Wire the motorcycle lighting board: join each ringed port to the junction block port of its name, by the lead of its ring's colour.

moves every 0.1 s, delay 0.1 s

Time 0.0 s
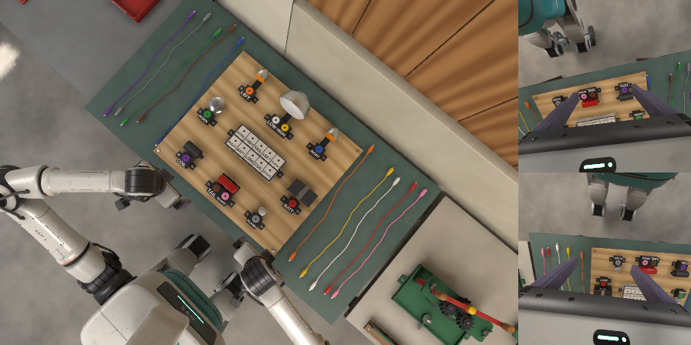C586 R498753204500600500430500571128e539696142 L433758256500600500430500571128e358689253

hold
B500500502
B500500508
B500500517
B500500525
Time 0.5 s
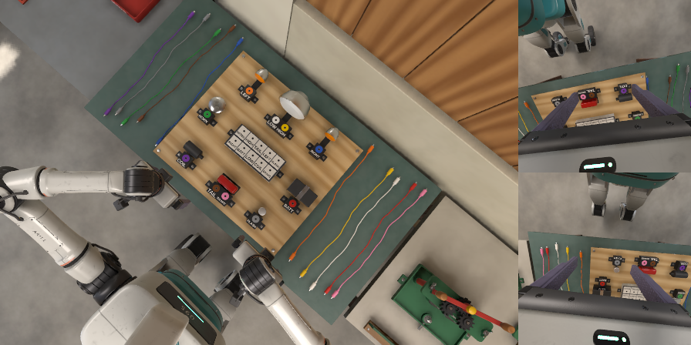C586 R497753205500600500429500570128e539696143 L431758256500600500429500570128e357689253

L499500500 B500500533
B500500540
R499500501 B500500548
B500500554
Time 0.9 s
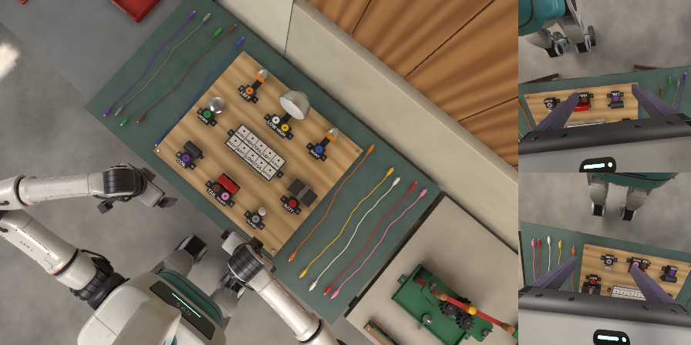C586 R491753213500600500422500562128e539696154 L419758256500600500422500562128e347689245

L499500500 B500500560
B500500565
B500500570
B500500574
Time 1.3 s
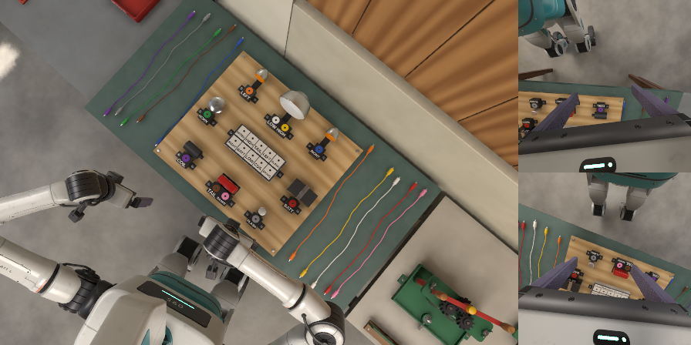C586 R476753224500600500411500546128e535696175 L398758253500600500411500546128e330689230

B500500577
B500500579
B500500581
B500500582
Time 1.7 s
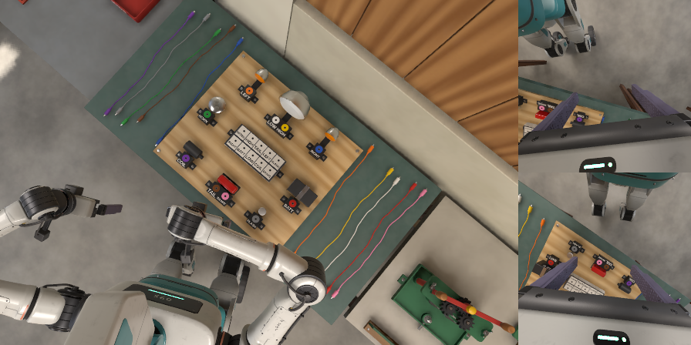C586 R457753234500600500403500524128e526696199 L374758243500600500403500524128e313689205

B500500581
B500500580
B500500578
B500500576
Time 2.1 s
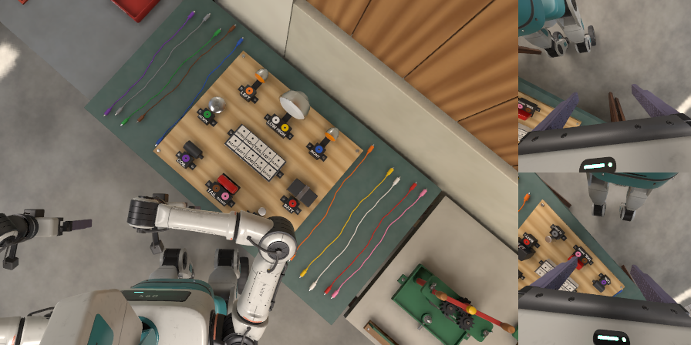C586 R434753239500600500400500499128e509696223 L351758228500600500400500499128e302689175

B500500572
B500500568
L500500500 B500500562
B500500557
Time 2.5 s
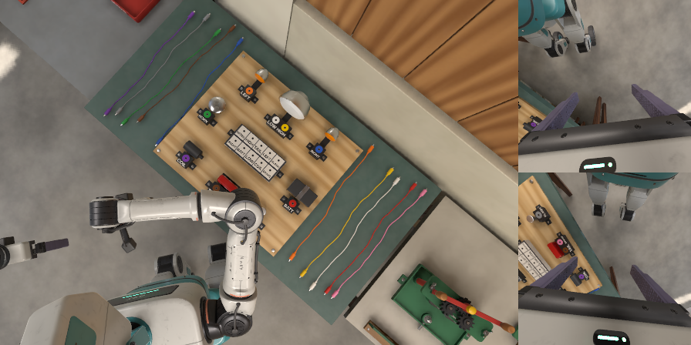C586 R414753239500600500403500477128e490696239 L335758210500600500403500477128e299689147

B500500550
B500500543
B500500536
B500500529
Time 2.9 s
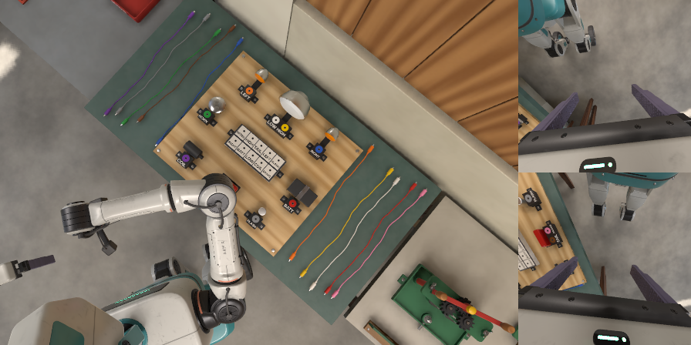C586 R400753236500600500407500463128e475696248 L327758196500600500407500463128e300689127

R501500500 L501500501 B500500521
B500500512
R501500501 B501500505
B510500501
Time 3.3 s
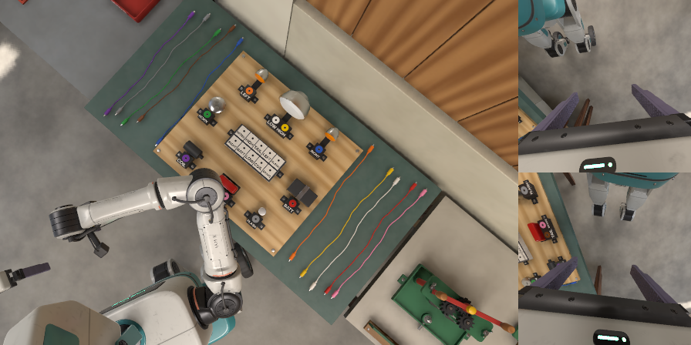C586 R395753234500600500409500458128e468696252 L325758190500600500409500458128e302689119

B525500500
B540500500
B550500500
B554500500
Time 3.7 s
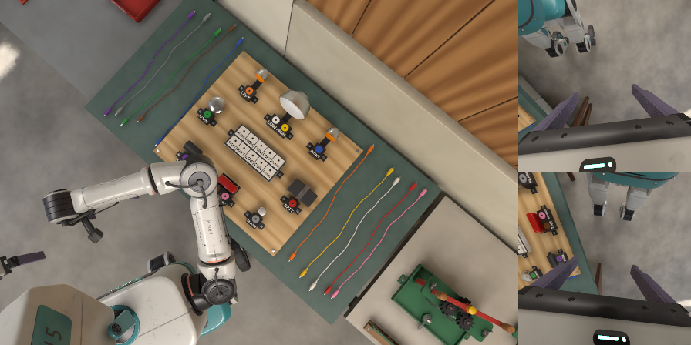C586 R390753246500600500409500458128e464696260 L320758202500600500409500458128e298689128

B551500500
L500500500 B542500500
B528500500
B512500500
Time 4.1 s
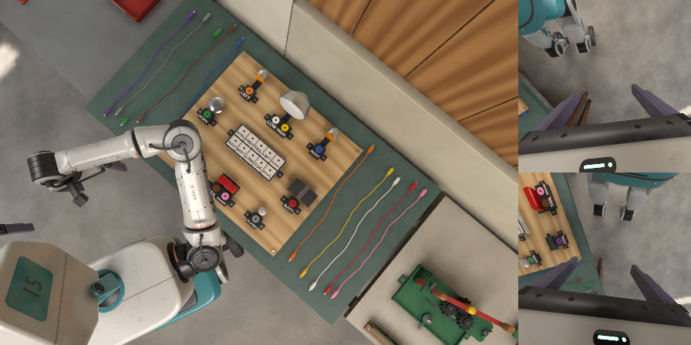C586 R381753265500600499409500458128e455696280 L311758221500600499409500458128e289689148

B502500496
B499500489
B501500481
B503500472
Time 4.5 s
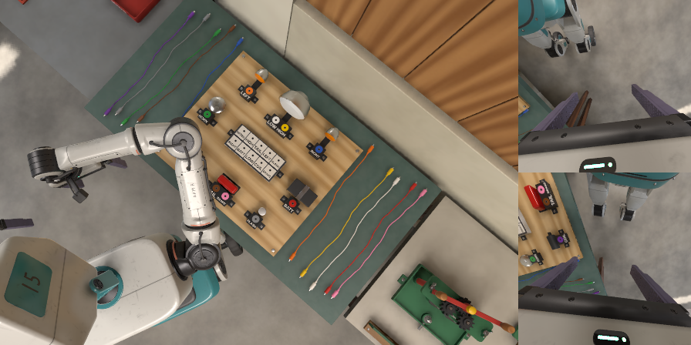C586 R383753267500600500408500460128e455696283 L311757224500600500408500460128e287689153

L500500501 B505500464
R501500500 B506500456
L501500501 B507500449
B507499443
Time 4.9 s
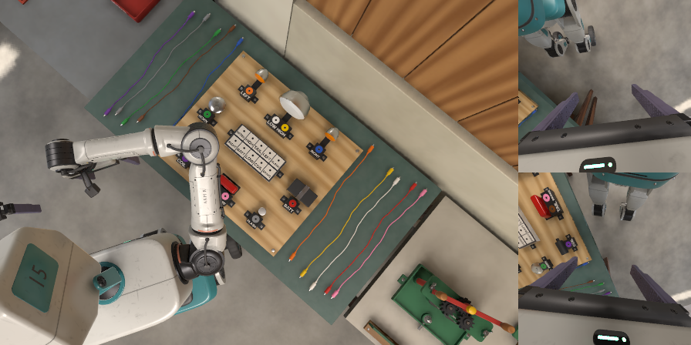C586 R393753271500600500404500471128e465696279 L317758238500600500404500471128e284689167

B508499437
B508500432
L500500501 B509500427
R500500500 B509499424
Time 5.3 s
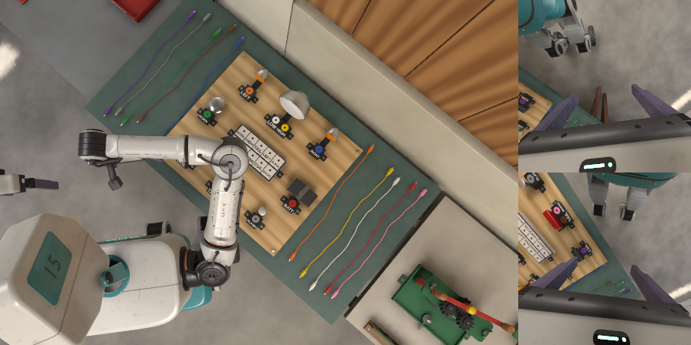C586 R411753276500600500400500491128e483696270 L329758259500600500400500491128e284689195

B509499422
B509499420
B510499419
B510499419
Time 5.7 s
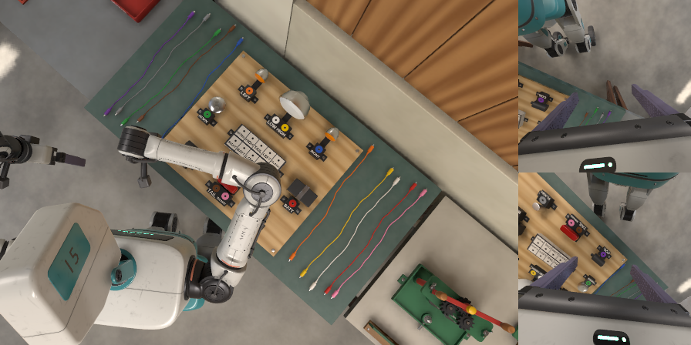C586 R433753277500600500401500515128e501696254 L350758280500600500401500515128e291689229

R501500500 B509500420
B509500421
B509499424
B509499428
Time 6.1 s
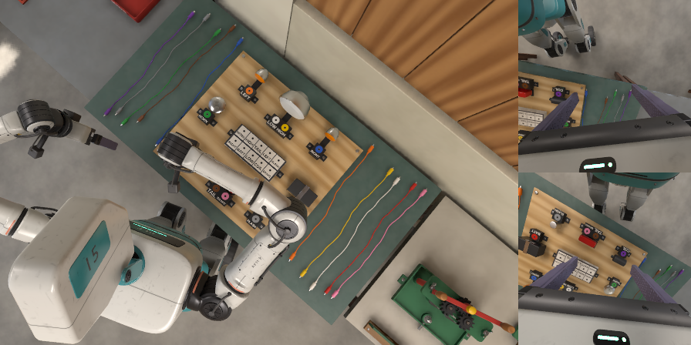C586 R456753273500600500408500539128e516697234 L376758296500600500408500539128e305689261

R500500500 B508500433
B507500438
B507499444
B506499450
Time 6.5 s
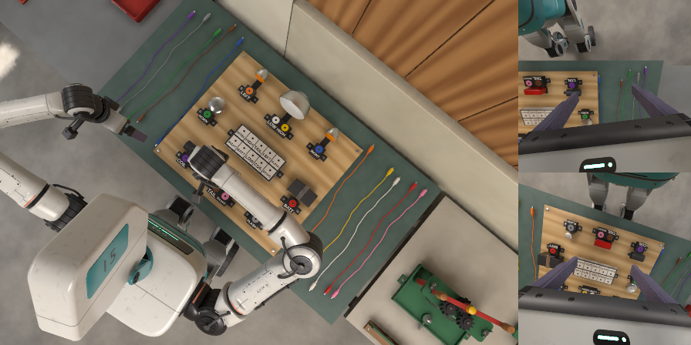C586 R473753265500600500417500556128e524696214 L399758304500600500418500557128e324689284

L500500500 B505500458
B504500465
L498500500 B503500473
R500500501 B502500481
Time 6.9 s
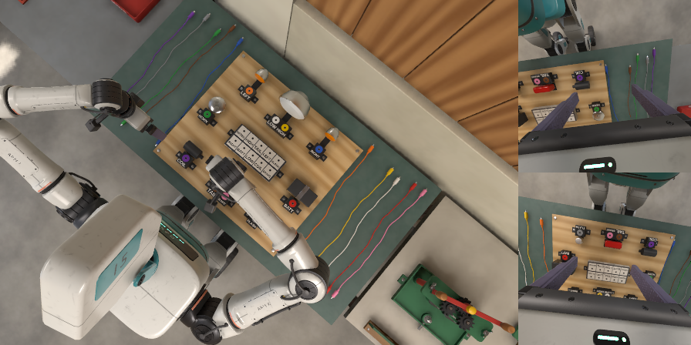C586 R482753259500600500425500566128e527696201 L414758306500600500425500566128e338689297

B501500490
R499500501 L499500500
R499500500
hold
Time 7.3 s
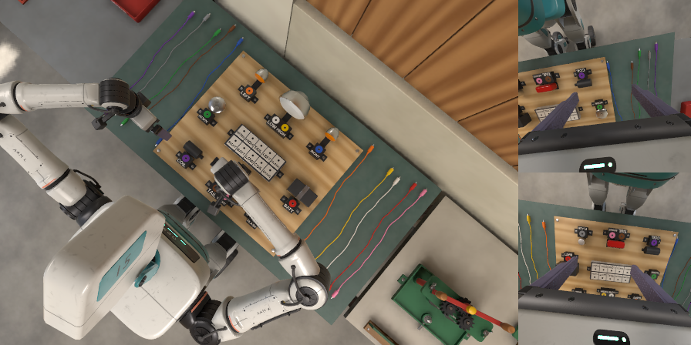C586 R484753258500600500427500568128e528696197 L417758307500600500427500568128e342689300

hold
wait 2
L500500501
L499500504500498499500
L499499507501497497500e494503498
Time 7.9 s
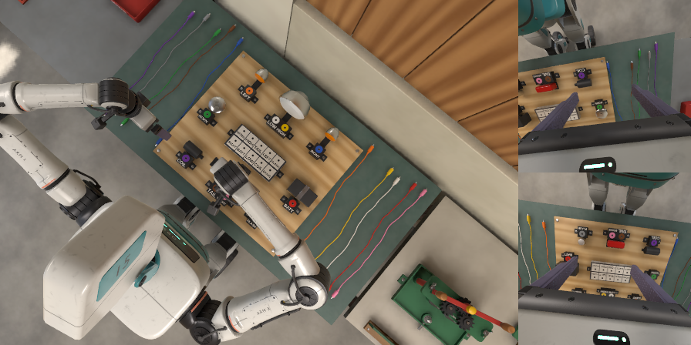C586 R484753258500600500427500568128e528696197 L417758307500600500427500568128e342689300

L498498509501496496500e492503496
L497499512501495496500e490505496
L497499515501494495500e489507495
L497499517501493494500e487508495
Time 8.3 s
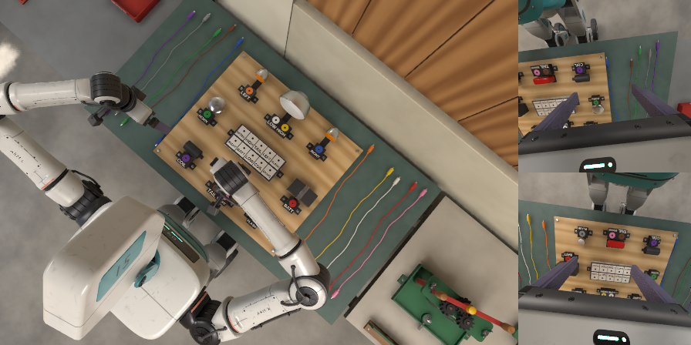C586 R484753258500600500427500568128e528696197 L416757312506600501422504563128e338691299

L496499519501492493500e485510495
L495499521501492492500e484512494
L495500522501492491500e484515494
L496501523501491491500e484517495
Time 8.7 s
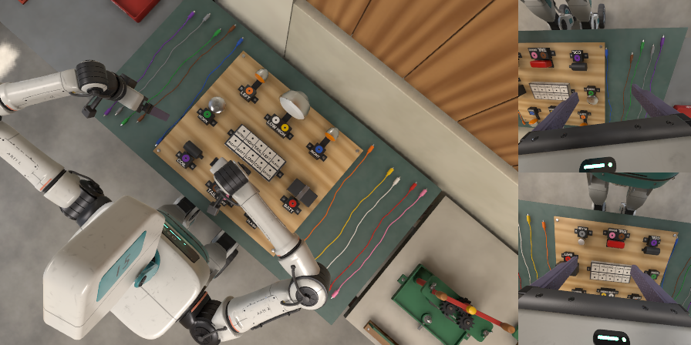C586 R484753258500600500427500568128e528696197 L414757320518598503416513553128e332696297

L496503525501491490500e485519496
L496505525501491490500e485522497
L498506525501491490500e487524499
L500508524500492490500e489525500
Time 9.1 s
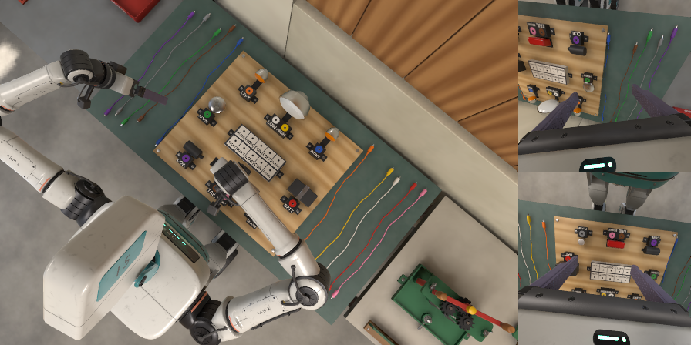C586 R484753258500600500427500568128e528696197 L413758331532595507413526542128e325705296

L503510524500493489500e492526501
L506512523500494489500e495529504
L510513522500495490500e499527507
L515514521500496491500e501528509
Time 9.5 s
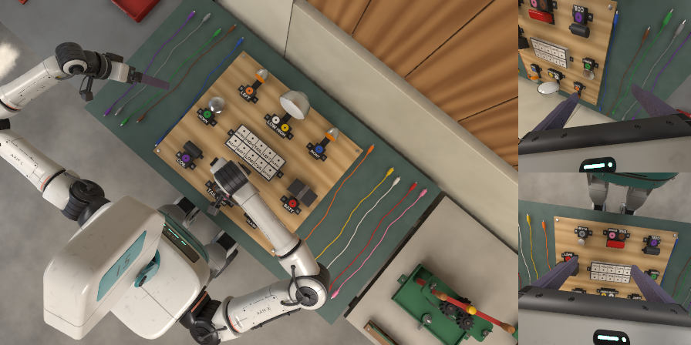C586 R484753258500600500427500568128e528697197 L415763341547588509415542532128e321717297

L519515519500497491500e504527511
L524514517501499492500e509524513
L528514515502500493500e513521515
Re500500500 L532513513502501494500e516518516
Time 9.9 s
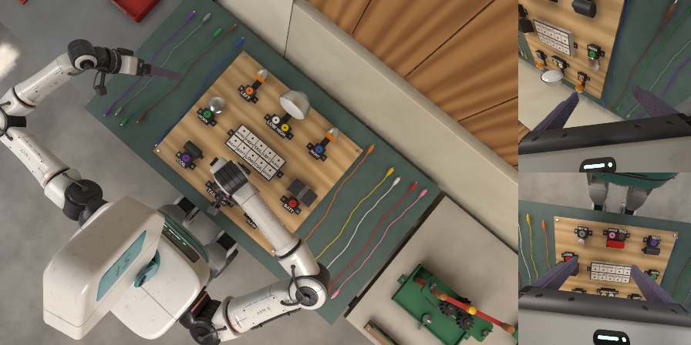C586 R484753258500600500427500568128e528696197 L425769349557581511420552530128e324728302

L535511511503502495500e519515518
L539508511505504496500e521511519
L539508508505504498500e523506519
L538504508507504498500e524499518
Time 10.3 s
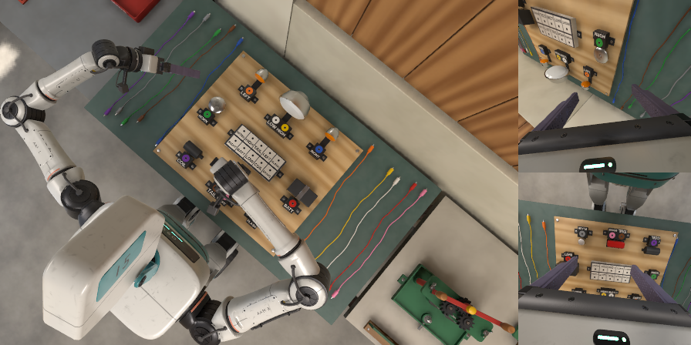C586 R484753258500600500427500568128e528696197 L441774353563577512425556536128e332735309

L538501507508505499500e523497516
L536499506509506501500e525493516
Re500500500 L533498507510505502500e525488514
Re500500500 L530496509511504502500e523484512
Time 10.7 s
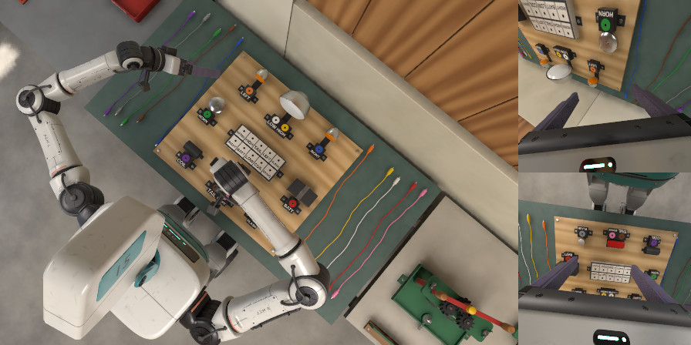C586 R484753258500600500427500568128e528696197 L459774356565575517429550550128e347733318

L526495510512504503500e522482509
L521494512512504504500e522481508
L515494514511502505500e520480506
L510494516511501506500e518479504
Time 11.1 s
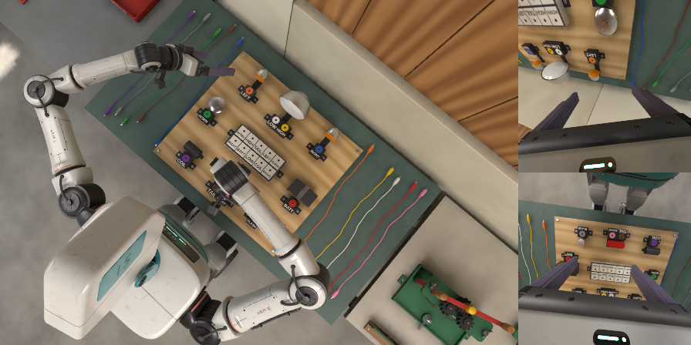C586 R484753258500600500427500568128e528697197 L468772361562574525430538561128e354727320

L505493519511500506500e515480502
L501493520511499506500e512480500
L497493521510498506500e510481499
L495492520509498506500e508482498
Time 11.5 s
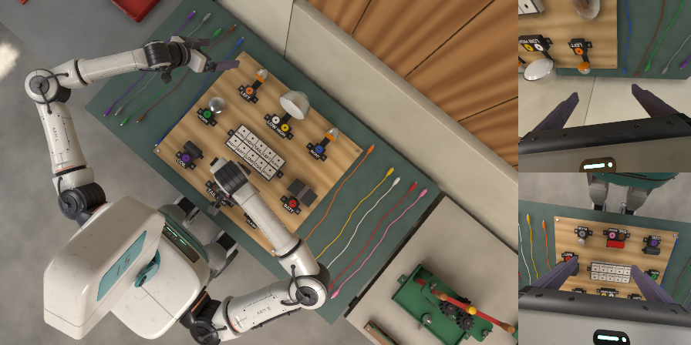C586 R484753258500600500427500568128e528697197 L471769369556574538428521566128e361718321

L494492520509497505500e508484498
L493492519508497505500e507486498
L492492516507497504500e505488498
L493492514506498504500e504490498
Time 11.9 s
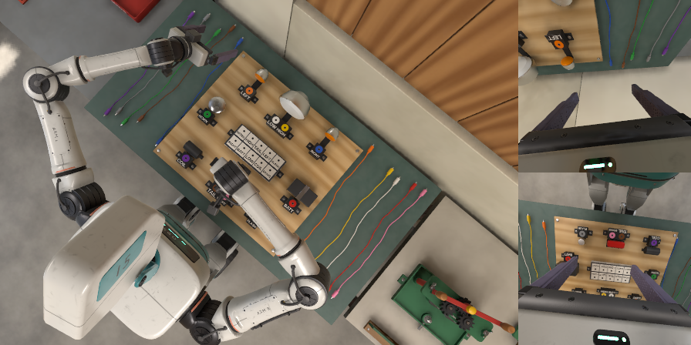C586 R484753258500600500427500568128e528696197 L468765377548572549424507564128e364710320

L494494511504498503500e504492498
L495496508503498502500e502493498
L498497505
hold
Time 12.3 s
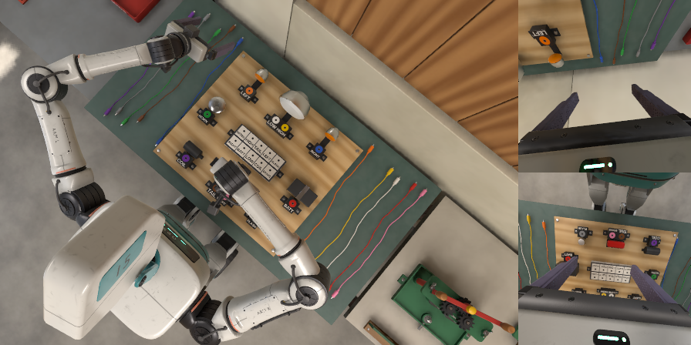C586 R484753258500600500427500568128e528696197 L466763382544571555422500563128e366706319

L500500500
hold
hold
L502505503e502506502
L505512507500500500486e506512505
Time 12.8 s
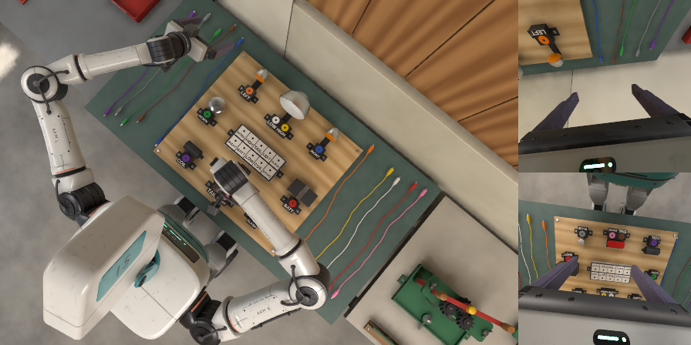C586 R484753258500600500427500568128e528696197 L466763382544571555422500563128e366706319

L510522513
L515530518501500500460
L518538522501500500460
L520542525500499500460
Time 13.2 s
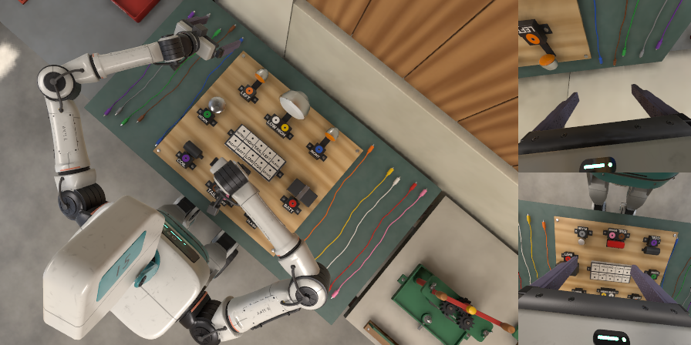C586 R484753258500600500427500568128e528696197 L471774388544571555422500562116e372712321

L520545525500499500460
L519546523501499500460
L514545517501499500470
L509540511
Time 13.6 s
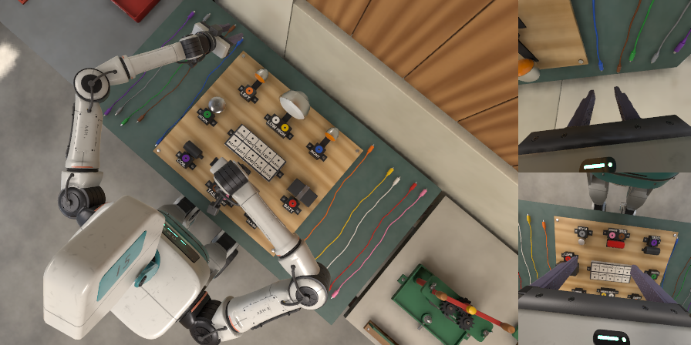C586 R484753258500600500427500568128e528696197 L480793398543571556421500561037e388722323

L504529506
L501518502
L500508500
hold
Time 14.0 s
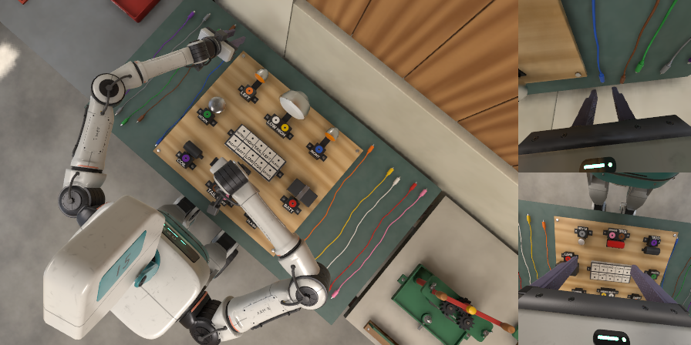C586 R484753258500600500427500568128e528696197 L481805400543571556421499561036e394731323

hold
R504505494 L501507501500500500495
R509510487 L502513501500501500490
R517517478 L502517500
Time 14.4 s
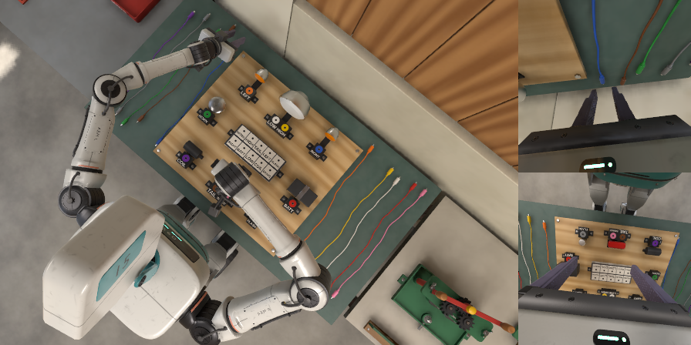C586 R486755255500600500427500568128e530698194 L482808400543571556421500562036e396733322

R523523470500502500483 L502515501501501499500
R524524467502511498500 L501514500
R523521470504520496471e513505462 L501512500
R517515476504526494500 L500508500
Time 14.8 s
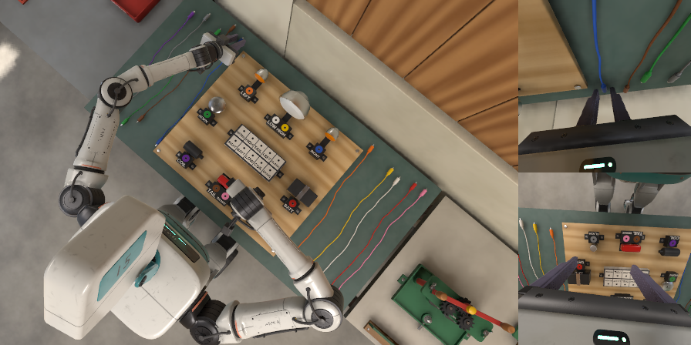C586 R494764243502600502435499576128e536703183 L483813401544570556422500562026e397736322

R513511482503528494463 L500503500500500500474
R511510486502528493500
R511509487502528493489 L500499500
R510508487502528493500 L501491499
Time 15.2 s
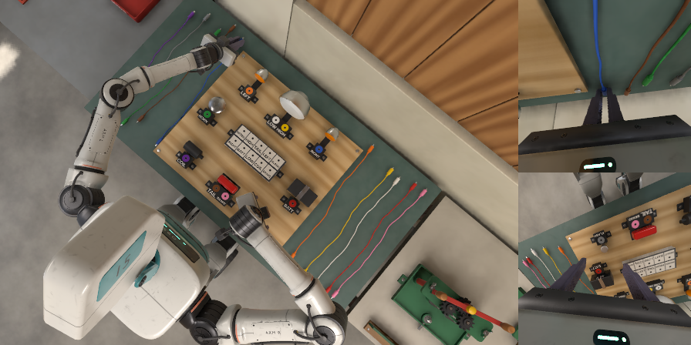C586 R500769235514599504472500596078e538702174 L483815401544570556422500563012e397737322

R510508487501528493489e495490502 L500481499
R509508487500527492500 L493467502
R509508487499527492489 L483457507500499500500
R510508487499528493500 L472452511499497500500e473470502
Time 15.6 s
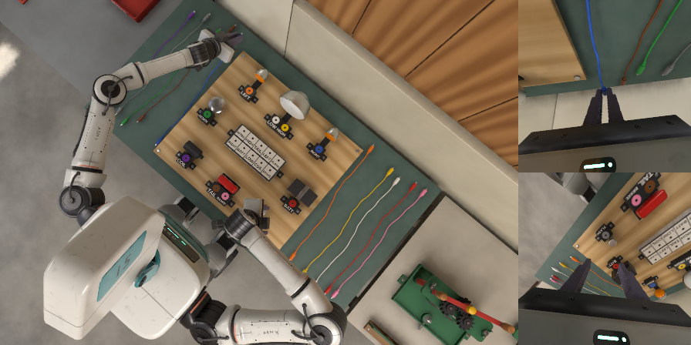C586 R504773229525597497513500599056e536698174 L481804401544570556422499562012e394733323

R510509487498528493490 L466452514499495500500e472472500
R510509487497528493500 L462453516500492500500
R509508487497528494493 L460454517500490500500
R509508487496528494500 L459455516500489501500
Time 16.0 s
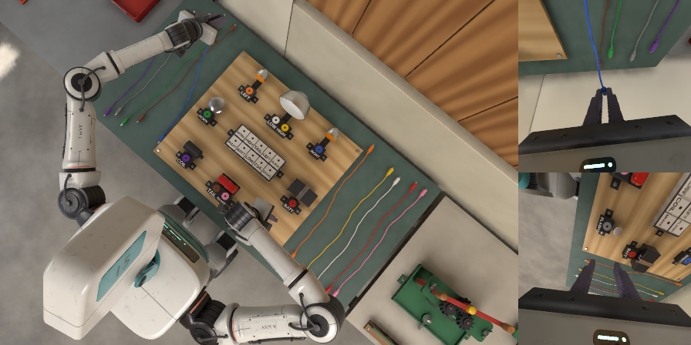C586 R508776223530593481554500584038e535697179 L465783408539570560416500554012e382721324

R510509486495528494500e498500509 L459455515500488501500
R510509487495528495500 L458456515500487500500
R510508487494527495500 L457456515500486500500
R510509487494527496500 L457456512500485500500
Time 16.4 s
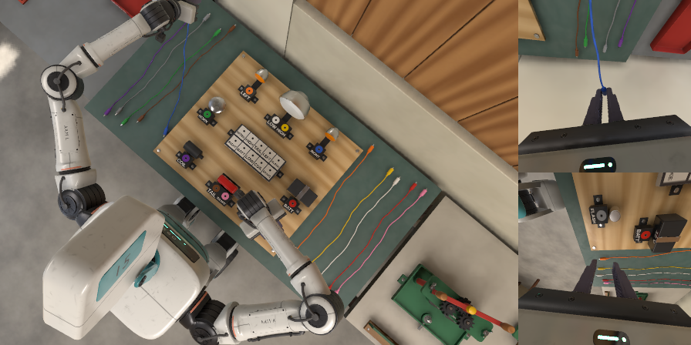C586 R512780217525589461584500554038e534698182 L447763415527570566408500538012e373713322

R509509487494528497497 L457456509500483500500
R510509487493528498500 L456455505500481501500
R510509487493527498500e504509497 L459456497499480501500
R510509487493527499500e505509494 L471465478495478500500e504477491
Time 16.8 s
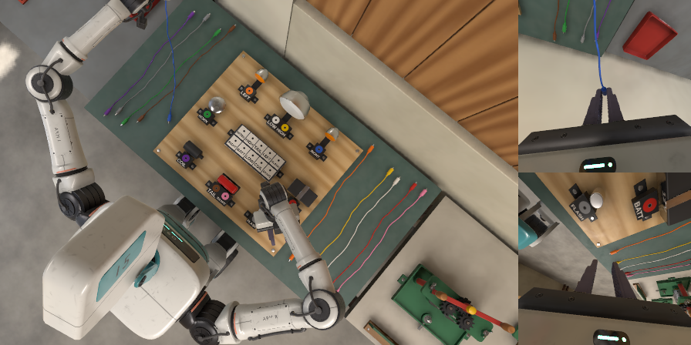C586 R516784211508583445599501514035e536702183 L428744419509570570401500513012e369706320

R509509487493527500500e506510492 L485477458490476499500
R510510487493527501500e508514489 L503492447485478499500
R510511487493527501500e508514486 L518507443480482497500
R511513485494528502500 L526515443479485495500
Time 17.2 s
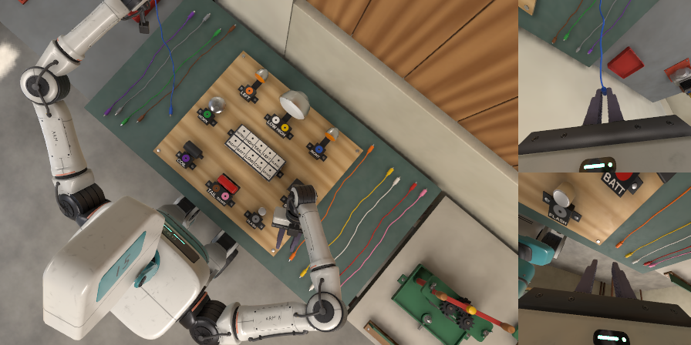C586 R520788205482576438596501472035e539707179 L423736401489581557402501480012e373697316

R513516483495527502500 L529519444479486494500
R515524480496520501500 L531520444480487493500
R516531479498513501500 L532520446482487492500
R511529485499506500500 L532520447483486491500
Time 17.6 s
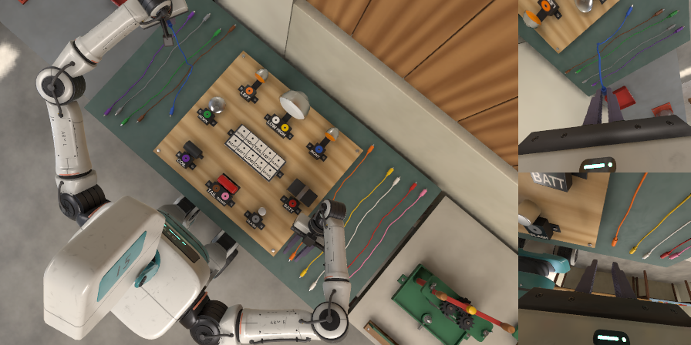C586 R526797197458571443580500441035e542715170 L435743377487595528409500460012e383696316

R505521493e503516495 L532520446484485490500
R502511499e502511497 L532519447484483489500e497505502
L531517449484481487500e492506503
R500500501501500500500 L529516451484479485500e483510505
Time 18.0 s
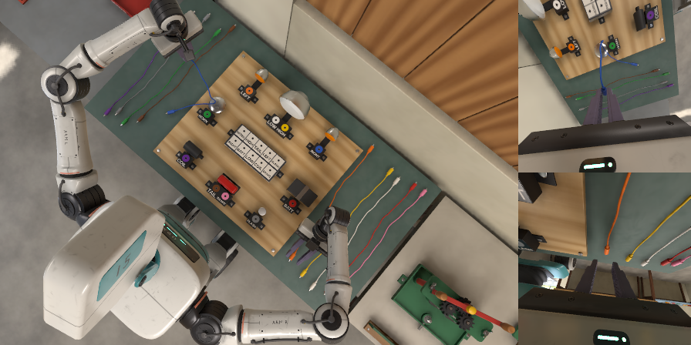C586 R528805194456570444578500438035e544722167 L447751353498600503421500438012e384698316

L528516454485479484500e475513505
R499499500 L526515457487478482500
L525514459488478481500
L525514460489478481500
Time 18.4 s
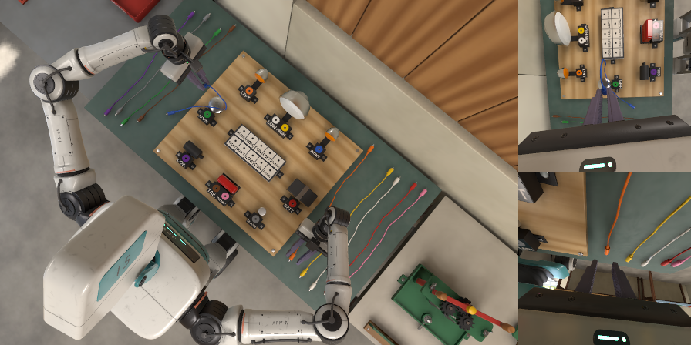C586 R528805194456571445578500438035e544722167 L458758334523596486446501416012e374703319

L525516461491478480500
L525520460493478479500
L525525459495479480500e470514495
L524534460497484483500
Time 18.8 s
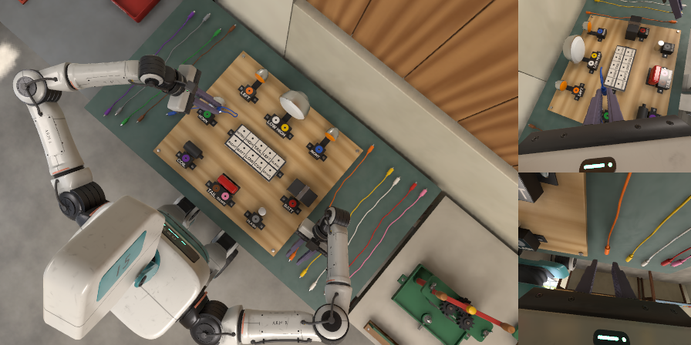C586 R528805194456571445578500438035e544722166 L468766316554584488477501403012e359711319

L522542463498489486500
L516549471498493490500
L510549480499496493500
L506539488499499496500
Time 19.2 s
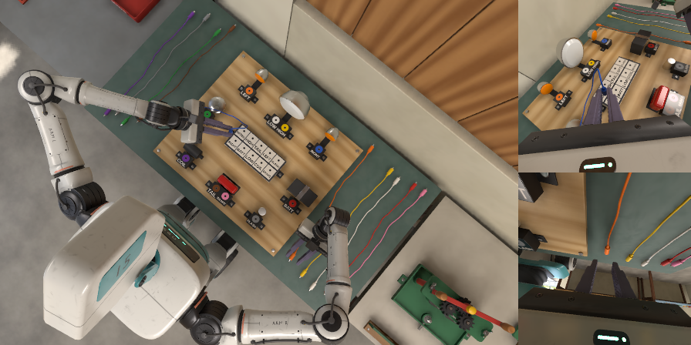C586 R528805194456571445578500438035e544722166 L476784303568573496493501400012e357716320

L503526492499500498500
L501512496
L500503498
hold
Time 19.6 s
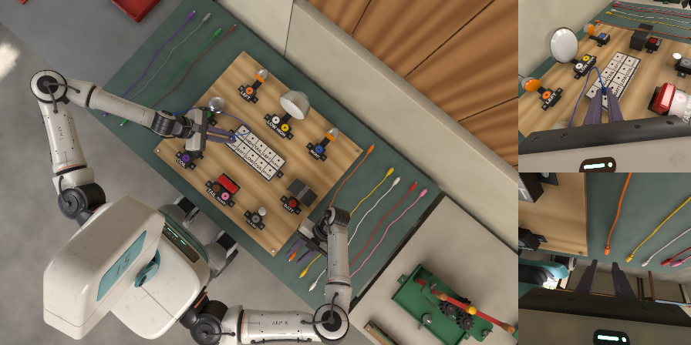C586 R528805194456571445578500438035e544722166 L477794300571571496494500400012e360722322

hold
L500511503e503501501
L501520504
L501518503
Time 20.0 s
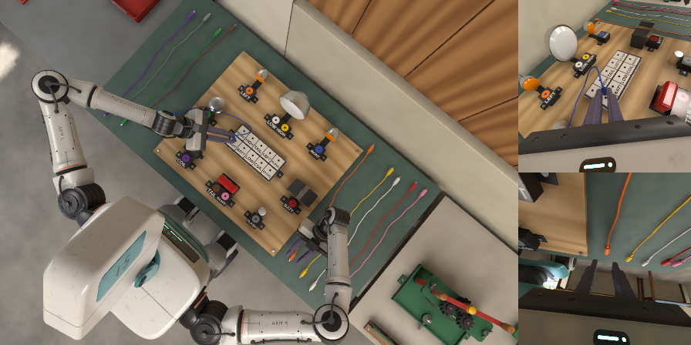C586 R528805194456571445578500438035e544722166 L477797301570571495493500400012e361722322

L500512501
R500500500 L500510500
L500510500
L499510500
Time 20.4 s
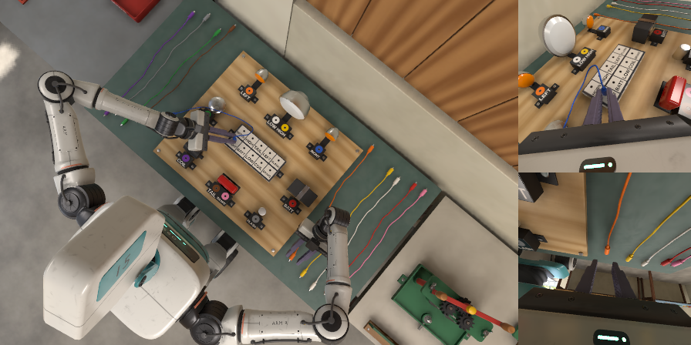C586 R528805194456571445578500438035e544722166 L477803301571571496494500400012e362726322

L498512500500500502500
L497516501
L496517502500499504500
L496516502
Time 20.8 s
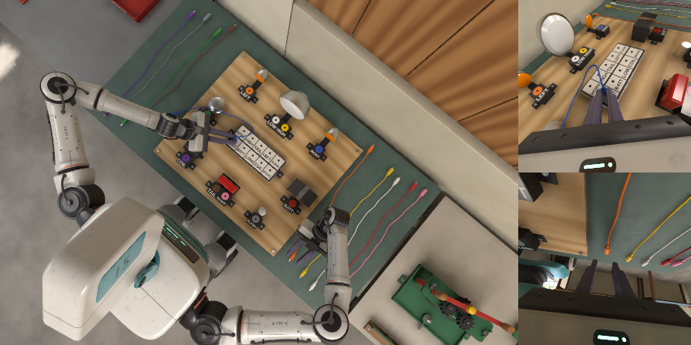C586 R528805194456571445578500438035e544722166 L477805301571570495493501400012e363728323

hold
hold
L497510502
L497506502500499503500
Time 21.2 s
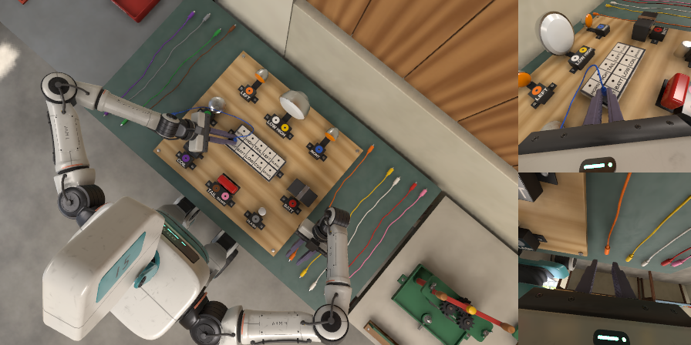C586 R528805194456571445578500438035e544722167 L477805301571570495493501400012e363729323

L498503502500499502500
L499500502500500501510e502496500
L499499502500500501507e502495500
Le501497500
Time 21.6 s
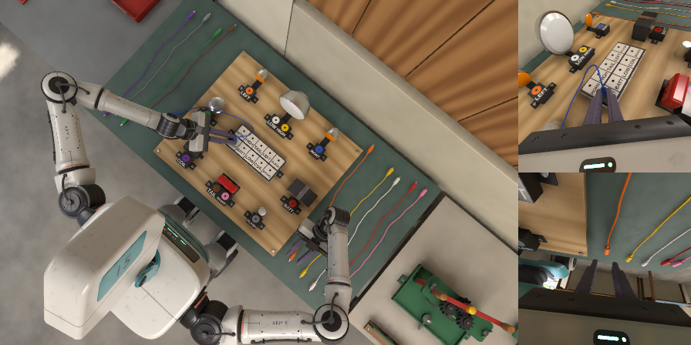C586 R528805194456571445578500438035e544722166 L477805301571570495493500400012e363728323

hold
hold
hold
L499499499
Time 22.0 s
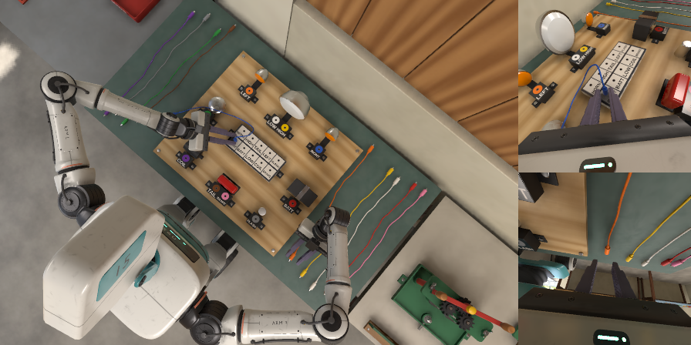C586 R528805194456571445578500438035e544722167 L477805302570571495493500400019e363727323

L494494499
L488487501
L479475504500499501500e472493490
L471467507500499504500
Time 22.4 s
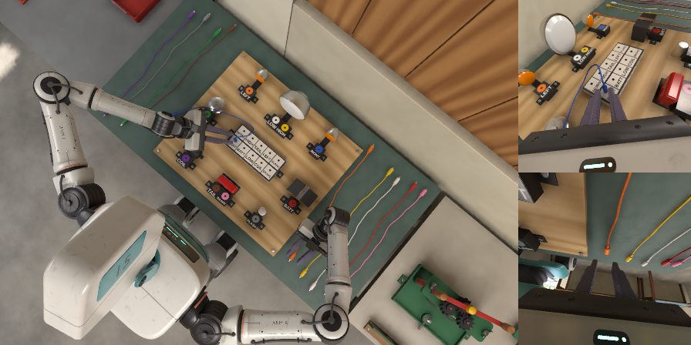C586 R528805194456571445578500438035e544722167 L473801302570571496494500400019e359726322

L467468510500498513500
L466475513500497523503
L468483514500496529500
L470490514499495530500
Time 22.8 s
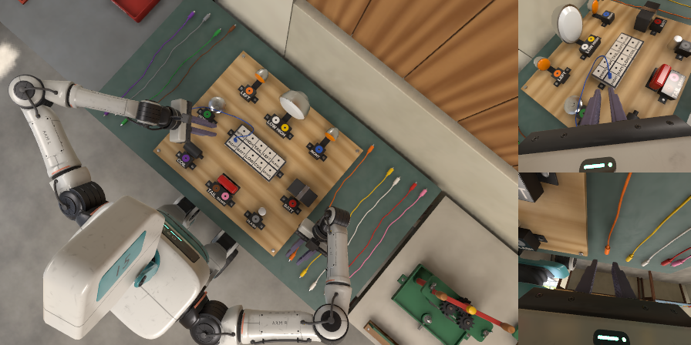C586 R528805194456571445578500438035e544722166 L459788307552585499498500400020e350719318

L470495515499495530500
L470498516498495531500e540473504
L470501516498495531500e543477503
L471504516498495530500e544485502
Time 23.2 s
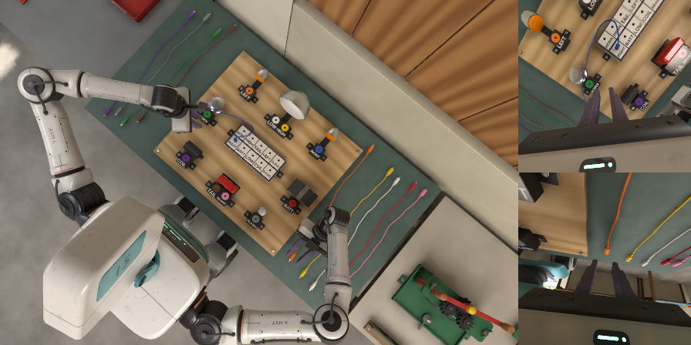C586 R528805194456571445578500438035e544722166 L446786314510600500505500400022e364707319

L470508516497495530500e545494502
L471509517496496529500e546501502
L471512516496495529500e546509502
L471516516496495528500e543515501
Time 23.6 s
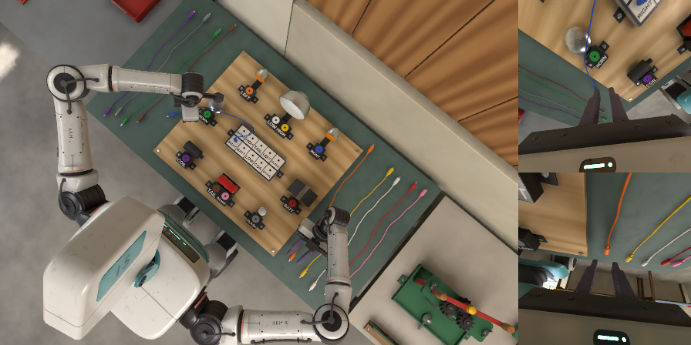C586 R528805194456571445578500438035e544721167 L434789322466594495512499401022e383704319

L470525516497497521500
L471531516498498512500
L480528511500499506500
L492521505
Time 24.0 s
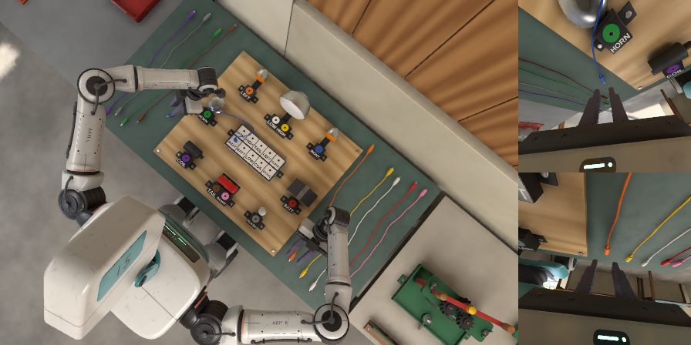C586 R528805194456571445578500438035e544722166 L421800329442581489517500402022e395712320

L499511501
hold
L500501500500500499500
hold
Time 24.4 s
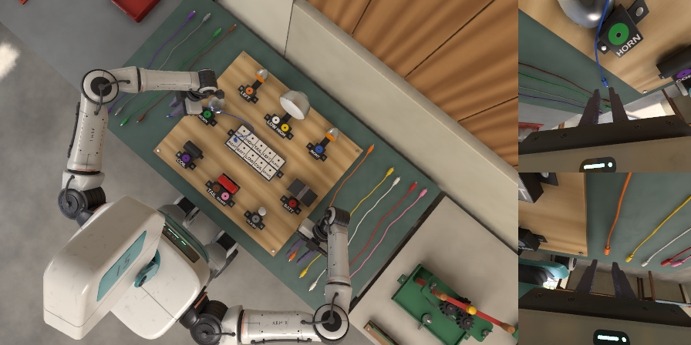C586 R528805194456571445578500438035e544722166 L420804330441580490517501401022e396716321

hold
L498505499500497500500
L495510498500493501503
L493513498500492501500
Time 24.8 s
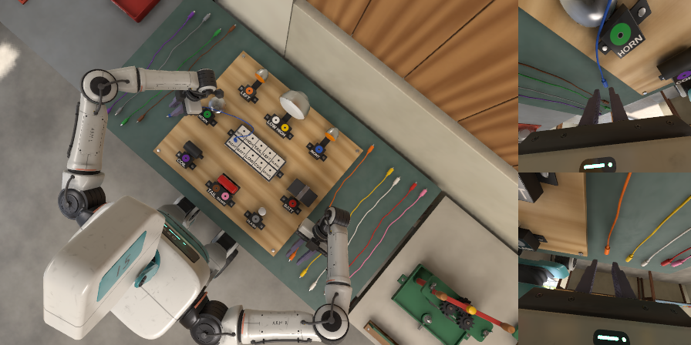C586 R528805194456571445578500438035e544722166 L420806329442580488520500402022e395716321

L494513498500492501504
L494513498499493501500
L495513498499494501500e493516503
L497511498500496500500e494514503
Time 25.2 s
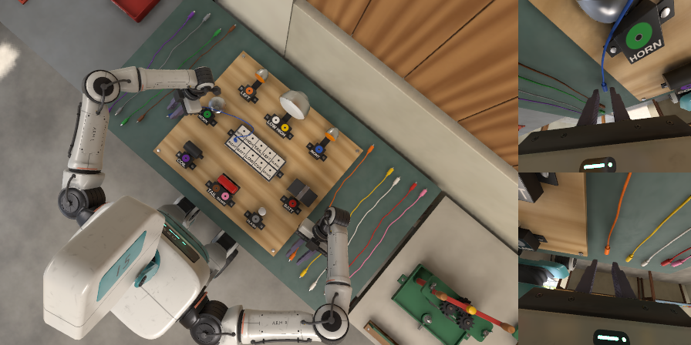C586 R528805194456571445578500438035e544722166 L417812329442579481531500405026e394720322

L499509500e498511502
L500505500
L500502500500500500474
hold
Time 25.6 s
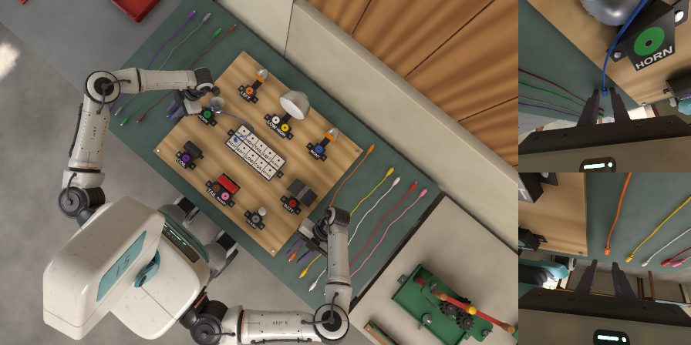C586 R528805194456571445578500438035e544721167 L416815328442579480534500406026e393725323

L500500500
hold
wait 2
L500499500
L500491500
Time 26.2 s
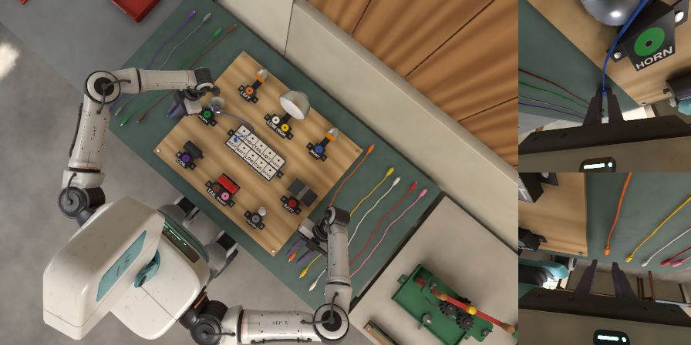C586 R528805194456571445578500438035e544721167 L417815328442579479534500406012e393725323

L501481500
L505465499
L511452497500500500500
L521446494501500497500
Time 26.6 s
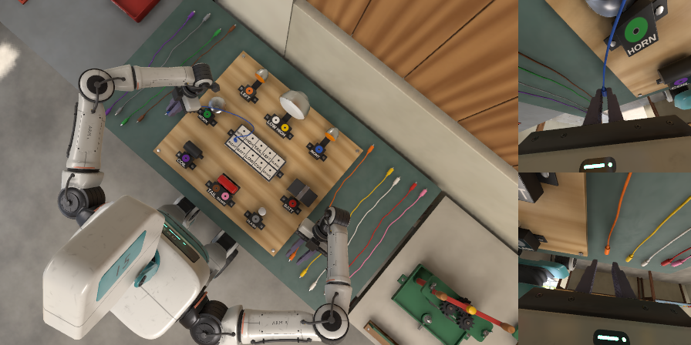C586 R528805194456571445578500438035e544721167 L419801328443580480534500406012e391718322

L530447492503500492500
L540453490505500486500
L547460489507500481500e497473492
L553468488509500478500
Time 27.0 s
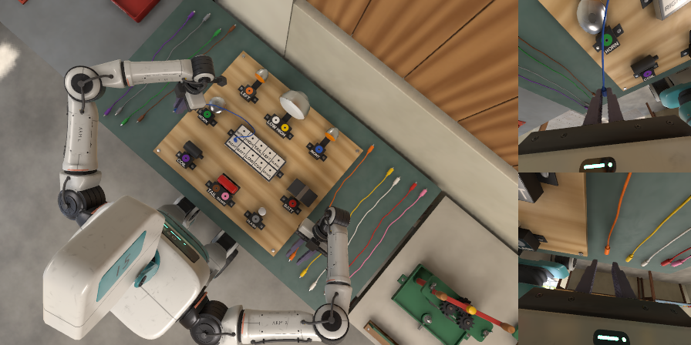C586 R528805194456571445578500438035e544721167 L433782324456589485533500406012e390710320

L557475487509501476500
L560481486509501475500
L561486486509500475500
L562490486510500475500
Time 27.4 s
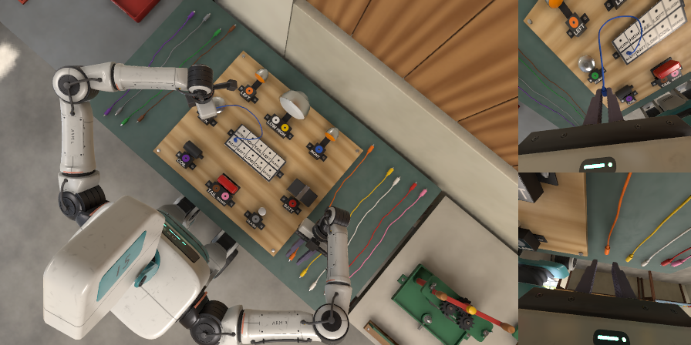C586 R528805194456571445578500438035e544722167 L458771317491600498533501405012e389701317

L563494486510500474500e503494497
L563497486509501474500e506497498
L563500486509501474500e510500499
L563504486510500474500
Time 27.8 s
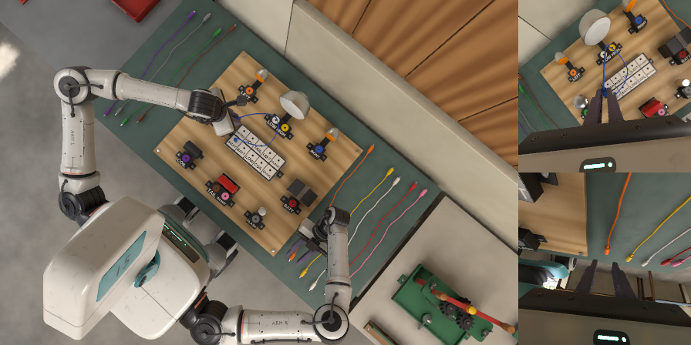C586 R528805194456571445578500438035e544721167 L485769310529595511533501405012e391699316

L563507486510500474500
L563510486509501475500
L562512485508502477500
L561516485506501481500
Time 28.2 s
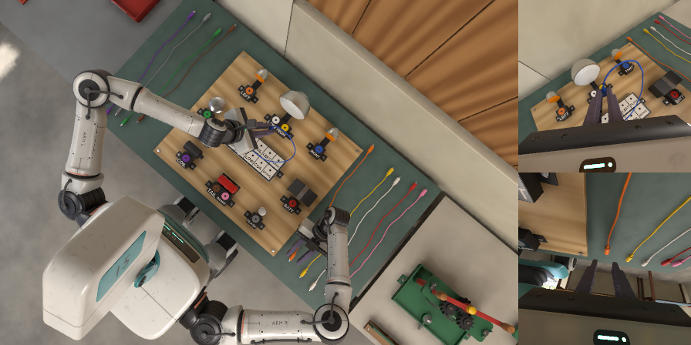C586 R528805194456571445578500438035e544721167 L512771302561576521532501405012e401701315

L561518486505501486500e547527489
L560522487503500492500e551526481
L557525488e550527476
L551530489501500499500e545530474
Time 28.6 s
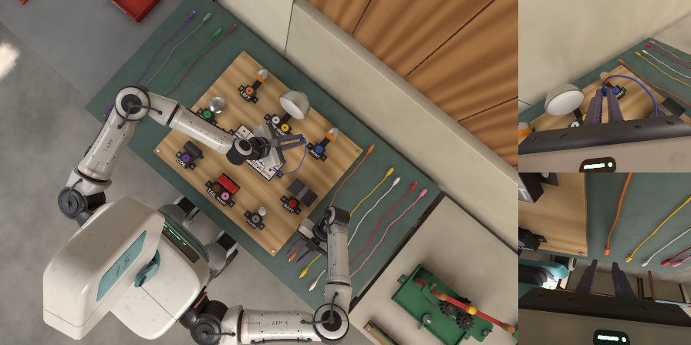C586 R528805194456571445578500438035e544721167 L541781294573564524532500405012e426714306

L543532491e537532475
L527530495e523525482
L512523499
L504513501
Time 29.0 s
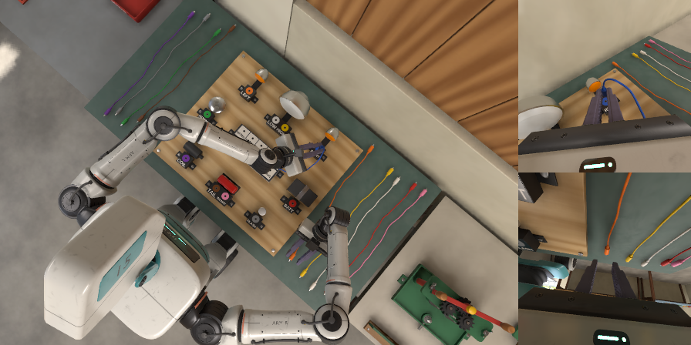C586 R528805194456571445578500438035e544722167 L554791291574563524531500405012e436723298

hold
hold
hold
hold
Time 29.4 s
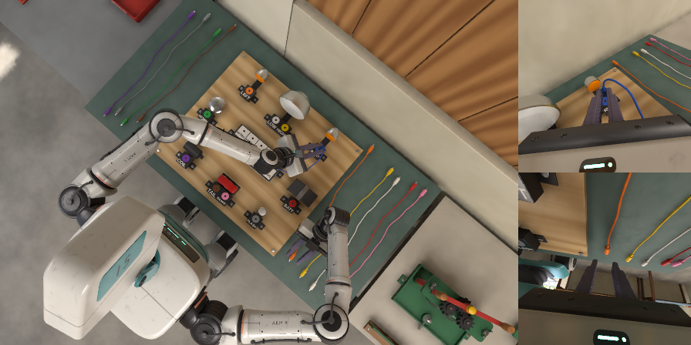C586 R528805194456571445578500438035e544722166 L554794291574563525531500405012e438726297

hold
L500511503
L500520505
L500519503500500499500
L500513501
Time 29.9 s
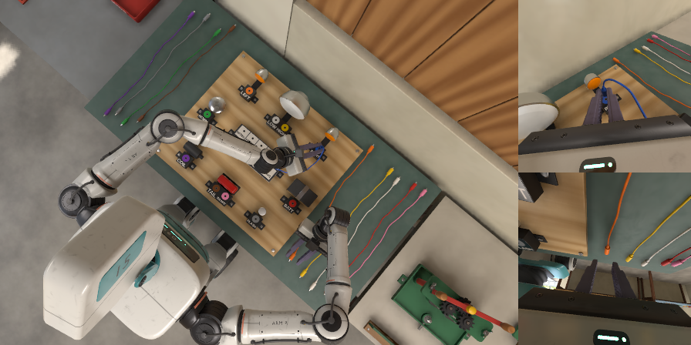C586 R528805194456571445578500438035e544722166 L554798292574563525531501405012e438729297

L499510500
L499511500
L499511500500500501500
L498513500499500502500
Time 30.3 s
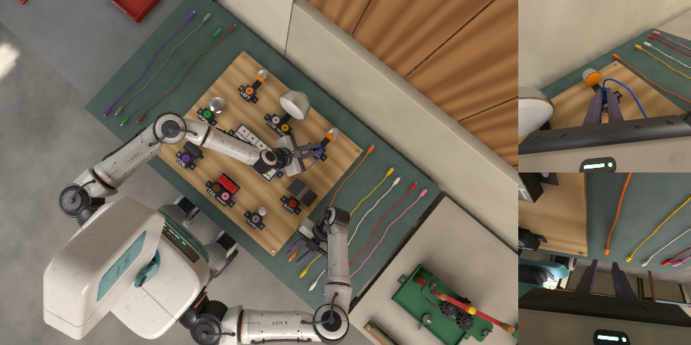C586 R528805194456571445578500438035e544722166 L554803292574562525531500405012e438732297

L498516500499500503500
L497519500499500504500
L497519500
hold
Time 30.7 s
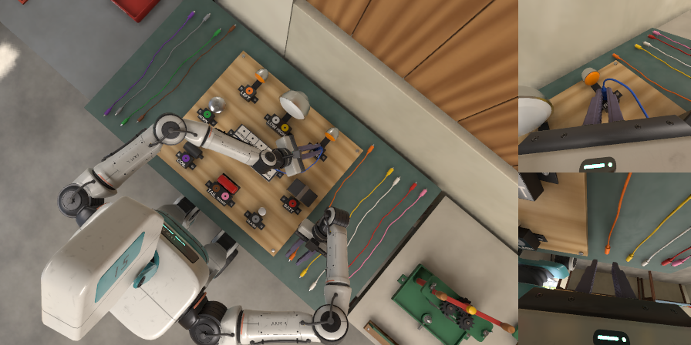C586 R528805194456571445578500438035e544722166 L554804292575562525531500405012e438734296

hold
hold
R502507501499499500497 L497513500
R503514502 L497511500
R503516502500498500500 L498509500499499503500
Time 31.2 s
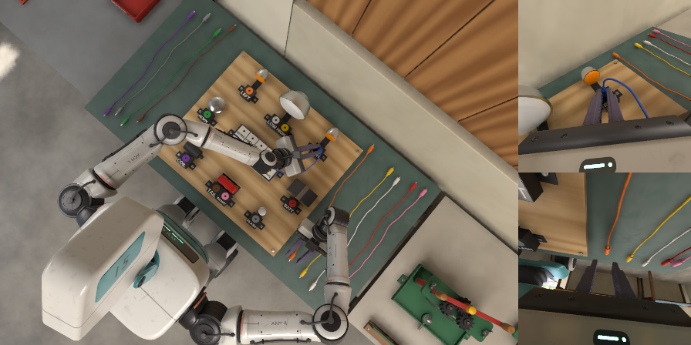C586 R528806194457571444579500438035e544722167 L554805292575562525531501405012e438734296

R503516501 L498507501
R502515501500499500500 L498506501499500502500e503498498
R501512500500499500495 L499504501
R501507501 L499502501500500501500
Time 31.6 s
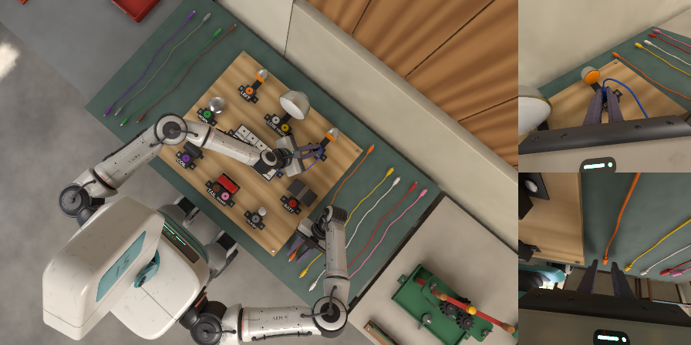C586 R529813194457570443580500440032e544726170 L554805292574562525531500405012e438734296

R501503501500500500473 L499500501500499500510
L499500501500499500507
R500500500 L499500501500500501500
hold
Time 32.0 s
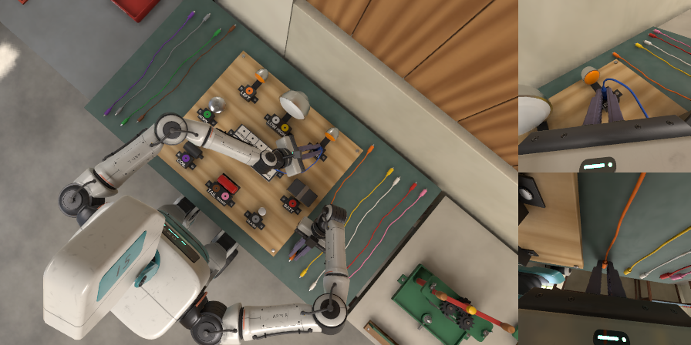C586 R530815194458570443580500440012e544726171 L554805292574562525531500405012e438733296

hold
hold
R500499500 L499499499
R500492500 L494494498
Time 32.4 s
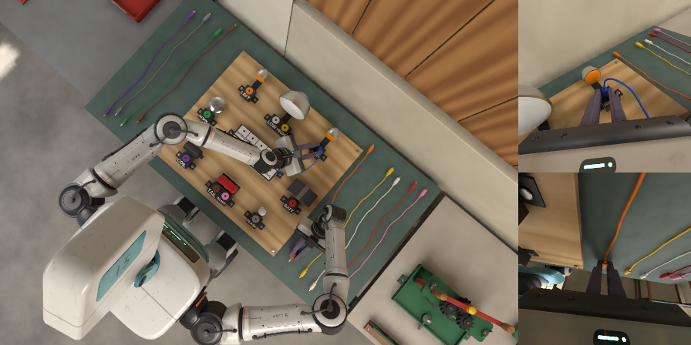C586 R529815194458570443580500440012e544726171 L554805292574563525531501405019e438733296

R499482500 L487487497
R499467502 L476476497
R499454503501500500500 L465469498e474472522
R498446506505500497500 L454468501e465469525
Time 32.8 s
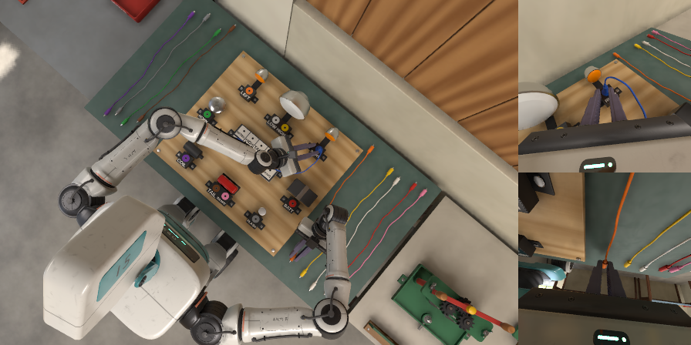C586 R529807195458571443580500440012e544723169 L548799291574563525531501405019e434728301

R497442510509500494500 L446471504499500501503e458471525
R495441515514501490500e491468470 L443476507498499504500e455471522
R494443520519501486500 L441481509497498508506e456469515
R493448527522501484500 L439486510495496514500e460466508
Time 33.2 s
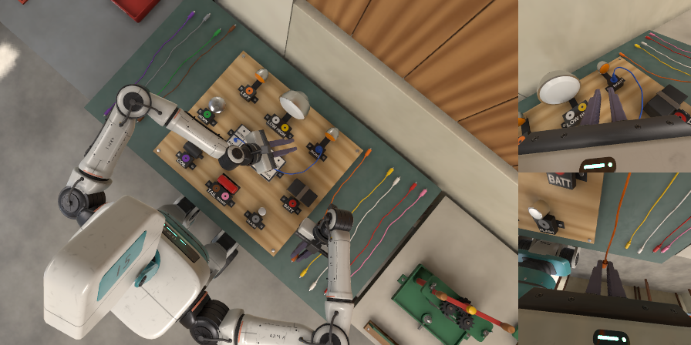C586 R528782199466582454580500440012e541710157 L526786294573564524532500405019e417715312

R491454534523502484500 L438490512492494519503e463468503
R489463543523502484500 L439493513490493523500e468473500
R487472550523501484500 L438495513489492525504e472481500
R486483554524501483500 L438497512487492525500e476490501
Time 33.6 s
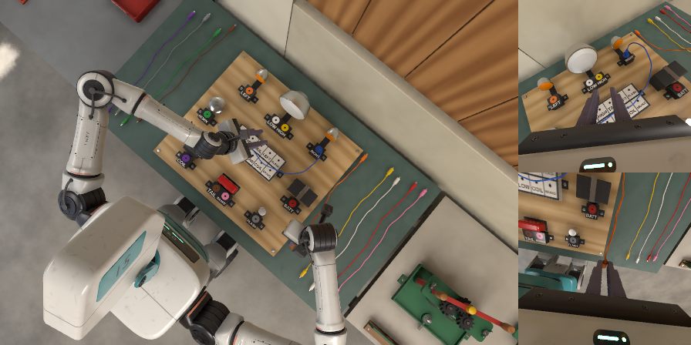C586 R525761214490598486578499438012e536700149 L499781299552582522539500408028e400702315

R486494557524502483500 L437499511486493525503e478495502
R486504558524502483500 L437500511486493524500e481501503
R487512558524502482500 L437502512486492524500e484505504
R487519556524502482500 L437504512485492524500e486508505
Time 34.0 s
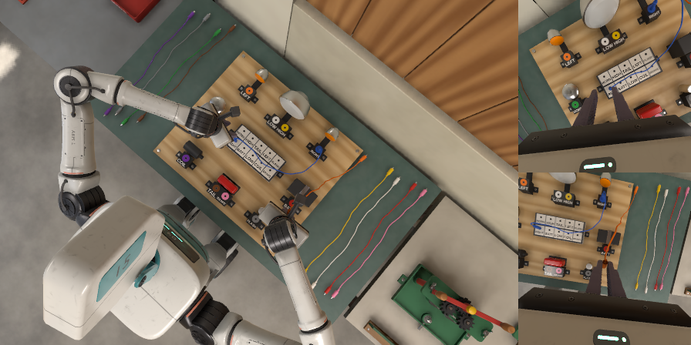C586 R520758239517597520577499436012e533692155 L472780305517598510549500413035e389700317

R486524554523501483500 L438505513484492523500e488510505
R486528553519500485500 L438507513483492522500e489512505
R486533552515500489500 L438509513483493522500
R487537550509500494500 L438510513482493522500
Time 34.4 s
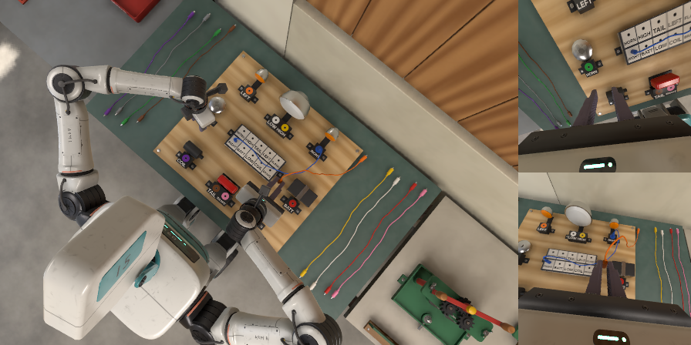C586 R514767263542578547575499434012e529687176 L446782312483598488559500419035e383704319

R488540546504500497500 L438512512483493521500
R490541540 L439514512485493518500
R492539533501500500500 L440515512487494514500
R496532521 L441518512491496509500e475513501
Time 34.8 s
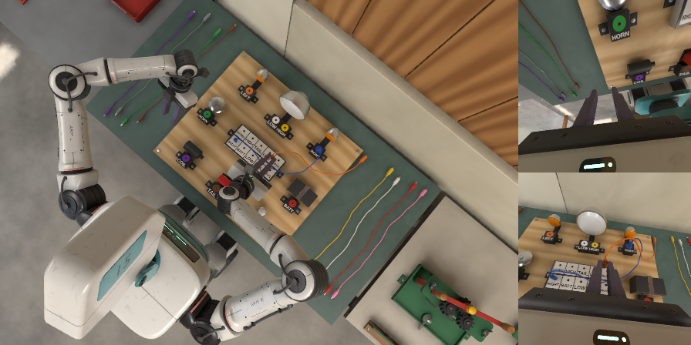C586 R509783283547571553575500434012e524696203 L419787318458582462567500426035e378713322

R499524509 L443522511496498505500
R501513502 L449525509499499503500
L457528508
R501501500 L473526506
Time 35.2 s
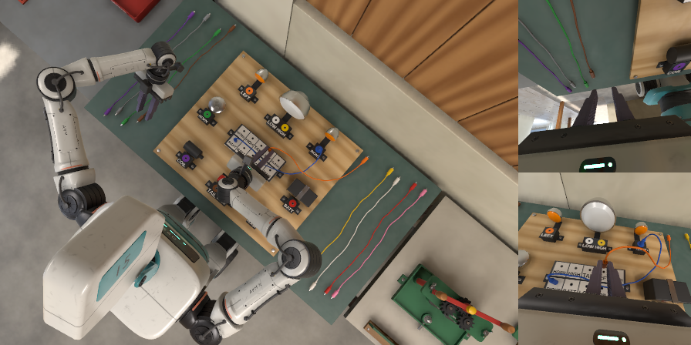C586 R508793289547571553575501434012e523704210 L394796324453574453571500429035e365719322

L488520503
L496510501
L499503501
hold
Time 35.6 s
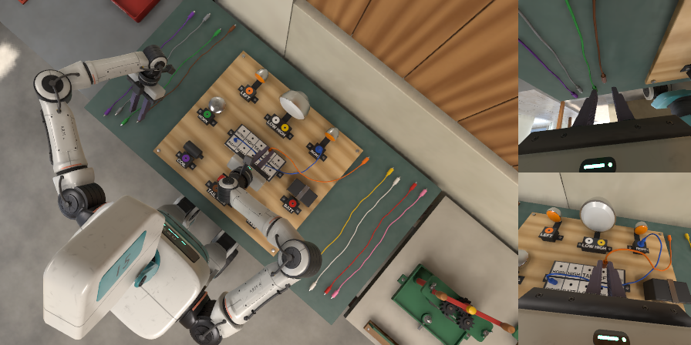C586 R508793289547571553575500434012e523704210 L387805326452574453571501429035e361722322

hold
R501511499e498504504
R502521499499500500500
R501519499
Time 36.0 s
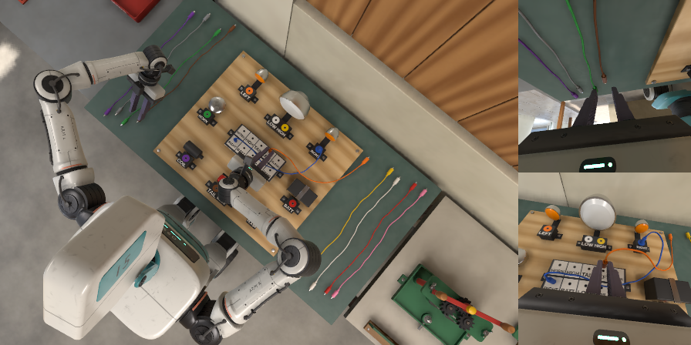C586 R508797288547571553575500434012e523705211 L387805326452574453571501429035e361723322

R501514499
R500511500
R500510500500500501500
R499511499499500501500
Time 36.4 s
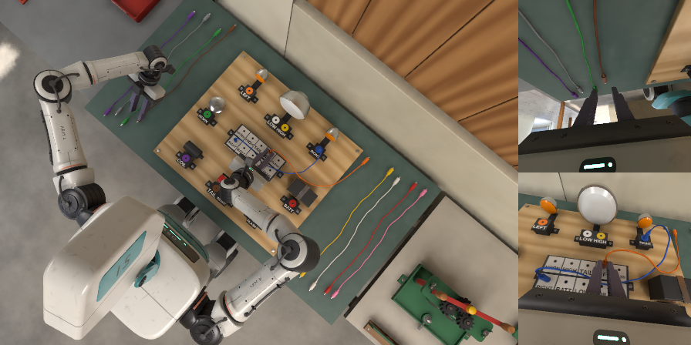C586 R509802289547571553575500434012e523710213 L387805326452574453571501429035e361723322

R499514498498500502500
R498517498
R498518497497499503500e499506503
R498517497496499503500e499503502
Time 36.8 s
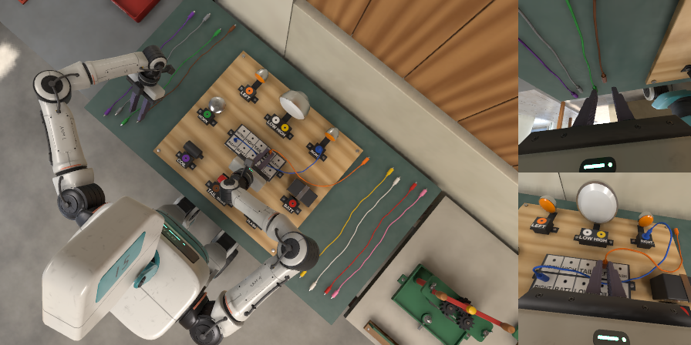C586 R509804289547570553575500433012e523712214 L387805325452575453571501429035e361722322

Re500504501
hold
R499512498
hold
R499509498497500502500
R500506499498500502500
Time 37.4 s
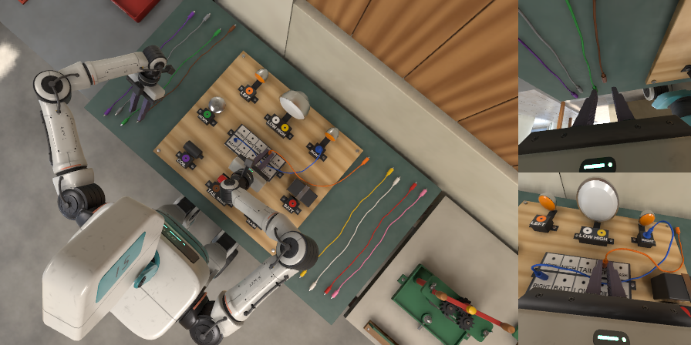C586 R509805288547571553575500434012e523712214 L387805325452575453571501429035e361723322

R500502499498500501500
R500500500499500501510
R500499500500500500507
hold
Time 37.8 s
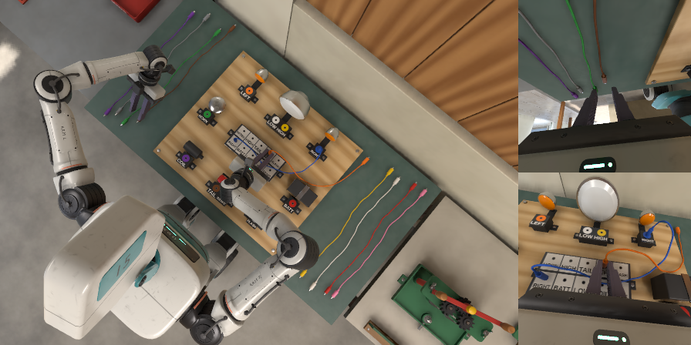C586 R509805288546571553575500434012e523712214 L387805326452574453571501429035e361723322

hold
hold
hold
R500499499
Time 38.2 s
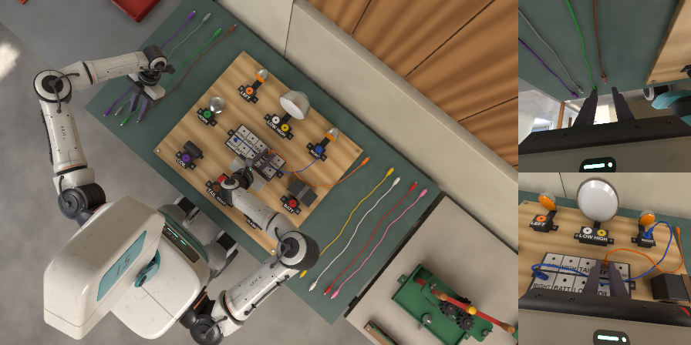C586 R509805288546571553575500434019e523711214 L387805326452574453571501429035e361723322

R497493496
R495484492
R500470488e504476484
R509459486499499501503e509468471
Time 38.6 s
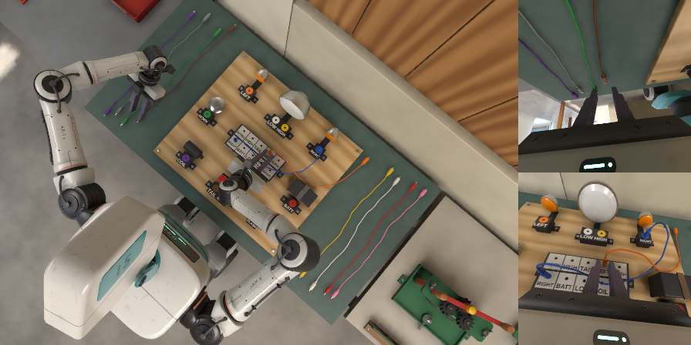C586 R508802287546571553575500434019e523709213 L387805326452574453571501429035e361723322

R524460489496493503500e519469452
R536467493492486505505
R535479497490481505500
R527488499490479505500
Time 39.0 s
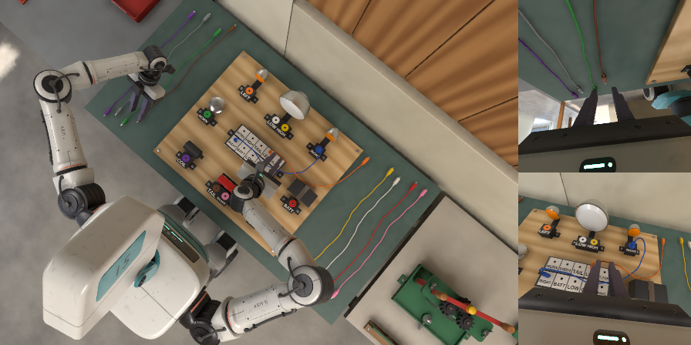C586 R517785282538576553582500442024e530696193 L387805326452574453571501429035e361723322

R522493501489478505500
R520494501489478504500
R519496501489477502504e513522493
R520498500487475501500e511526503
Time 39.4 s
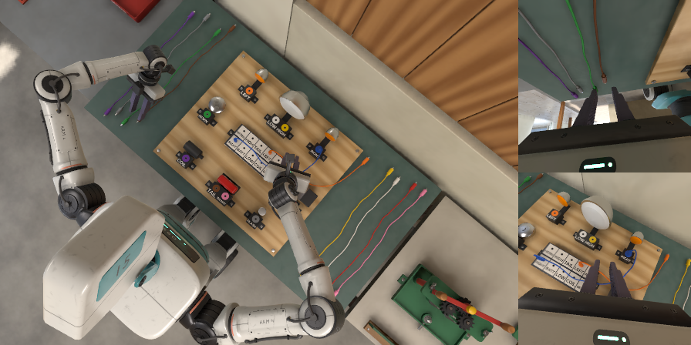C586 R528781281515586549596500471024e534697180 L387805326452574453571501429035e361723322

R521499499486473501500
R520498501486473499500
R521499501486473497504
R522500501486473496500
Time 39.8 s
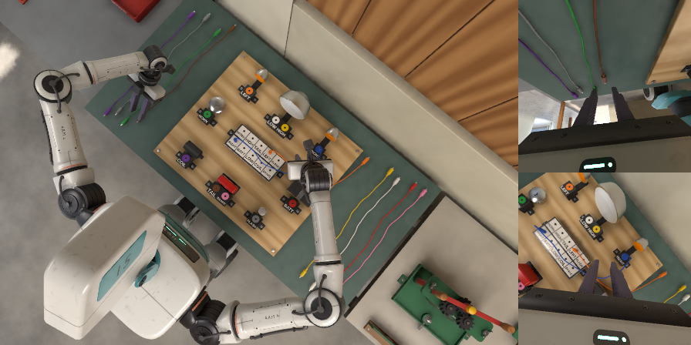C586 R537780281497595533600500509028e537706185 L387805326452574453571501429035e361723322

R523500501487473495500
R522500501488473493500
R522501501488474492503
R523502501489474491500
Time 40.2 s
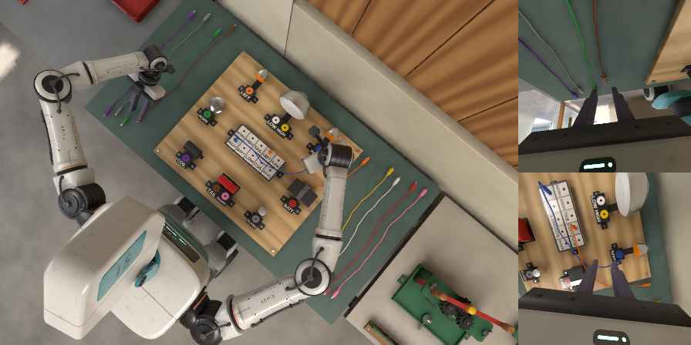C586 R546780281494599510588500548032e532711201 L387805326452574453571501429035e361723322

R524502501490473489500
R524502501491473488500
R523502501492474488500
R523504501493474487500
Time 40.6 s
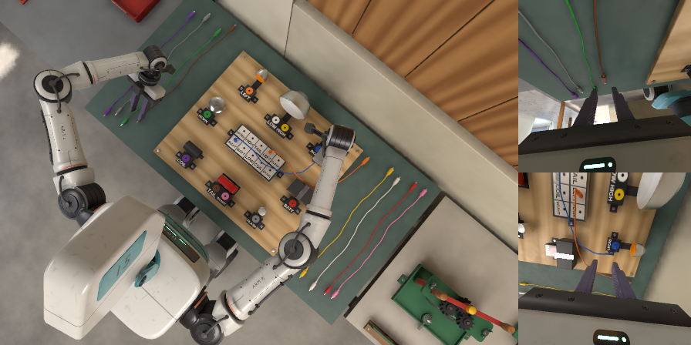C586 R556780281507600494562500579035e523715215 L387805326452574453571501429035e361723322

R523504501495474486500
R523504501496474486500
R522504501497474486500
R521506501499473486500e515486479
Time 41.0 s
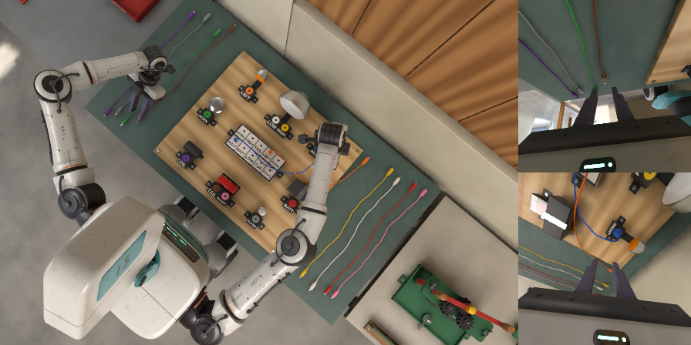C586 R566782281529595492526500597035e523714215 L387805326452574453571501429035e361723322

R522506501500473486500
R522507501502474486500
R521508501503474487500e521499469
R521508501504474488500e523506464
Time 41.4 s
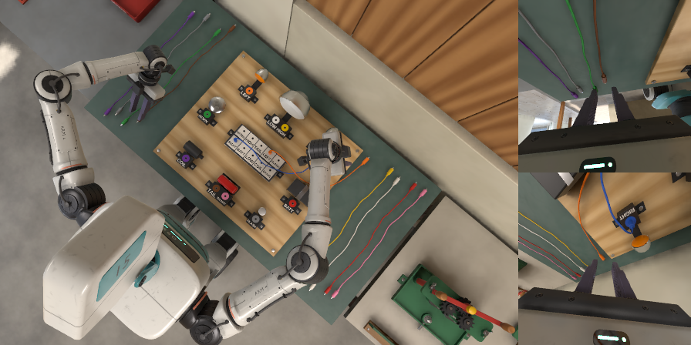C586 R575785281550586507486500599035e529709204 L387805326452574453571501429035e361723322

R523510501505474489500e523512462
R527514502506473490500e523521460
R532520502506475491500
R535529500504483494500
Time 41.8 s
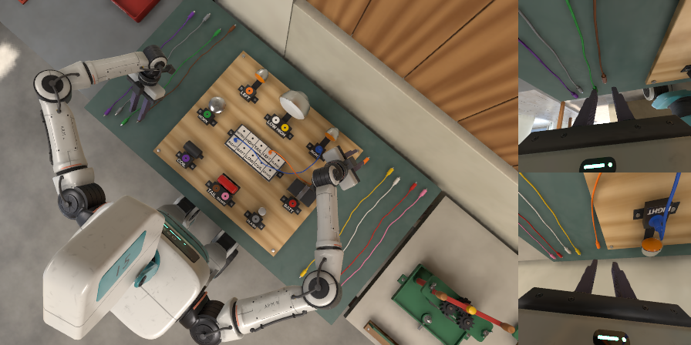C586 R586790282556575535447500585035e539714188 L387805326452574453571501429035e361722322

R532532500502491498500
R521528501
R509520501
R502510500
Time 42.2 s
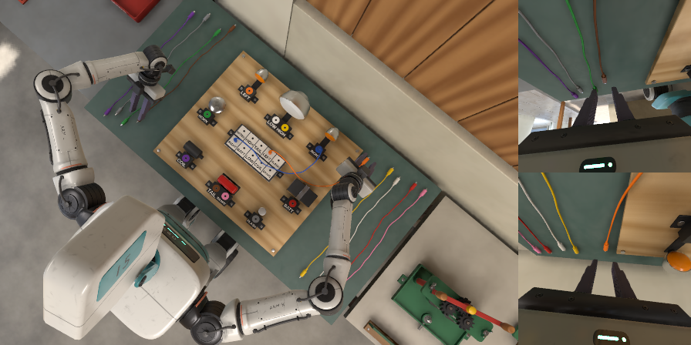C586 R598802281552571547433500575035e541724184 L387805326452574453571501429035e361722322

hold
hold
R500507500500499499497
R500514501501498499492
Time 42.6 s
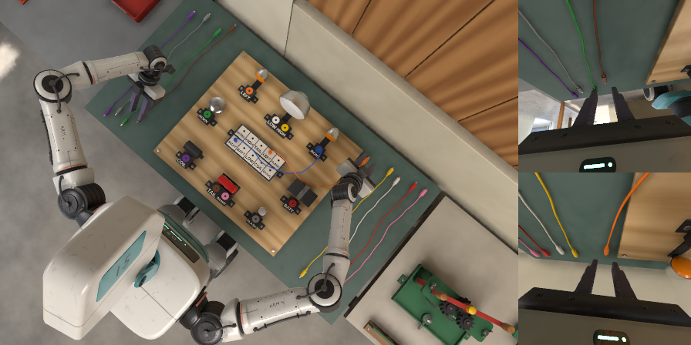C586 R599805281553571547434500575035e541726185 L387805326452574453571501429035e361722322

R500517501501497500500
R501515501500497500500e501515498
R500514500e501515499
R500513500
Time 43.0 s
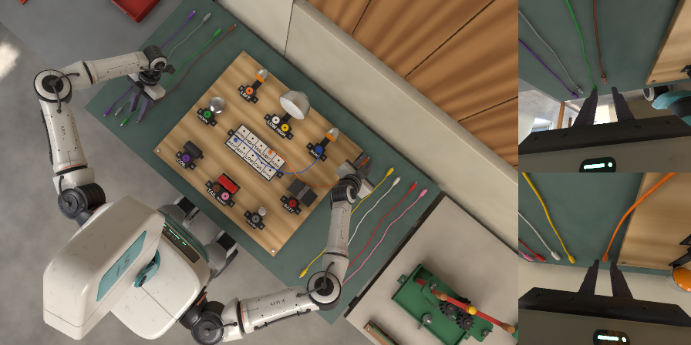C586 R599811282551570549431500572027e542731185 L387805326452574453571501429035e361723322

R500507501
R500503500500500500473
hold
hold
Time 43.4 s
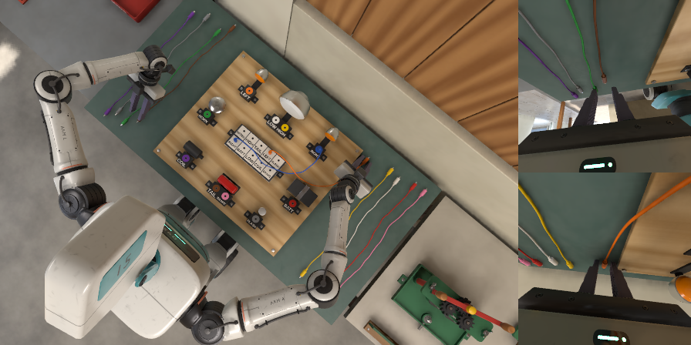C586 R599815282551571549431500572027e542734185 L387805326452574453571501429035e361723322

hold
hold
hold
R500498500
R498491499
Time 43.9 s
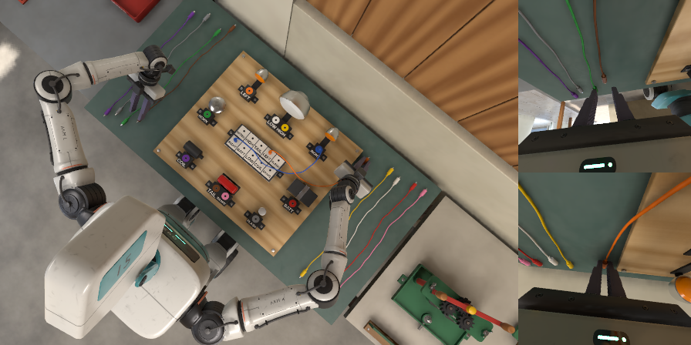C586 R599815282551571549431500572012e542733185 L387805326452574453571501429035e361723322

R493483496
R482475491
R469468487500500501500
R457467487497501504500
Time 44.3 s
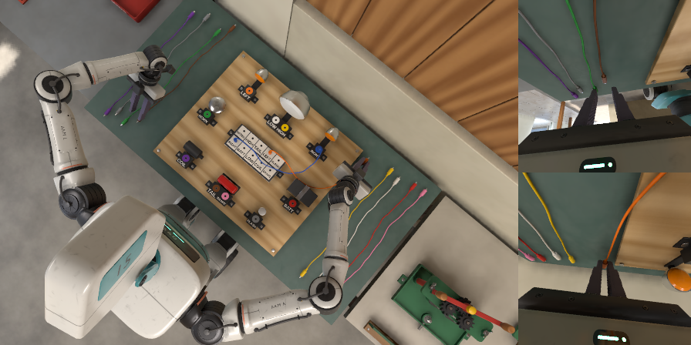C586 R595808280551570549431500572012e543729181 L387805326452574453571501429035e361723322

R450470489493502507500
R448475493489508511500
R448479497487515515500
R452483501487519517500
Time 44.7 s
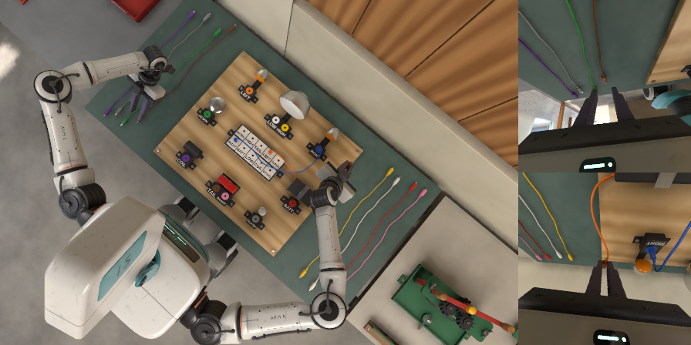C586 R575795276547579541435499576012e542718177 L387805326452574453571501429035e361723322

R458486503488522517500
R462489504491524516500
R463490505493525515500
R464491507495525516500
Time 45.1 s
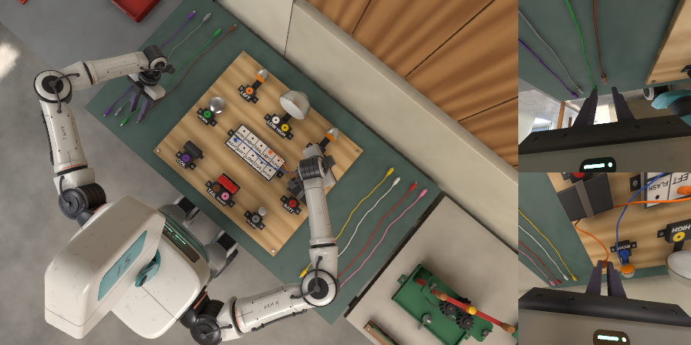C586 R557788277533593514463500593012e536712194 L387805326452574453571501429035e361723322

R465491509497524516500
R466492510498524516500
R466493511500524516500
R467494512501524516500e492502513
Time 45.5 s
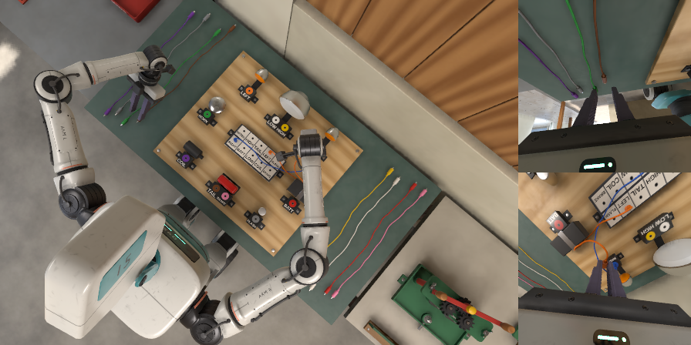C586 R541784281512599500500500600012e529713206 L387805326452574453571501429035e361723322

R468493514503525516500
R468494515505525516500
R468496516506524516500
R469496518508524515500
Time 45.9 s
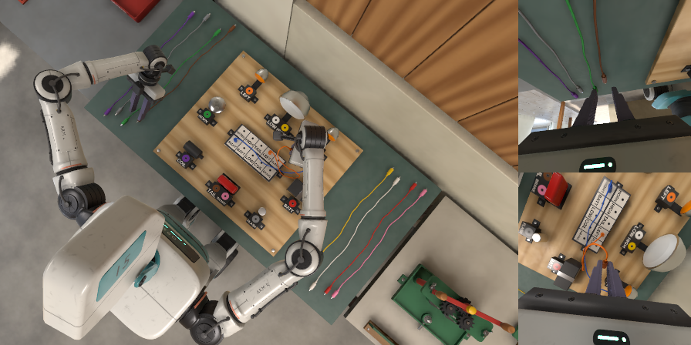C586 R527781288488599505537500593012e528714210 L387805326452574453571501429035e361722322

R469496519509525514500
R470497520510525513500
R471497522511524513500
R473498523512525511500
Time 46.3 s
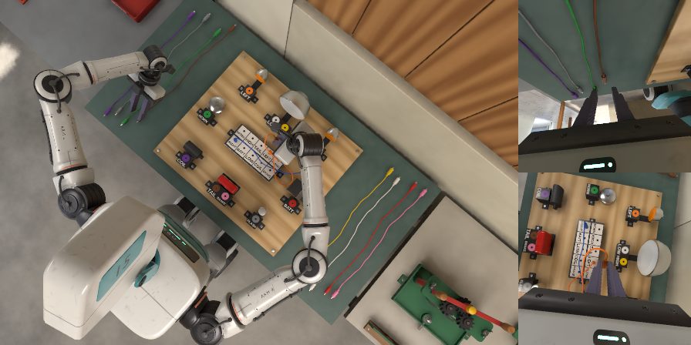C586 R513780297474593525569499573012e532717204 L387805326452574453571501429035e361722322

R474499524513525510500e507497487
R474500526514525508500
R475501529513526507500
R475503533511524505500
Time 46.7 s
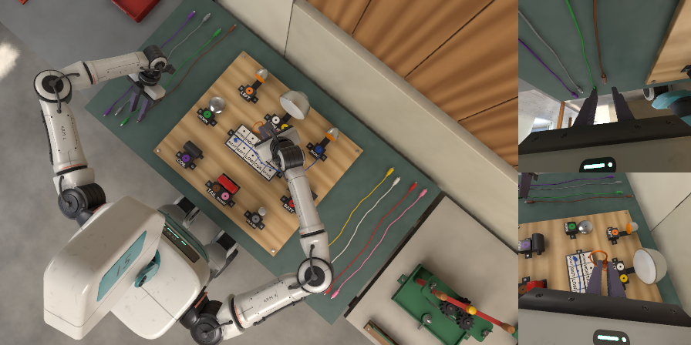C586 R502779308476582553591499542012e534716199 L387805326452574453571501429035e361723322

R476504536510521503500
R477506542508517502500e473500536
R480511550505512501500e470519542
R488517554502507501500e467527541
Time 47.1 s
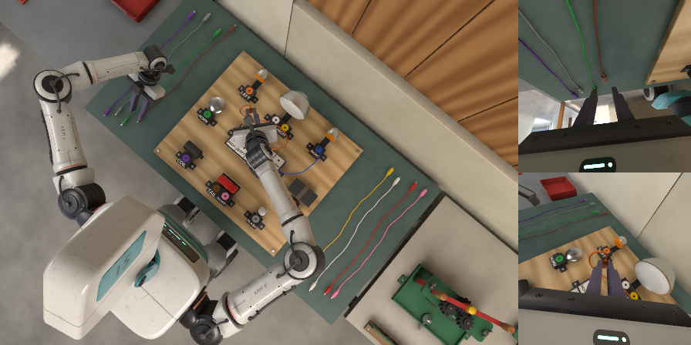C586 R492781324491572569599500512012e525711211 L387805326452574453571501429035e361722322

R496521551501503500500
R502522539
R505520524
R505513511
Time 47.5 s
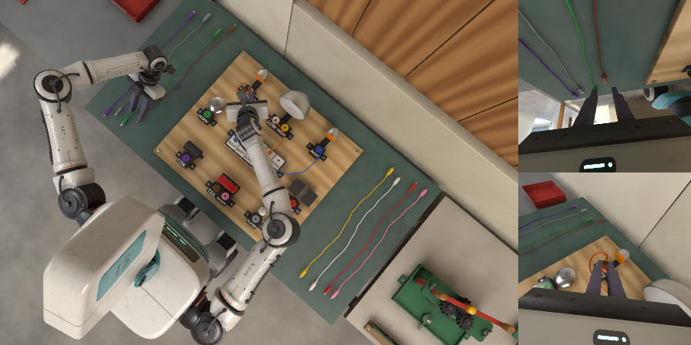C586 R489790344495571570600500507012e512724227 L387805326452574453571501429035e361723322

R503506504
hold
hold
hold
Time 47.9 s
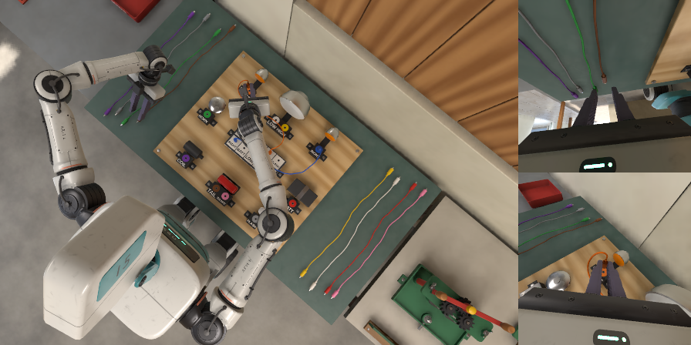C586 R490793347496571571600500506012e510728229 L387805326452574453571501429035e361723322

R501511500499500500500
R502520500
R502520501
R501513501
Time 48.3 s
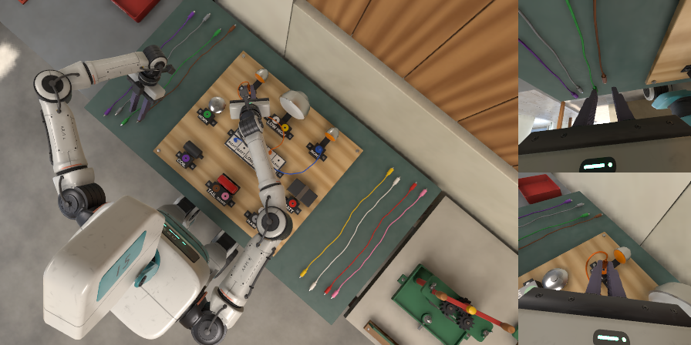C586 R491799347496571570600500506012e510730229 L387805326452574453571501429035e361723322

R500511500
R501510500
R501511499499500500500
R501514498497500500500
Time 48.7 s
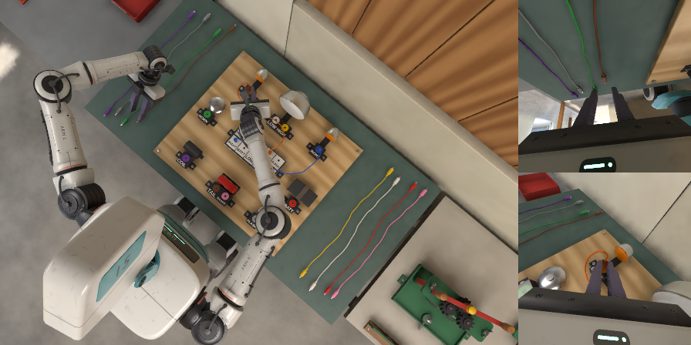C586 R491802348495570571600500506012e509733230 L387805326452574453571501429035e361722322

R501519497496500499500
R500518497496500499500
R500516497
hold
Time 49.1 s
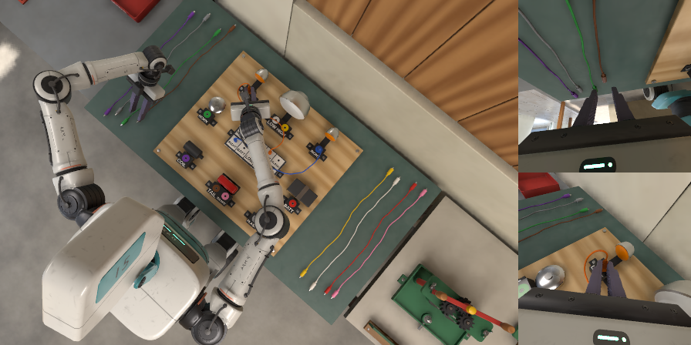C586 R491804348495571570600500507012e508735230 L387805325452575453571501429035e361722322

hold
hold
R501513497 L501507500499500500497
R501511497 L501514500500499500492
R501510498497501500500 L501517500
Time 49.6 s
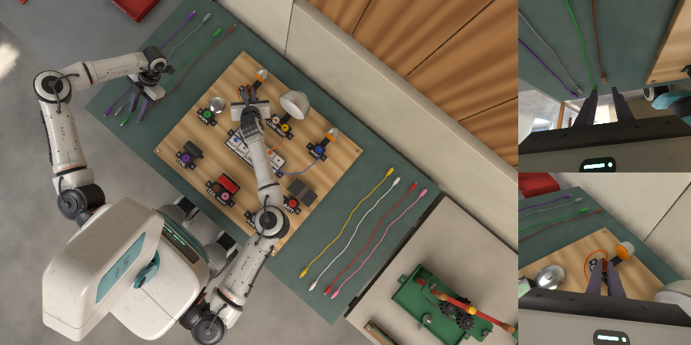C586 R491804348495571570600500507012e508735230 L387806325452574453571501429035e361723322

R500508498 L501517500500499499500e500510501
R500506498498500500500 L501515501e500511501
R500504499 L500513501
R500502499499500500500 L500508500
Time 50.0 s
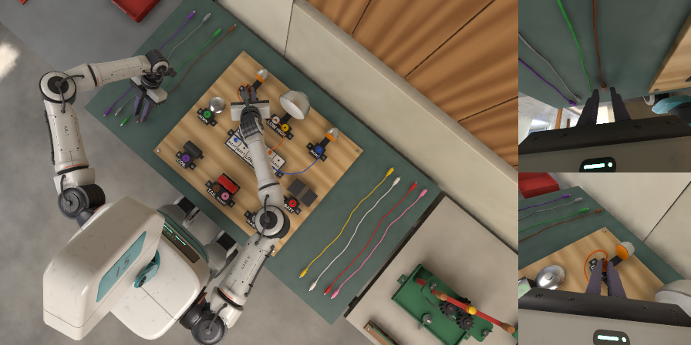C586 R491804348495571570600500506012e509735230 L387813325454575452572500430027e362727322

R500500499499500500510 L501503500500500500473
R500500499499500500507
L500500500
hold
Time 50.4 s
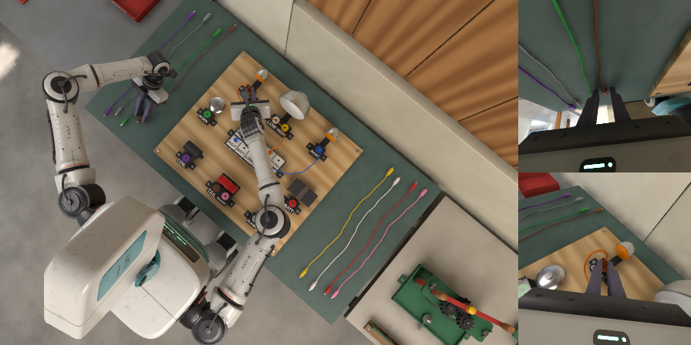C586 R491804348495571570600500506012e509735230 L387815325454575452572500430027e363728323

hold
hold
R501498499 L500499500
R501493494 L500492500
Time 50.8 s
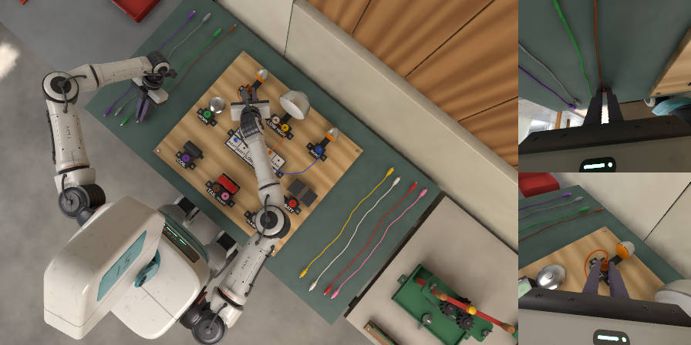C586 R491805347495572570600500506019e509735230 L387815325454575452572500430012e363728323

R502486487 L501481500
R505475475 L504466499
R509468464 L508453498501500499500
R513467454500500500500e533459465 L515446496504500497500
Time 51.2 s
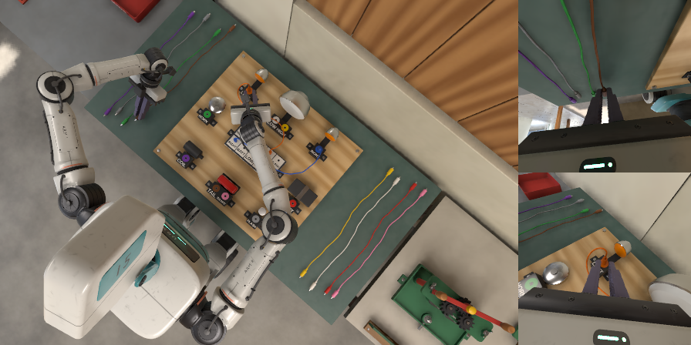C586 R492798342496572570600500506019e515727225 L388807325454575453572500430012e360725322

R515471447499500500503 L523444494508500493500
R516476443496502500500 L532448492513499488500
R517482441491504500506 L539454490517499484500
R519486440485506500500 L547462489520499482500e489482491
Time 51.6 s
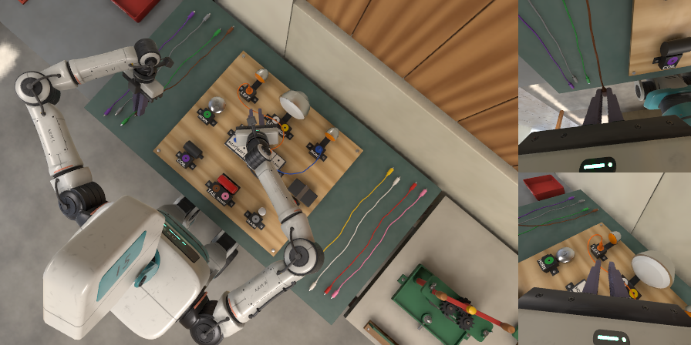C586 R498785319497573569600500504019e528712208 L398783322464585463572501431012e353716319

R520490439480509500508 L552469488521499481500e496482493
R520493439476511500500 L557476487521499481500e502484496
R519496438474512501504 L559483487521499480500e507485498
R519498438473513503500 L561490487521500480500e512483499
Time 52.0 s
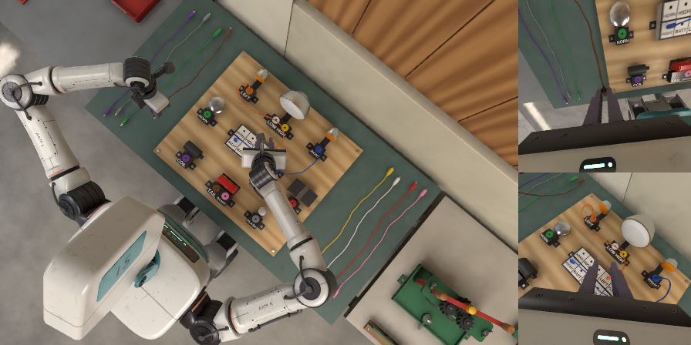C586 R505780293504588547600500491028e532701194 L419769316491599492573501432012e351709316

R520499438473513505503 L562495487522500480500e519483501
R521501438473513506500 L563500487522499480500
R521502438474513507500 L563504487522499480500
R520504438474513508500 L562509487522500480500
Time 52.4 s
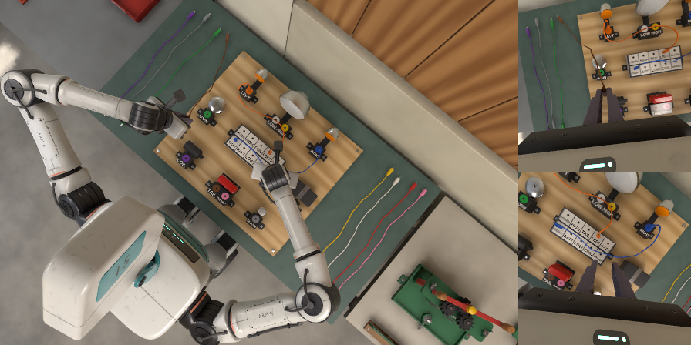C586 R513780266502599510596501472035e533698188 L446766310520595525574502433012e360701316

R520505438474512509500e507507489 L561514486521500481500
R520507438475512510500e508510488 L561518486518500484500
R520508439476513511500e510514487 L560522487513500488500
R520510439477513513500e511519486 L558527487508501493500
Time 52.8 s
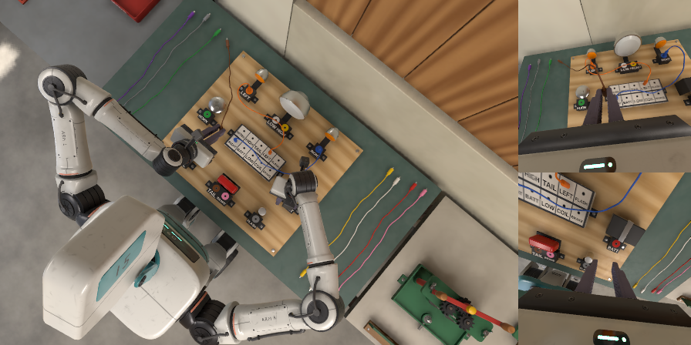C586 R521782238487596475589500454035e536701182 L472771303544574551575501434012e389695315

R520512440478513513500e511521485 L554532488504501497500
R520514440481511512500e511522481 L547536490
R520515441485509510500e510520475 L537537493500500499500
R519518442490507507500e508518468 L523532496
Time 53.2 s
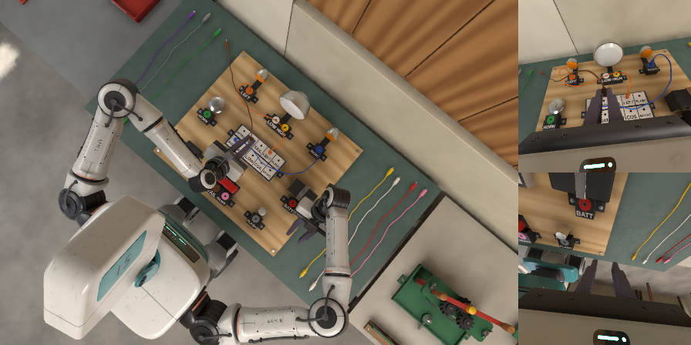C586 R529787212462579453578501438035e541710173 L495784296549567556575501434012e417704308

R519521444494505504500e505514464 L511523498
R516525449e503515465 L504513500
R514528457499500500500e502520468
R509526472e502518482
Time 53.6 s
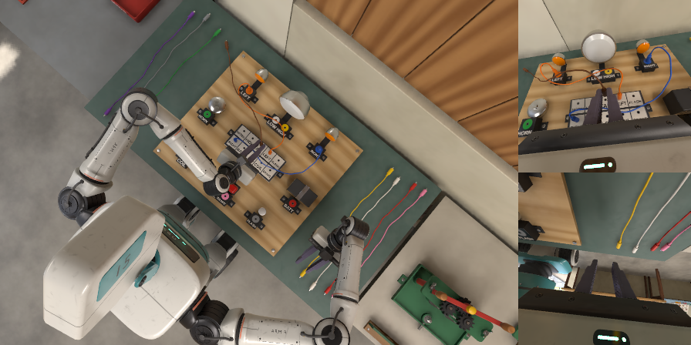C586 R536796187451571449573501431035e543717158 L501793295549567556575500434012e425711306

R505520487
R502511496
hold
hold
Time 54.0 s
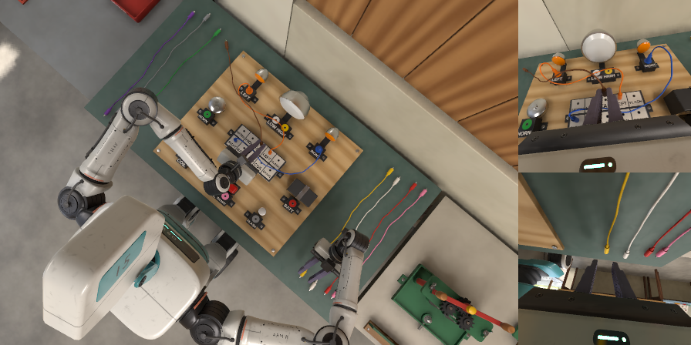C586 R538805179451571448573500432035e543722153 L501794295549567556575500434012e425711306

R500500501
L500502500
L499510502
L499517503
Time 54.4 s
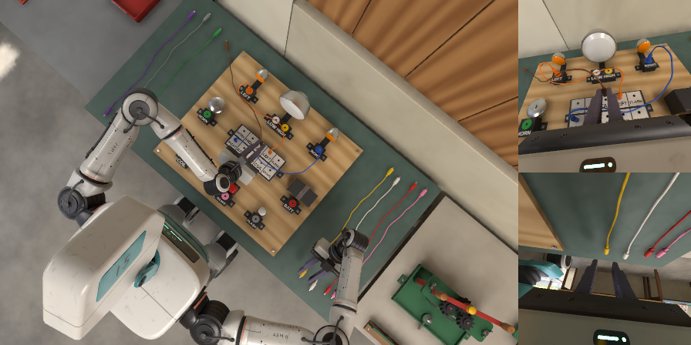C586 R538805179452571448573500432035e543722153 L501794295549567556575500434012e425711306

L499517502
L500512500
L500510500
L500510500e504505498
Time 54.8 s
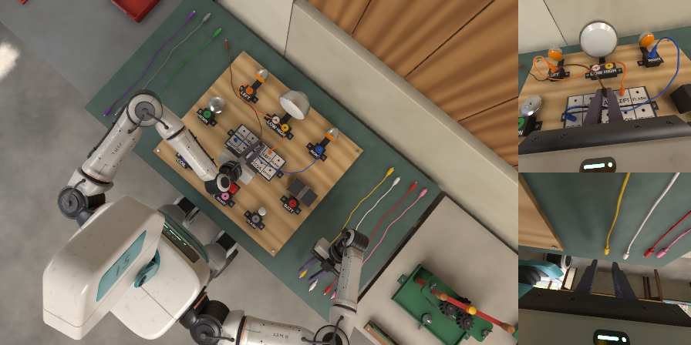C586 R538805179452571448573500432035e543722153 L501801296549567556575500434012e426716306

L500511499e504504498
L499512498499500501500
L498515499498500502500
L497518498497500503500
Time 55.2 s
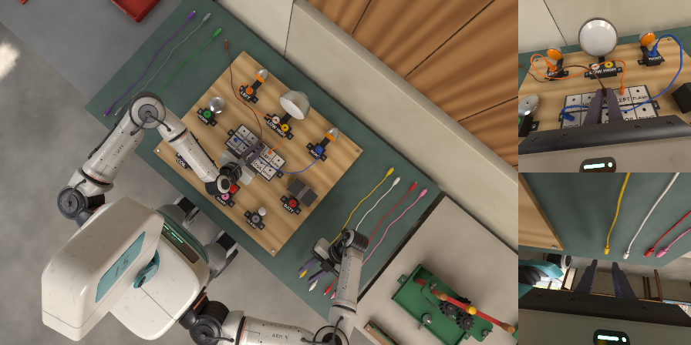C586 R538805179452571448573500432035e543722153 L501803296550565557575500434012e427717305

L497518498
hold
hold
L498510499
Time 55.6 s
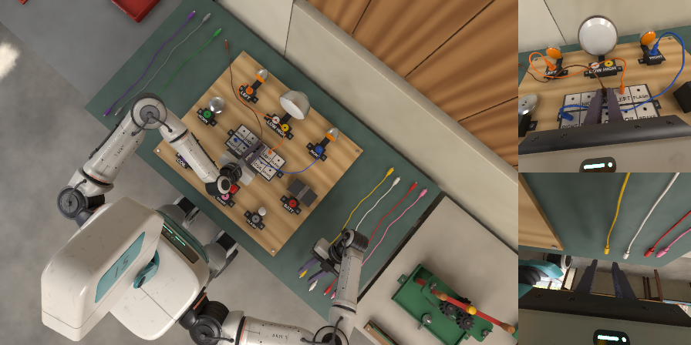C586 R538805179452571448573500432035e543722153 L501804296550565557575500434012e428719305

L498507499497501503500
L499503500498501502500
L499500500499500501510
L499499500499500501507
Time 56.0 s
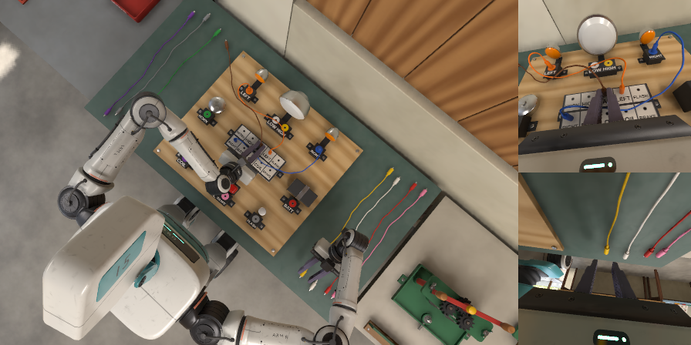C586 R538805179452571448573500432035e543722153 L501804296550566556575500433012e427718306

hold
hold
L499498500
L496494496
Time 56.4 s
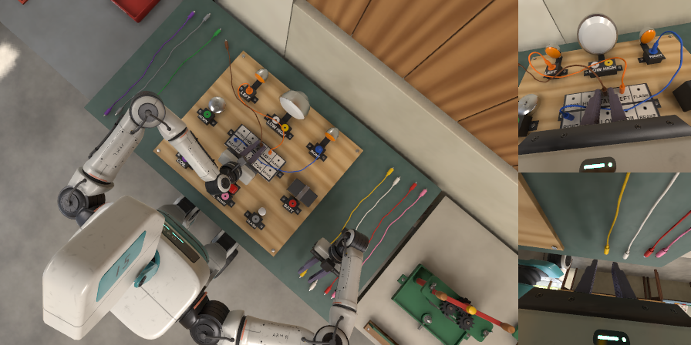C586 R538805179452571448573500432035e543722153 L501804296549567556575500433019e427718306

L491486492
L483474491e491479500
L476464494e481471504
L470461510499502501500e459468514
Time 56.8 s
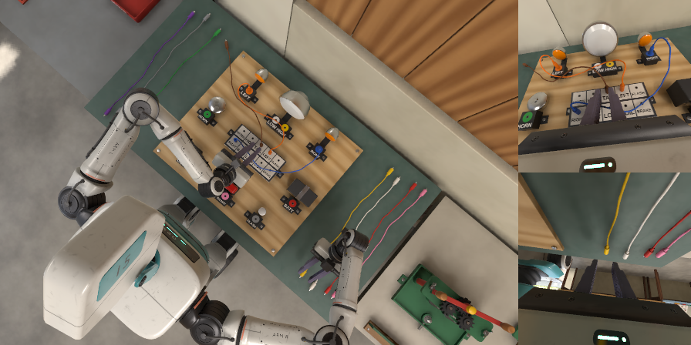C586 R538805179452571448573500432035e543722153 L495796293549567556574500433019e425713306

L468464528496506504505e434471522
L472475537493513508500e417479523
L478485537490519511507e418488515
L484491533490521513500e436495507
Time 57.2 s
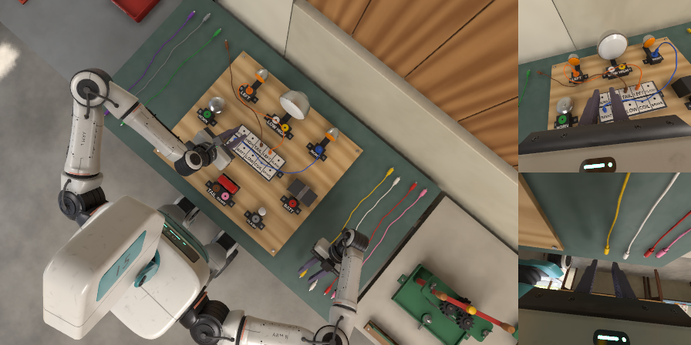C586 R538805179452571448573500432035e543722153 L483782305550575543564501423026e399701315

L489493528491521513503
L492496526493521513500
L491498526494522514500
L491499527495523516500
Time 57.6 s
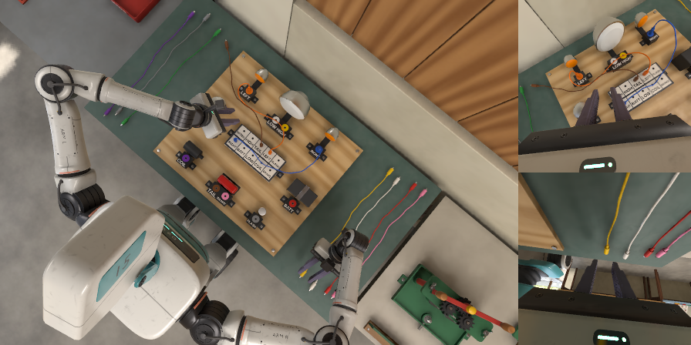C586 R538805179452571448573500432035e543722153 L479780318544588518537501407029e378701318

L491500528496523517500
L491502528497524517504
L492502529498524517500
L493502529500524518500
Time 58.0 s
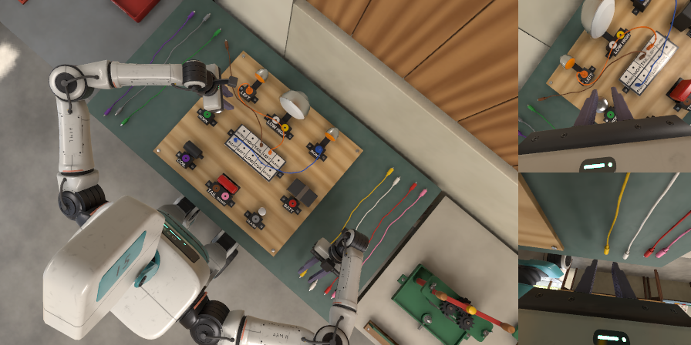C586 R538805179452571448573500432035e543722153 L475780331523597501503500400033e384705319

L493503530502524518500
L493503531504524517503
L493504531506524516500
L493505531508524516500
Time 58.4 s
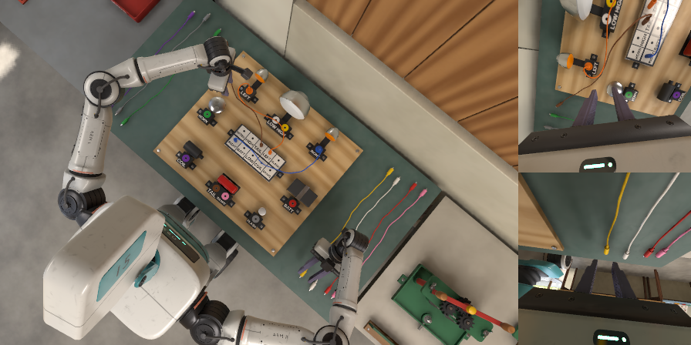C586 R538805179452571448573500432035e543722153 L473781343497600500467499406036e403708317

L494505531509524516500
L494506532510524515500
L495506532512524514500
L495507531513524513500
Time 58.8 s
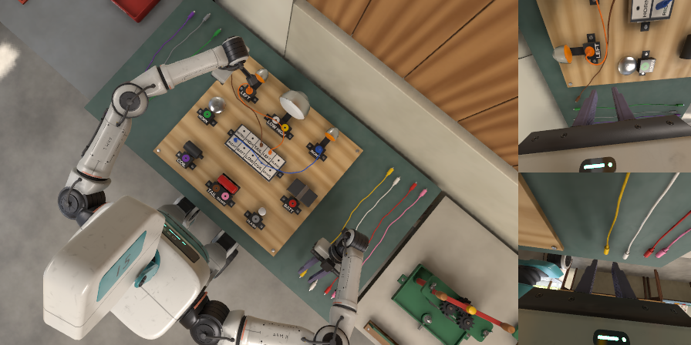C586 R538805179452571448573500432035e543722153 L470783357478596518435500424036e417713311

L496508531514524512500
L496509531514524511500
L496510531514524509500e485504509
L496512535514524507500e479508513
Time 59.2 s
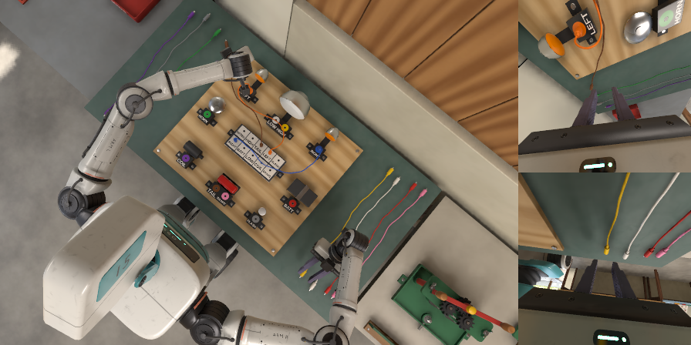C586 R538805179452571448573500432035e543722153 L469787370474584547412499452036e419714310

L497517543513523505500e479516514
L498523547510518503500e485525511
L500528544506510501500
L501528535
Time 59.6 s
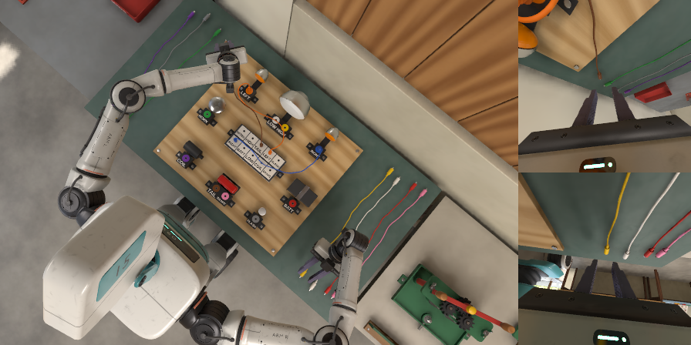C586 R538805179452571448573500432035e543722153 L468796389486574566402499480036e412721316

L502523520
L501516509500500499500
L501507503
hold
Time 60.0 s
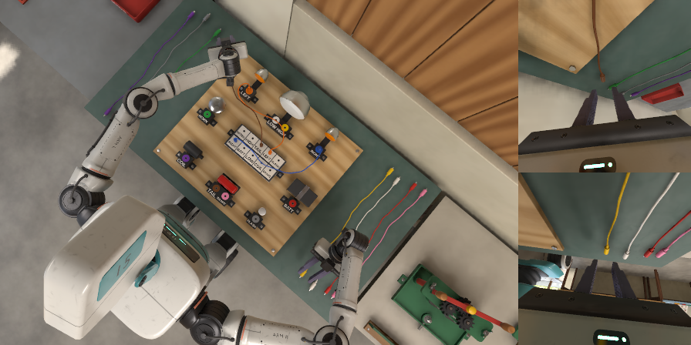C586 R538805179452571448573500432035e543723153 L469804397487573567402499482036e417732314

hold
L500500500
L500503501500500500496
L500509501499500500500
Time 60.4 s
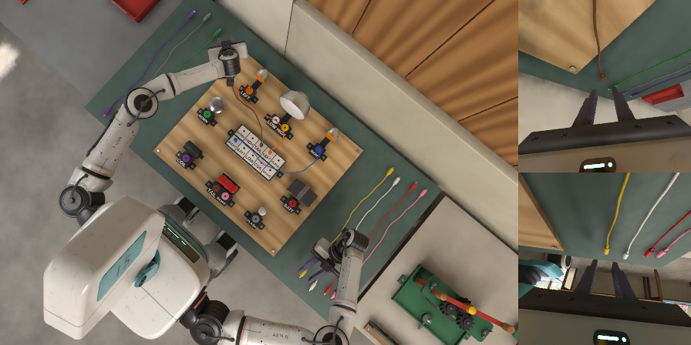C586 R538805179452571448573500432035e543723153 L469805397487573567402500482036e417732314

L500515500498501500491
L500517500498501499500
L500516501
L500513501
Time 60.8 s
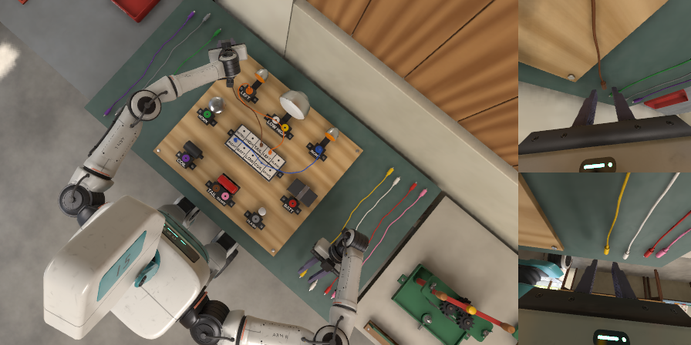C586 R538805179452571448573500432035e543723153 L469811397488575565402500482030e418736314

L500510500
L500505500
L500502500499501500473
hold
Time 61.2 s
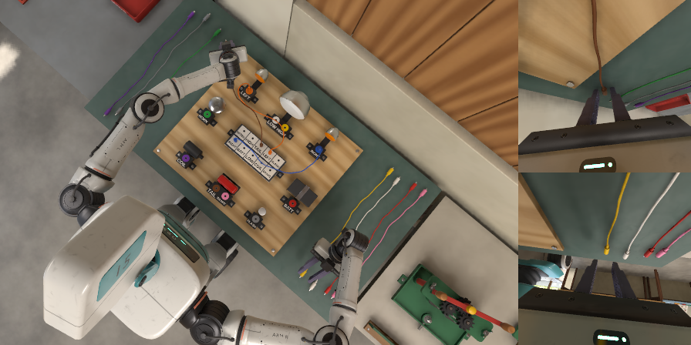C586 R538805179452571448573500432035e543723153 L469814397489575565402500483017e419739313

L500500500500500500500
hold
L500496499
L500488498
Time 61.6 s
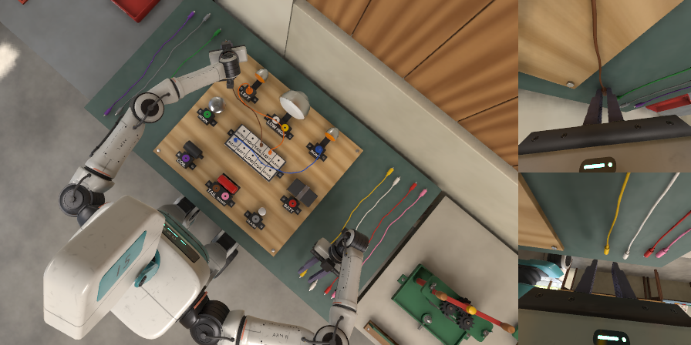C586 R538805179452571448573500432035e543723153 L469814397489575565401500483011e419739313

L500478492
L499468478
L498465463497499500500
L497470451491499499500
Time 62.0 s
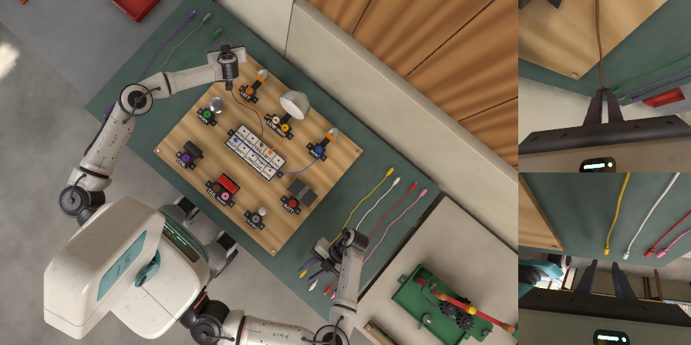C586 R538805179452571448573500432035e543723153 L469804390489575565401500483011e413730316

L497476443484497497500
L497481440478494495500
L498484439474491493500
L498487439473489492500
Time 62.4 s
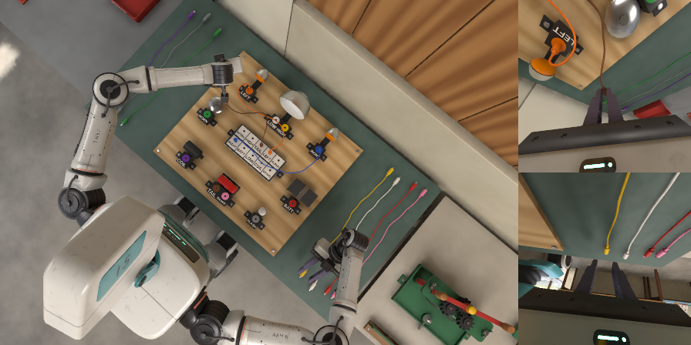C586 R538805179452571448573500432035e543723153 L467793366490589544403501477011e403717319

L498489440473487491500
L498490440473487490500e477498504
L498491439473487488500
L498492439474487487500
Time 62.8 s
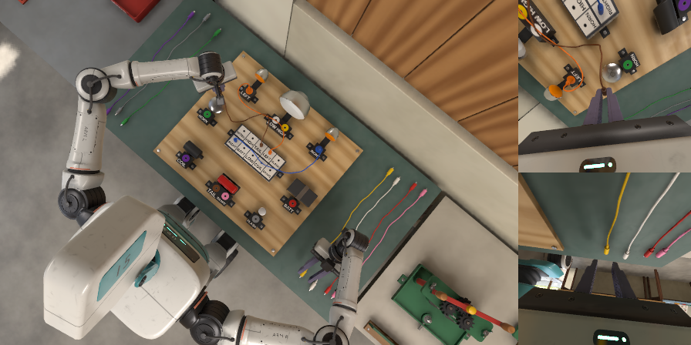C586 R538805179452571448573500432035e543723153 L465788340499600505409501460011e394715321

L498494440474487486500
L499494440475487484500
L499495439476487483500
L498496438477487482500e449520495
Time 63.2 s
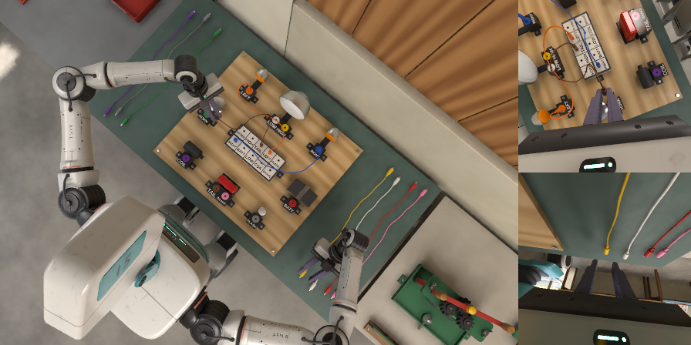C586 R538805179452571448573500432035e543723153 L463786314521593471418501442011e377720323

L498497438479487483500e451517491
L498498437483488485500
L498500436488490488500
L499502436493494493500
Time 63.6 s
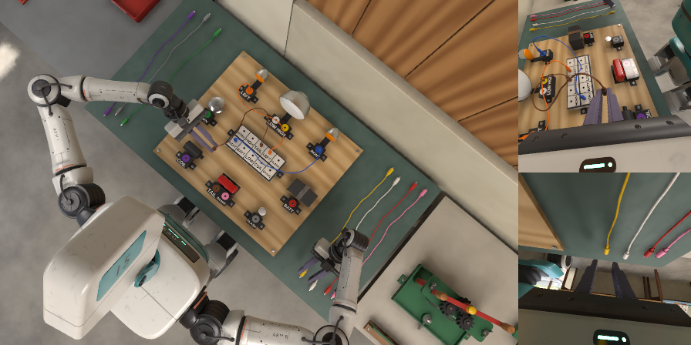C586 R538805179452571448573500432035e543723153 L461785287547575455430501428011e356727321

L499506439496497497500
L498513445
L498517457
L499518475e511502505
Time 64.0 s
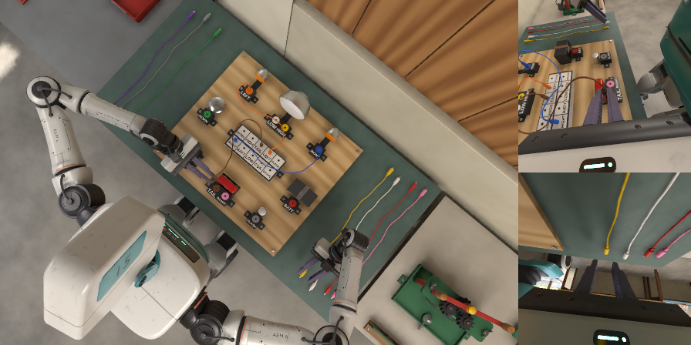C586 R538805179452571448573500432035e543723153 L459789262552571453434500425011e353730320

L500514490
L500507498
hold
hold
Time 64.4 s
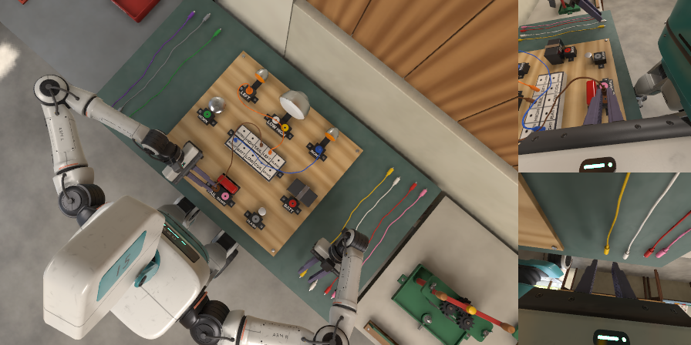C586 R538805179452571448573500432035e543722153 L459794257553571453433500425011e357731321

L500500500
hold
hold
hold
L501510501501500500500
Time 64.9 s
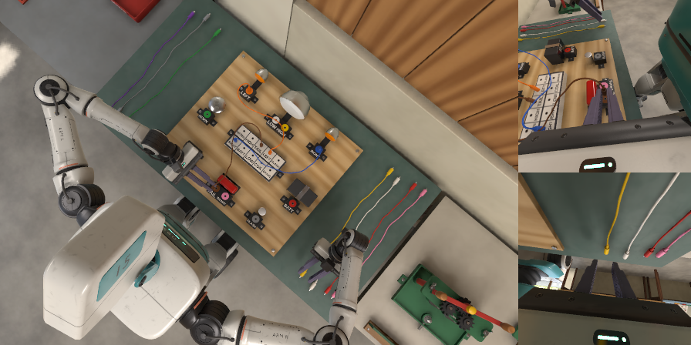C586 R538805179452571448573500432035e543722153 L459794257553571453434500425011e357731321

L502519502501500501500
L502518502
L501512501
L500510500
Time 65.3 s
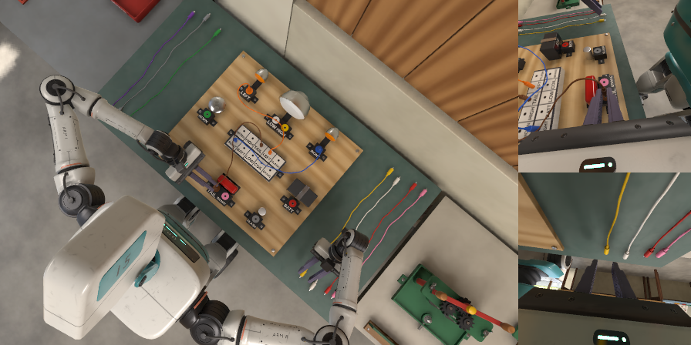C586 R538805179452571448573500432035e543722153 L459800258552572453433500425011e359733322

L500510500
L500510501
L498511501501500501500
L498513502502500502500
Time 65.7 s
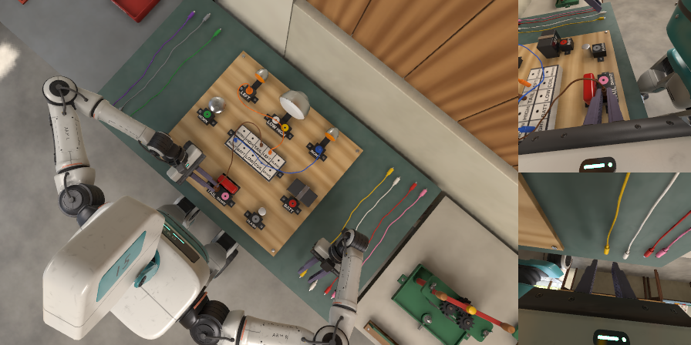C586 R538805179452571448573500432035e543722153 L459804258553571453433500425011e360735322

L498516503502500504500
L498514503
L497512503502499503500
hold
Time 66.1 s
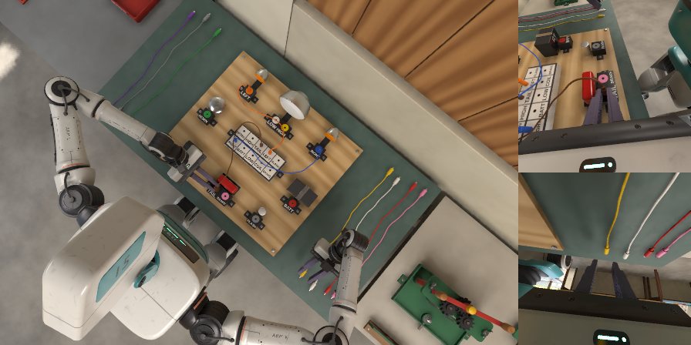C586 R538805179452571448573500432035e543722153 L459806258552571453433500426011e360736322

hold
R501506501500500500497 L498508503
R502513501500499500492 L498507502
R502516501 L498506502501500502500
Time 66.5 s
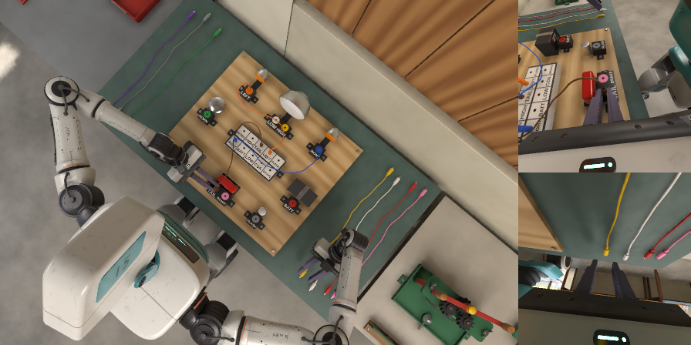C586 R538807179452571448573500432035e543723153 L459806258552572454434500425011e360736322

R501516502500499500500e502513505 L499504502e503498501
R500514501e501513503 L499503502501500501500e503497500
R501512500 L499502502e501496501
R501507501500500500500 L499500501e500497501
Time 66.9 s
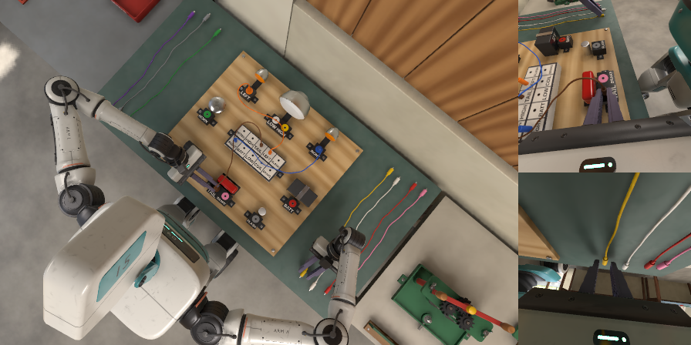C586 R539813179452570447574500433027e544727156 L459806258552572454434500425011e361735322

R500503501500500500473 L500499501500500500510
L500499501500500500508
hold
hold
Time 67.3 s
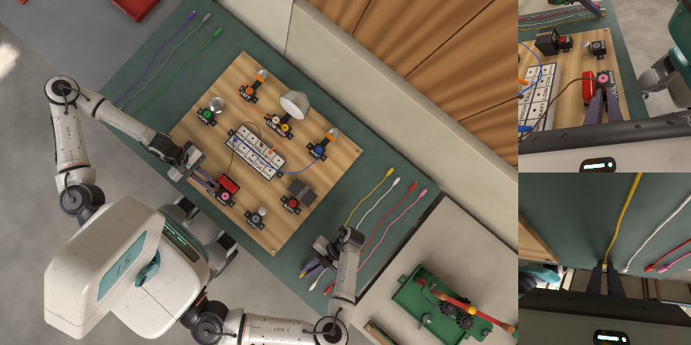C586 R539815179452570447574500433012e544728156 L459806258552572454434500425011e361735322

hold
hold
R500499500 L499499501
R500491500 L496493504
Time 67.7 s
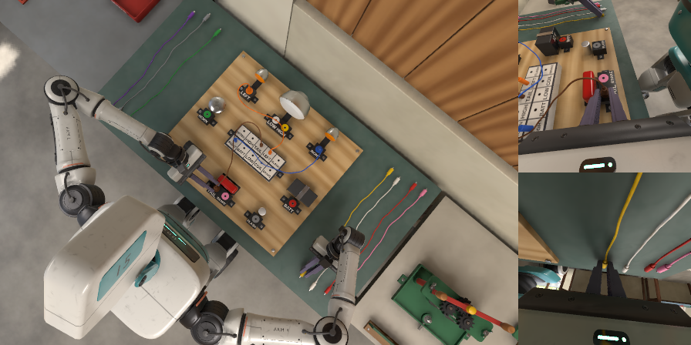C586 R539815179452571448574500433012e544728156 L459805258552572454434500425019e361735322

R499480500 L491486509
R499465501501500499500 L485477521
R500452503503500497500 L480470531500499501503
R499444506509500492500 L473469538502496503503
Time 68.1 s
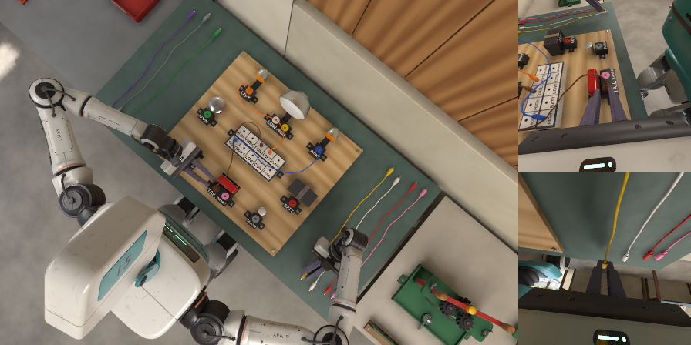C586 R539803180454572449574500433012e543725152 L455797265552572454434500425019e352732320

R498442508515500488500e487481456 L468474541505493506506
R497443510519500484500e485488456 L467482538508487512500
R498446513521500482500e484496459 L468490533510482517500
R498449517522500482500e486500468 L471495529510479520500
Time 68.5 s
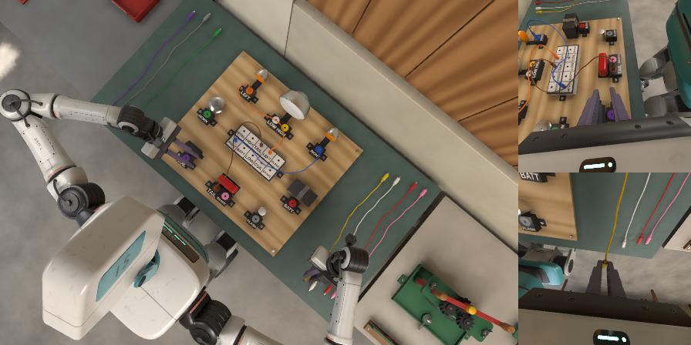C586 R538778184472591469574500433012e537718135 L442787282548582469446500416025e335729311

R497450521523500482500e488501476 L472496527509478521506
R496453526522500482500 L472498525507478521500
R495456531522500482500 L471500524505478521503
R494461537523500481500 L471501524504478522500
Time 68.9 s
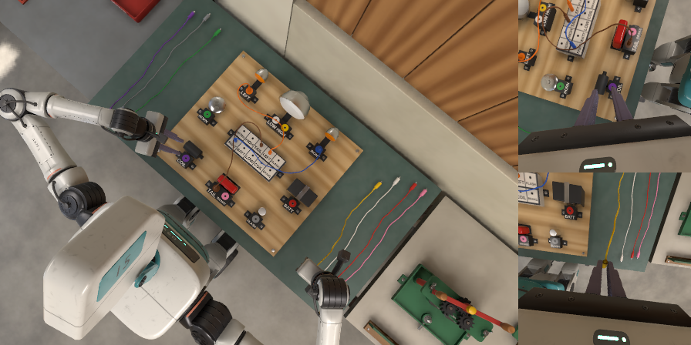C586 R537756194501600501574500433012e531718124 L430786293528596493476500403034e336726312

R493467542523500481500 L470502522502479522500
R493474547523500482500 L469502521500479522500
R493481551523499482500 L469503521499479522500e517489508
R492490555522499483500 L469504520497479522500
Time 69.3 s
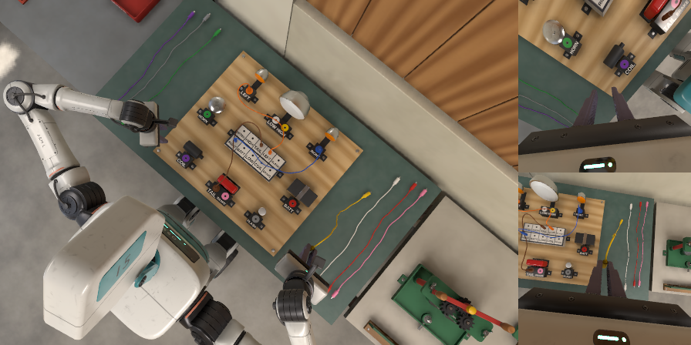C586 R535743213531589533574499433012e531714124 L416786304496600499508499400034e344722316

R491497559519500485500e505479521 L469505519495479521500
R490506562513499490500e506470537 L468507517493479520500
R490512562506499495500 L467507517492479520500
R491519560 L467508517490480519500
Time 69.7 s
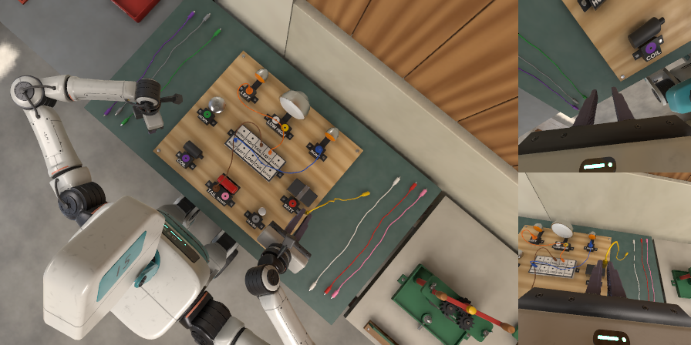C586 R532742239547572552574500433012e533705134 L403789312467593485540499408034e350721318

R491523559501500500500 L466509516489480517500
R491527558e500488563 L459512516489480515500
R492530556e497495562 L453516517490481513500
R493533555500499500500e495503560 L453521514494487508500
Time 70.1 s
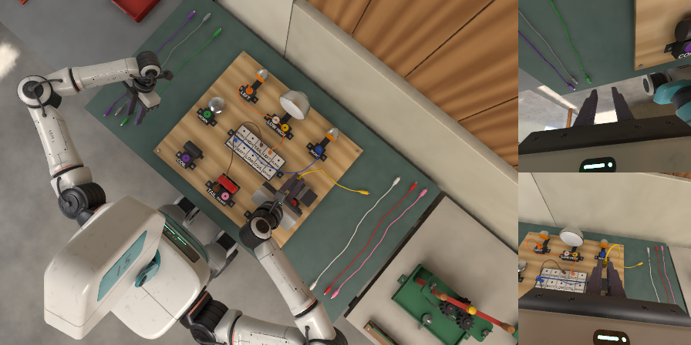C586 R528752265547571552574500433012e535695162 L386793320454578458567499425034e351724319

R493535554e493509558 L457525509498495503500
R493537551e491515556 L471524504
R493539550e489520553 L486519502501500500500
R495542549e487524550 L496511501
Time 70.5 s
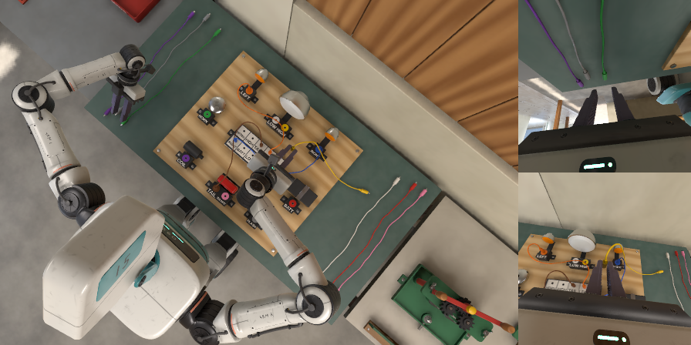C586 R525767288546571553575500434012e533698188 L371803324454574451573500431034e344729316

R495544547e485528546
R495543542e483528541
R496541535
R498533523
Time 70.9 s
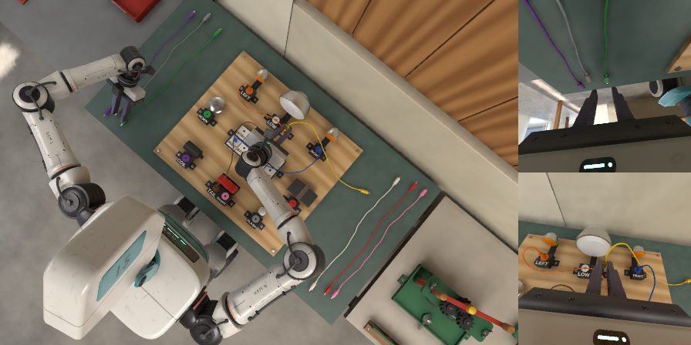C586 R523785308546571553575500434012e526709209 L370805324454574451573500431034e344729316

R500524511 L500500500
R502513504
hold
hold
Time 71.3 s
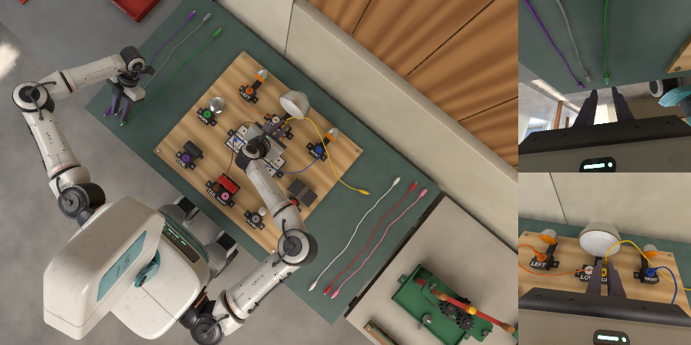C586 R522793313547571553575500434012e523716215 L370805324454574451573500431034e344729316

hold
hold
R501511498
R502521497
R502521499
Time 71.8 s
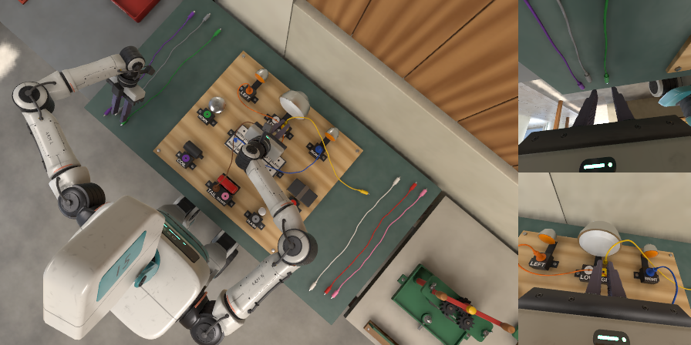C586 R523795312547571553575500434012e524718215 L370805324454574451573500431034e344729316

R501514500
R500511500
R499511499
R499512498499500501500
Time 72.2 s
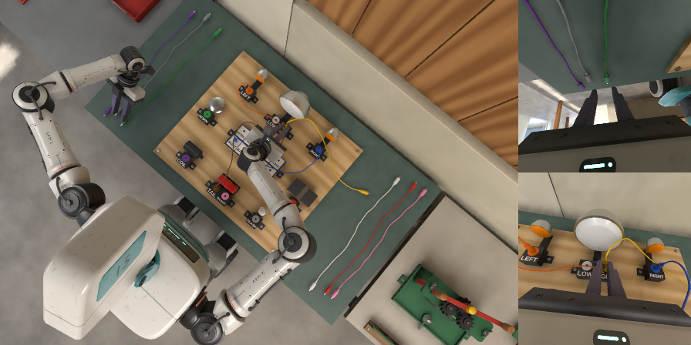C586 R523802312547571553575500434012e524722216 L370805324454574451573500431034e344729316

R499515498498500502500
R499517498497500502500
R499519497496500502500
R499517497
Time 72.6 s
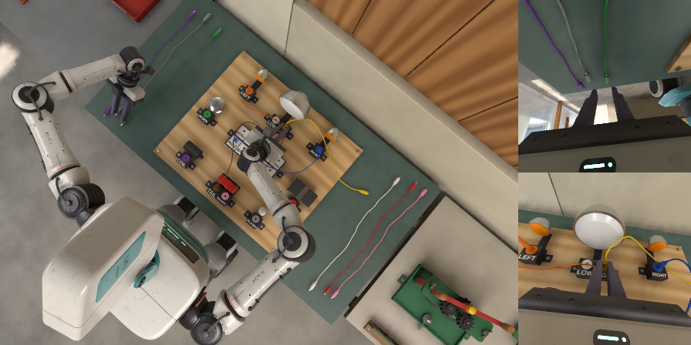C586 R523804312547570554575500434012e524724217 L370805324454574451573500431034e344729316

R499517497
hold
hold
R500511498497500502500e499501501
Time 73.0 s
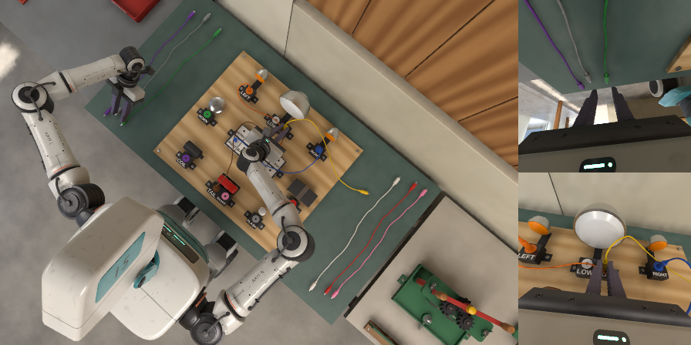C586 R523805312547570553575500434012e524724217 L370805324454574452573500431034e344729316

R500507498498500502500e499498501
R500503499
R501500499499500501510
R501500500500500500507
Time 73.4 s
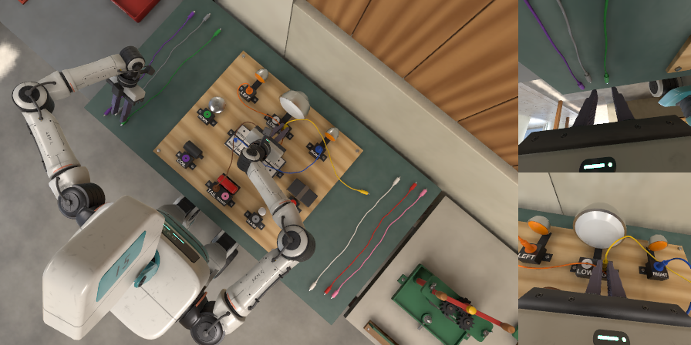C586 R523805312546571553575500434012e523723217 L370805324454574451573500431034e344729316

hold
hold
R499498499
R496493495
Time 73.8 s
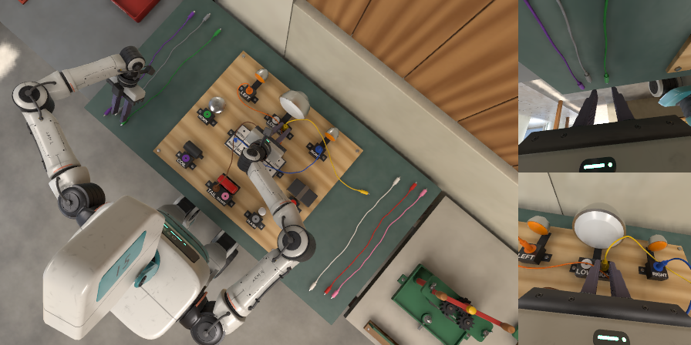C586 R523805312547571553575500434020e524723217 L370805324454574451573500431034e344729316

R495485491
R498472484
R503461477500499500503e513470476
R517460472499493500500
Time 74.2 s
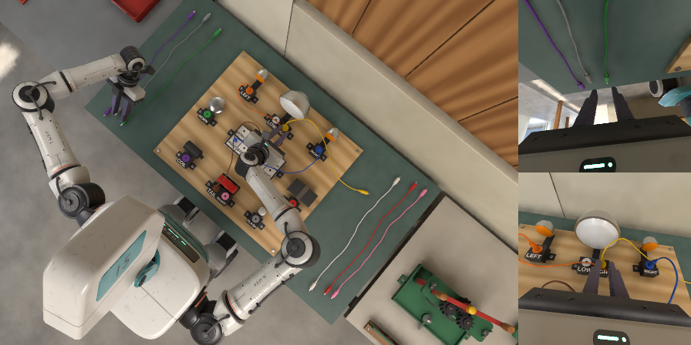C586 R522795307547571553575500434019e526718213 L370805324454574451573500431034e344729316

R530465470499485500506
R534476472499477501500
R530486477499473501509e524493434
R524492483499476500500e512492452
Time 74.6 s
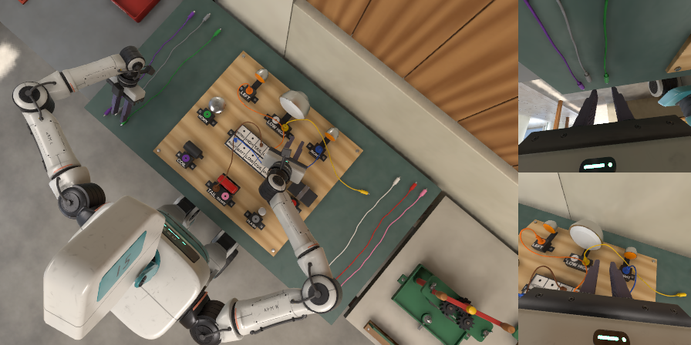C586 R533782294531572563590500456028e537709189 L370805324454574451573500432034e344729316

R520495487498480500500e503489469
R518496489496481500500e502495478
R519496491494482500500e505508485
R518498490492483500500e508521490
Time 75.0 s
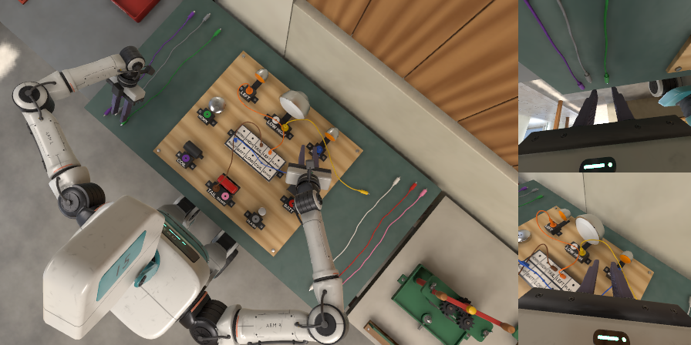C586 R542780288510574566599500485028e539706173 L370805324454574451573500431034e344729316

R516500489491483500505e508526496
R517501488488481499500e504519508
R520501487484478498507
R521501487481477496500
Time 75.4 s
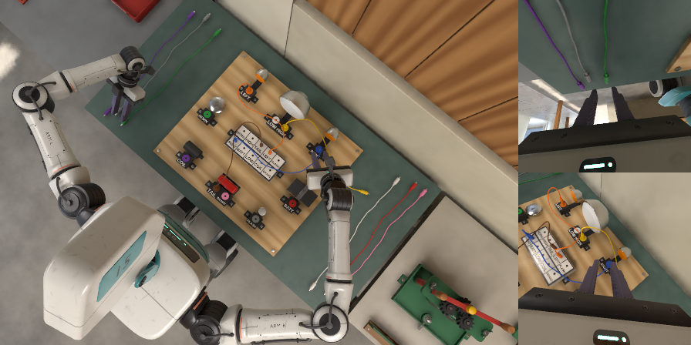C586 R550779282494584554599500512028e542714171 L370805324454574451573500431034e344729316

R521501487481477494500
R522502487482477492500
R523504486483477490500
R524504486483478488500
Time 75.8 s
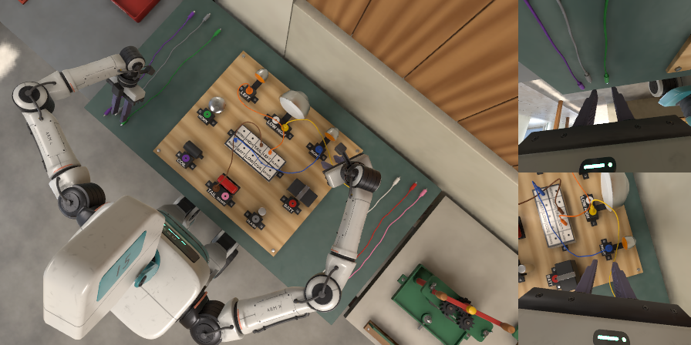C586 R559780277487596525589500546035e539715188 L370805324454574451573500431034e344729316

R524504486484478487500
R524505486485478486500
R524506486487478485500
R524507487488478484500
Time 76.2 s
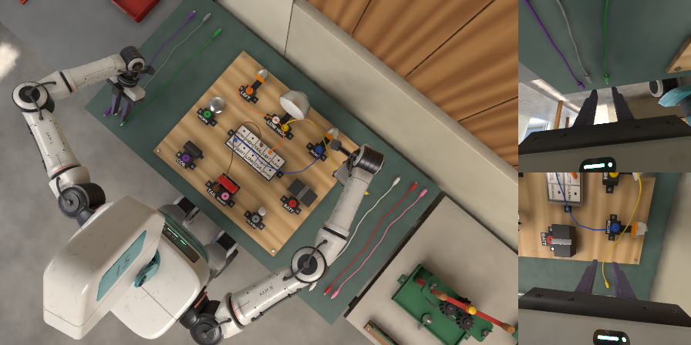C586 R569782270501600499569500573035e531716205 L370805324454574451573500431034e344729316

R524508487489478482500
R525509486490480480500
R526511484490483478500
R528515482490488476500
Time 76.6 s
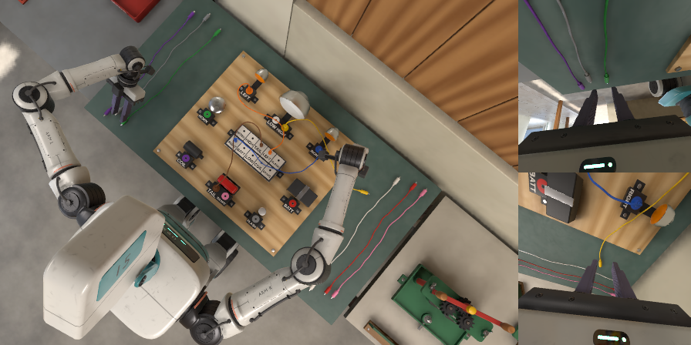C586 R580786264530594486542500591035e531714204 L370805324454574451573500431034e344729316

R530519482491493475500e506508495
R530525482492497477500e506521499
R530532483494499481500e506530499
R522531487497500488500e505529500
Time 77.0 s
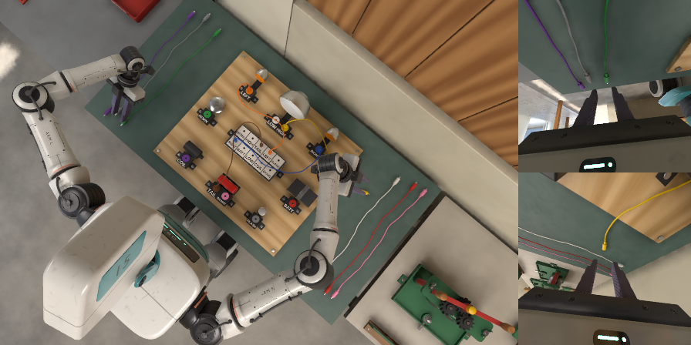C586 R592796255562576478533500594035e534717201 L370805324454574451573500431034e344729316

R511524493e503520499
R503513498
R501505499
R500501500
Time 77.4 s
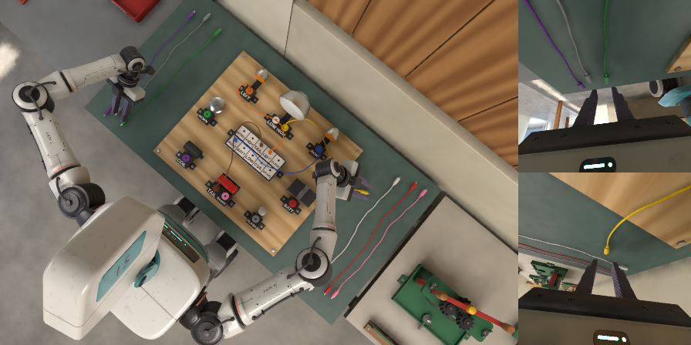C586 R597805252567571477533500594035e535726201 L370805324454574451573500431034e344729316

hold
R499500500500500500497
R500505501
R500511501
R500516501500500500495
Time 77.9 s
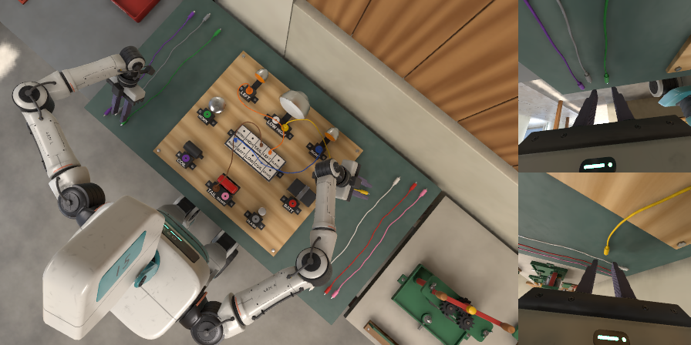C586 R597805252567571477533500594032e535727201 L370805324454574451573500431034e344729316

R500516501
R500515500
R500513500
R500509500500499500500
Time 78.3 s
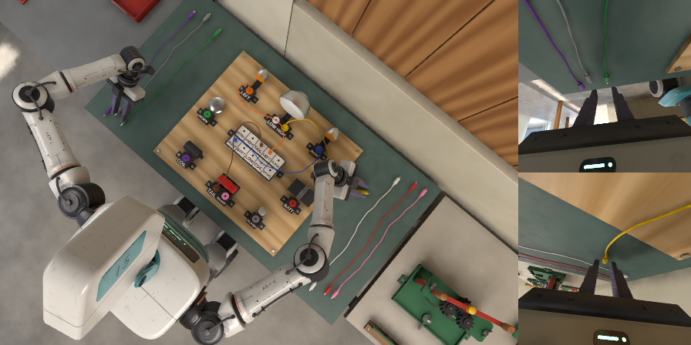C586 R597813252567571476534500594027e534732203 L370805324454574451573500431034e344729316

R500504500500499500473
R500501500
hold
hold
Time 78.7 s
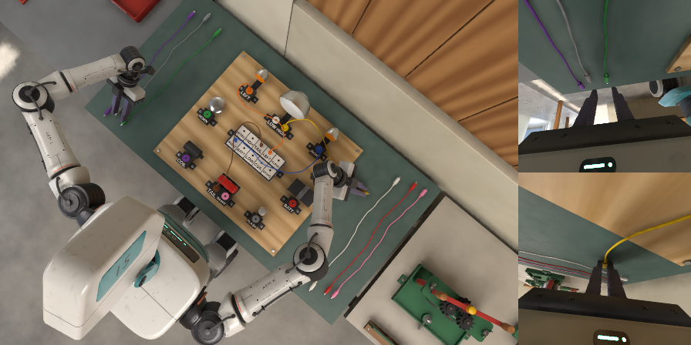C586 R597815253567571477533500594011e534733203 L370805324454574451573500431034e344729316

hold
R499494501
R498484501
R493470503
R485458506500501501500
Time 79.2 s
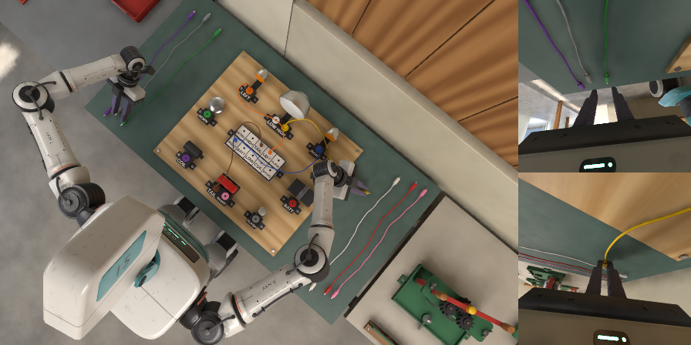C586 R596810253567571477533500595011e534731203 L370805324454574451573500431034e344729316

R474453511502502507500
R464455515504504513500
R461462517506510518500
R462471517508516521500
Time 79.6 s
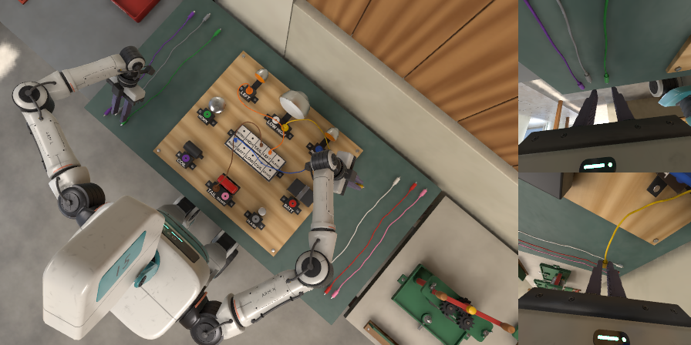C586 R583790259556580478537499593011e534719201 L370805324454574451573500431034e344729316

R464479516510520521500
R466483515511521518500
R467485514512522516500
R467487514513523515500
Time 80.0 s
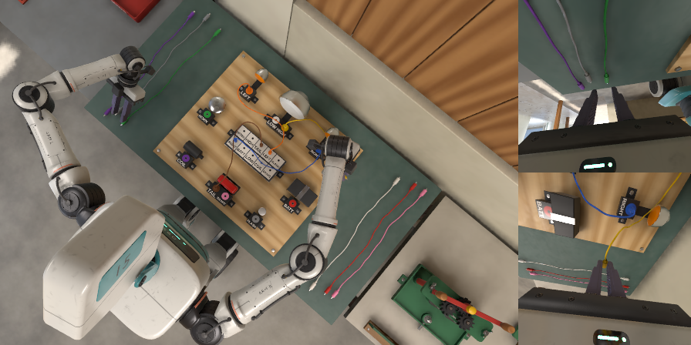C586 R568781266524595481563499577011e530716207 L370805324454574451573500431034e344729316

R466489515514523514500
R466490515515522513500
R466491515517522512500
R466492515518523511500
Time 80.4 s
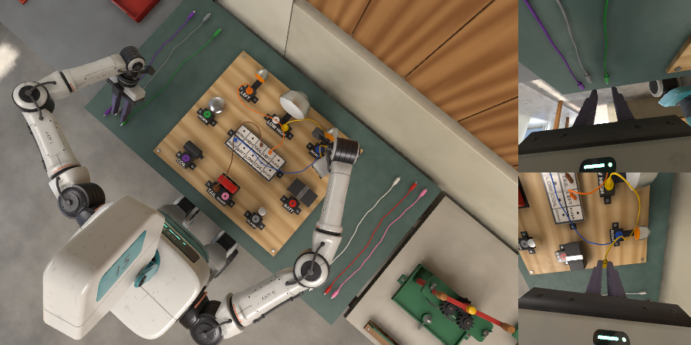C586 R553776273501600499586499551011e532715203 L370805324454574451573500431034e344729316

R465494515519523509500e517498464
R465496516519523507500e515501463
R465497516520523505500e512502468
R465499516520523504500
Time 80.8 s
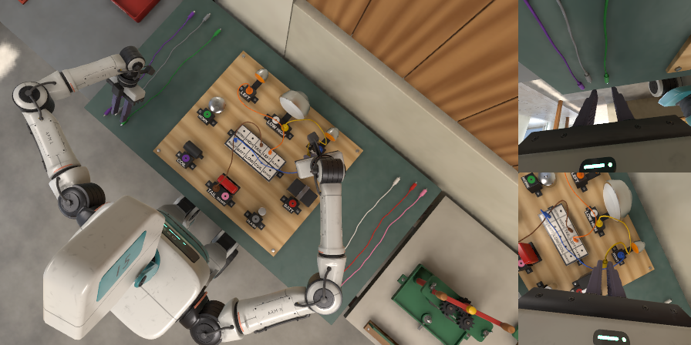C586 R538773281496596529598499518011e539715188 L370805324454574451573500431034e344729316

R464500515520523502500
R464501515520522501500
R462504516518522499500e499502507
R460506517516523498500e494506527
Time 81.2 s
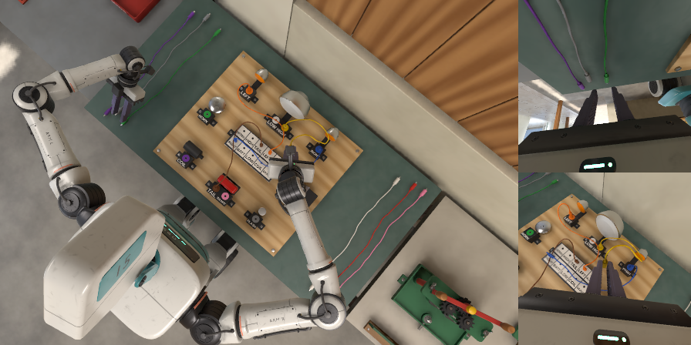C586 R523774288510582556599499484011e541715179 L370805324454574451573500431034e344730316

R456510520514521497500e486507546
R451516523510516498500e476508559
R452524522505511499500
R460532518
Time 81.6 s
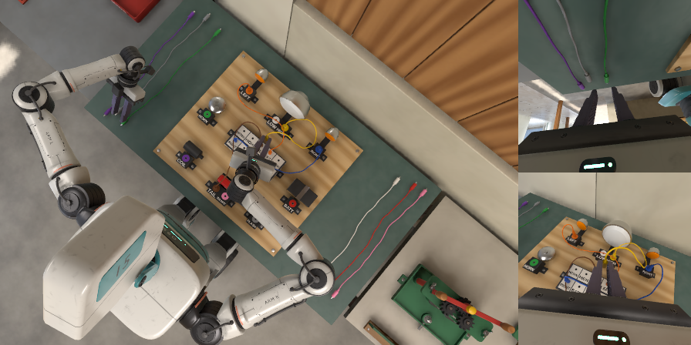C586 R503780298530571563591500458011e536718198 L370805324454574451573500431034e344729316

R472533512501501500500
R486527506
R496518502
R499508500
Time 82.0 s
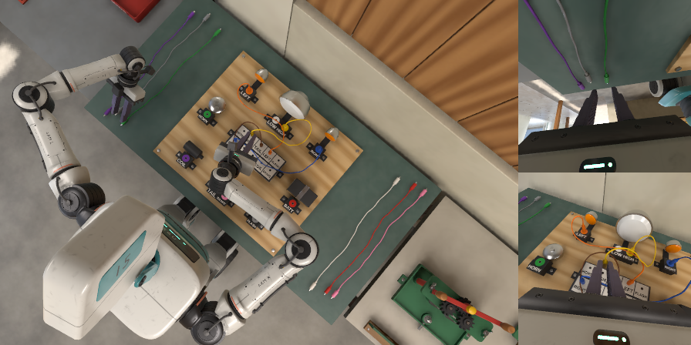C586 R493792303532571563590500455011e527726213 L370805324454574451573500431034e344729316

hold
hold
hold
hold
R501510499e499501501
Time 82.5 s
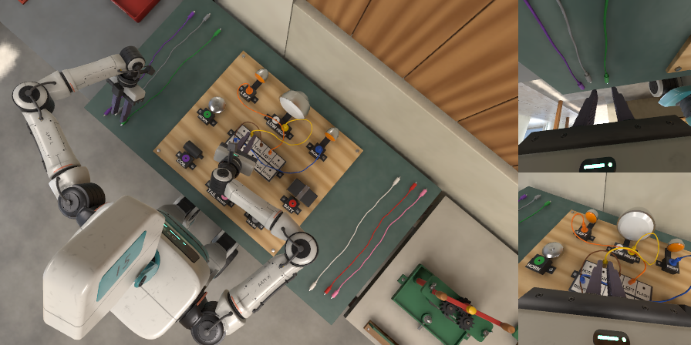C586 R493793303531571563590500456011e527727213 L370805324454574451573500431034e344729316

R502520498e501508500
R501519499
R501514500
R500512500
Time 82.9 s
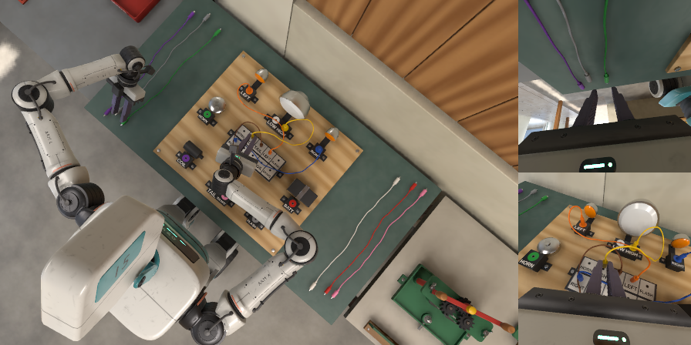C586 R493800302531571563590500455011e527730213 L370805324454574451573500431034e344728316

R500510500
R499511499499500501500
R499515498497500501500
R499516497496500501500
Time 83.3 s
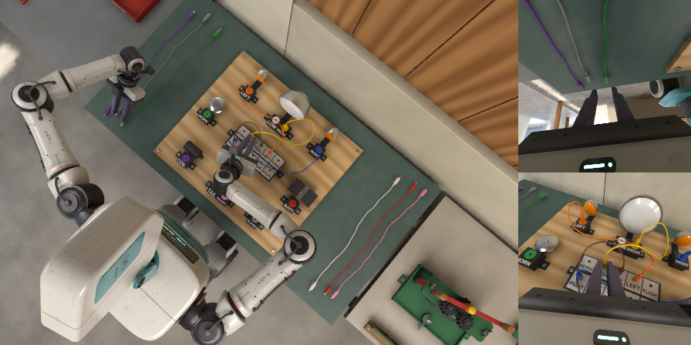C586 R493803302532570564589500455011e527733213 L370805324454574451573500431034e344728316

R499519496496500502500
R499519496
hold
R499516497495500502500
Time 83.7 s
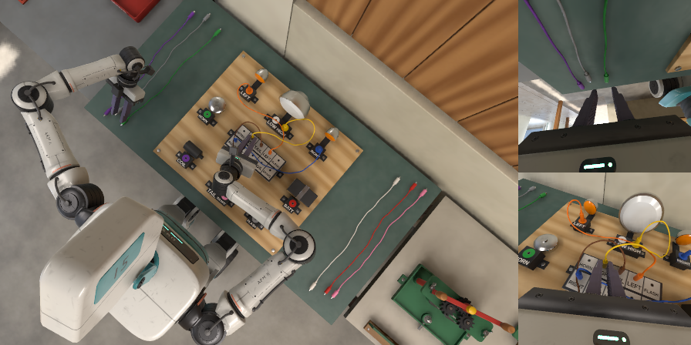C586 R493804302532569565589500455011e527734213 L370805324454574452573500431034e344728316

hold
R500515497 L501501501500501500497
R500513498 L502507500500502500500
R500512498496500502500 L503513498500503500500
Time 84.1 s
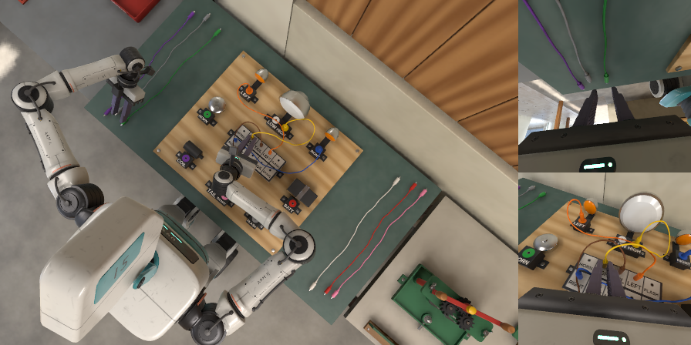C586 R493804302532570564589500455011e527734213 L370805324454575452572500431034e344728316

R500510498 L504516497500504500500
R500508499497500501500 L504516498500504500495
R500506499498500501500 L502515499
R500504499 L501513500
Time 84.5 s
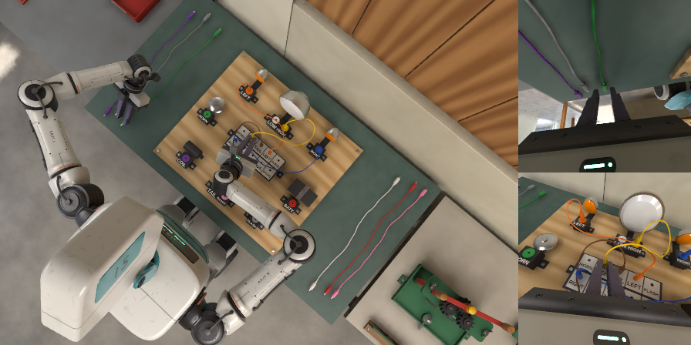C586 R493804302532570564589500455011e527734213 L372812322451574455568501427026e347730318

R500502499 L500508500
R500501500499500500510 L500503500500500500474
R501500500500500500508
hold
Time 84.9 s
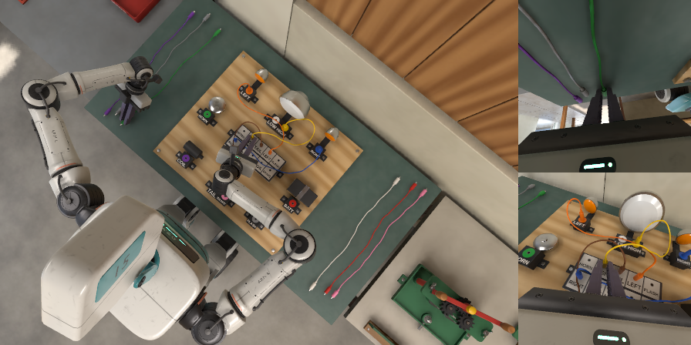C586 R493804302532571563589500455011e527734213 L372815322451574454568501427012e348731318

hold
R500500500
hold
R499499499 L500499500
R498494495 L500491500
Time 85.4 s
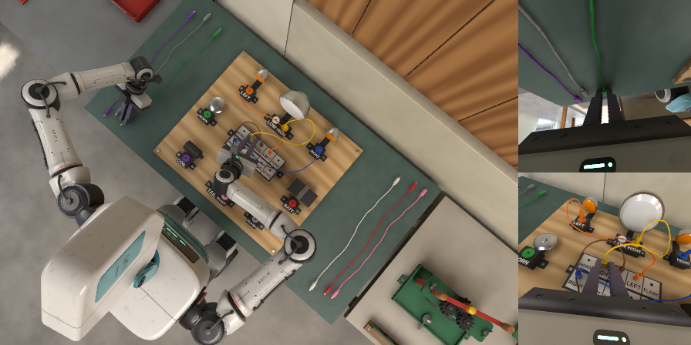C586 R493804302531571563589500455019e527734213 L372815322451574454568501427012e348731318

R497487488 L501480500
R498477476 L502465500
R502470466e515479481 L504453499500500500500e495495497
R508475463499500500500e517480476 L506452498501500498500e492485494
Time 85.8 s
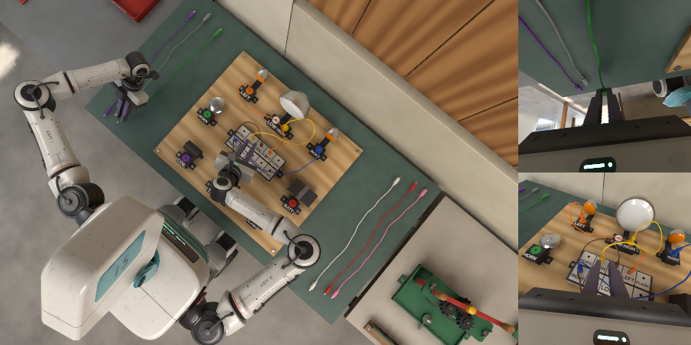C586 R492797294531571563589500455019e529731210 L372803322451575455568501427012e345729317

R511483464e517485473 L508457499503501497500e495475495
R513487464498500501504 L509460499504501496500e496470494
R516488461494501502500 L513457499507503493500e492471490
R520490456490502504500 L517453499510506489500e488475487
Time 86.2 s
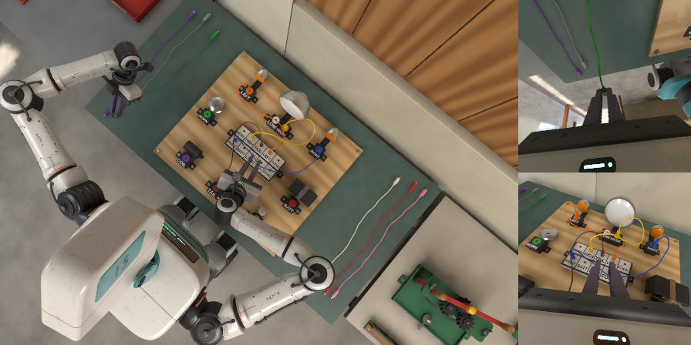C586 R497789278530573562590500456019e536723198 L376784322455580460567500426012e341720314

R523493451485503507504 L522452498512510485500e487480486
R526495447479504510500 L529453498513515483500e490483488
R528497444475504512504 L534456498513518482500e495490493
R528499444473504514500 L539461497511519481500e499497498
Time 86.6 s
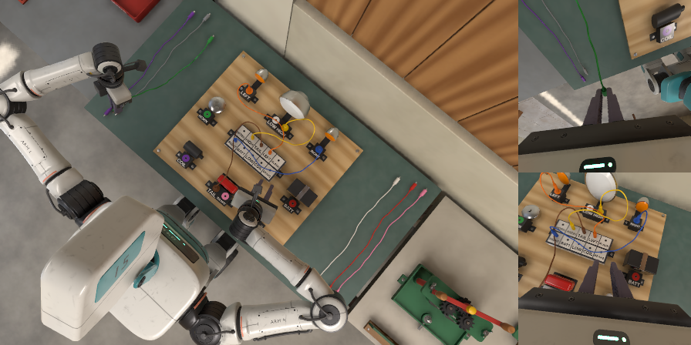C586 R506786256523589540587500451032e542717177 L387764321471594483552501415012e336710309

R528500444473505515504 L544469497509520479500e501501501
R527501444474505515500 L548476497508520478500e501497500
R528503443474504515500 L551483496506520478500
R529505443474504515500 L553490496505520477500
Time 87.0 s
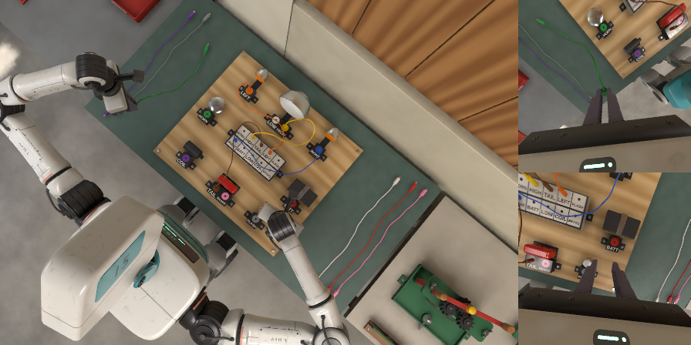C586 R518786231501600504584501446035e543716159 L407751318500600500524500403012e336709308

R530507443474505516500 L554498497503520477500
R529508443474505516500 L555505497501519476500
R529509444475504516500 L554510497500519476500
R529511444476503515500e501510500 L552515497498520476500
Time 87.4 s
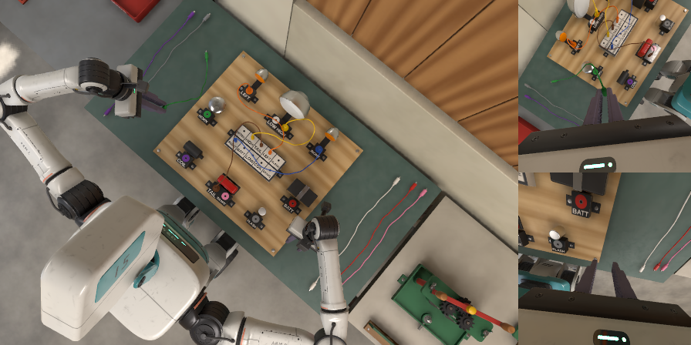C586 R531789203472590465580501439035e543722151 L433751315538592496490500400012e336712309

R529513444480503513500e500504497 L552520497496520476500
R529514444486503509500e498504486 L552525497494520477500
R528517447492502505500 L551530497494520480500
R525523452 L551536498495517484500e533501519
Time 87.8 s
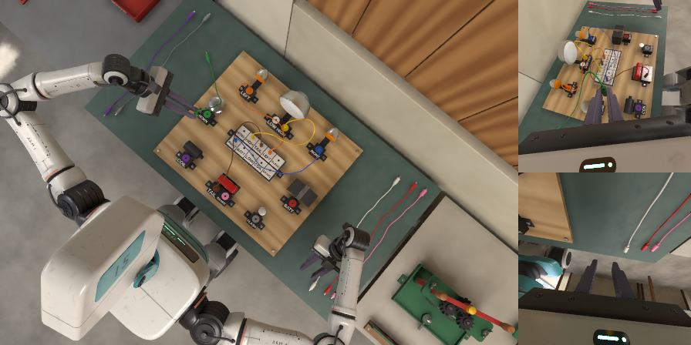C586 R541794181457576450577501436035e542724148 L453759313559577476463499407012e339716312

R519524463 L550541499496513489500e541502521
R511521478 L548544499498507495500
R505515491 L543547498499503498500
R502508497 L537548498
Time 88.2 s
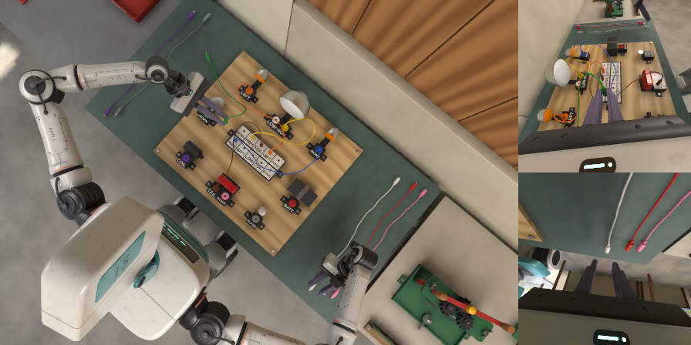C586 R547804168457574449577501436035e541727141 L474777311563567461447500415012e357717320

R500502500 L527543499
L516533500
L507521500
hold
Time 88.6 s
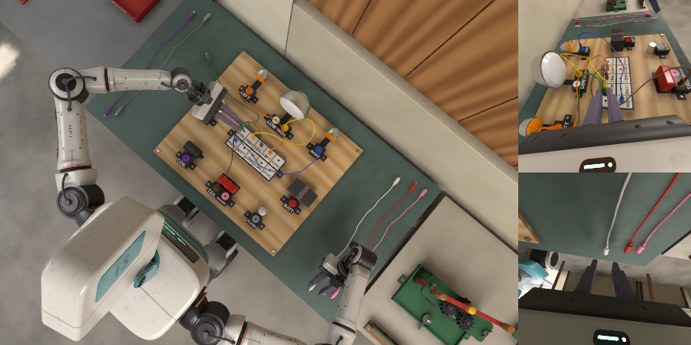C586 R547805167457574449577500436035e541728141 L485792310563567461447500415012e371724324

hold
L499501500
hold
hold
L501510502500500501500
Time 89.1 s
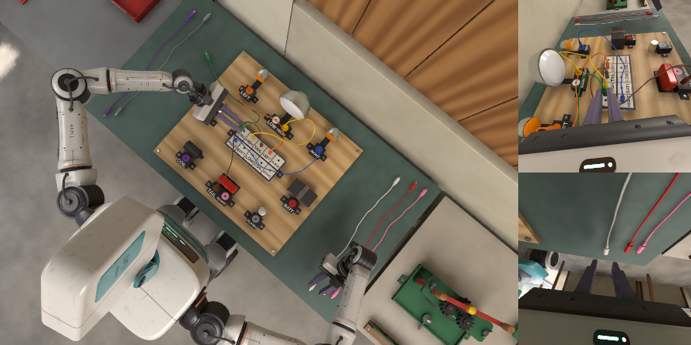C586 R547805167457575449577500436035e541728141 L485794310563567461448500415012e372725324

L502519503
L501519501501500501500
L500513500
L500510500
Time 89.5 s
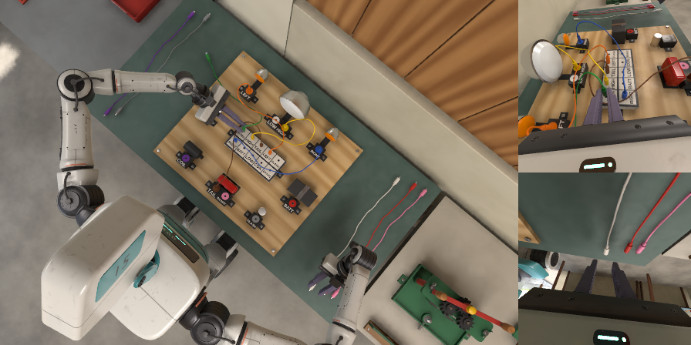C586 R547805167457575449577500436035e541728141 L485800310562568462447500415012e374728324

L500510501e502502500
L499510501e503500500
L498513501501500502500e505502501
L498516502e505504500
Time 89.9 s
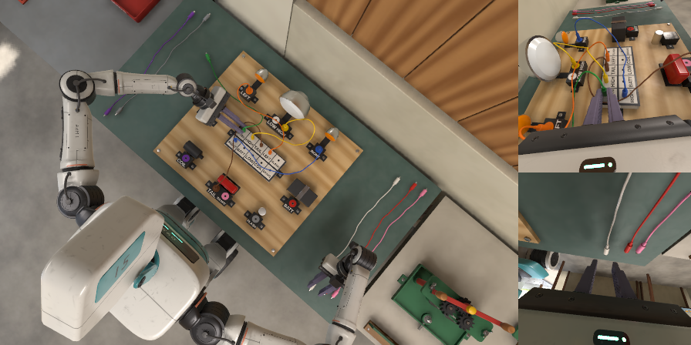C586 R547805167457575449577500436035e541728141 L485803310563567461447500415012e375729324

L497518502501499503500
L497515502
hold
L497515502501500504500
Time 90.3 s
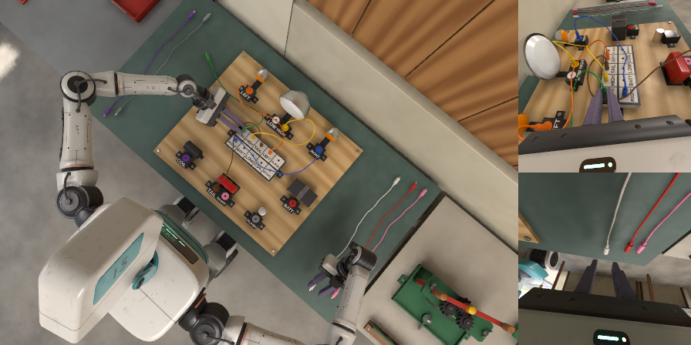C586 R547805167457575449577500436035e541728141 L485804310563567462448501415012e375730324

hold
hold
L498511502
L499507502501500502500
L499503501
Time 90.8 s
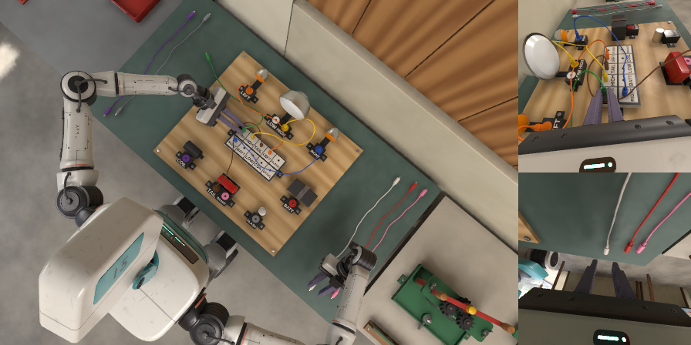C586 R547805167457575449577500436035e541728141 L485804310563568461447500415012e375730324

L500500501500499501510
L500500501500499500507
hold
hold
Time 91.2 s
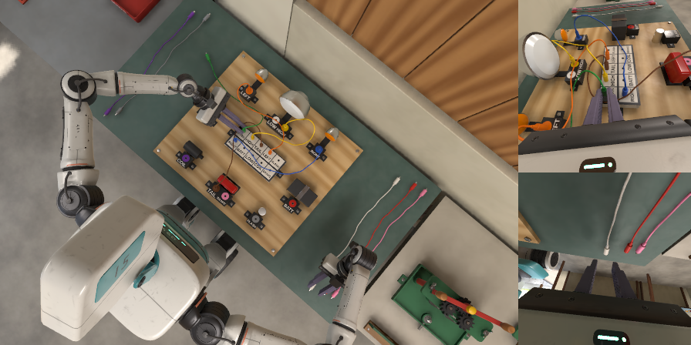C586 R547805167457575449577500436035e541728141 L485804310563568461448500415012e375730324

hold
hold
L499499500
L495494502
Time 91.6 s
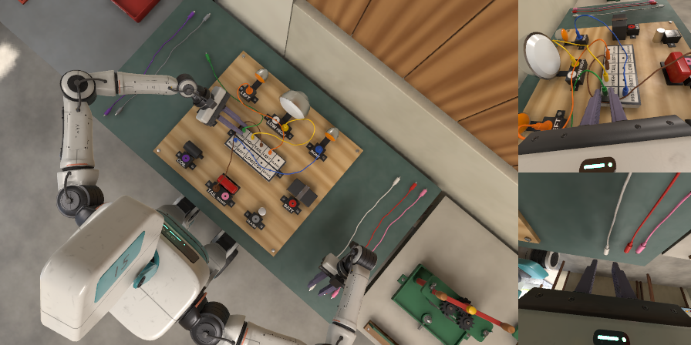C586 R547805167457575449577500436035e541728141 L485804310563568462448500415019e375729324

L490487507
L484477515
L478470521500501502504
L476469530504504508500
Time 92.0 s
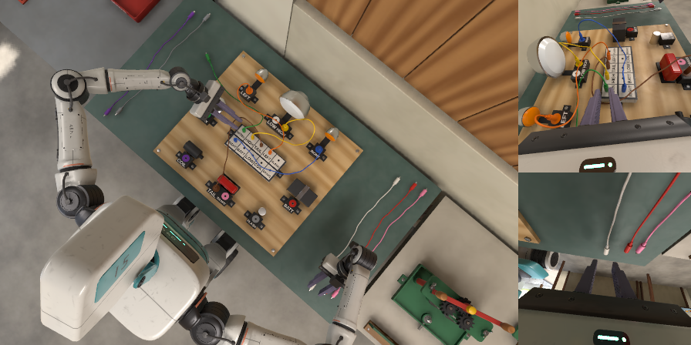C586 R547805167457575449577500436035e541728141 L480797315563568462448500415019e370727324

L477474537509506514508
L481483538513508519500e527469499
L481491543516508522513
R499499502 L477493552520506522500
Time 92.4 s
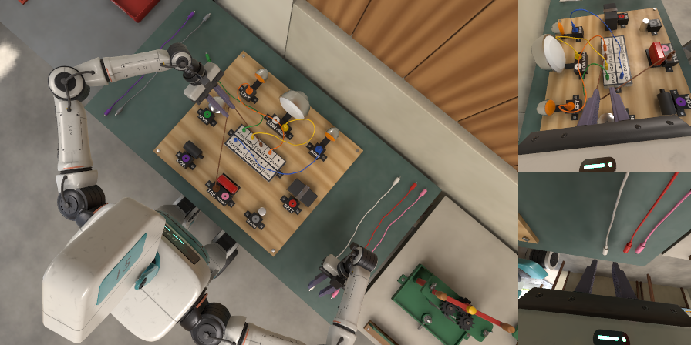C586 R547805166457575449577501436035e540728140 L474788323541583463436498424027e374718323

R498498504 L473494562524504522507
R498497503 L498502503499499499500 B500500500
L500502501495494493500
hold
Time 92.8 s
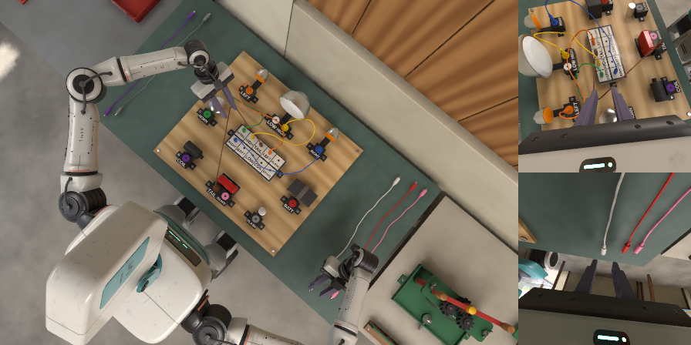C586 R548805166457574449577501436035e540728140 L474788322528587459427492432034e387715322

hold
R500502498 L496500515506495502493
hold
hold
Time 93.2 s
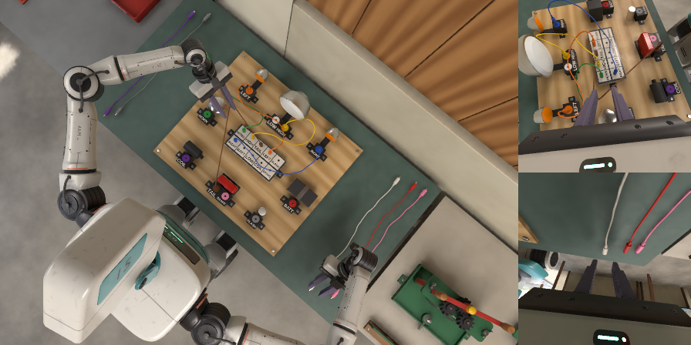C586 R547805166457575449577501436035e540728140 L474788322528587460427493432033e385716323

R500499501
hold
L494500513504497501508
L496499509e498491498
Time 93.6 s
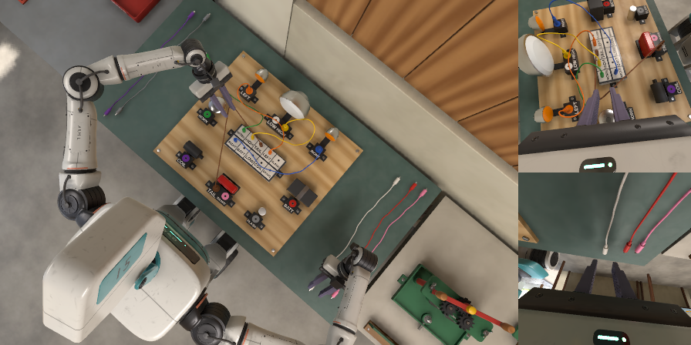C586 R547805166457575449577500436035e540728140 L474788322529587461427493432025e385715323

L500499504
L503495500
L506490496
L507483495
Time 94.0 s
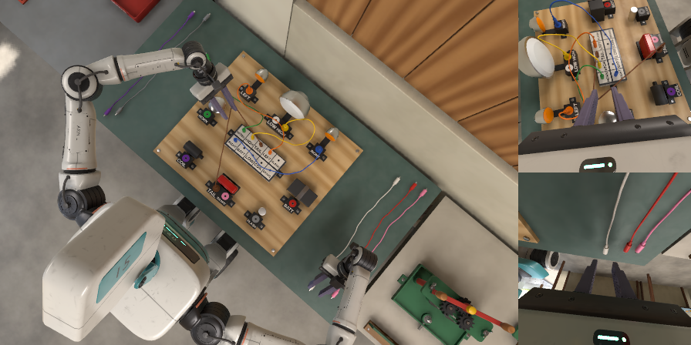C586 R547805167457575449577500436035e540728140 L475786321529588463428494431033e386713322

L506475495
L504468497
L502465500
L499470505
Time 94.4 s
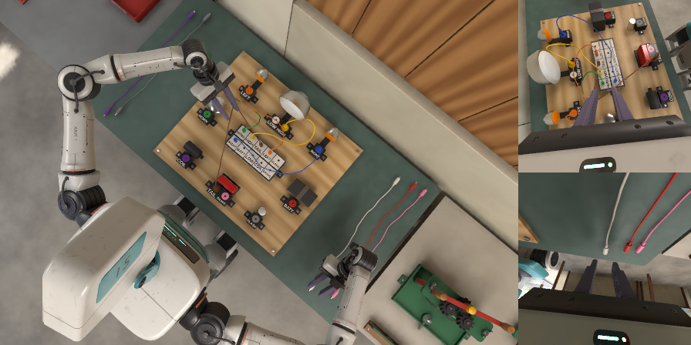C586 R547805166457575449577500436035e540728140 L477775318528589463428494430033e386709321

L497476506
L498488503
hold
hold
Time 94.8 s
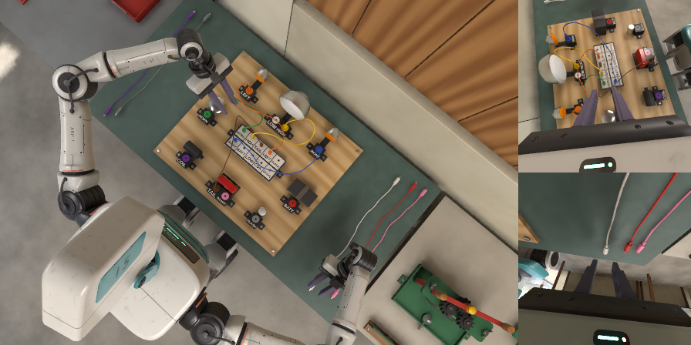C586 R547805167457575449577500436035e540728140 L476766320529589465429495430033e386705320

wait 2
L497503507
L493506515e500501501
L487510527
L482513538502500502500
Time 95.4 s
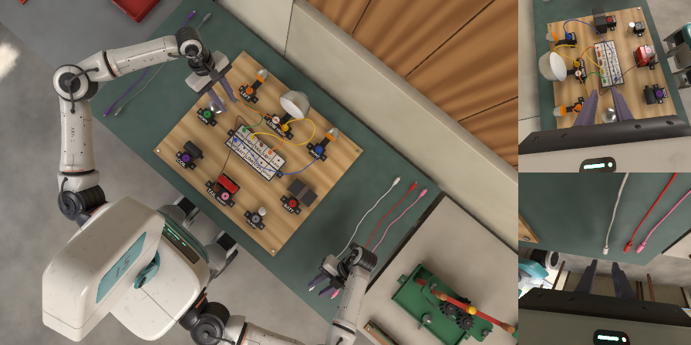C586 R547805167457575449577500436035e540728140 L475768323529589465429495430033e386706320

L478516545507500507500
L479516545513501513500
L481514541518502518500
L483512537521502520500
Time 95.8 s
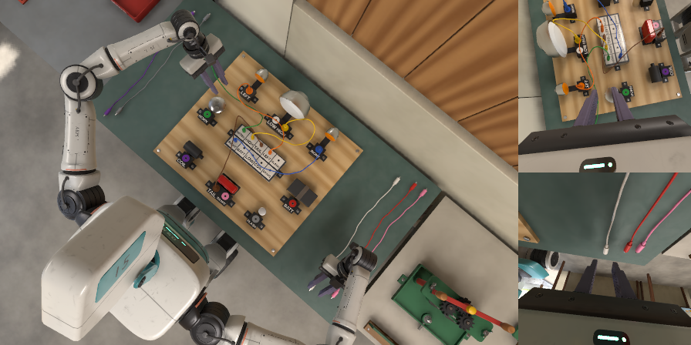C586 R547805167457575449577500436035e540728140 L467774342520594474429495430033e390708320

L483511535522502520500
L483510535523503520503e525498494
L484511535523503520500e522506496
L484512535522503519500e520511497
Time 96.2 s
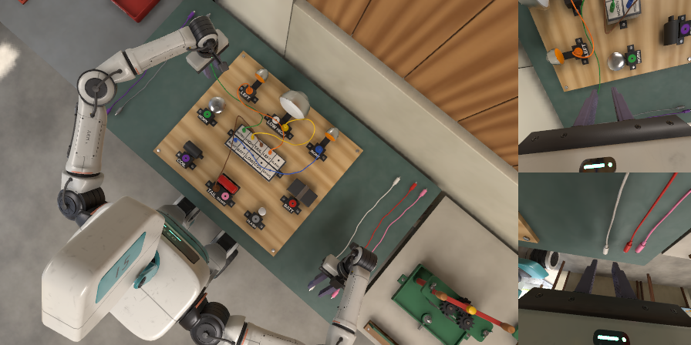C586 R547805167457575449577500436035e540728140 L460779358491599505428497431033e401706317

L484513534522503519500e519514497
L484514534523504518500e517519500
L484517536523504518500e514526500
L483521537521504517500e513532500
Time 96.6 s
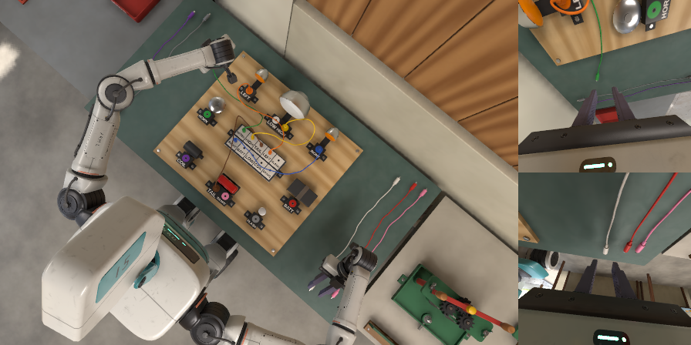C586 R547805167457575449577500436035e540728140 L453785373466586539425500434036e409712316

L483527535514503511500e510534502
L485530530507502505500e506531502
L491527520503501502500
L497520509
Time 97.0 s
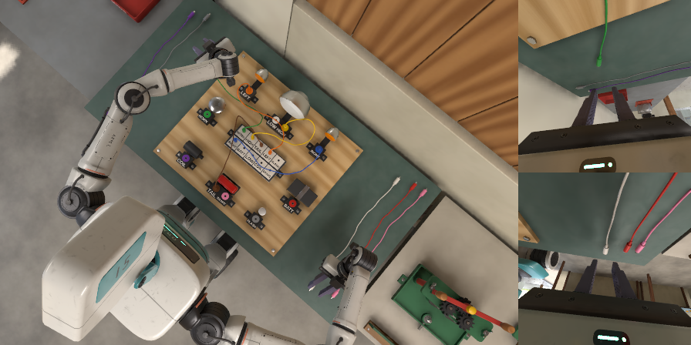C586 R547805167457575449577500436035e540728140 L446796388455568558422502438036e414726316

L499510502
L500503500
hold
hold
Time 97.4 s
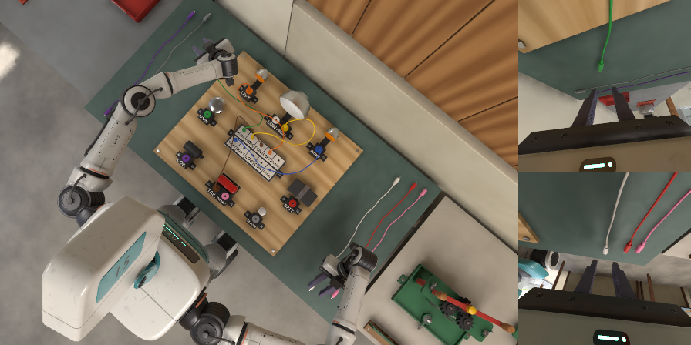C586 R547805167457575449577500436035e540728140 L446801391455567559422502438036e415730315

L503506497500504500497
L505511495500507500500
L506513494500509500500
L507513494499509500500e488504506
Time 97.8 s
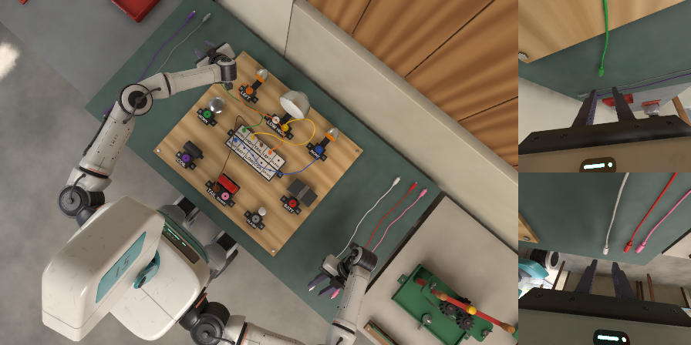C586 R547805167457575449577500436035e540728140 L447805389459567562417502444036e413730316

L508513493499509500494e488505504
L507514494499509500492e492505504
L505514495500508500500
L503514496500506500500
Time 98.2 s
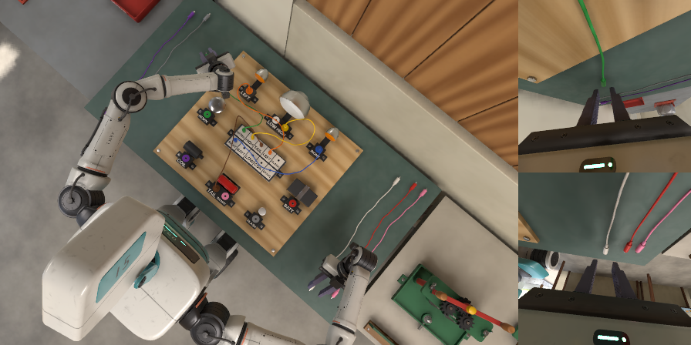C586 R547805167457575449577500436035e540728140 L450810386468568566410501456025e409731318

L502511498
L501508500
L501504501
L500502500500500500474
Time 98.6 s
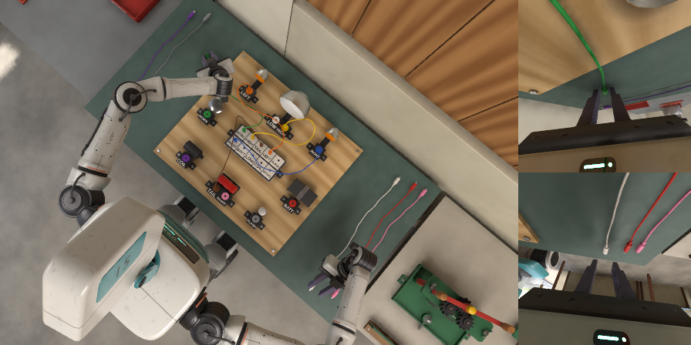C586 R547805167457575449577500436035e540729140 L451815386471568567409501459026e408733318

hold
hold
hold
L501500501
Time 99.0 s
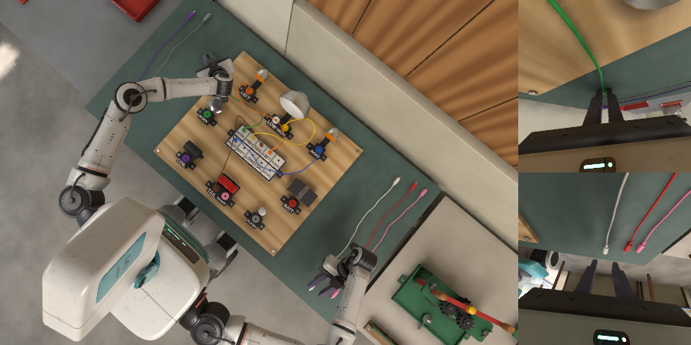C586 R547805167457575449577500436035e540729140 L451815386470568567409501459012e408734318

L501493500
L500482497499500500500
L500468491494500497500
L500459484487500494500
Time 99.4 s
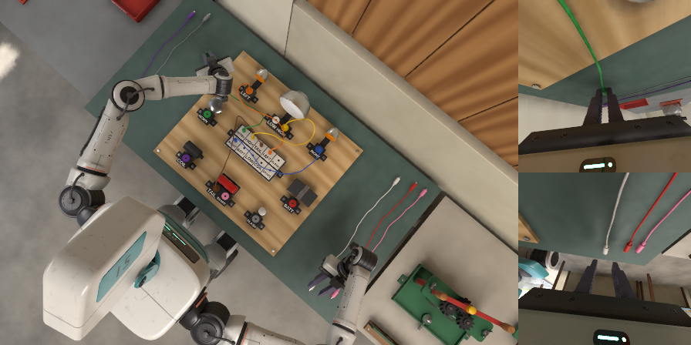C586 R547805167457574449577500436035e540729140 L451810384471569566409501459012e407731319

L500463480480499491500
L500472477474499488500
L500478475472500486500
L500480474472500486500
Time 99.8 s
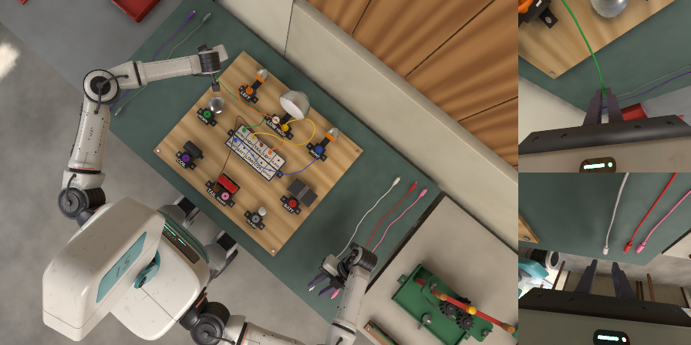C586 R547805167457574449577500436035e540729140 L451795375482590540409501459012e395720322

L500483472472499486500
L501486471472499486500
L501489470472500486500
L500490469472500486500
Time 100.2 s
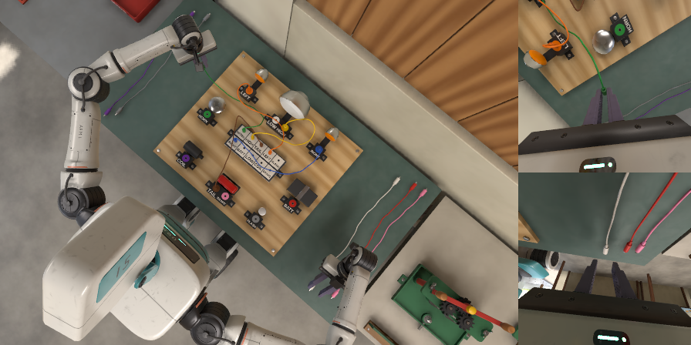C586 R547805167457575449577500436035e540729140 L451788363502600499409501458012e387720323

L500492469473500486500
L500493468473500486500
L500495464472500486500
L500499460474500487500
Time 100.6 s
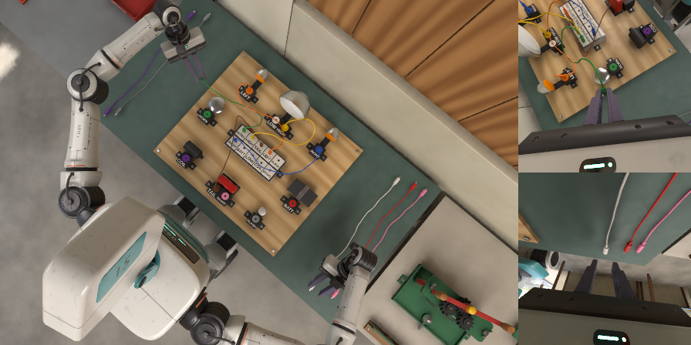C586 R547805167457575449577500436035e540729140 L450784349521588458410502457012e383726324

L500509457483500492500e474516499
L500517457491500496500e468510497
L500520471
L499520489
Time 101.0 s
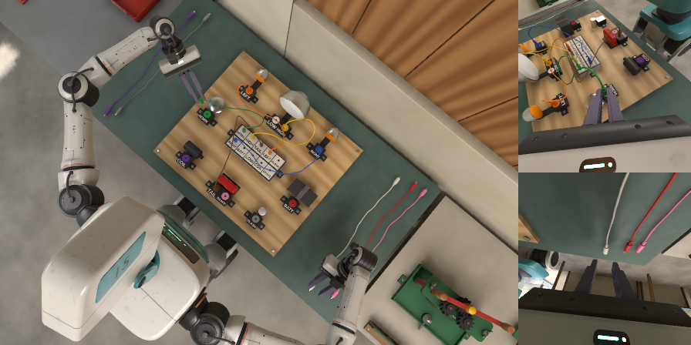C586 R547805167457575449577500436035e540728140 L449789331529574440410501457012e373733324

L500513499
hold
hold
hold
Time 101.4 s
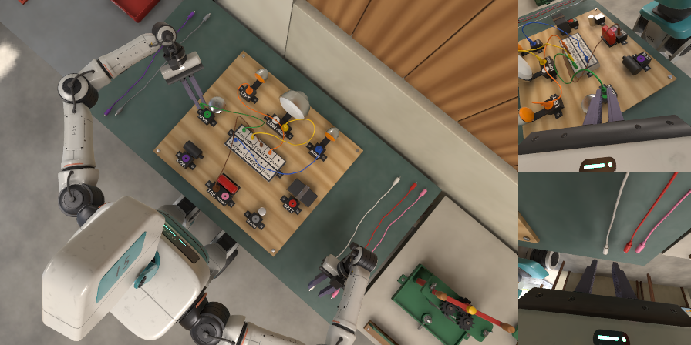C586 R547805167457575449577500436035e540728140 L449793330529574440410501457012e371735324

hold
L503506496
L506512492
L507515491
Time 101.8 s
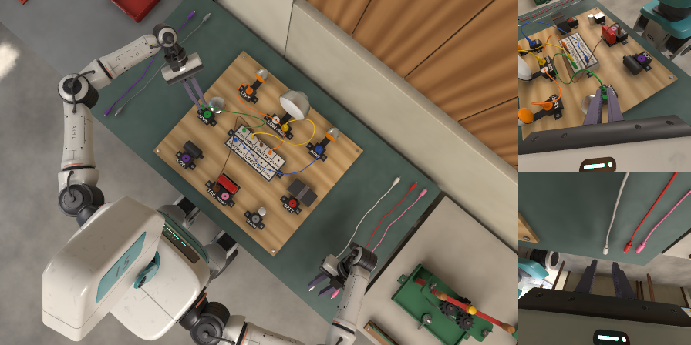C586 R547805167457575449577500436035e540728140 L450795329529574440410501457012e371735324

L507514491
L505512494
L503510497
L503506504
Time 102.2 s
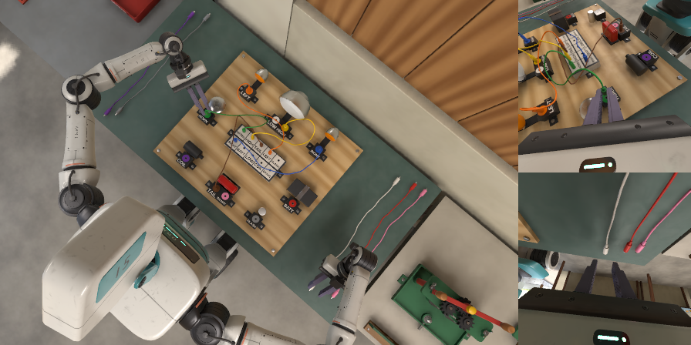C586 R547805167457575449577500436035e540728140 L453801325529574440410501457012e372738324

L504502510
L500500512
L494500510
L489500504
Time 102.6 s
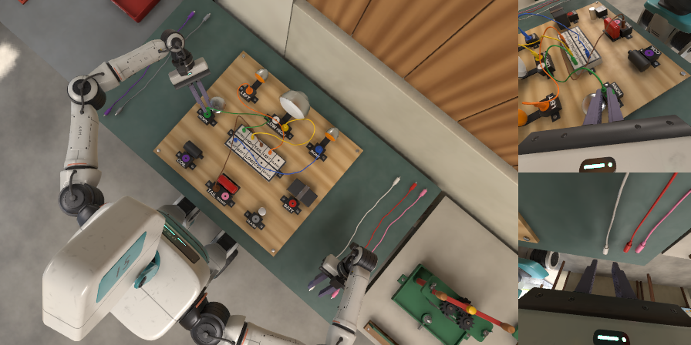C586 R547805167457575449577500436035e540728140 L453802329529574440410501457012e375739324

L488500497
L492500491
L498500488
L505500492
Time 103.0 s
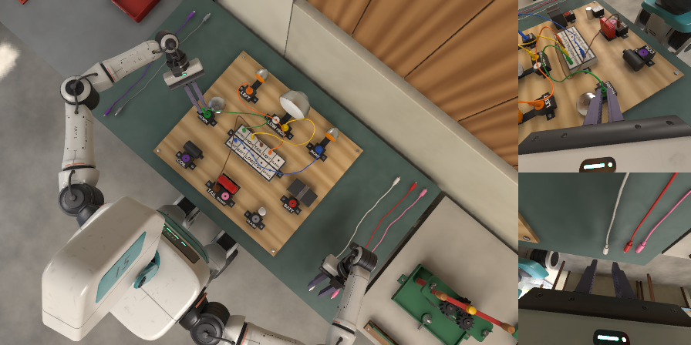C586 R547805167457575449577500436035e540728140 L449802328529574440410501457012e371738323

L508500498
L506499503
L502499505
L500503504
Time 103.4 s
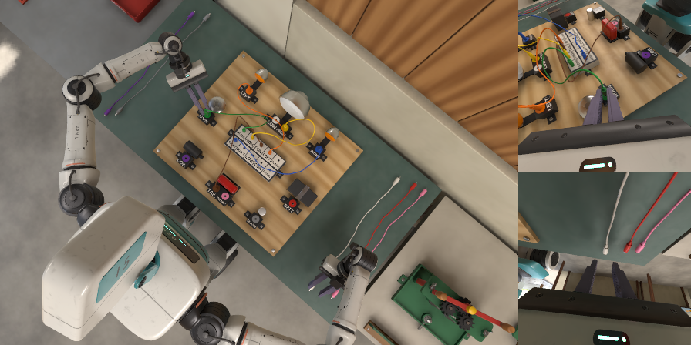C586 R547805167457575449577500436035e540728140 L452801327529574440410501457012e372739324

L499508502
L499511502501499500500
L500511502502499501500
L499515503
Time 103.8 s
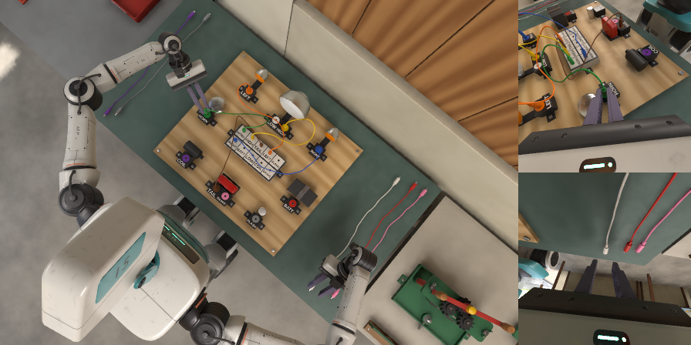C586 R547805166457575449577500436035e540728140 L451803328530574440410501457012e373739324

L499519503503500502500
L499520503
hold
hold
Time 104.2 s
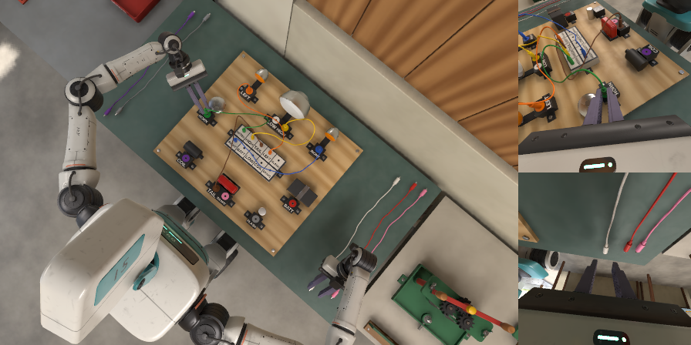C586 R547805166457575449577500436035e540728140 L451803328530573439410502457012e374740324

L499519503
L499517503
L500510501502499502500
L500501500501499501500
L500492499
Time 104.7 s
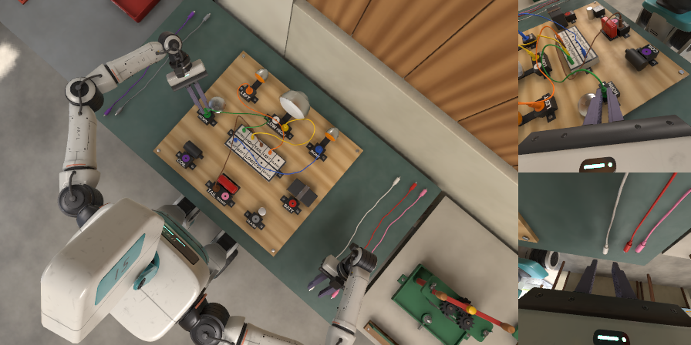C586 R547805166457575449577500436035e540728140 L451803328530573439410501457012e373740324

L500483498
L500478498e497487501
L499481499
L500489500
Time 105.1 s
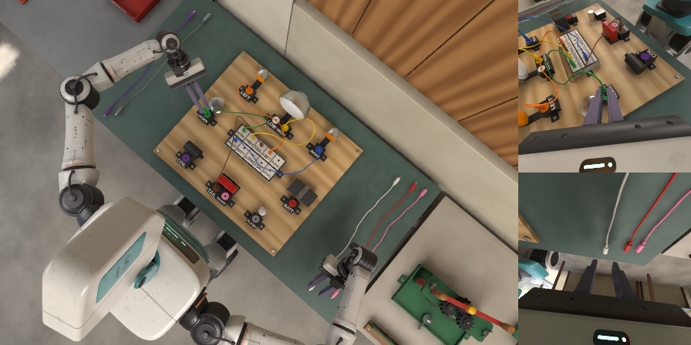C586 R547804166457575449577500436035e540728140 L451798327530574440410501457012e371737324

hold
hold
hold
L500512499501502502500
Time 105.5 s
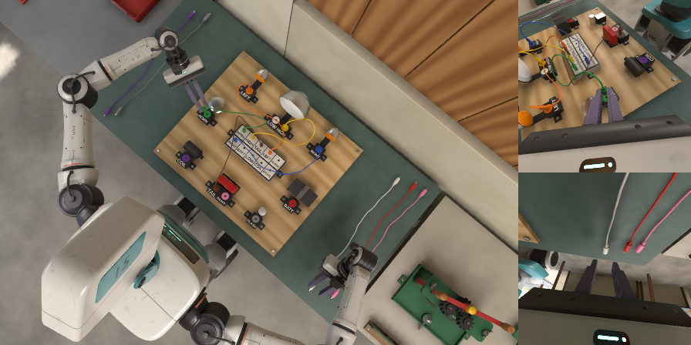C586 R547805167457575449577500436035e540728140 L451795327530574440410501457012e371735324

L501523498502504503500
L501521499502503502500
L500512500
L500508500
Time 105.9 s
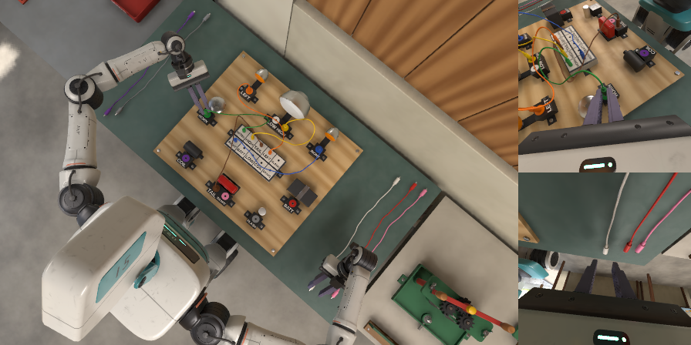C586 R547805167457575449577500436035e540728140 L451802327525576441408499460012e374737324

L500508500
L500508500
L500508500
L500507500
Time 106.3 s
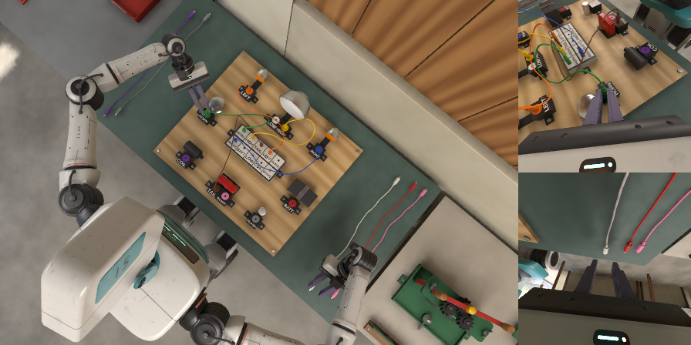C586 R547805167457575449577500436035e540728140 L451804327526576441408500460012e374739324

hold
hold
L500503500
L500501499501500501510
L500500499501500500507
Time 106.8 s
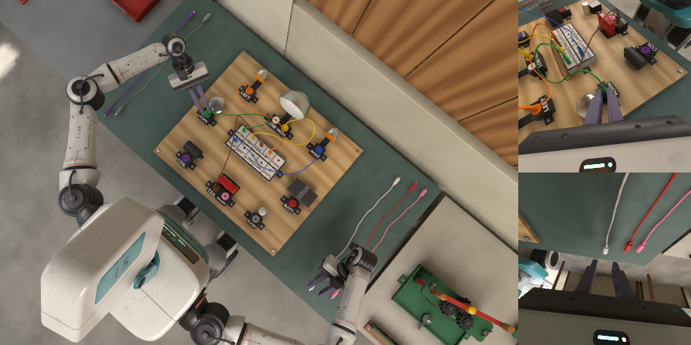C586 R547805166457575449577500436035e540728140 L451805327526576440408500460012e375739324

L500500500500500500500
hold
hold
hold
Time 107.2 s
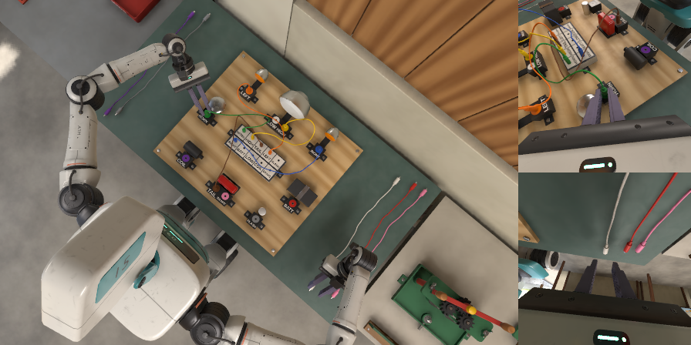C586 R547805167457575449577500436035e540728140 L451805327525576441408500460022e375739324

hold
L500498500
L500496500
L500496500
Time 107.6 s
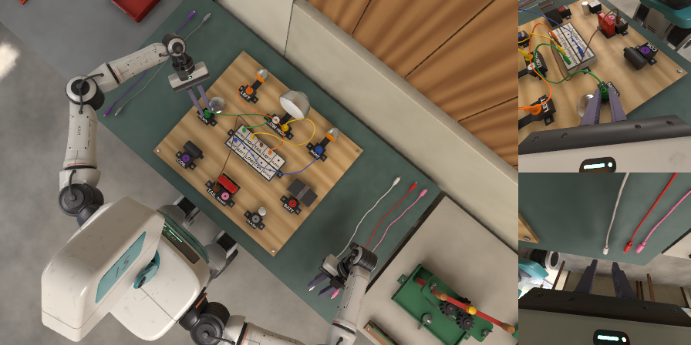C586 R547805167457575449577500436035e540728140 L451804327525576441408500460019e374739324

hold
hold
L500500500500500500481
hold
hold
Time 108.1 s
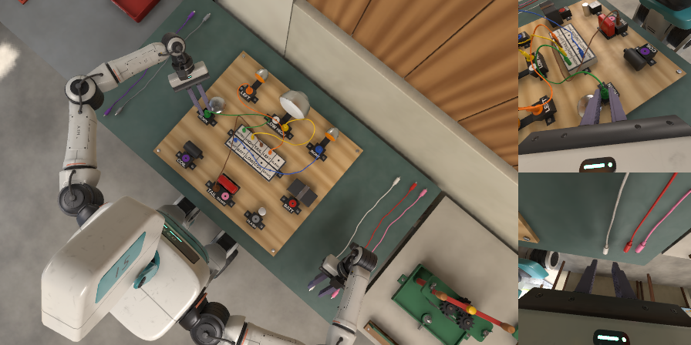C586 R547805167457575449577500436035e540728140 L451803327525576441408500460019e374738324

hold
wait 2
L500504500
L499507501501500500500
L499510501
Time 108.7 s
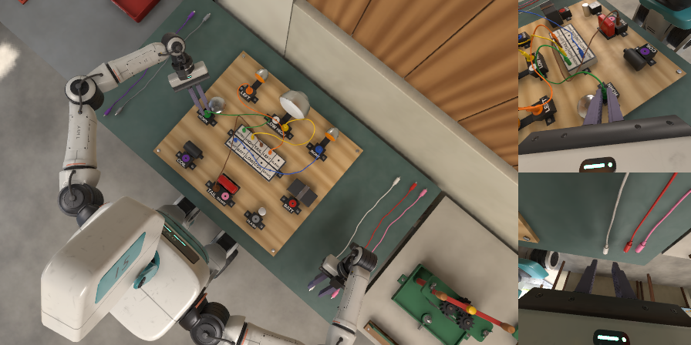C586 R547805166457575449577500436035e540728140 L451803327526576440408500460012e374738324

L499513502502500502500
L499514502
L499514502
L498515502
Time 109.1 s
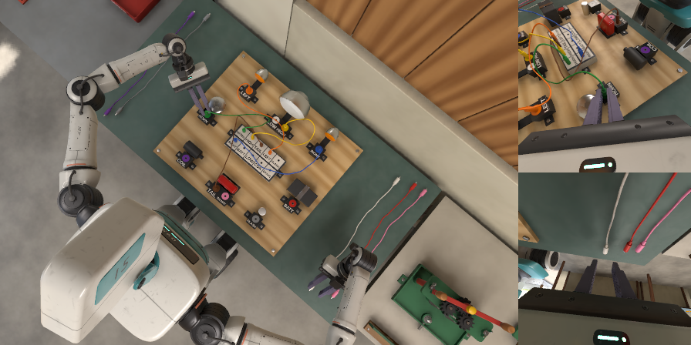C586 R547805166457575449577500436035e540728140 L451804327525576441408500461012e375739324

hold
L498515502503499502500
hold
hold
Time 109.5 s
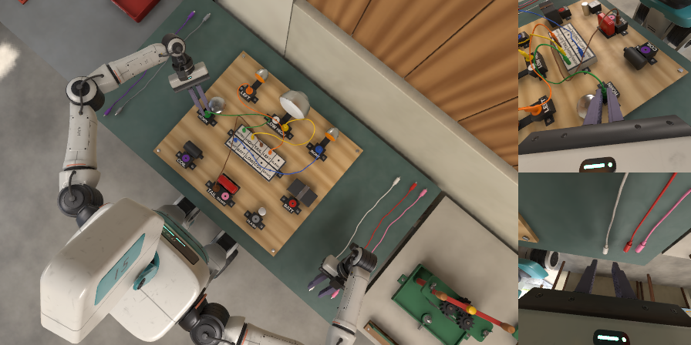C586 R547805166457575449577500436035e540728140 L451805327526576441408501460012e374739324

R501507503500500500496 L498513502502500502500
R501514504500500500491 L499511502
R501516504 L499509502
R501516504 L499507502501500501500
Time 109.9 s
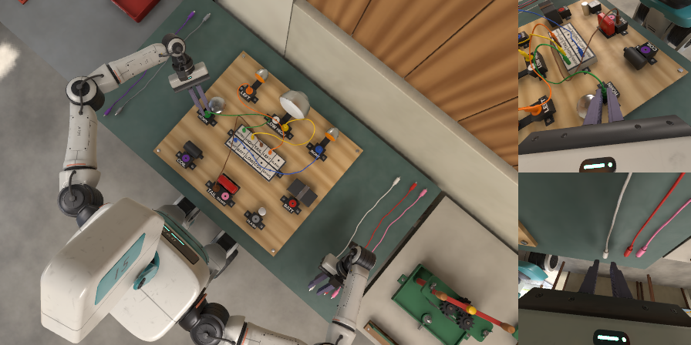C586 R547809167457575449577500436026e541729141 L451805327526576441408500461012e375739324

R501515502 L499505501
R501512501 L499503501
R500507501 L499502501
R500503501500500500474 L500500501500499500510
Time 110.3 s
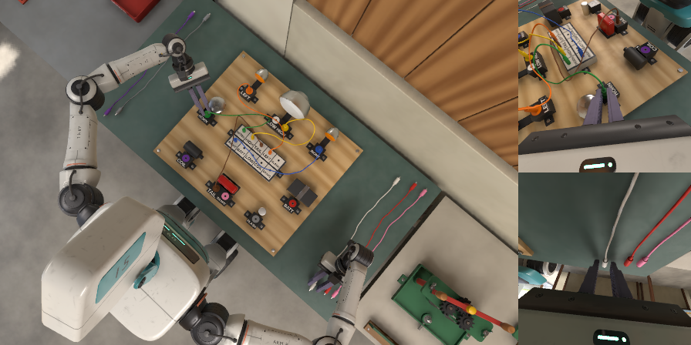C586 R547814168457574449577500436026e542731144 L451805327525576441408500461012e374739324

L500500501500500500507
hold
hold
hold
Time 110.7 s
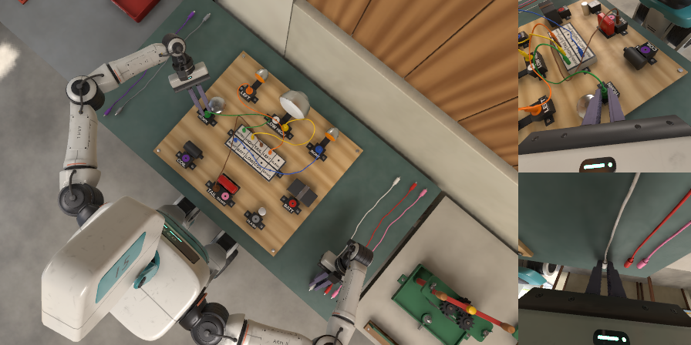C586 R547815168457574449577500436012e542731144 L451805327526576441408500461022e374739324

hold
R500499500 L499499500
R499492501 L497493504
R498482504 L494486508
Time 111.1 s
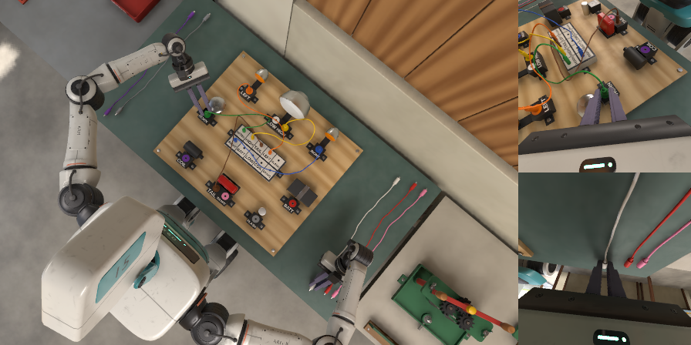C586 R547814168457574449577500436012e542731144 L451804327525576441408500461019e374739324

R493471514 L486475512
R486465526 L477467515500498501504
R480466539 L466468512504492503500
R476471548500500500500e505488533 L458474506509486505506
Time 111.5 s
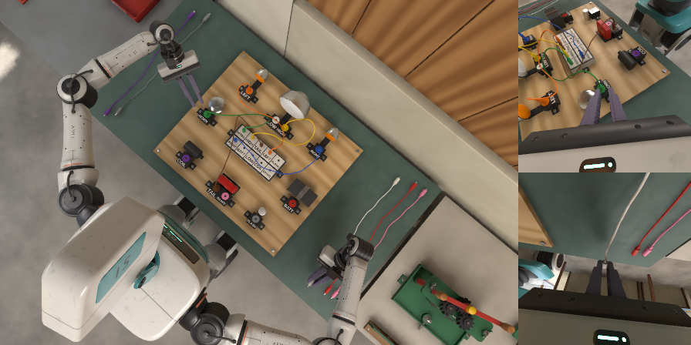C586 R543801176457575449577500436012e542728145 L444792333526577442409500458019e371735324

R473477552501499499500 L461483502512481508500
R472482554504499497500e501485535 L469491500512478510503
R473486554511499492500e499484522 L474496499512478512500
R474488552518499487500e498484506 L474497499511477513503
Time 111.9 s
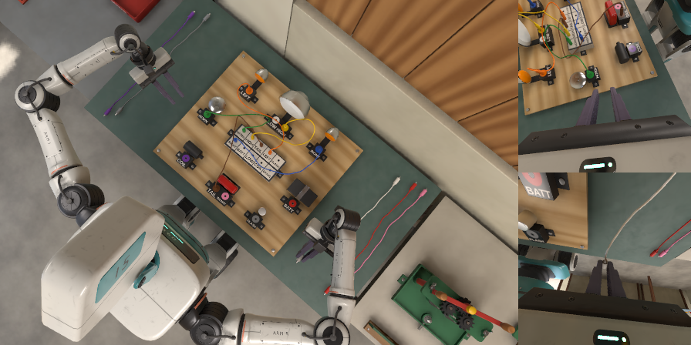C586 R533792200462579451578499437012e544722160 L428786334530589467426500433028e347729317

R475490549523500484500e497482497 L474498498510477513500
R477491547525500483500e497484494 L474499498508477514500
R478492547526499483500 L474500499507477515500
R478494547526499483500 L475501499506476516505
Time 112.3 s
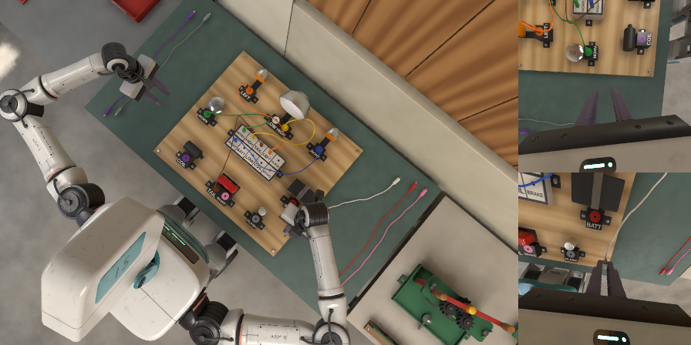C586 R522787222486597480579499438012e543715161 L416785334518598490454500411031e336728311

R478495546525499483500 L475502498504476516500
R478495547525499483500 L475503498503477517500
R477496547525499483500 L474503498501477517500
R477497547526499483500e493489533 L474504498500476517500e511495507
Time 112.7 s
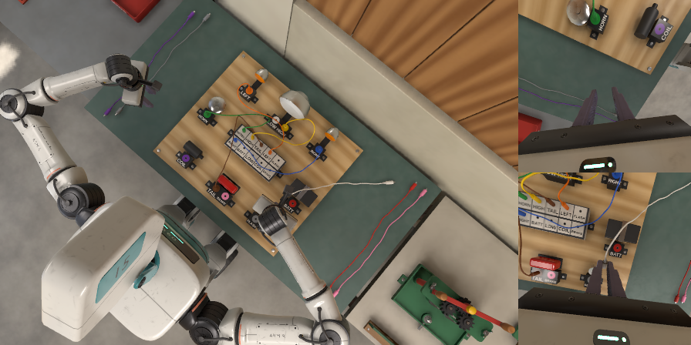C586 R513785242513598516579499439012e542710165 L405786334495600501488500401036e336727312

R477498546526499483500 L474505498499476517500
R477498547525499483500 L475504499497477517500
R475501551523499485500 L475506499495477517500
R473504554519500488500e471512569 L475506498495477516500
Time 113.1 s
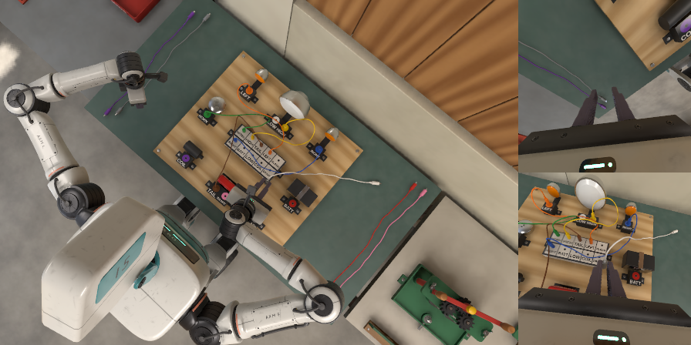C586 R504784263537579549580499440012e538707185 L394788334471595492524499403036e341726315

R474509552512500493500e470514558 L474507498493477515500
R478514544505500497500e473516543 L474508498492477515500e510497506
R487518528e483516526 L471510498491476513500e507494503
R495518513e492513512 L467513498492477511500e499497501
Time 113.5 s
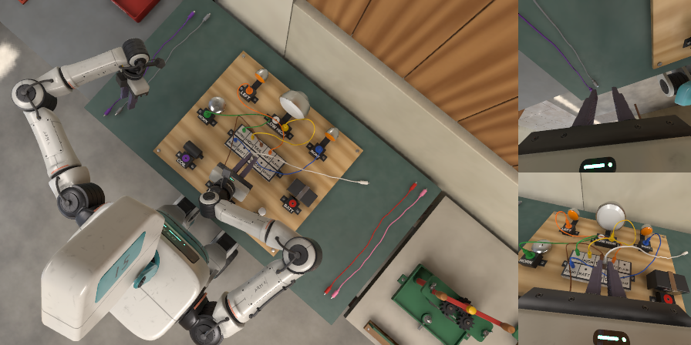C586 R493789284544567559580500440012e526714211 L382791333456585469557500418036e346726317

R500510504 L463521497494484507500e493504497
R501503501 L465527498497491503500
R501500500500500500500 L476525499
L489520500
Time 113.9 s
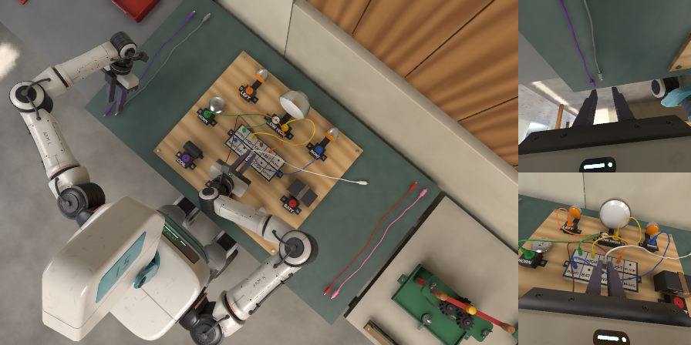C586 R493793286544567560580500440012e524717215 L367801333458577453574499432036e344727316

L498511500
hold
L500500500500500500500
hold
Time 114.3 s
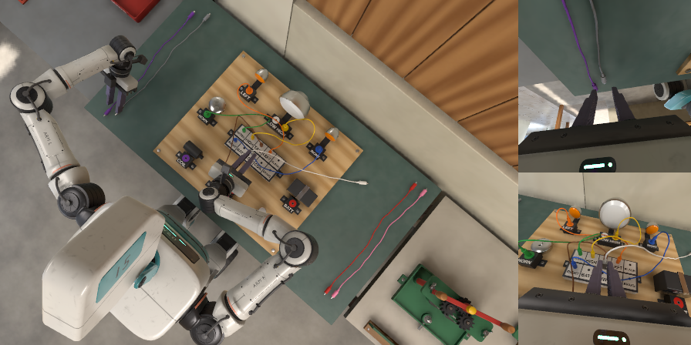C586 R493793286544567560580500440012e524717214 L366805333457578454573500432036e343729315

hold
R503513504
R505524507501500499500
R504522506
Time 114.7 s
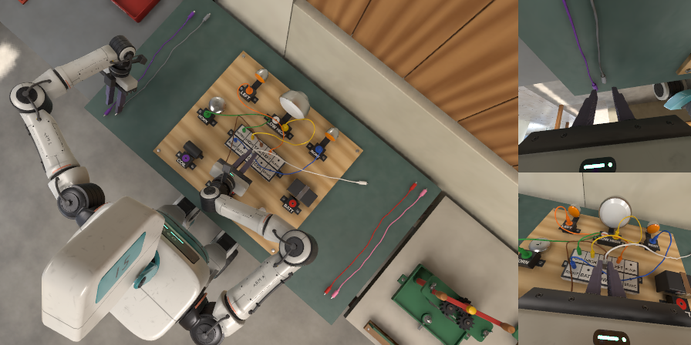C586 R494797287544567560580500440012e524718215 L366805333457578453573500432036e343729315

R501513504
R495506501
R490502499
R490501494
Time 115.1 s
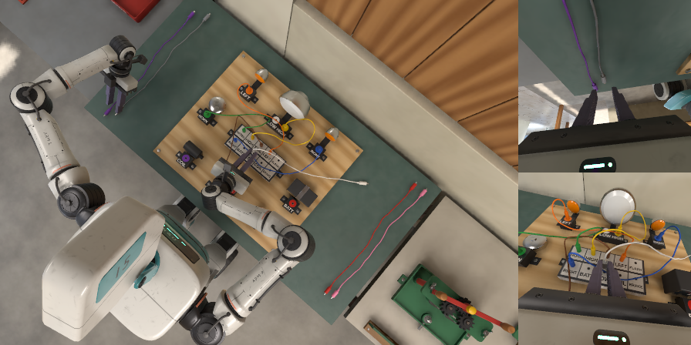C586 R493802289545566560580500440012e523724217 L366805333457578454573500432036e343729315

R494501490e499498501
R501501488e504497496
R508501490e508497492
R513500497e509495491
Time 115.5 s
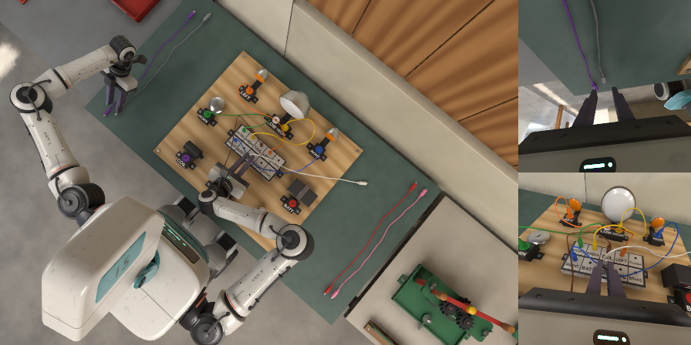C586 R492802284545566561581500441012e524723216 L366805333457578453573500432036e343729315

R512500504
R505500509
R498500509
R494499504
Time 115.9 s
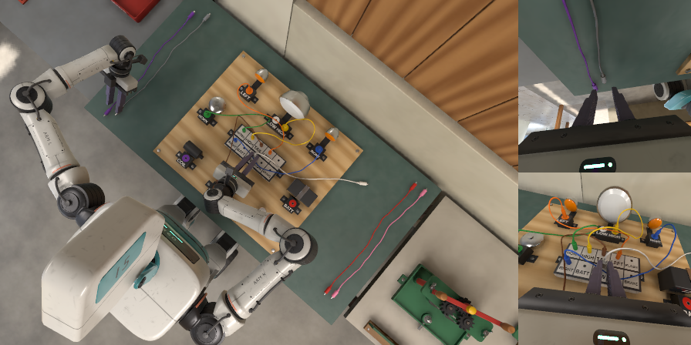C586 R495802286545566560580500440012e525722215 L366805333457578454573500432036e343728315

R494500498
R497504497
R499508499
R499512499499500501500
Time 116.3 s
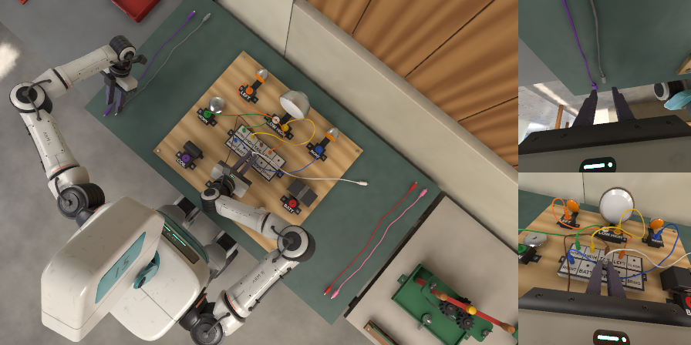C586 R493802287545565561580500440012e523723217 L366805333457578454573500432036e343728315

R499516499497500502500
R499521497
R498523497495499503500
R498519497495499504500 L501500501
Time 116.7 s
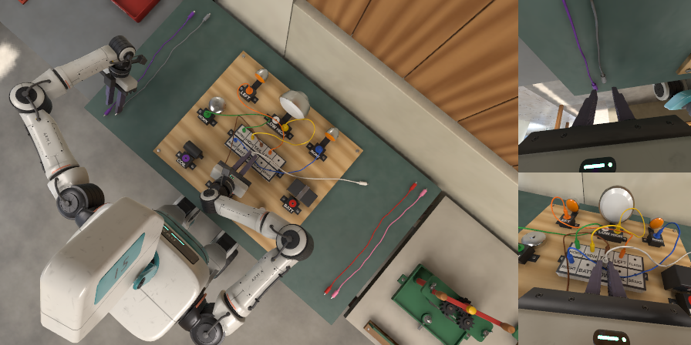C586 R493804287546564561580500440013e523725217 L366805333457578454573500432036e343728315

R499515498
hold
hold
hold
R499505498
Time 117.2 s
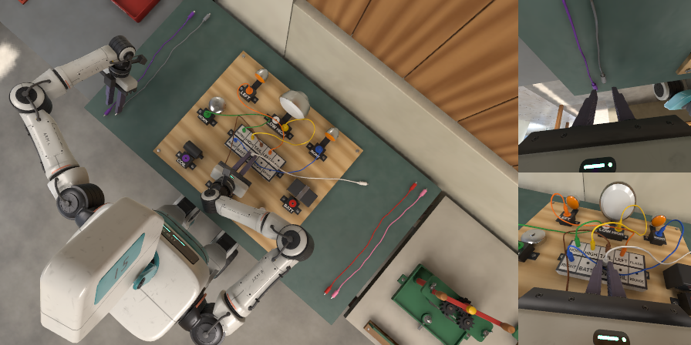C586 R493805286545565561580500440012e523726217 L366805333457578454573500432036e343728315

R499494498e503488496
R500474498e502477494
R503455495e507470487
R513458479e516471474
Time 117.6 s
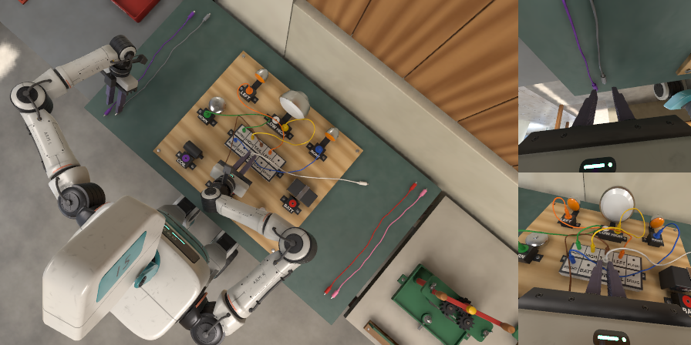C586 R493797286543568559580500441012e524721216 L366805333457578453573500432036e343729315

R524469462499501500500e524475461
R530481452495505503500e528481452
R532491449490509507500e525486449
R530498453485512512500e519489450
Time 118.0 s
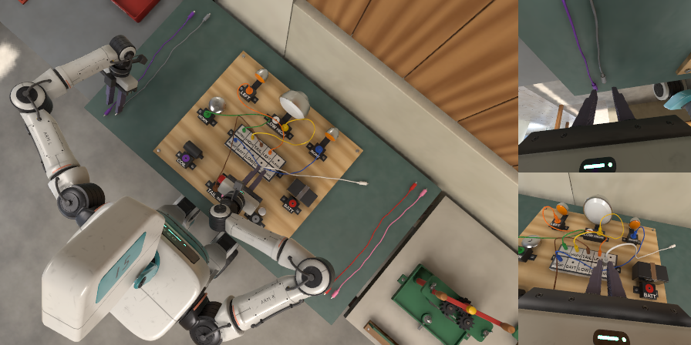C586 R503785268543573554578501437012e533710199 L366805333457578453573500432036e343728315

R526501458481513516500e515494453
R523503461480513519500
R523503463480512520500
R522504463482512521500
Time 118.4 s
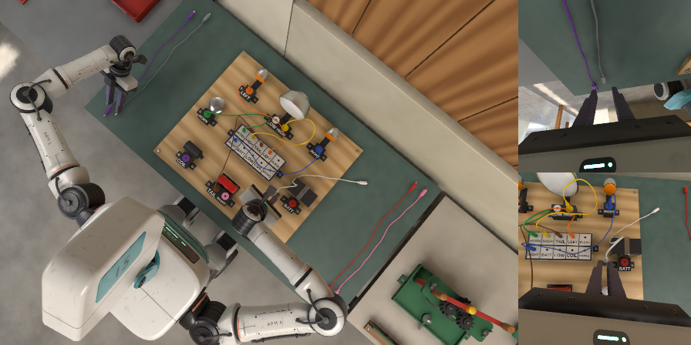C586 R515785248525594521563500422012e541709173 L366805333457578453573500432036e343729315

R521505463483512522500
R521506463484512522500
R522507463485512523500
R522508463486511523500
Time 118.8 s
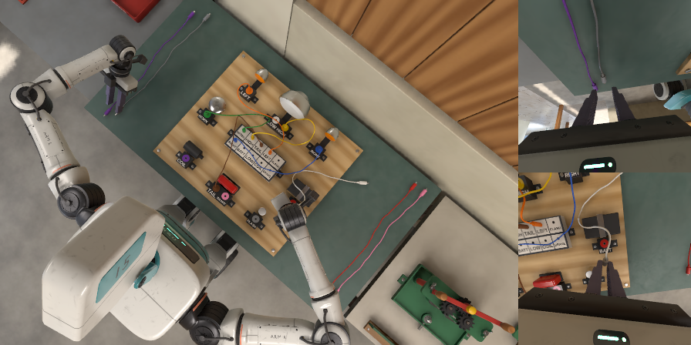C586 R522787233497600500549501413012e542714162 L366805333457578453573500432036e343729315

R522509464487511524500
R521510464488511524500e501513487
R522512464489510524500
R524516460490507524500
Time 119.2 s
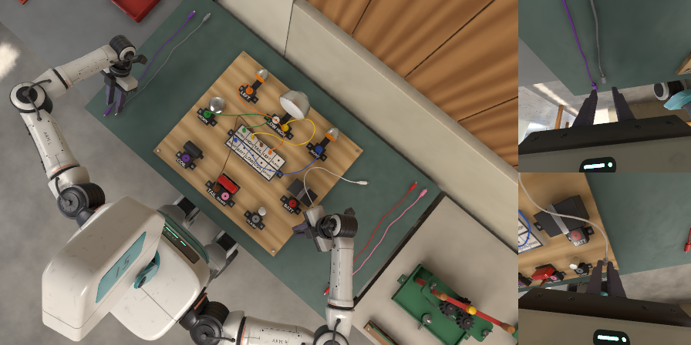C586 R531791217458590486533501406012e543721154 L366805333457578453573500432036e343728315

R526522458491505523500
R523530463494503515500
R518535472497500506500
R511531483
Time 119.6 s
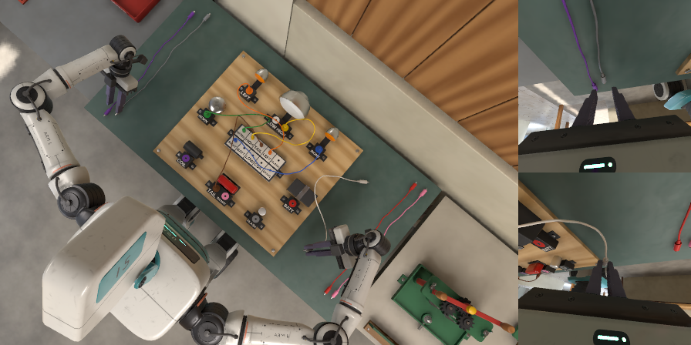C586 R541802200433572482526501404012e544730154 L366805333457578454573500432036e343728315

R505524494
R501519500
R500517501500500499514
R500510500
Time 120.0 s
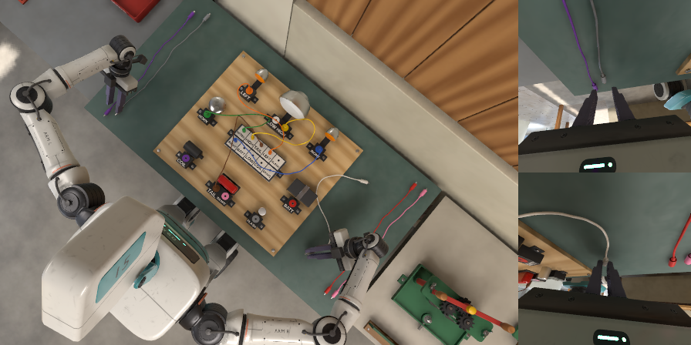C586 R543812197433572481527500404012e544735155 L366805333457578454573500432036e343728315

hold
hold
hold
hold
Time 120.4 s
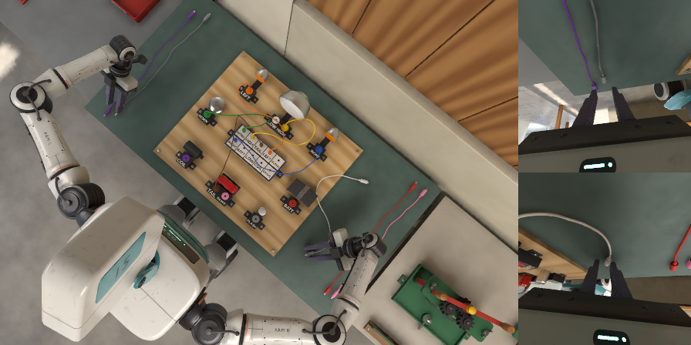C586 R543814197434573481527500404026e544736156 L366805333457578454573500432036e343728315

hold
hold
hold
hold
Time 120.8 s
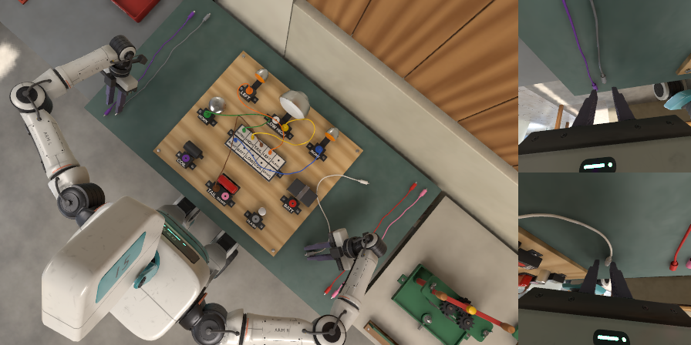C586 R543814197434573481527500404026e544736156 L366805333457578454573500432036e343728315

hold
hold
hold
hold
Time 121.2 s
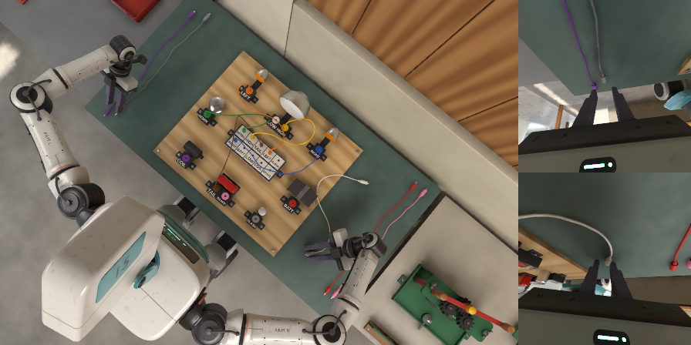C586 R543814197434573481527500404026e544736156 L366805333457578454573500432036e343728315

hold
R504495501
R508488501500500500503
R509476500
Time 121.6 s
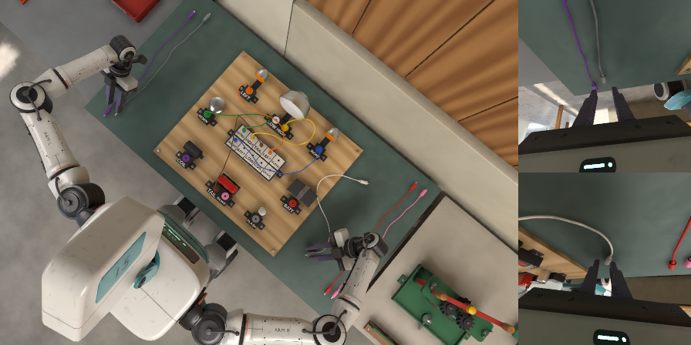C586 R544813197434573482527500404026e544735156 L366805333457578454573500432036e343728315

R508464496500498500509
R502455489500495499500
R495455484500492499500e498480482
R492475487500490499500e498487488
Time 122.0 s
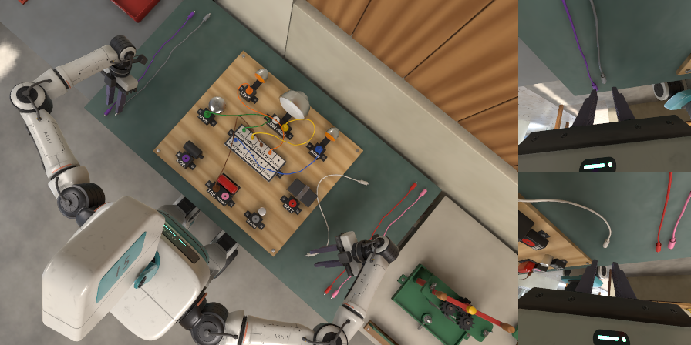C586 R546796194436574479532500405035e544730153 L366805333457578453573500432036e343728315

R492500493500490499500e500495499
R500521504500492500500e502506513
R508530512500495500500e503512524
R508527510e502510521
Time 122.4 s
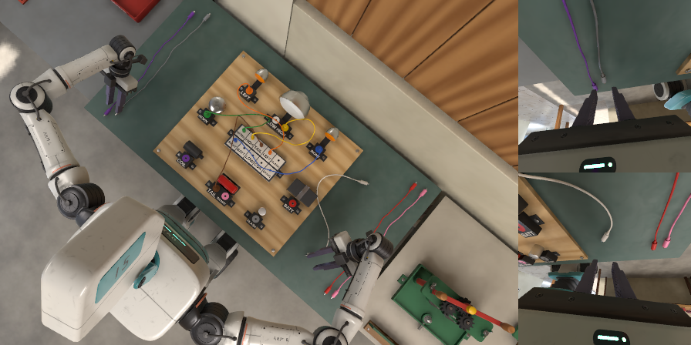C586 R544798193440574471544500410035e543727152 L366805333457578454573500432036e343728315

R504518505
R501509502
hold
hold
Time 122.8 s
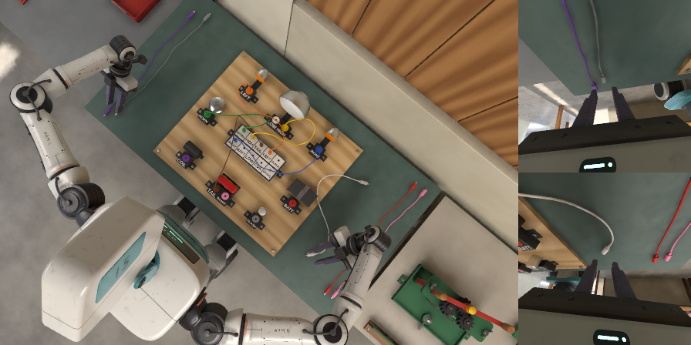C586 R546805195440574470545500411035e544731158 L366805333457578454573500432036e343728315

hold
R500503500500504501500
R500507500500508502497
R501508500499510502500
R501508500499510501500
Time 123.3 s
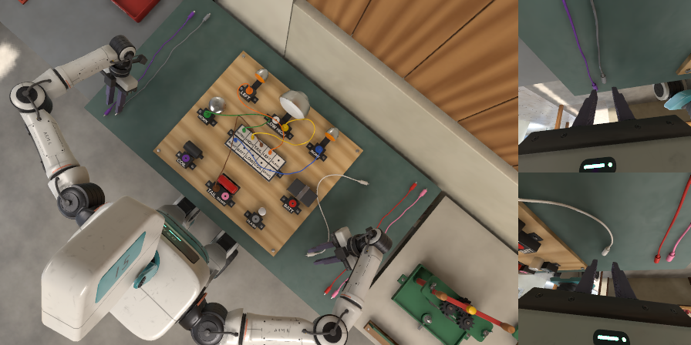C586 R546806195438573474540501408035e544732157 L366805333457578453573500432036e343728315

R500509501499510501500
R500508501500511502495
R500508500500511502500
R500508500500510502500
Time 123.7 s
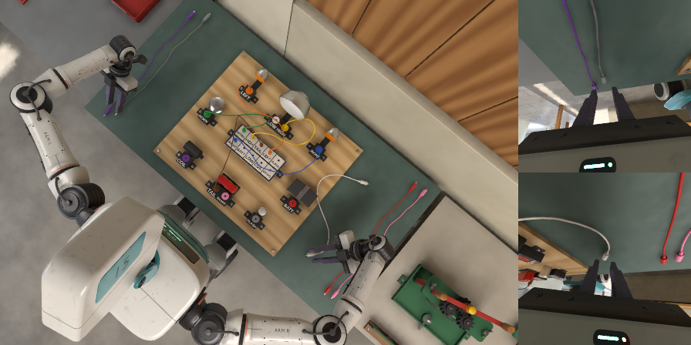C586 R546810196432572483524500403027e544734156 L366805333457578453573500432036e343728315

R500509500499507501500
R500508501
R500506501
R500505500
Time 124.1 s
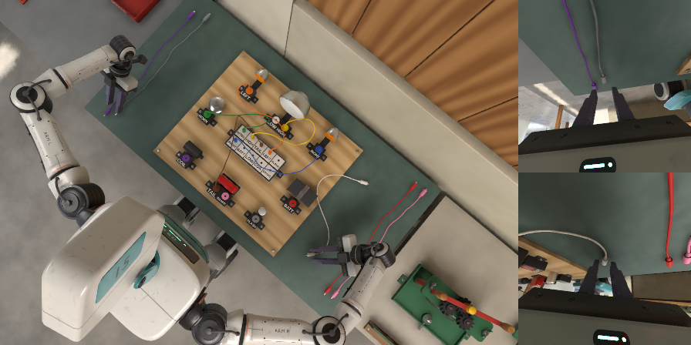C586 R546813196429570490514500401027e544737155 L366805333457578454573500432036e343728315

hold
R500501500500500500473
hold
hold
hold
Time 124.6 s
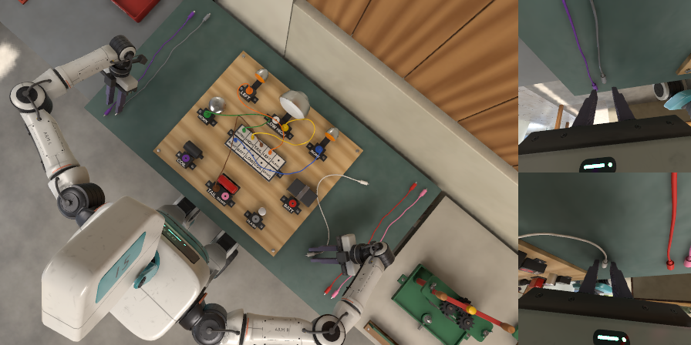C586 R546815196430570490514500401027e544737155 L366805333457578453573500432036e343728315

hold
hold
R500499500
R500491500
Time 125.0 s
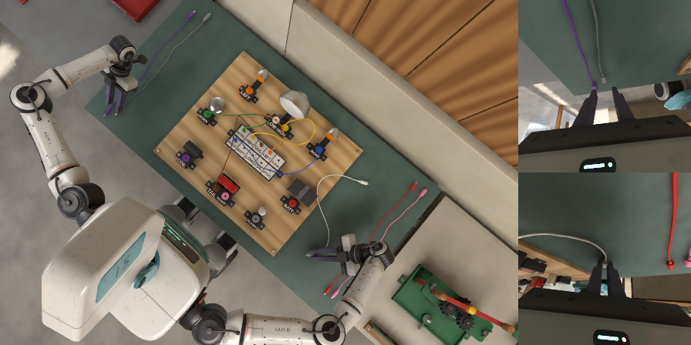C586 R546815196430570490514500401012e544737155 L366805333457578453573500432036e343728315

R498481503
R493469511
R486461521500498500500
R478461533501491499500
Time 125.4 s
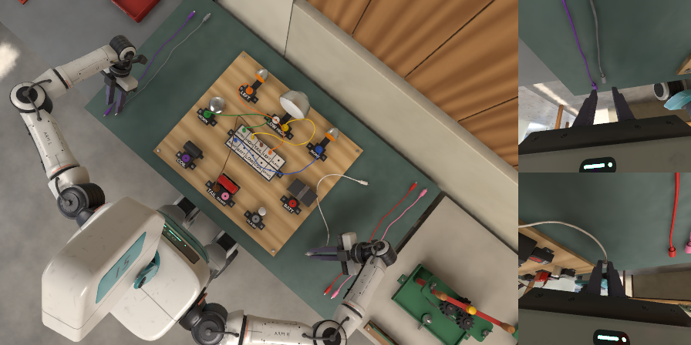C586 R544804199430571490514500401012e544734153 L366805333457578454573500432036e343728315

R473466542501484497500e501481532
R474475541504481489500
R477483536508482481500
R480488531512485477500
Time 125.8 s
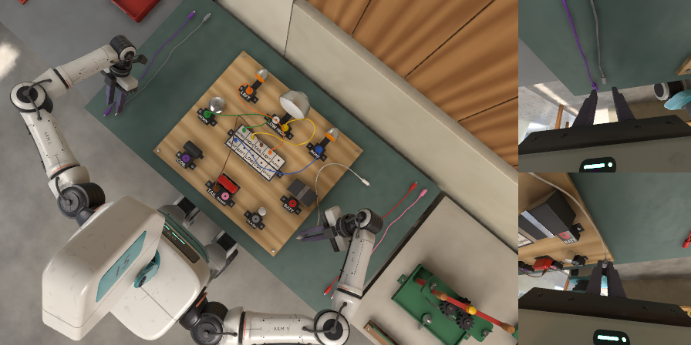C586 R534791216444579477538500407012e544726163 L366805333457577453573500432036e343728315

R483491528514487477500
R483492527515487478500
R483493527516487479500
R483494527517487479500
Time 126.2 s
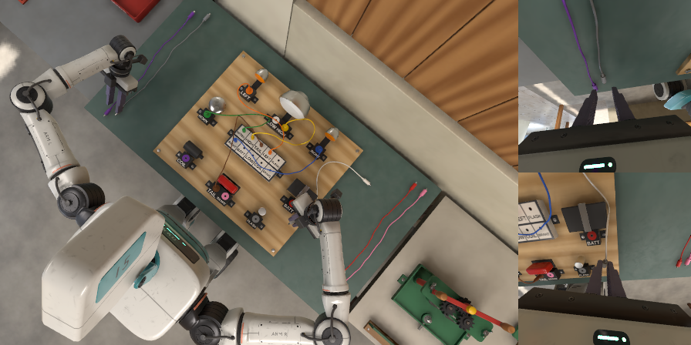C586 R527787229480597487557500418012e543717163 L366805333457578453573500432036e343728315

R483494528518487480500
R482495528519487481500
R482496528520487482500
R483497528521488482500e498493507
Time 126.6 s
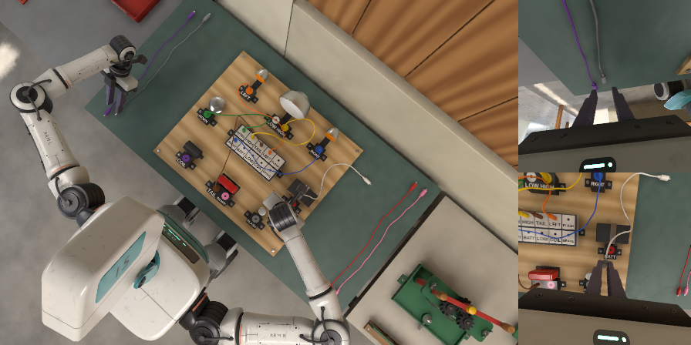C586 R520785242512598512572500430012e542712165 L366805333457578453573500432036e343728315

R483498529522490482500
R480500532524494483500
R478502535524497484500
R476508539518498488500
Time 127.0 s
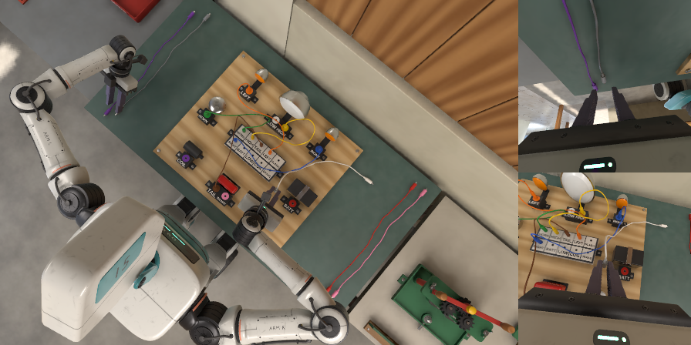C586 R511785255535582545580500440012e541711172 L366805333457578454573500432036e343728315

R476515539511499493500e485515558
R484519526506500497500e487514540
R494518511
R499511502
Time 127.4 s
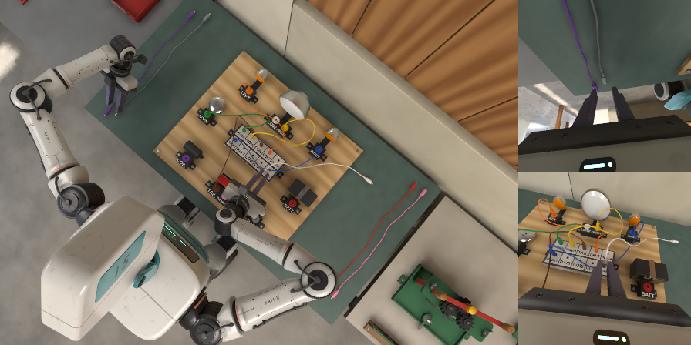C586 R503791269542571557580500441012e537717195 L366805333457578454573500432036e343728315

hold
hold
hold
R501510502
R500520504
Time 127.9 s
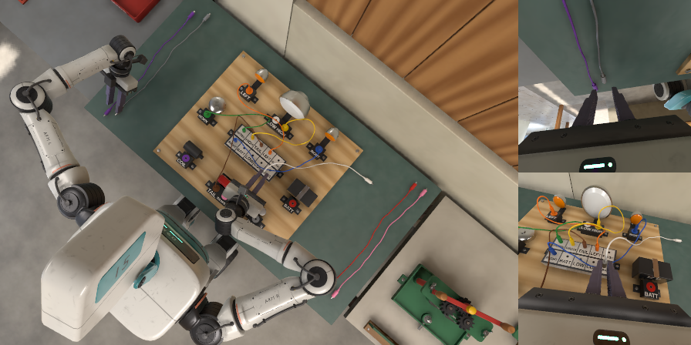C586 R503793269542571557580500441012e537719196 L366805333457578454573500432036e343728315

R500520503
R501514502
R503508504
R506503507e498500501
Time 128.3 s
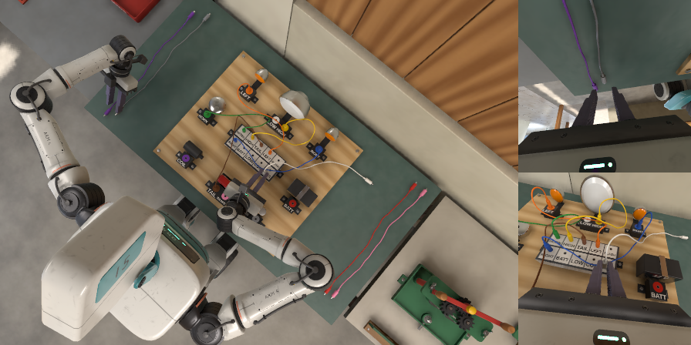C586 R504801270542571557580500441012e536725198 L366805333457578454573500432036e343728315

R510501511e500495499
R512500515
R514499517
R514500517
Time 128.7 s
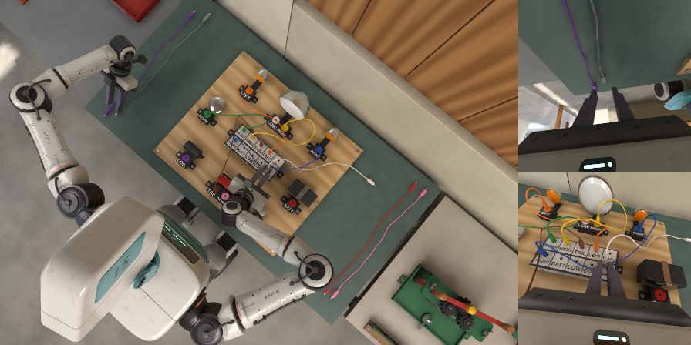C586 R508802275542571557580500441012e536724198 L366805333457578454573500432036e343728316

R513499515
R511499513
R507499509
R503498503
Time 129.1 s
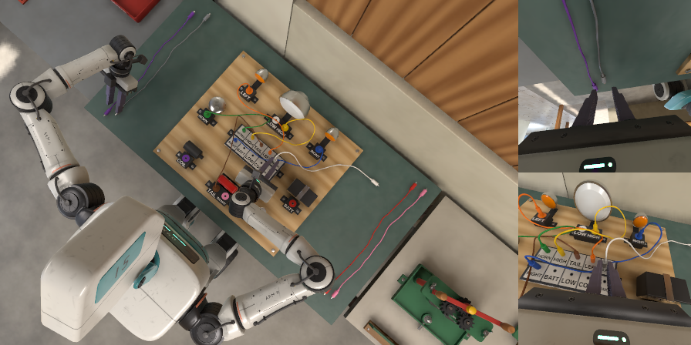C586 R513801281542571557580500440012e537724197 L366805333457578454573500432036e343728316

R497494496
R491490490e498492500
R482487488e496490505
R475485490500500499500e491492513
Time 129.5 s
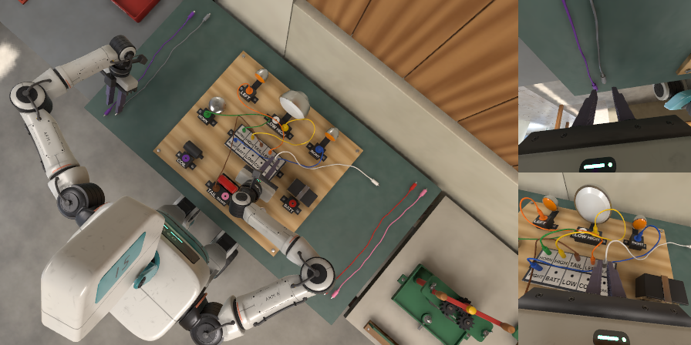C586 R512799280542571557580501441012e537722196 L366805333457578454573500432036e343728315

R469486501e485494524
R467491512e481498530
R472495517e481500528
R479499517e484502522
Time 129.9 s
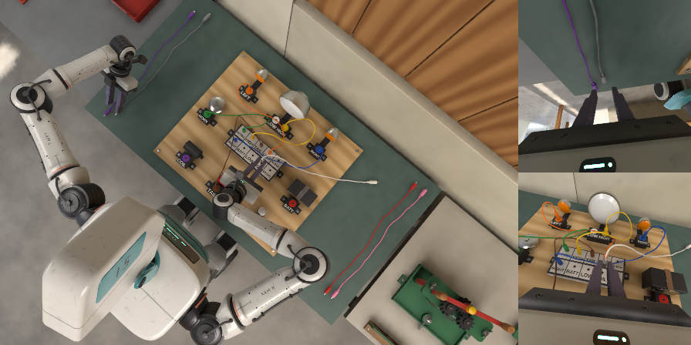C586 R500793281542570557580500441012e531719206 L366805333457578454573500432036e343728315

R486501513
R491502508
hold
hold
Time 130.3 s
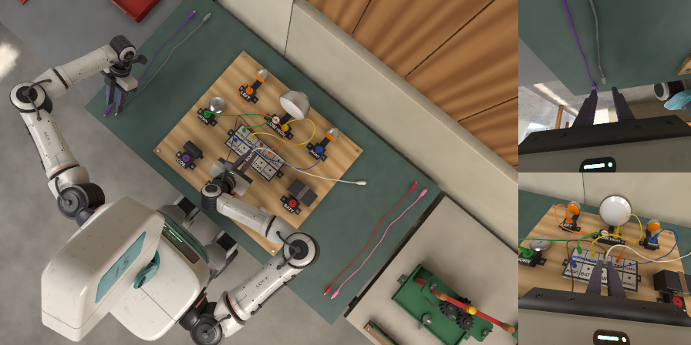C586 R493794287542570557580500440012e526721213 L366805333457578454573500432036e343728315

hold
hold
R500510499
R501520498
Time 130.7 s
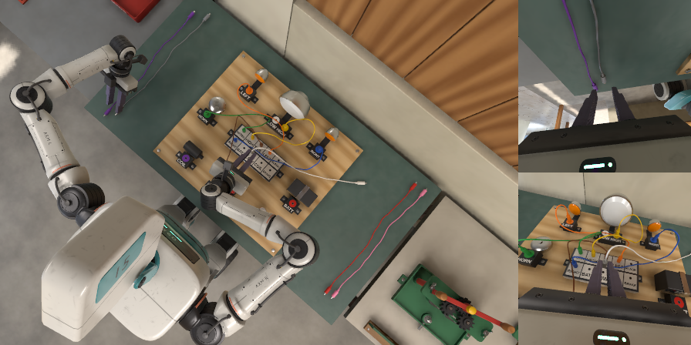C586 R493794287542570557580500441012e526721213 L366805333457578454573500432036e343728315

R501520499501500500500
R500514500
R499511499
R500510500
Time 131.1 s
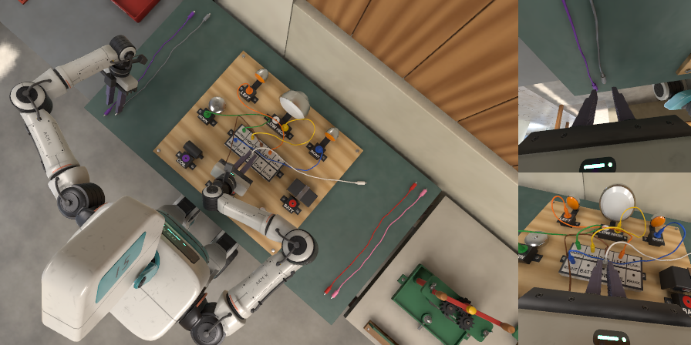C586 R493801286542570558580500440012e526726214 L366805333457578454573500432036e343728315

R500510499499500500500
R500515498497500501500e497503503
R499516498497500502500
R499517497
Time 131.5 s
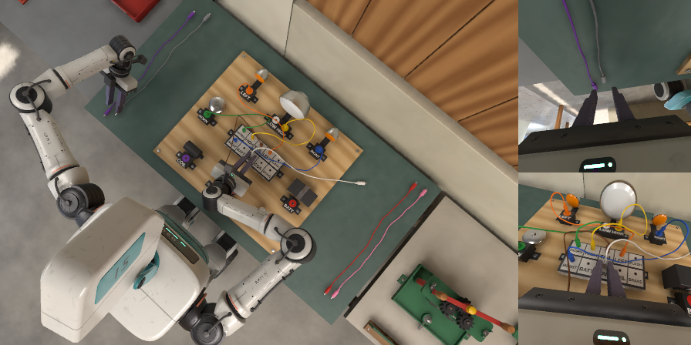C586 R493804286543569558580500440012e525727215 L366805333457578454573500432036e343728315

R499515497496500502500
hold
hold
R499512498
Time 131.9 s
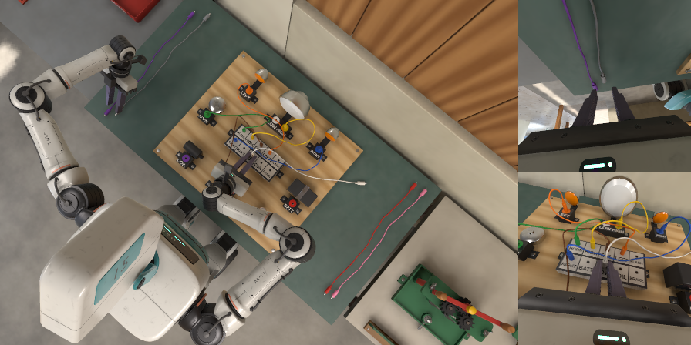C586 R493805286543569558580500440012e525728216 L366805333457578454573500432036e343728316

R499511498
R499509499497499502500
R500505499498499502500
R500502500
R500499500499500500510
R500498500500500500507
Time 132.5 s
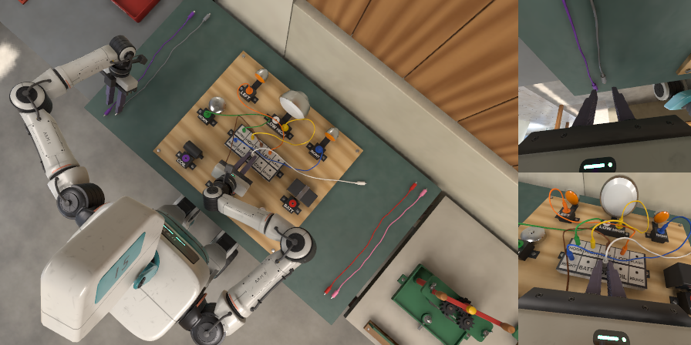C586 R493805286542570558580500441012e525728215 L366805333457578454573500432036e343728316

hold
hold
R500499499
R498493496
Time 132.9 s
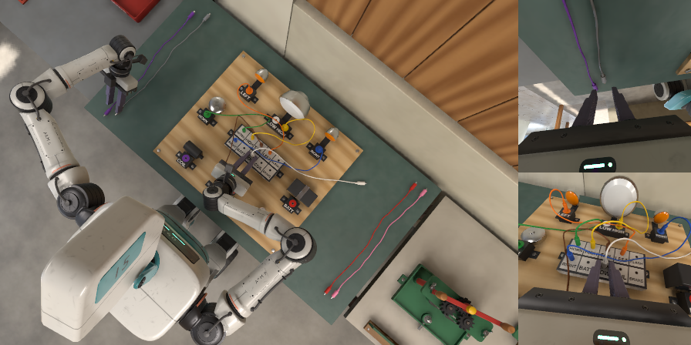C586 R493805286542570558580500441019e525728215 L366805333457578454573500432036e343728315

R496483491
R499469486
R508457483499500500503e513470480
R523454483497496501500e524464459
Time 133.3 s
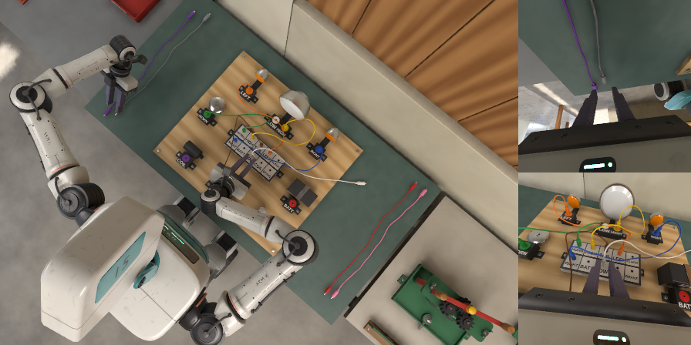C586 R492797283542570558580501441019e527723213 L366805333457578453573500432036e343728316

R537458484493491503505e531467437
R542471487488485506500
R540483491484479507508e521484433
R536489494483476506500e510489453
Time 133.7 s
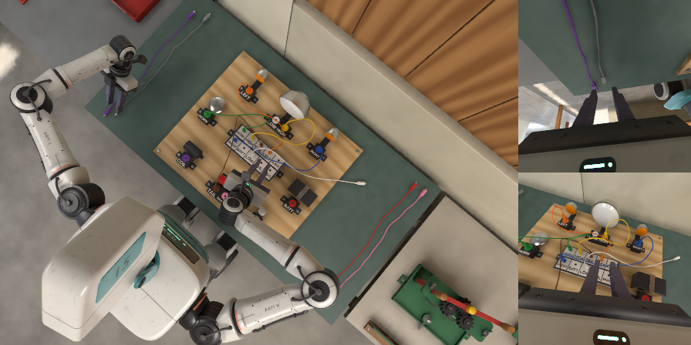C586 R505780275531578555588499452024e538710188 L366805333457578453573500432036e343729315

R533492496482475505500
R532497496482475503500
R531499495482475502505
R531501494481475500500
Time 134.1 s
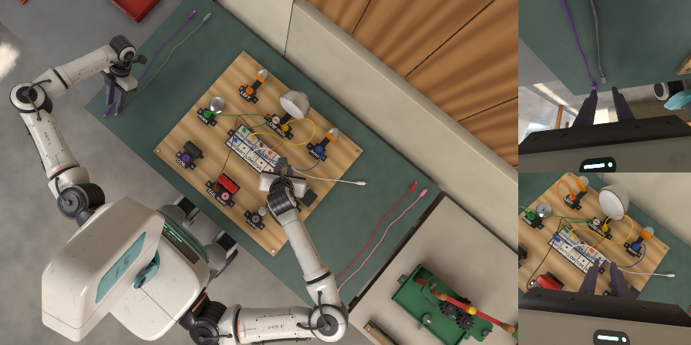C586 R521776273506592540599499486027e540708175 L366805333457578453573500432036e343728315

R531502495481475498500
R531503495482475495500
R531504495482475494504
R532505496483475492500
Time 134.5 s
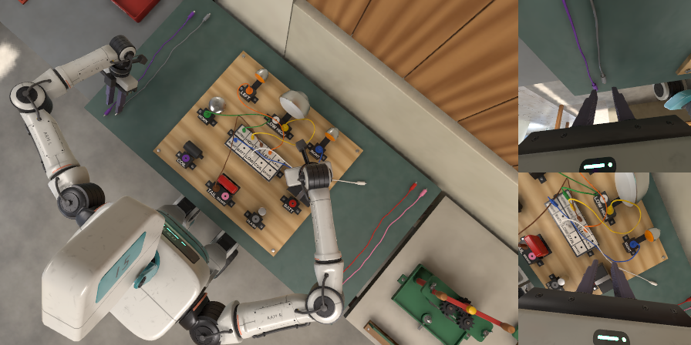C586 R534777270497599513597500524032e538710186 L366805333457578454573500432036e343728315

R532506496484475490500
R533506496485476488500
R533507496485476487500
R532508496486476486500
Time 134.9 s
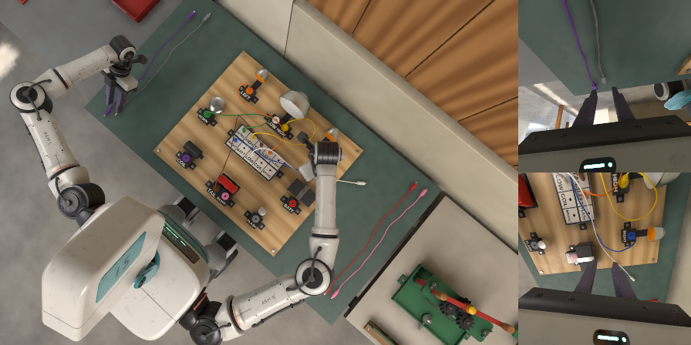C586 R548779267509599488582500558036e532711201 L366805333457578454573500432036e343728315

R532509496488476486500
R532509496490475485500
R531510497491475483500
R531511497493476482500
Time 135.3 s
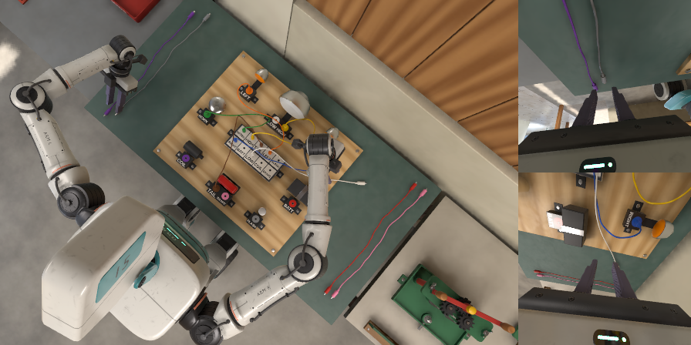C586 R562783265535591477555500584036e529712206 L366805333457578454573500432036e343728315

R532513496494476483500
R539517494496476484500e512499481
R545523494498477486500e516508477
R545528494499485492500e516522481
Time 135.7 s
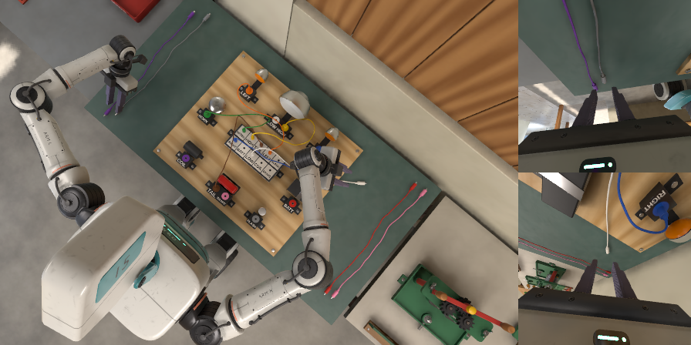C586 R577789263564576487521500598036e533712201 L366805333457578453573500432036e343728315

R540532494500493497500
R527528496
R512521498e503518500
R504511500500500500500
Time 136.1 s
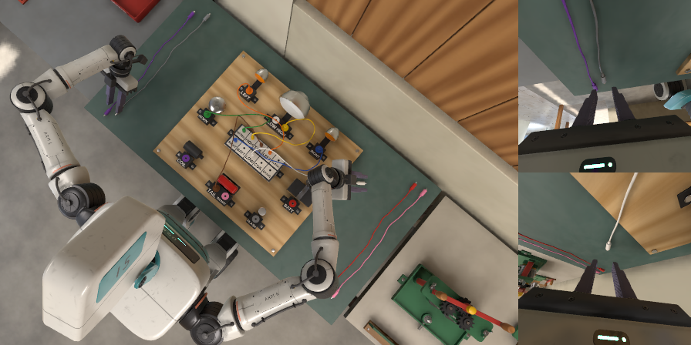C586 R594801260571571496506500600036e537721195 L366805333457578454573500432036e343729315

hold
hold
R499500500
R499501500500500500496
R499507501
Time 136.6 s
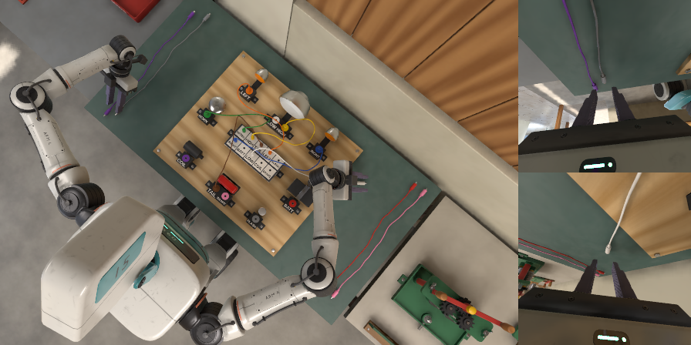C586 R595804260571571496506500600036e538724195 L366805333457578453573500432036e343728315

R499514502500500500491
R499517502
R499517503
R499515502
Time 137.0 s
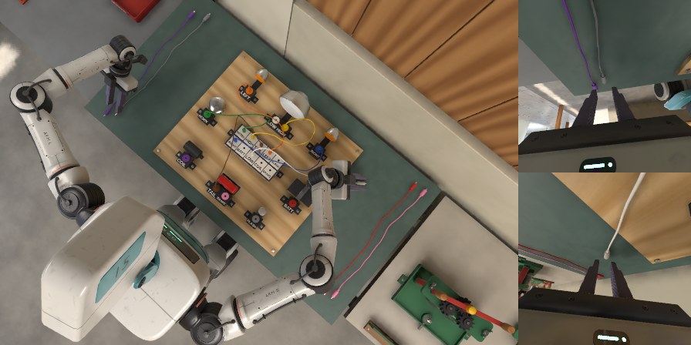C586 R594809260571571496506500600027e537727197 L366805333457578454573500432036e343728315

R499512501
R499508500
R500503500500500500473
hold
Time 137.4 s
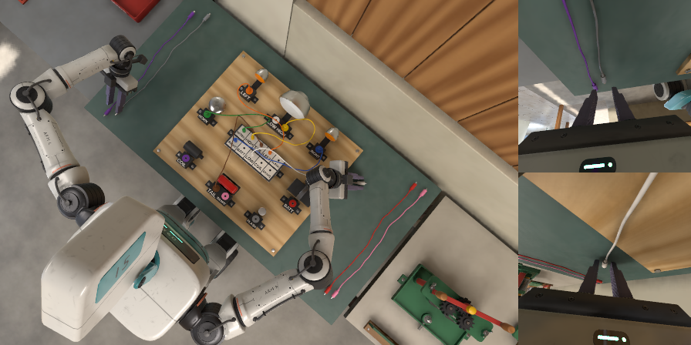C586 R594815261571571496506500600027e536730199 L366805333457578454573500432036e343728315

hold
hold
hold
hold
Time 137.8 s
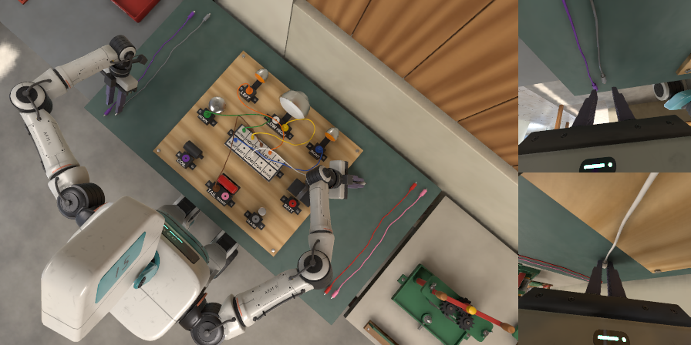C586 R594815261571571496506500600011e536730199 L366805333457578453573500432036e343728315

R500499500
R499491500
R495482499
R484471500500500502500
R472464502500501505500
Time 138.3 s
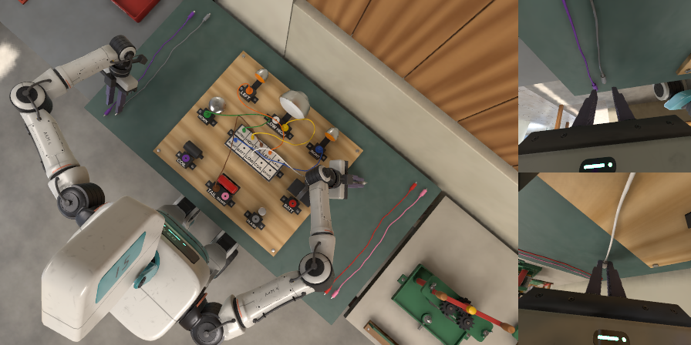C586 R592809261571571496506500600011e537728198 L366805333457578453573500432036e343728315

R463465507501504512500
R458472511501509520500
R461479513502514524500
R465485514503518524500
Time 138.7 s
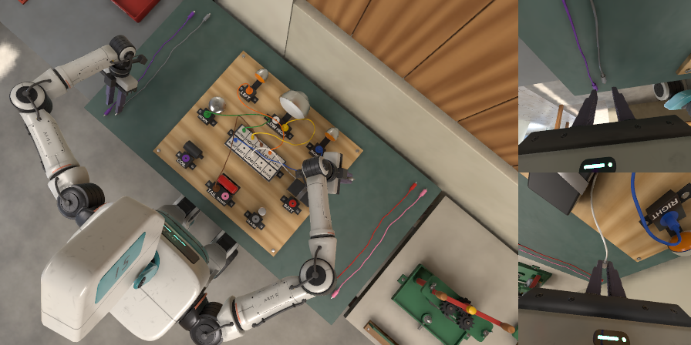C586 R576795265553584493515499599011e536718197 L366805333457578453573500432036e343728316

R469489514505520522500
R471491514507521520500
R472491514508521519500
R472492515510521518500
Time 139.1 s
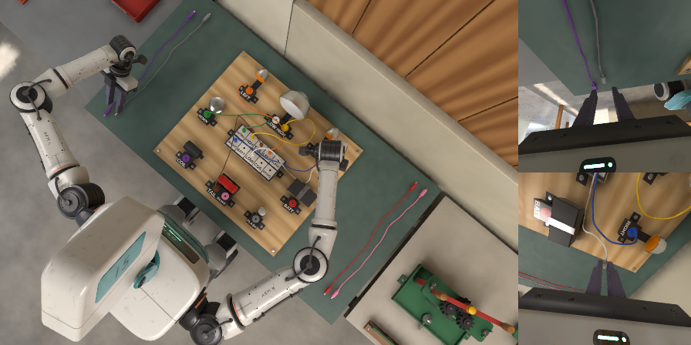C586 R563790271520597490545500590011e532719204 L366805333457578454573500432036e343728315

R472493516511521517500
R473494516512521517500
R473494517514521516500
R473494518516522515500
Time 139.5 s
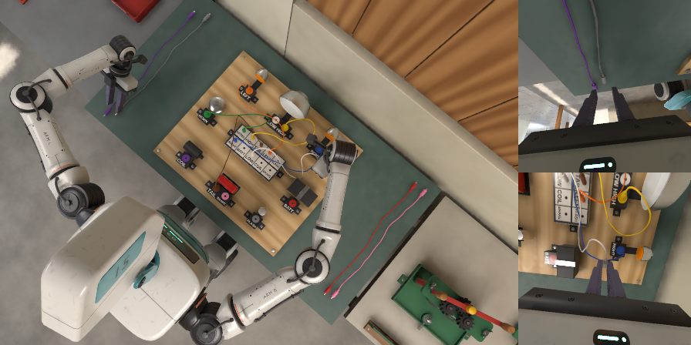C586 R551787279494600506571500570011e533721203 L366805333457578453573500432036e343728315

R473495519517522513500
R473496519518521512500
R474496520518521511500
R475497521519521509500e511508469
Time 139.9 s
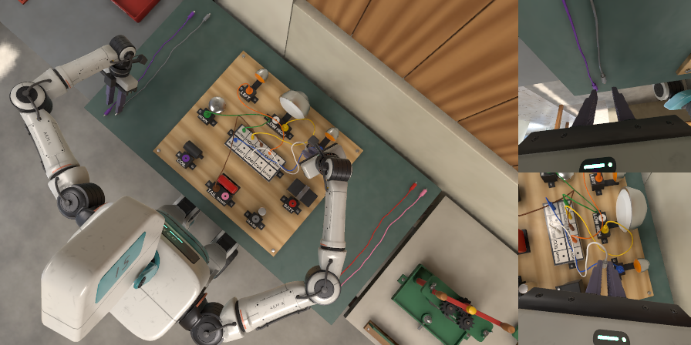C586 R539785288484592536590499543011e539724190 L366805333457578453573500432036e343728315

R475498522519522507500e508505474
R473499524519523506500e504501486
R467500532516521504500e498500507
R462502540512518502500
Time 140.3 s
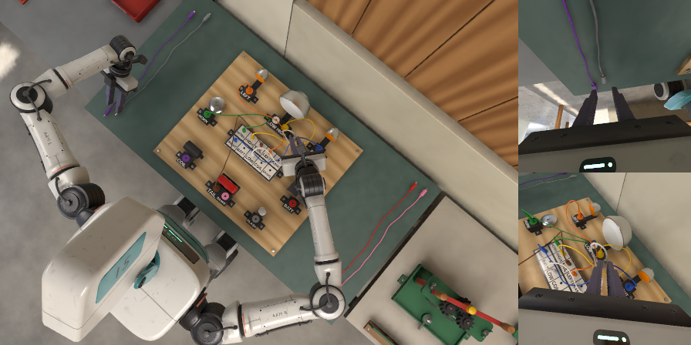C586 R528784298494576564599499511011e543726180 L366805333457578453573500432036e343728315

R466509543507511501500
R475515541
R488519528
R497518513500501500500
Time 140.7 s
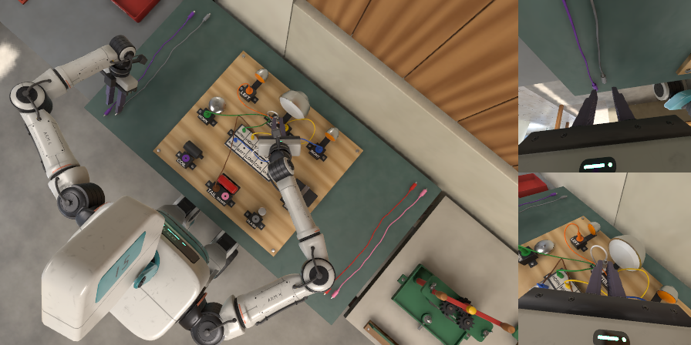C586 R515789316501571571600500499011e538729196 L366805333457578454573500432036e343728315

R501511504
hold
hold
hold
R505510504e498502503
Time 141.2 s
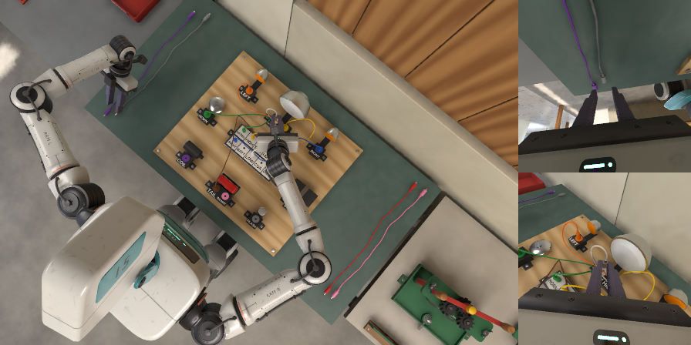C586 R515793318502570571600500498011e536732200 L366805333457578454573500432036e343728315

R508520508e496507506
R507521507
R504516503
R499508499
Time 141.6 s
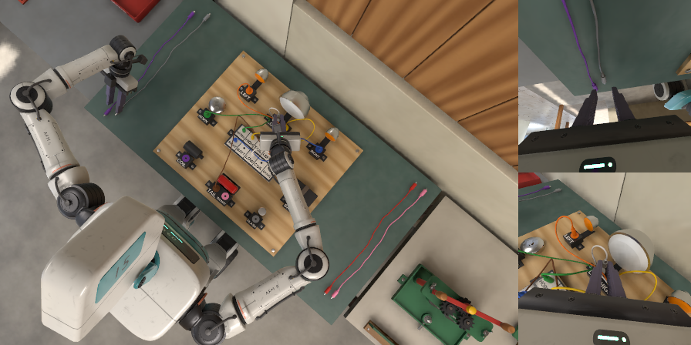C586 R517800321502571571600500498011e534735202 L366805333457578453573500432036e343728316

R496504496
R493501494
R490500492
R489500492
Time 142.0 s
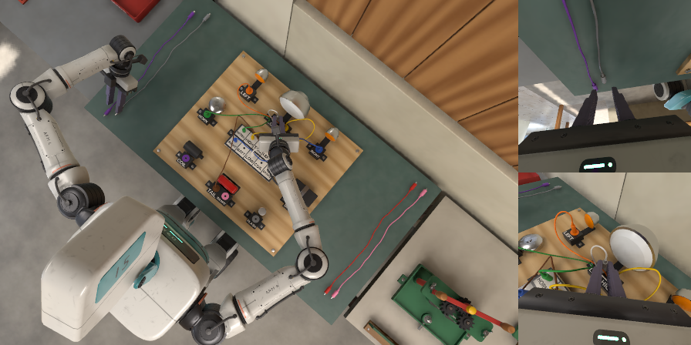C586 R516802319502570571600500497011e535737201 L366805333457578454573500432036e343728315

R490500492
R494499494
R498497497
R501492501
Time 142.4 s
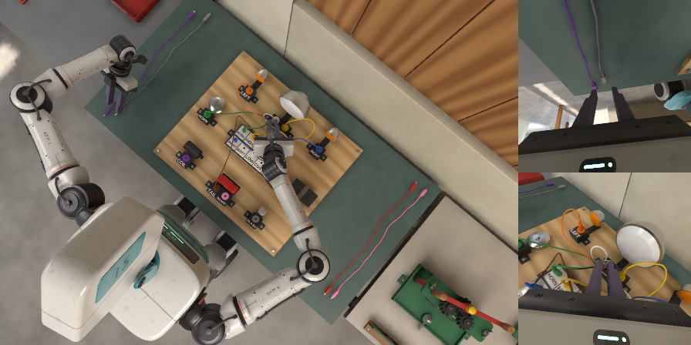C586 R512802316502571571600500497011e536737199 L366805333457578453573500432036e343728315

R504488504
R505488505
R505489505
R504489505
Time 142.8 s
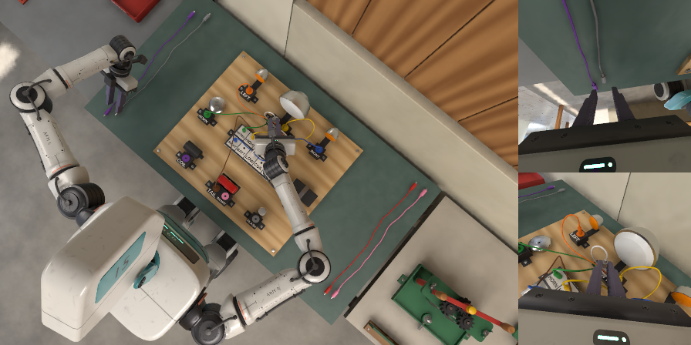C586 R514797318502571571600500498011e536734200 L366805333457578453573500432036e343728315

R504490505e499490503
R502494503e499493502
hold
hold
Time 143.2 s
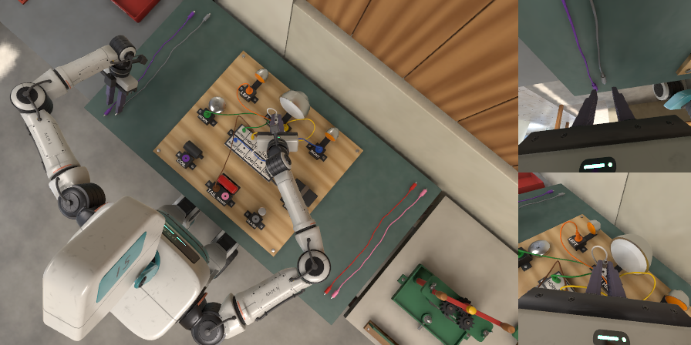C586 R515794319502571571600500498011e535732201 L366805333457578453573500432036e343729315

hold
hold
hold
R502511499499500500500
R503521499
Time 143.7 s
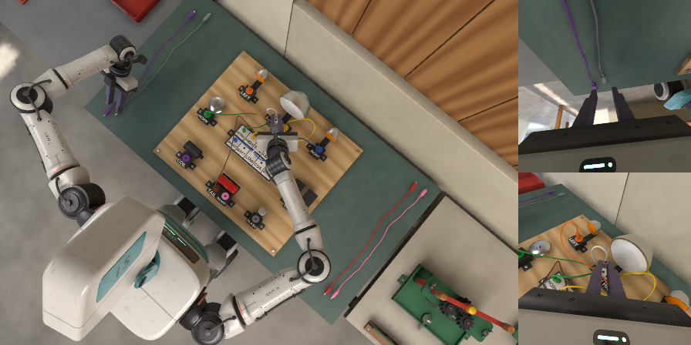C586 R515793319502571571600500498011e535732201 L366805333457578454573500432036e343729315

R502520500
R501513501
R500510500
R499510500
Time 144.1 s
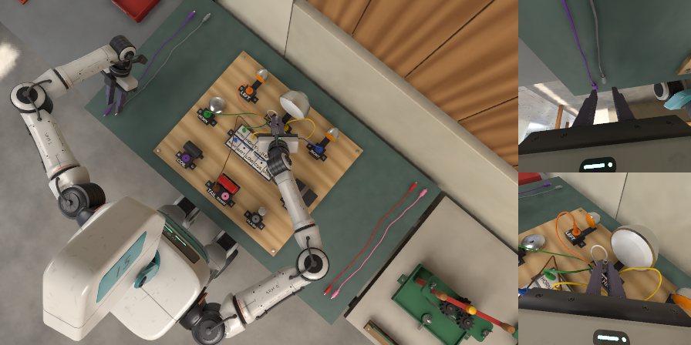C586 R516802319502571570600500498011e535736201 L366805333457578454573500432036e343729315

R500512499499500500500
R500516498497500500500
R501519497
R501521496495501500500
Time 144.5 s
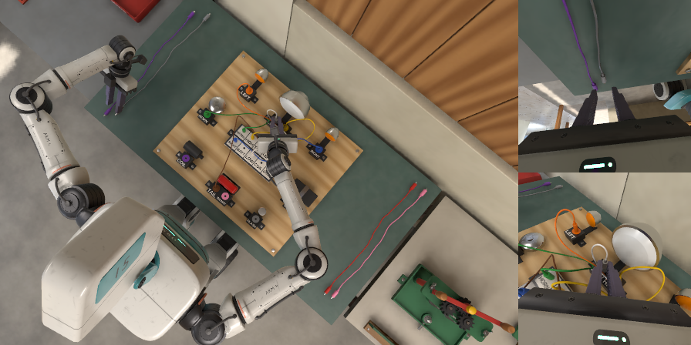C586 R515803320502570571600500498011e534738201 L366805333457578454573500432036e343729315

R501521495
hold
hold
R501516495495500500500
R501511496496500500500
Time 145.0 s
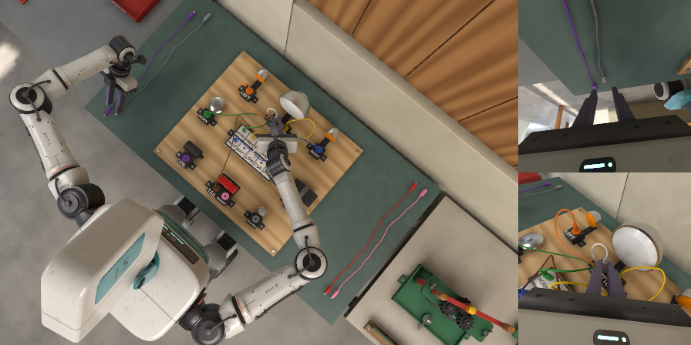C586 R515803320502570572600500498011e534738202 L366805333457578454573500432036e343729315

R501506497
R501502497497501500510
R501501497498501500508
R501501498
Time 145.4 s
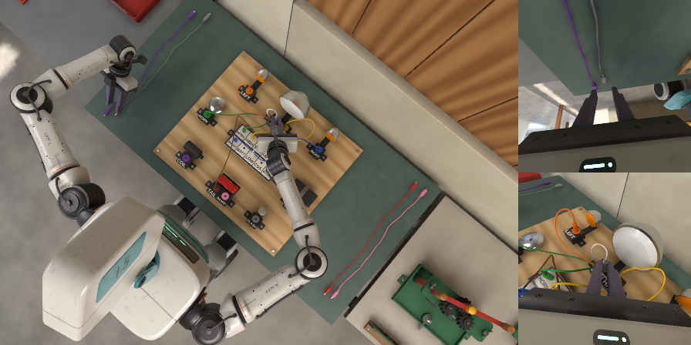C586 R515803320502571571600500498011e534738202 L366805333457578453573500432036e343729315

R501501498499500500500
R500499500
R500497501
R500495502e499494502
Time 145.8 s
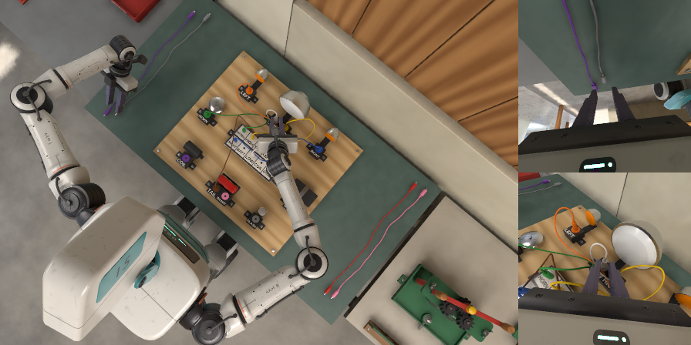C586 R516803319502571570600500497019e535738201 L366805333457578454573500432036e343729315

R500494503e499493502
R500496503
R500499502
R500499501
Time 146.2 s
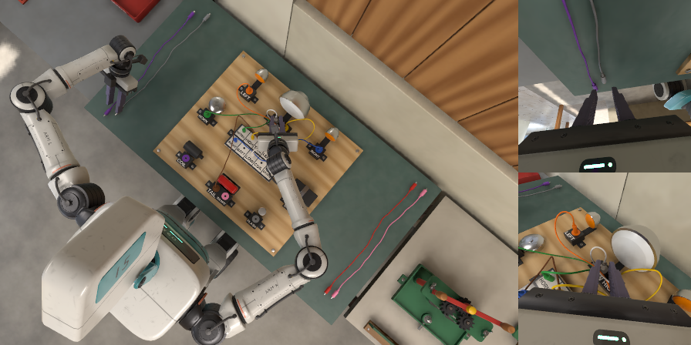C586 R516801320502571570600500498019e534736202 L366805333457578453573500432036e343729315

hold
R500500500500500500481
R500500500
hold
hold
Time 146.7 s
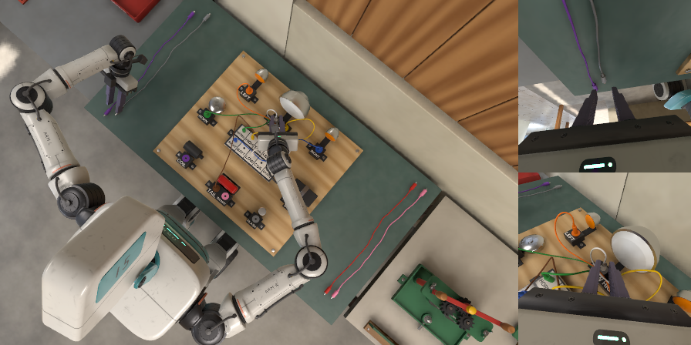C586 R516801320502571570600500497019e534736203 L366805333457578454573500432036e343728315

hold
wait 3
R500503499
R500507499499500500500
R500510499
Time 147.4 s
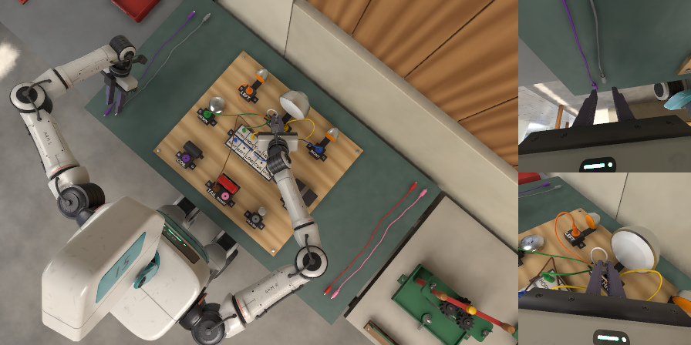C586 R516801320502571570600500498011e534736203 L366805333457578454573500432036e343728315

R500513498
R501516497497500501500
R501519496495500500500
hold
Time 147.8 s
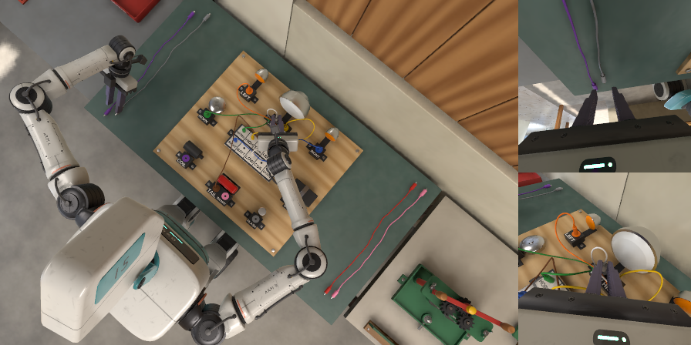C586 R515801321501570571600500498012e534737202 L366804333457578454573500432036e343728315

R501519496
hold
hold
R501514496
R501510495494501501500
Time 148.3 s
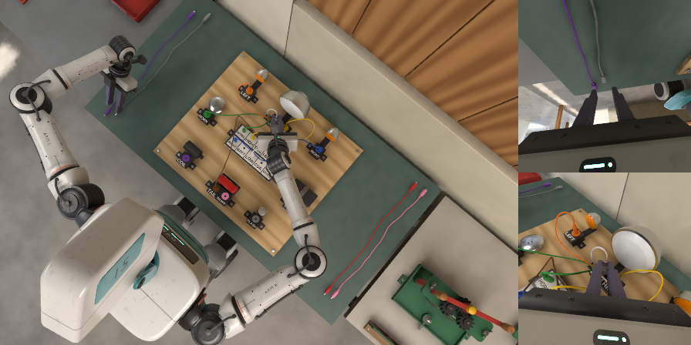C586 R515802321502571571600499498012e534737203 L366805333457578454573500432036e343728315

R500506495
R500503496495500500500
R500502497
R501502497
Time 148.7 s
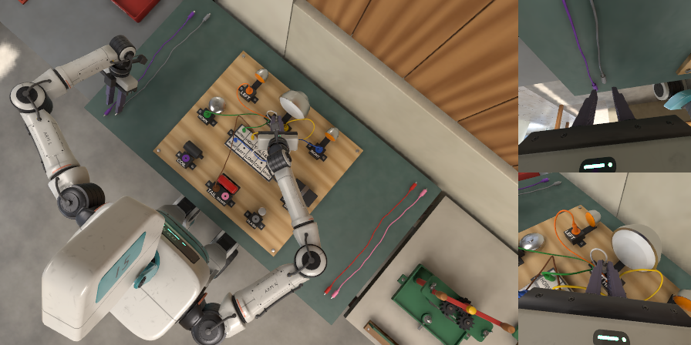C586 R515802320501574567600500498012e534735203 L366805333457578454573500432036e343729315

R501505498498500500500
R501508498
R501511498497501499500
R501514497
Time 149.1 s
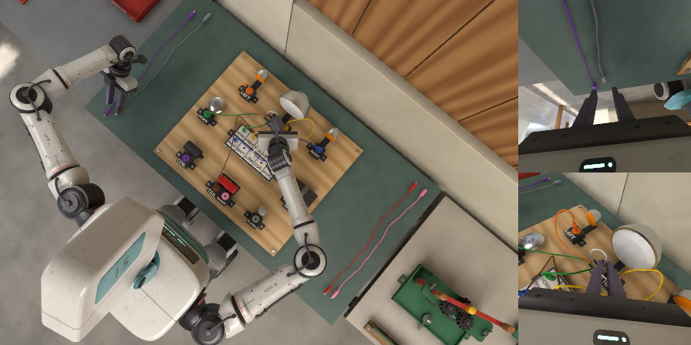C586 R515802320501574567600500498012e533735204 L366804333457578454573500432036e343728315

R501517496496500500500
R501520496
R501521496
hold
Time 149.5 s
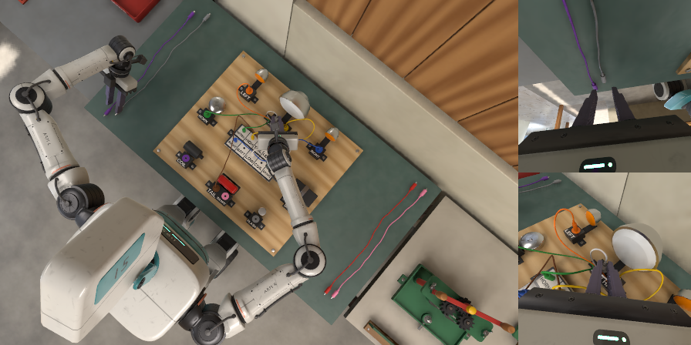C586 R515803320501574567600500498012e533736204 L366805333457578454573500432036e343728315

hold
R501514496 L501507501500500501496
R501512497 L501515501500500501491
R501510497497501500500 L501518501
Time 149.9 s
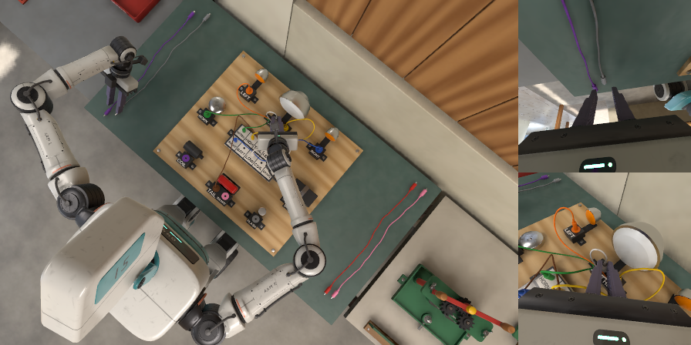C586 R515803320501574567600500498012e533736204 L366807333457577454573500432036e343729316

R501508498 L501517500
R501506498498500500500 L501515500
R501504498499500500500 L501513500
R501502499 L500508500
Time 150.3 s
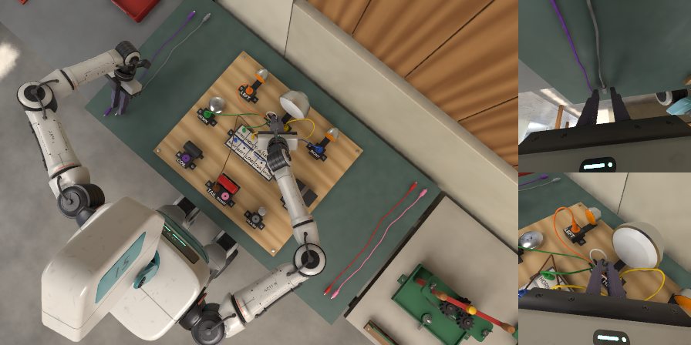C586 R515803320502575566600500498012e533736204 L366814333457577454573500432027e346731317

R501500499499500500510 L500503500500500500473
R501499499500500500507
hold
hold
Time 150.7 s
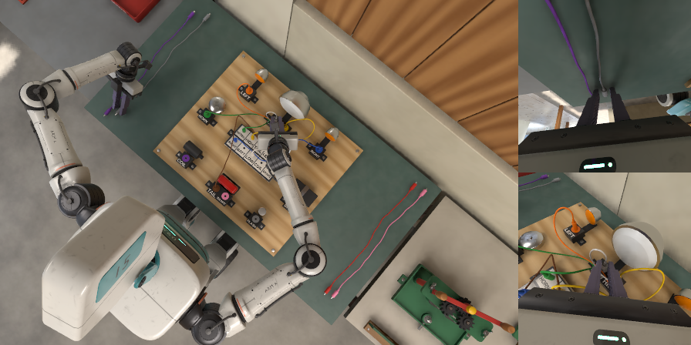C586 R516803319501575567600500498022e533736204 L366815333457577453573500432012e346731317

hold
hold
R500500500 L500499500
R500494495 L500491500
R501486489e506488492 L501481500
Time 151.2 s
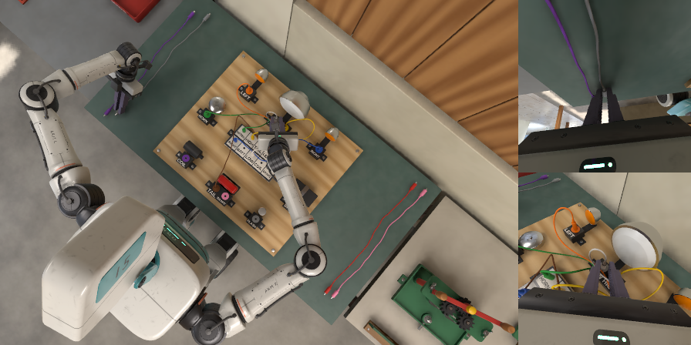C586 R516803319501575566600500498019e533736204 L366815333457577453573500432012e346731317

R503473480 L503465499
R504466473 L505454498
R506468470 L507454498500500499500e494486495
R508475470 L510460497501500499500e500477498
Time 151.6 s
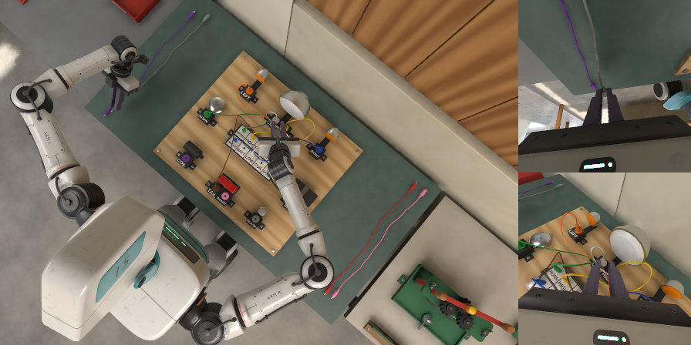C586 R516792311502574567600500497019e538729196 L367801332457578454573500432012e343728315

R509478471499500500503 L511463497501500499500e502473498
R511479465499502500500 L515459495504500497500e500469495
R513481456500504500500 L521454493507500494500e496469491
R516483449500506500506 L529451491510500491500e494472489
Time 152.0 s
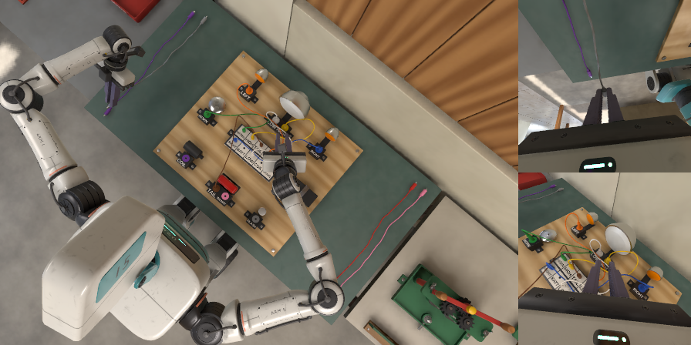C586 R520782297503575566600500496019e542723182 L373784331460581457573500432012e342717313

R519487445499508500500 L536451489513500489500e493480489
R520492443498510501503 L542456488515501487500e494489492
R520496442496512501500 L547462486515502486500e499497498
R520499442490513502504 L552468485515502485500
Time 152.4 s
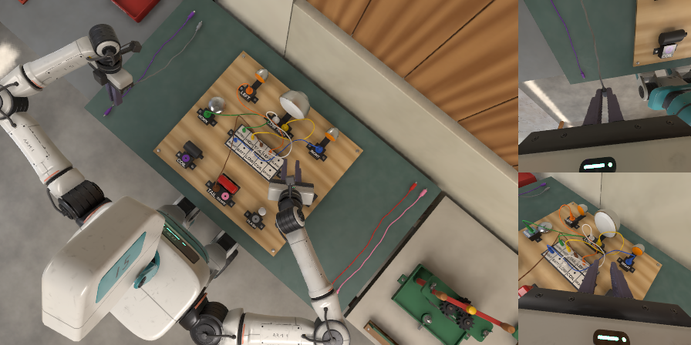C586 R527776273510575565599500484028e544721158 L387763326474593474573501431012e338708309

R521502442484513504500 L555475484515502484500
R521504442479512506503 L558481483515502484500
R521506442475512508500e497492490 L560487482515502484500
R521508442474512510500e497490496 L561493483515503484500
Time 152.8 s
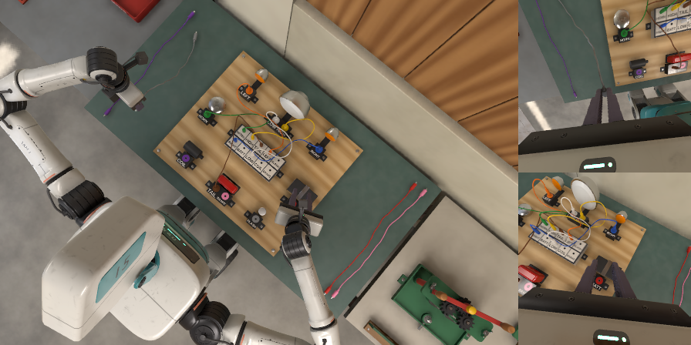C586 R535776248516587546594501466035e541720143 L411751317496600497570501429012e342703309

R520509442474512511500e499495497 L561497483515503484500e519486504
R520510442475512512500e500501500 L562502482515502483500
R520512442475512513500e500501499 L563506482515502483500
R520515442476512514500 L562510483515503483500
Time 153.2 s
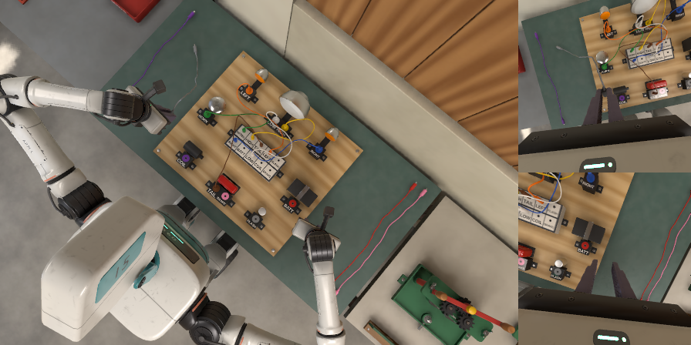C586 R542779222505599510586501450035e540719140 L437749309520596520568501427012e350694309

R521515443477511515500 L561513483515503483500
R520517443477509515500 L560517483514503483500
R520518444477506516500 L559520482514503483500
R520520445479503515500 L558523482513503485500e570489497
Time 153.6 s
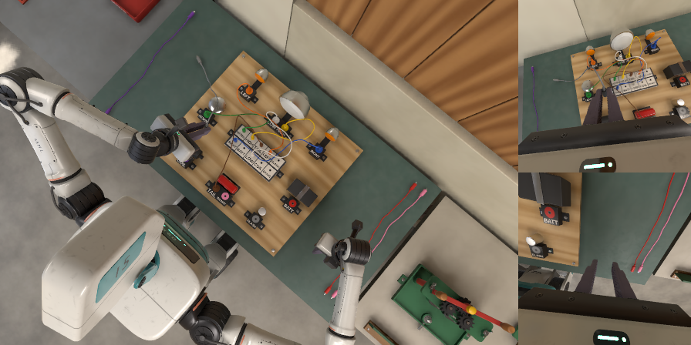C586 R550786197480595478577501436035e540721140 L462755300542582539566501425012e369686309

R520522445482501513500 L558526482510503488500e577498494
R518524449487500510500 L557528482507503491500e576511493
R516526455492499506500 L555531483504503494500e570520491
R512525466496499502500 L553534485502502496500e564525488
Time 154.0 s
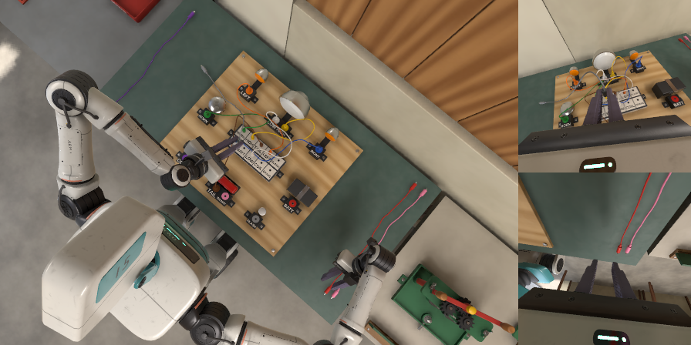C586 R558795173459580456574501433035e541726143 L487766292558566548564501423012e401684305

R507522481 L551537485e558530486
R503515493 L547539486e551533484
R501506498 L541540488e542534485
L531535491e531530488
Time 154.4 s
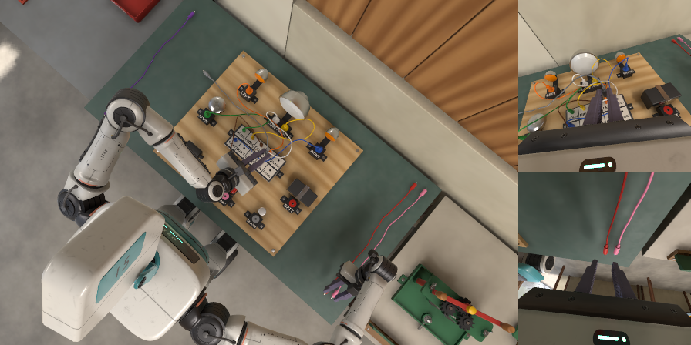C586 R561805163458578453575501434035e541729141 L508781284560564548563500422012e426696298

L518527495
R500500501 L509517498
hold
L501502500
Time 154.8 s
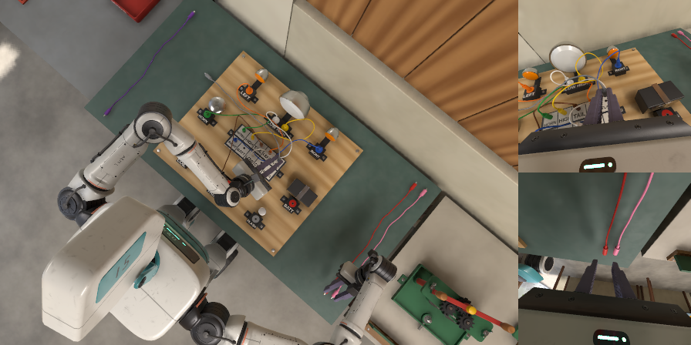C586 R561805163458578453575500434035e541729141 L517793281561563548562500422012e435706294

hold
hold
L499511503
L498520505
L499519503500500500500
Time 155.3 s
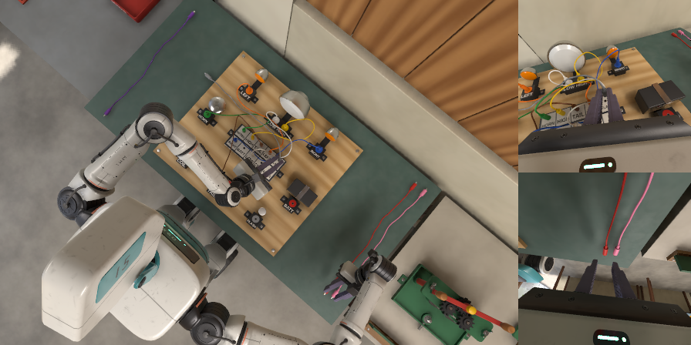C586 R561805163458578453575500434035e541729141 L517795281560564548562500422012e436708294

L500513501
L500510500
L500510500e503504498
L500510500499500501500
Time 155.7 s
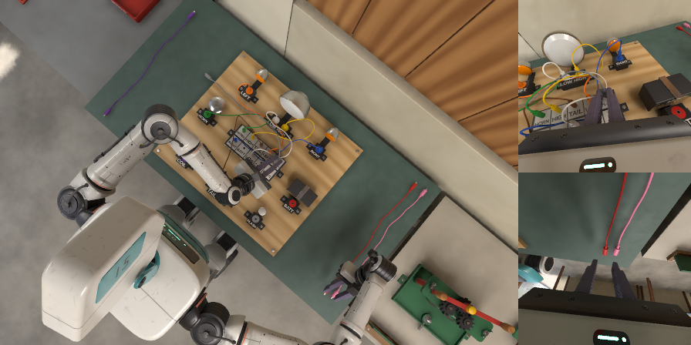C586 R561805163458578453575500434035e541729141 L517802282560564548562500422012e437713295

L498513499
L498516499498500503500
L497519499
L497519499497500504500
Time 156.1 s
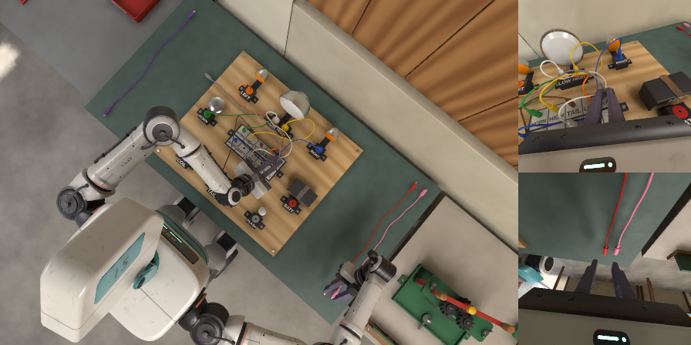C586 R561805163459578453575500434035e541729141 L517803282561562549562500422012e438714294

hold
hold
L497510499
L497507499498500503500
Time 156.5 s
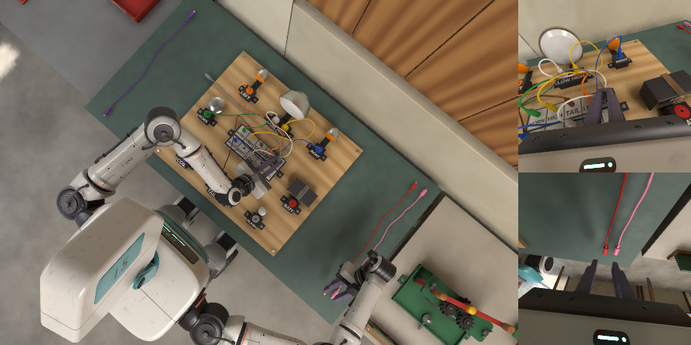C586 R561805163459578453575500434035e541729141 L517804282561562549562500422012e438715294

L498503500499500502500
L498500500499500501510
L498500500499500501507
hold
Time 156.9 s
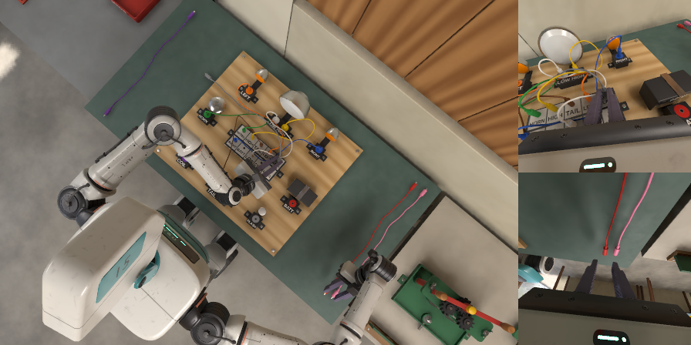C586 R561805163458578453575500434035e541729141 L517804282561563548562500422012e438715294

L499499500500500501500
L500498500
L496493497
L490486494e496487500
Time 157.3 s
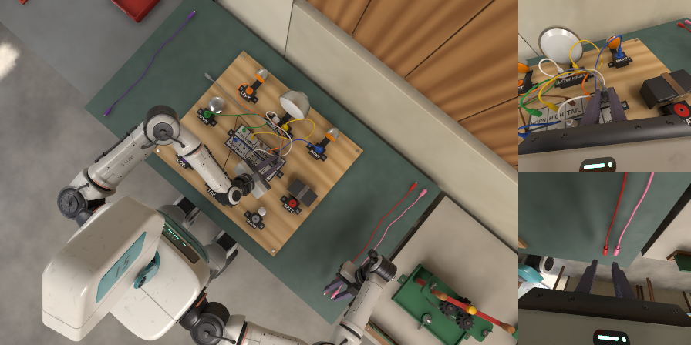C586 R561805163458578453575500434035e541729141 L517804282560564548562500422019e438714294

L483472496e489475502
L478459501e478464507
L472456513498502502500
L468459526496506505506
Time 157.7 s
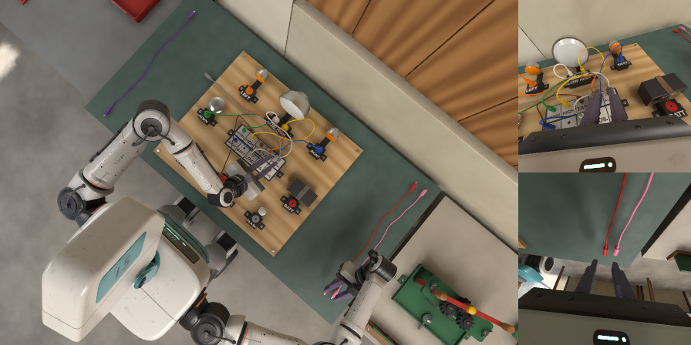C586 R561805163458578453575500434035e541729141 L510792281560564548562500422019e432704296

L468470534493511511500
L470480535491516516509e428471517
L476488530490518516500e444478507
L482491525492516515500e462494507
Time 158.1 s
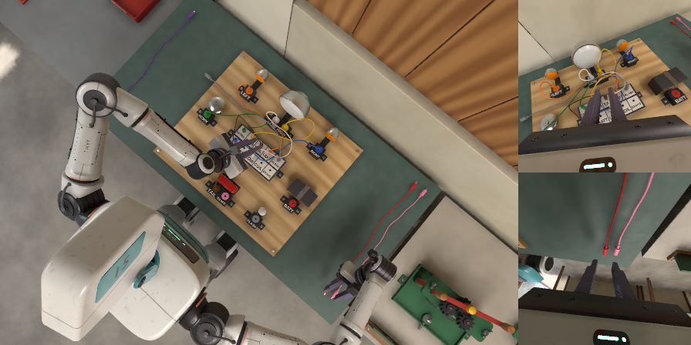C586 R561805163458578453575500434035e541729141 L496779295556577532549501413022e404690308

L484495525494516515503e474514515
L482499527494517517500e482529520
L478502530494519519503e494528516
L477504530496521521500
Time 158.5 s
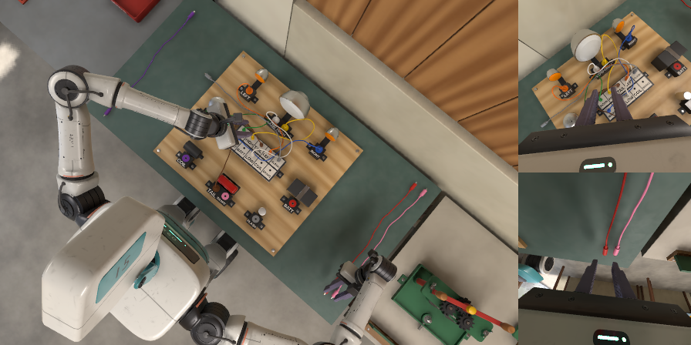C586 R561805163458578453575500434035e541729141 L489776307541590512526501403031e391694314

L478504530498521522500
L478506531499521522500
L477507532501521522500
L477509532503521522500
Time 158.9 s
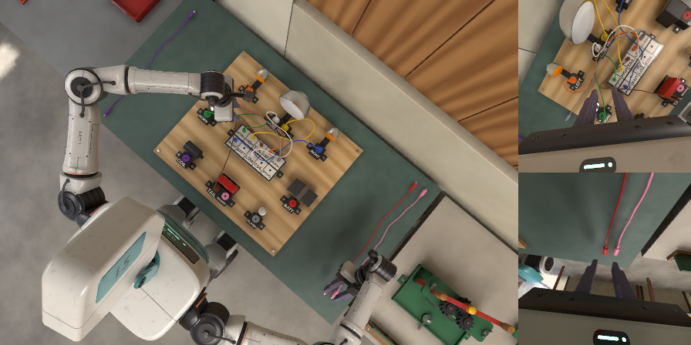C586 R561805163458578453575500434035e541729141 L480778321512599499495500400034e398701316

L478510533505521522503
L478511533507521521500
L478512533508521520500
L478513533510521520500
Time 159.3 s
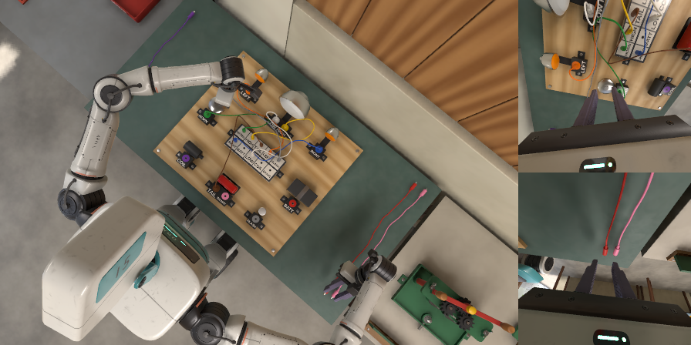C586 R561805163458578453575500434035e541729141 L470782335480598507464499407034e411706312

L478515533511521519500
L475519537511521516500
L472524541510518512500e489517511
L473530539506511506500e483523515
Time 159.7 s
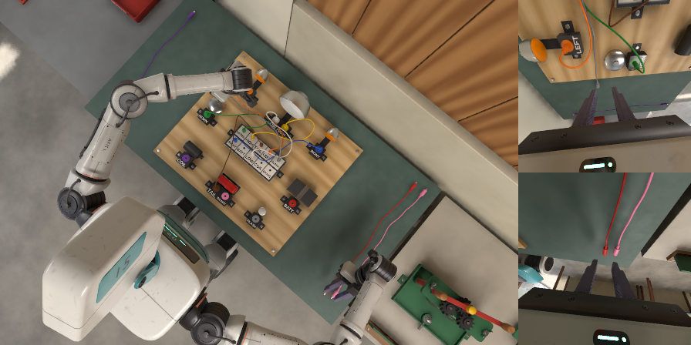C586 R561805163458578453575500434035e541729141 L461789350461586531437499423037e417710311

L477532534503505502500e485522512
L485527521e491520508
L493520509e494520506
L498511503
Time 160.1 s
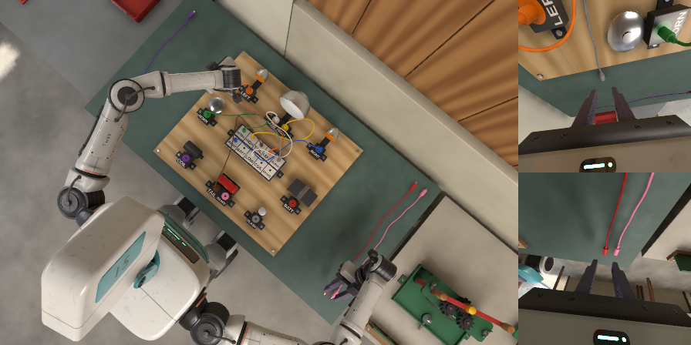C586 R561805163458578453575500434035e541729141 L451802365459582541429500430037e412720316

hold
hold
hold
hold
L501507500500500500495
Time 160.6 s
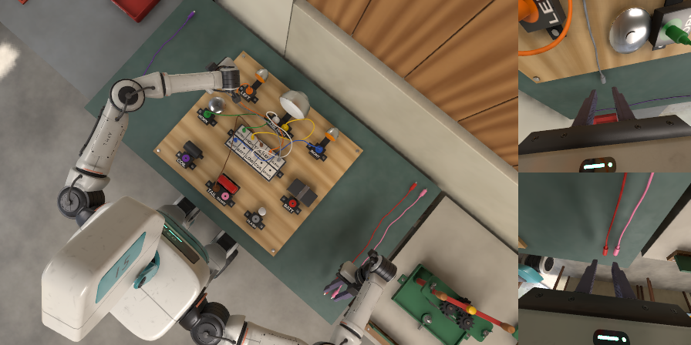C586 R561805163458578453575500434035e541729141 L451804366460582541429500430037e411723317

L501513500500500501490
L501517500501500501500
L501516500501500501500
L500515500
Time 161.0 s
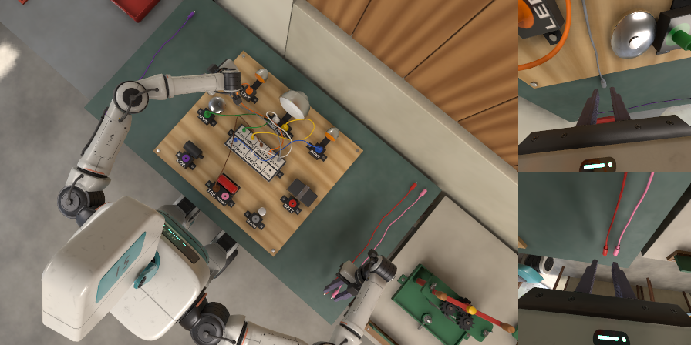C586 R561805163458578453575500434035e541729141 L451809366459581541429500430027e413726316

L500512500
L500507500
L500503500501500500473
hold
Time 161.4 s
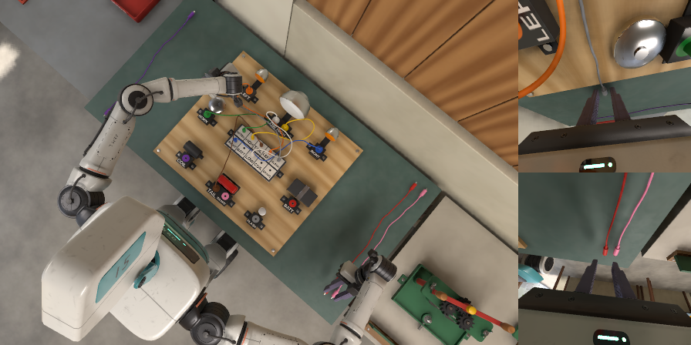C586 R561805163458578453575500434035e541729141 L451814365458581542429499430027e414729316

hold
hold
hold
hold
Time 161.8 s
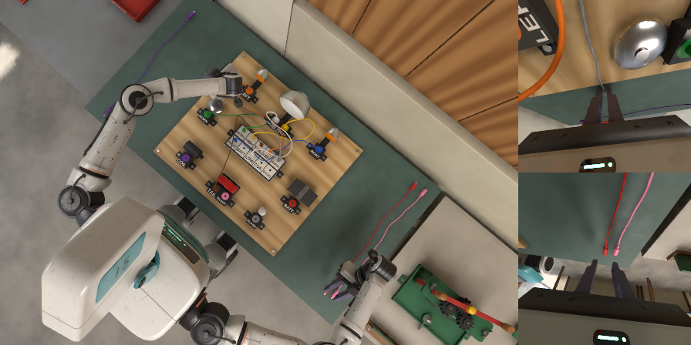C586 R561805163458578453575500434035e541729141 L451814365458580542429500430012e414729316

L500498500
L500491499
L501482497
L504470490
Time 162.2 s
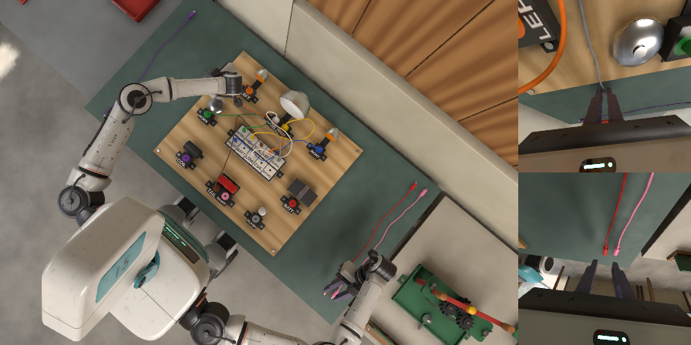C586 R561805163458578453575500434035e541729141 L451812365459581542429500430012e414728316

L507460480499499500500
L511457468497499498500
L514460459494499495500
L517465453490498490500
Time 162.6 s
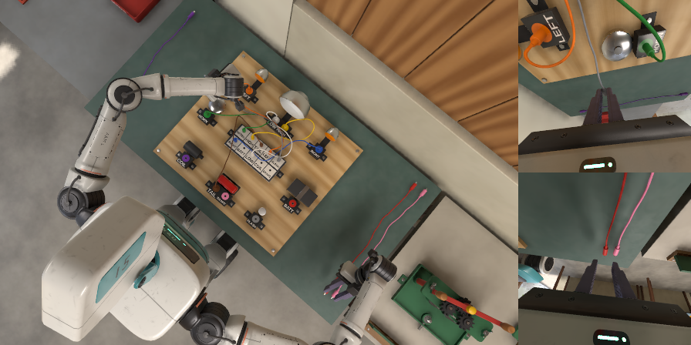C586 R561805163458578453575500434035e541729141 L456793352462584539429500429012e410715316

L518470449487497486500
L518475447485495484500
L520479445483493482500e478488503
L521482444483492481500e476493504
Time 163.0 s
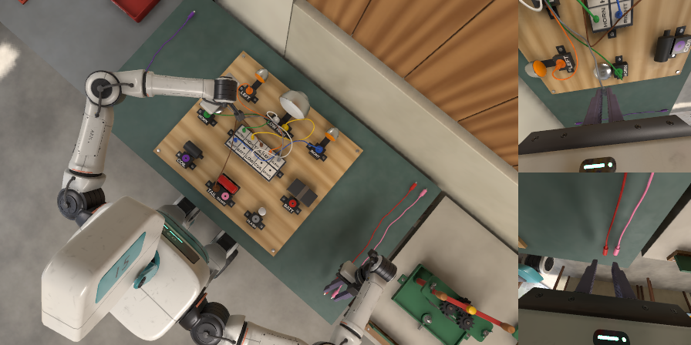C586 R561805163458578453575500434035e541729141 L462782332478595521433501426012e403709317

L521484443484492480500
L521488442484492479500
L522490441485492479500
L522492441486492479500
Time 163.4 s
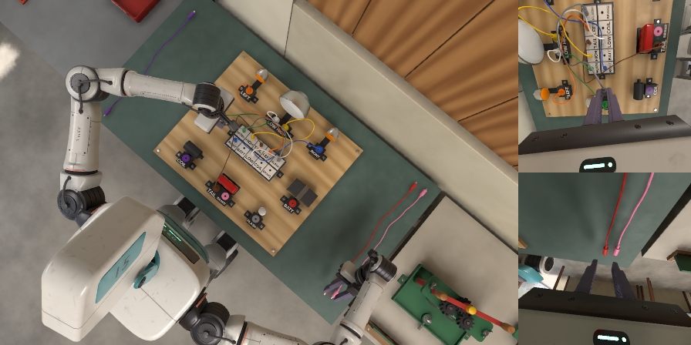C586 R561805163458578453575500434035e541729141 L470776307506600497442501418012e393708320

L522494441486493479500e478508504
L522497441486493478500
L522499441487492477500
L522502441489492478500
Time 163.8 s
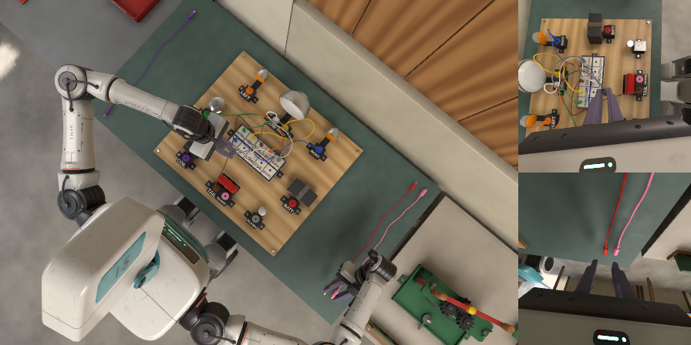C586 R561805163458578453575500434035e541729141 L478773281537591480452501412012e384711322

L522504441490493479500
L522507440492494483500
L521510440494495488500
L520516441496497493500
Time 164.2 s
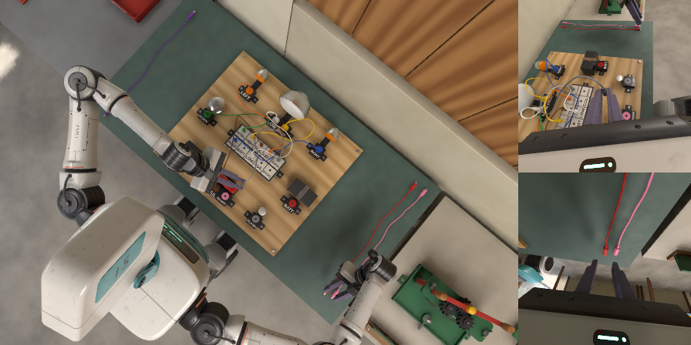C586 R561805163458578453575500434035e541729141 L486776255562574475462501408012e387716323

L520521445e562521487
L517527453
L513531463
L507528479
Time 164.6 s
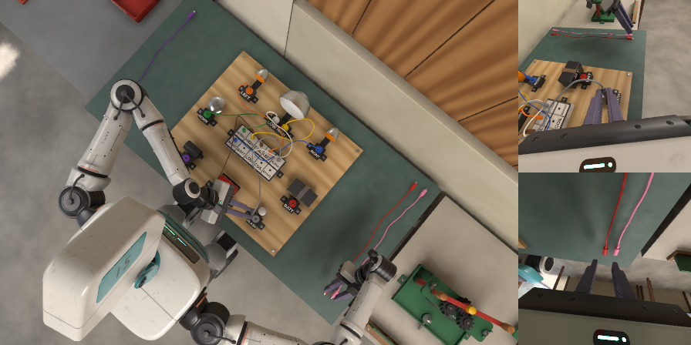C586 R561805163458578453575500434035e541729141 L494788231565571474463500407012e416729315

L502522491
L500512498
hold
L500500500
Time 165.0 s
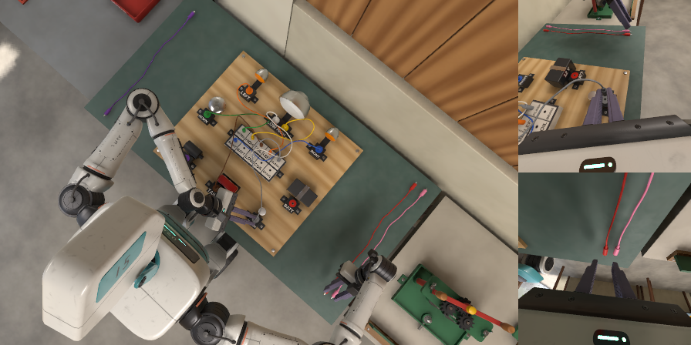C586 R561805163458578453575500434035e541729141 L495794229566571474463500407012e418735313

hold
L500501500
L501510502e499505500
L502518504e498510500
L502517503e498511500
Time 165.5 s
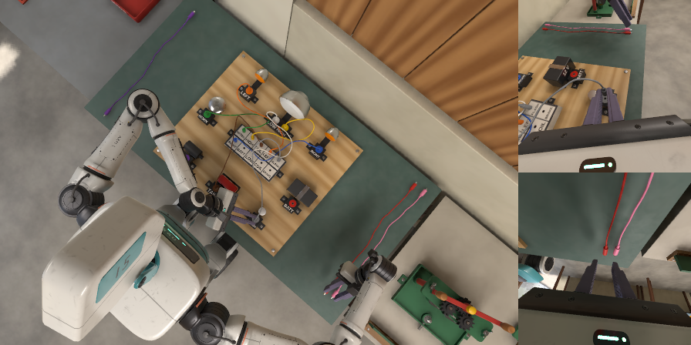C586 R561805163458578453575500434035e541729141 L495796229566571474463500407012e418736313

L501513501e500508499
L500511500
L499510500
L499509500
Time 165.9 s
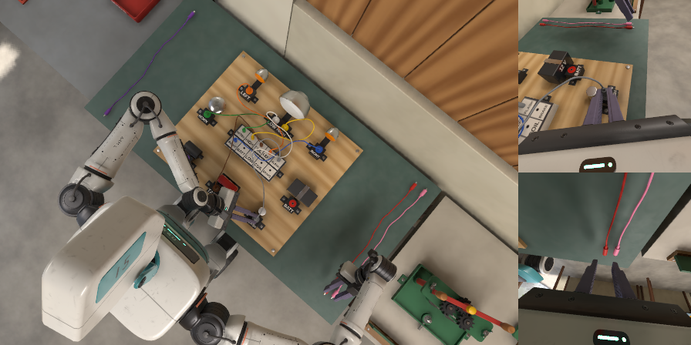C586 R561805163458578453575500434035e541729141 L495802229566571474463500407012e418740313

L499511501501500502500
L498513501
L498515501501499503500
L497513501
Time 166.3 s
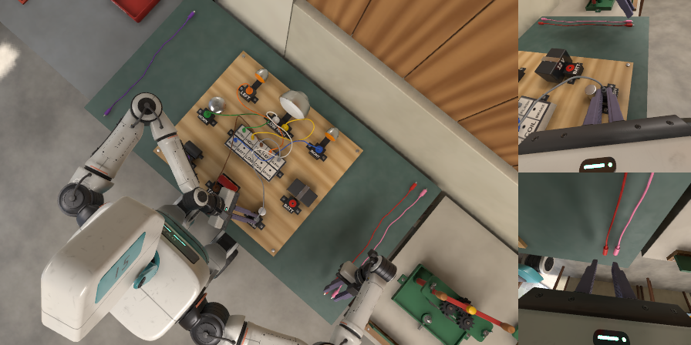C586 R561805163458578453575500434035e541729141 L495805229566570474463501407012e418742313

hold
hold
R501507500500500500495 L498511502
R502514501500499500488 L498509501
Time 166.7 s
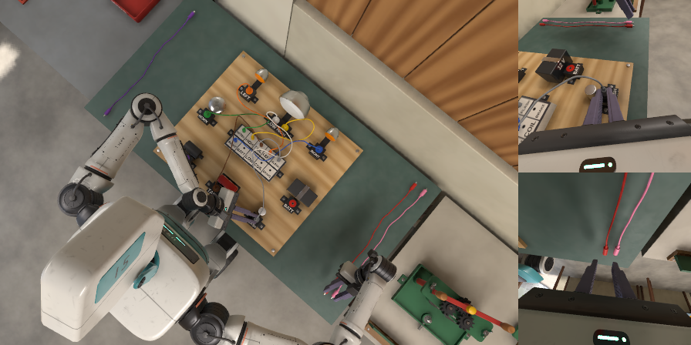C586 R561805163459578453575500434035e541729141 L495805229567570474463501407012e417743313

R503517501 L498507501500500503500
R503516501500499500500 L498506501
R501514500 L499504501
R501513500 L499502501
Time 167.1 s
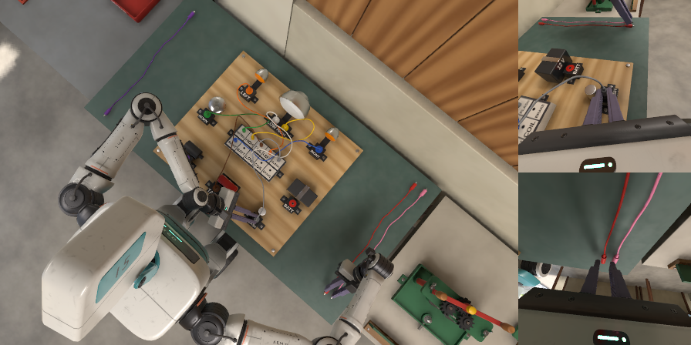C586 R562813163459578452576500435022e542732144 L495805229566570474463500407012e417743313

R501509500 L499500501500499501500
R501510500501499500478 L500499501500499500510
L500499501500500500507
R501507499501500500500
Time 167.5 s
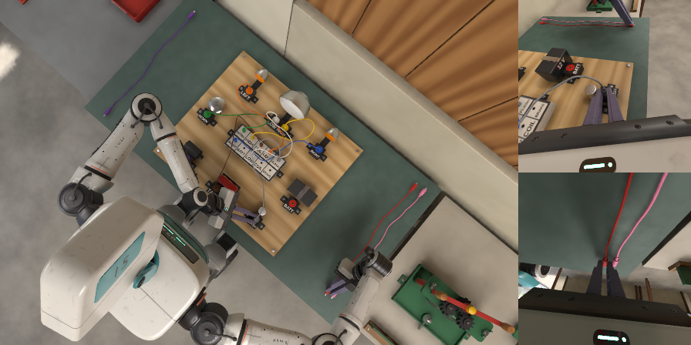C586 R561813163459577452576500435010e542732145 L495805229566570474463500407012e417743313

hold
hold
hold
R501506499 L500499500
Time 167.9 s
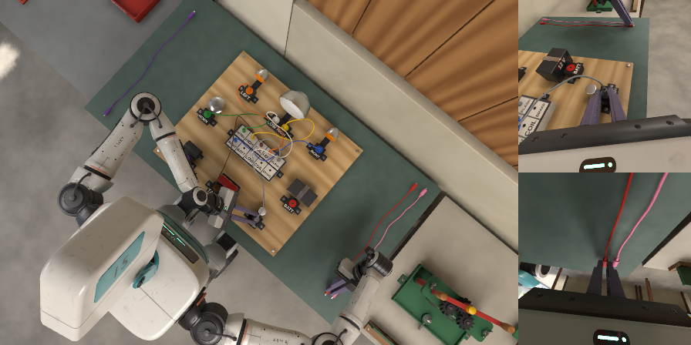C586 R562813163458577452576500435010e542732146 L495804230566570474463500407019e417743313

R501499499 L496493502e498491502
R501488499 L491486506e492484506
R500473501 L483476515
R498459502501500499500 L477471522500500501500
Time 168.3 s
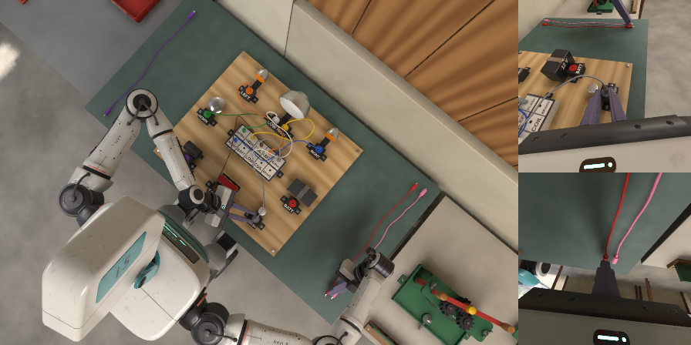C586 R562810163459577452576501435000e542731144 L492800232566571474463500407019e415740314

R498471502 L484481515
R500491500
hold
hold
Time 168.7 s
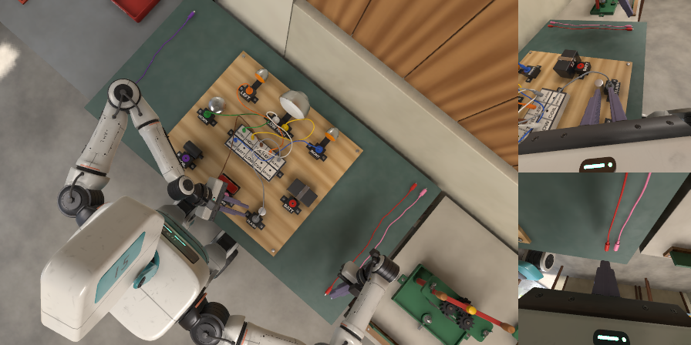C586 R562800164460578453576500435000e541728141 L487793237565571474463499407019e406732319

R499499500 L499500500
hold
hold
R500500500500500500522 L495493503500500500517
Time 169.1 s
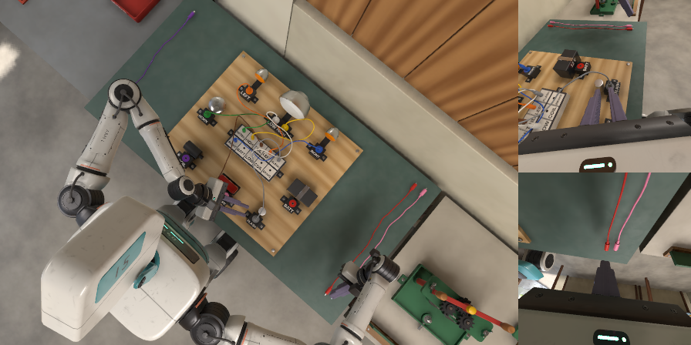C586 R561800164459578453576500435000e541728141 L487793237565571474463499407019e407732319

R500501500 L488485507
R500507499 L481475516
R501515498500499500500 L474468526500500501500e452466507
R501519498 L467468536502500504500e438458503
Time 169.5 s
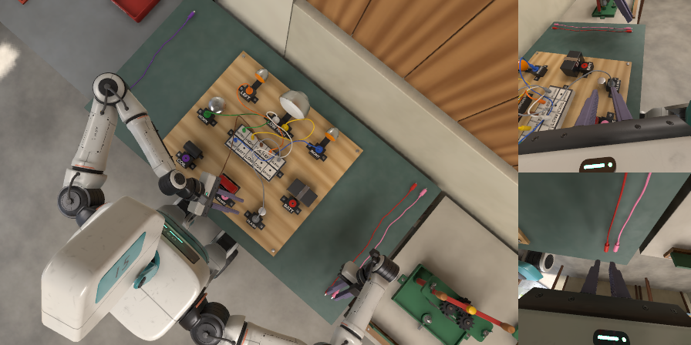C586 R562802163459578453576500435022e541728141 L481785242565571474463499407036e399727321

R501519499499499500500 L463472540503500509500
R501519499 L462479539506500517500
R501518499500499500500 L462484537509500525500
R501517498 L461489534510499529500
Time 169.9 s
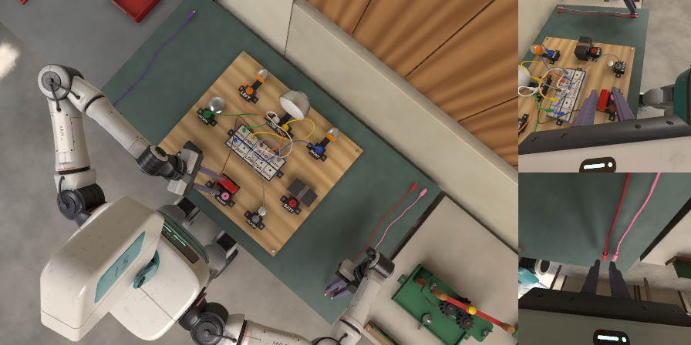C586 R562810163460577451577500436022e542731144 L465774260552583480464500407036e374710322

R501513499 L461493531509498530500
R500509500 L461495531509496530500e519476491
R500510501501500500478 L463497530509493531500e522478492
L464499529508490530500e523484493
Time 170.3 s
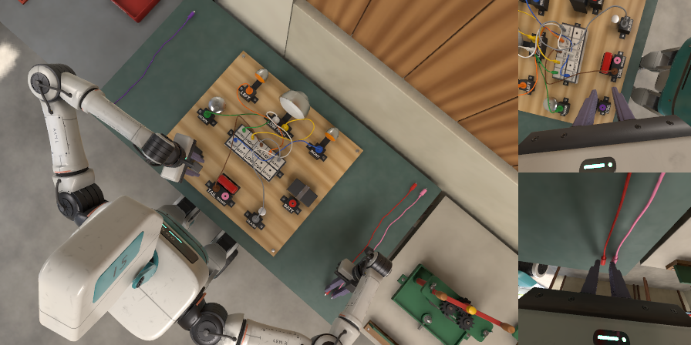C586 R562813162460577450577499436022e542732145 L449770274513599495468499405036e376699318

R501509500 L465500529507488529500e522489494
R501502500 L465501528505487529500e521494496
R501491500 L465502527504486529500
R499473500 L464503526503486528500
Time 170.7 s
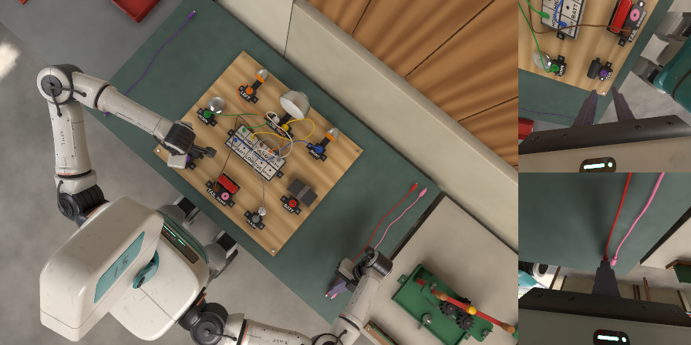C586 R562812163460577451577499436000e542732145 L433771287470595502487498401036e385695315

R498454503502500499500 L462504526501486527500
R497449505504500497500e495480484 L461506526500486522500
R498452506506499496500e493475483 L461507526499486516500
R496454507509498494500e490474479 L459508526499486511500
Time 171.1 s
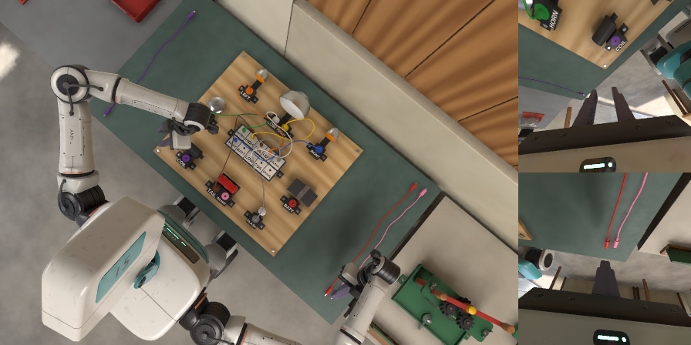C586 R562794164463581454577500437000e540726139 L417773299439579494509499400036e389699317

R495455508512495492500e487478474 L458509526500485505500
R494456510515493490500e484484470 L458510525501485501500
R493455515518490489500e484492471 L454513526501484500500
R491454520520487489500e485498474 L450516529501482500500
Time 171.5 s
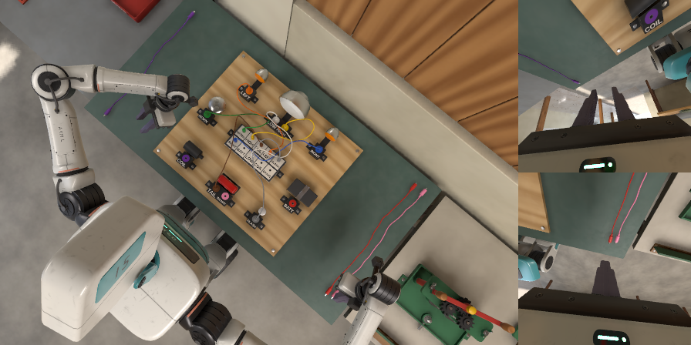C586 R560774168479593469583500444000e534717128 L399777311437574478532500405036e373705320

R489456525522486489500e488505479 L447519529500481500500
R487460529523485490500e493512486 L446522528500482501500
R485466535523485492500e497513492 L447525525501485501500
R482474539523485494500 L448529523501488500500
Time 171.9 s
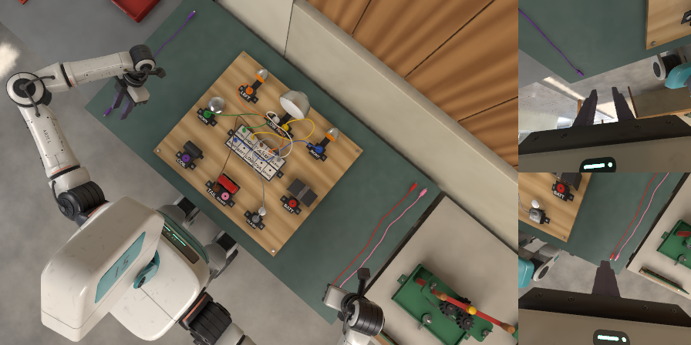C586 R555755180501600500593499464000e528719118 L376785324445574460558499419036e351714317

R480485543524485495500 L452533519501493500500e473526489
R479494546525485496500 L458535514e481525492
R480504547525485498500 L472531509e489517495
R480513546525485499500 L486524504
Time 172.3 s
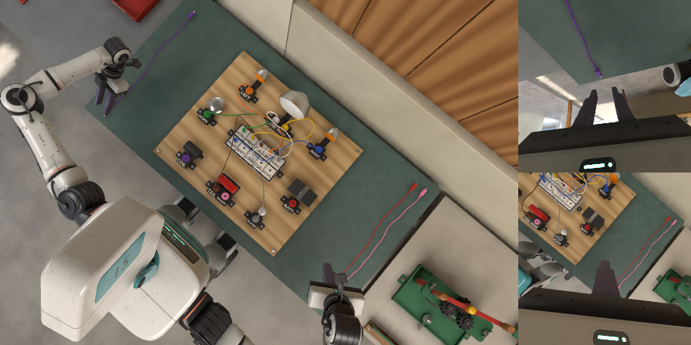C586 R546750200505593536599500486000e526726115 L357800331450574455566499425036e339725313

R481521544525484501500 L495514502501500500500
R481527542525484502500 L499505501501500500500
R481534542523485503500e486520488
R481540541519486503500e493501493
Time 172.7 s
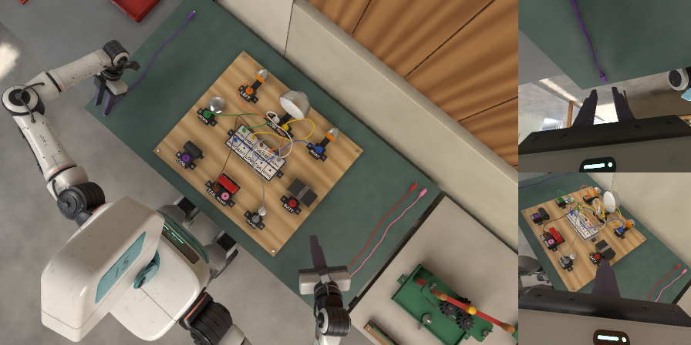C586 R538759219493574567599500510000e521738110 L354805332449574456566500424036e338727313

R483545538512490502500e505484503
R485548535505494501500e516477514
R487549530502498501500
R490548524
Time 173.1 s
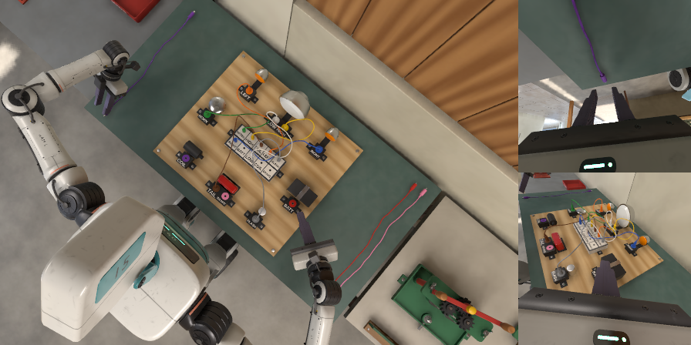C586 R531778236482563575597500524000e523734111 L354805332449574456565500424036e338727313

R493539515500500500500
R497528508e510498513
R499516503
R500506500
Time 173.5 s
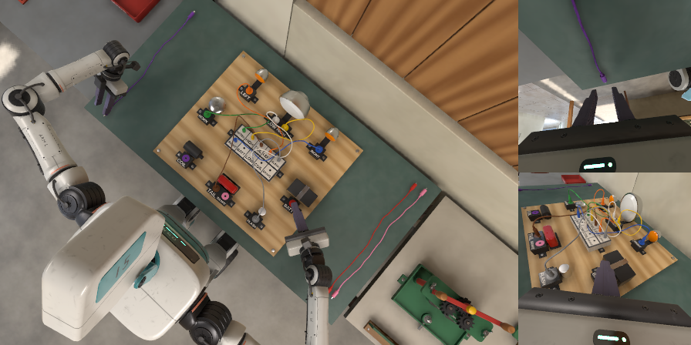C586 R529793242482563576597500524000e530730120 L354805332449574456565500424036e338728313

hold
hold
R504500493
R508499483
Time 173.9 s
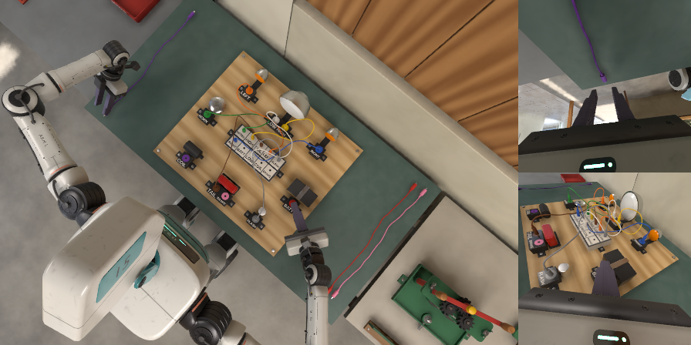C586 R530793241482563575597500523000e529730118 L354805332449574456565500424036e338728313

R514497470e481511473
R518497459498501500510e474511468
R520497455490505498500
R520498455482510496517
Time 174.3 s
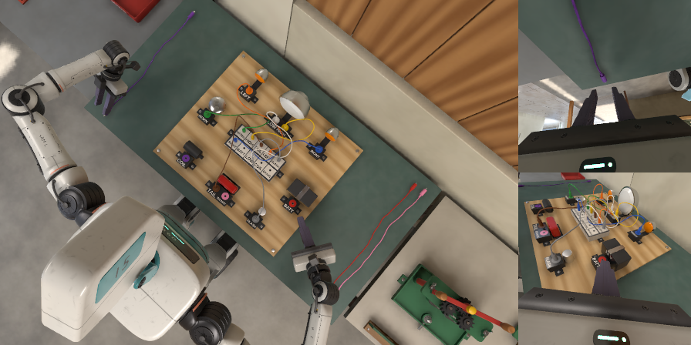C586 R535792227483565574598501522000e522734109 L355805332449574456565500424036e338727313

R517498462477513496500
R515499468474515497507
R515500471473516498500
R514500472473515499508
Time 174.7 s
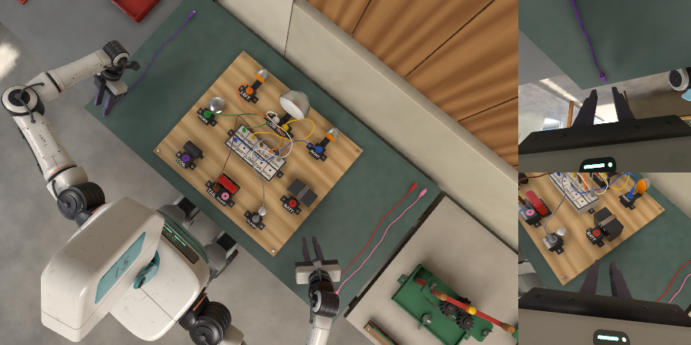C586 R542791210498587549600501502024e517735105 L354805332449574456565500424036e338727313

R514499473474515500500
R514499473474515502504
R513500472474515504500
R513501472474515505500
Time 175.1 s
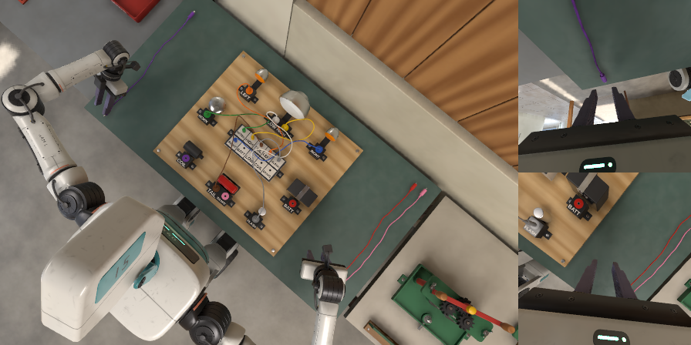C586 R547791198502599512598501479036e527730115 L354805332449574456565500424036e338727313

R513501473475515506500
R512502472475515508500e516489532
R512503472476514510500e514490532
R513503472477514510500
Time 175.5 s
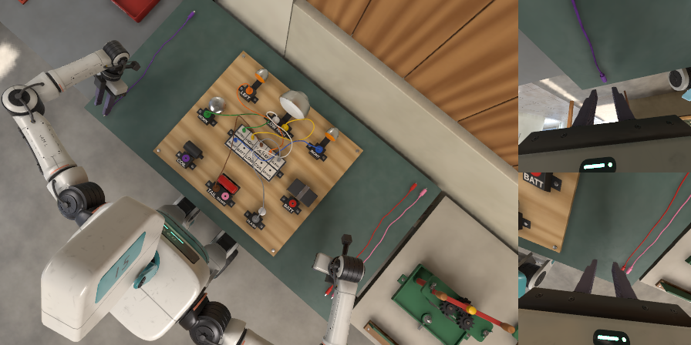C586 R552792185488596476590501457036e535725128 L354805332449574456565500424036e338727313

R514506469478515511500
R515510467480515512500
R516518465486511509500
R516525466492506504500
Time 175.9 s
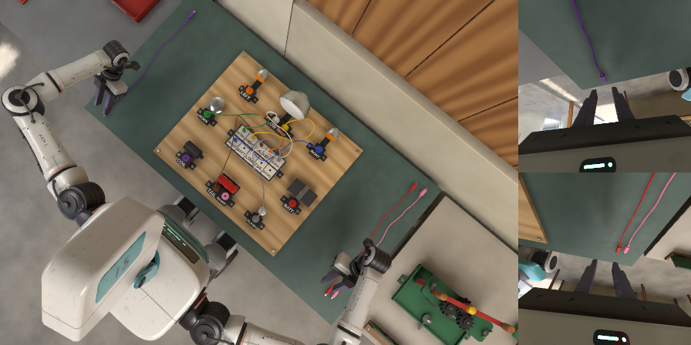C586 R558795172463581454578501438036e541725141 L355805332449574456565500424036e338727313

R511525477497503501500
R505520490
R501511498
hold
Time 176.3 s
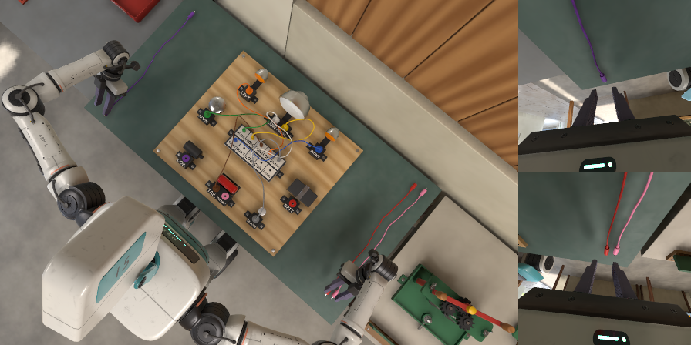C586 R561805163458577452575500434036e541729142 L355805332449574456565500424036e338727313

hold
hold
R500507501500499500486
R500514502500498500500
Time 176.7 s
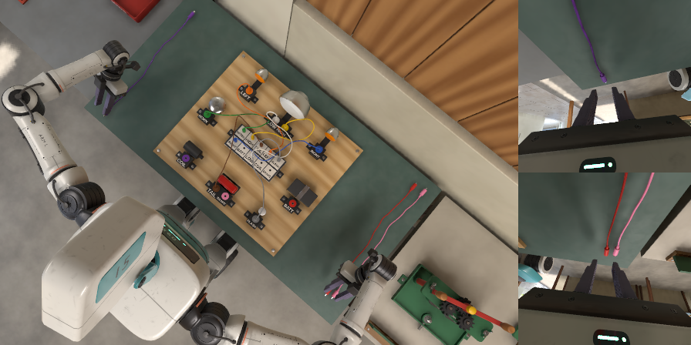C586 R561805163459578453576500435036e541729142 L354805332449574456565500424036e338727313

R499517501500497500500
R499516501
R499514501500499500500
R500512501
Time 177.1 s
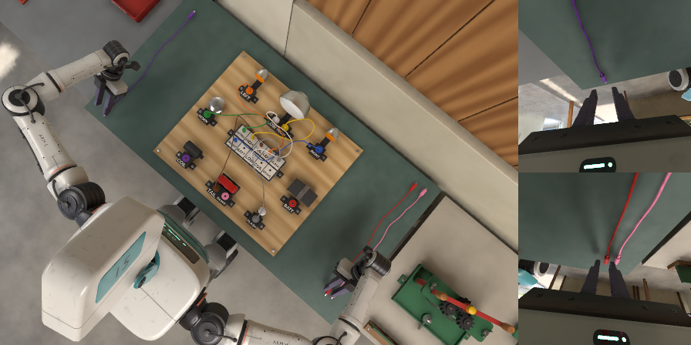C586 R561812164460578451578500437022e542731144 L354805332449574456565500424036e338727313

R500508500
hold
hold
R500500500500500500478
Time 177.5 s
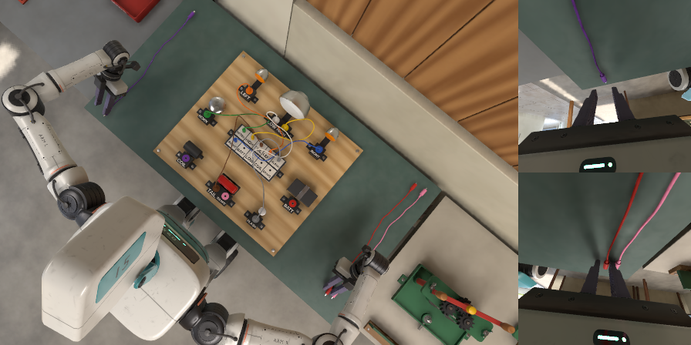C586 R561815164460578451578500437022e542732145 L355805332449574456565500424036e338727313

hold
hold
hold
hold
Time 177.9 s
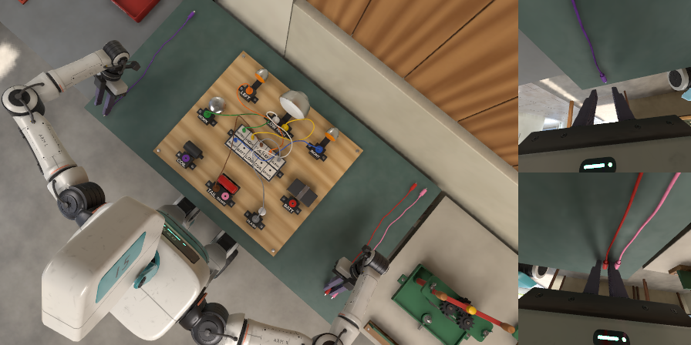C586 R561815164460578451578500437012e542732145 L355805332449574456565500424036e338727313

hold
hold
hold
R500492501
R500481501
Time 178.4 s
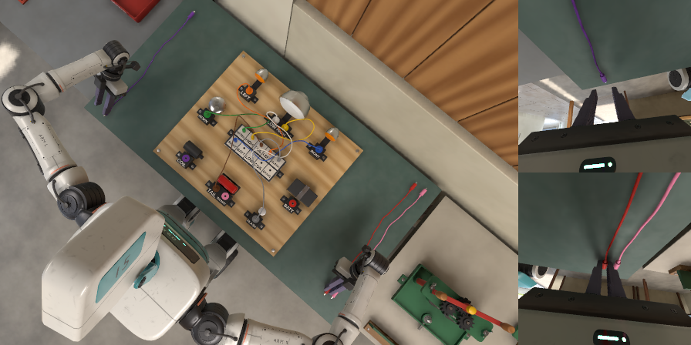C586 R561815164460577451578500437011e542732145 L355805332449574456565500424036e338727313

R499466502501500499500e497485491
R498454504502499498500
R495446510508498494500
R493445514514496491500
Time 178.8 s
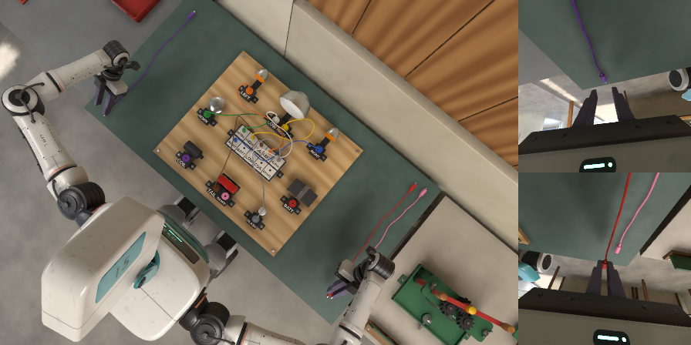C586 R560795166466583455579500439011e539725137 L355805332449574456565500424036e338727313

R491450518519493489500
R490458522521489488500
R488465526522487488500
R487470529522486489500
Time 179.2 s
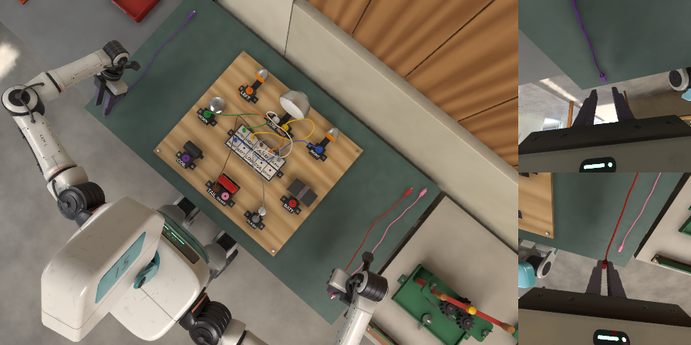C586 R557778174486596476586500450011e534724126 L354805332449574456565500424036e338727313

R485476532523485491500
R484480535524484493500
R483485538525485494500
R483491539525485495500
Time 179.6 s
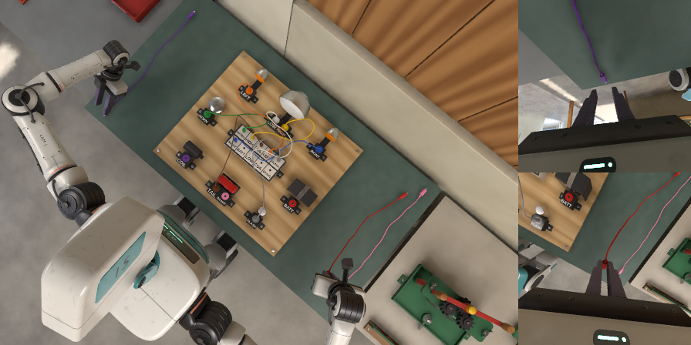C586 R550767191504599514596500473011e527728115 L354805332449574456565500424036e338727313

R483496540525485497500
R482500540525485498500
R482504540526485499500e483518484
R482509540526484501500e484518485
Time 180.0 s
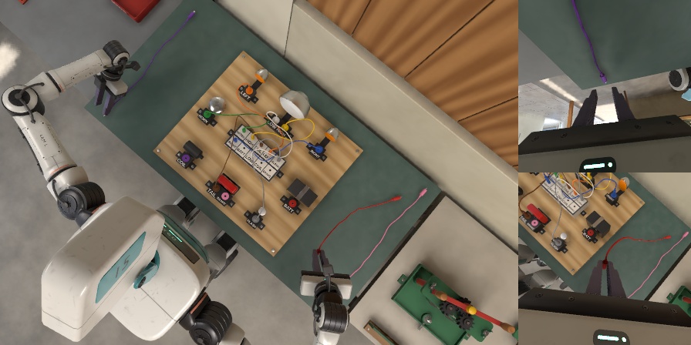C586 R543766207503589545600500493011e522732110 L355805332449574456565500424036e338727313

R482514542525483503500e489512490
R481519544523484503500e497503497
R481527545517487503500e510494509
R481535544510491502500
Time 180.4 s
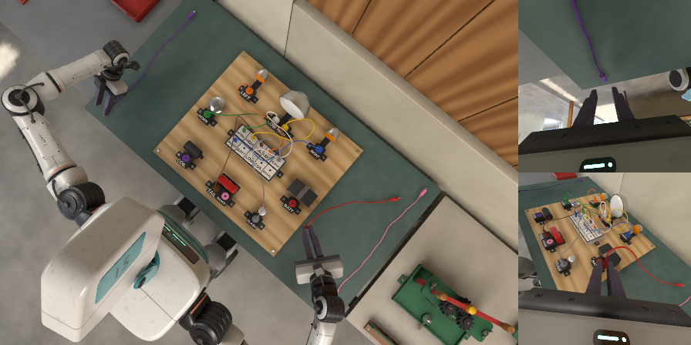C586 R536772226487568572598500517011e518736106 L355805332449574456565500424036e338727313

R484540538505496501500
R488542528
R493535516
R497525507
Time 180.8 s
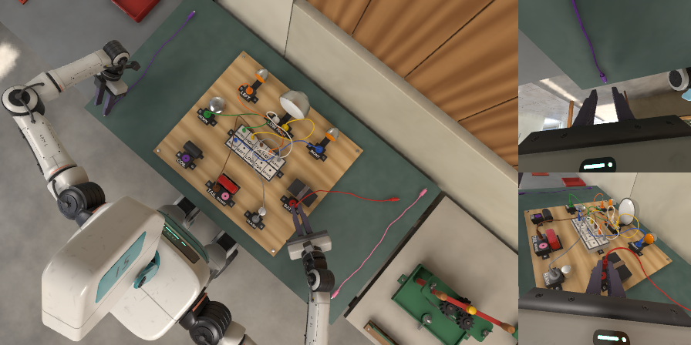C586 R529788241482562576597500524011e528731116 L354805332449574456565500424036e338727313

R499514502499500500500
R500506500
hold
hold
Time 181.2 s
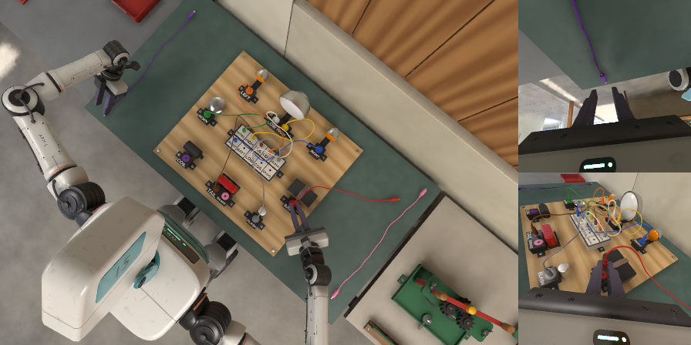C586 R529793242482563576597500523011e530730119 L355805332449574456565500424036e338727313

R502511500
R503521500501500500500
R502520500
R501513499
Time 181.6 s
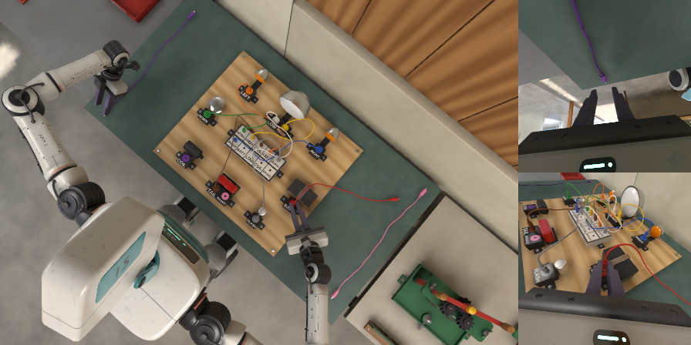C586 R530799242482562576597500524011e531730121 L355805332449574456565500424036e338727313

R500510499
R500510500
R500511500499500500500
R501512498498500500500
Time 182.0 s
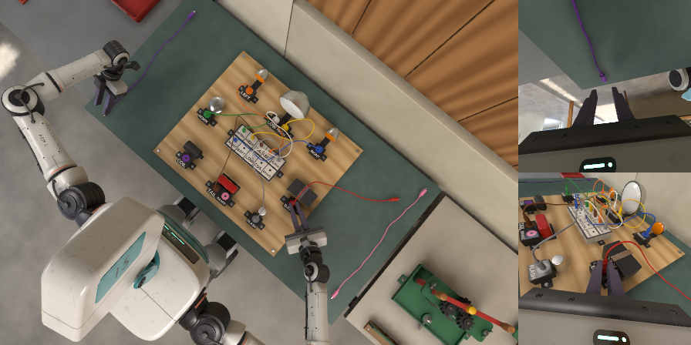C586 R530803242482562577597500523011e532731122 L354805332449574456565500424036e338727313

R501515498497500500500
R501518497496500499500
R501515497
hold
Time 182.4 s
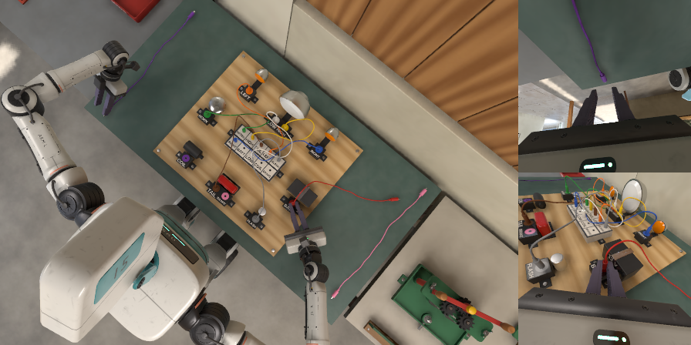C586 R530804242482562577597499523011e532731123 L354805332450575456565500424036e338727313

hold
hold
R501512498496500500500
R501508498497500501500
R501504499
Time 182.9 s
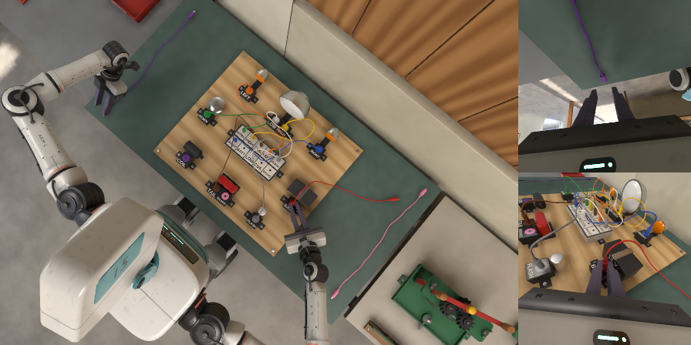C586 R530804242482561577597499523011e532731123 L354805332450574456565500424036e338727313

R501501500498500500510
R501500500499500500508
hold
hold
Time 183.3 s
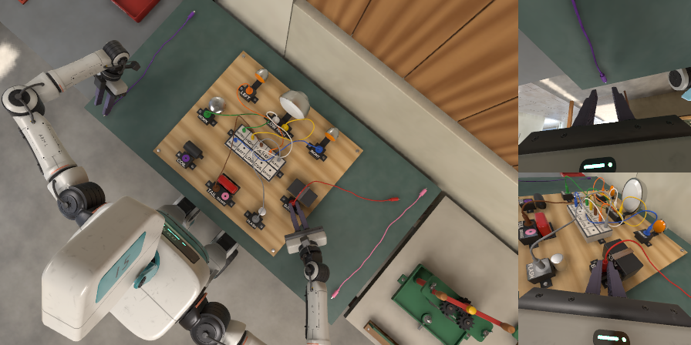C586 R530804242481562576597500523021e532731123 L355805332449574456565500424036e338727313

R500499499
R501494494
R505487488
R515476484
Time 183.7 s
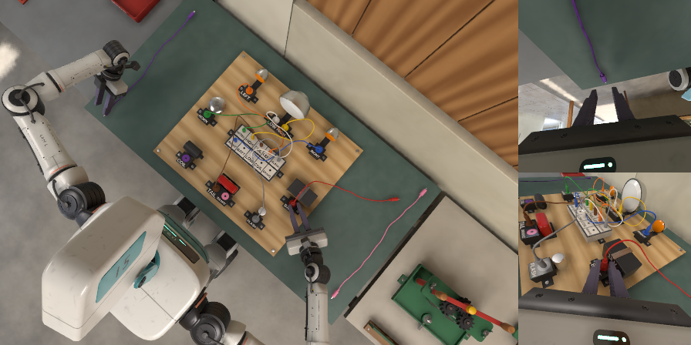C586 R530802240482562576597500523019e532731121 L355805332449574456565500424036e338727313

R526468484499499499500
R539470490494495498503
R548476498489490496506
R545484504484486494500
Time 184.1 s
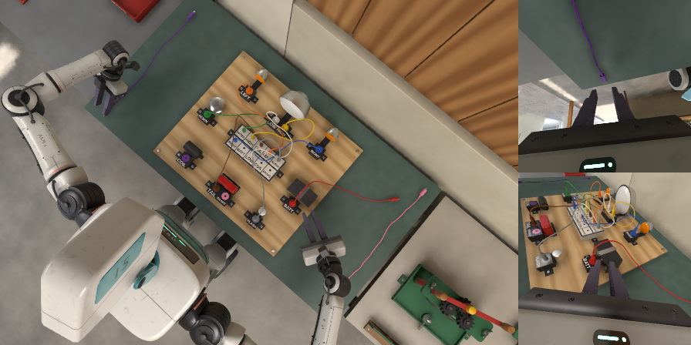C586 R544790234479567571596500528019e528731116 L354805332449574456565500424036e338727313

R538491505480483491509
R534494506479482489500
R533497506480481487503
R532499506481481485500
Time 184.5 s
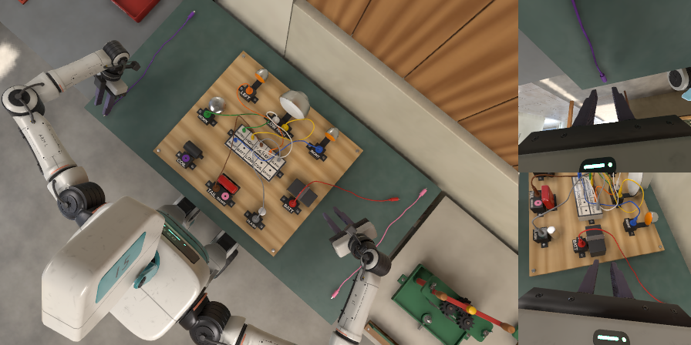C586 R560786235474587543586500552031e539723138 L355805332449574456565500424036e338727313

R531500507482481484503
R532501507483481483500
R532503507484482482500
R532504506485482480500
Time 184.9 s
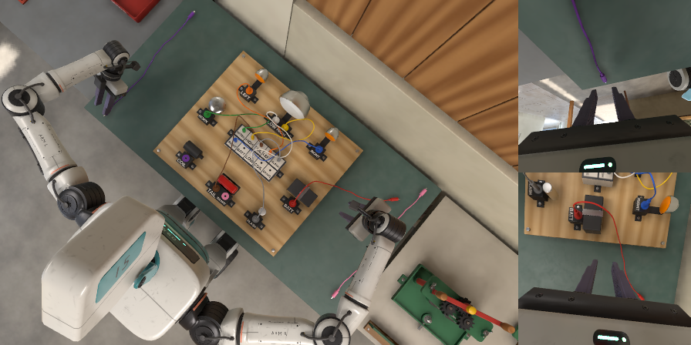C586 R574786237487598512567500574034e543716163 L355805332449574456565500424036e338727313

R532504506486481479500
R532504507488481479500
R532505507490481478500e494492518
R532506506492481477500
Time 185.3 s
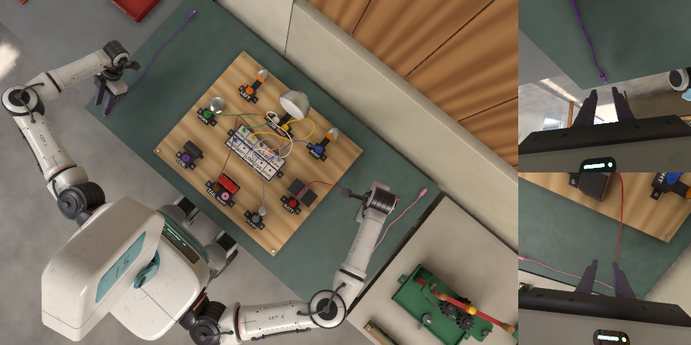C586 R590788240521597490541500591034e540712180 L355805332449574456565500424036e338727313

R531505507494481477500
R531507506495481478500e503506495
R532508506497482478500e506514489
R537511507499481478500e507518486
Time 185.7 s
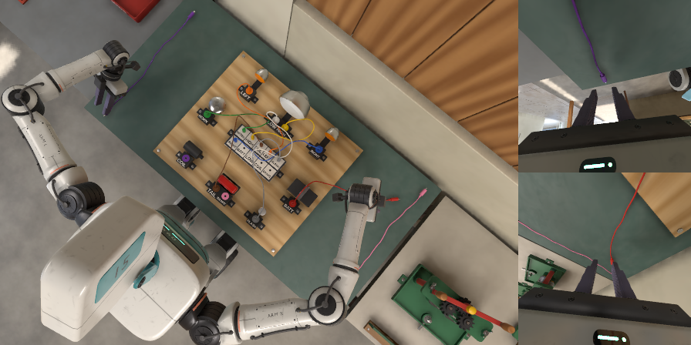C586 R602790242550586492516500599034e540712180 L354805332449574456565500424036e338727313

R542514509500481479500e507523488
R543521508500487487500e504527498
R540526507501494494500e501529511
R527525505e498521513
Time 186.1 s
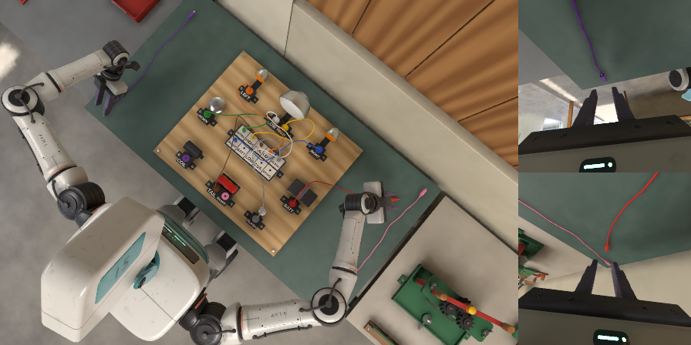C586 R620798244570572504494500600034e543722177 L355805332449574456565500424036e338727313

R512519502e498513508
R504510500
R501503500500500500500
hold
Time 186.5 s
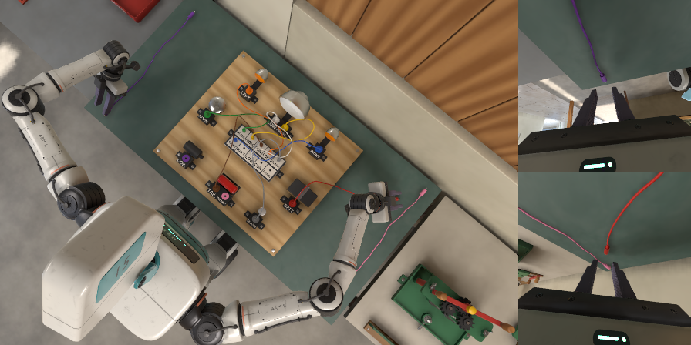C586 R625805245570571505493500600034e542729181 L354805332449574456565500424036e338727313

hold
R500507500500500500497
R500514500
R499517500
R499516500
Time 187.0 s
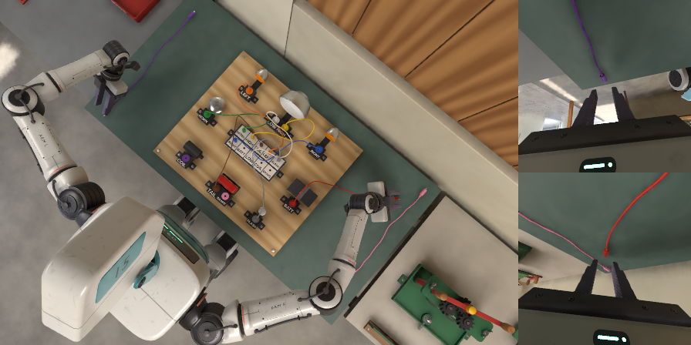C586 R625808245570571505493500600034e542730182 L354805332449574456565500424036e338727313

R499515500500500500495
R500512500
R500507500
R500502500500500500474
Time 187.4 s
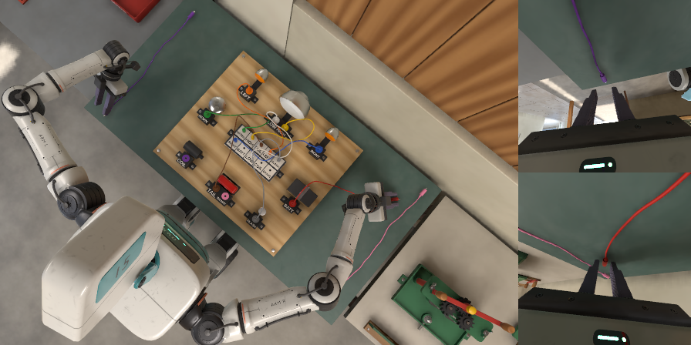C586 R624814245570571505493500600026e542734184 L355805332449574456565500424036e338727313

R500500500
hold
hold
R500499500
R498492500
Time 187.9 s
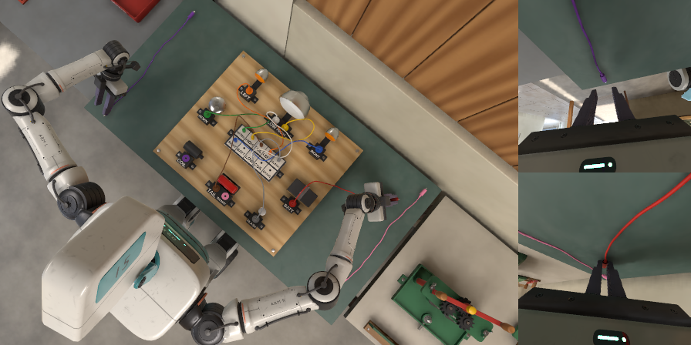C586 R624815245570571505493500600012e542734184 L354805332449574456565500424036e338727313

R494482499
R480472498
R465468499500500501500
R453470501500501506500
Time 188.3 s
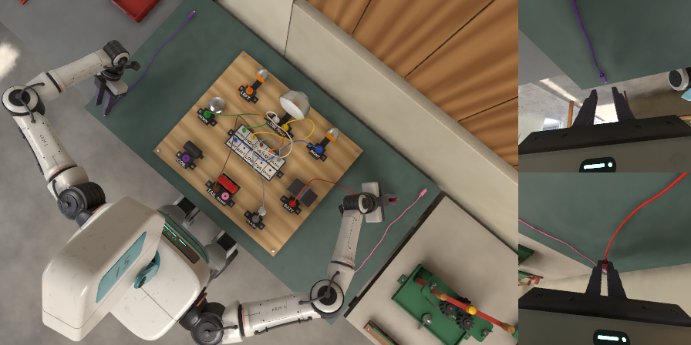C586 R618806245570571505492500600012e543729180 L355805332449574456565500424036e338727313

R446475504499503511500
R445481507498510517500
R446485508499516521500
R451488509501520522500
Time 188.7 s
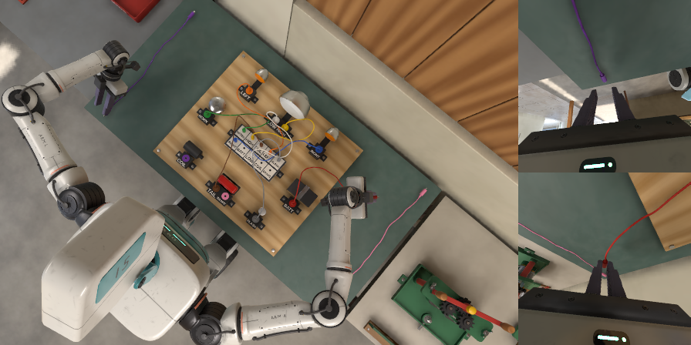C586 R596795248556583499502499600012e543720176 L354805332449574456565500424036e338727313

R457491508502523520500
R460493508503524519500
R461494509505524517500
R462494509507525516500
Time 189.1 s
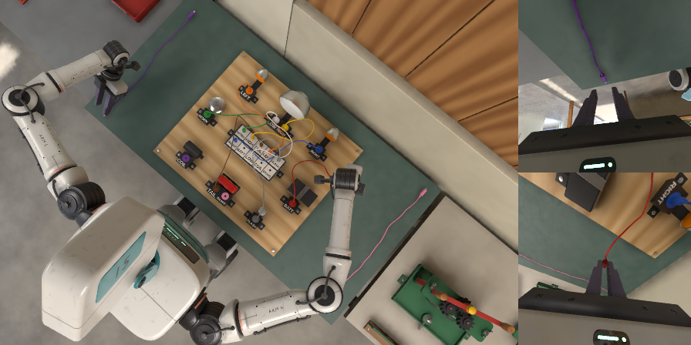C586 R577791252528595489536500593012e540718186 L355805332449574456565500424036e338727313

R463494509508525516500e499497500
R463494510510524515500e503500492
R464494510511524514500e505501484
R463496510512524513500
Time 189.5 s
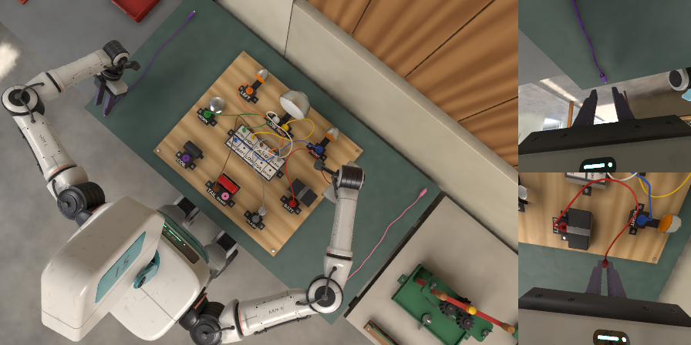C586 R561789257503600498568499573012e540718186 L354805332449574456565500424036e338727313

R463495511514524512500
R463496511515525510500
R464496511515525509500
R464497511516524508500
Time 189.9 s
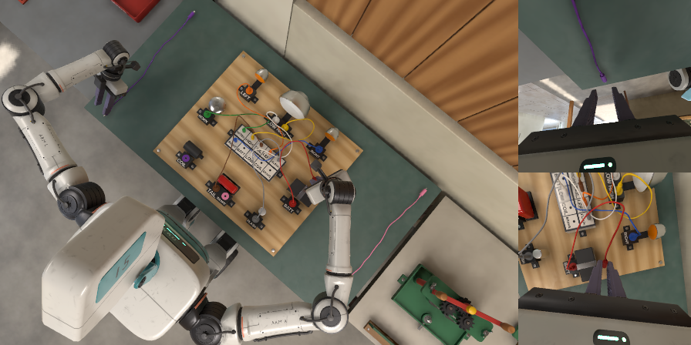C586 R545787262491597521590499543012e543719175 L355805332449574456565500424036e338727313

R464497512517524506500
R464497513517525504500
R464498513517525503500
R464498513516524502500
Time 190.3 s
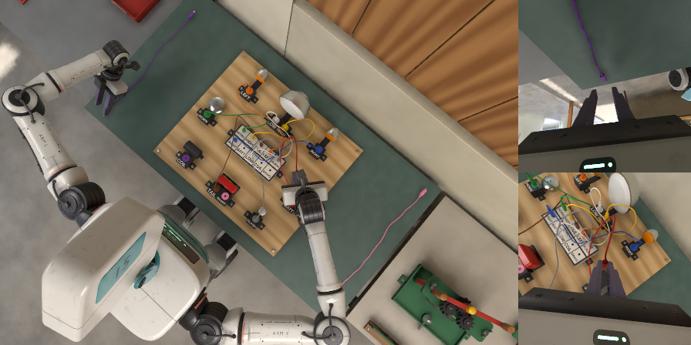C586 R529785268498588547600498506012e544721163 L355805332449574456565500424036e338727313

R465499513515523500500e501508512
R461499516514523499500
R457499519513523498500
R453499524510520498500
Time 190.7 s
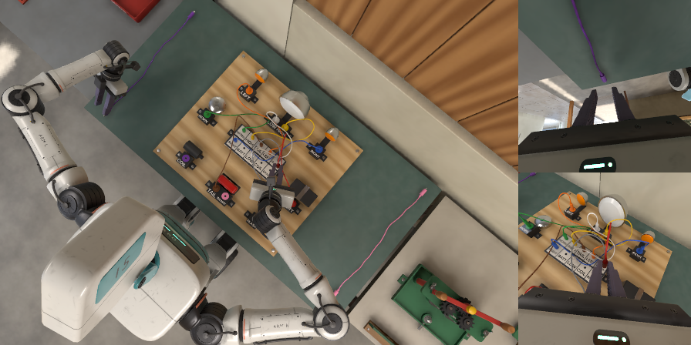C586 R513785275519576562596499472012e544724169 L355805332449574456565500424036e338727313

R448501528506514499500e472506581
R449507529502507499500
R455513529501502500500
R468517524
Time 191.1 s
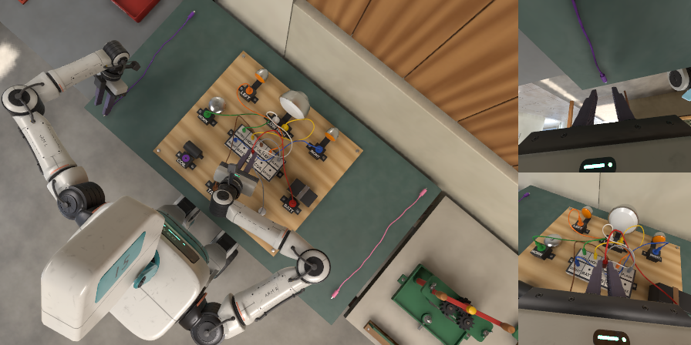C586 R491787288532571563590499456012e534727202 L354805332449574456565500424036e338727313

R484519514
R495514506
R499506502
hold
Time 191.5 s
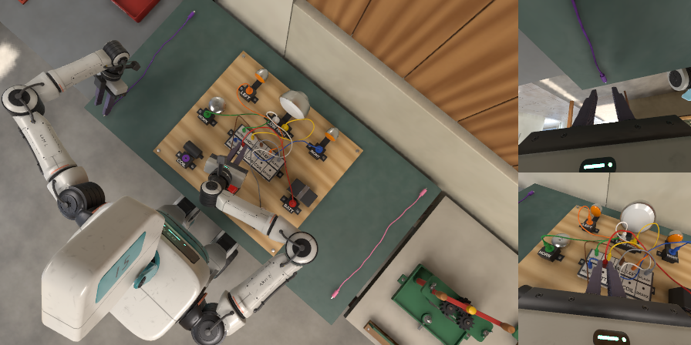C586 R485793294531570564590500456012e528733212 L355805332449574456565500424036e338727313

hold
R501511499e500502500
R502520498
R501519499
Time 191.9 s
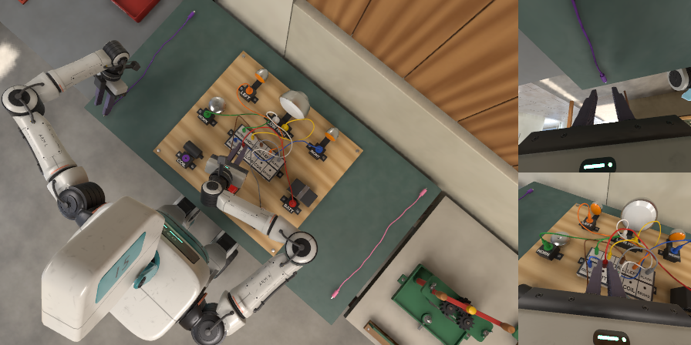C586 R485797293531571564590500456012e528734212 L354805332449574456565500424036e338727313

R501514499
R500511500
R500510500
R500511499499500500500
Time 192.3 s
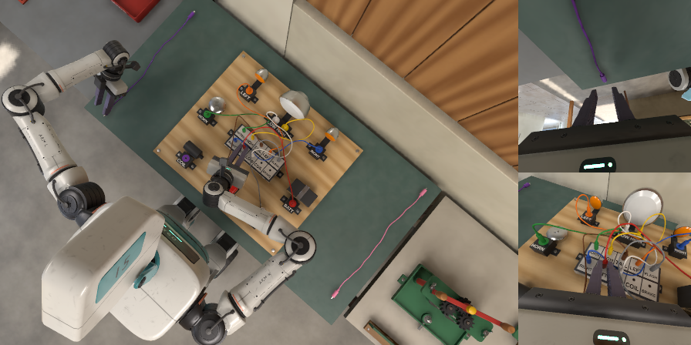C586 R485802293531570564590501456012e527738212 L354805332449574456565500424036e338727313

R500515498497500501500
R500517498
R499519496496501502500
R499519495495500502500
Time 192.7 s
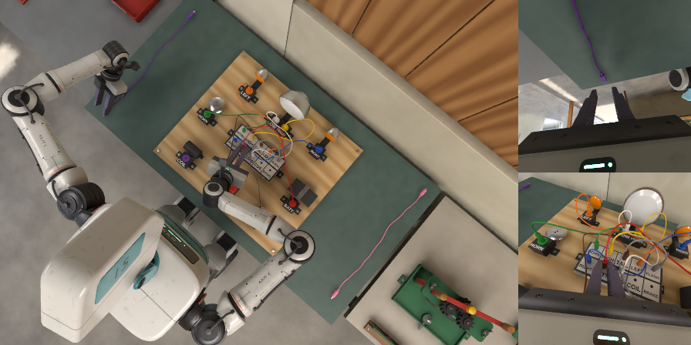C586 R485804294532569565590501456013e527739212 L354805332450574456565500424036e338727313

hold
hold
R500511497 L501505501500497500497
R500510497496500501500 L501510501500494500493
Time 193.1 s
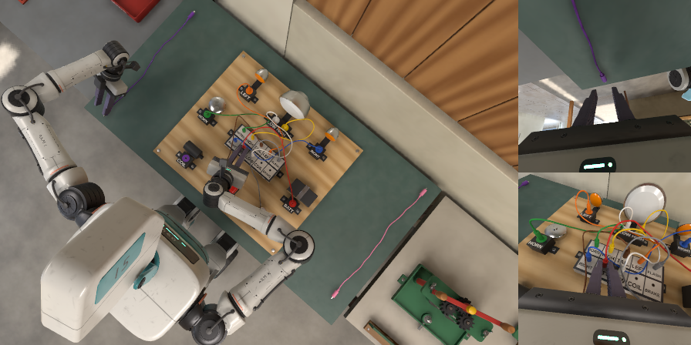C586 R485805293531570565590501456012e527740212 L354805332450574456566500425036e338727313

R500508498 L500513501500493500500
R500507498497500501500 L501513501500493500494
R500506498 L501512500500494500500
R501504498498500501500 L501512500500495500500
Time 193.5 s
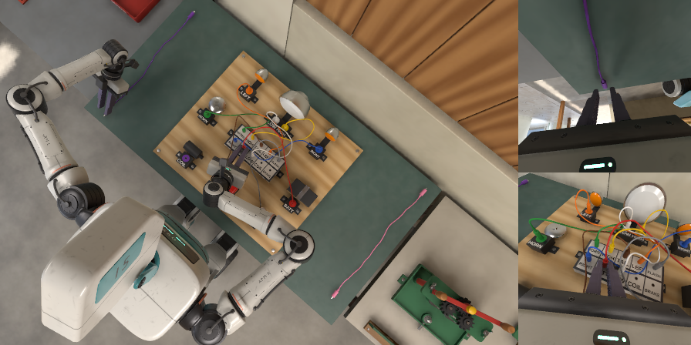C586 R485805293531570564590500456012e527740212 L355810332455574451573500432026e340728314

R501503499 L500511501
R501502499 L501509500
R501500499499501500500 L500505500
R501499499500501500510 L500502500501500500474
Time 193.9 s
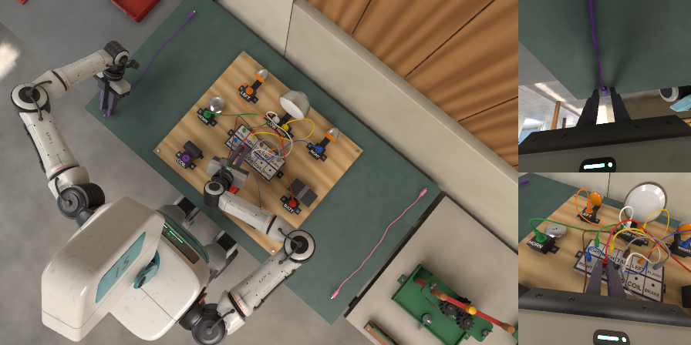C586 R485805293531571564590500456012e527740212 L355815332456574449575500434026e342729315

R501499499500500500507
hold
hold
hold
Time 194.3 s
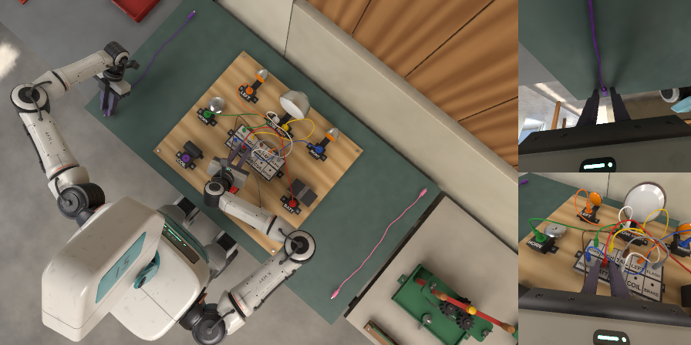C586 R486805293531571564590501456022e527740212 L355815332456575450575500434021e342729315

hold
R499499500 L500499500
R498493495e501493500 L501492500
R497484489e502488499 L503482499e492500496
R500472479e508483492 L512470493501500498500
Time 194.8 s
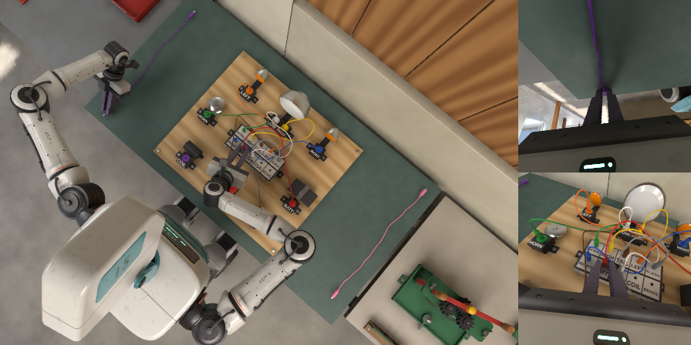C586 R485804292531571564590500456019e527739212 L355813332456575450576500434012e341729315

R504462471499500500500e513478485 L521462487504501496500
R513459462496501502500 L529464483510505491500
R522463457490501504503 L532472481515511486500
R527472455482500507500 L530480482515516484500
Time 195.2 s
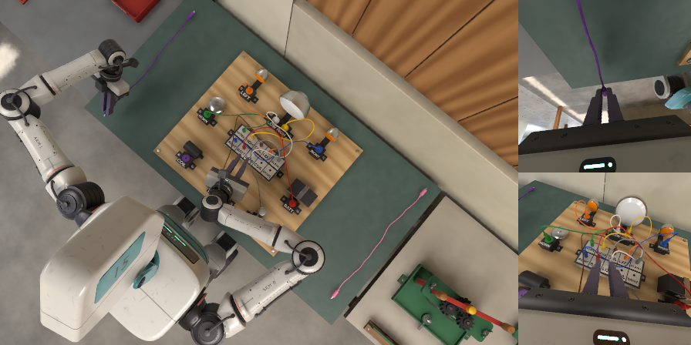C586 R487789280530572562590501455019e533729205 L363799327461582458573500432012e333728309

R529480456475500510506 L527486484513519483500
R529486458472501512500e513482461 L525490486511521483500
R529489458471501513503e508487469 L525492487510522483500
R529492458472502514500 L525492486508522482500
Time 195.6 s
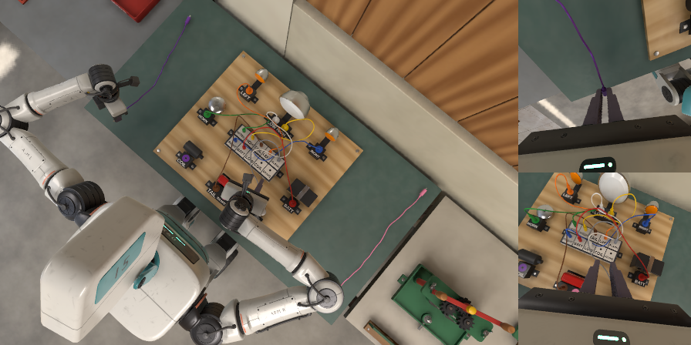C586 R498779260518592535589499455025e541720185 L375792319476596486551500414012e322732300

R530495458472503514503 L525492486507522481500
R530498458472503514500 L525493486505522480500e485521474
R530500459472504514503e501499494 L525494487504522480500e488523474
R530502459472504514500e499491497 L525495486502523480500e490521475
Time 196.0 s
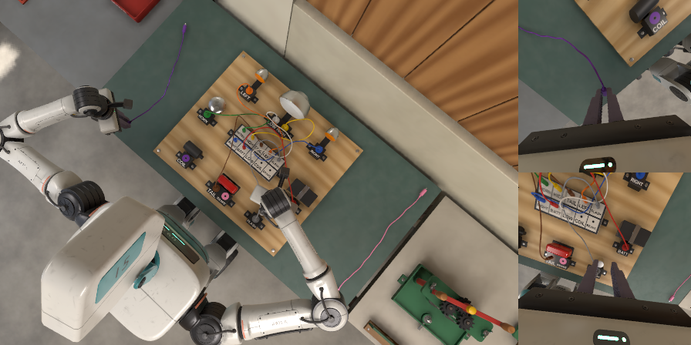C586 R511776242497600495588501452031e543719177 L386788313503600501519500402012e315739290

R531504458473504514500e498487499 L524495486500523480500e492519477
R534506456476504512500e498486496 L525495486499522480500e495518481
R537507453481505510500e499486490 L525496486497522480500e498515486
R538509450489505506500e502491476 L525497486495522480500e500511492
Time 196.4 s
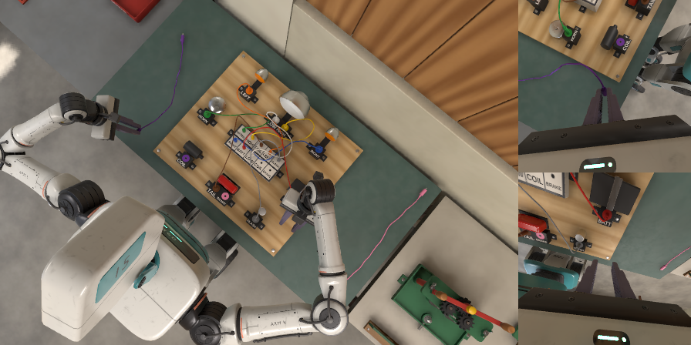C586 R524778222473587459585501447034e542715175 L397786306533594495485500401012e311748280

R539512450496505502503e504501462 L525497486494522481500e502506500
R539514450499505499500e504508457 L526497485493523482500e504500510
R538516450499505499500e501511458 L528498484492524483500
R537517451500504499500e499511463 L534500481492523486500e512474534
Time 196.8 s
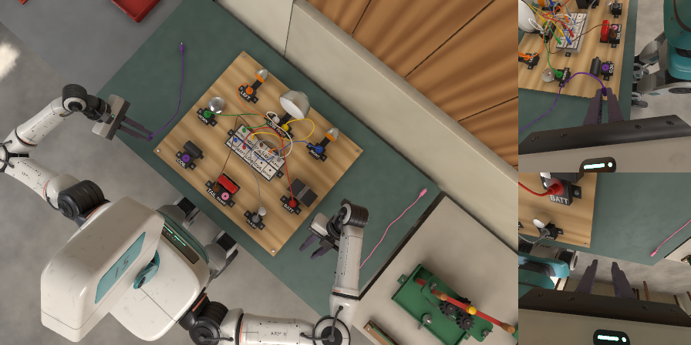C586 R540783200464581454580501439034e543714160 L408785299552580471452499412012e312751280

R537519451500504499500 L540502478493521489500e517456544
R538521451500504499500 L543509476496514494500e523457544
R536524453499503499500 L540517477e525471536
R532526457 L526520484500501499500
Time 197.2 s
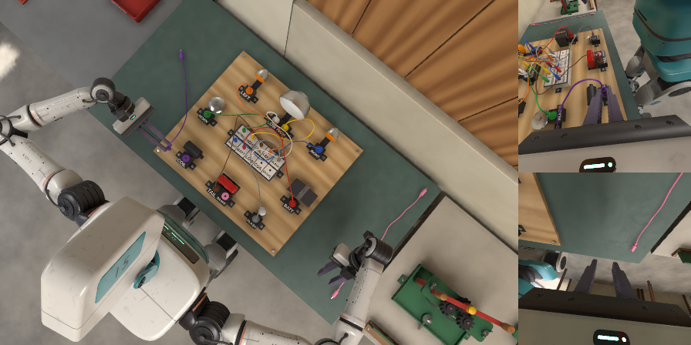C586 R556791177461581457575501434037e541720146 L424786290551567447428500430012e320736297

R528527464500500499500 L511518493
R518525477 L503511498
R509520489
R504511497
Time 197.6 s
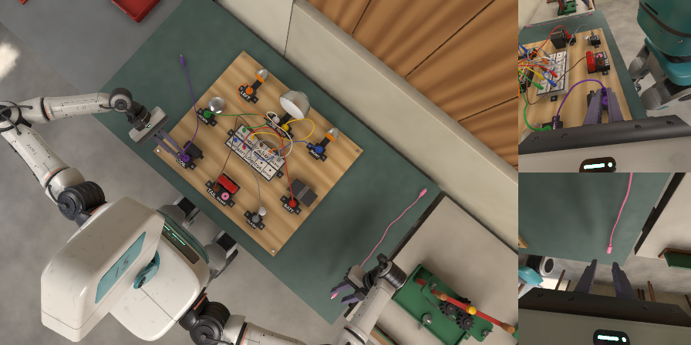C586 R566802161460581457574501432037e541724142 L431793285552567446428500431012e326731303

R501504500
hold
hold
R500500500500500500500e500504499 L501511501e502505502
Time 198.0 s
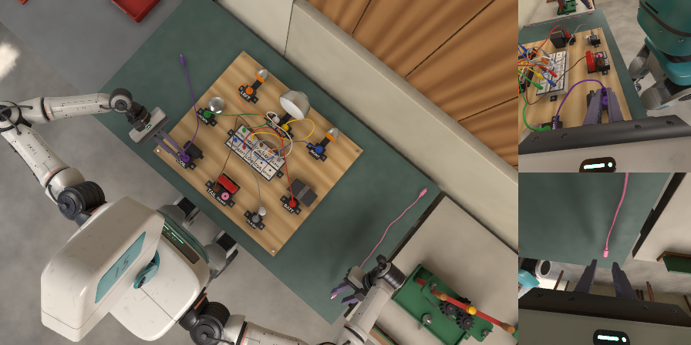C586 R567805160461581457574500433037e541725142 L431793285551567446428500431012e326731303

L501520502499500500500e505505505
L501518502
R500499501 L500512500
L500511500
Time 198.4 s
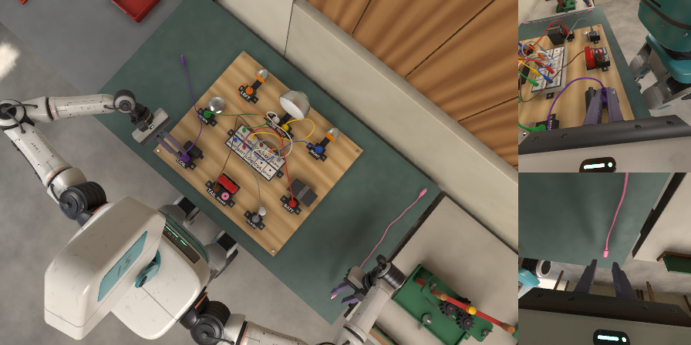C586 R567805160461581456574500433037e541727142 L432799286551566446428499431012e327733305

L500511500
L500510501501500500500
L498512501502500501500
L498515502502500502500
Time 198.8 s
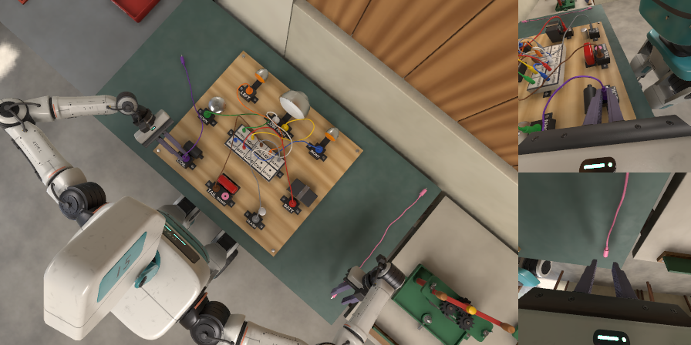C586 R567805160461581457574500433037e541726142 L432803286552566446427500431012e328732306

L498517502502500503500
L498516502
hold
hold
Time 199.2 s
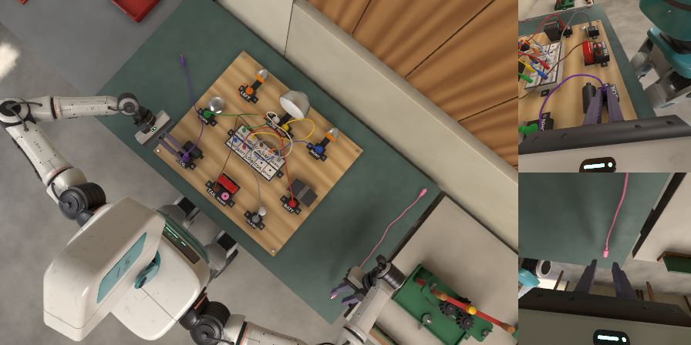C586 R567805160461581457574500433037e541726142 L432805286552566446427500431012e329732306

hold
L499508502
L499505501501500502500
L500502501501500501500
L500500501500500500510
L500499500500500500507
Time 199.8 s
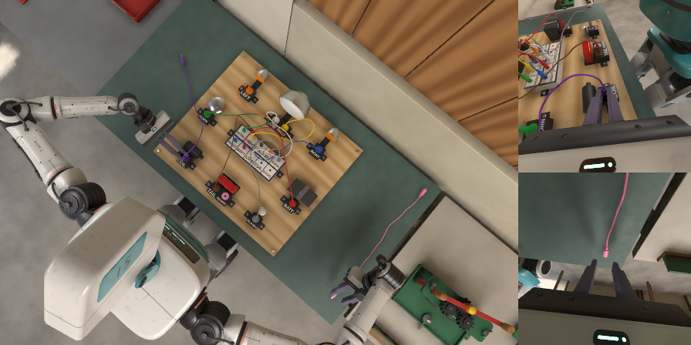C586 R567805160461581457574500433037e541727142 L432805286552566445427500431012e329732306

hold
hold
hold
hold
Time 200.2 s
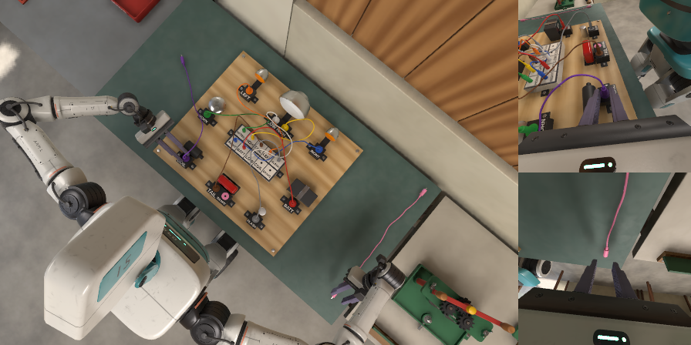C586 R567805160461581457574500433037e541726142 L432805286552566445427500431022e329732306

L499499501
L496494505
L492487510
L488477519
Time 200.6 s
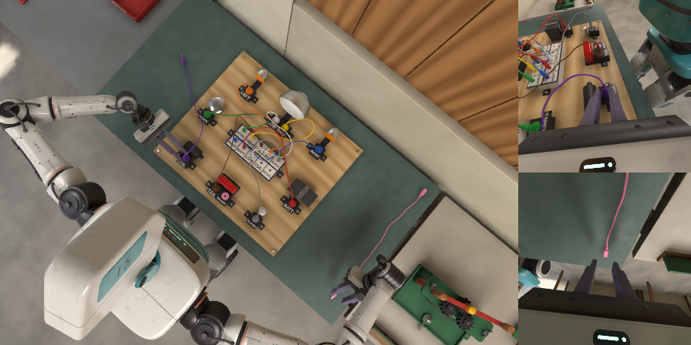C586 R567805160461581457574500433037e541726142 L430803287552566446427500431019e328733305

L486470530501500501504
L488469542505502505500
L492473549509504510508
L496481548515506515500
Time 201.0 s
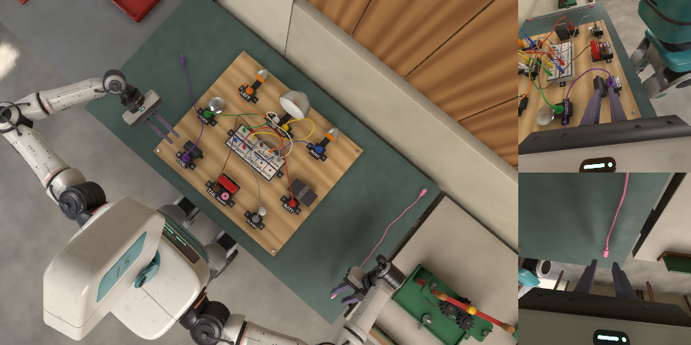C586 R567805160461581457574500433037e541726142 L425791302548571449426501432019e326733303

L498489543519507518511e531483525
L499494541522508519500e532481522
L499498540523508518504
L500499541523507517500
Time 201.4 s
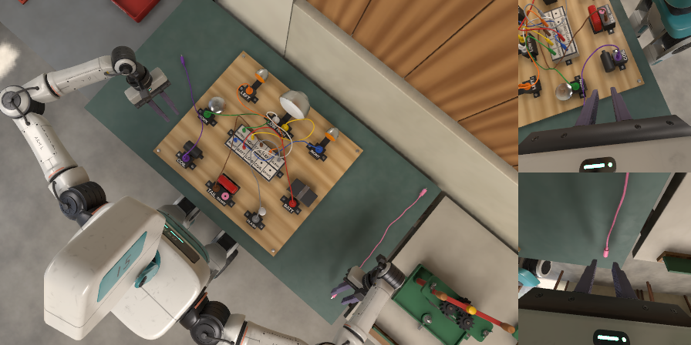C586 R567805160461581456574500433037e541726142 L425786321522593470419500441034e338725313

L500501541524507517500
L500502540524508516500
L500503539524508515500
L499505540525508515500
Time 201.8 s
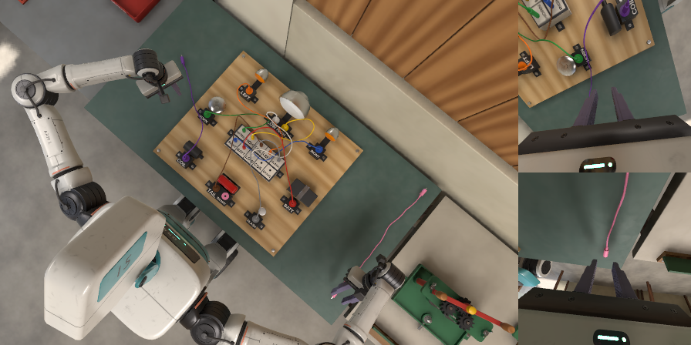C586 R567805160461581456574500433037e541727142 L425786339498600504413500451034e352717318

L499507540526508514503
L500508539526508513500e523494505
L500509540526508512500e523497505
L500512544525508510500
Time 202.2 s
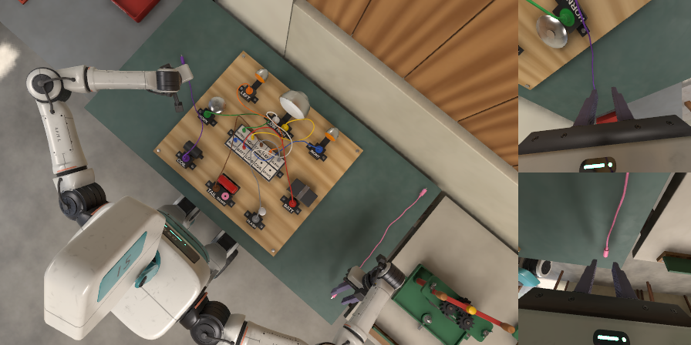C586 R567805160461581457574500433037e541726142 L426789357482588543408500461034e364714321

L499518548522508509500e515516506
L499524547515505505500e512522506
L498528541507502502500
L499525526
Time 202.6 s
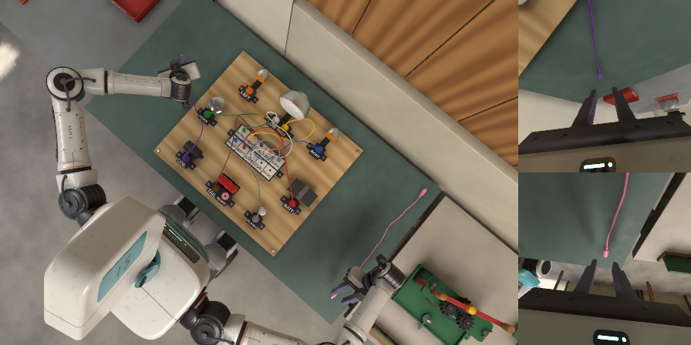C586 R567805160461581457574500433037e541726142 L426798377478571567405500469037e372719323

L499520511
L499512503
hold
hold
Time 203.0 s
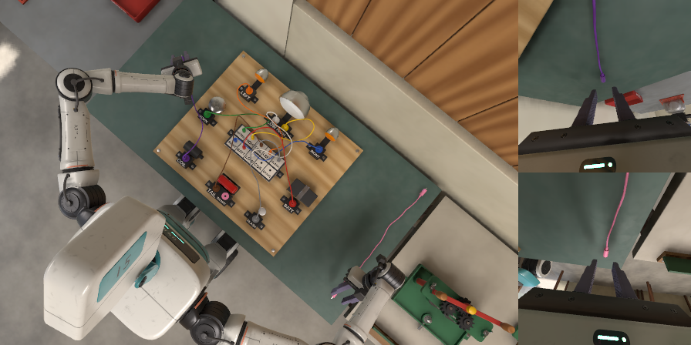C586 R567805160461581457574500433037e541726142 L426805382479571568405500470037e375724324

hold
L500507500500501500495
L500513501500502500490
L500517501500502500500
L500516501500502500500
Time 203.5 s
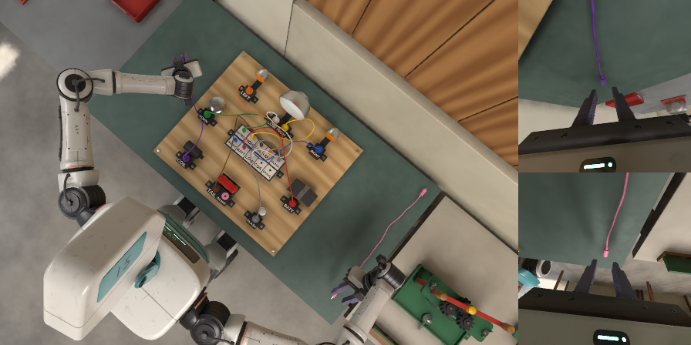C586 R567805160461581457574500433037e541726142 L426808382480571568404500471031e375725324

L500515501
L500512500
L500507500
L499503500500500500473
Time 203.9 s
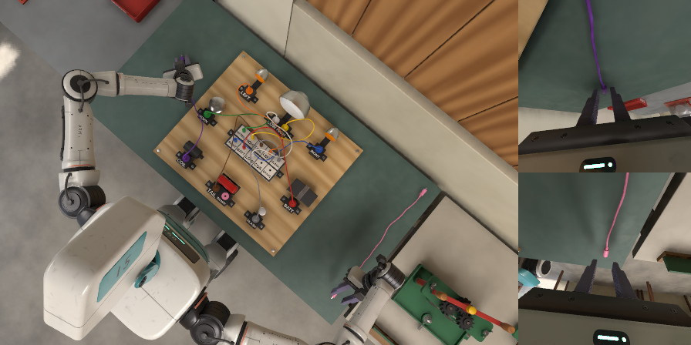C586 R567805160461581457574500433037e541726142 L426814382481571568404500473027e376728324

hold
L500500500
hold
hold
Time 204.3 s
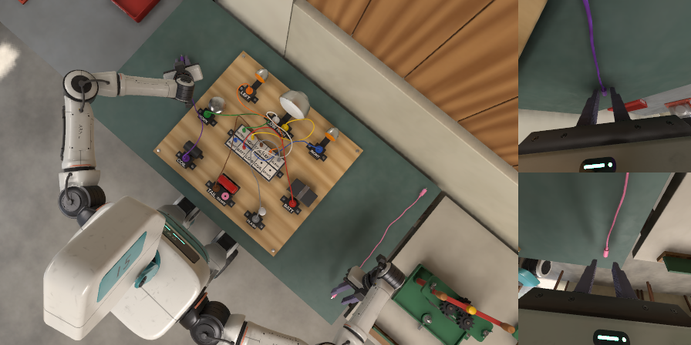C586 R567805160461581457574500433037e541726142 L426815382481571568404500473017e376728324

hold
L500498500
L500491499
L502481497
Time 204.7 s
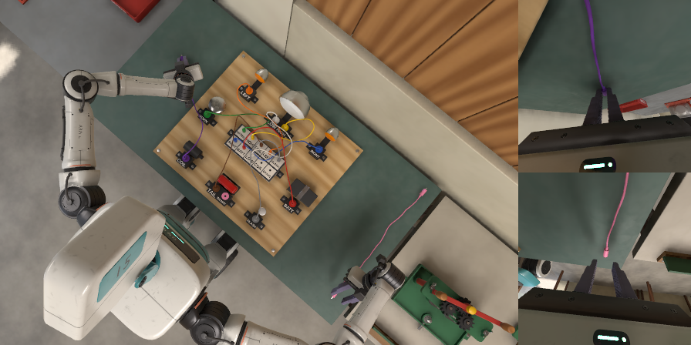C586 R567805160461581457574500433037e541726142 L426814382481571568404500473012e376728324

L507468491
L513457484499500500500
L521454474494498498500
L526458467488495496500
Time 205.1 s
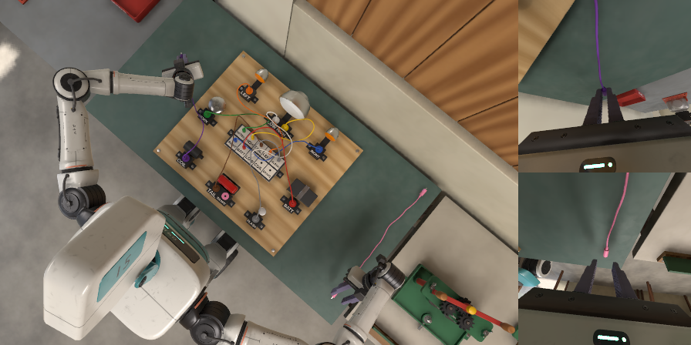C586 R567805160461581457574500433037e541726142 L430799377481572567404500473012e374723324

L528466464483490494500
L528473464480484492500e523483497
L527479467480480490500
L525483469482478489500
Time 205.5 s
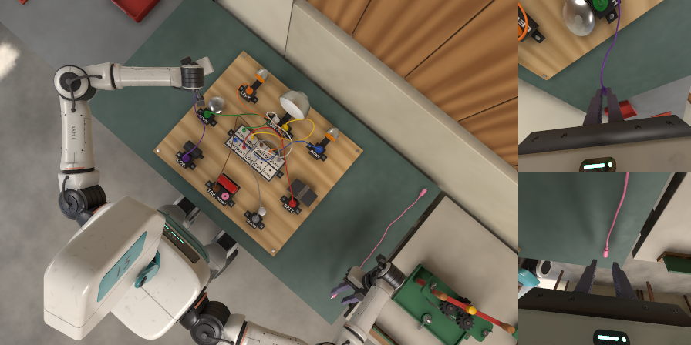C586 R567805160461581456574500433037e541726142 L442784361479588542410500456012e381714322

L523487470484477488500
L523489471486476488500
L523490471487476487500
L523491470489476485500
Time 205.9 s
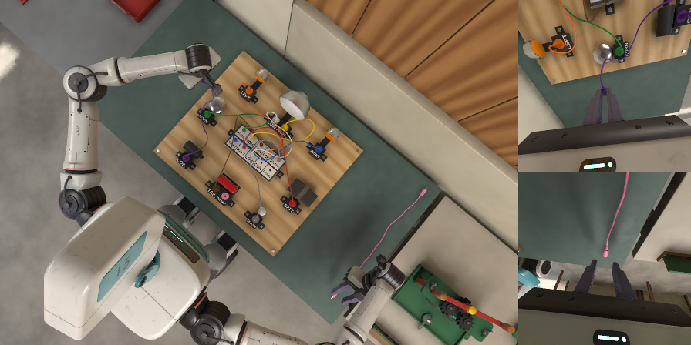C586 R567805160461581456574500433037e541726142 L452778347486598513432500427012e388713321

L523492470490477483500
L523492470491477483500
L524494470492477483500
L524495470494476482500e475502500
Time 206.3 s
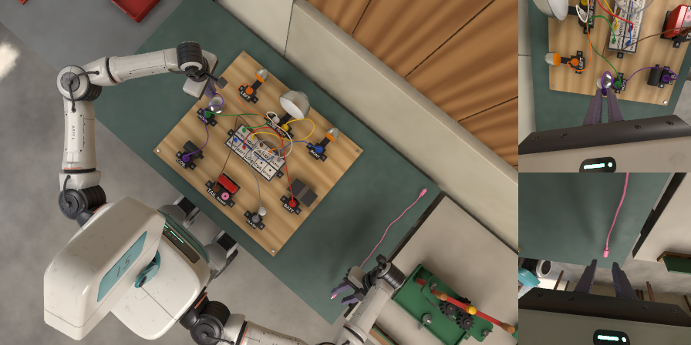C586 R567805160461581457574500433037e541726142 L462775334508600497462500408012e383715322

L524496470496476481500
L524497470498477481500
L524499469499477481500
L524500469501476481500
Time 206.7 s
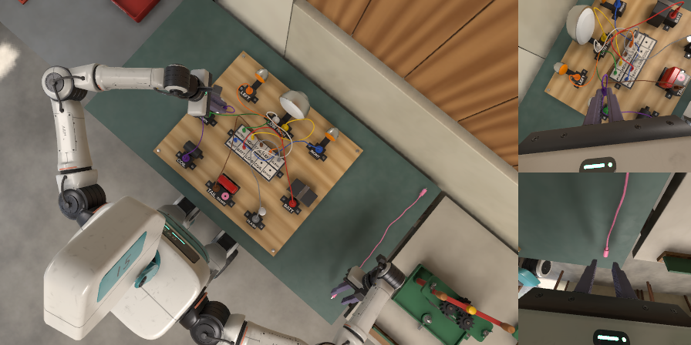C586 R567805160461581457574500433037e541726142 L472774320537593500497501400012e373716322

L524501469502476481500
L525502468504476482500
L527506465504476485500
L529507463505477487500
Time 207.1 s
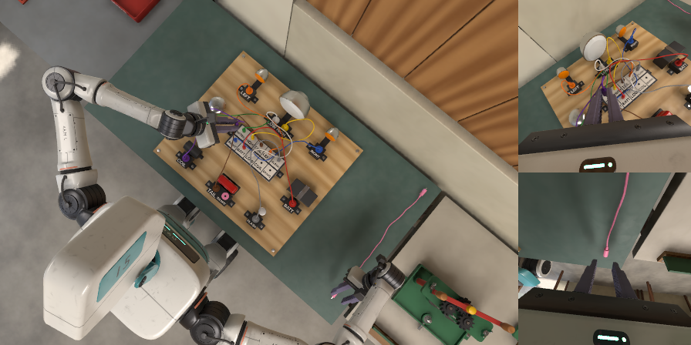C586 R567805160461581456574500433037e541726142 L482775306557580521533501405012e373716322

L533512460504481490500
L535518457502487494500
L532526460501493497500
L526533467
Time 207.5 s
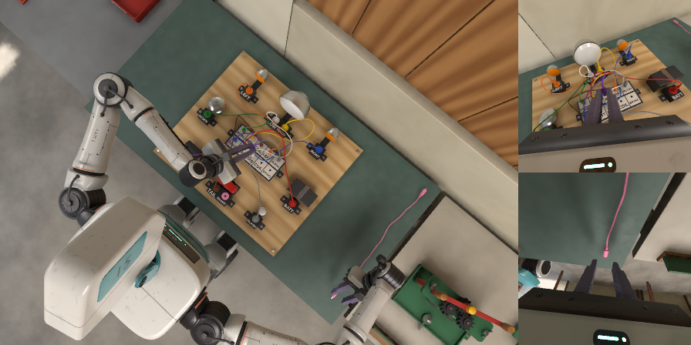C586 R567805160461581456574500433037e541726142 L496781287559571538554500416012e404719319

L516531479
L507524491
L502514498
L500505499
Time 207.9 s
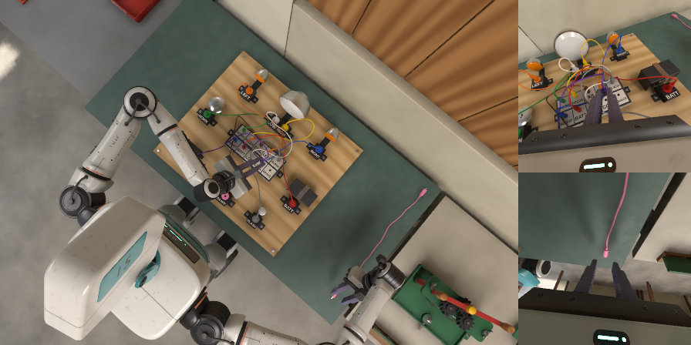C586 R567805160461581457574500433037e541726142 L501793279559570539555500417012e420727313

hold
hold
L499510502e500503500
L498519503e500509500
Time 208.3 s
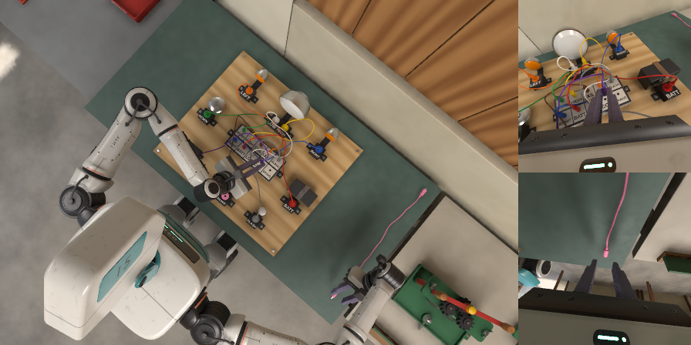C586 R567805160461581457574500433037e541726142 L501794279559570539555500417012e420728312

L498518502e500510500
L499513501e501507500
L500510500e502505498
L500510500
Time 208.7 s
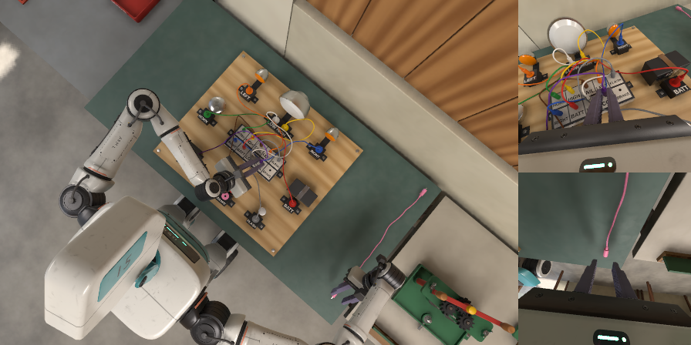C586 R567805160461581457574500433037e541727142 L501801280559571539555500417012e420732313

L500510500
L498512499499500501500
L497516499498500503500
L497518499
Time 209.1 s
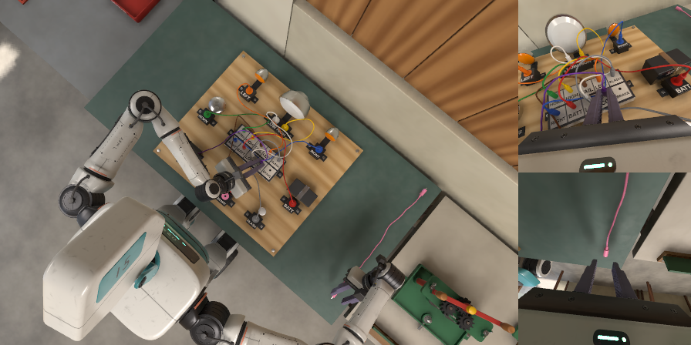C586 R567805160461581457574500433037e541726142 L501803280560569540555500417012e420734312

L497518499
hold
hold
R502507501500500500495 L497512499
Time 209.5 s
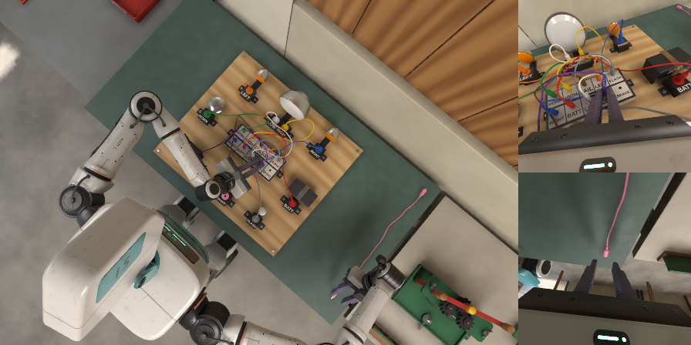C586 R567805160461581457574500433037e541726142 L501805280561569540555500417012e420735312

R502513501500499500490 L497510499
R501516501 L498508499
R501516501 L498506500498500503500
R501515500 L498505500499500502500
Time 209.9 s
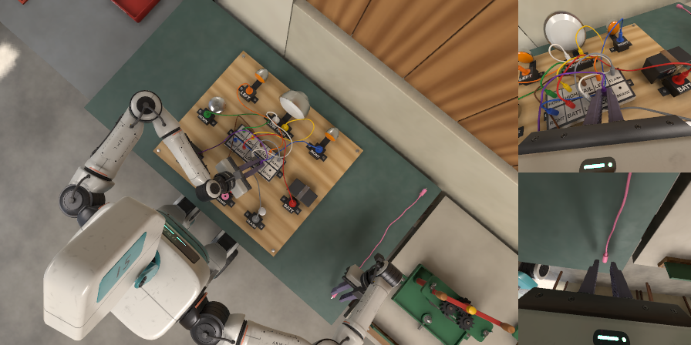C586 R567811160461581456575500434027e541728143 L501805280560570539555500417012e420735312

R501512500500499500500 L498503500
R500507501 L499501500
R500503501500500500473 L499499500500500501510
L499499500500499500507
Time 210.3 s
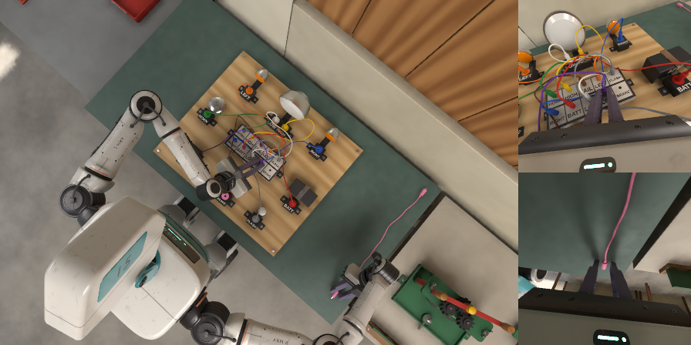C586 R568815161461581456575500434027e542730145 L501805280559570539555500416012e420734312

hold
hold
hold
hold
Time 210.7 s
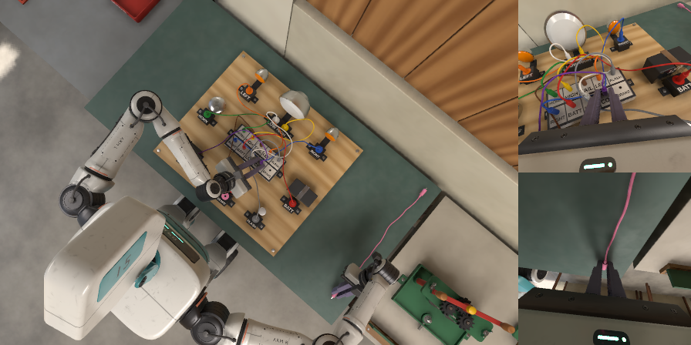C586 R568815161461581456575500434012e542730145 L501804280559570540556500417019e420735312

R500499500 L500499500
R500492500 L496493498
R500482500 L491485495e498489502
R498467501 L484472495
R496455503 L478461498500501500504
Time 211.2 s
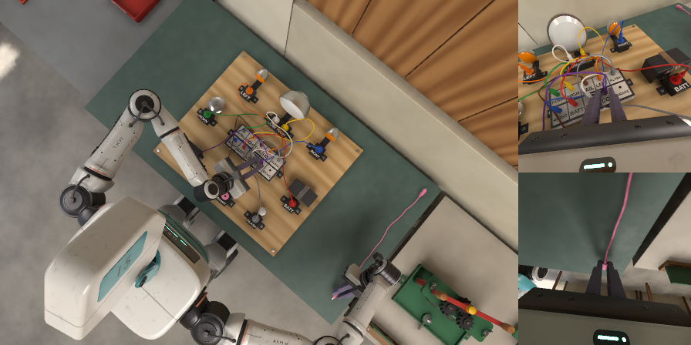C586 R568811161461581456575500434012e542728144 L499801279559570540556500417019e420732313

R493448505501500499500 L472457506500501501500e472471511
R491446507503500498500e493482485 L469457512499501501519e462469513
R489449509505498496500e491475484 L468461517498504503500
R486453511508496494500e488472481 L467467521498508505500
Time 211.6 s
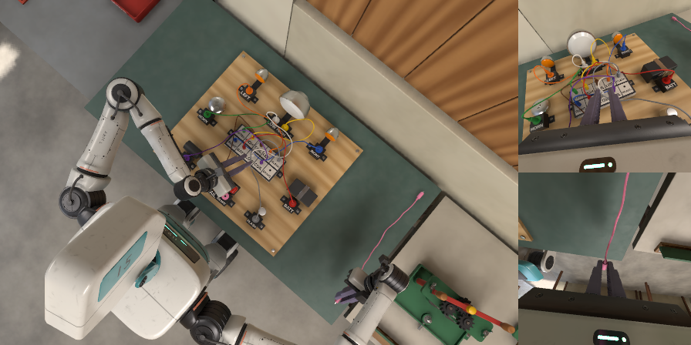C586 R565790163463583458575500434012e539722137 L487783281559571538554500416019e408720318

R482455513511494493500e485478476 L465472525497511507517
R478455517514489491500e483485472 L462473529496514508500
R475457521517485490500e483493472 L458476532495516509517
R472461524518482491500e486499477 L455479535496517510500
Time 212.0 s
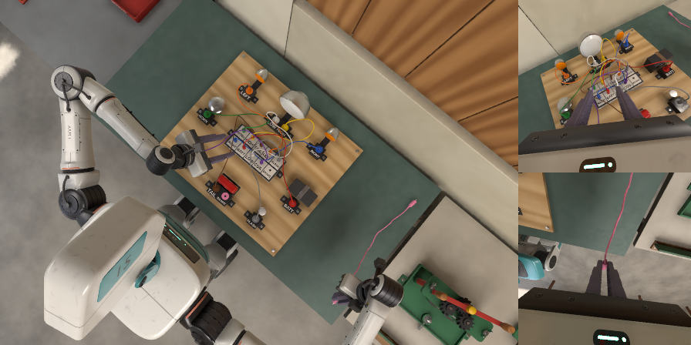C586 R558770169479593469582500443012e532713126 L472770292557578525540501408054e375714322

R469467526518480493500e491508482 L454482536497518511509
R467473529519479494500e497516489 L453487537498518512500
R465478531520479496500e499518492 L452491538498518512500
R463483532520479498500e500518494 L452495539499518512500
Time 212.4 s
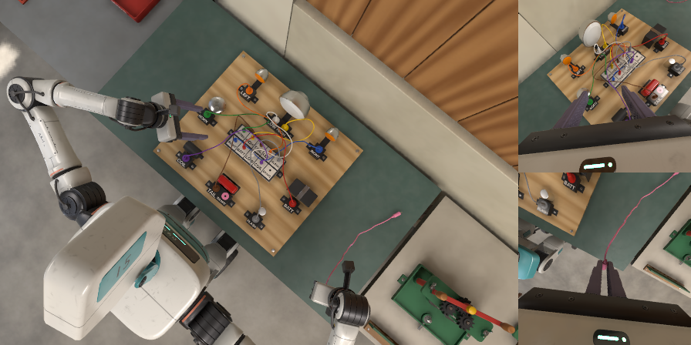C586 R545755181498600493595499470012e528716118 L453761309549587507515500401080e347719316

R462488533520479499500e500517495 L451497540500518513500
R461493534520479501500e499517493 L451500540501518513500
R460498534521479502500 L451503540502517512500
R460502534521479504500 L451507539502514509500
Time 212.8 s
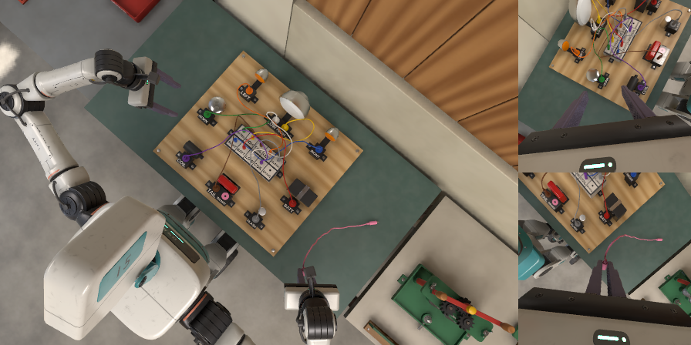C586 R529749195500598522600500501012e527723116 L433759326535594495487500401080e340722313

R460505534521479506500 L452511538502510506500
R461509534520479507500 L456517534501505504500
R462512534520479508500 L465521528
R463515533519478510500 L479521517
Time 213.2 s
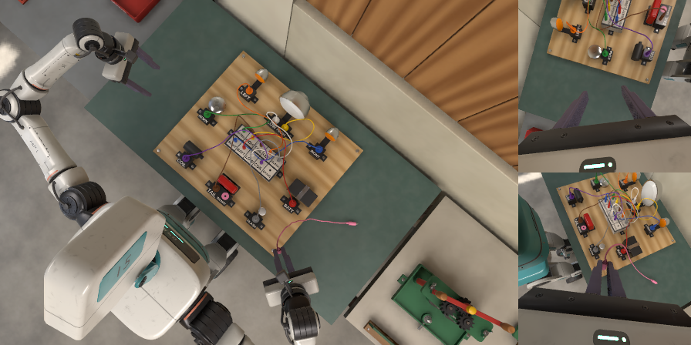C586 R511752210484587547595500532012e525731113 L413763343527596492472500404080e336725311

R463519533518478511500 L490517507
R462523534516479511500 L497509502
R462526534513481510500
R463531534509484507500
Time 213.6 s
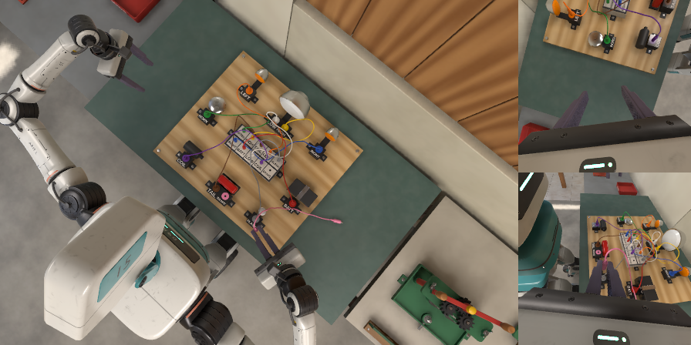C586 R495761225455568557579501561012e525732113 L407770348525596492472500404080e333727309

R464535534506489505500e526477545
R465538533503495503500
R467540530501498501500
R471541526
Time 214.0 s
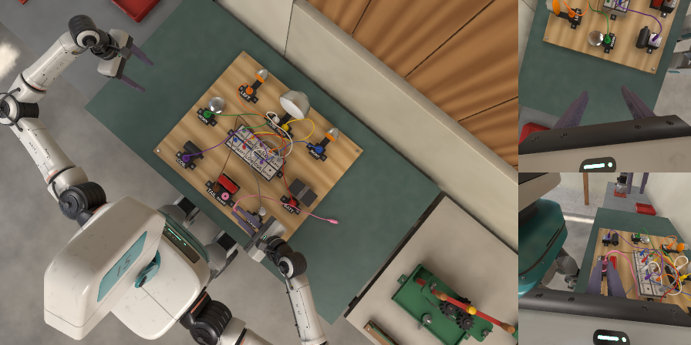C586 R479775239439559553566501575012e536722131 L407770348525597493472500404080e333727309

R478538521
R487530514
R494520508 L500500500
R498510503
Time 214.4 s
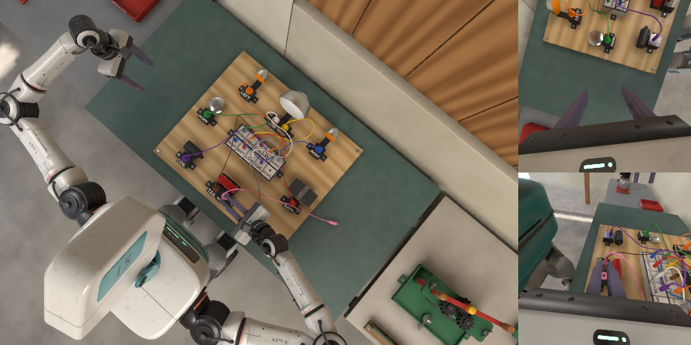C586 R468792249439559553566501575012e543722153 L407770348525597493472500404080e333727309

hold
hold
R502510503
R502520504501500500500
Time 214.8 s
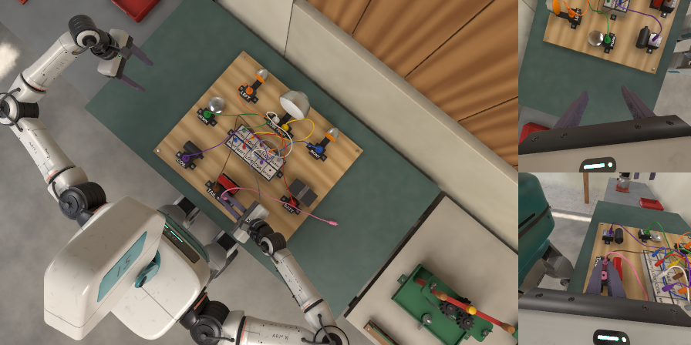C586 R468793249439559553566500575012e543722154 L407770348525597493472500404080e333727309

R501519503
R501513501
R501510500
R500510500
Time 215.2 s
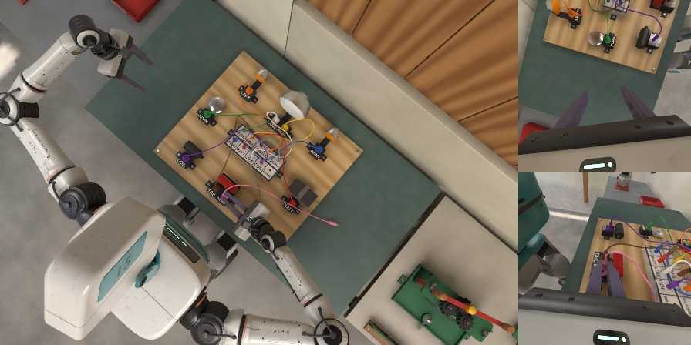C586 R469800250439558554566500575012e544727156 L407770348525597493472500404080e333727309

R501511500499500499500
R502514499
R503515499498501498500
R504518499497501497500
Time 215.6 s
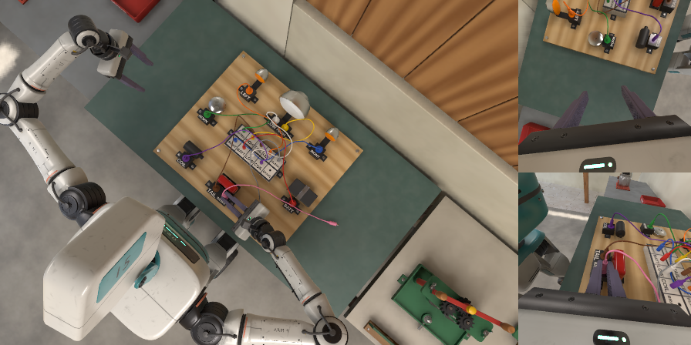C586 R468803250439558554566499575012e544729156 L407770348525596493472500404080e333727309

hold
hold
R503511500
hold
R503510500
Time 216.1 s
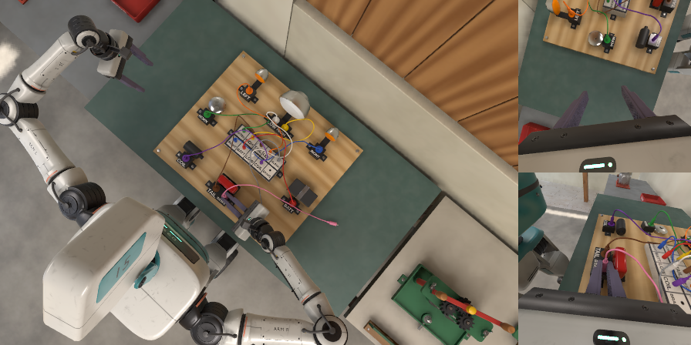C586 R468805250439558554566499575012e544730157 L407770348525596493472500404080e333727309

R503508500498500499500
R502505501
R502502501499500499500
R501499501500500500510
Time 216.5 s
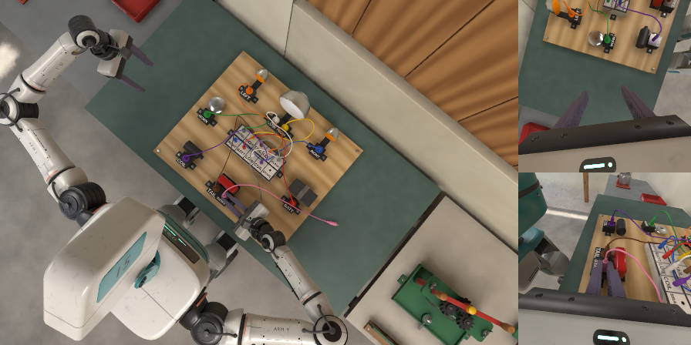C586 R468805250439558554566500575012e544730157 L407770348525597493472500404080e333727309

R501499501500501500507
hold
hold
R501499500
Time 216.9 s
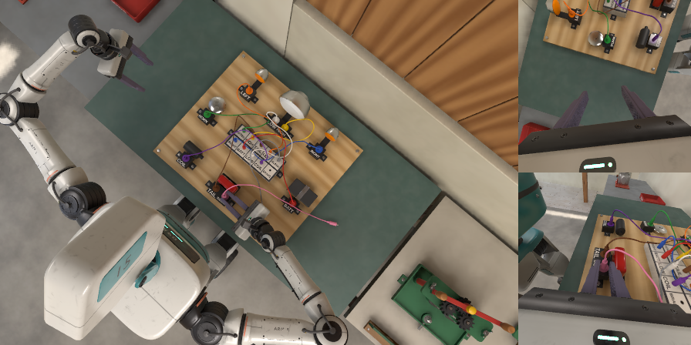C586 R469805250439558554567500575020e544730157 L407770348525597493472500404080e333727309

R505494496
R510487492e498496479
R518475489e495492468
R525465487499499500500e492493460
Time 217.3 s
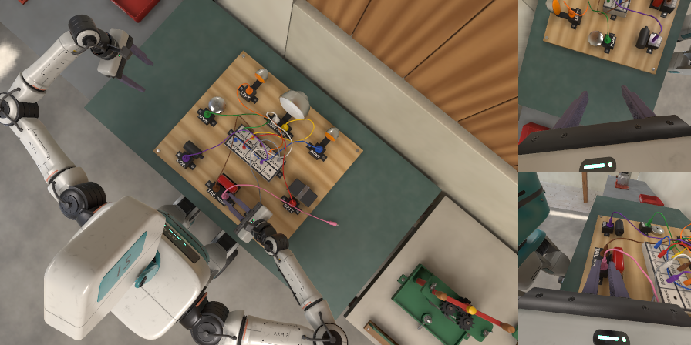C586 R472801248439558554567500575019e543729152 L407770348525597493472500404080e333727309

R532459486498498498503e490490459
R538459487495498494506e490487470
R541465488490496487500e494479491
R543472490485494481510
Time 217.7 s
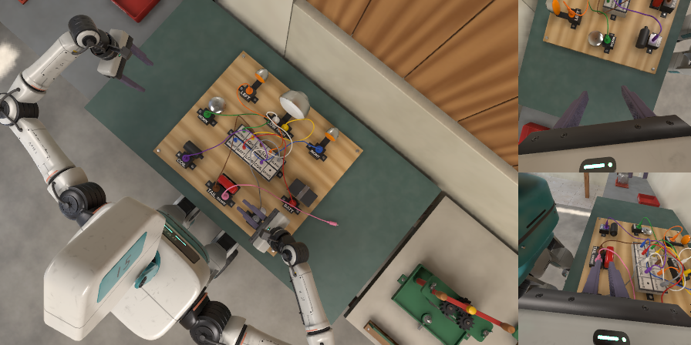C586 R487783241442565549565500576019e539724136 L407770348525597493472500404080e333727309

R544479492483493477500
R543486492483493476503
R543491492484493475500
R543494493485493475504e494465532
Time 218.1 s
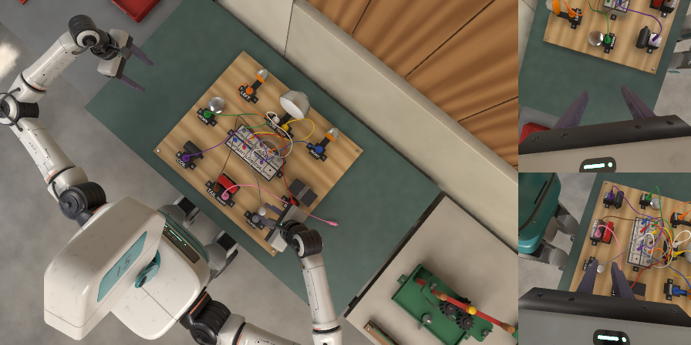C586 R507774236468592522555500583032e538708147 L407770348525597493472500404080e333727309

R543498493485493474500e492468532
R544501493486494474500e492474531
R544504494487494474500
R543507493487493473500
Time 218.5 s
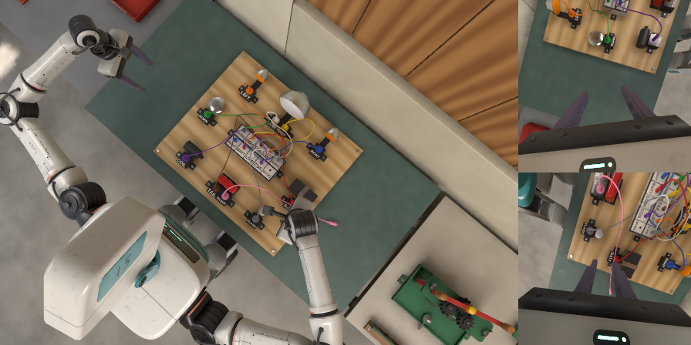C586 R524774233498600501548500588036e536698156 L407770348525597493472500404080e333727309

R542511493488493473500
R541513493489493473500e497499527
R541516493490493473500e502510526
R540520494491493473500e504516526
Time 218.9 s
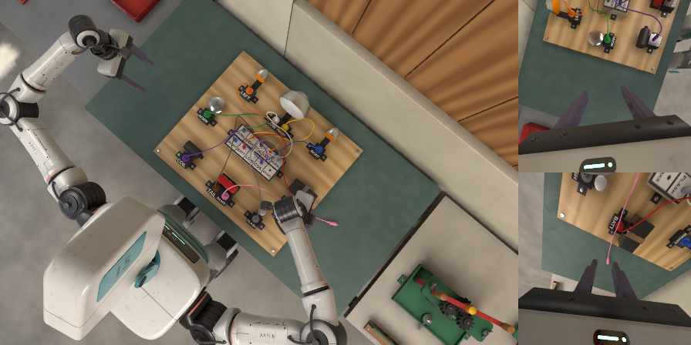C586 R542779229538591484538500592036e534694169 L407770348525597493472500404080e333727309

R542527493493493476500e508525521
R543534493494494480500e512533514
R538539493497496488500e514540504
R529541495e514542494
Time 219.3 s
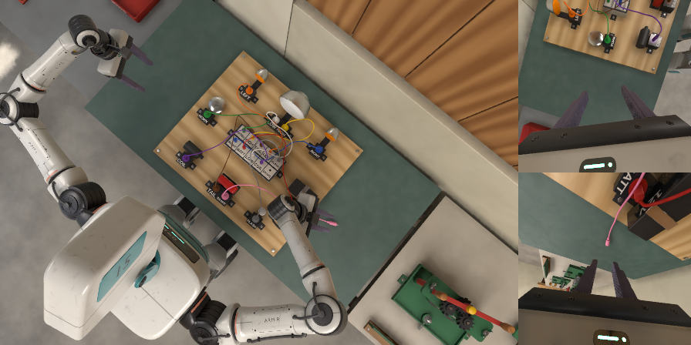C586 R560792225566572479529501596036e538704178 L407770348525597493472500404080e333727309

R517533496e510533492
R507523498e504519499
R502511500
hold
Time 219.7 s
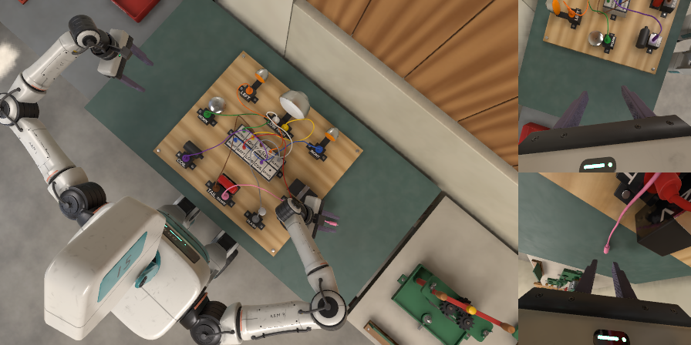C586 R567804224568571480529500596036e542718176 L407770348525597493472500404080e333727309

hold
R500500500
R500501500500500500496
R500507500
R500513500500500500491e501511503
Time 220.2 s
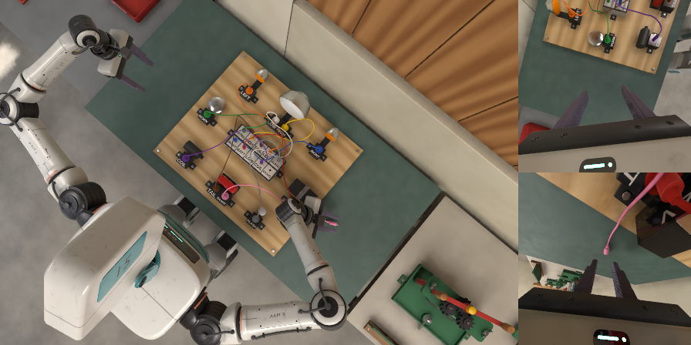C586 R567805224568571480529500596036e542718176 L407770348525597493472500404080e333727309

R500516501e501514504
R500516500
R500515500
R500513500
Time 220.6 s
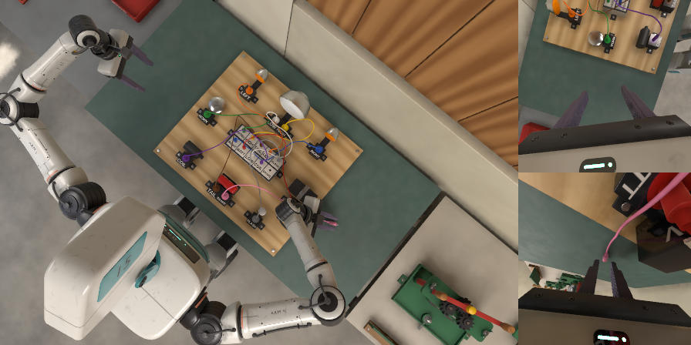C586 R567811224568571480529500596027e543723178 L407770348525597493472500404080e333727309

R500507501
R499503500500500500473
hold
R500500500
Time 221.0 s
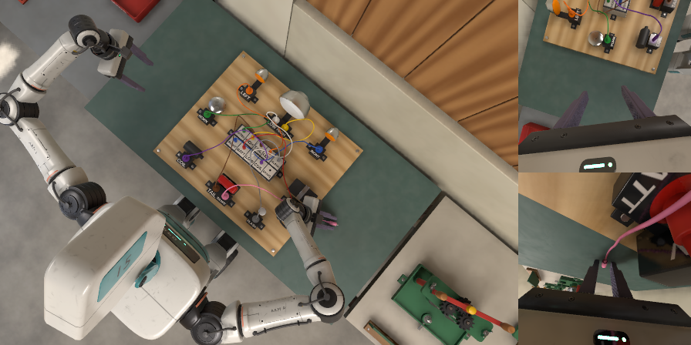C586 R567815224568571480529500596027e543725179 L407770348525597493472500404080e333727309

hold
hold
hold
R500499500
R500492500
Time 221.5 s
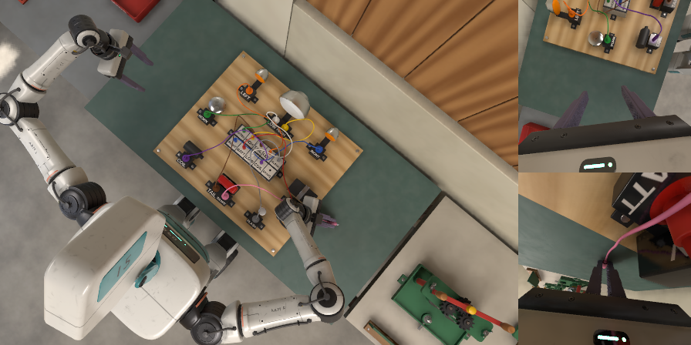C586 R567815224568571480529500596011e543725179 L407770348525597493472500404080e333727309

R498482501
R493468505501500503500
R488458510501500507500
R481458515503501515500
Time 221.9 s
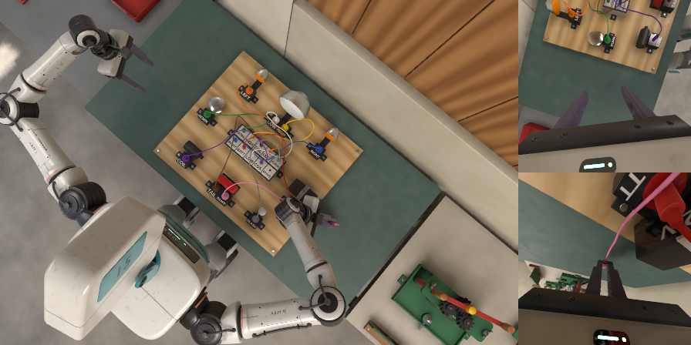C586 R565807225567572481529500596012e543721177 L407770348525597493472500404080e333727309

R477464518506501524500
R475471520508501528500
R473476521508502529500
R472480522508502529500
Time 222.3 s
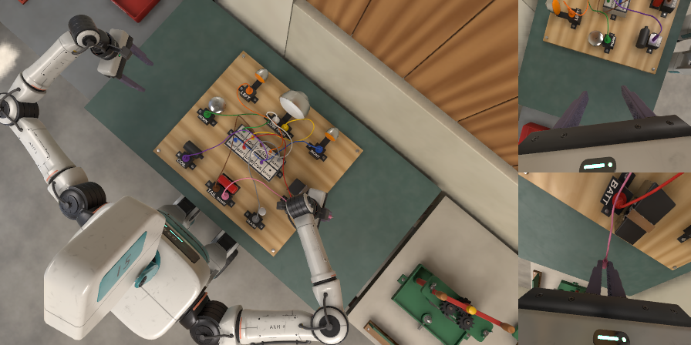C586 R556791233541590488530500595011e542713169 L407770348525597493472500404080e333727309

R472483523508501529500
R471486523509501529500
R470489524509502529500
R469491524509502528500e502511505
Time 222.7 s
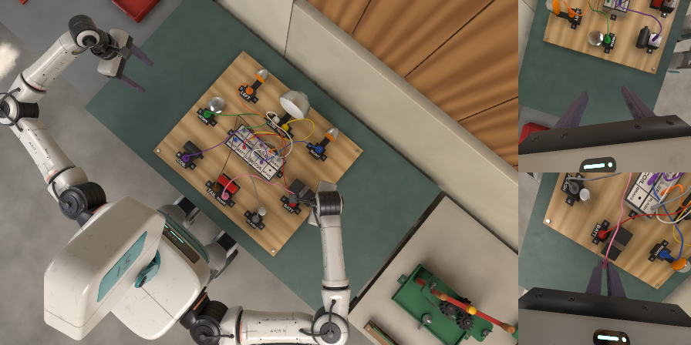C586 R544783243498600501532500595011e542715168 L407770348525597493472500404080e333727309

R468493525509502528500e502514507
R468495525509502528500e502518508
R467499526509502528500
R462504530509502525500
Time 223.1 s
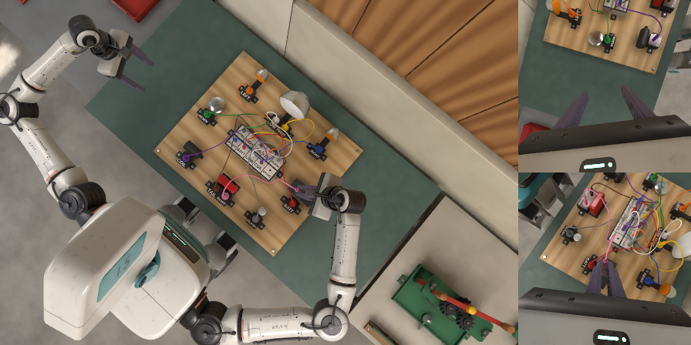C586 R531779255458589515535500594011e543721171 L407770348525597493472500404080e333727309

R459511533508501520500
R462521530504501512500
R470529524
R483528513
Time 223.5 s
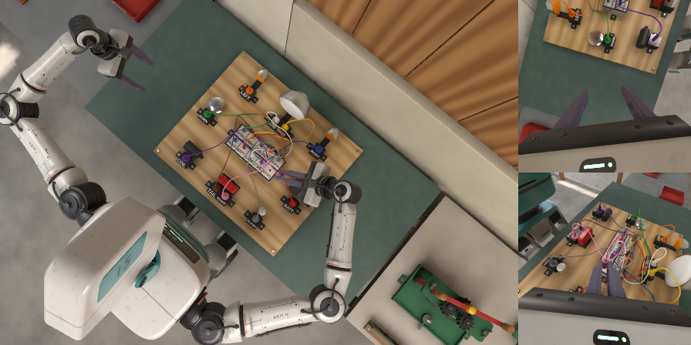C586 R515784268434571525536500593011e543733178 L407770348525597493472500404080e333727309

R493522505
R499511501
R500503500
hold
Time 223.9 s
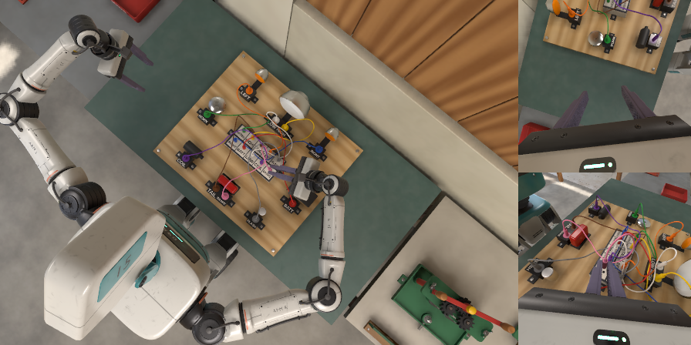C586 R510793272434570526537500593011e542737181 L407770348525597493472500404080e333727309

hold
R501511501501500501500e499504501
R501521502501500502500e498510503
R500520502e498511503
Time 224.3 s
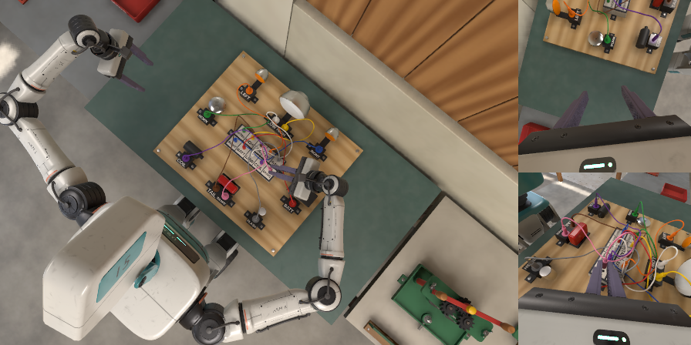C586 R510796273433570526537500593011e542738181 L407770348525596493472500404080e333727309

R500514501e499506502
R500510500
R500510500
R501510500
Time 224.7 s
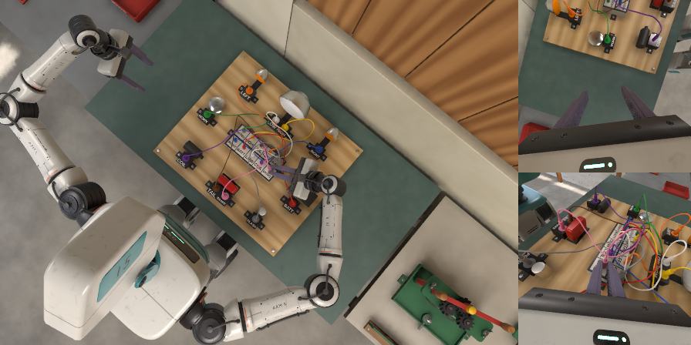C586 R510802273433569527537500593011e542741183 L407770348525597493472500404080e333727309

R502514499499500498500
R503517499
R504519499499501496500
R504519498
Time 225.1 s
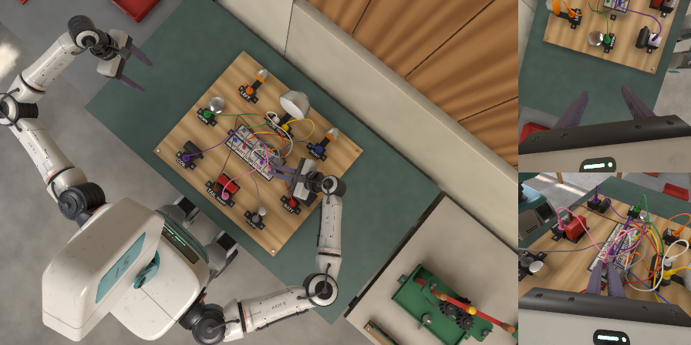C586 R510804273432568527536499593012e541742183 L407770348525596493472500404080e333727309

hold
hold
hold
R501507500499500498500
R500505500499500499500
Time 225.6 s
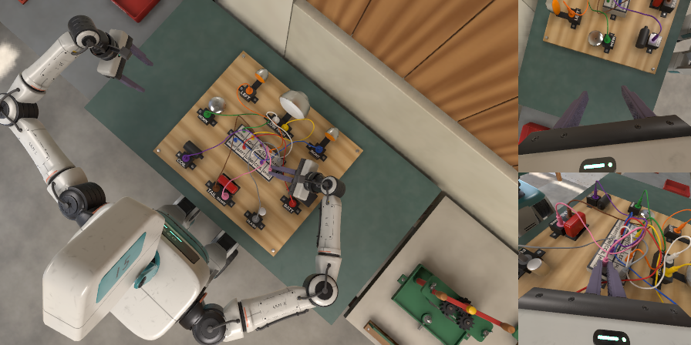C586 R510806273433569527537499593012e541743183 L407770348525596493472500404080e333727309

R500502500499500500500
R499499500500500500510
R499499500500500500507
hold
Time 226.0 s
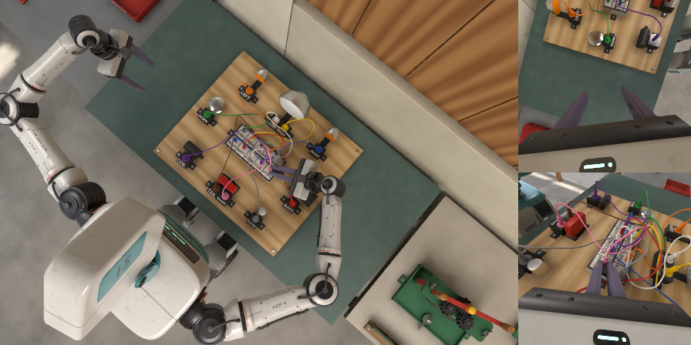C586 R510806273433569527537500593012e541743183 L407770348525597493472500404080e333727309

hold
hold
hold
R501499500
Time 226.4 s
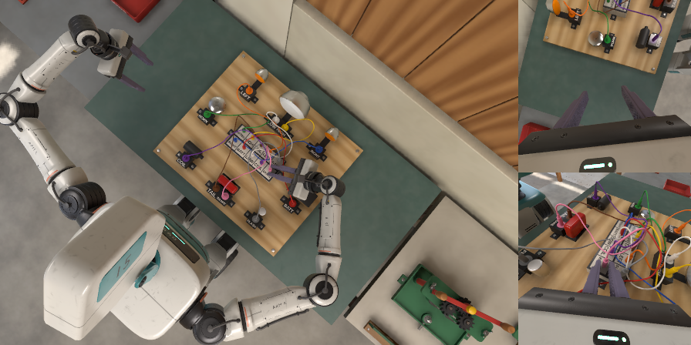C586 R510805273433569527537500593019e541743183 L407770348525597493472500404080e333727309

R505494499
R510486496
R515474492
R519463489500500500511
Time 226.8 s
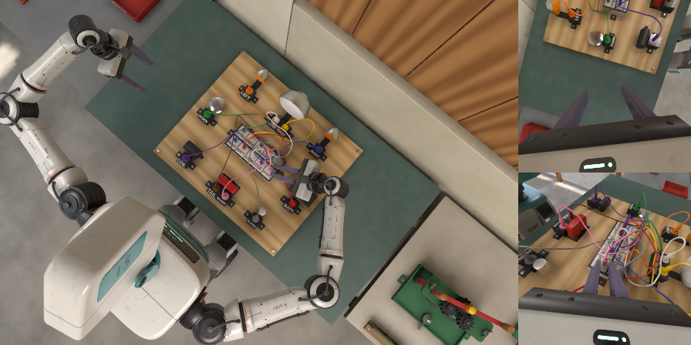C586 R513801272433569527537500593019e542742182 L407770348525597493472500404080e333727309

R523454485499502498500
R525451480498506496531e506471474 Le500501500
R526453474496511493500e505467464
R527457469495516490540
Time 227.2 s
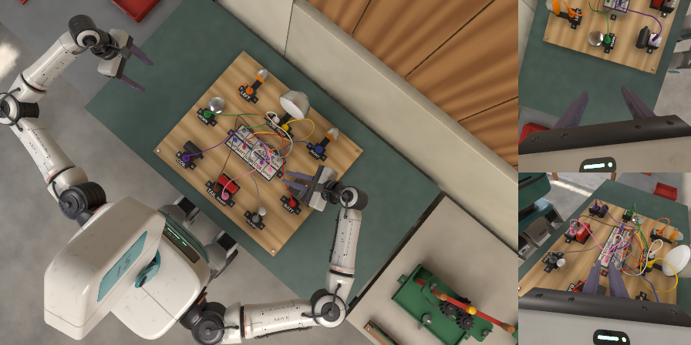C586 R523781264438573530543500590029e544732174 L407770348525596493472500404080e333727309

R530462465493519488531
R532468462491520488521
R534474459490520489500
R535480457490520490500
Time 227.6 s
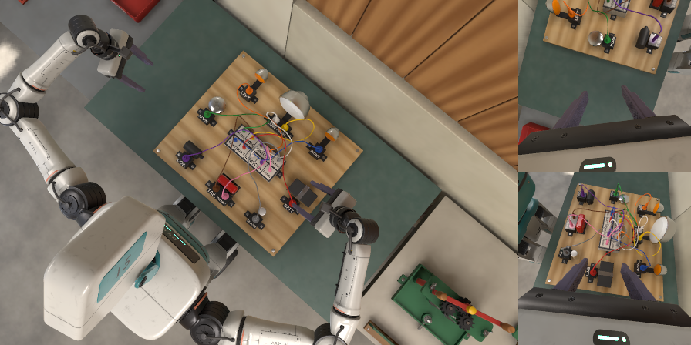C586 R536765247462585535567500574080e543720154 L407770348525596493472500404080e333727309

R536487455489520491500
R537493453488519492500e493494476
R538500453489517493500
R537506455491515495500
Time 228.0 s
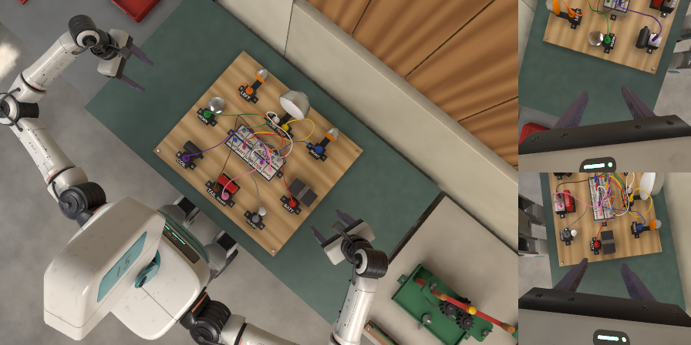C586 R551760227483594529586500551080e539717140 L407770348525596493472500404080e333727309

R533515460495509497500
R527521467498504499500
R516522479
R507517492
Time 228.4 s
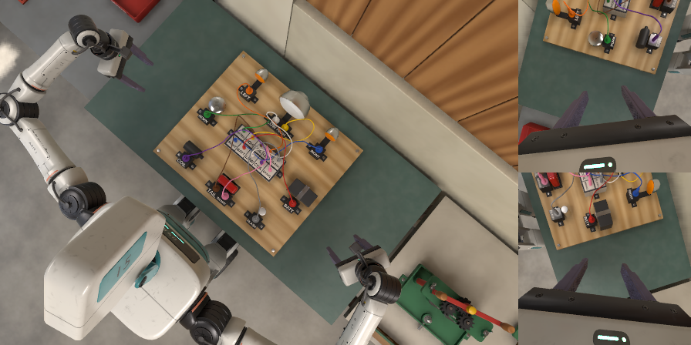C586 R564767210489596525592500539080e536721131 L407770348525596493472500404080e333727309

R502510499499499499500
hold
hold
hold
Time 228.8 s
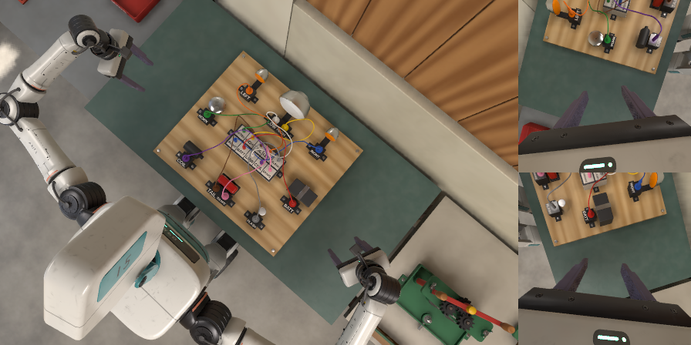C586 R565770209490597524592500540080e536723129 L407770348525597493472500404080e333727309

hold
hold
hold
hold
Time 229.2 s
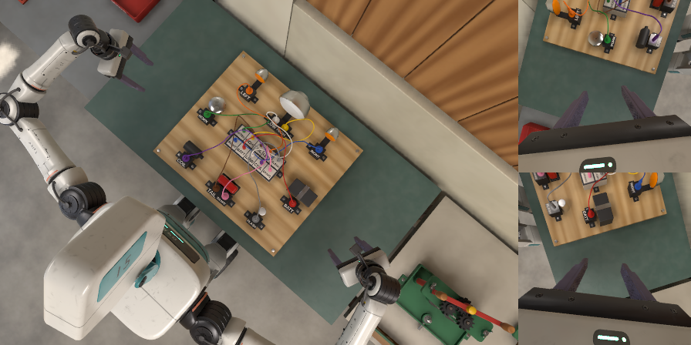C586 R565770209490597524592500540080e536723129 L407770348525597493472500404080e333727309

hold
hold
hold
hold
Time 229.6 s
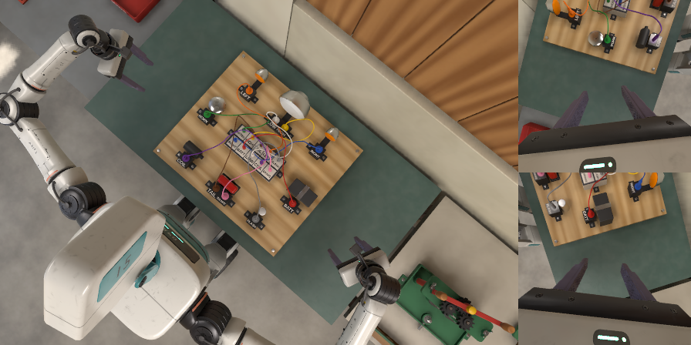C586 R565770209490597524592500540080e536723129 L407770348525597493472500404080e333727309

done
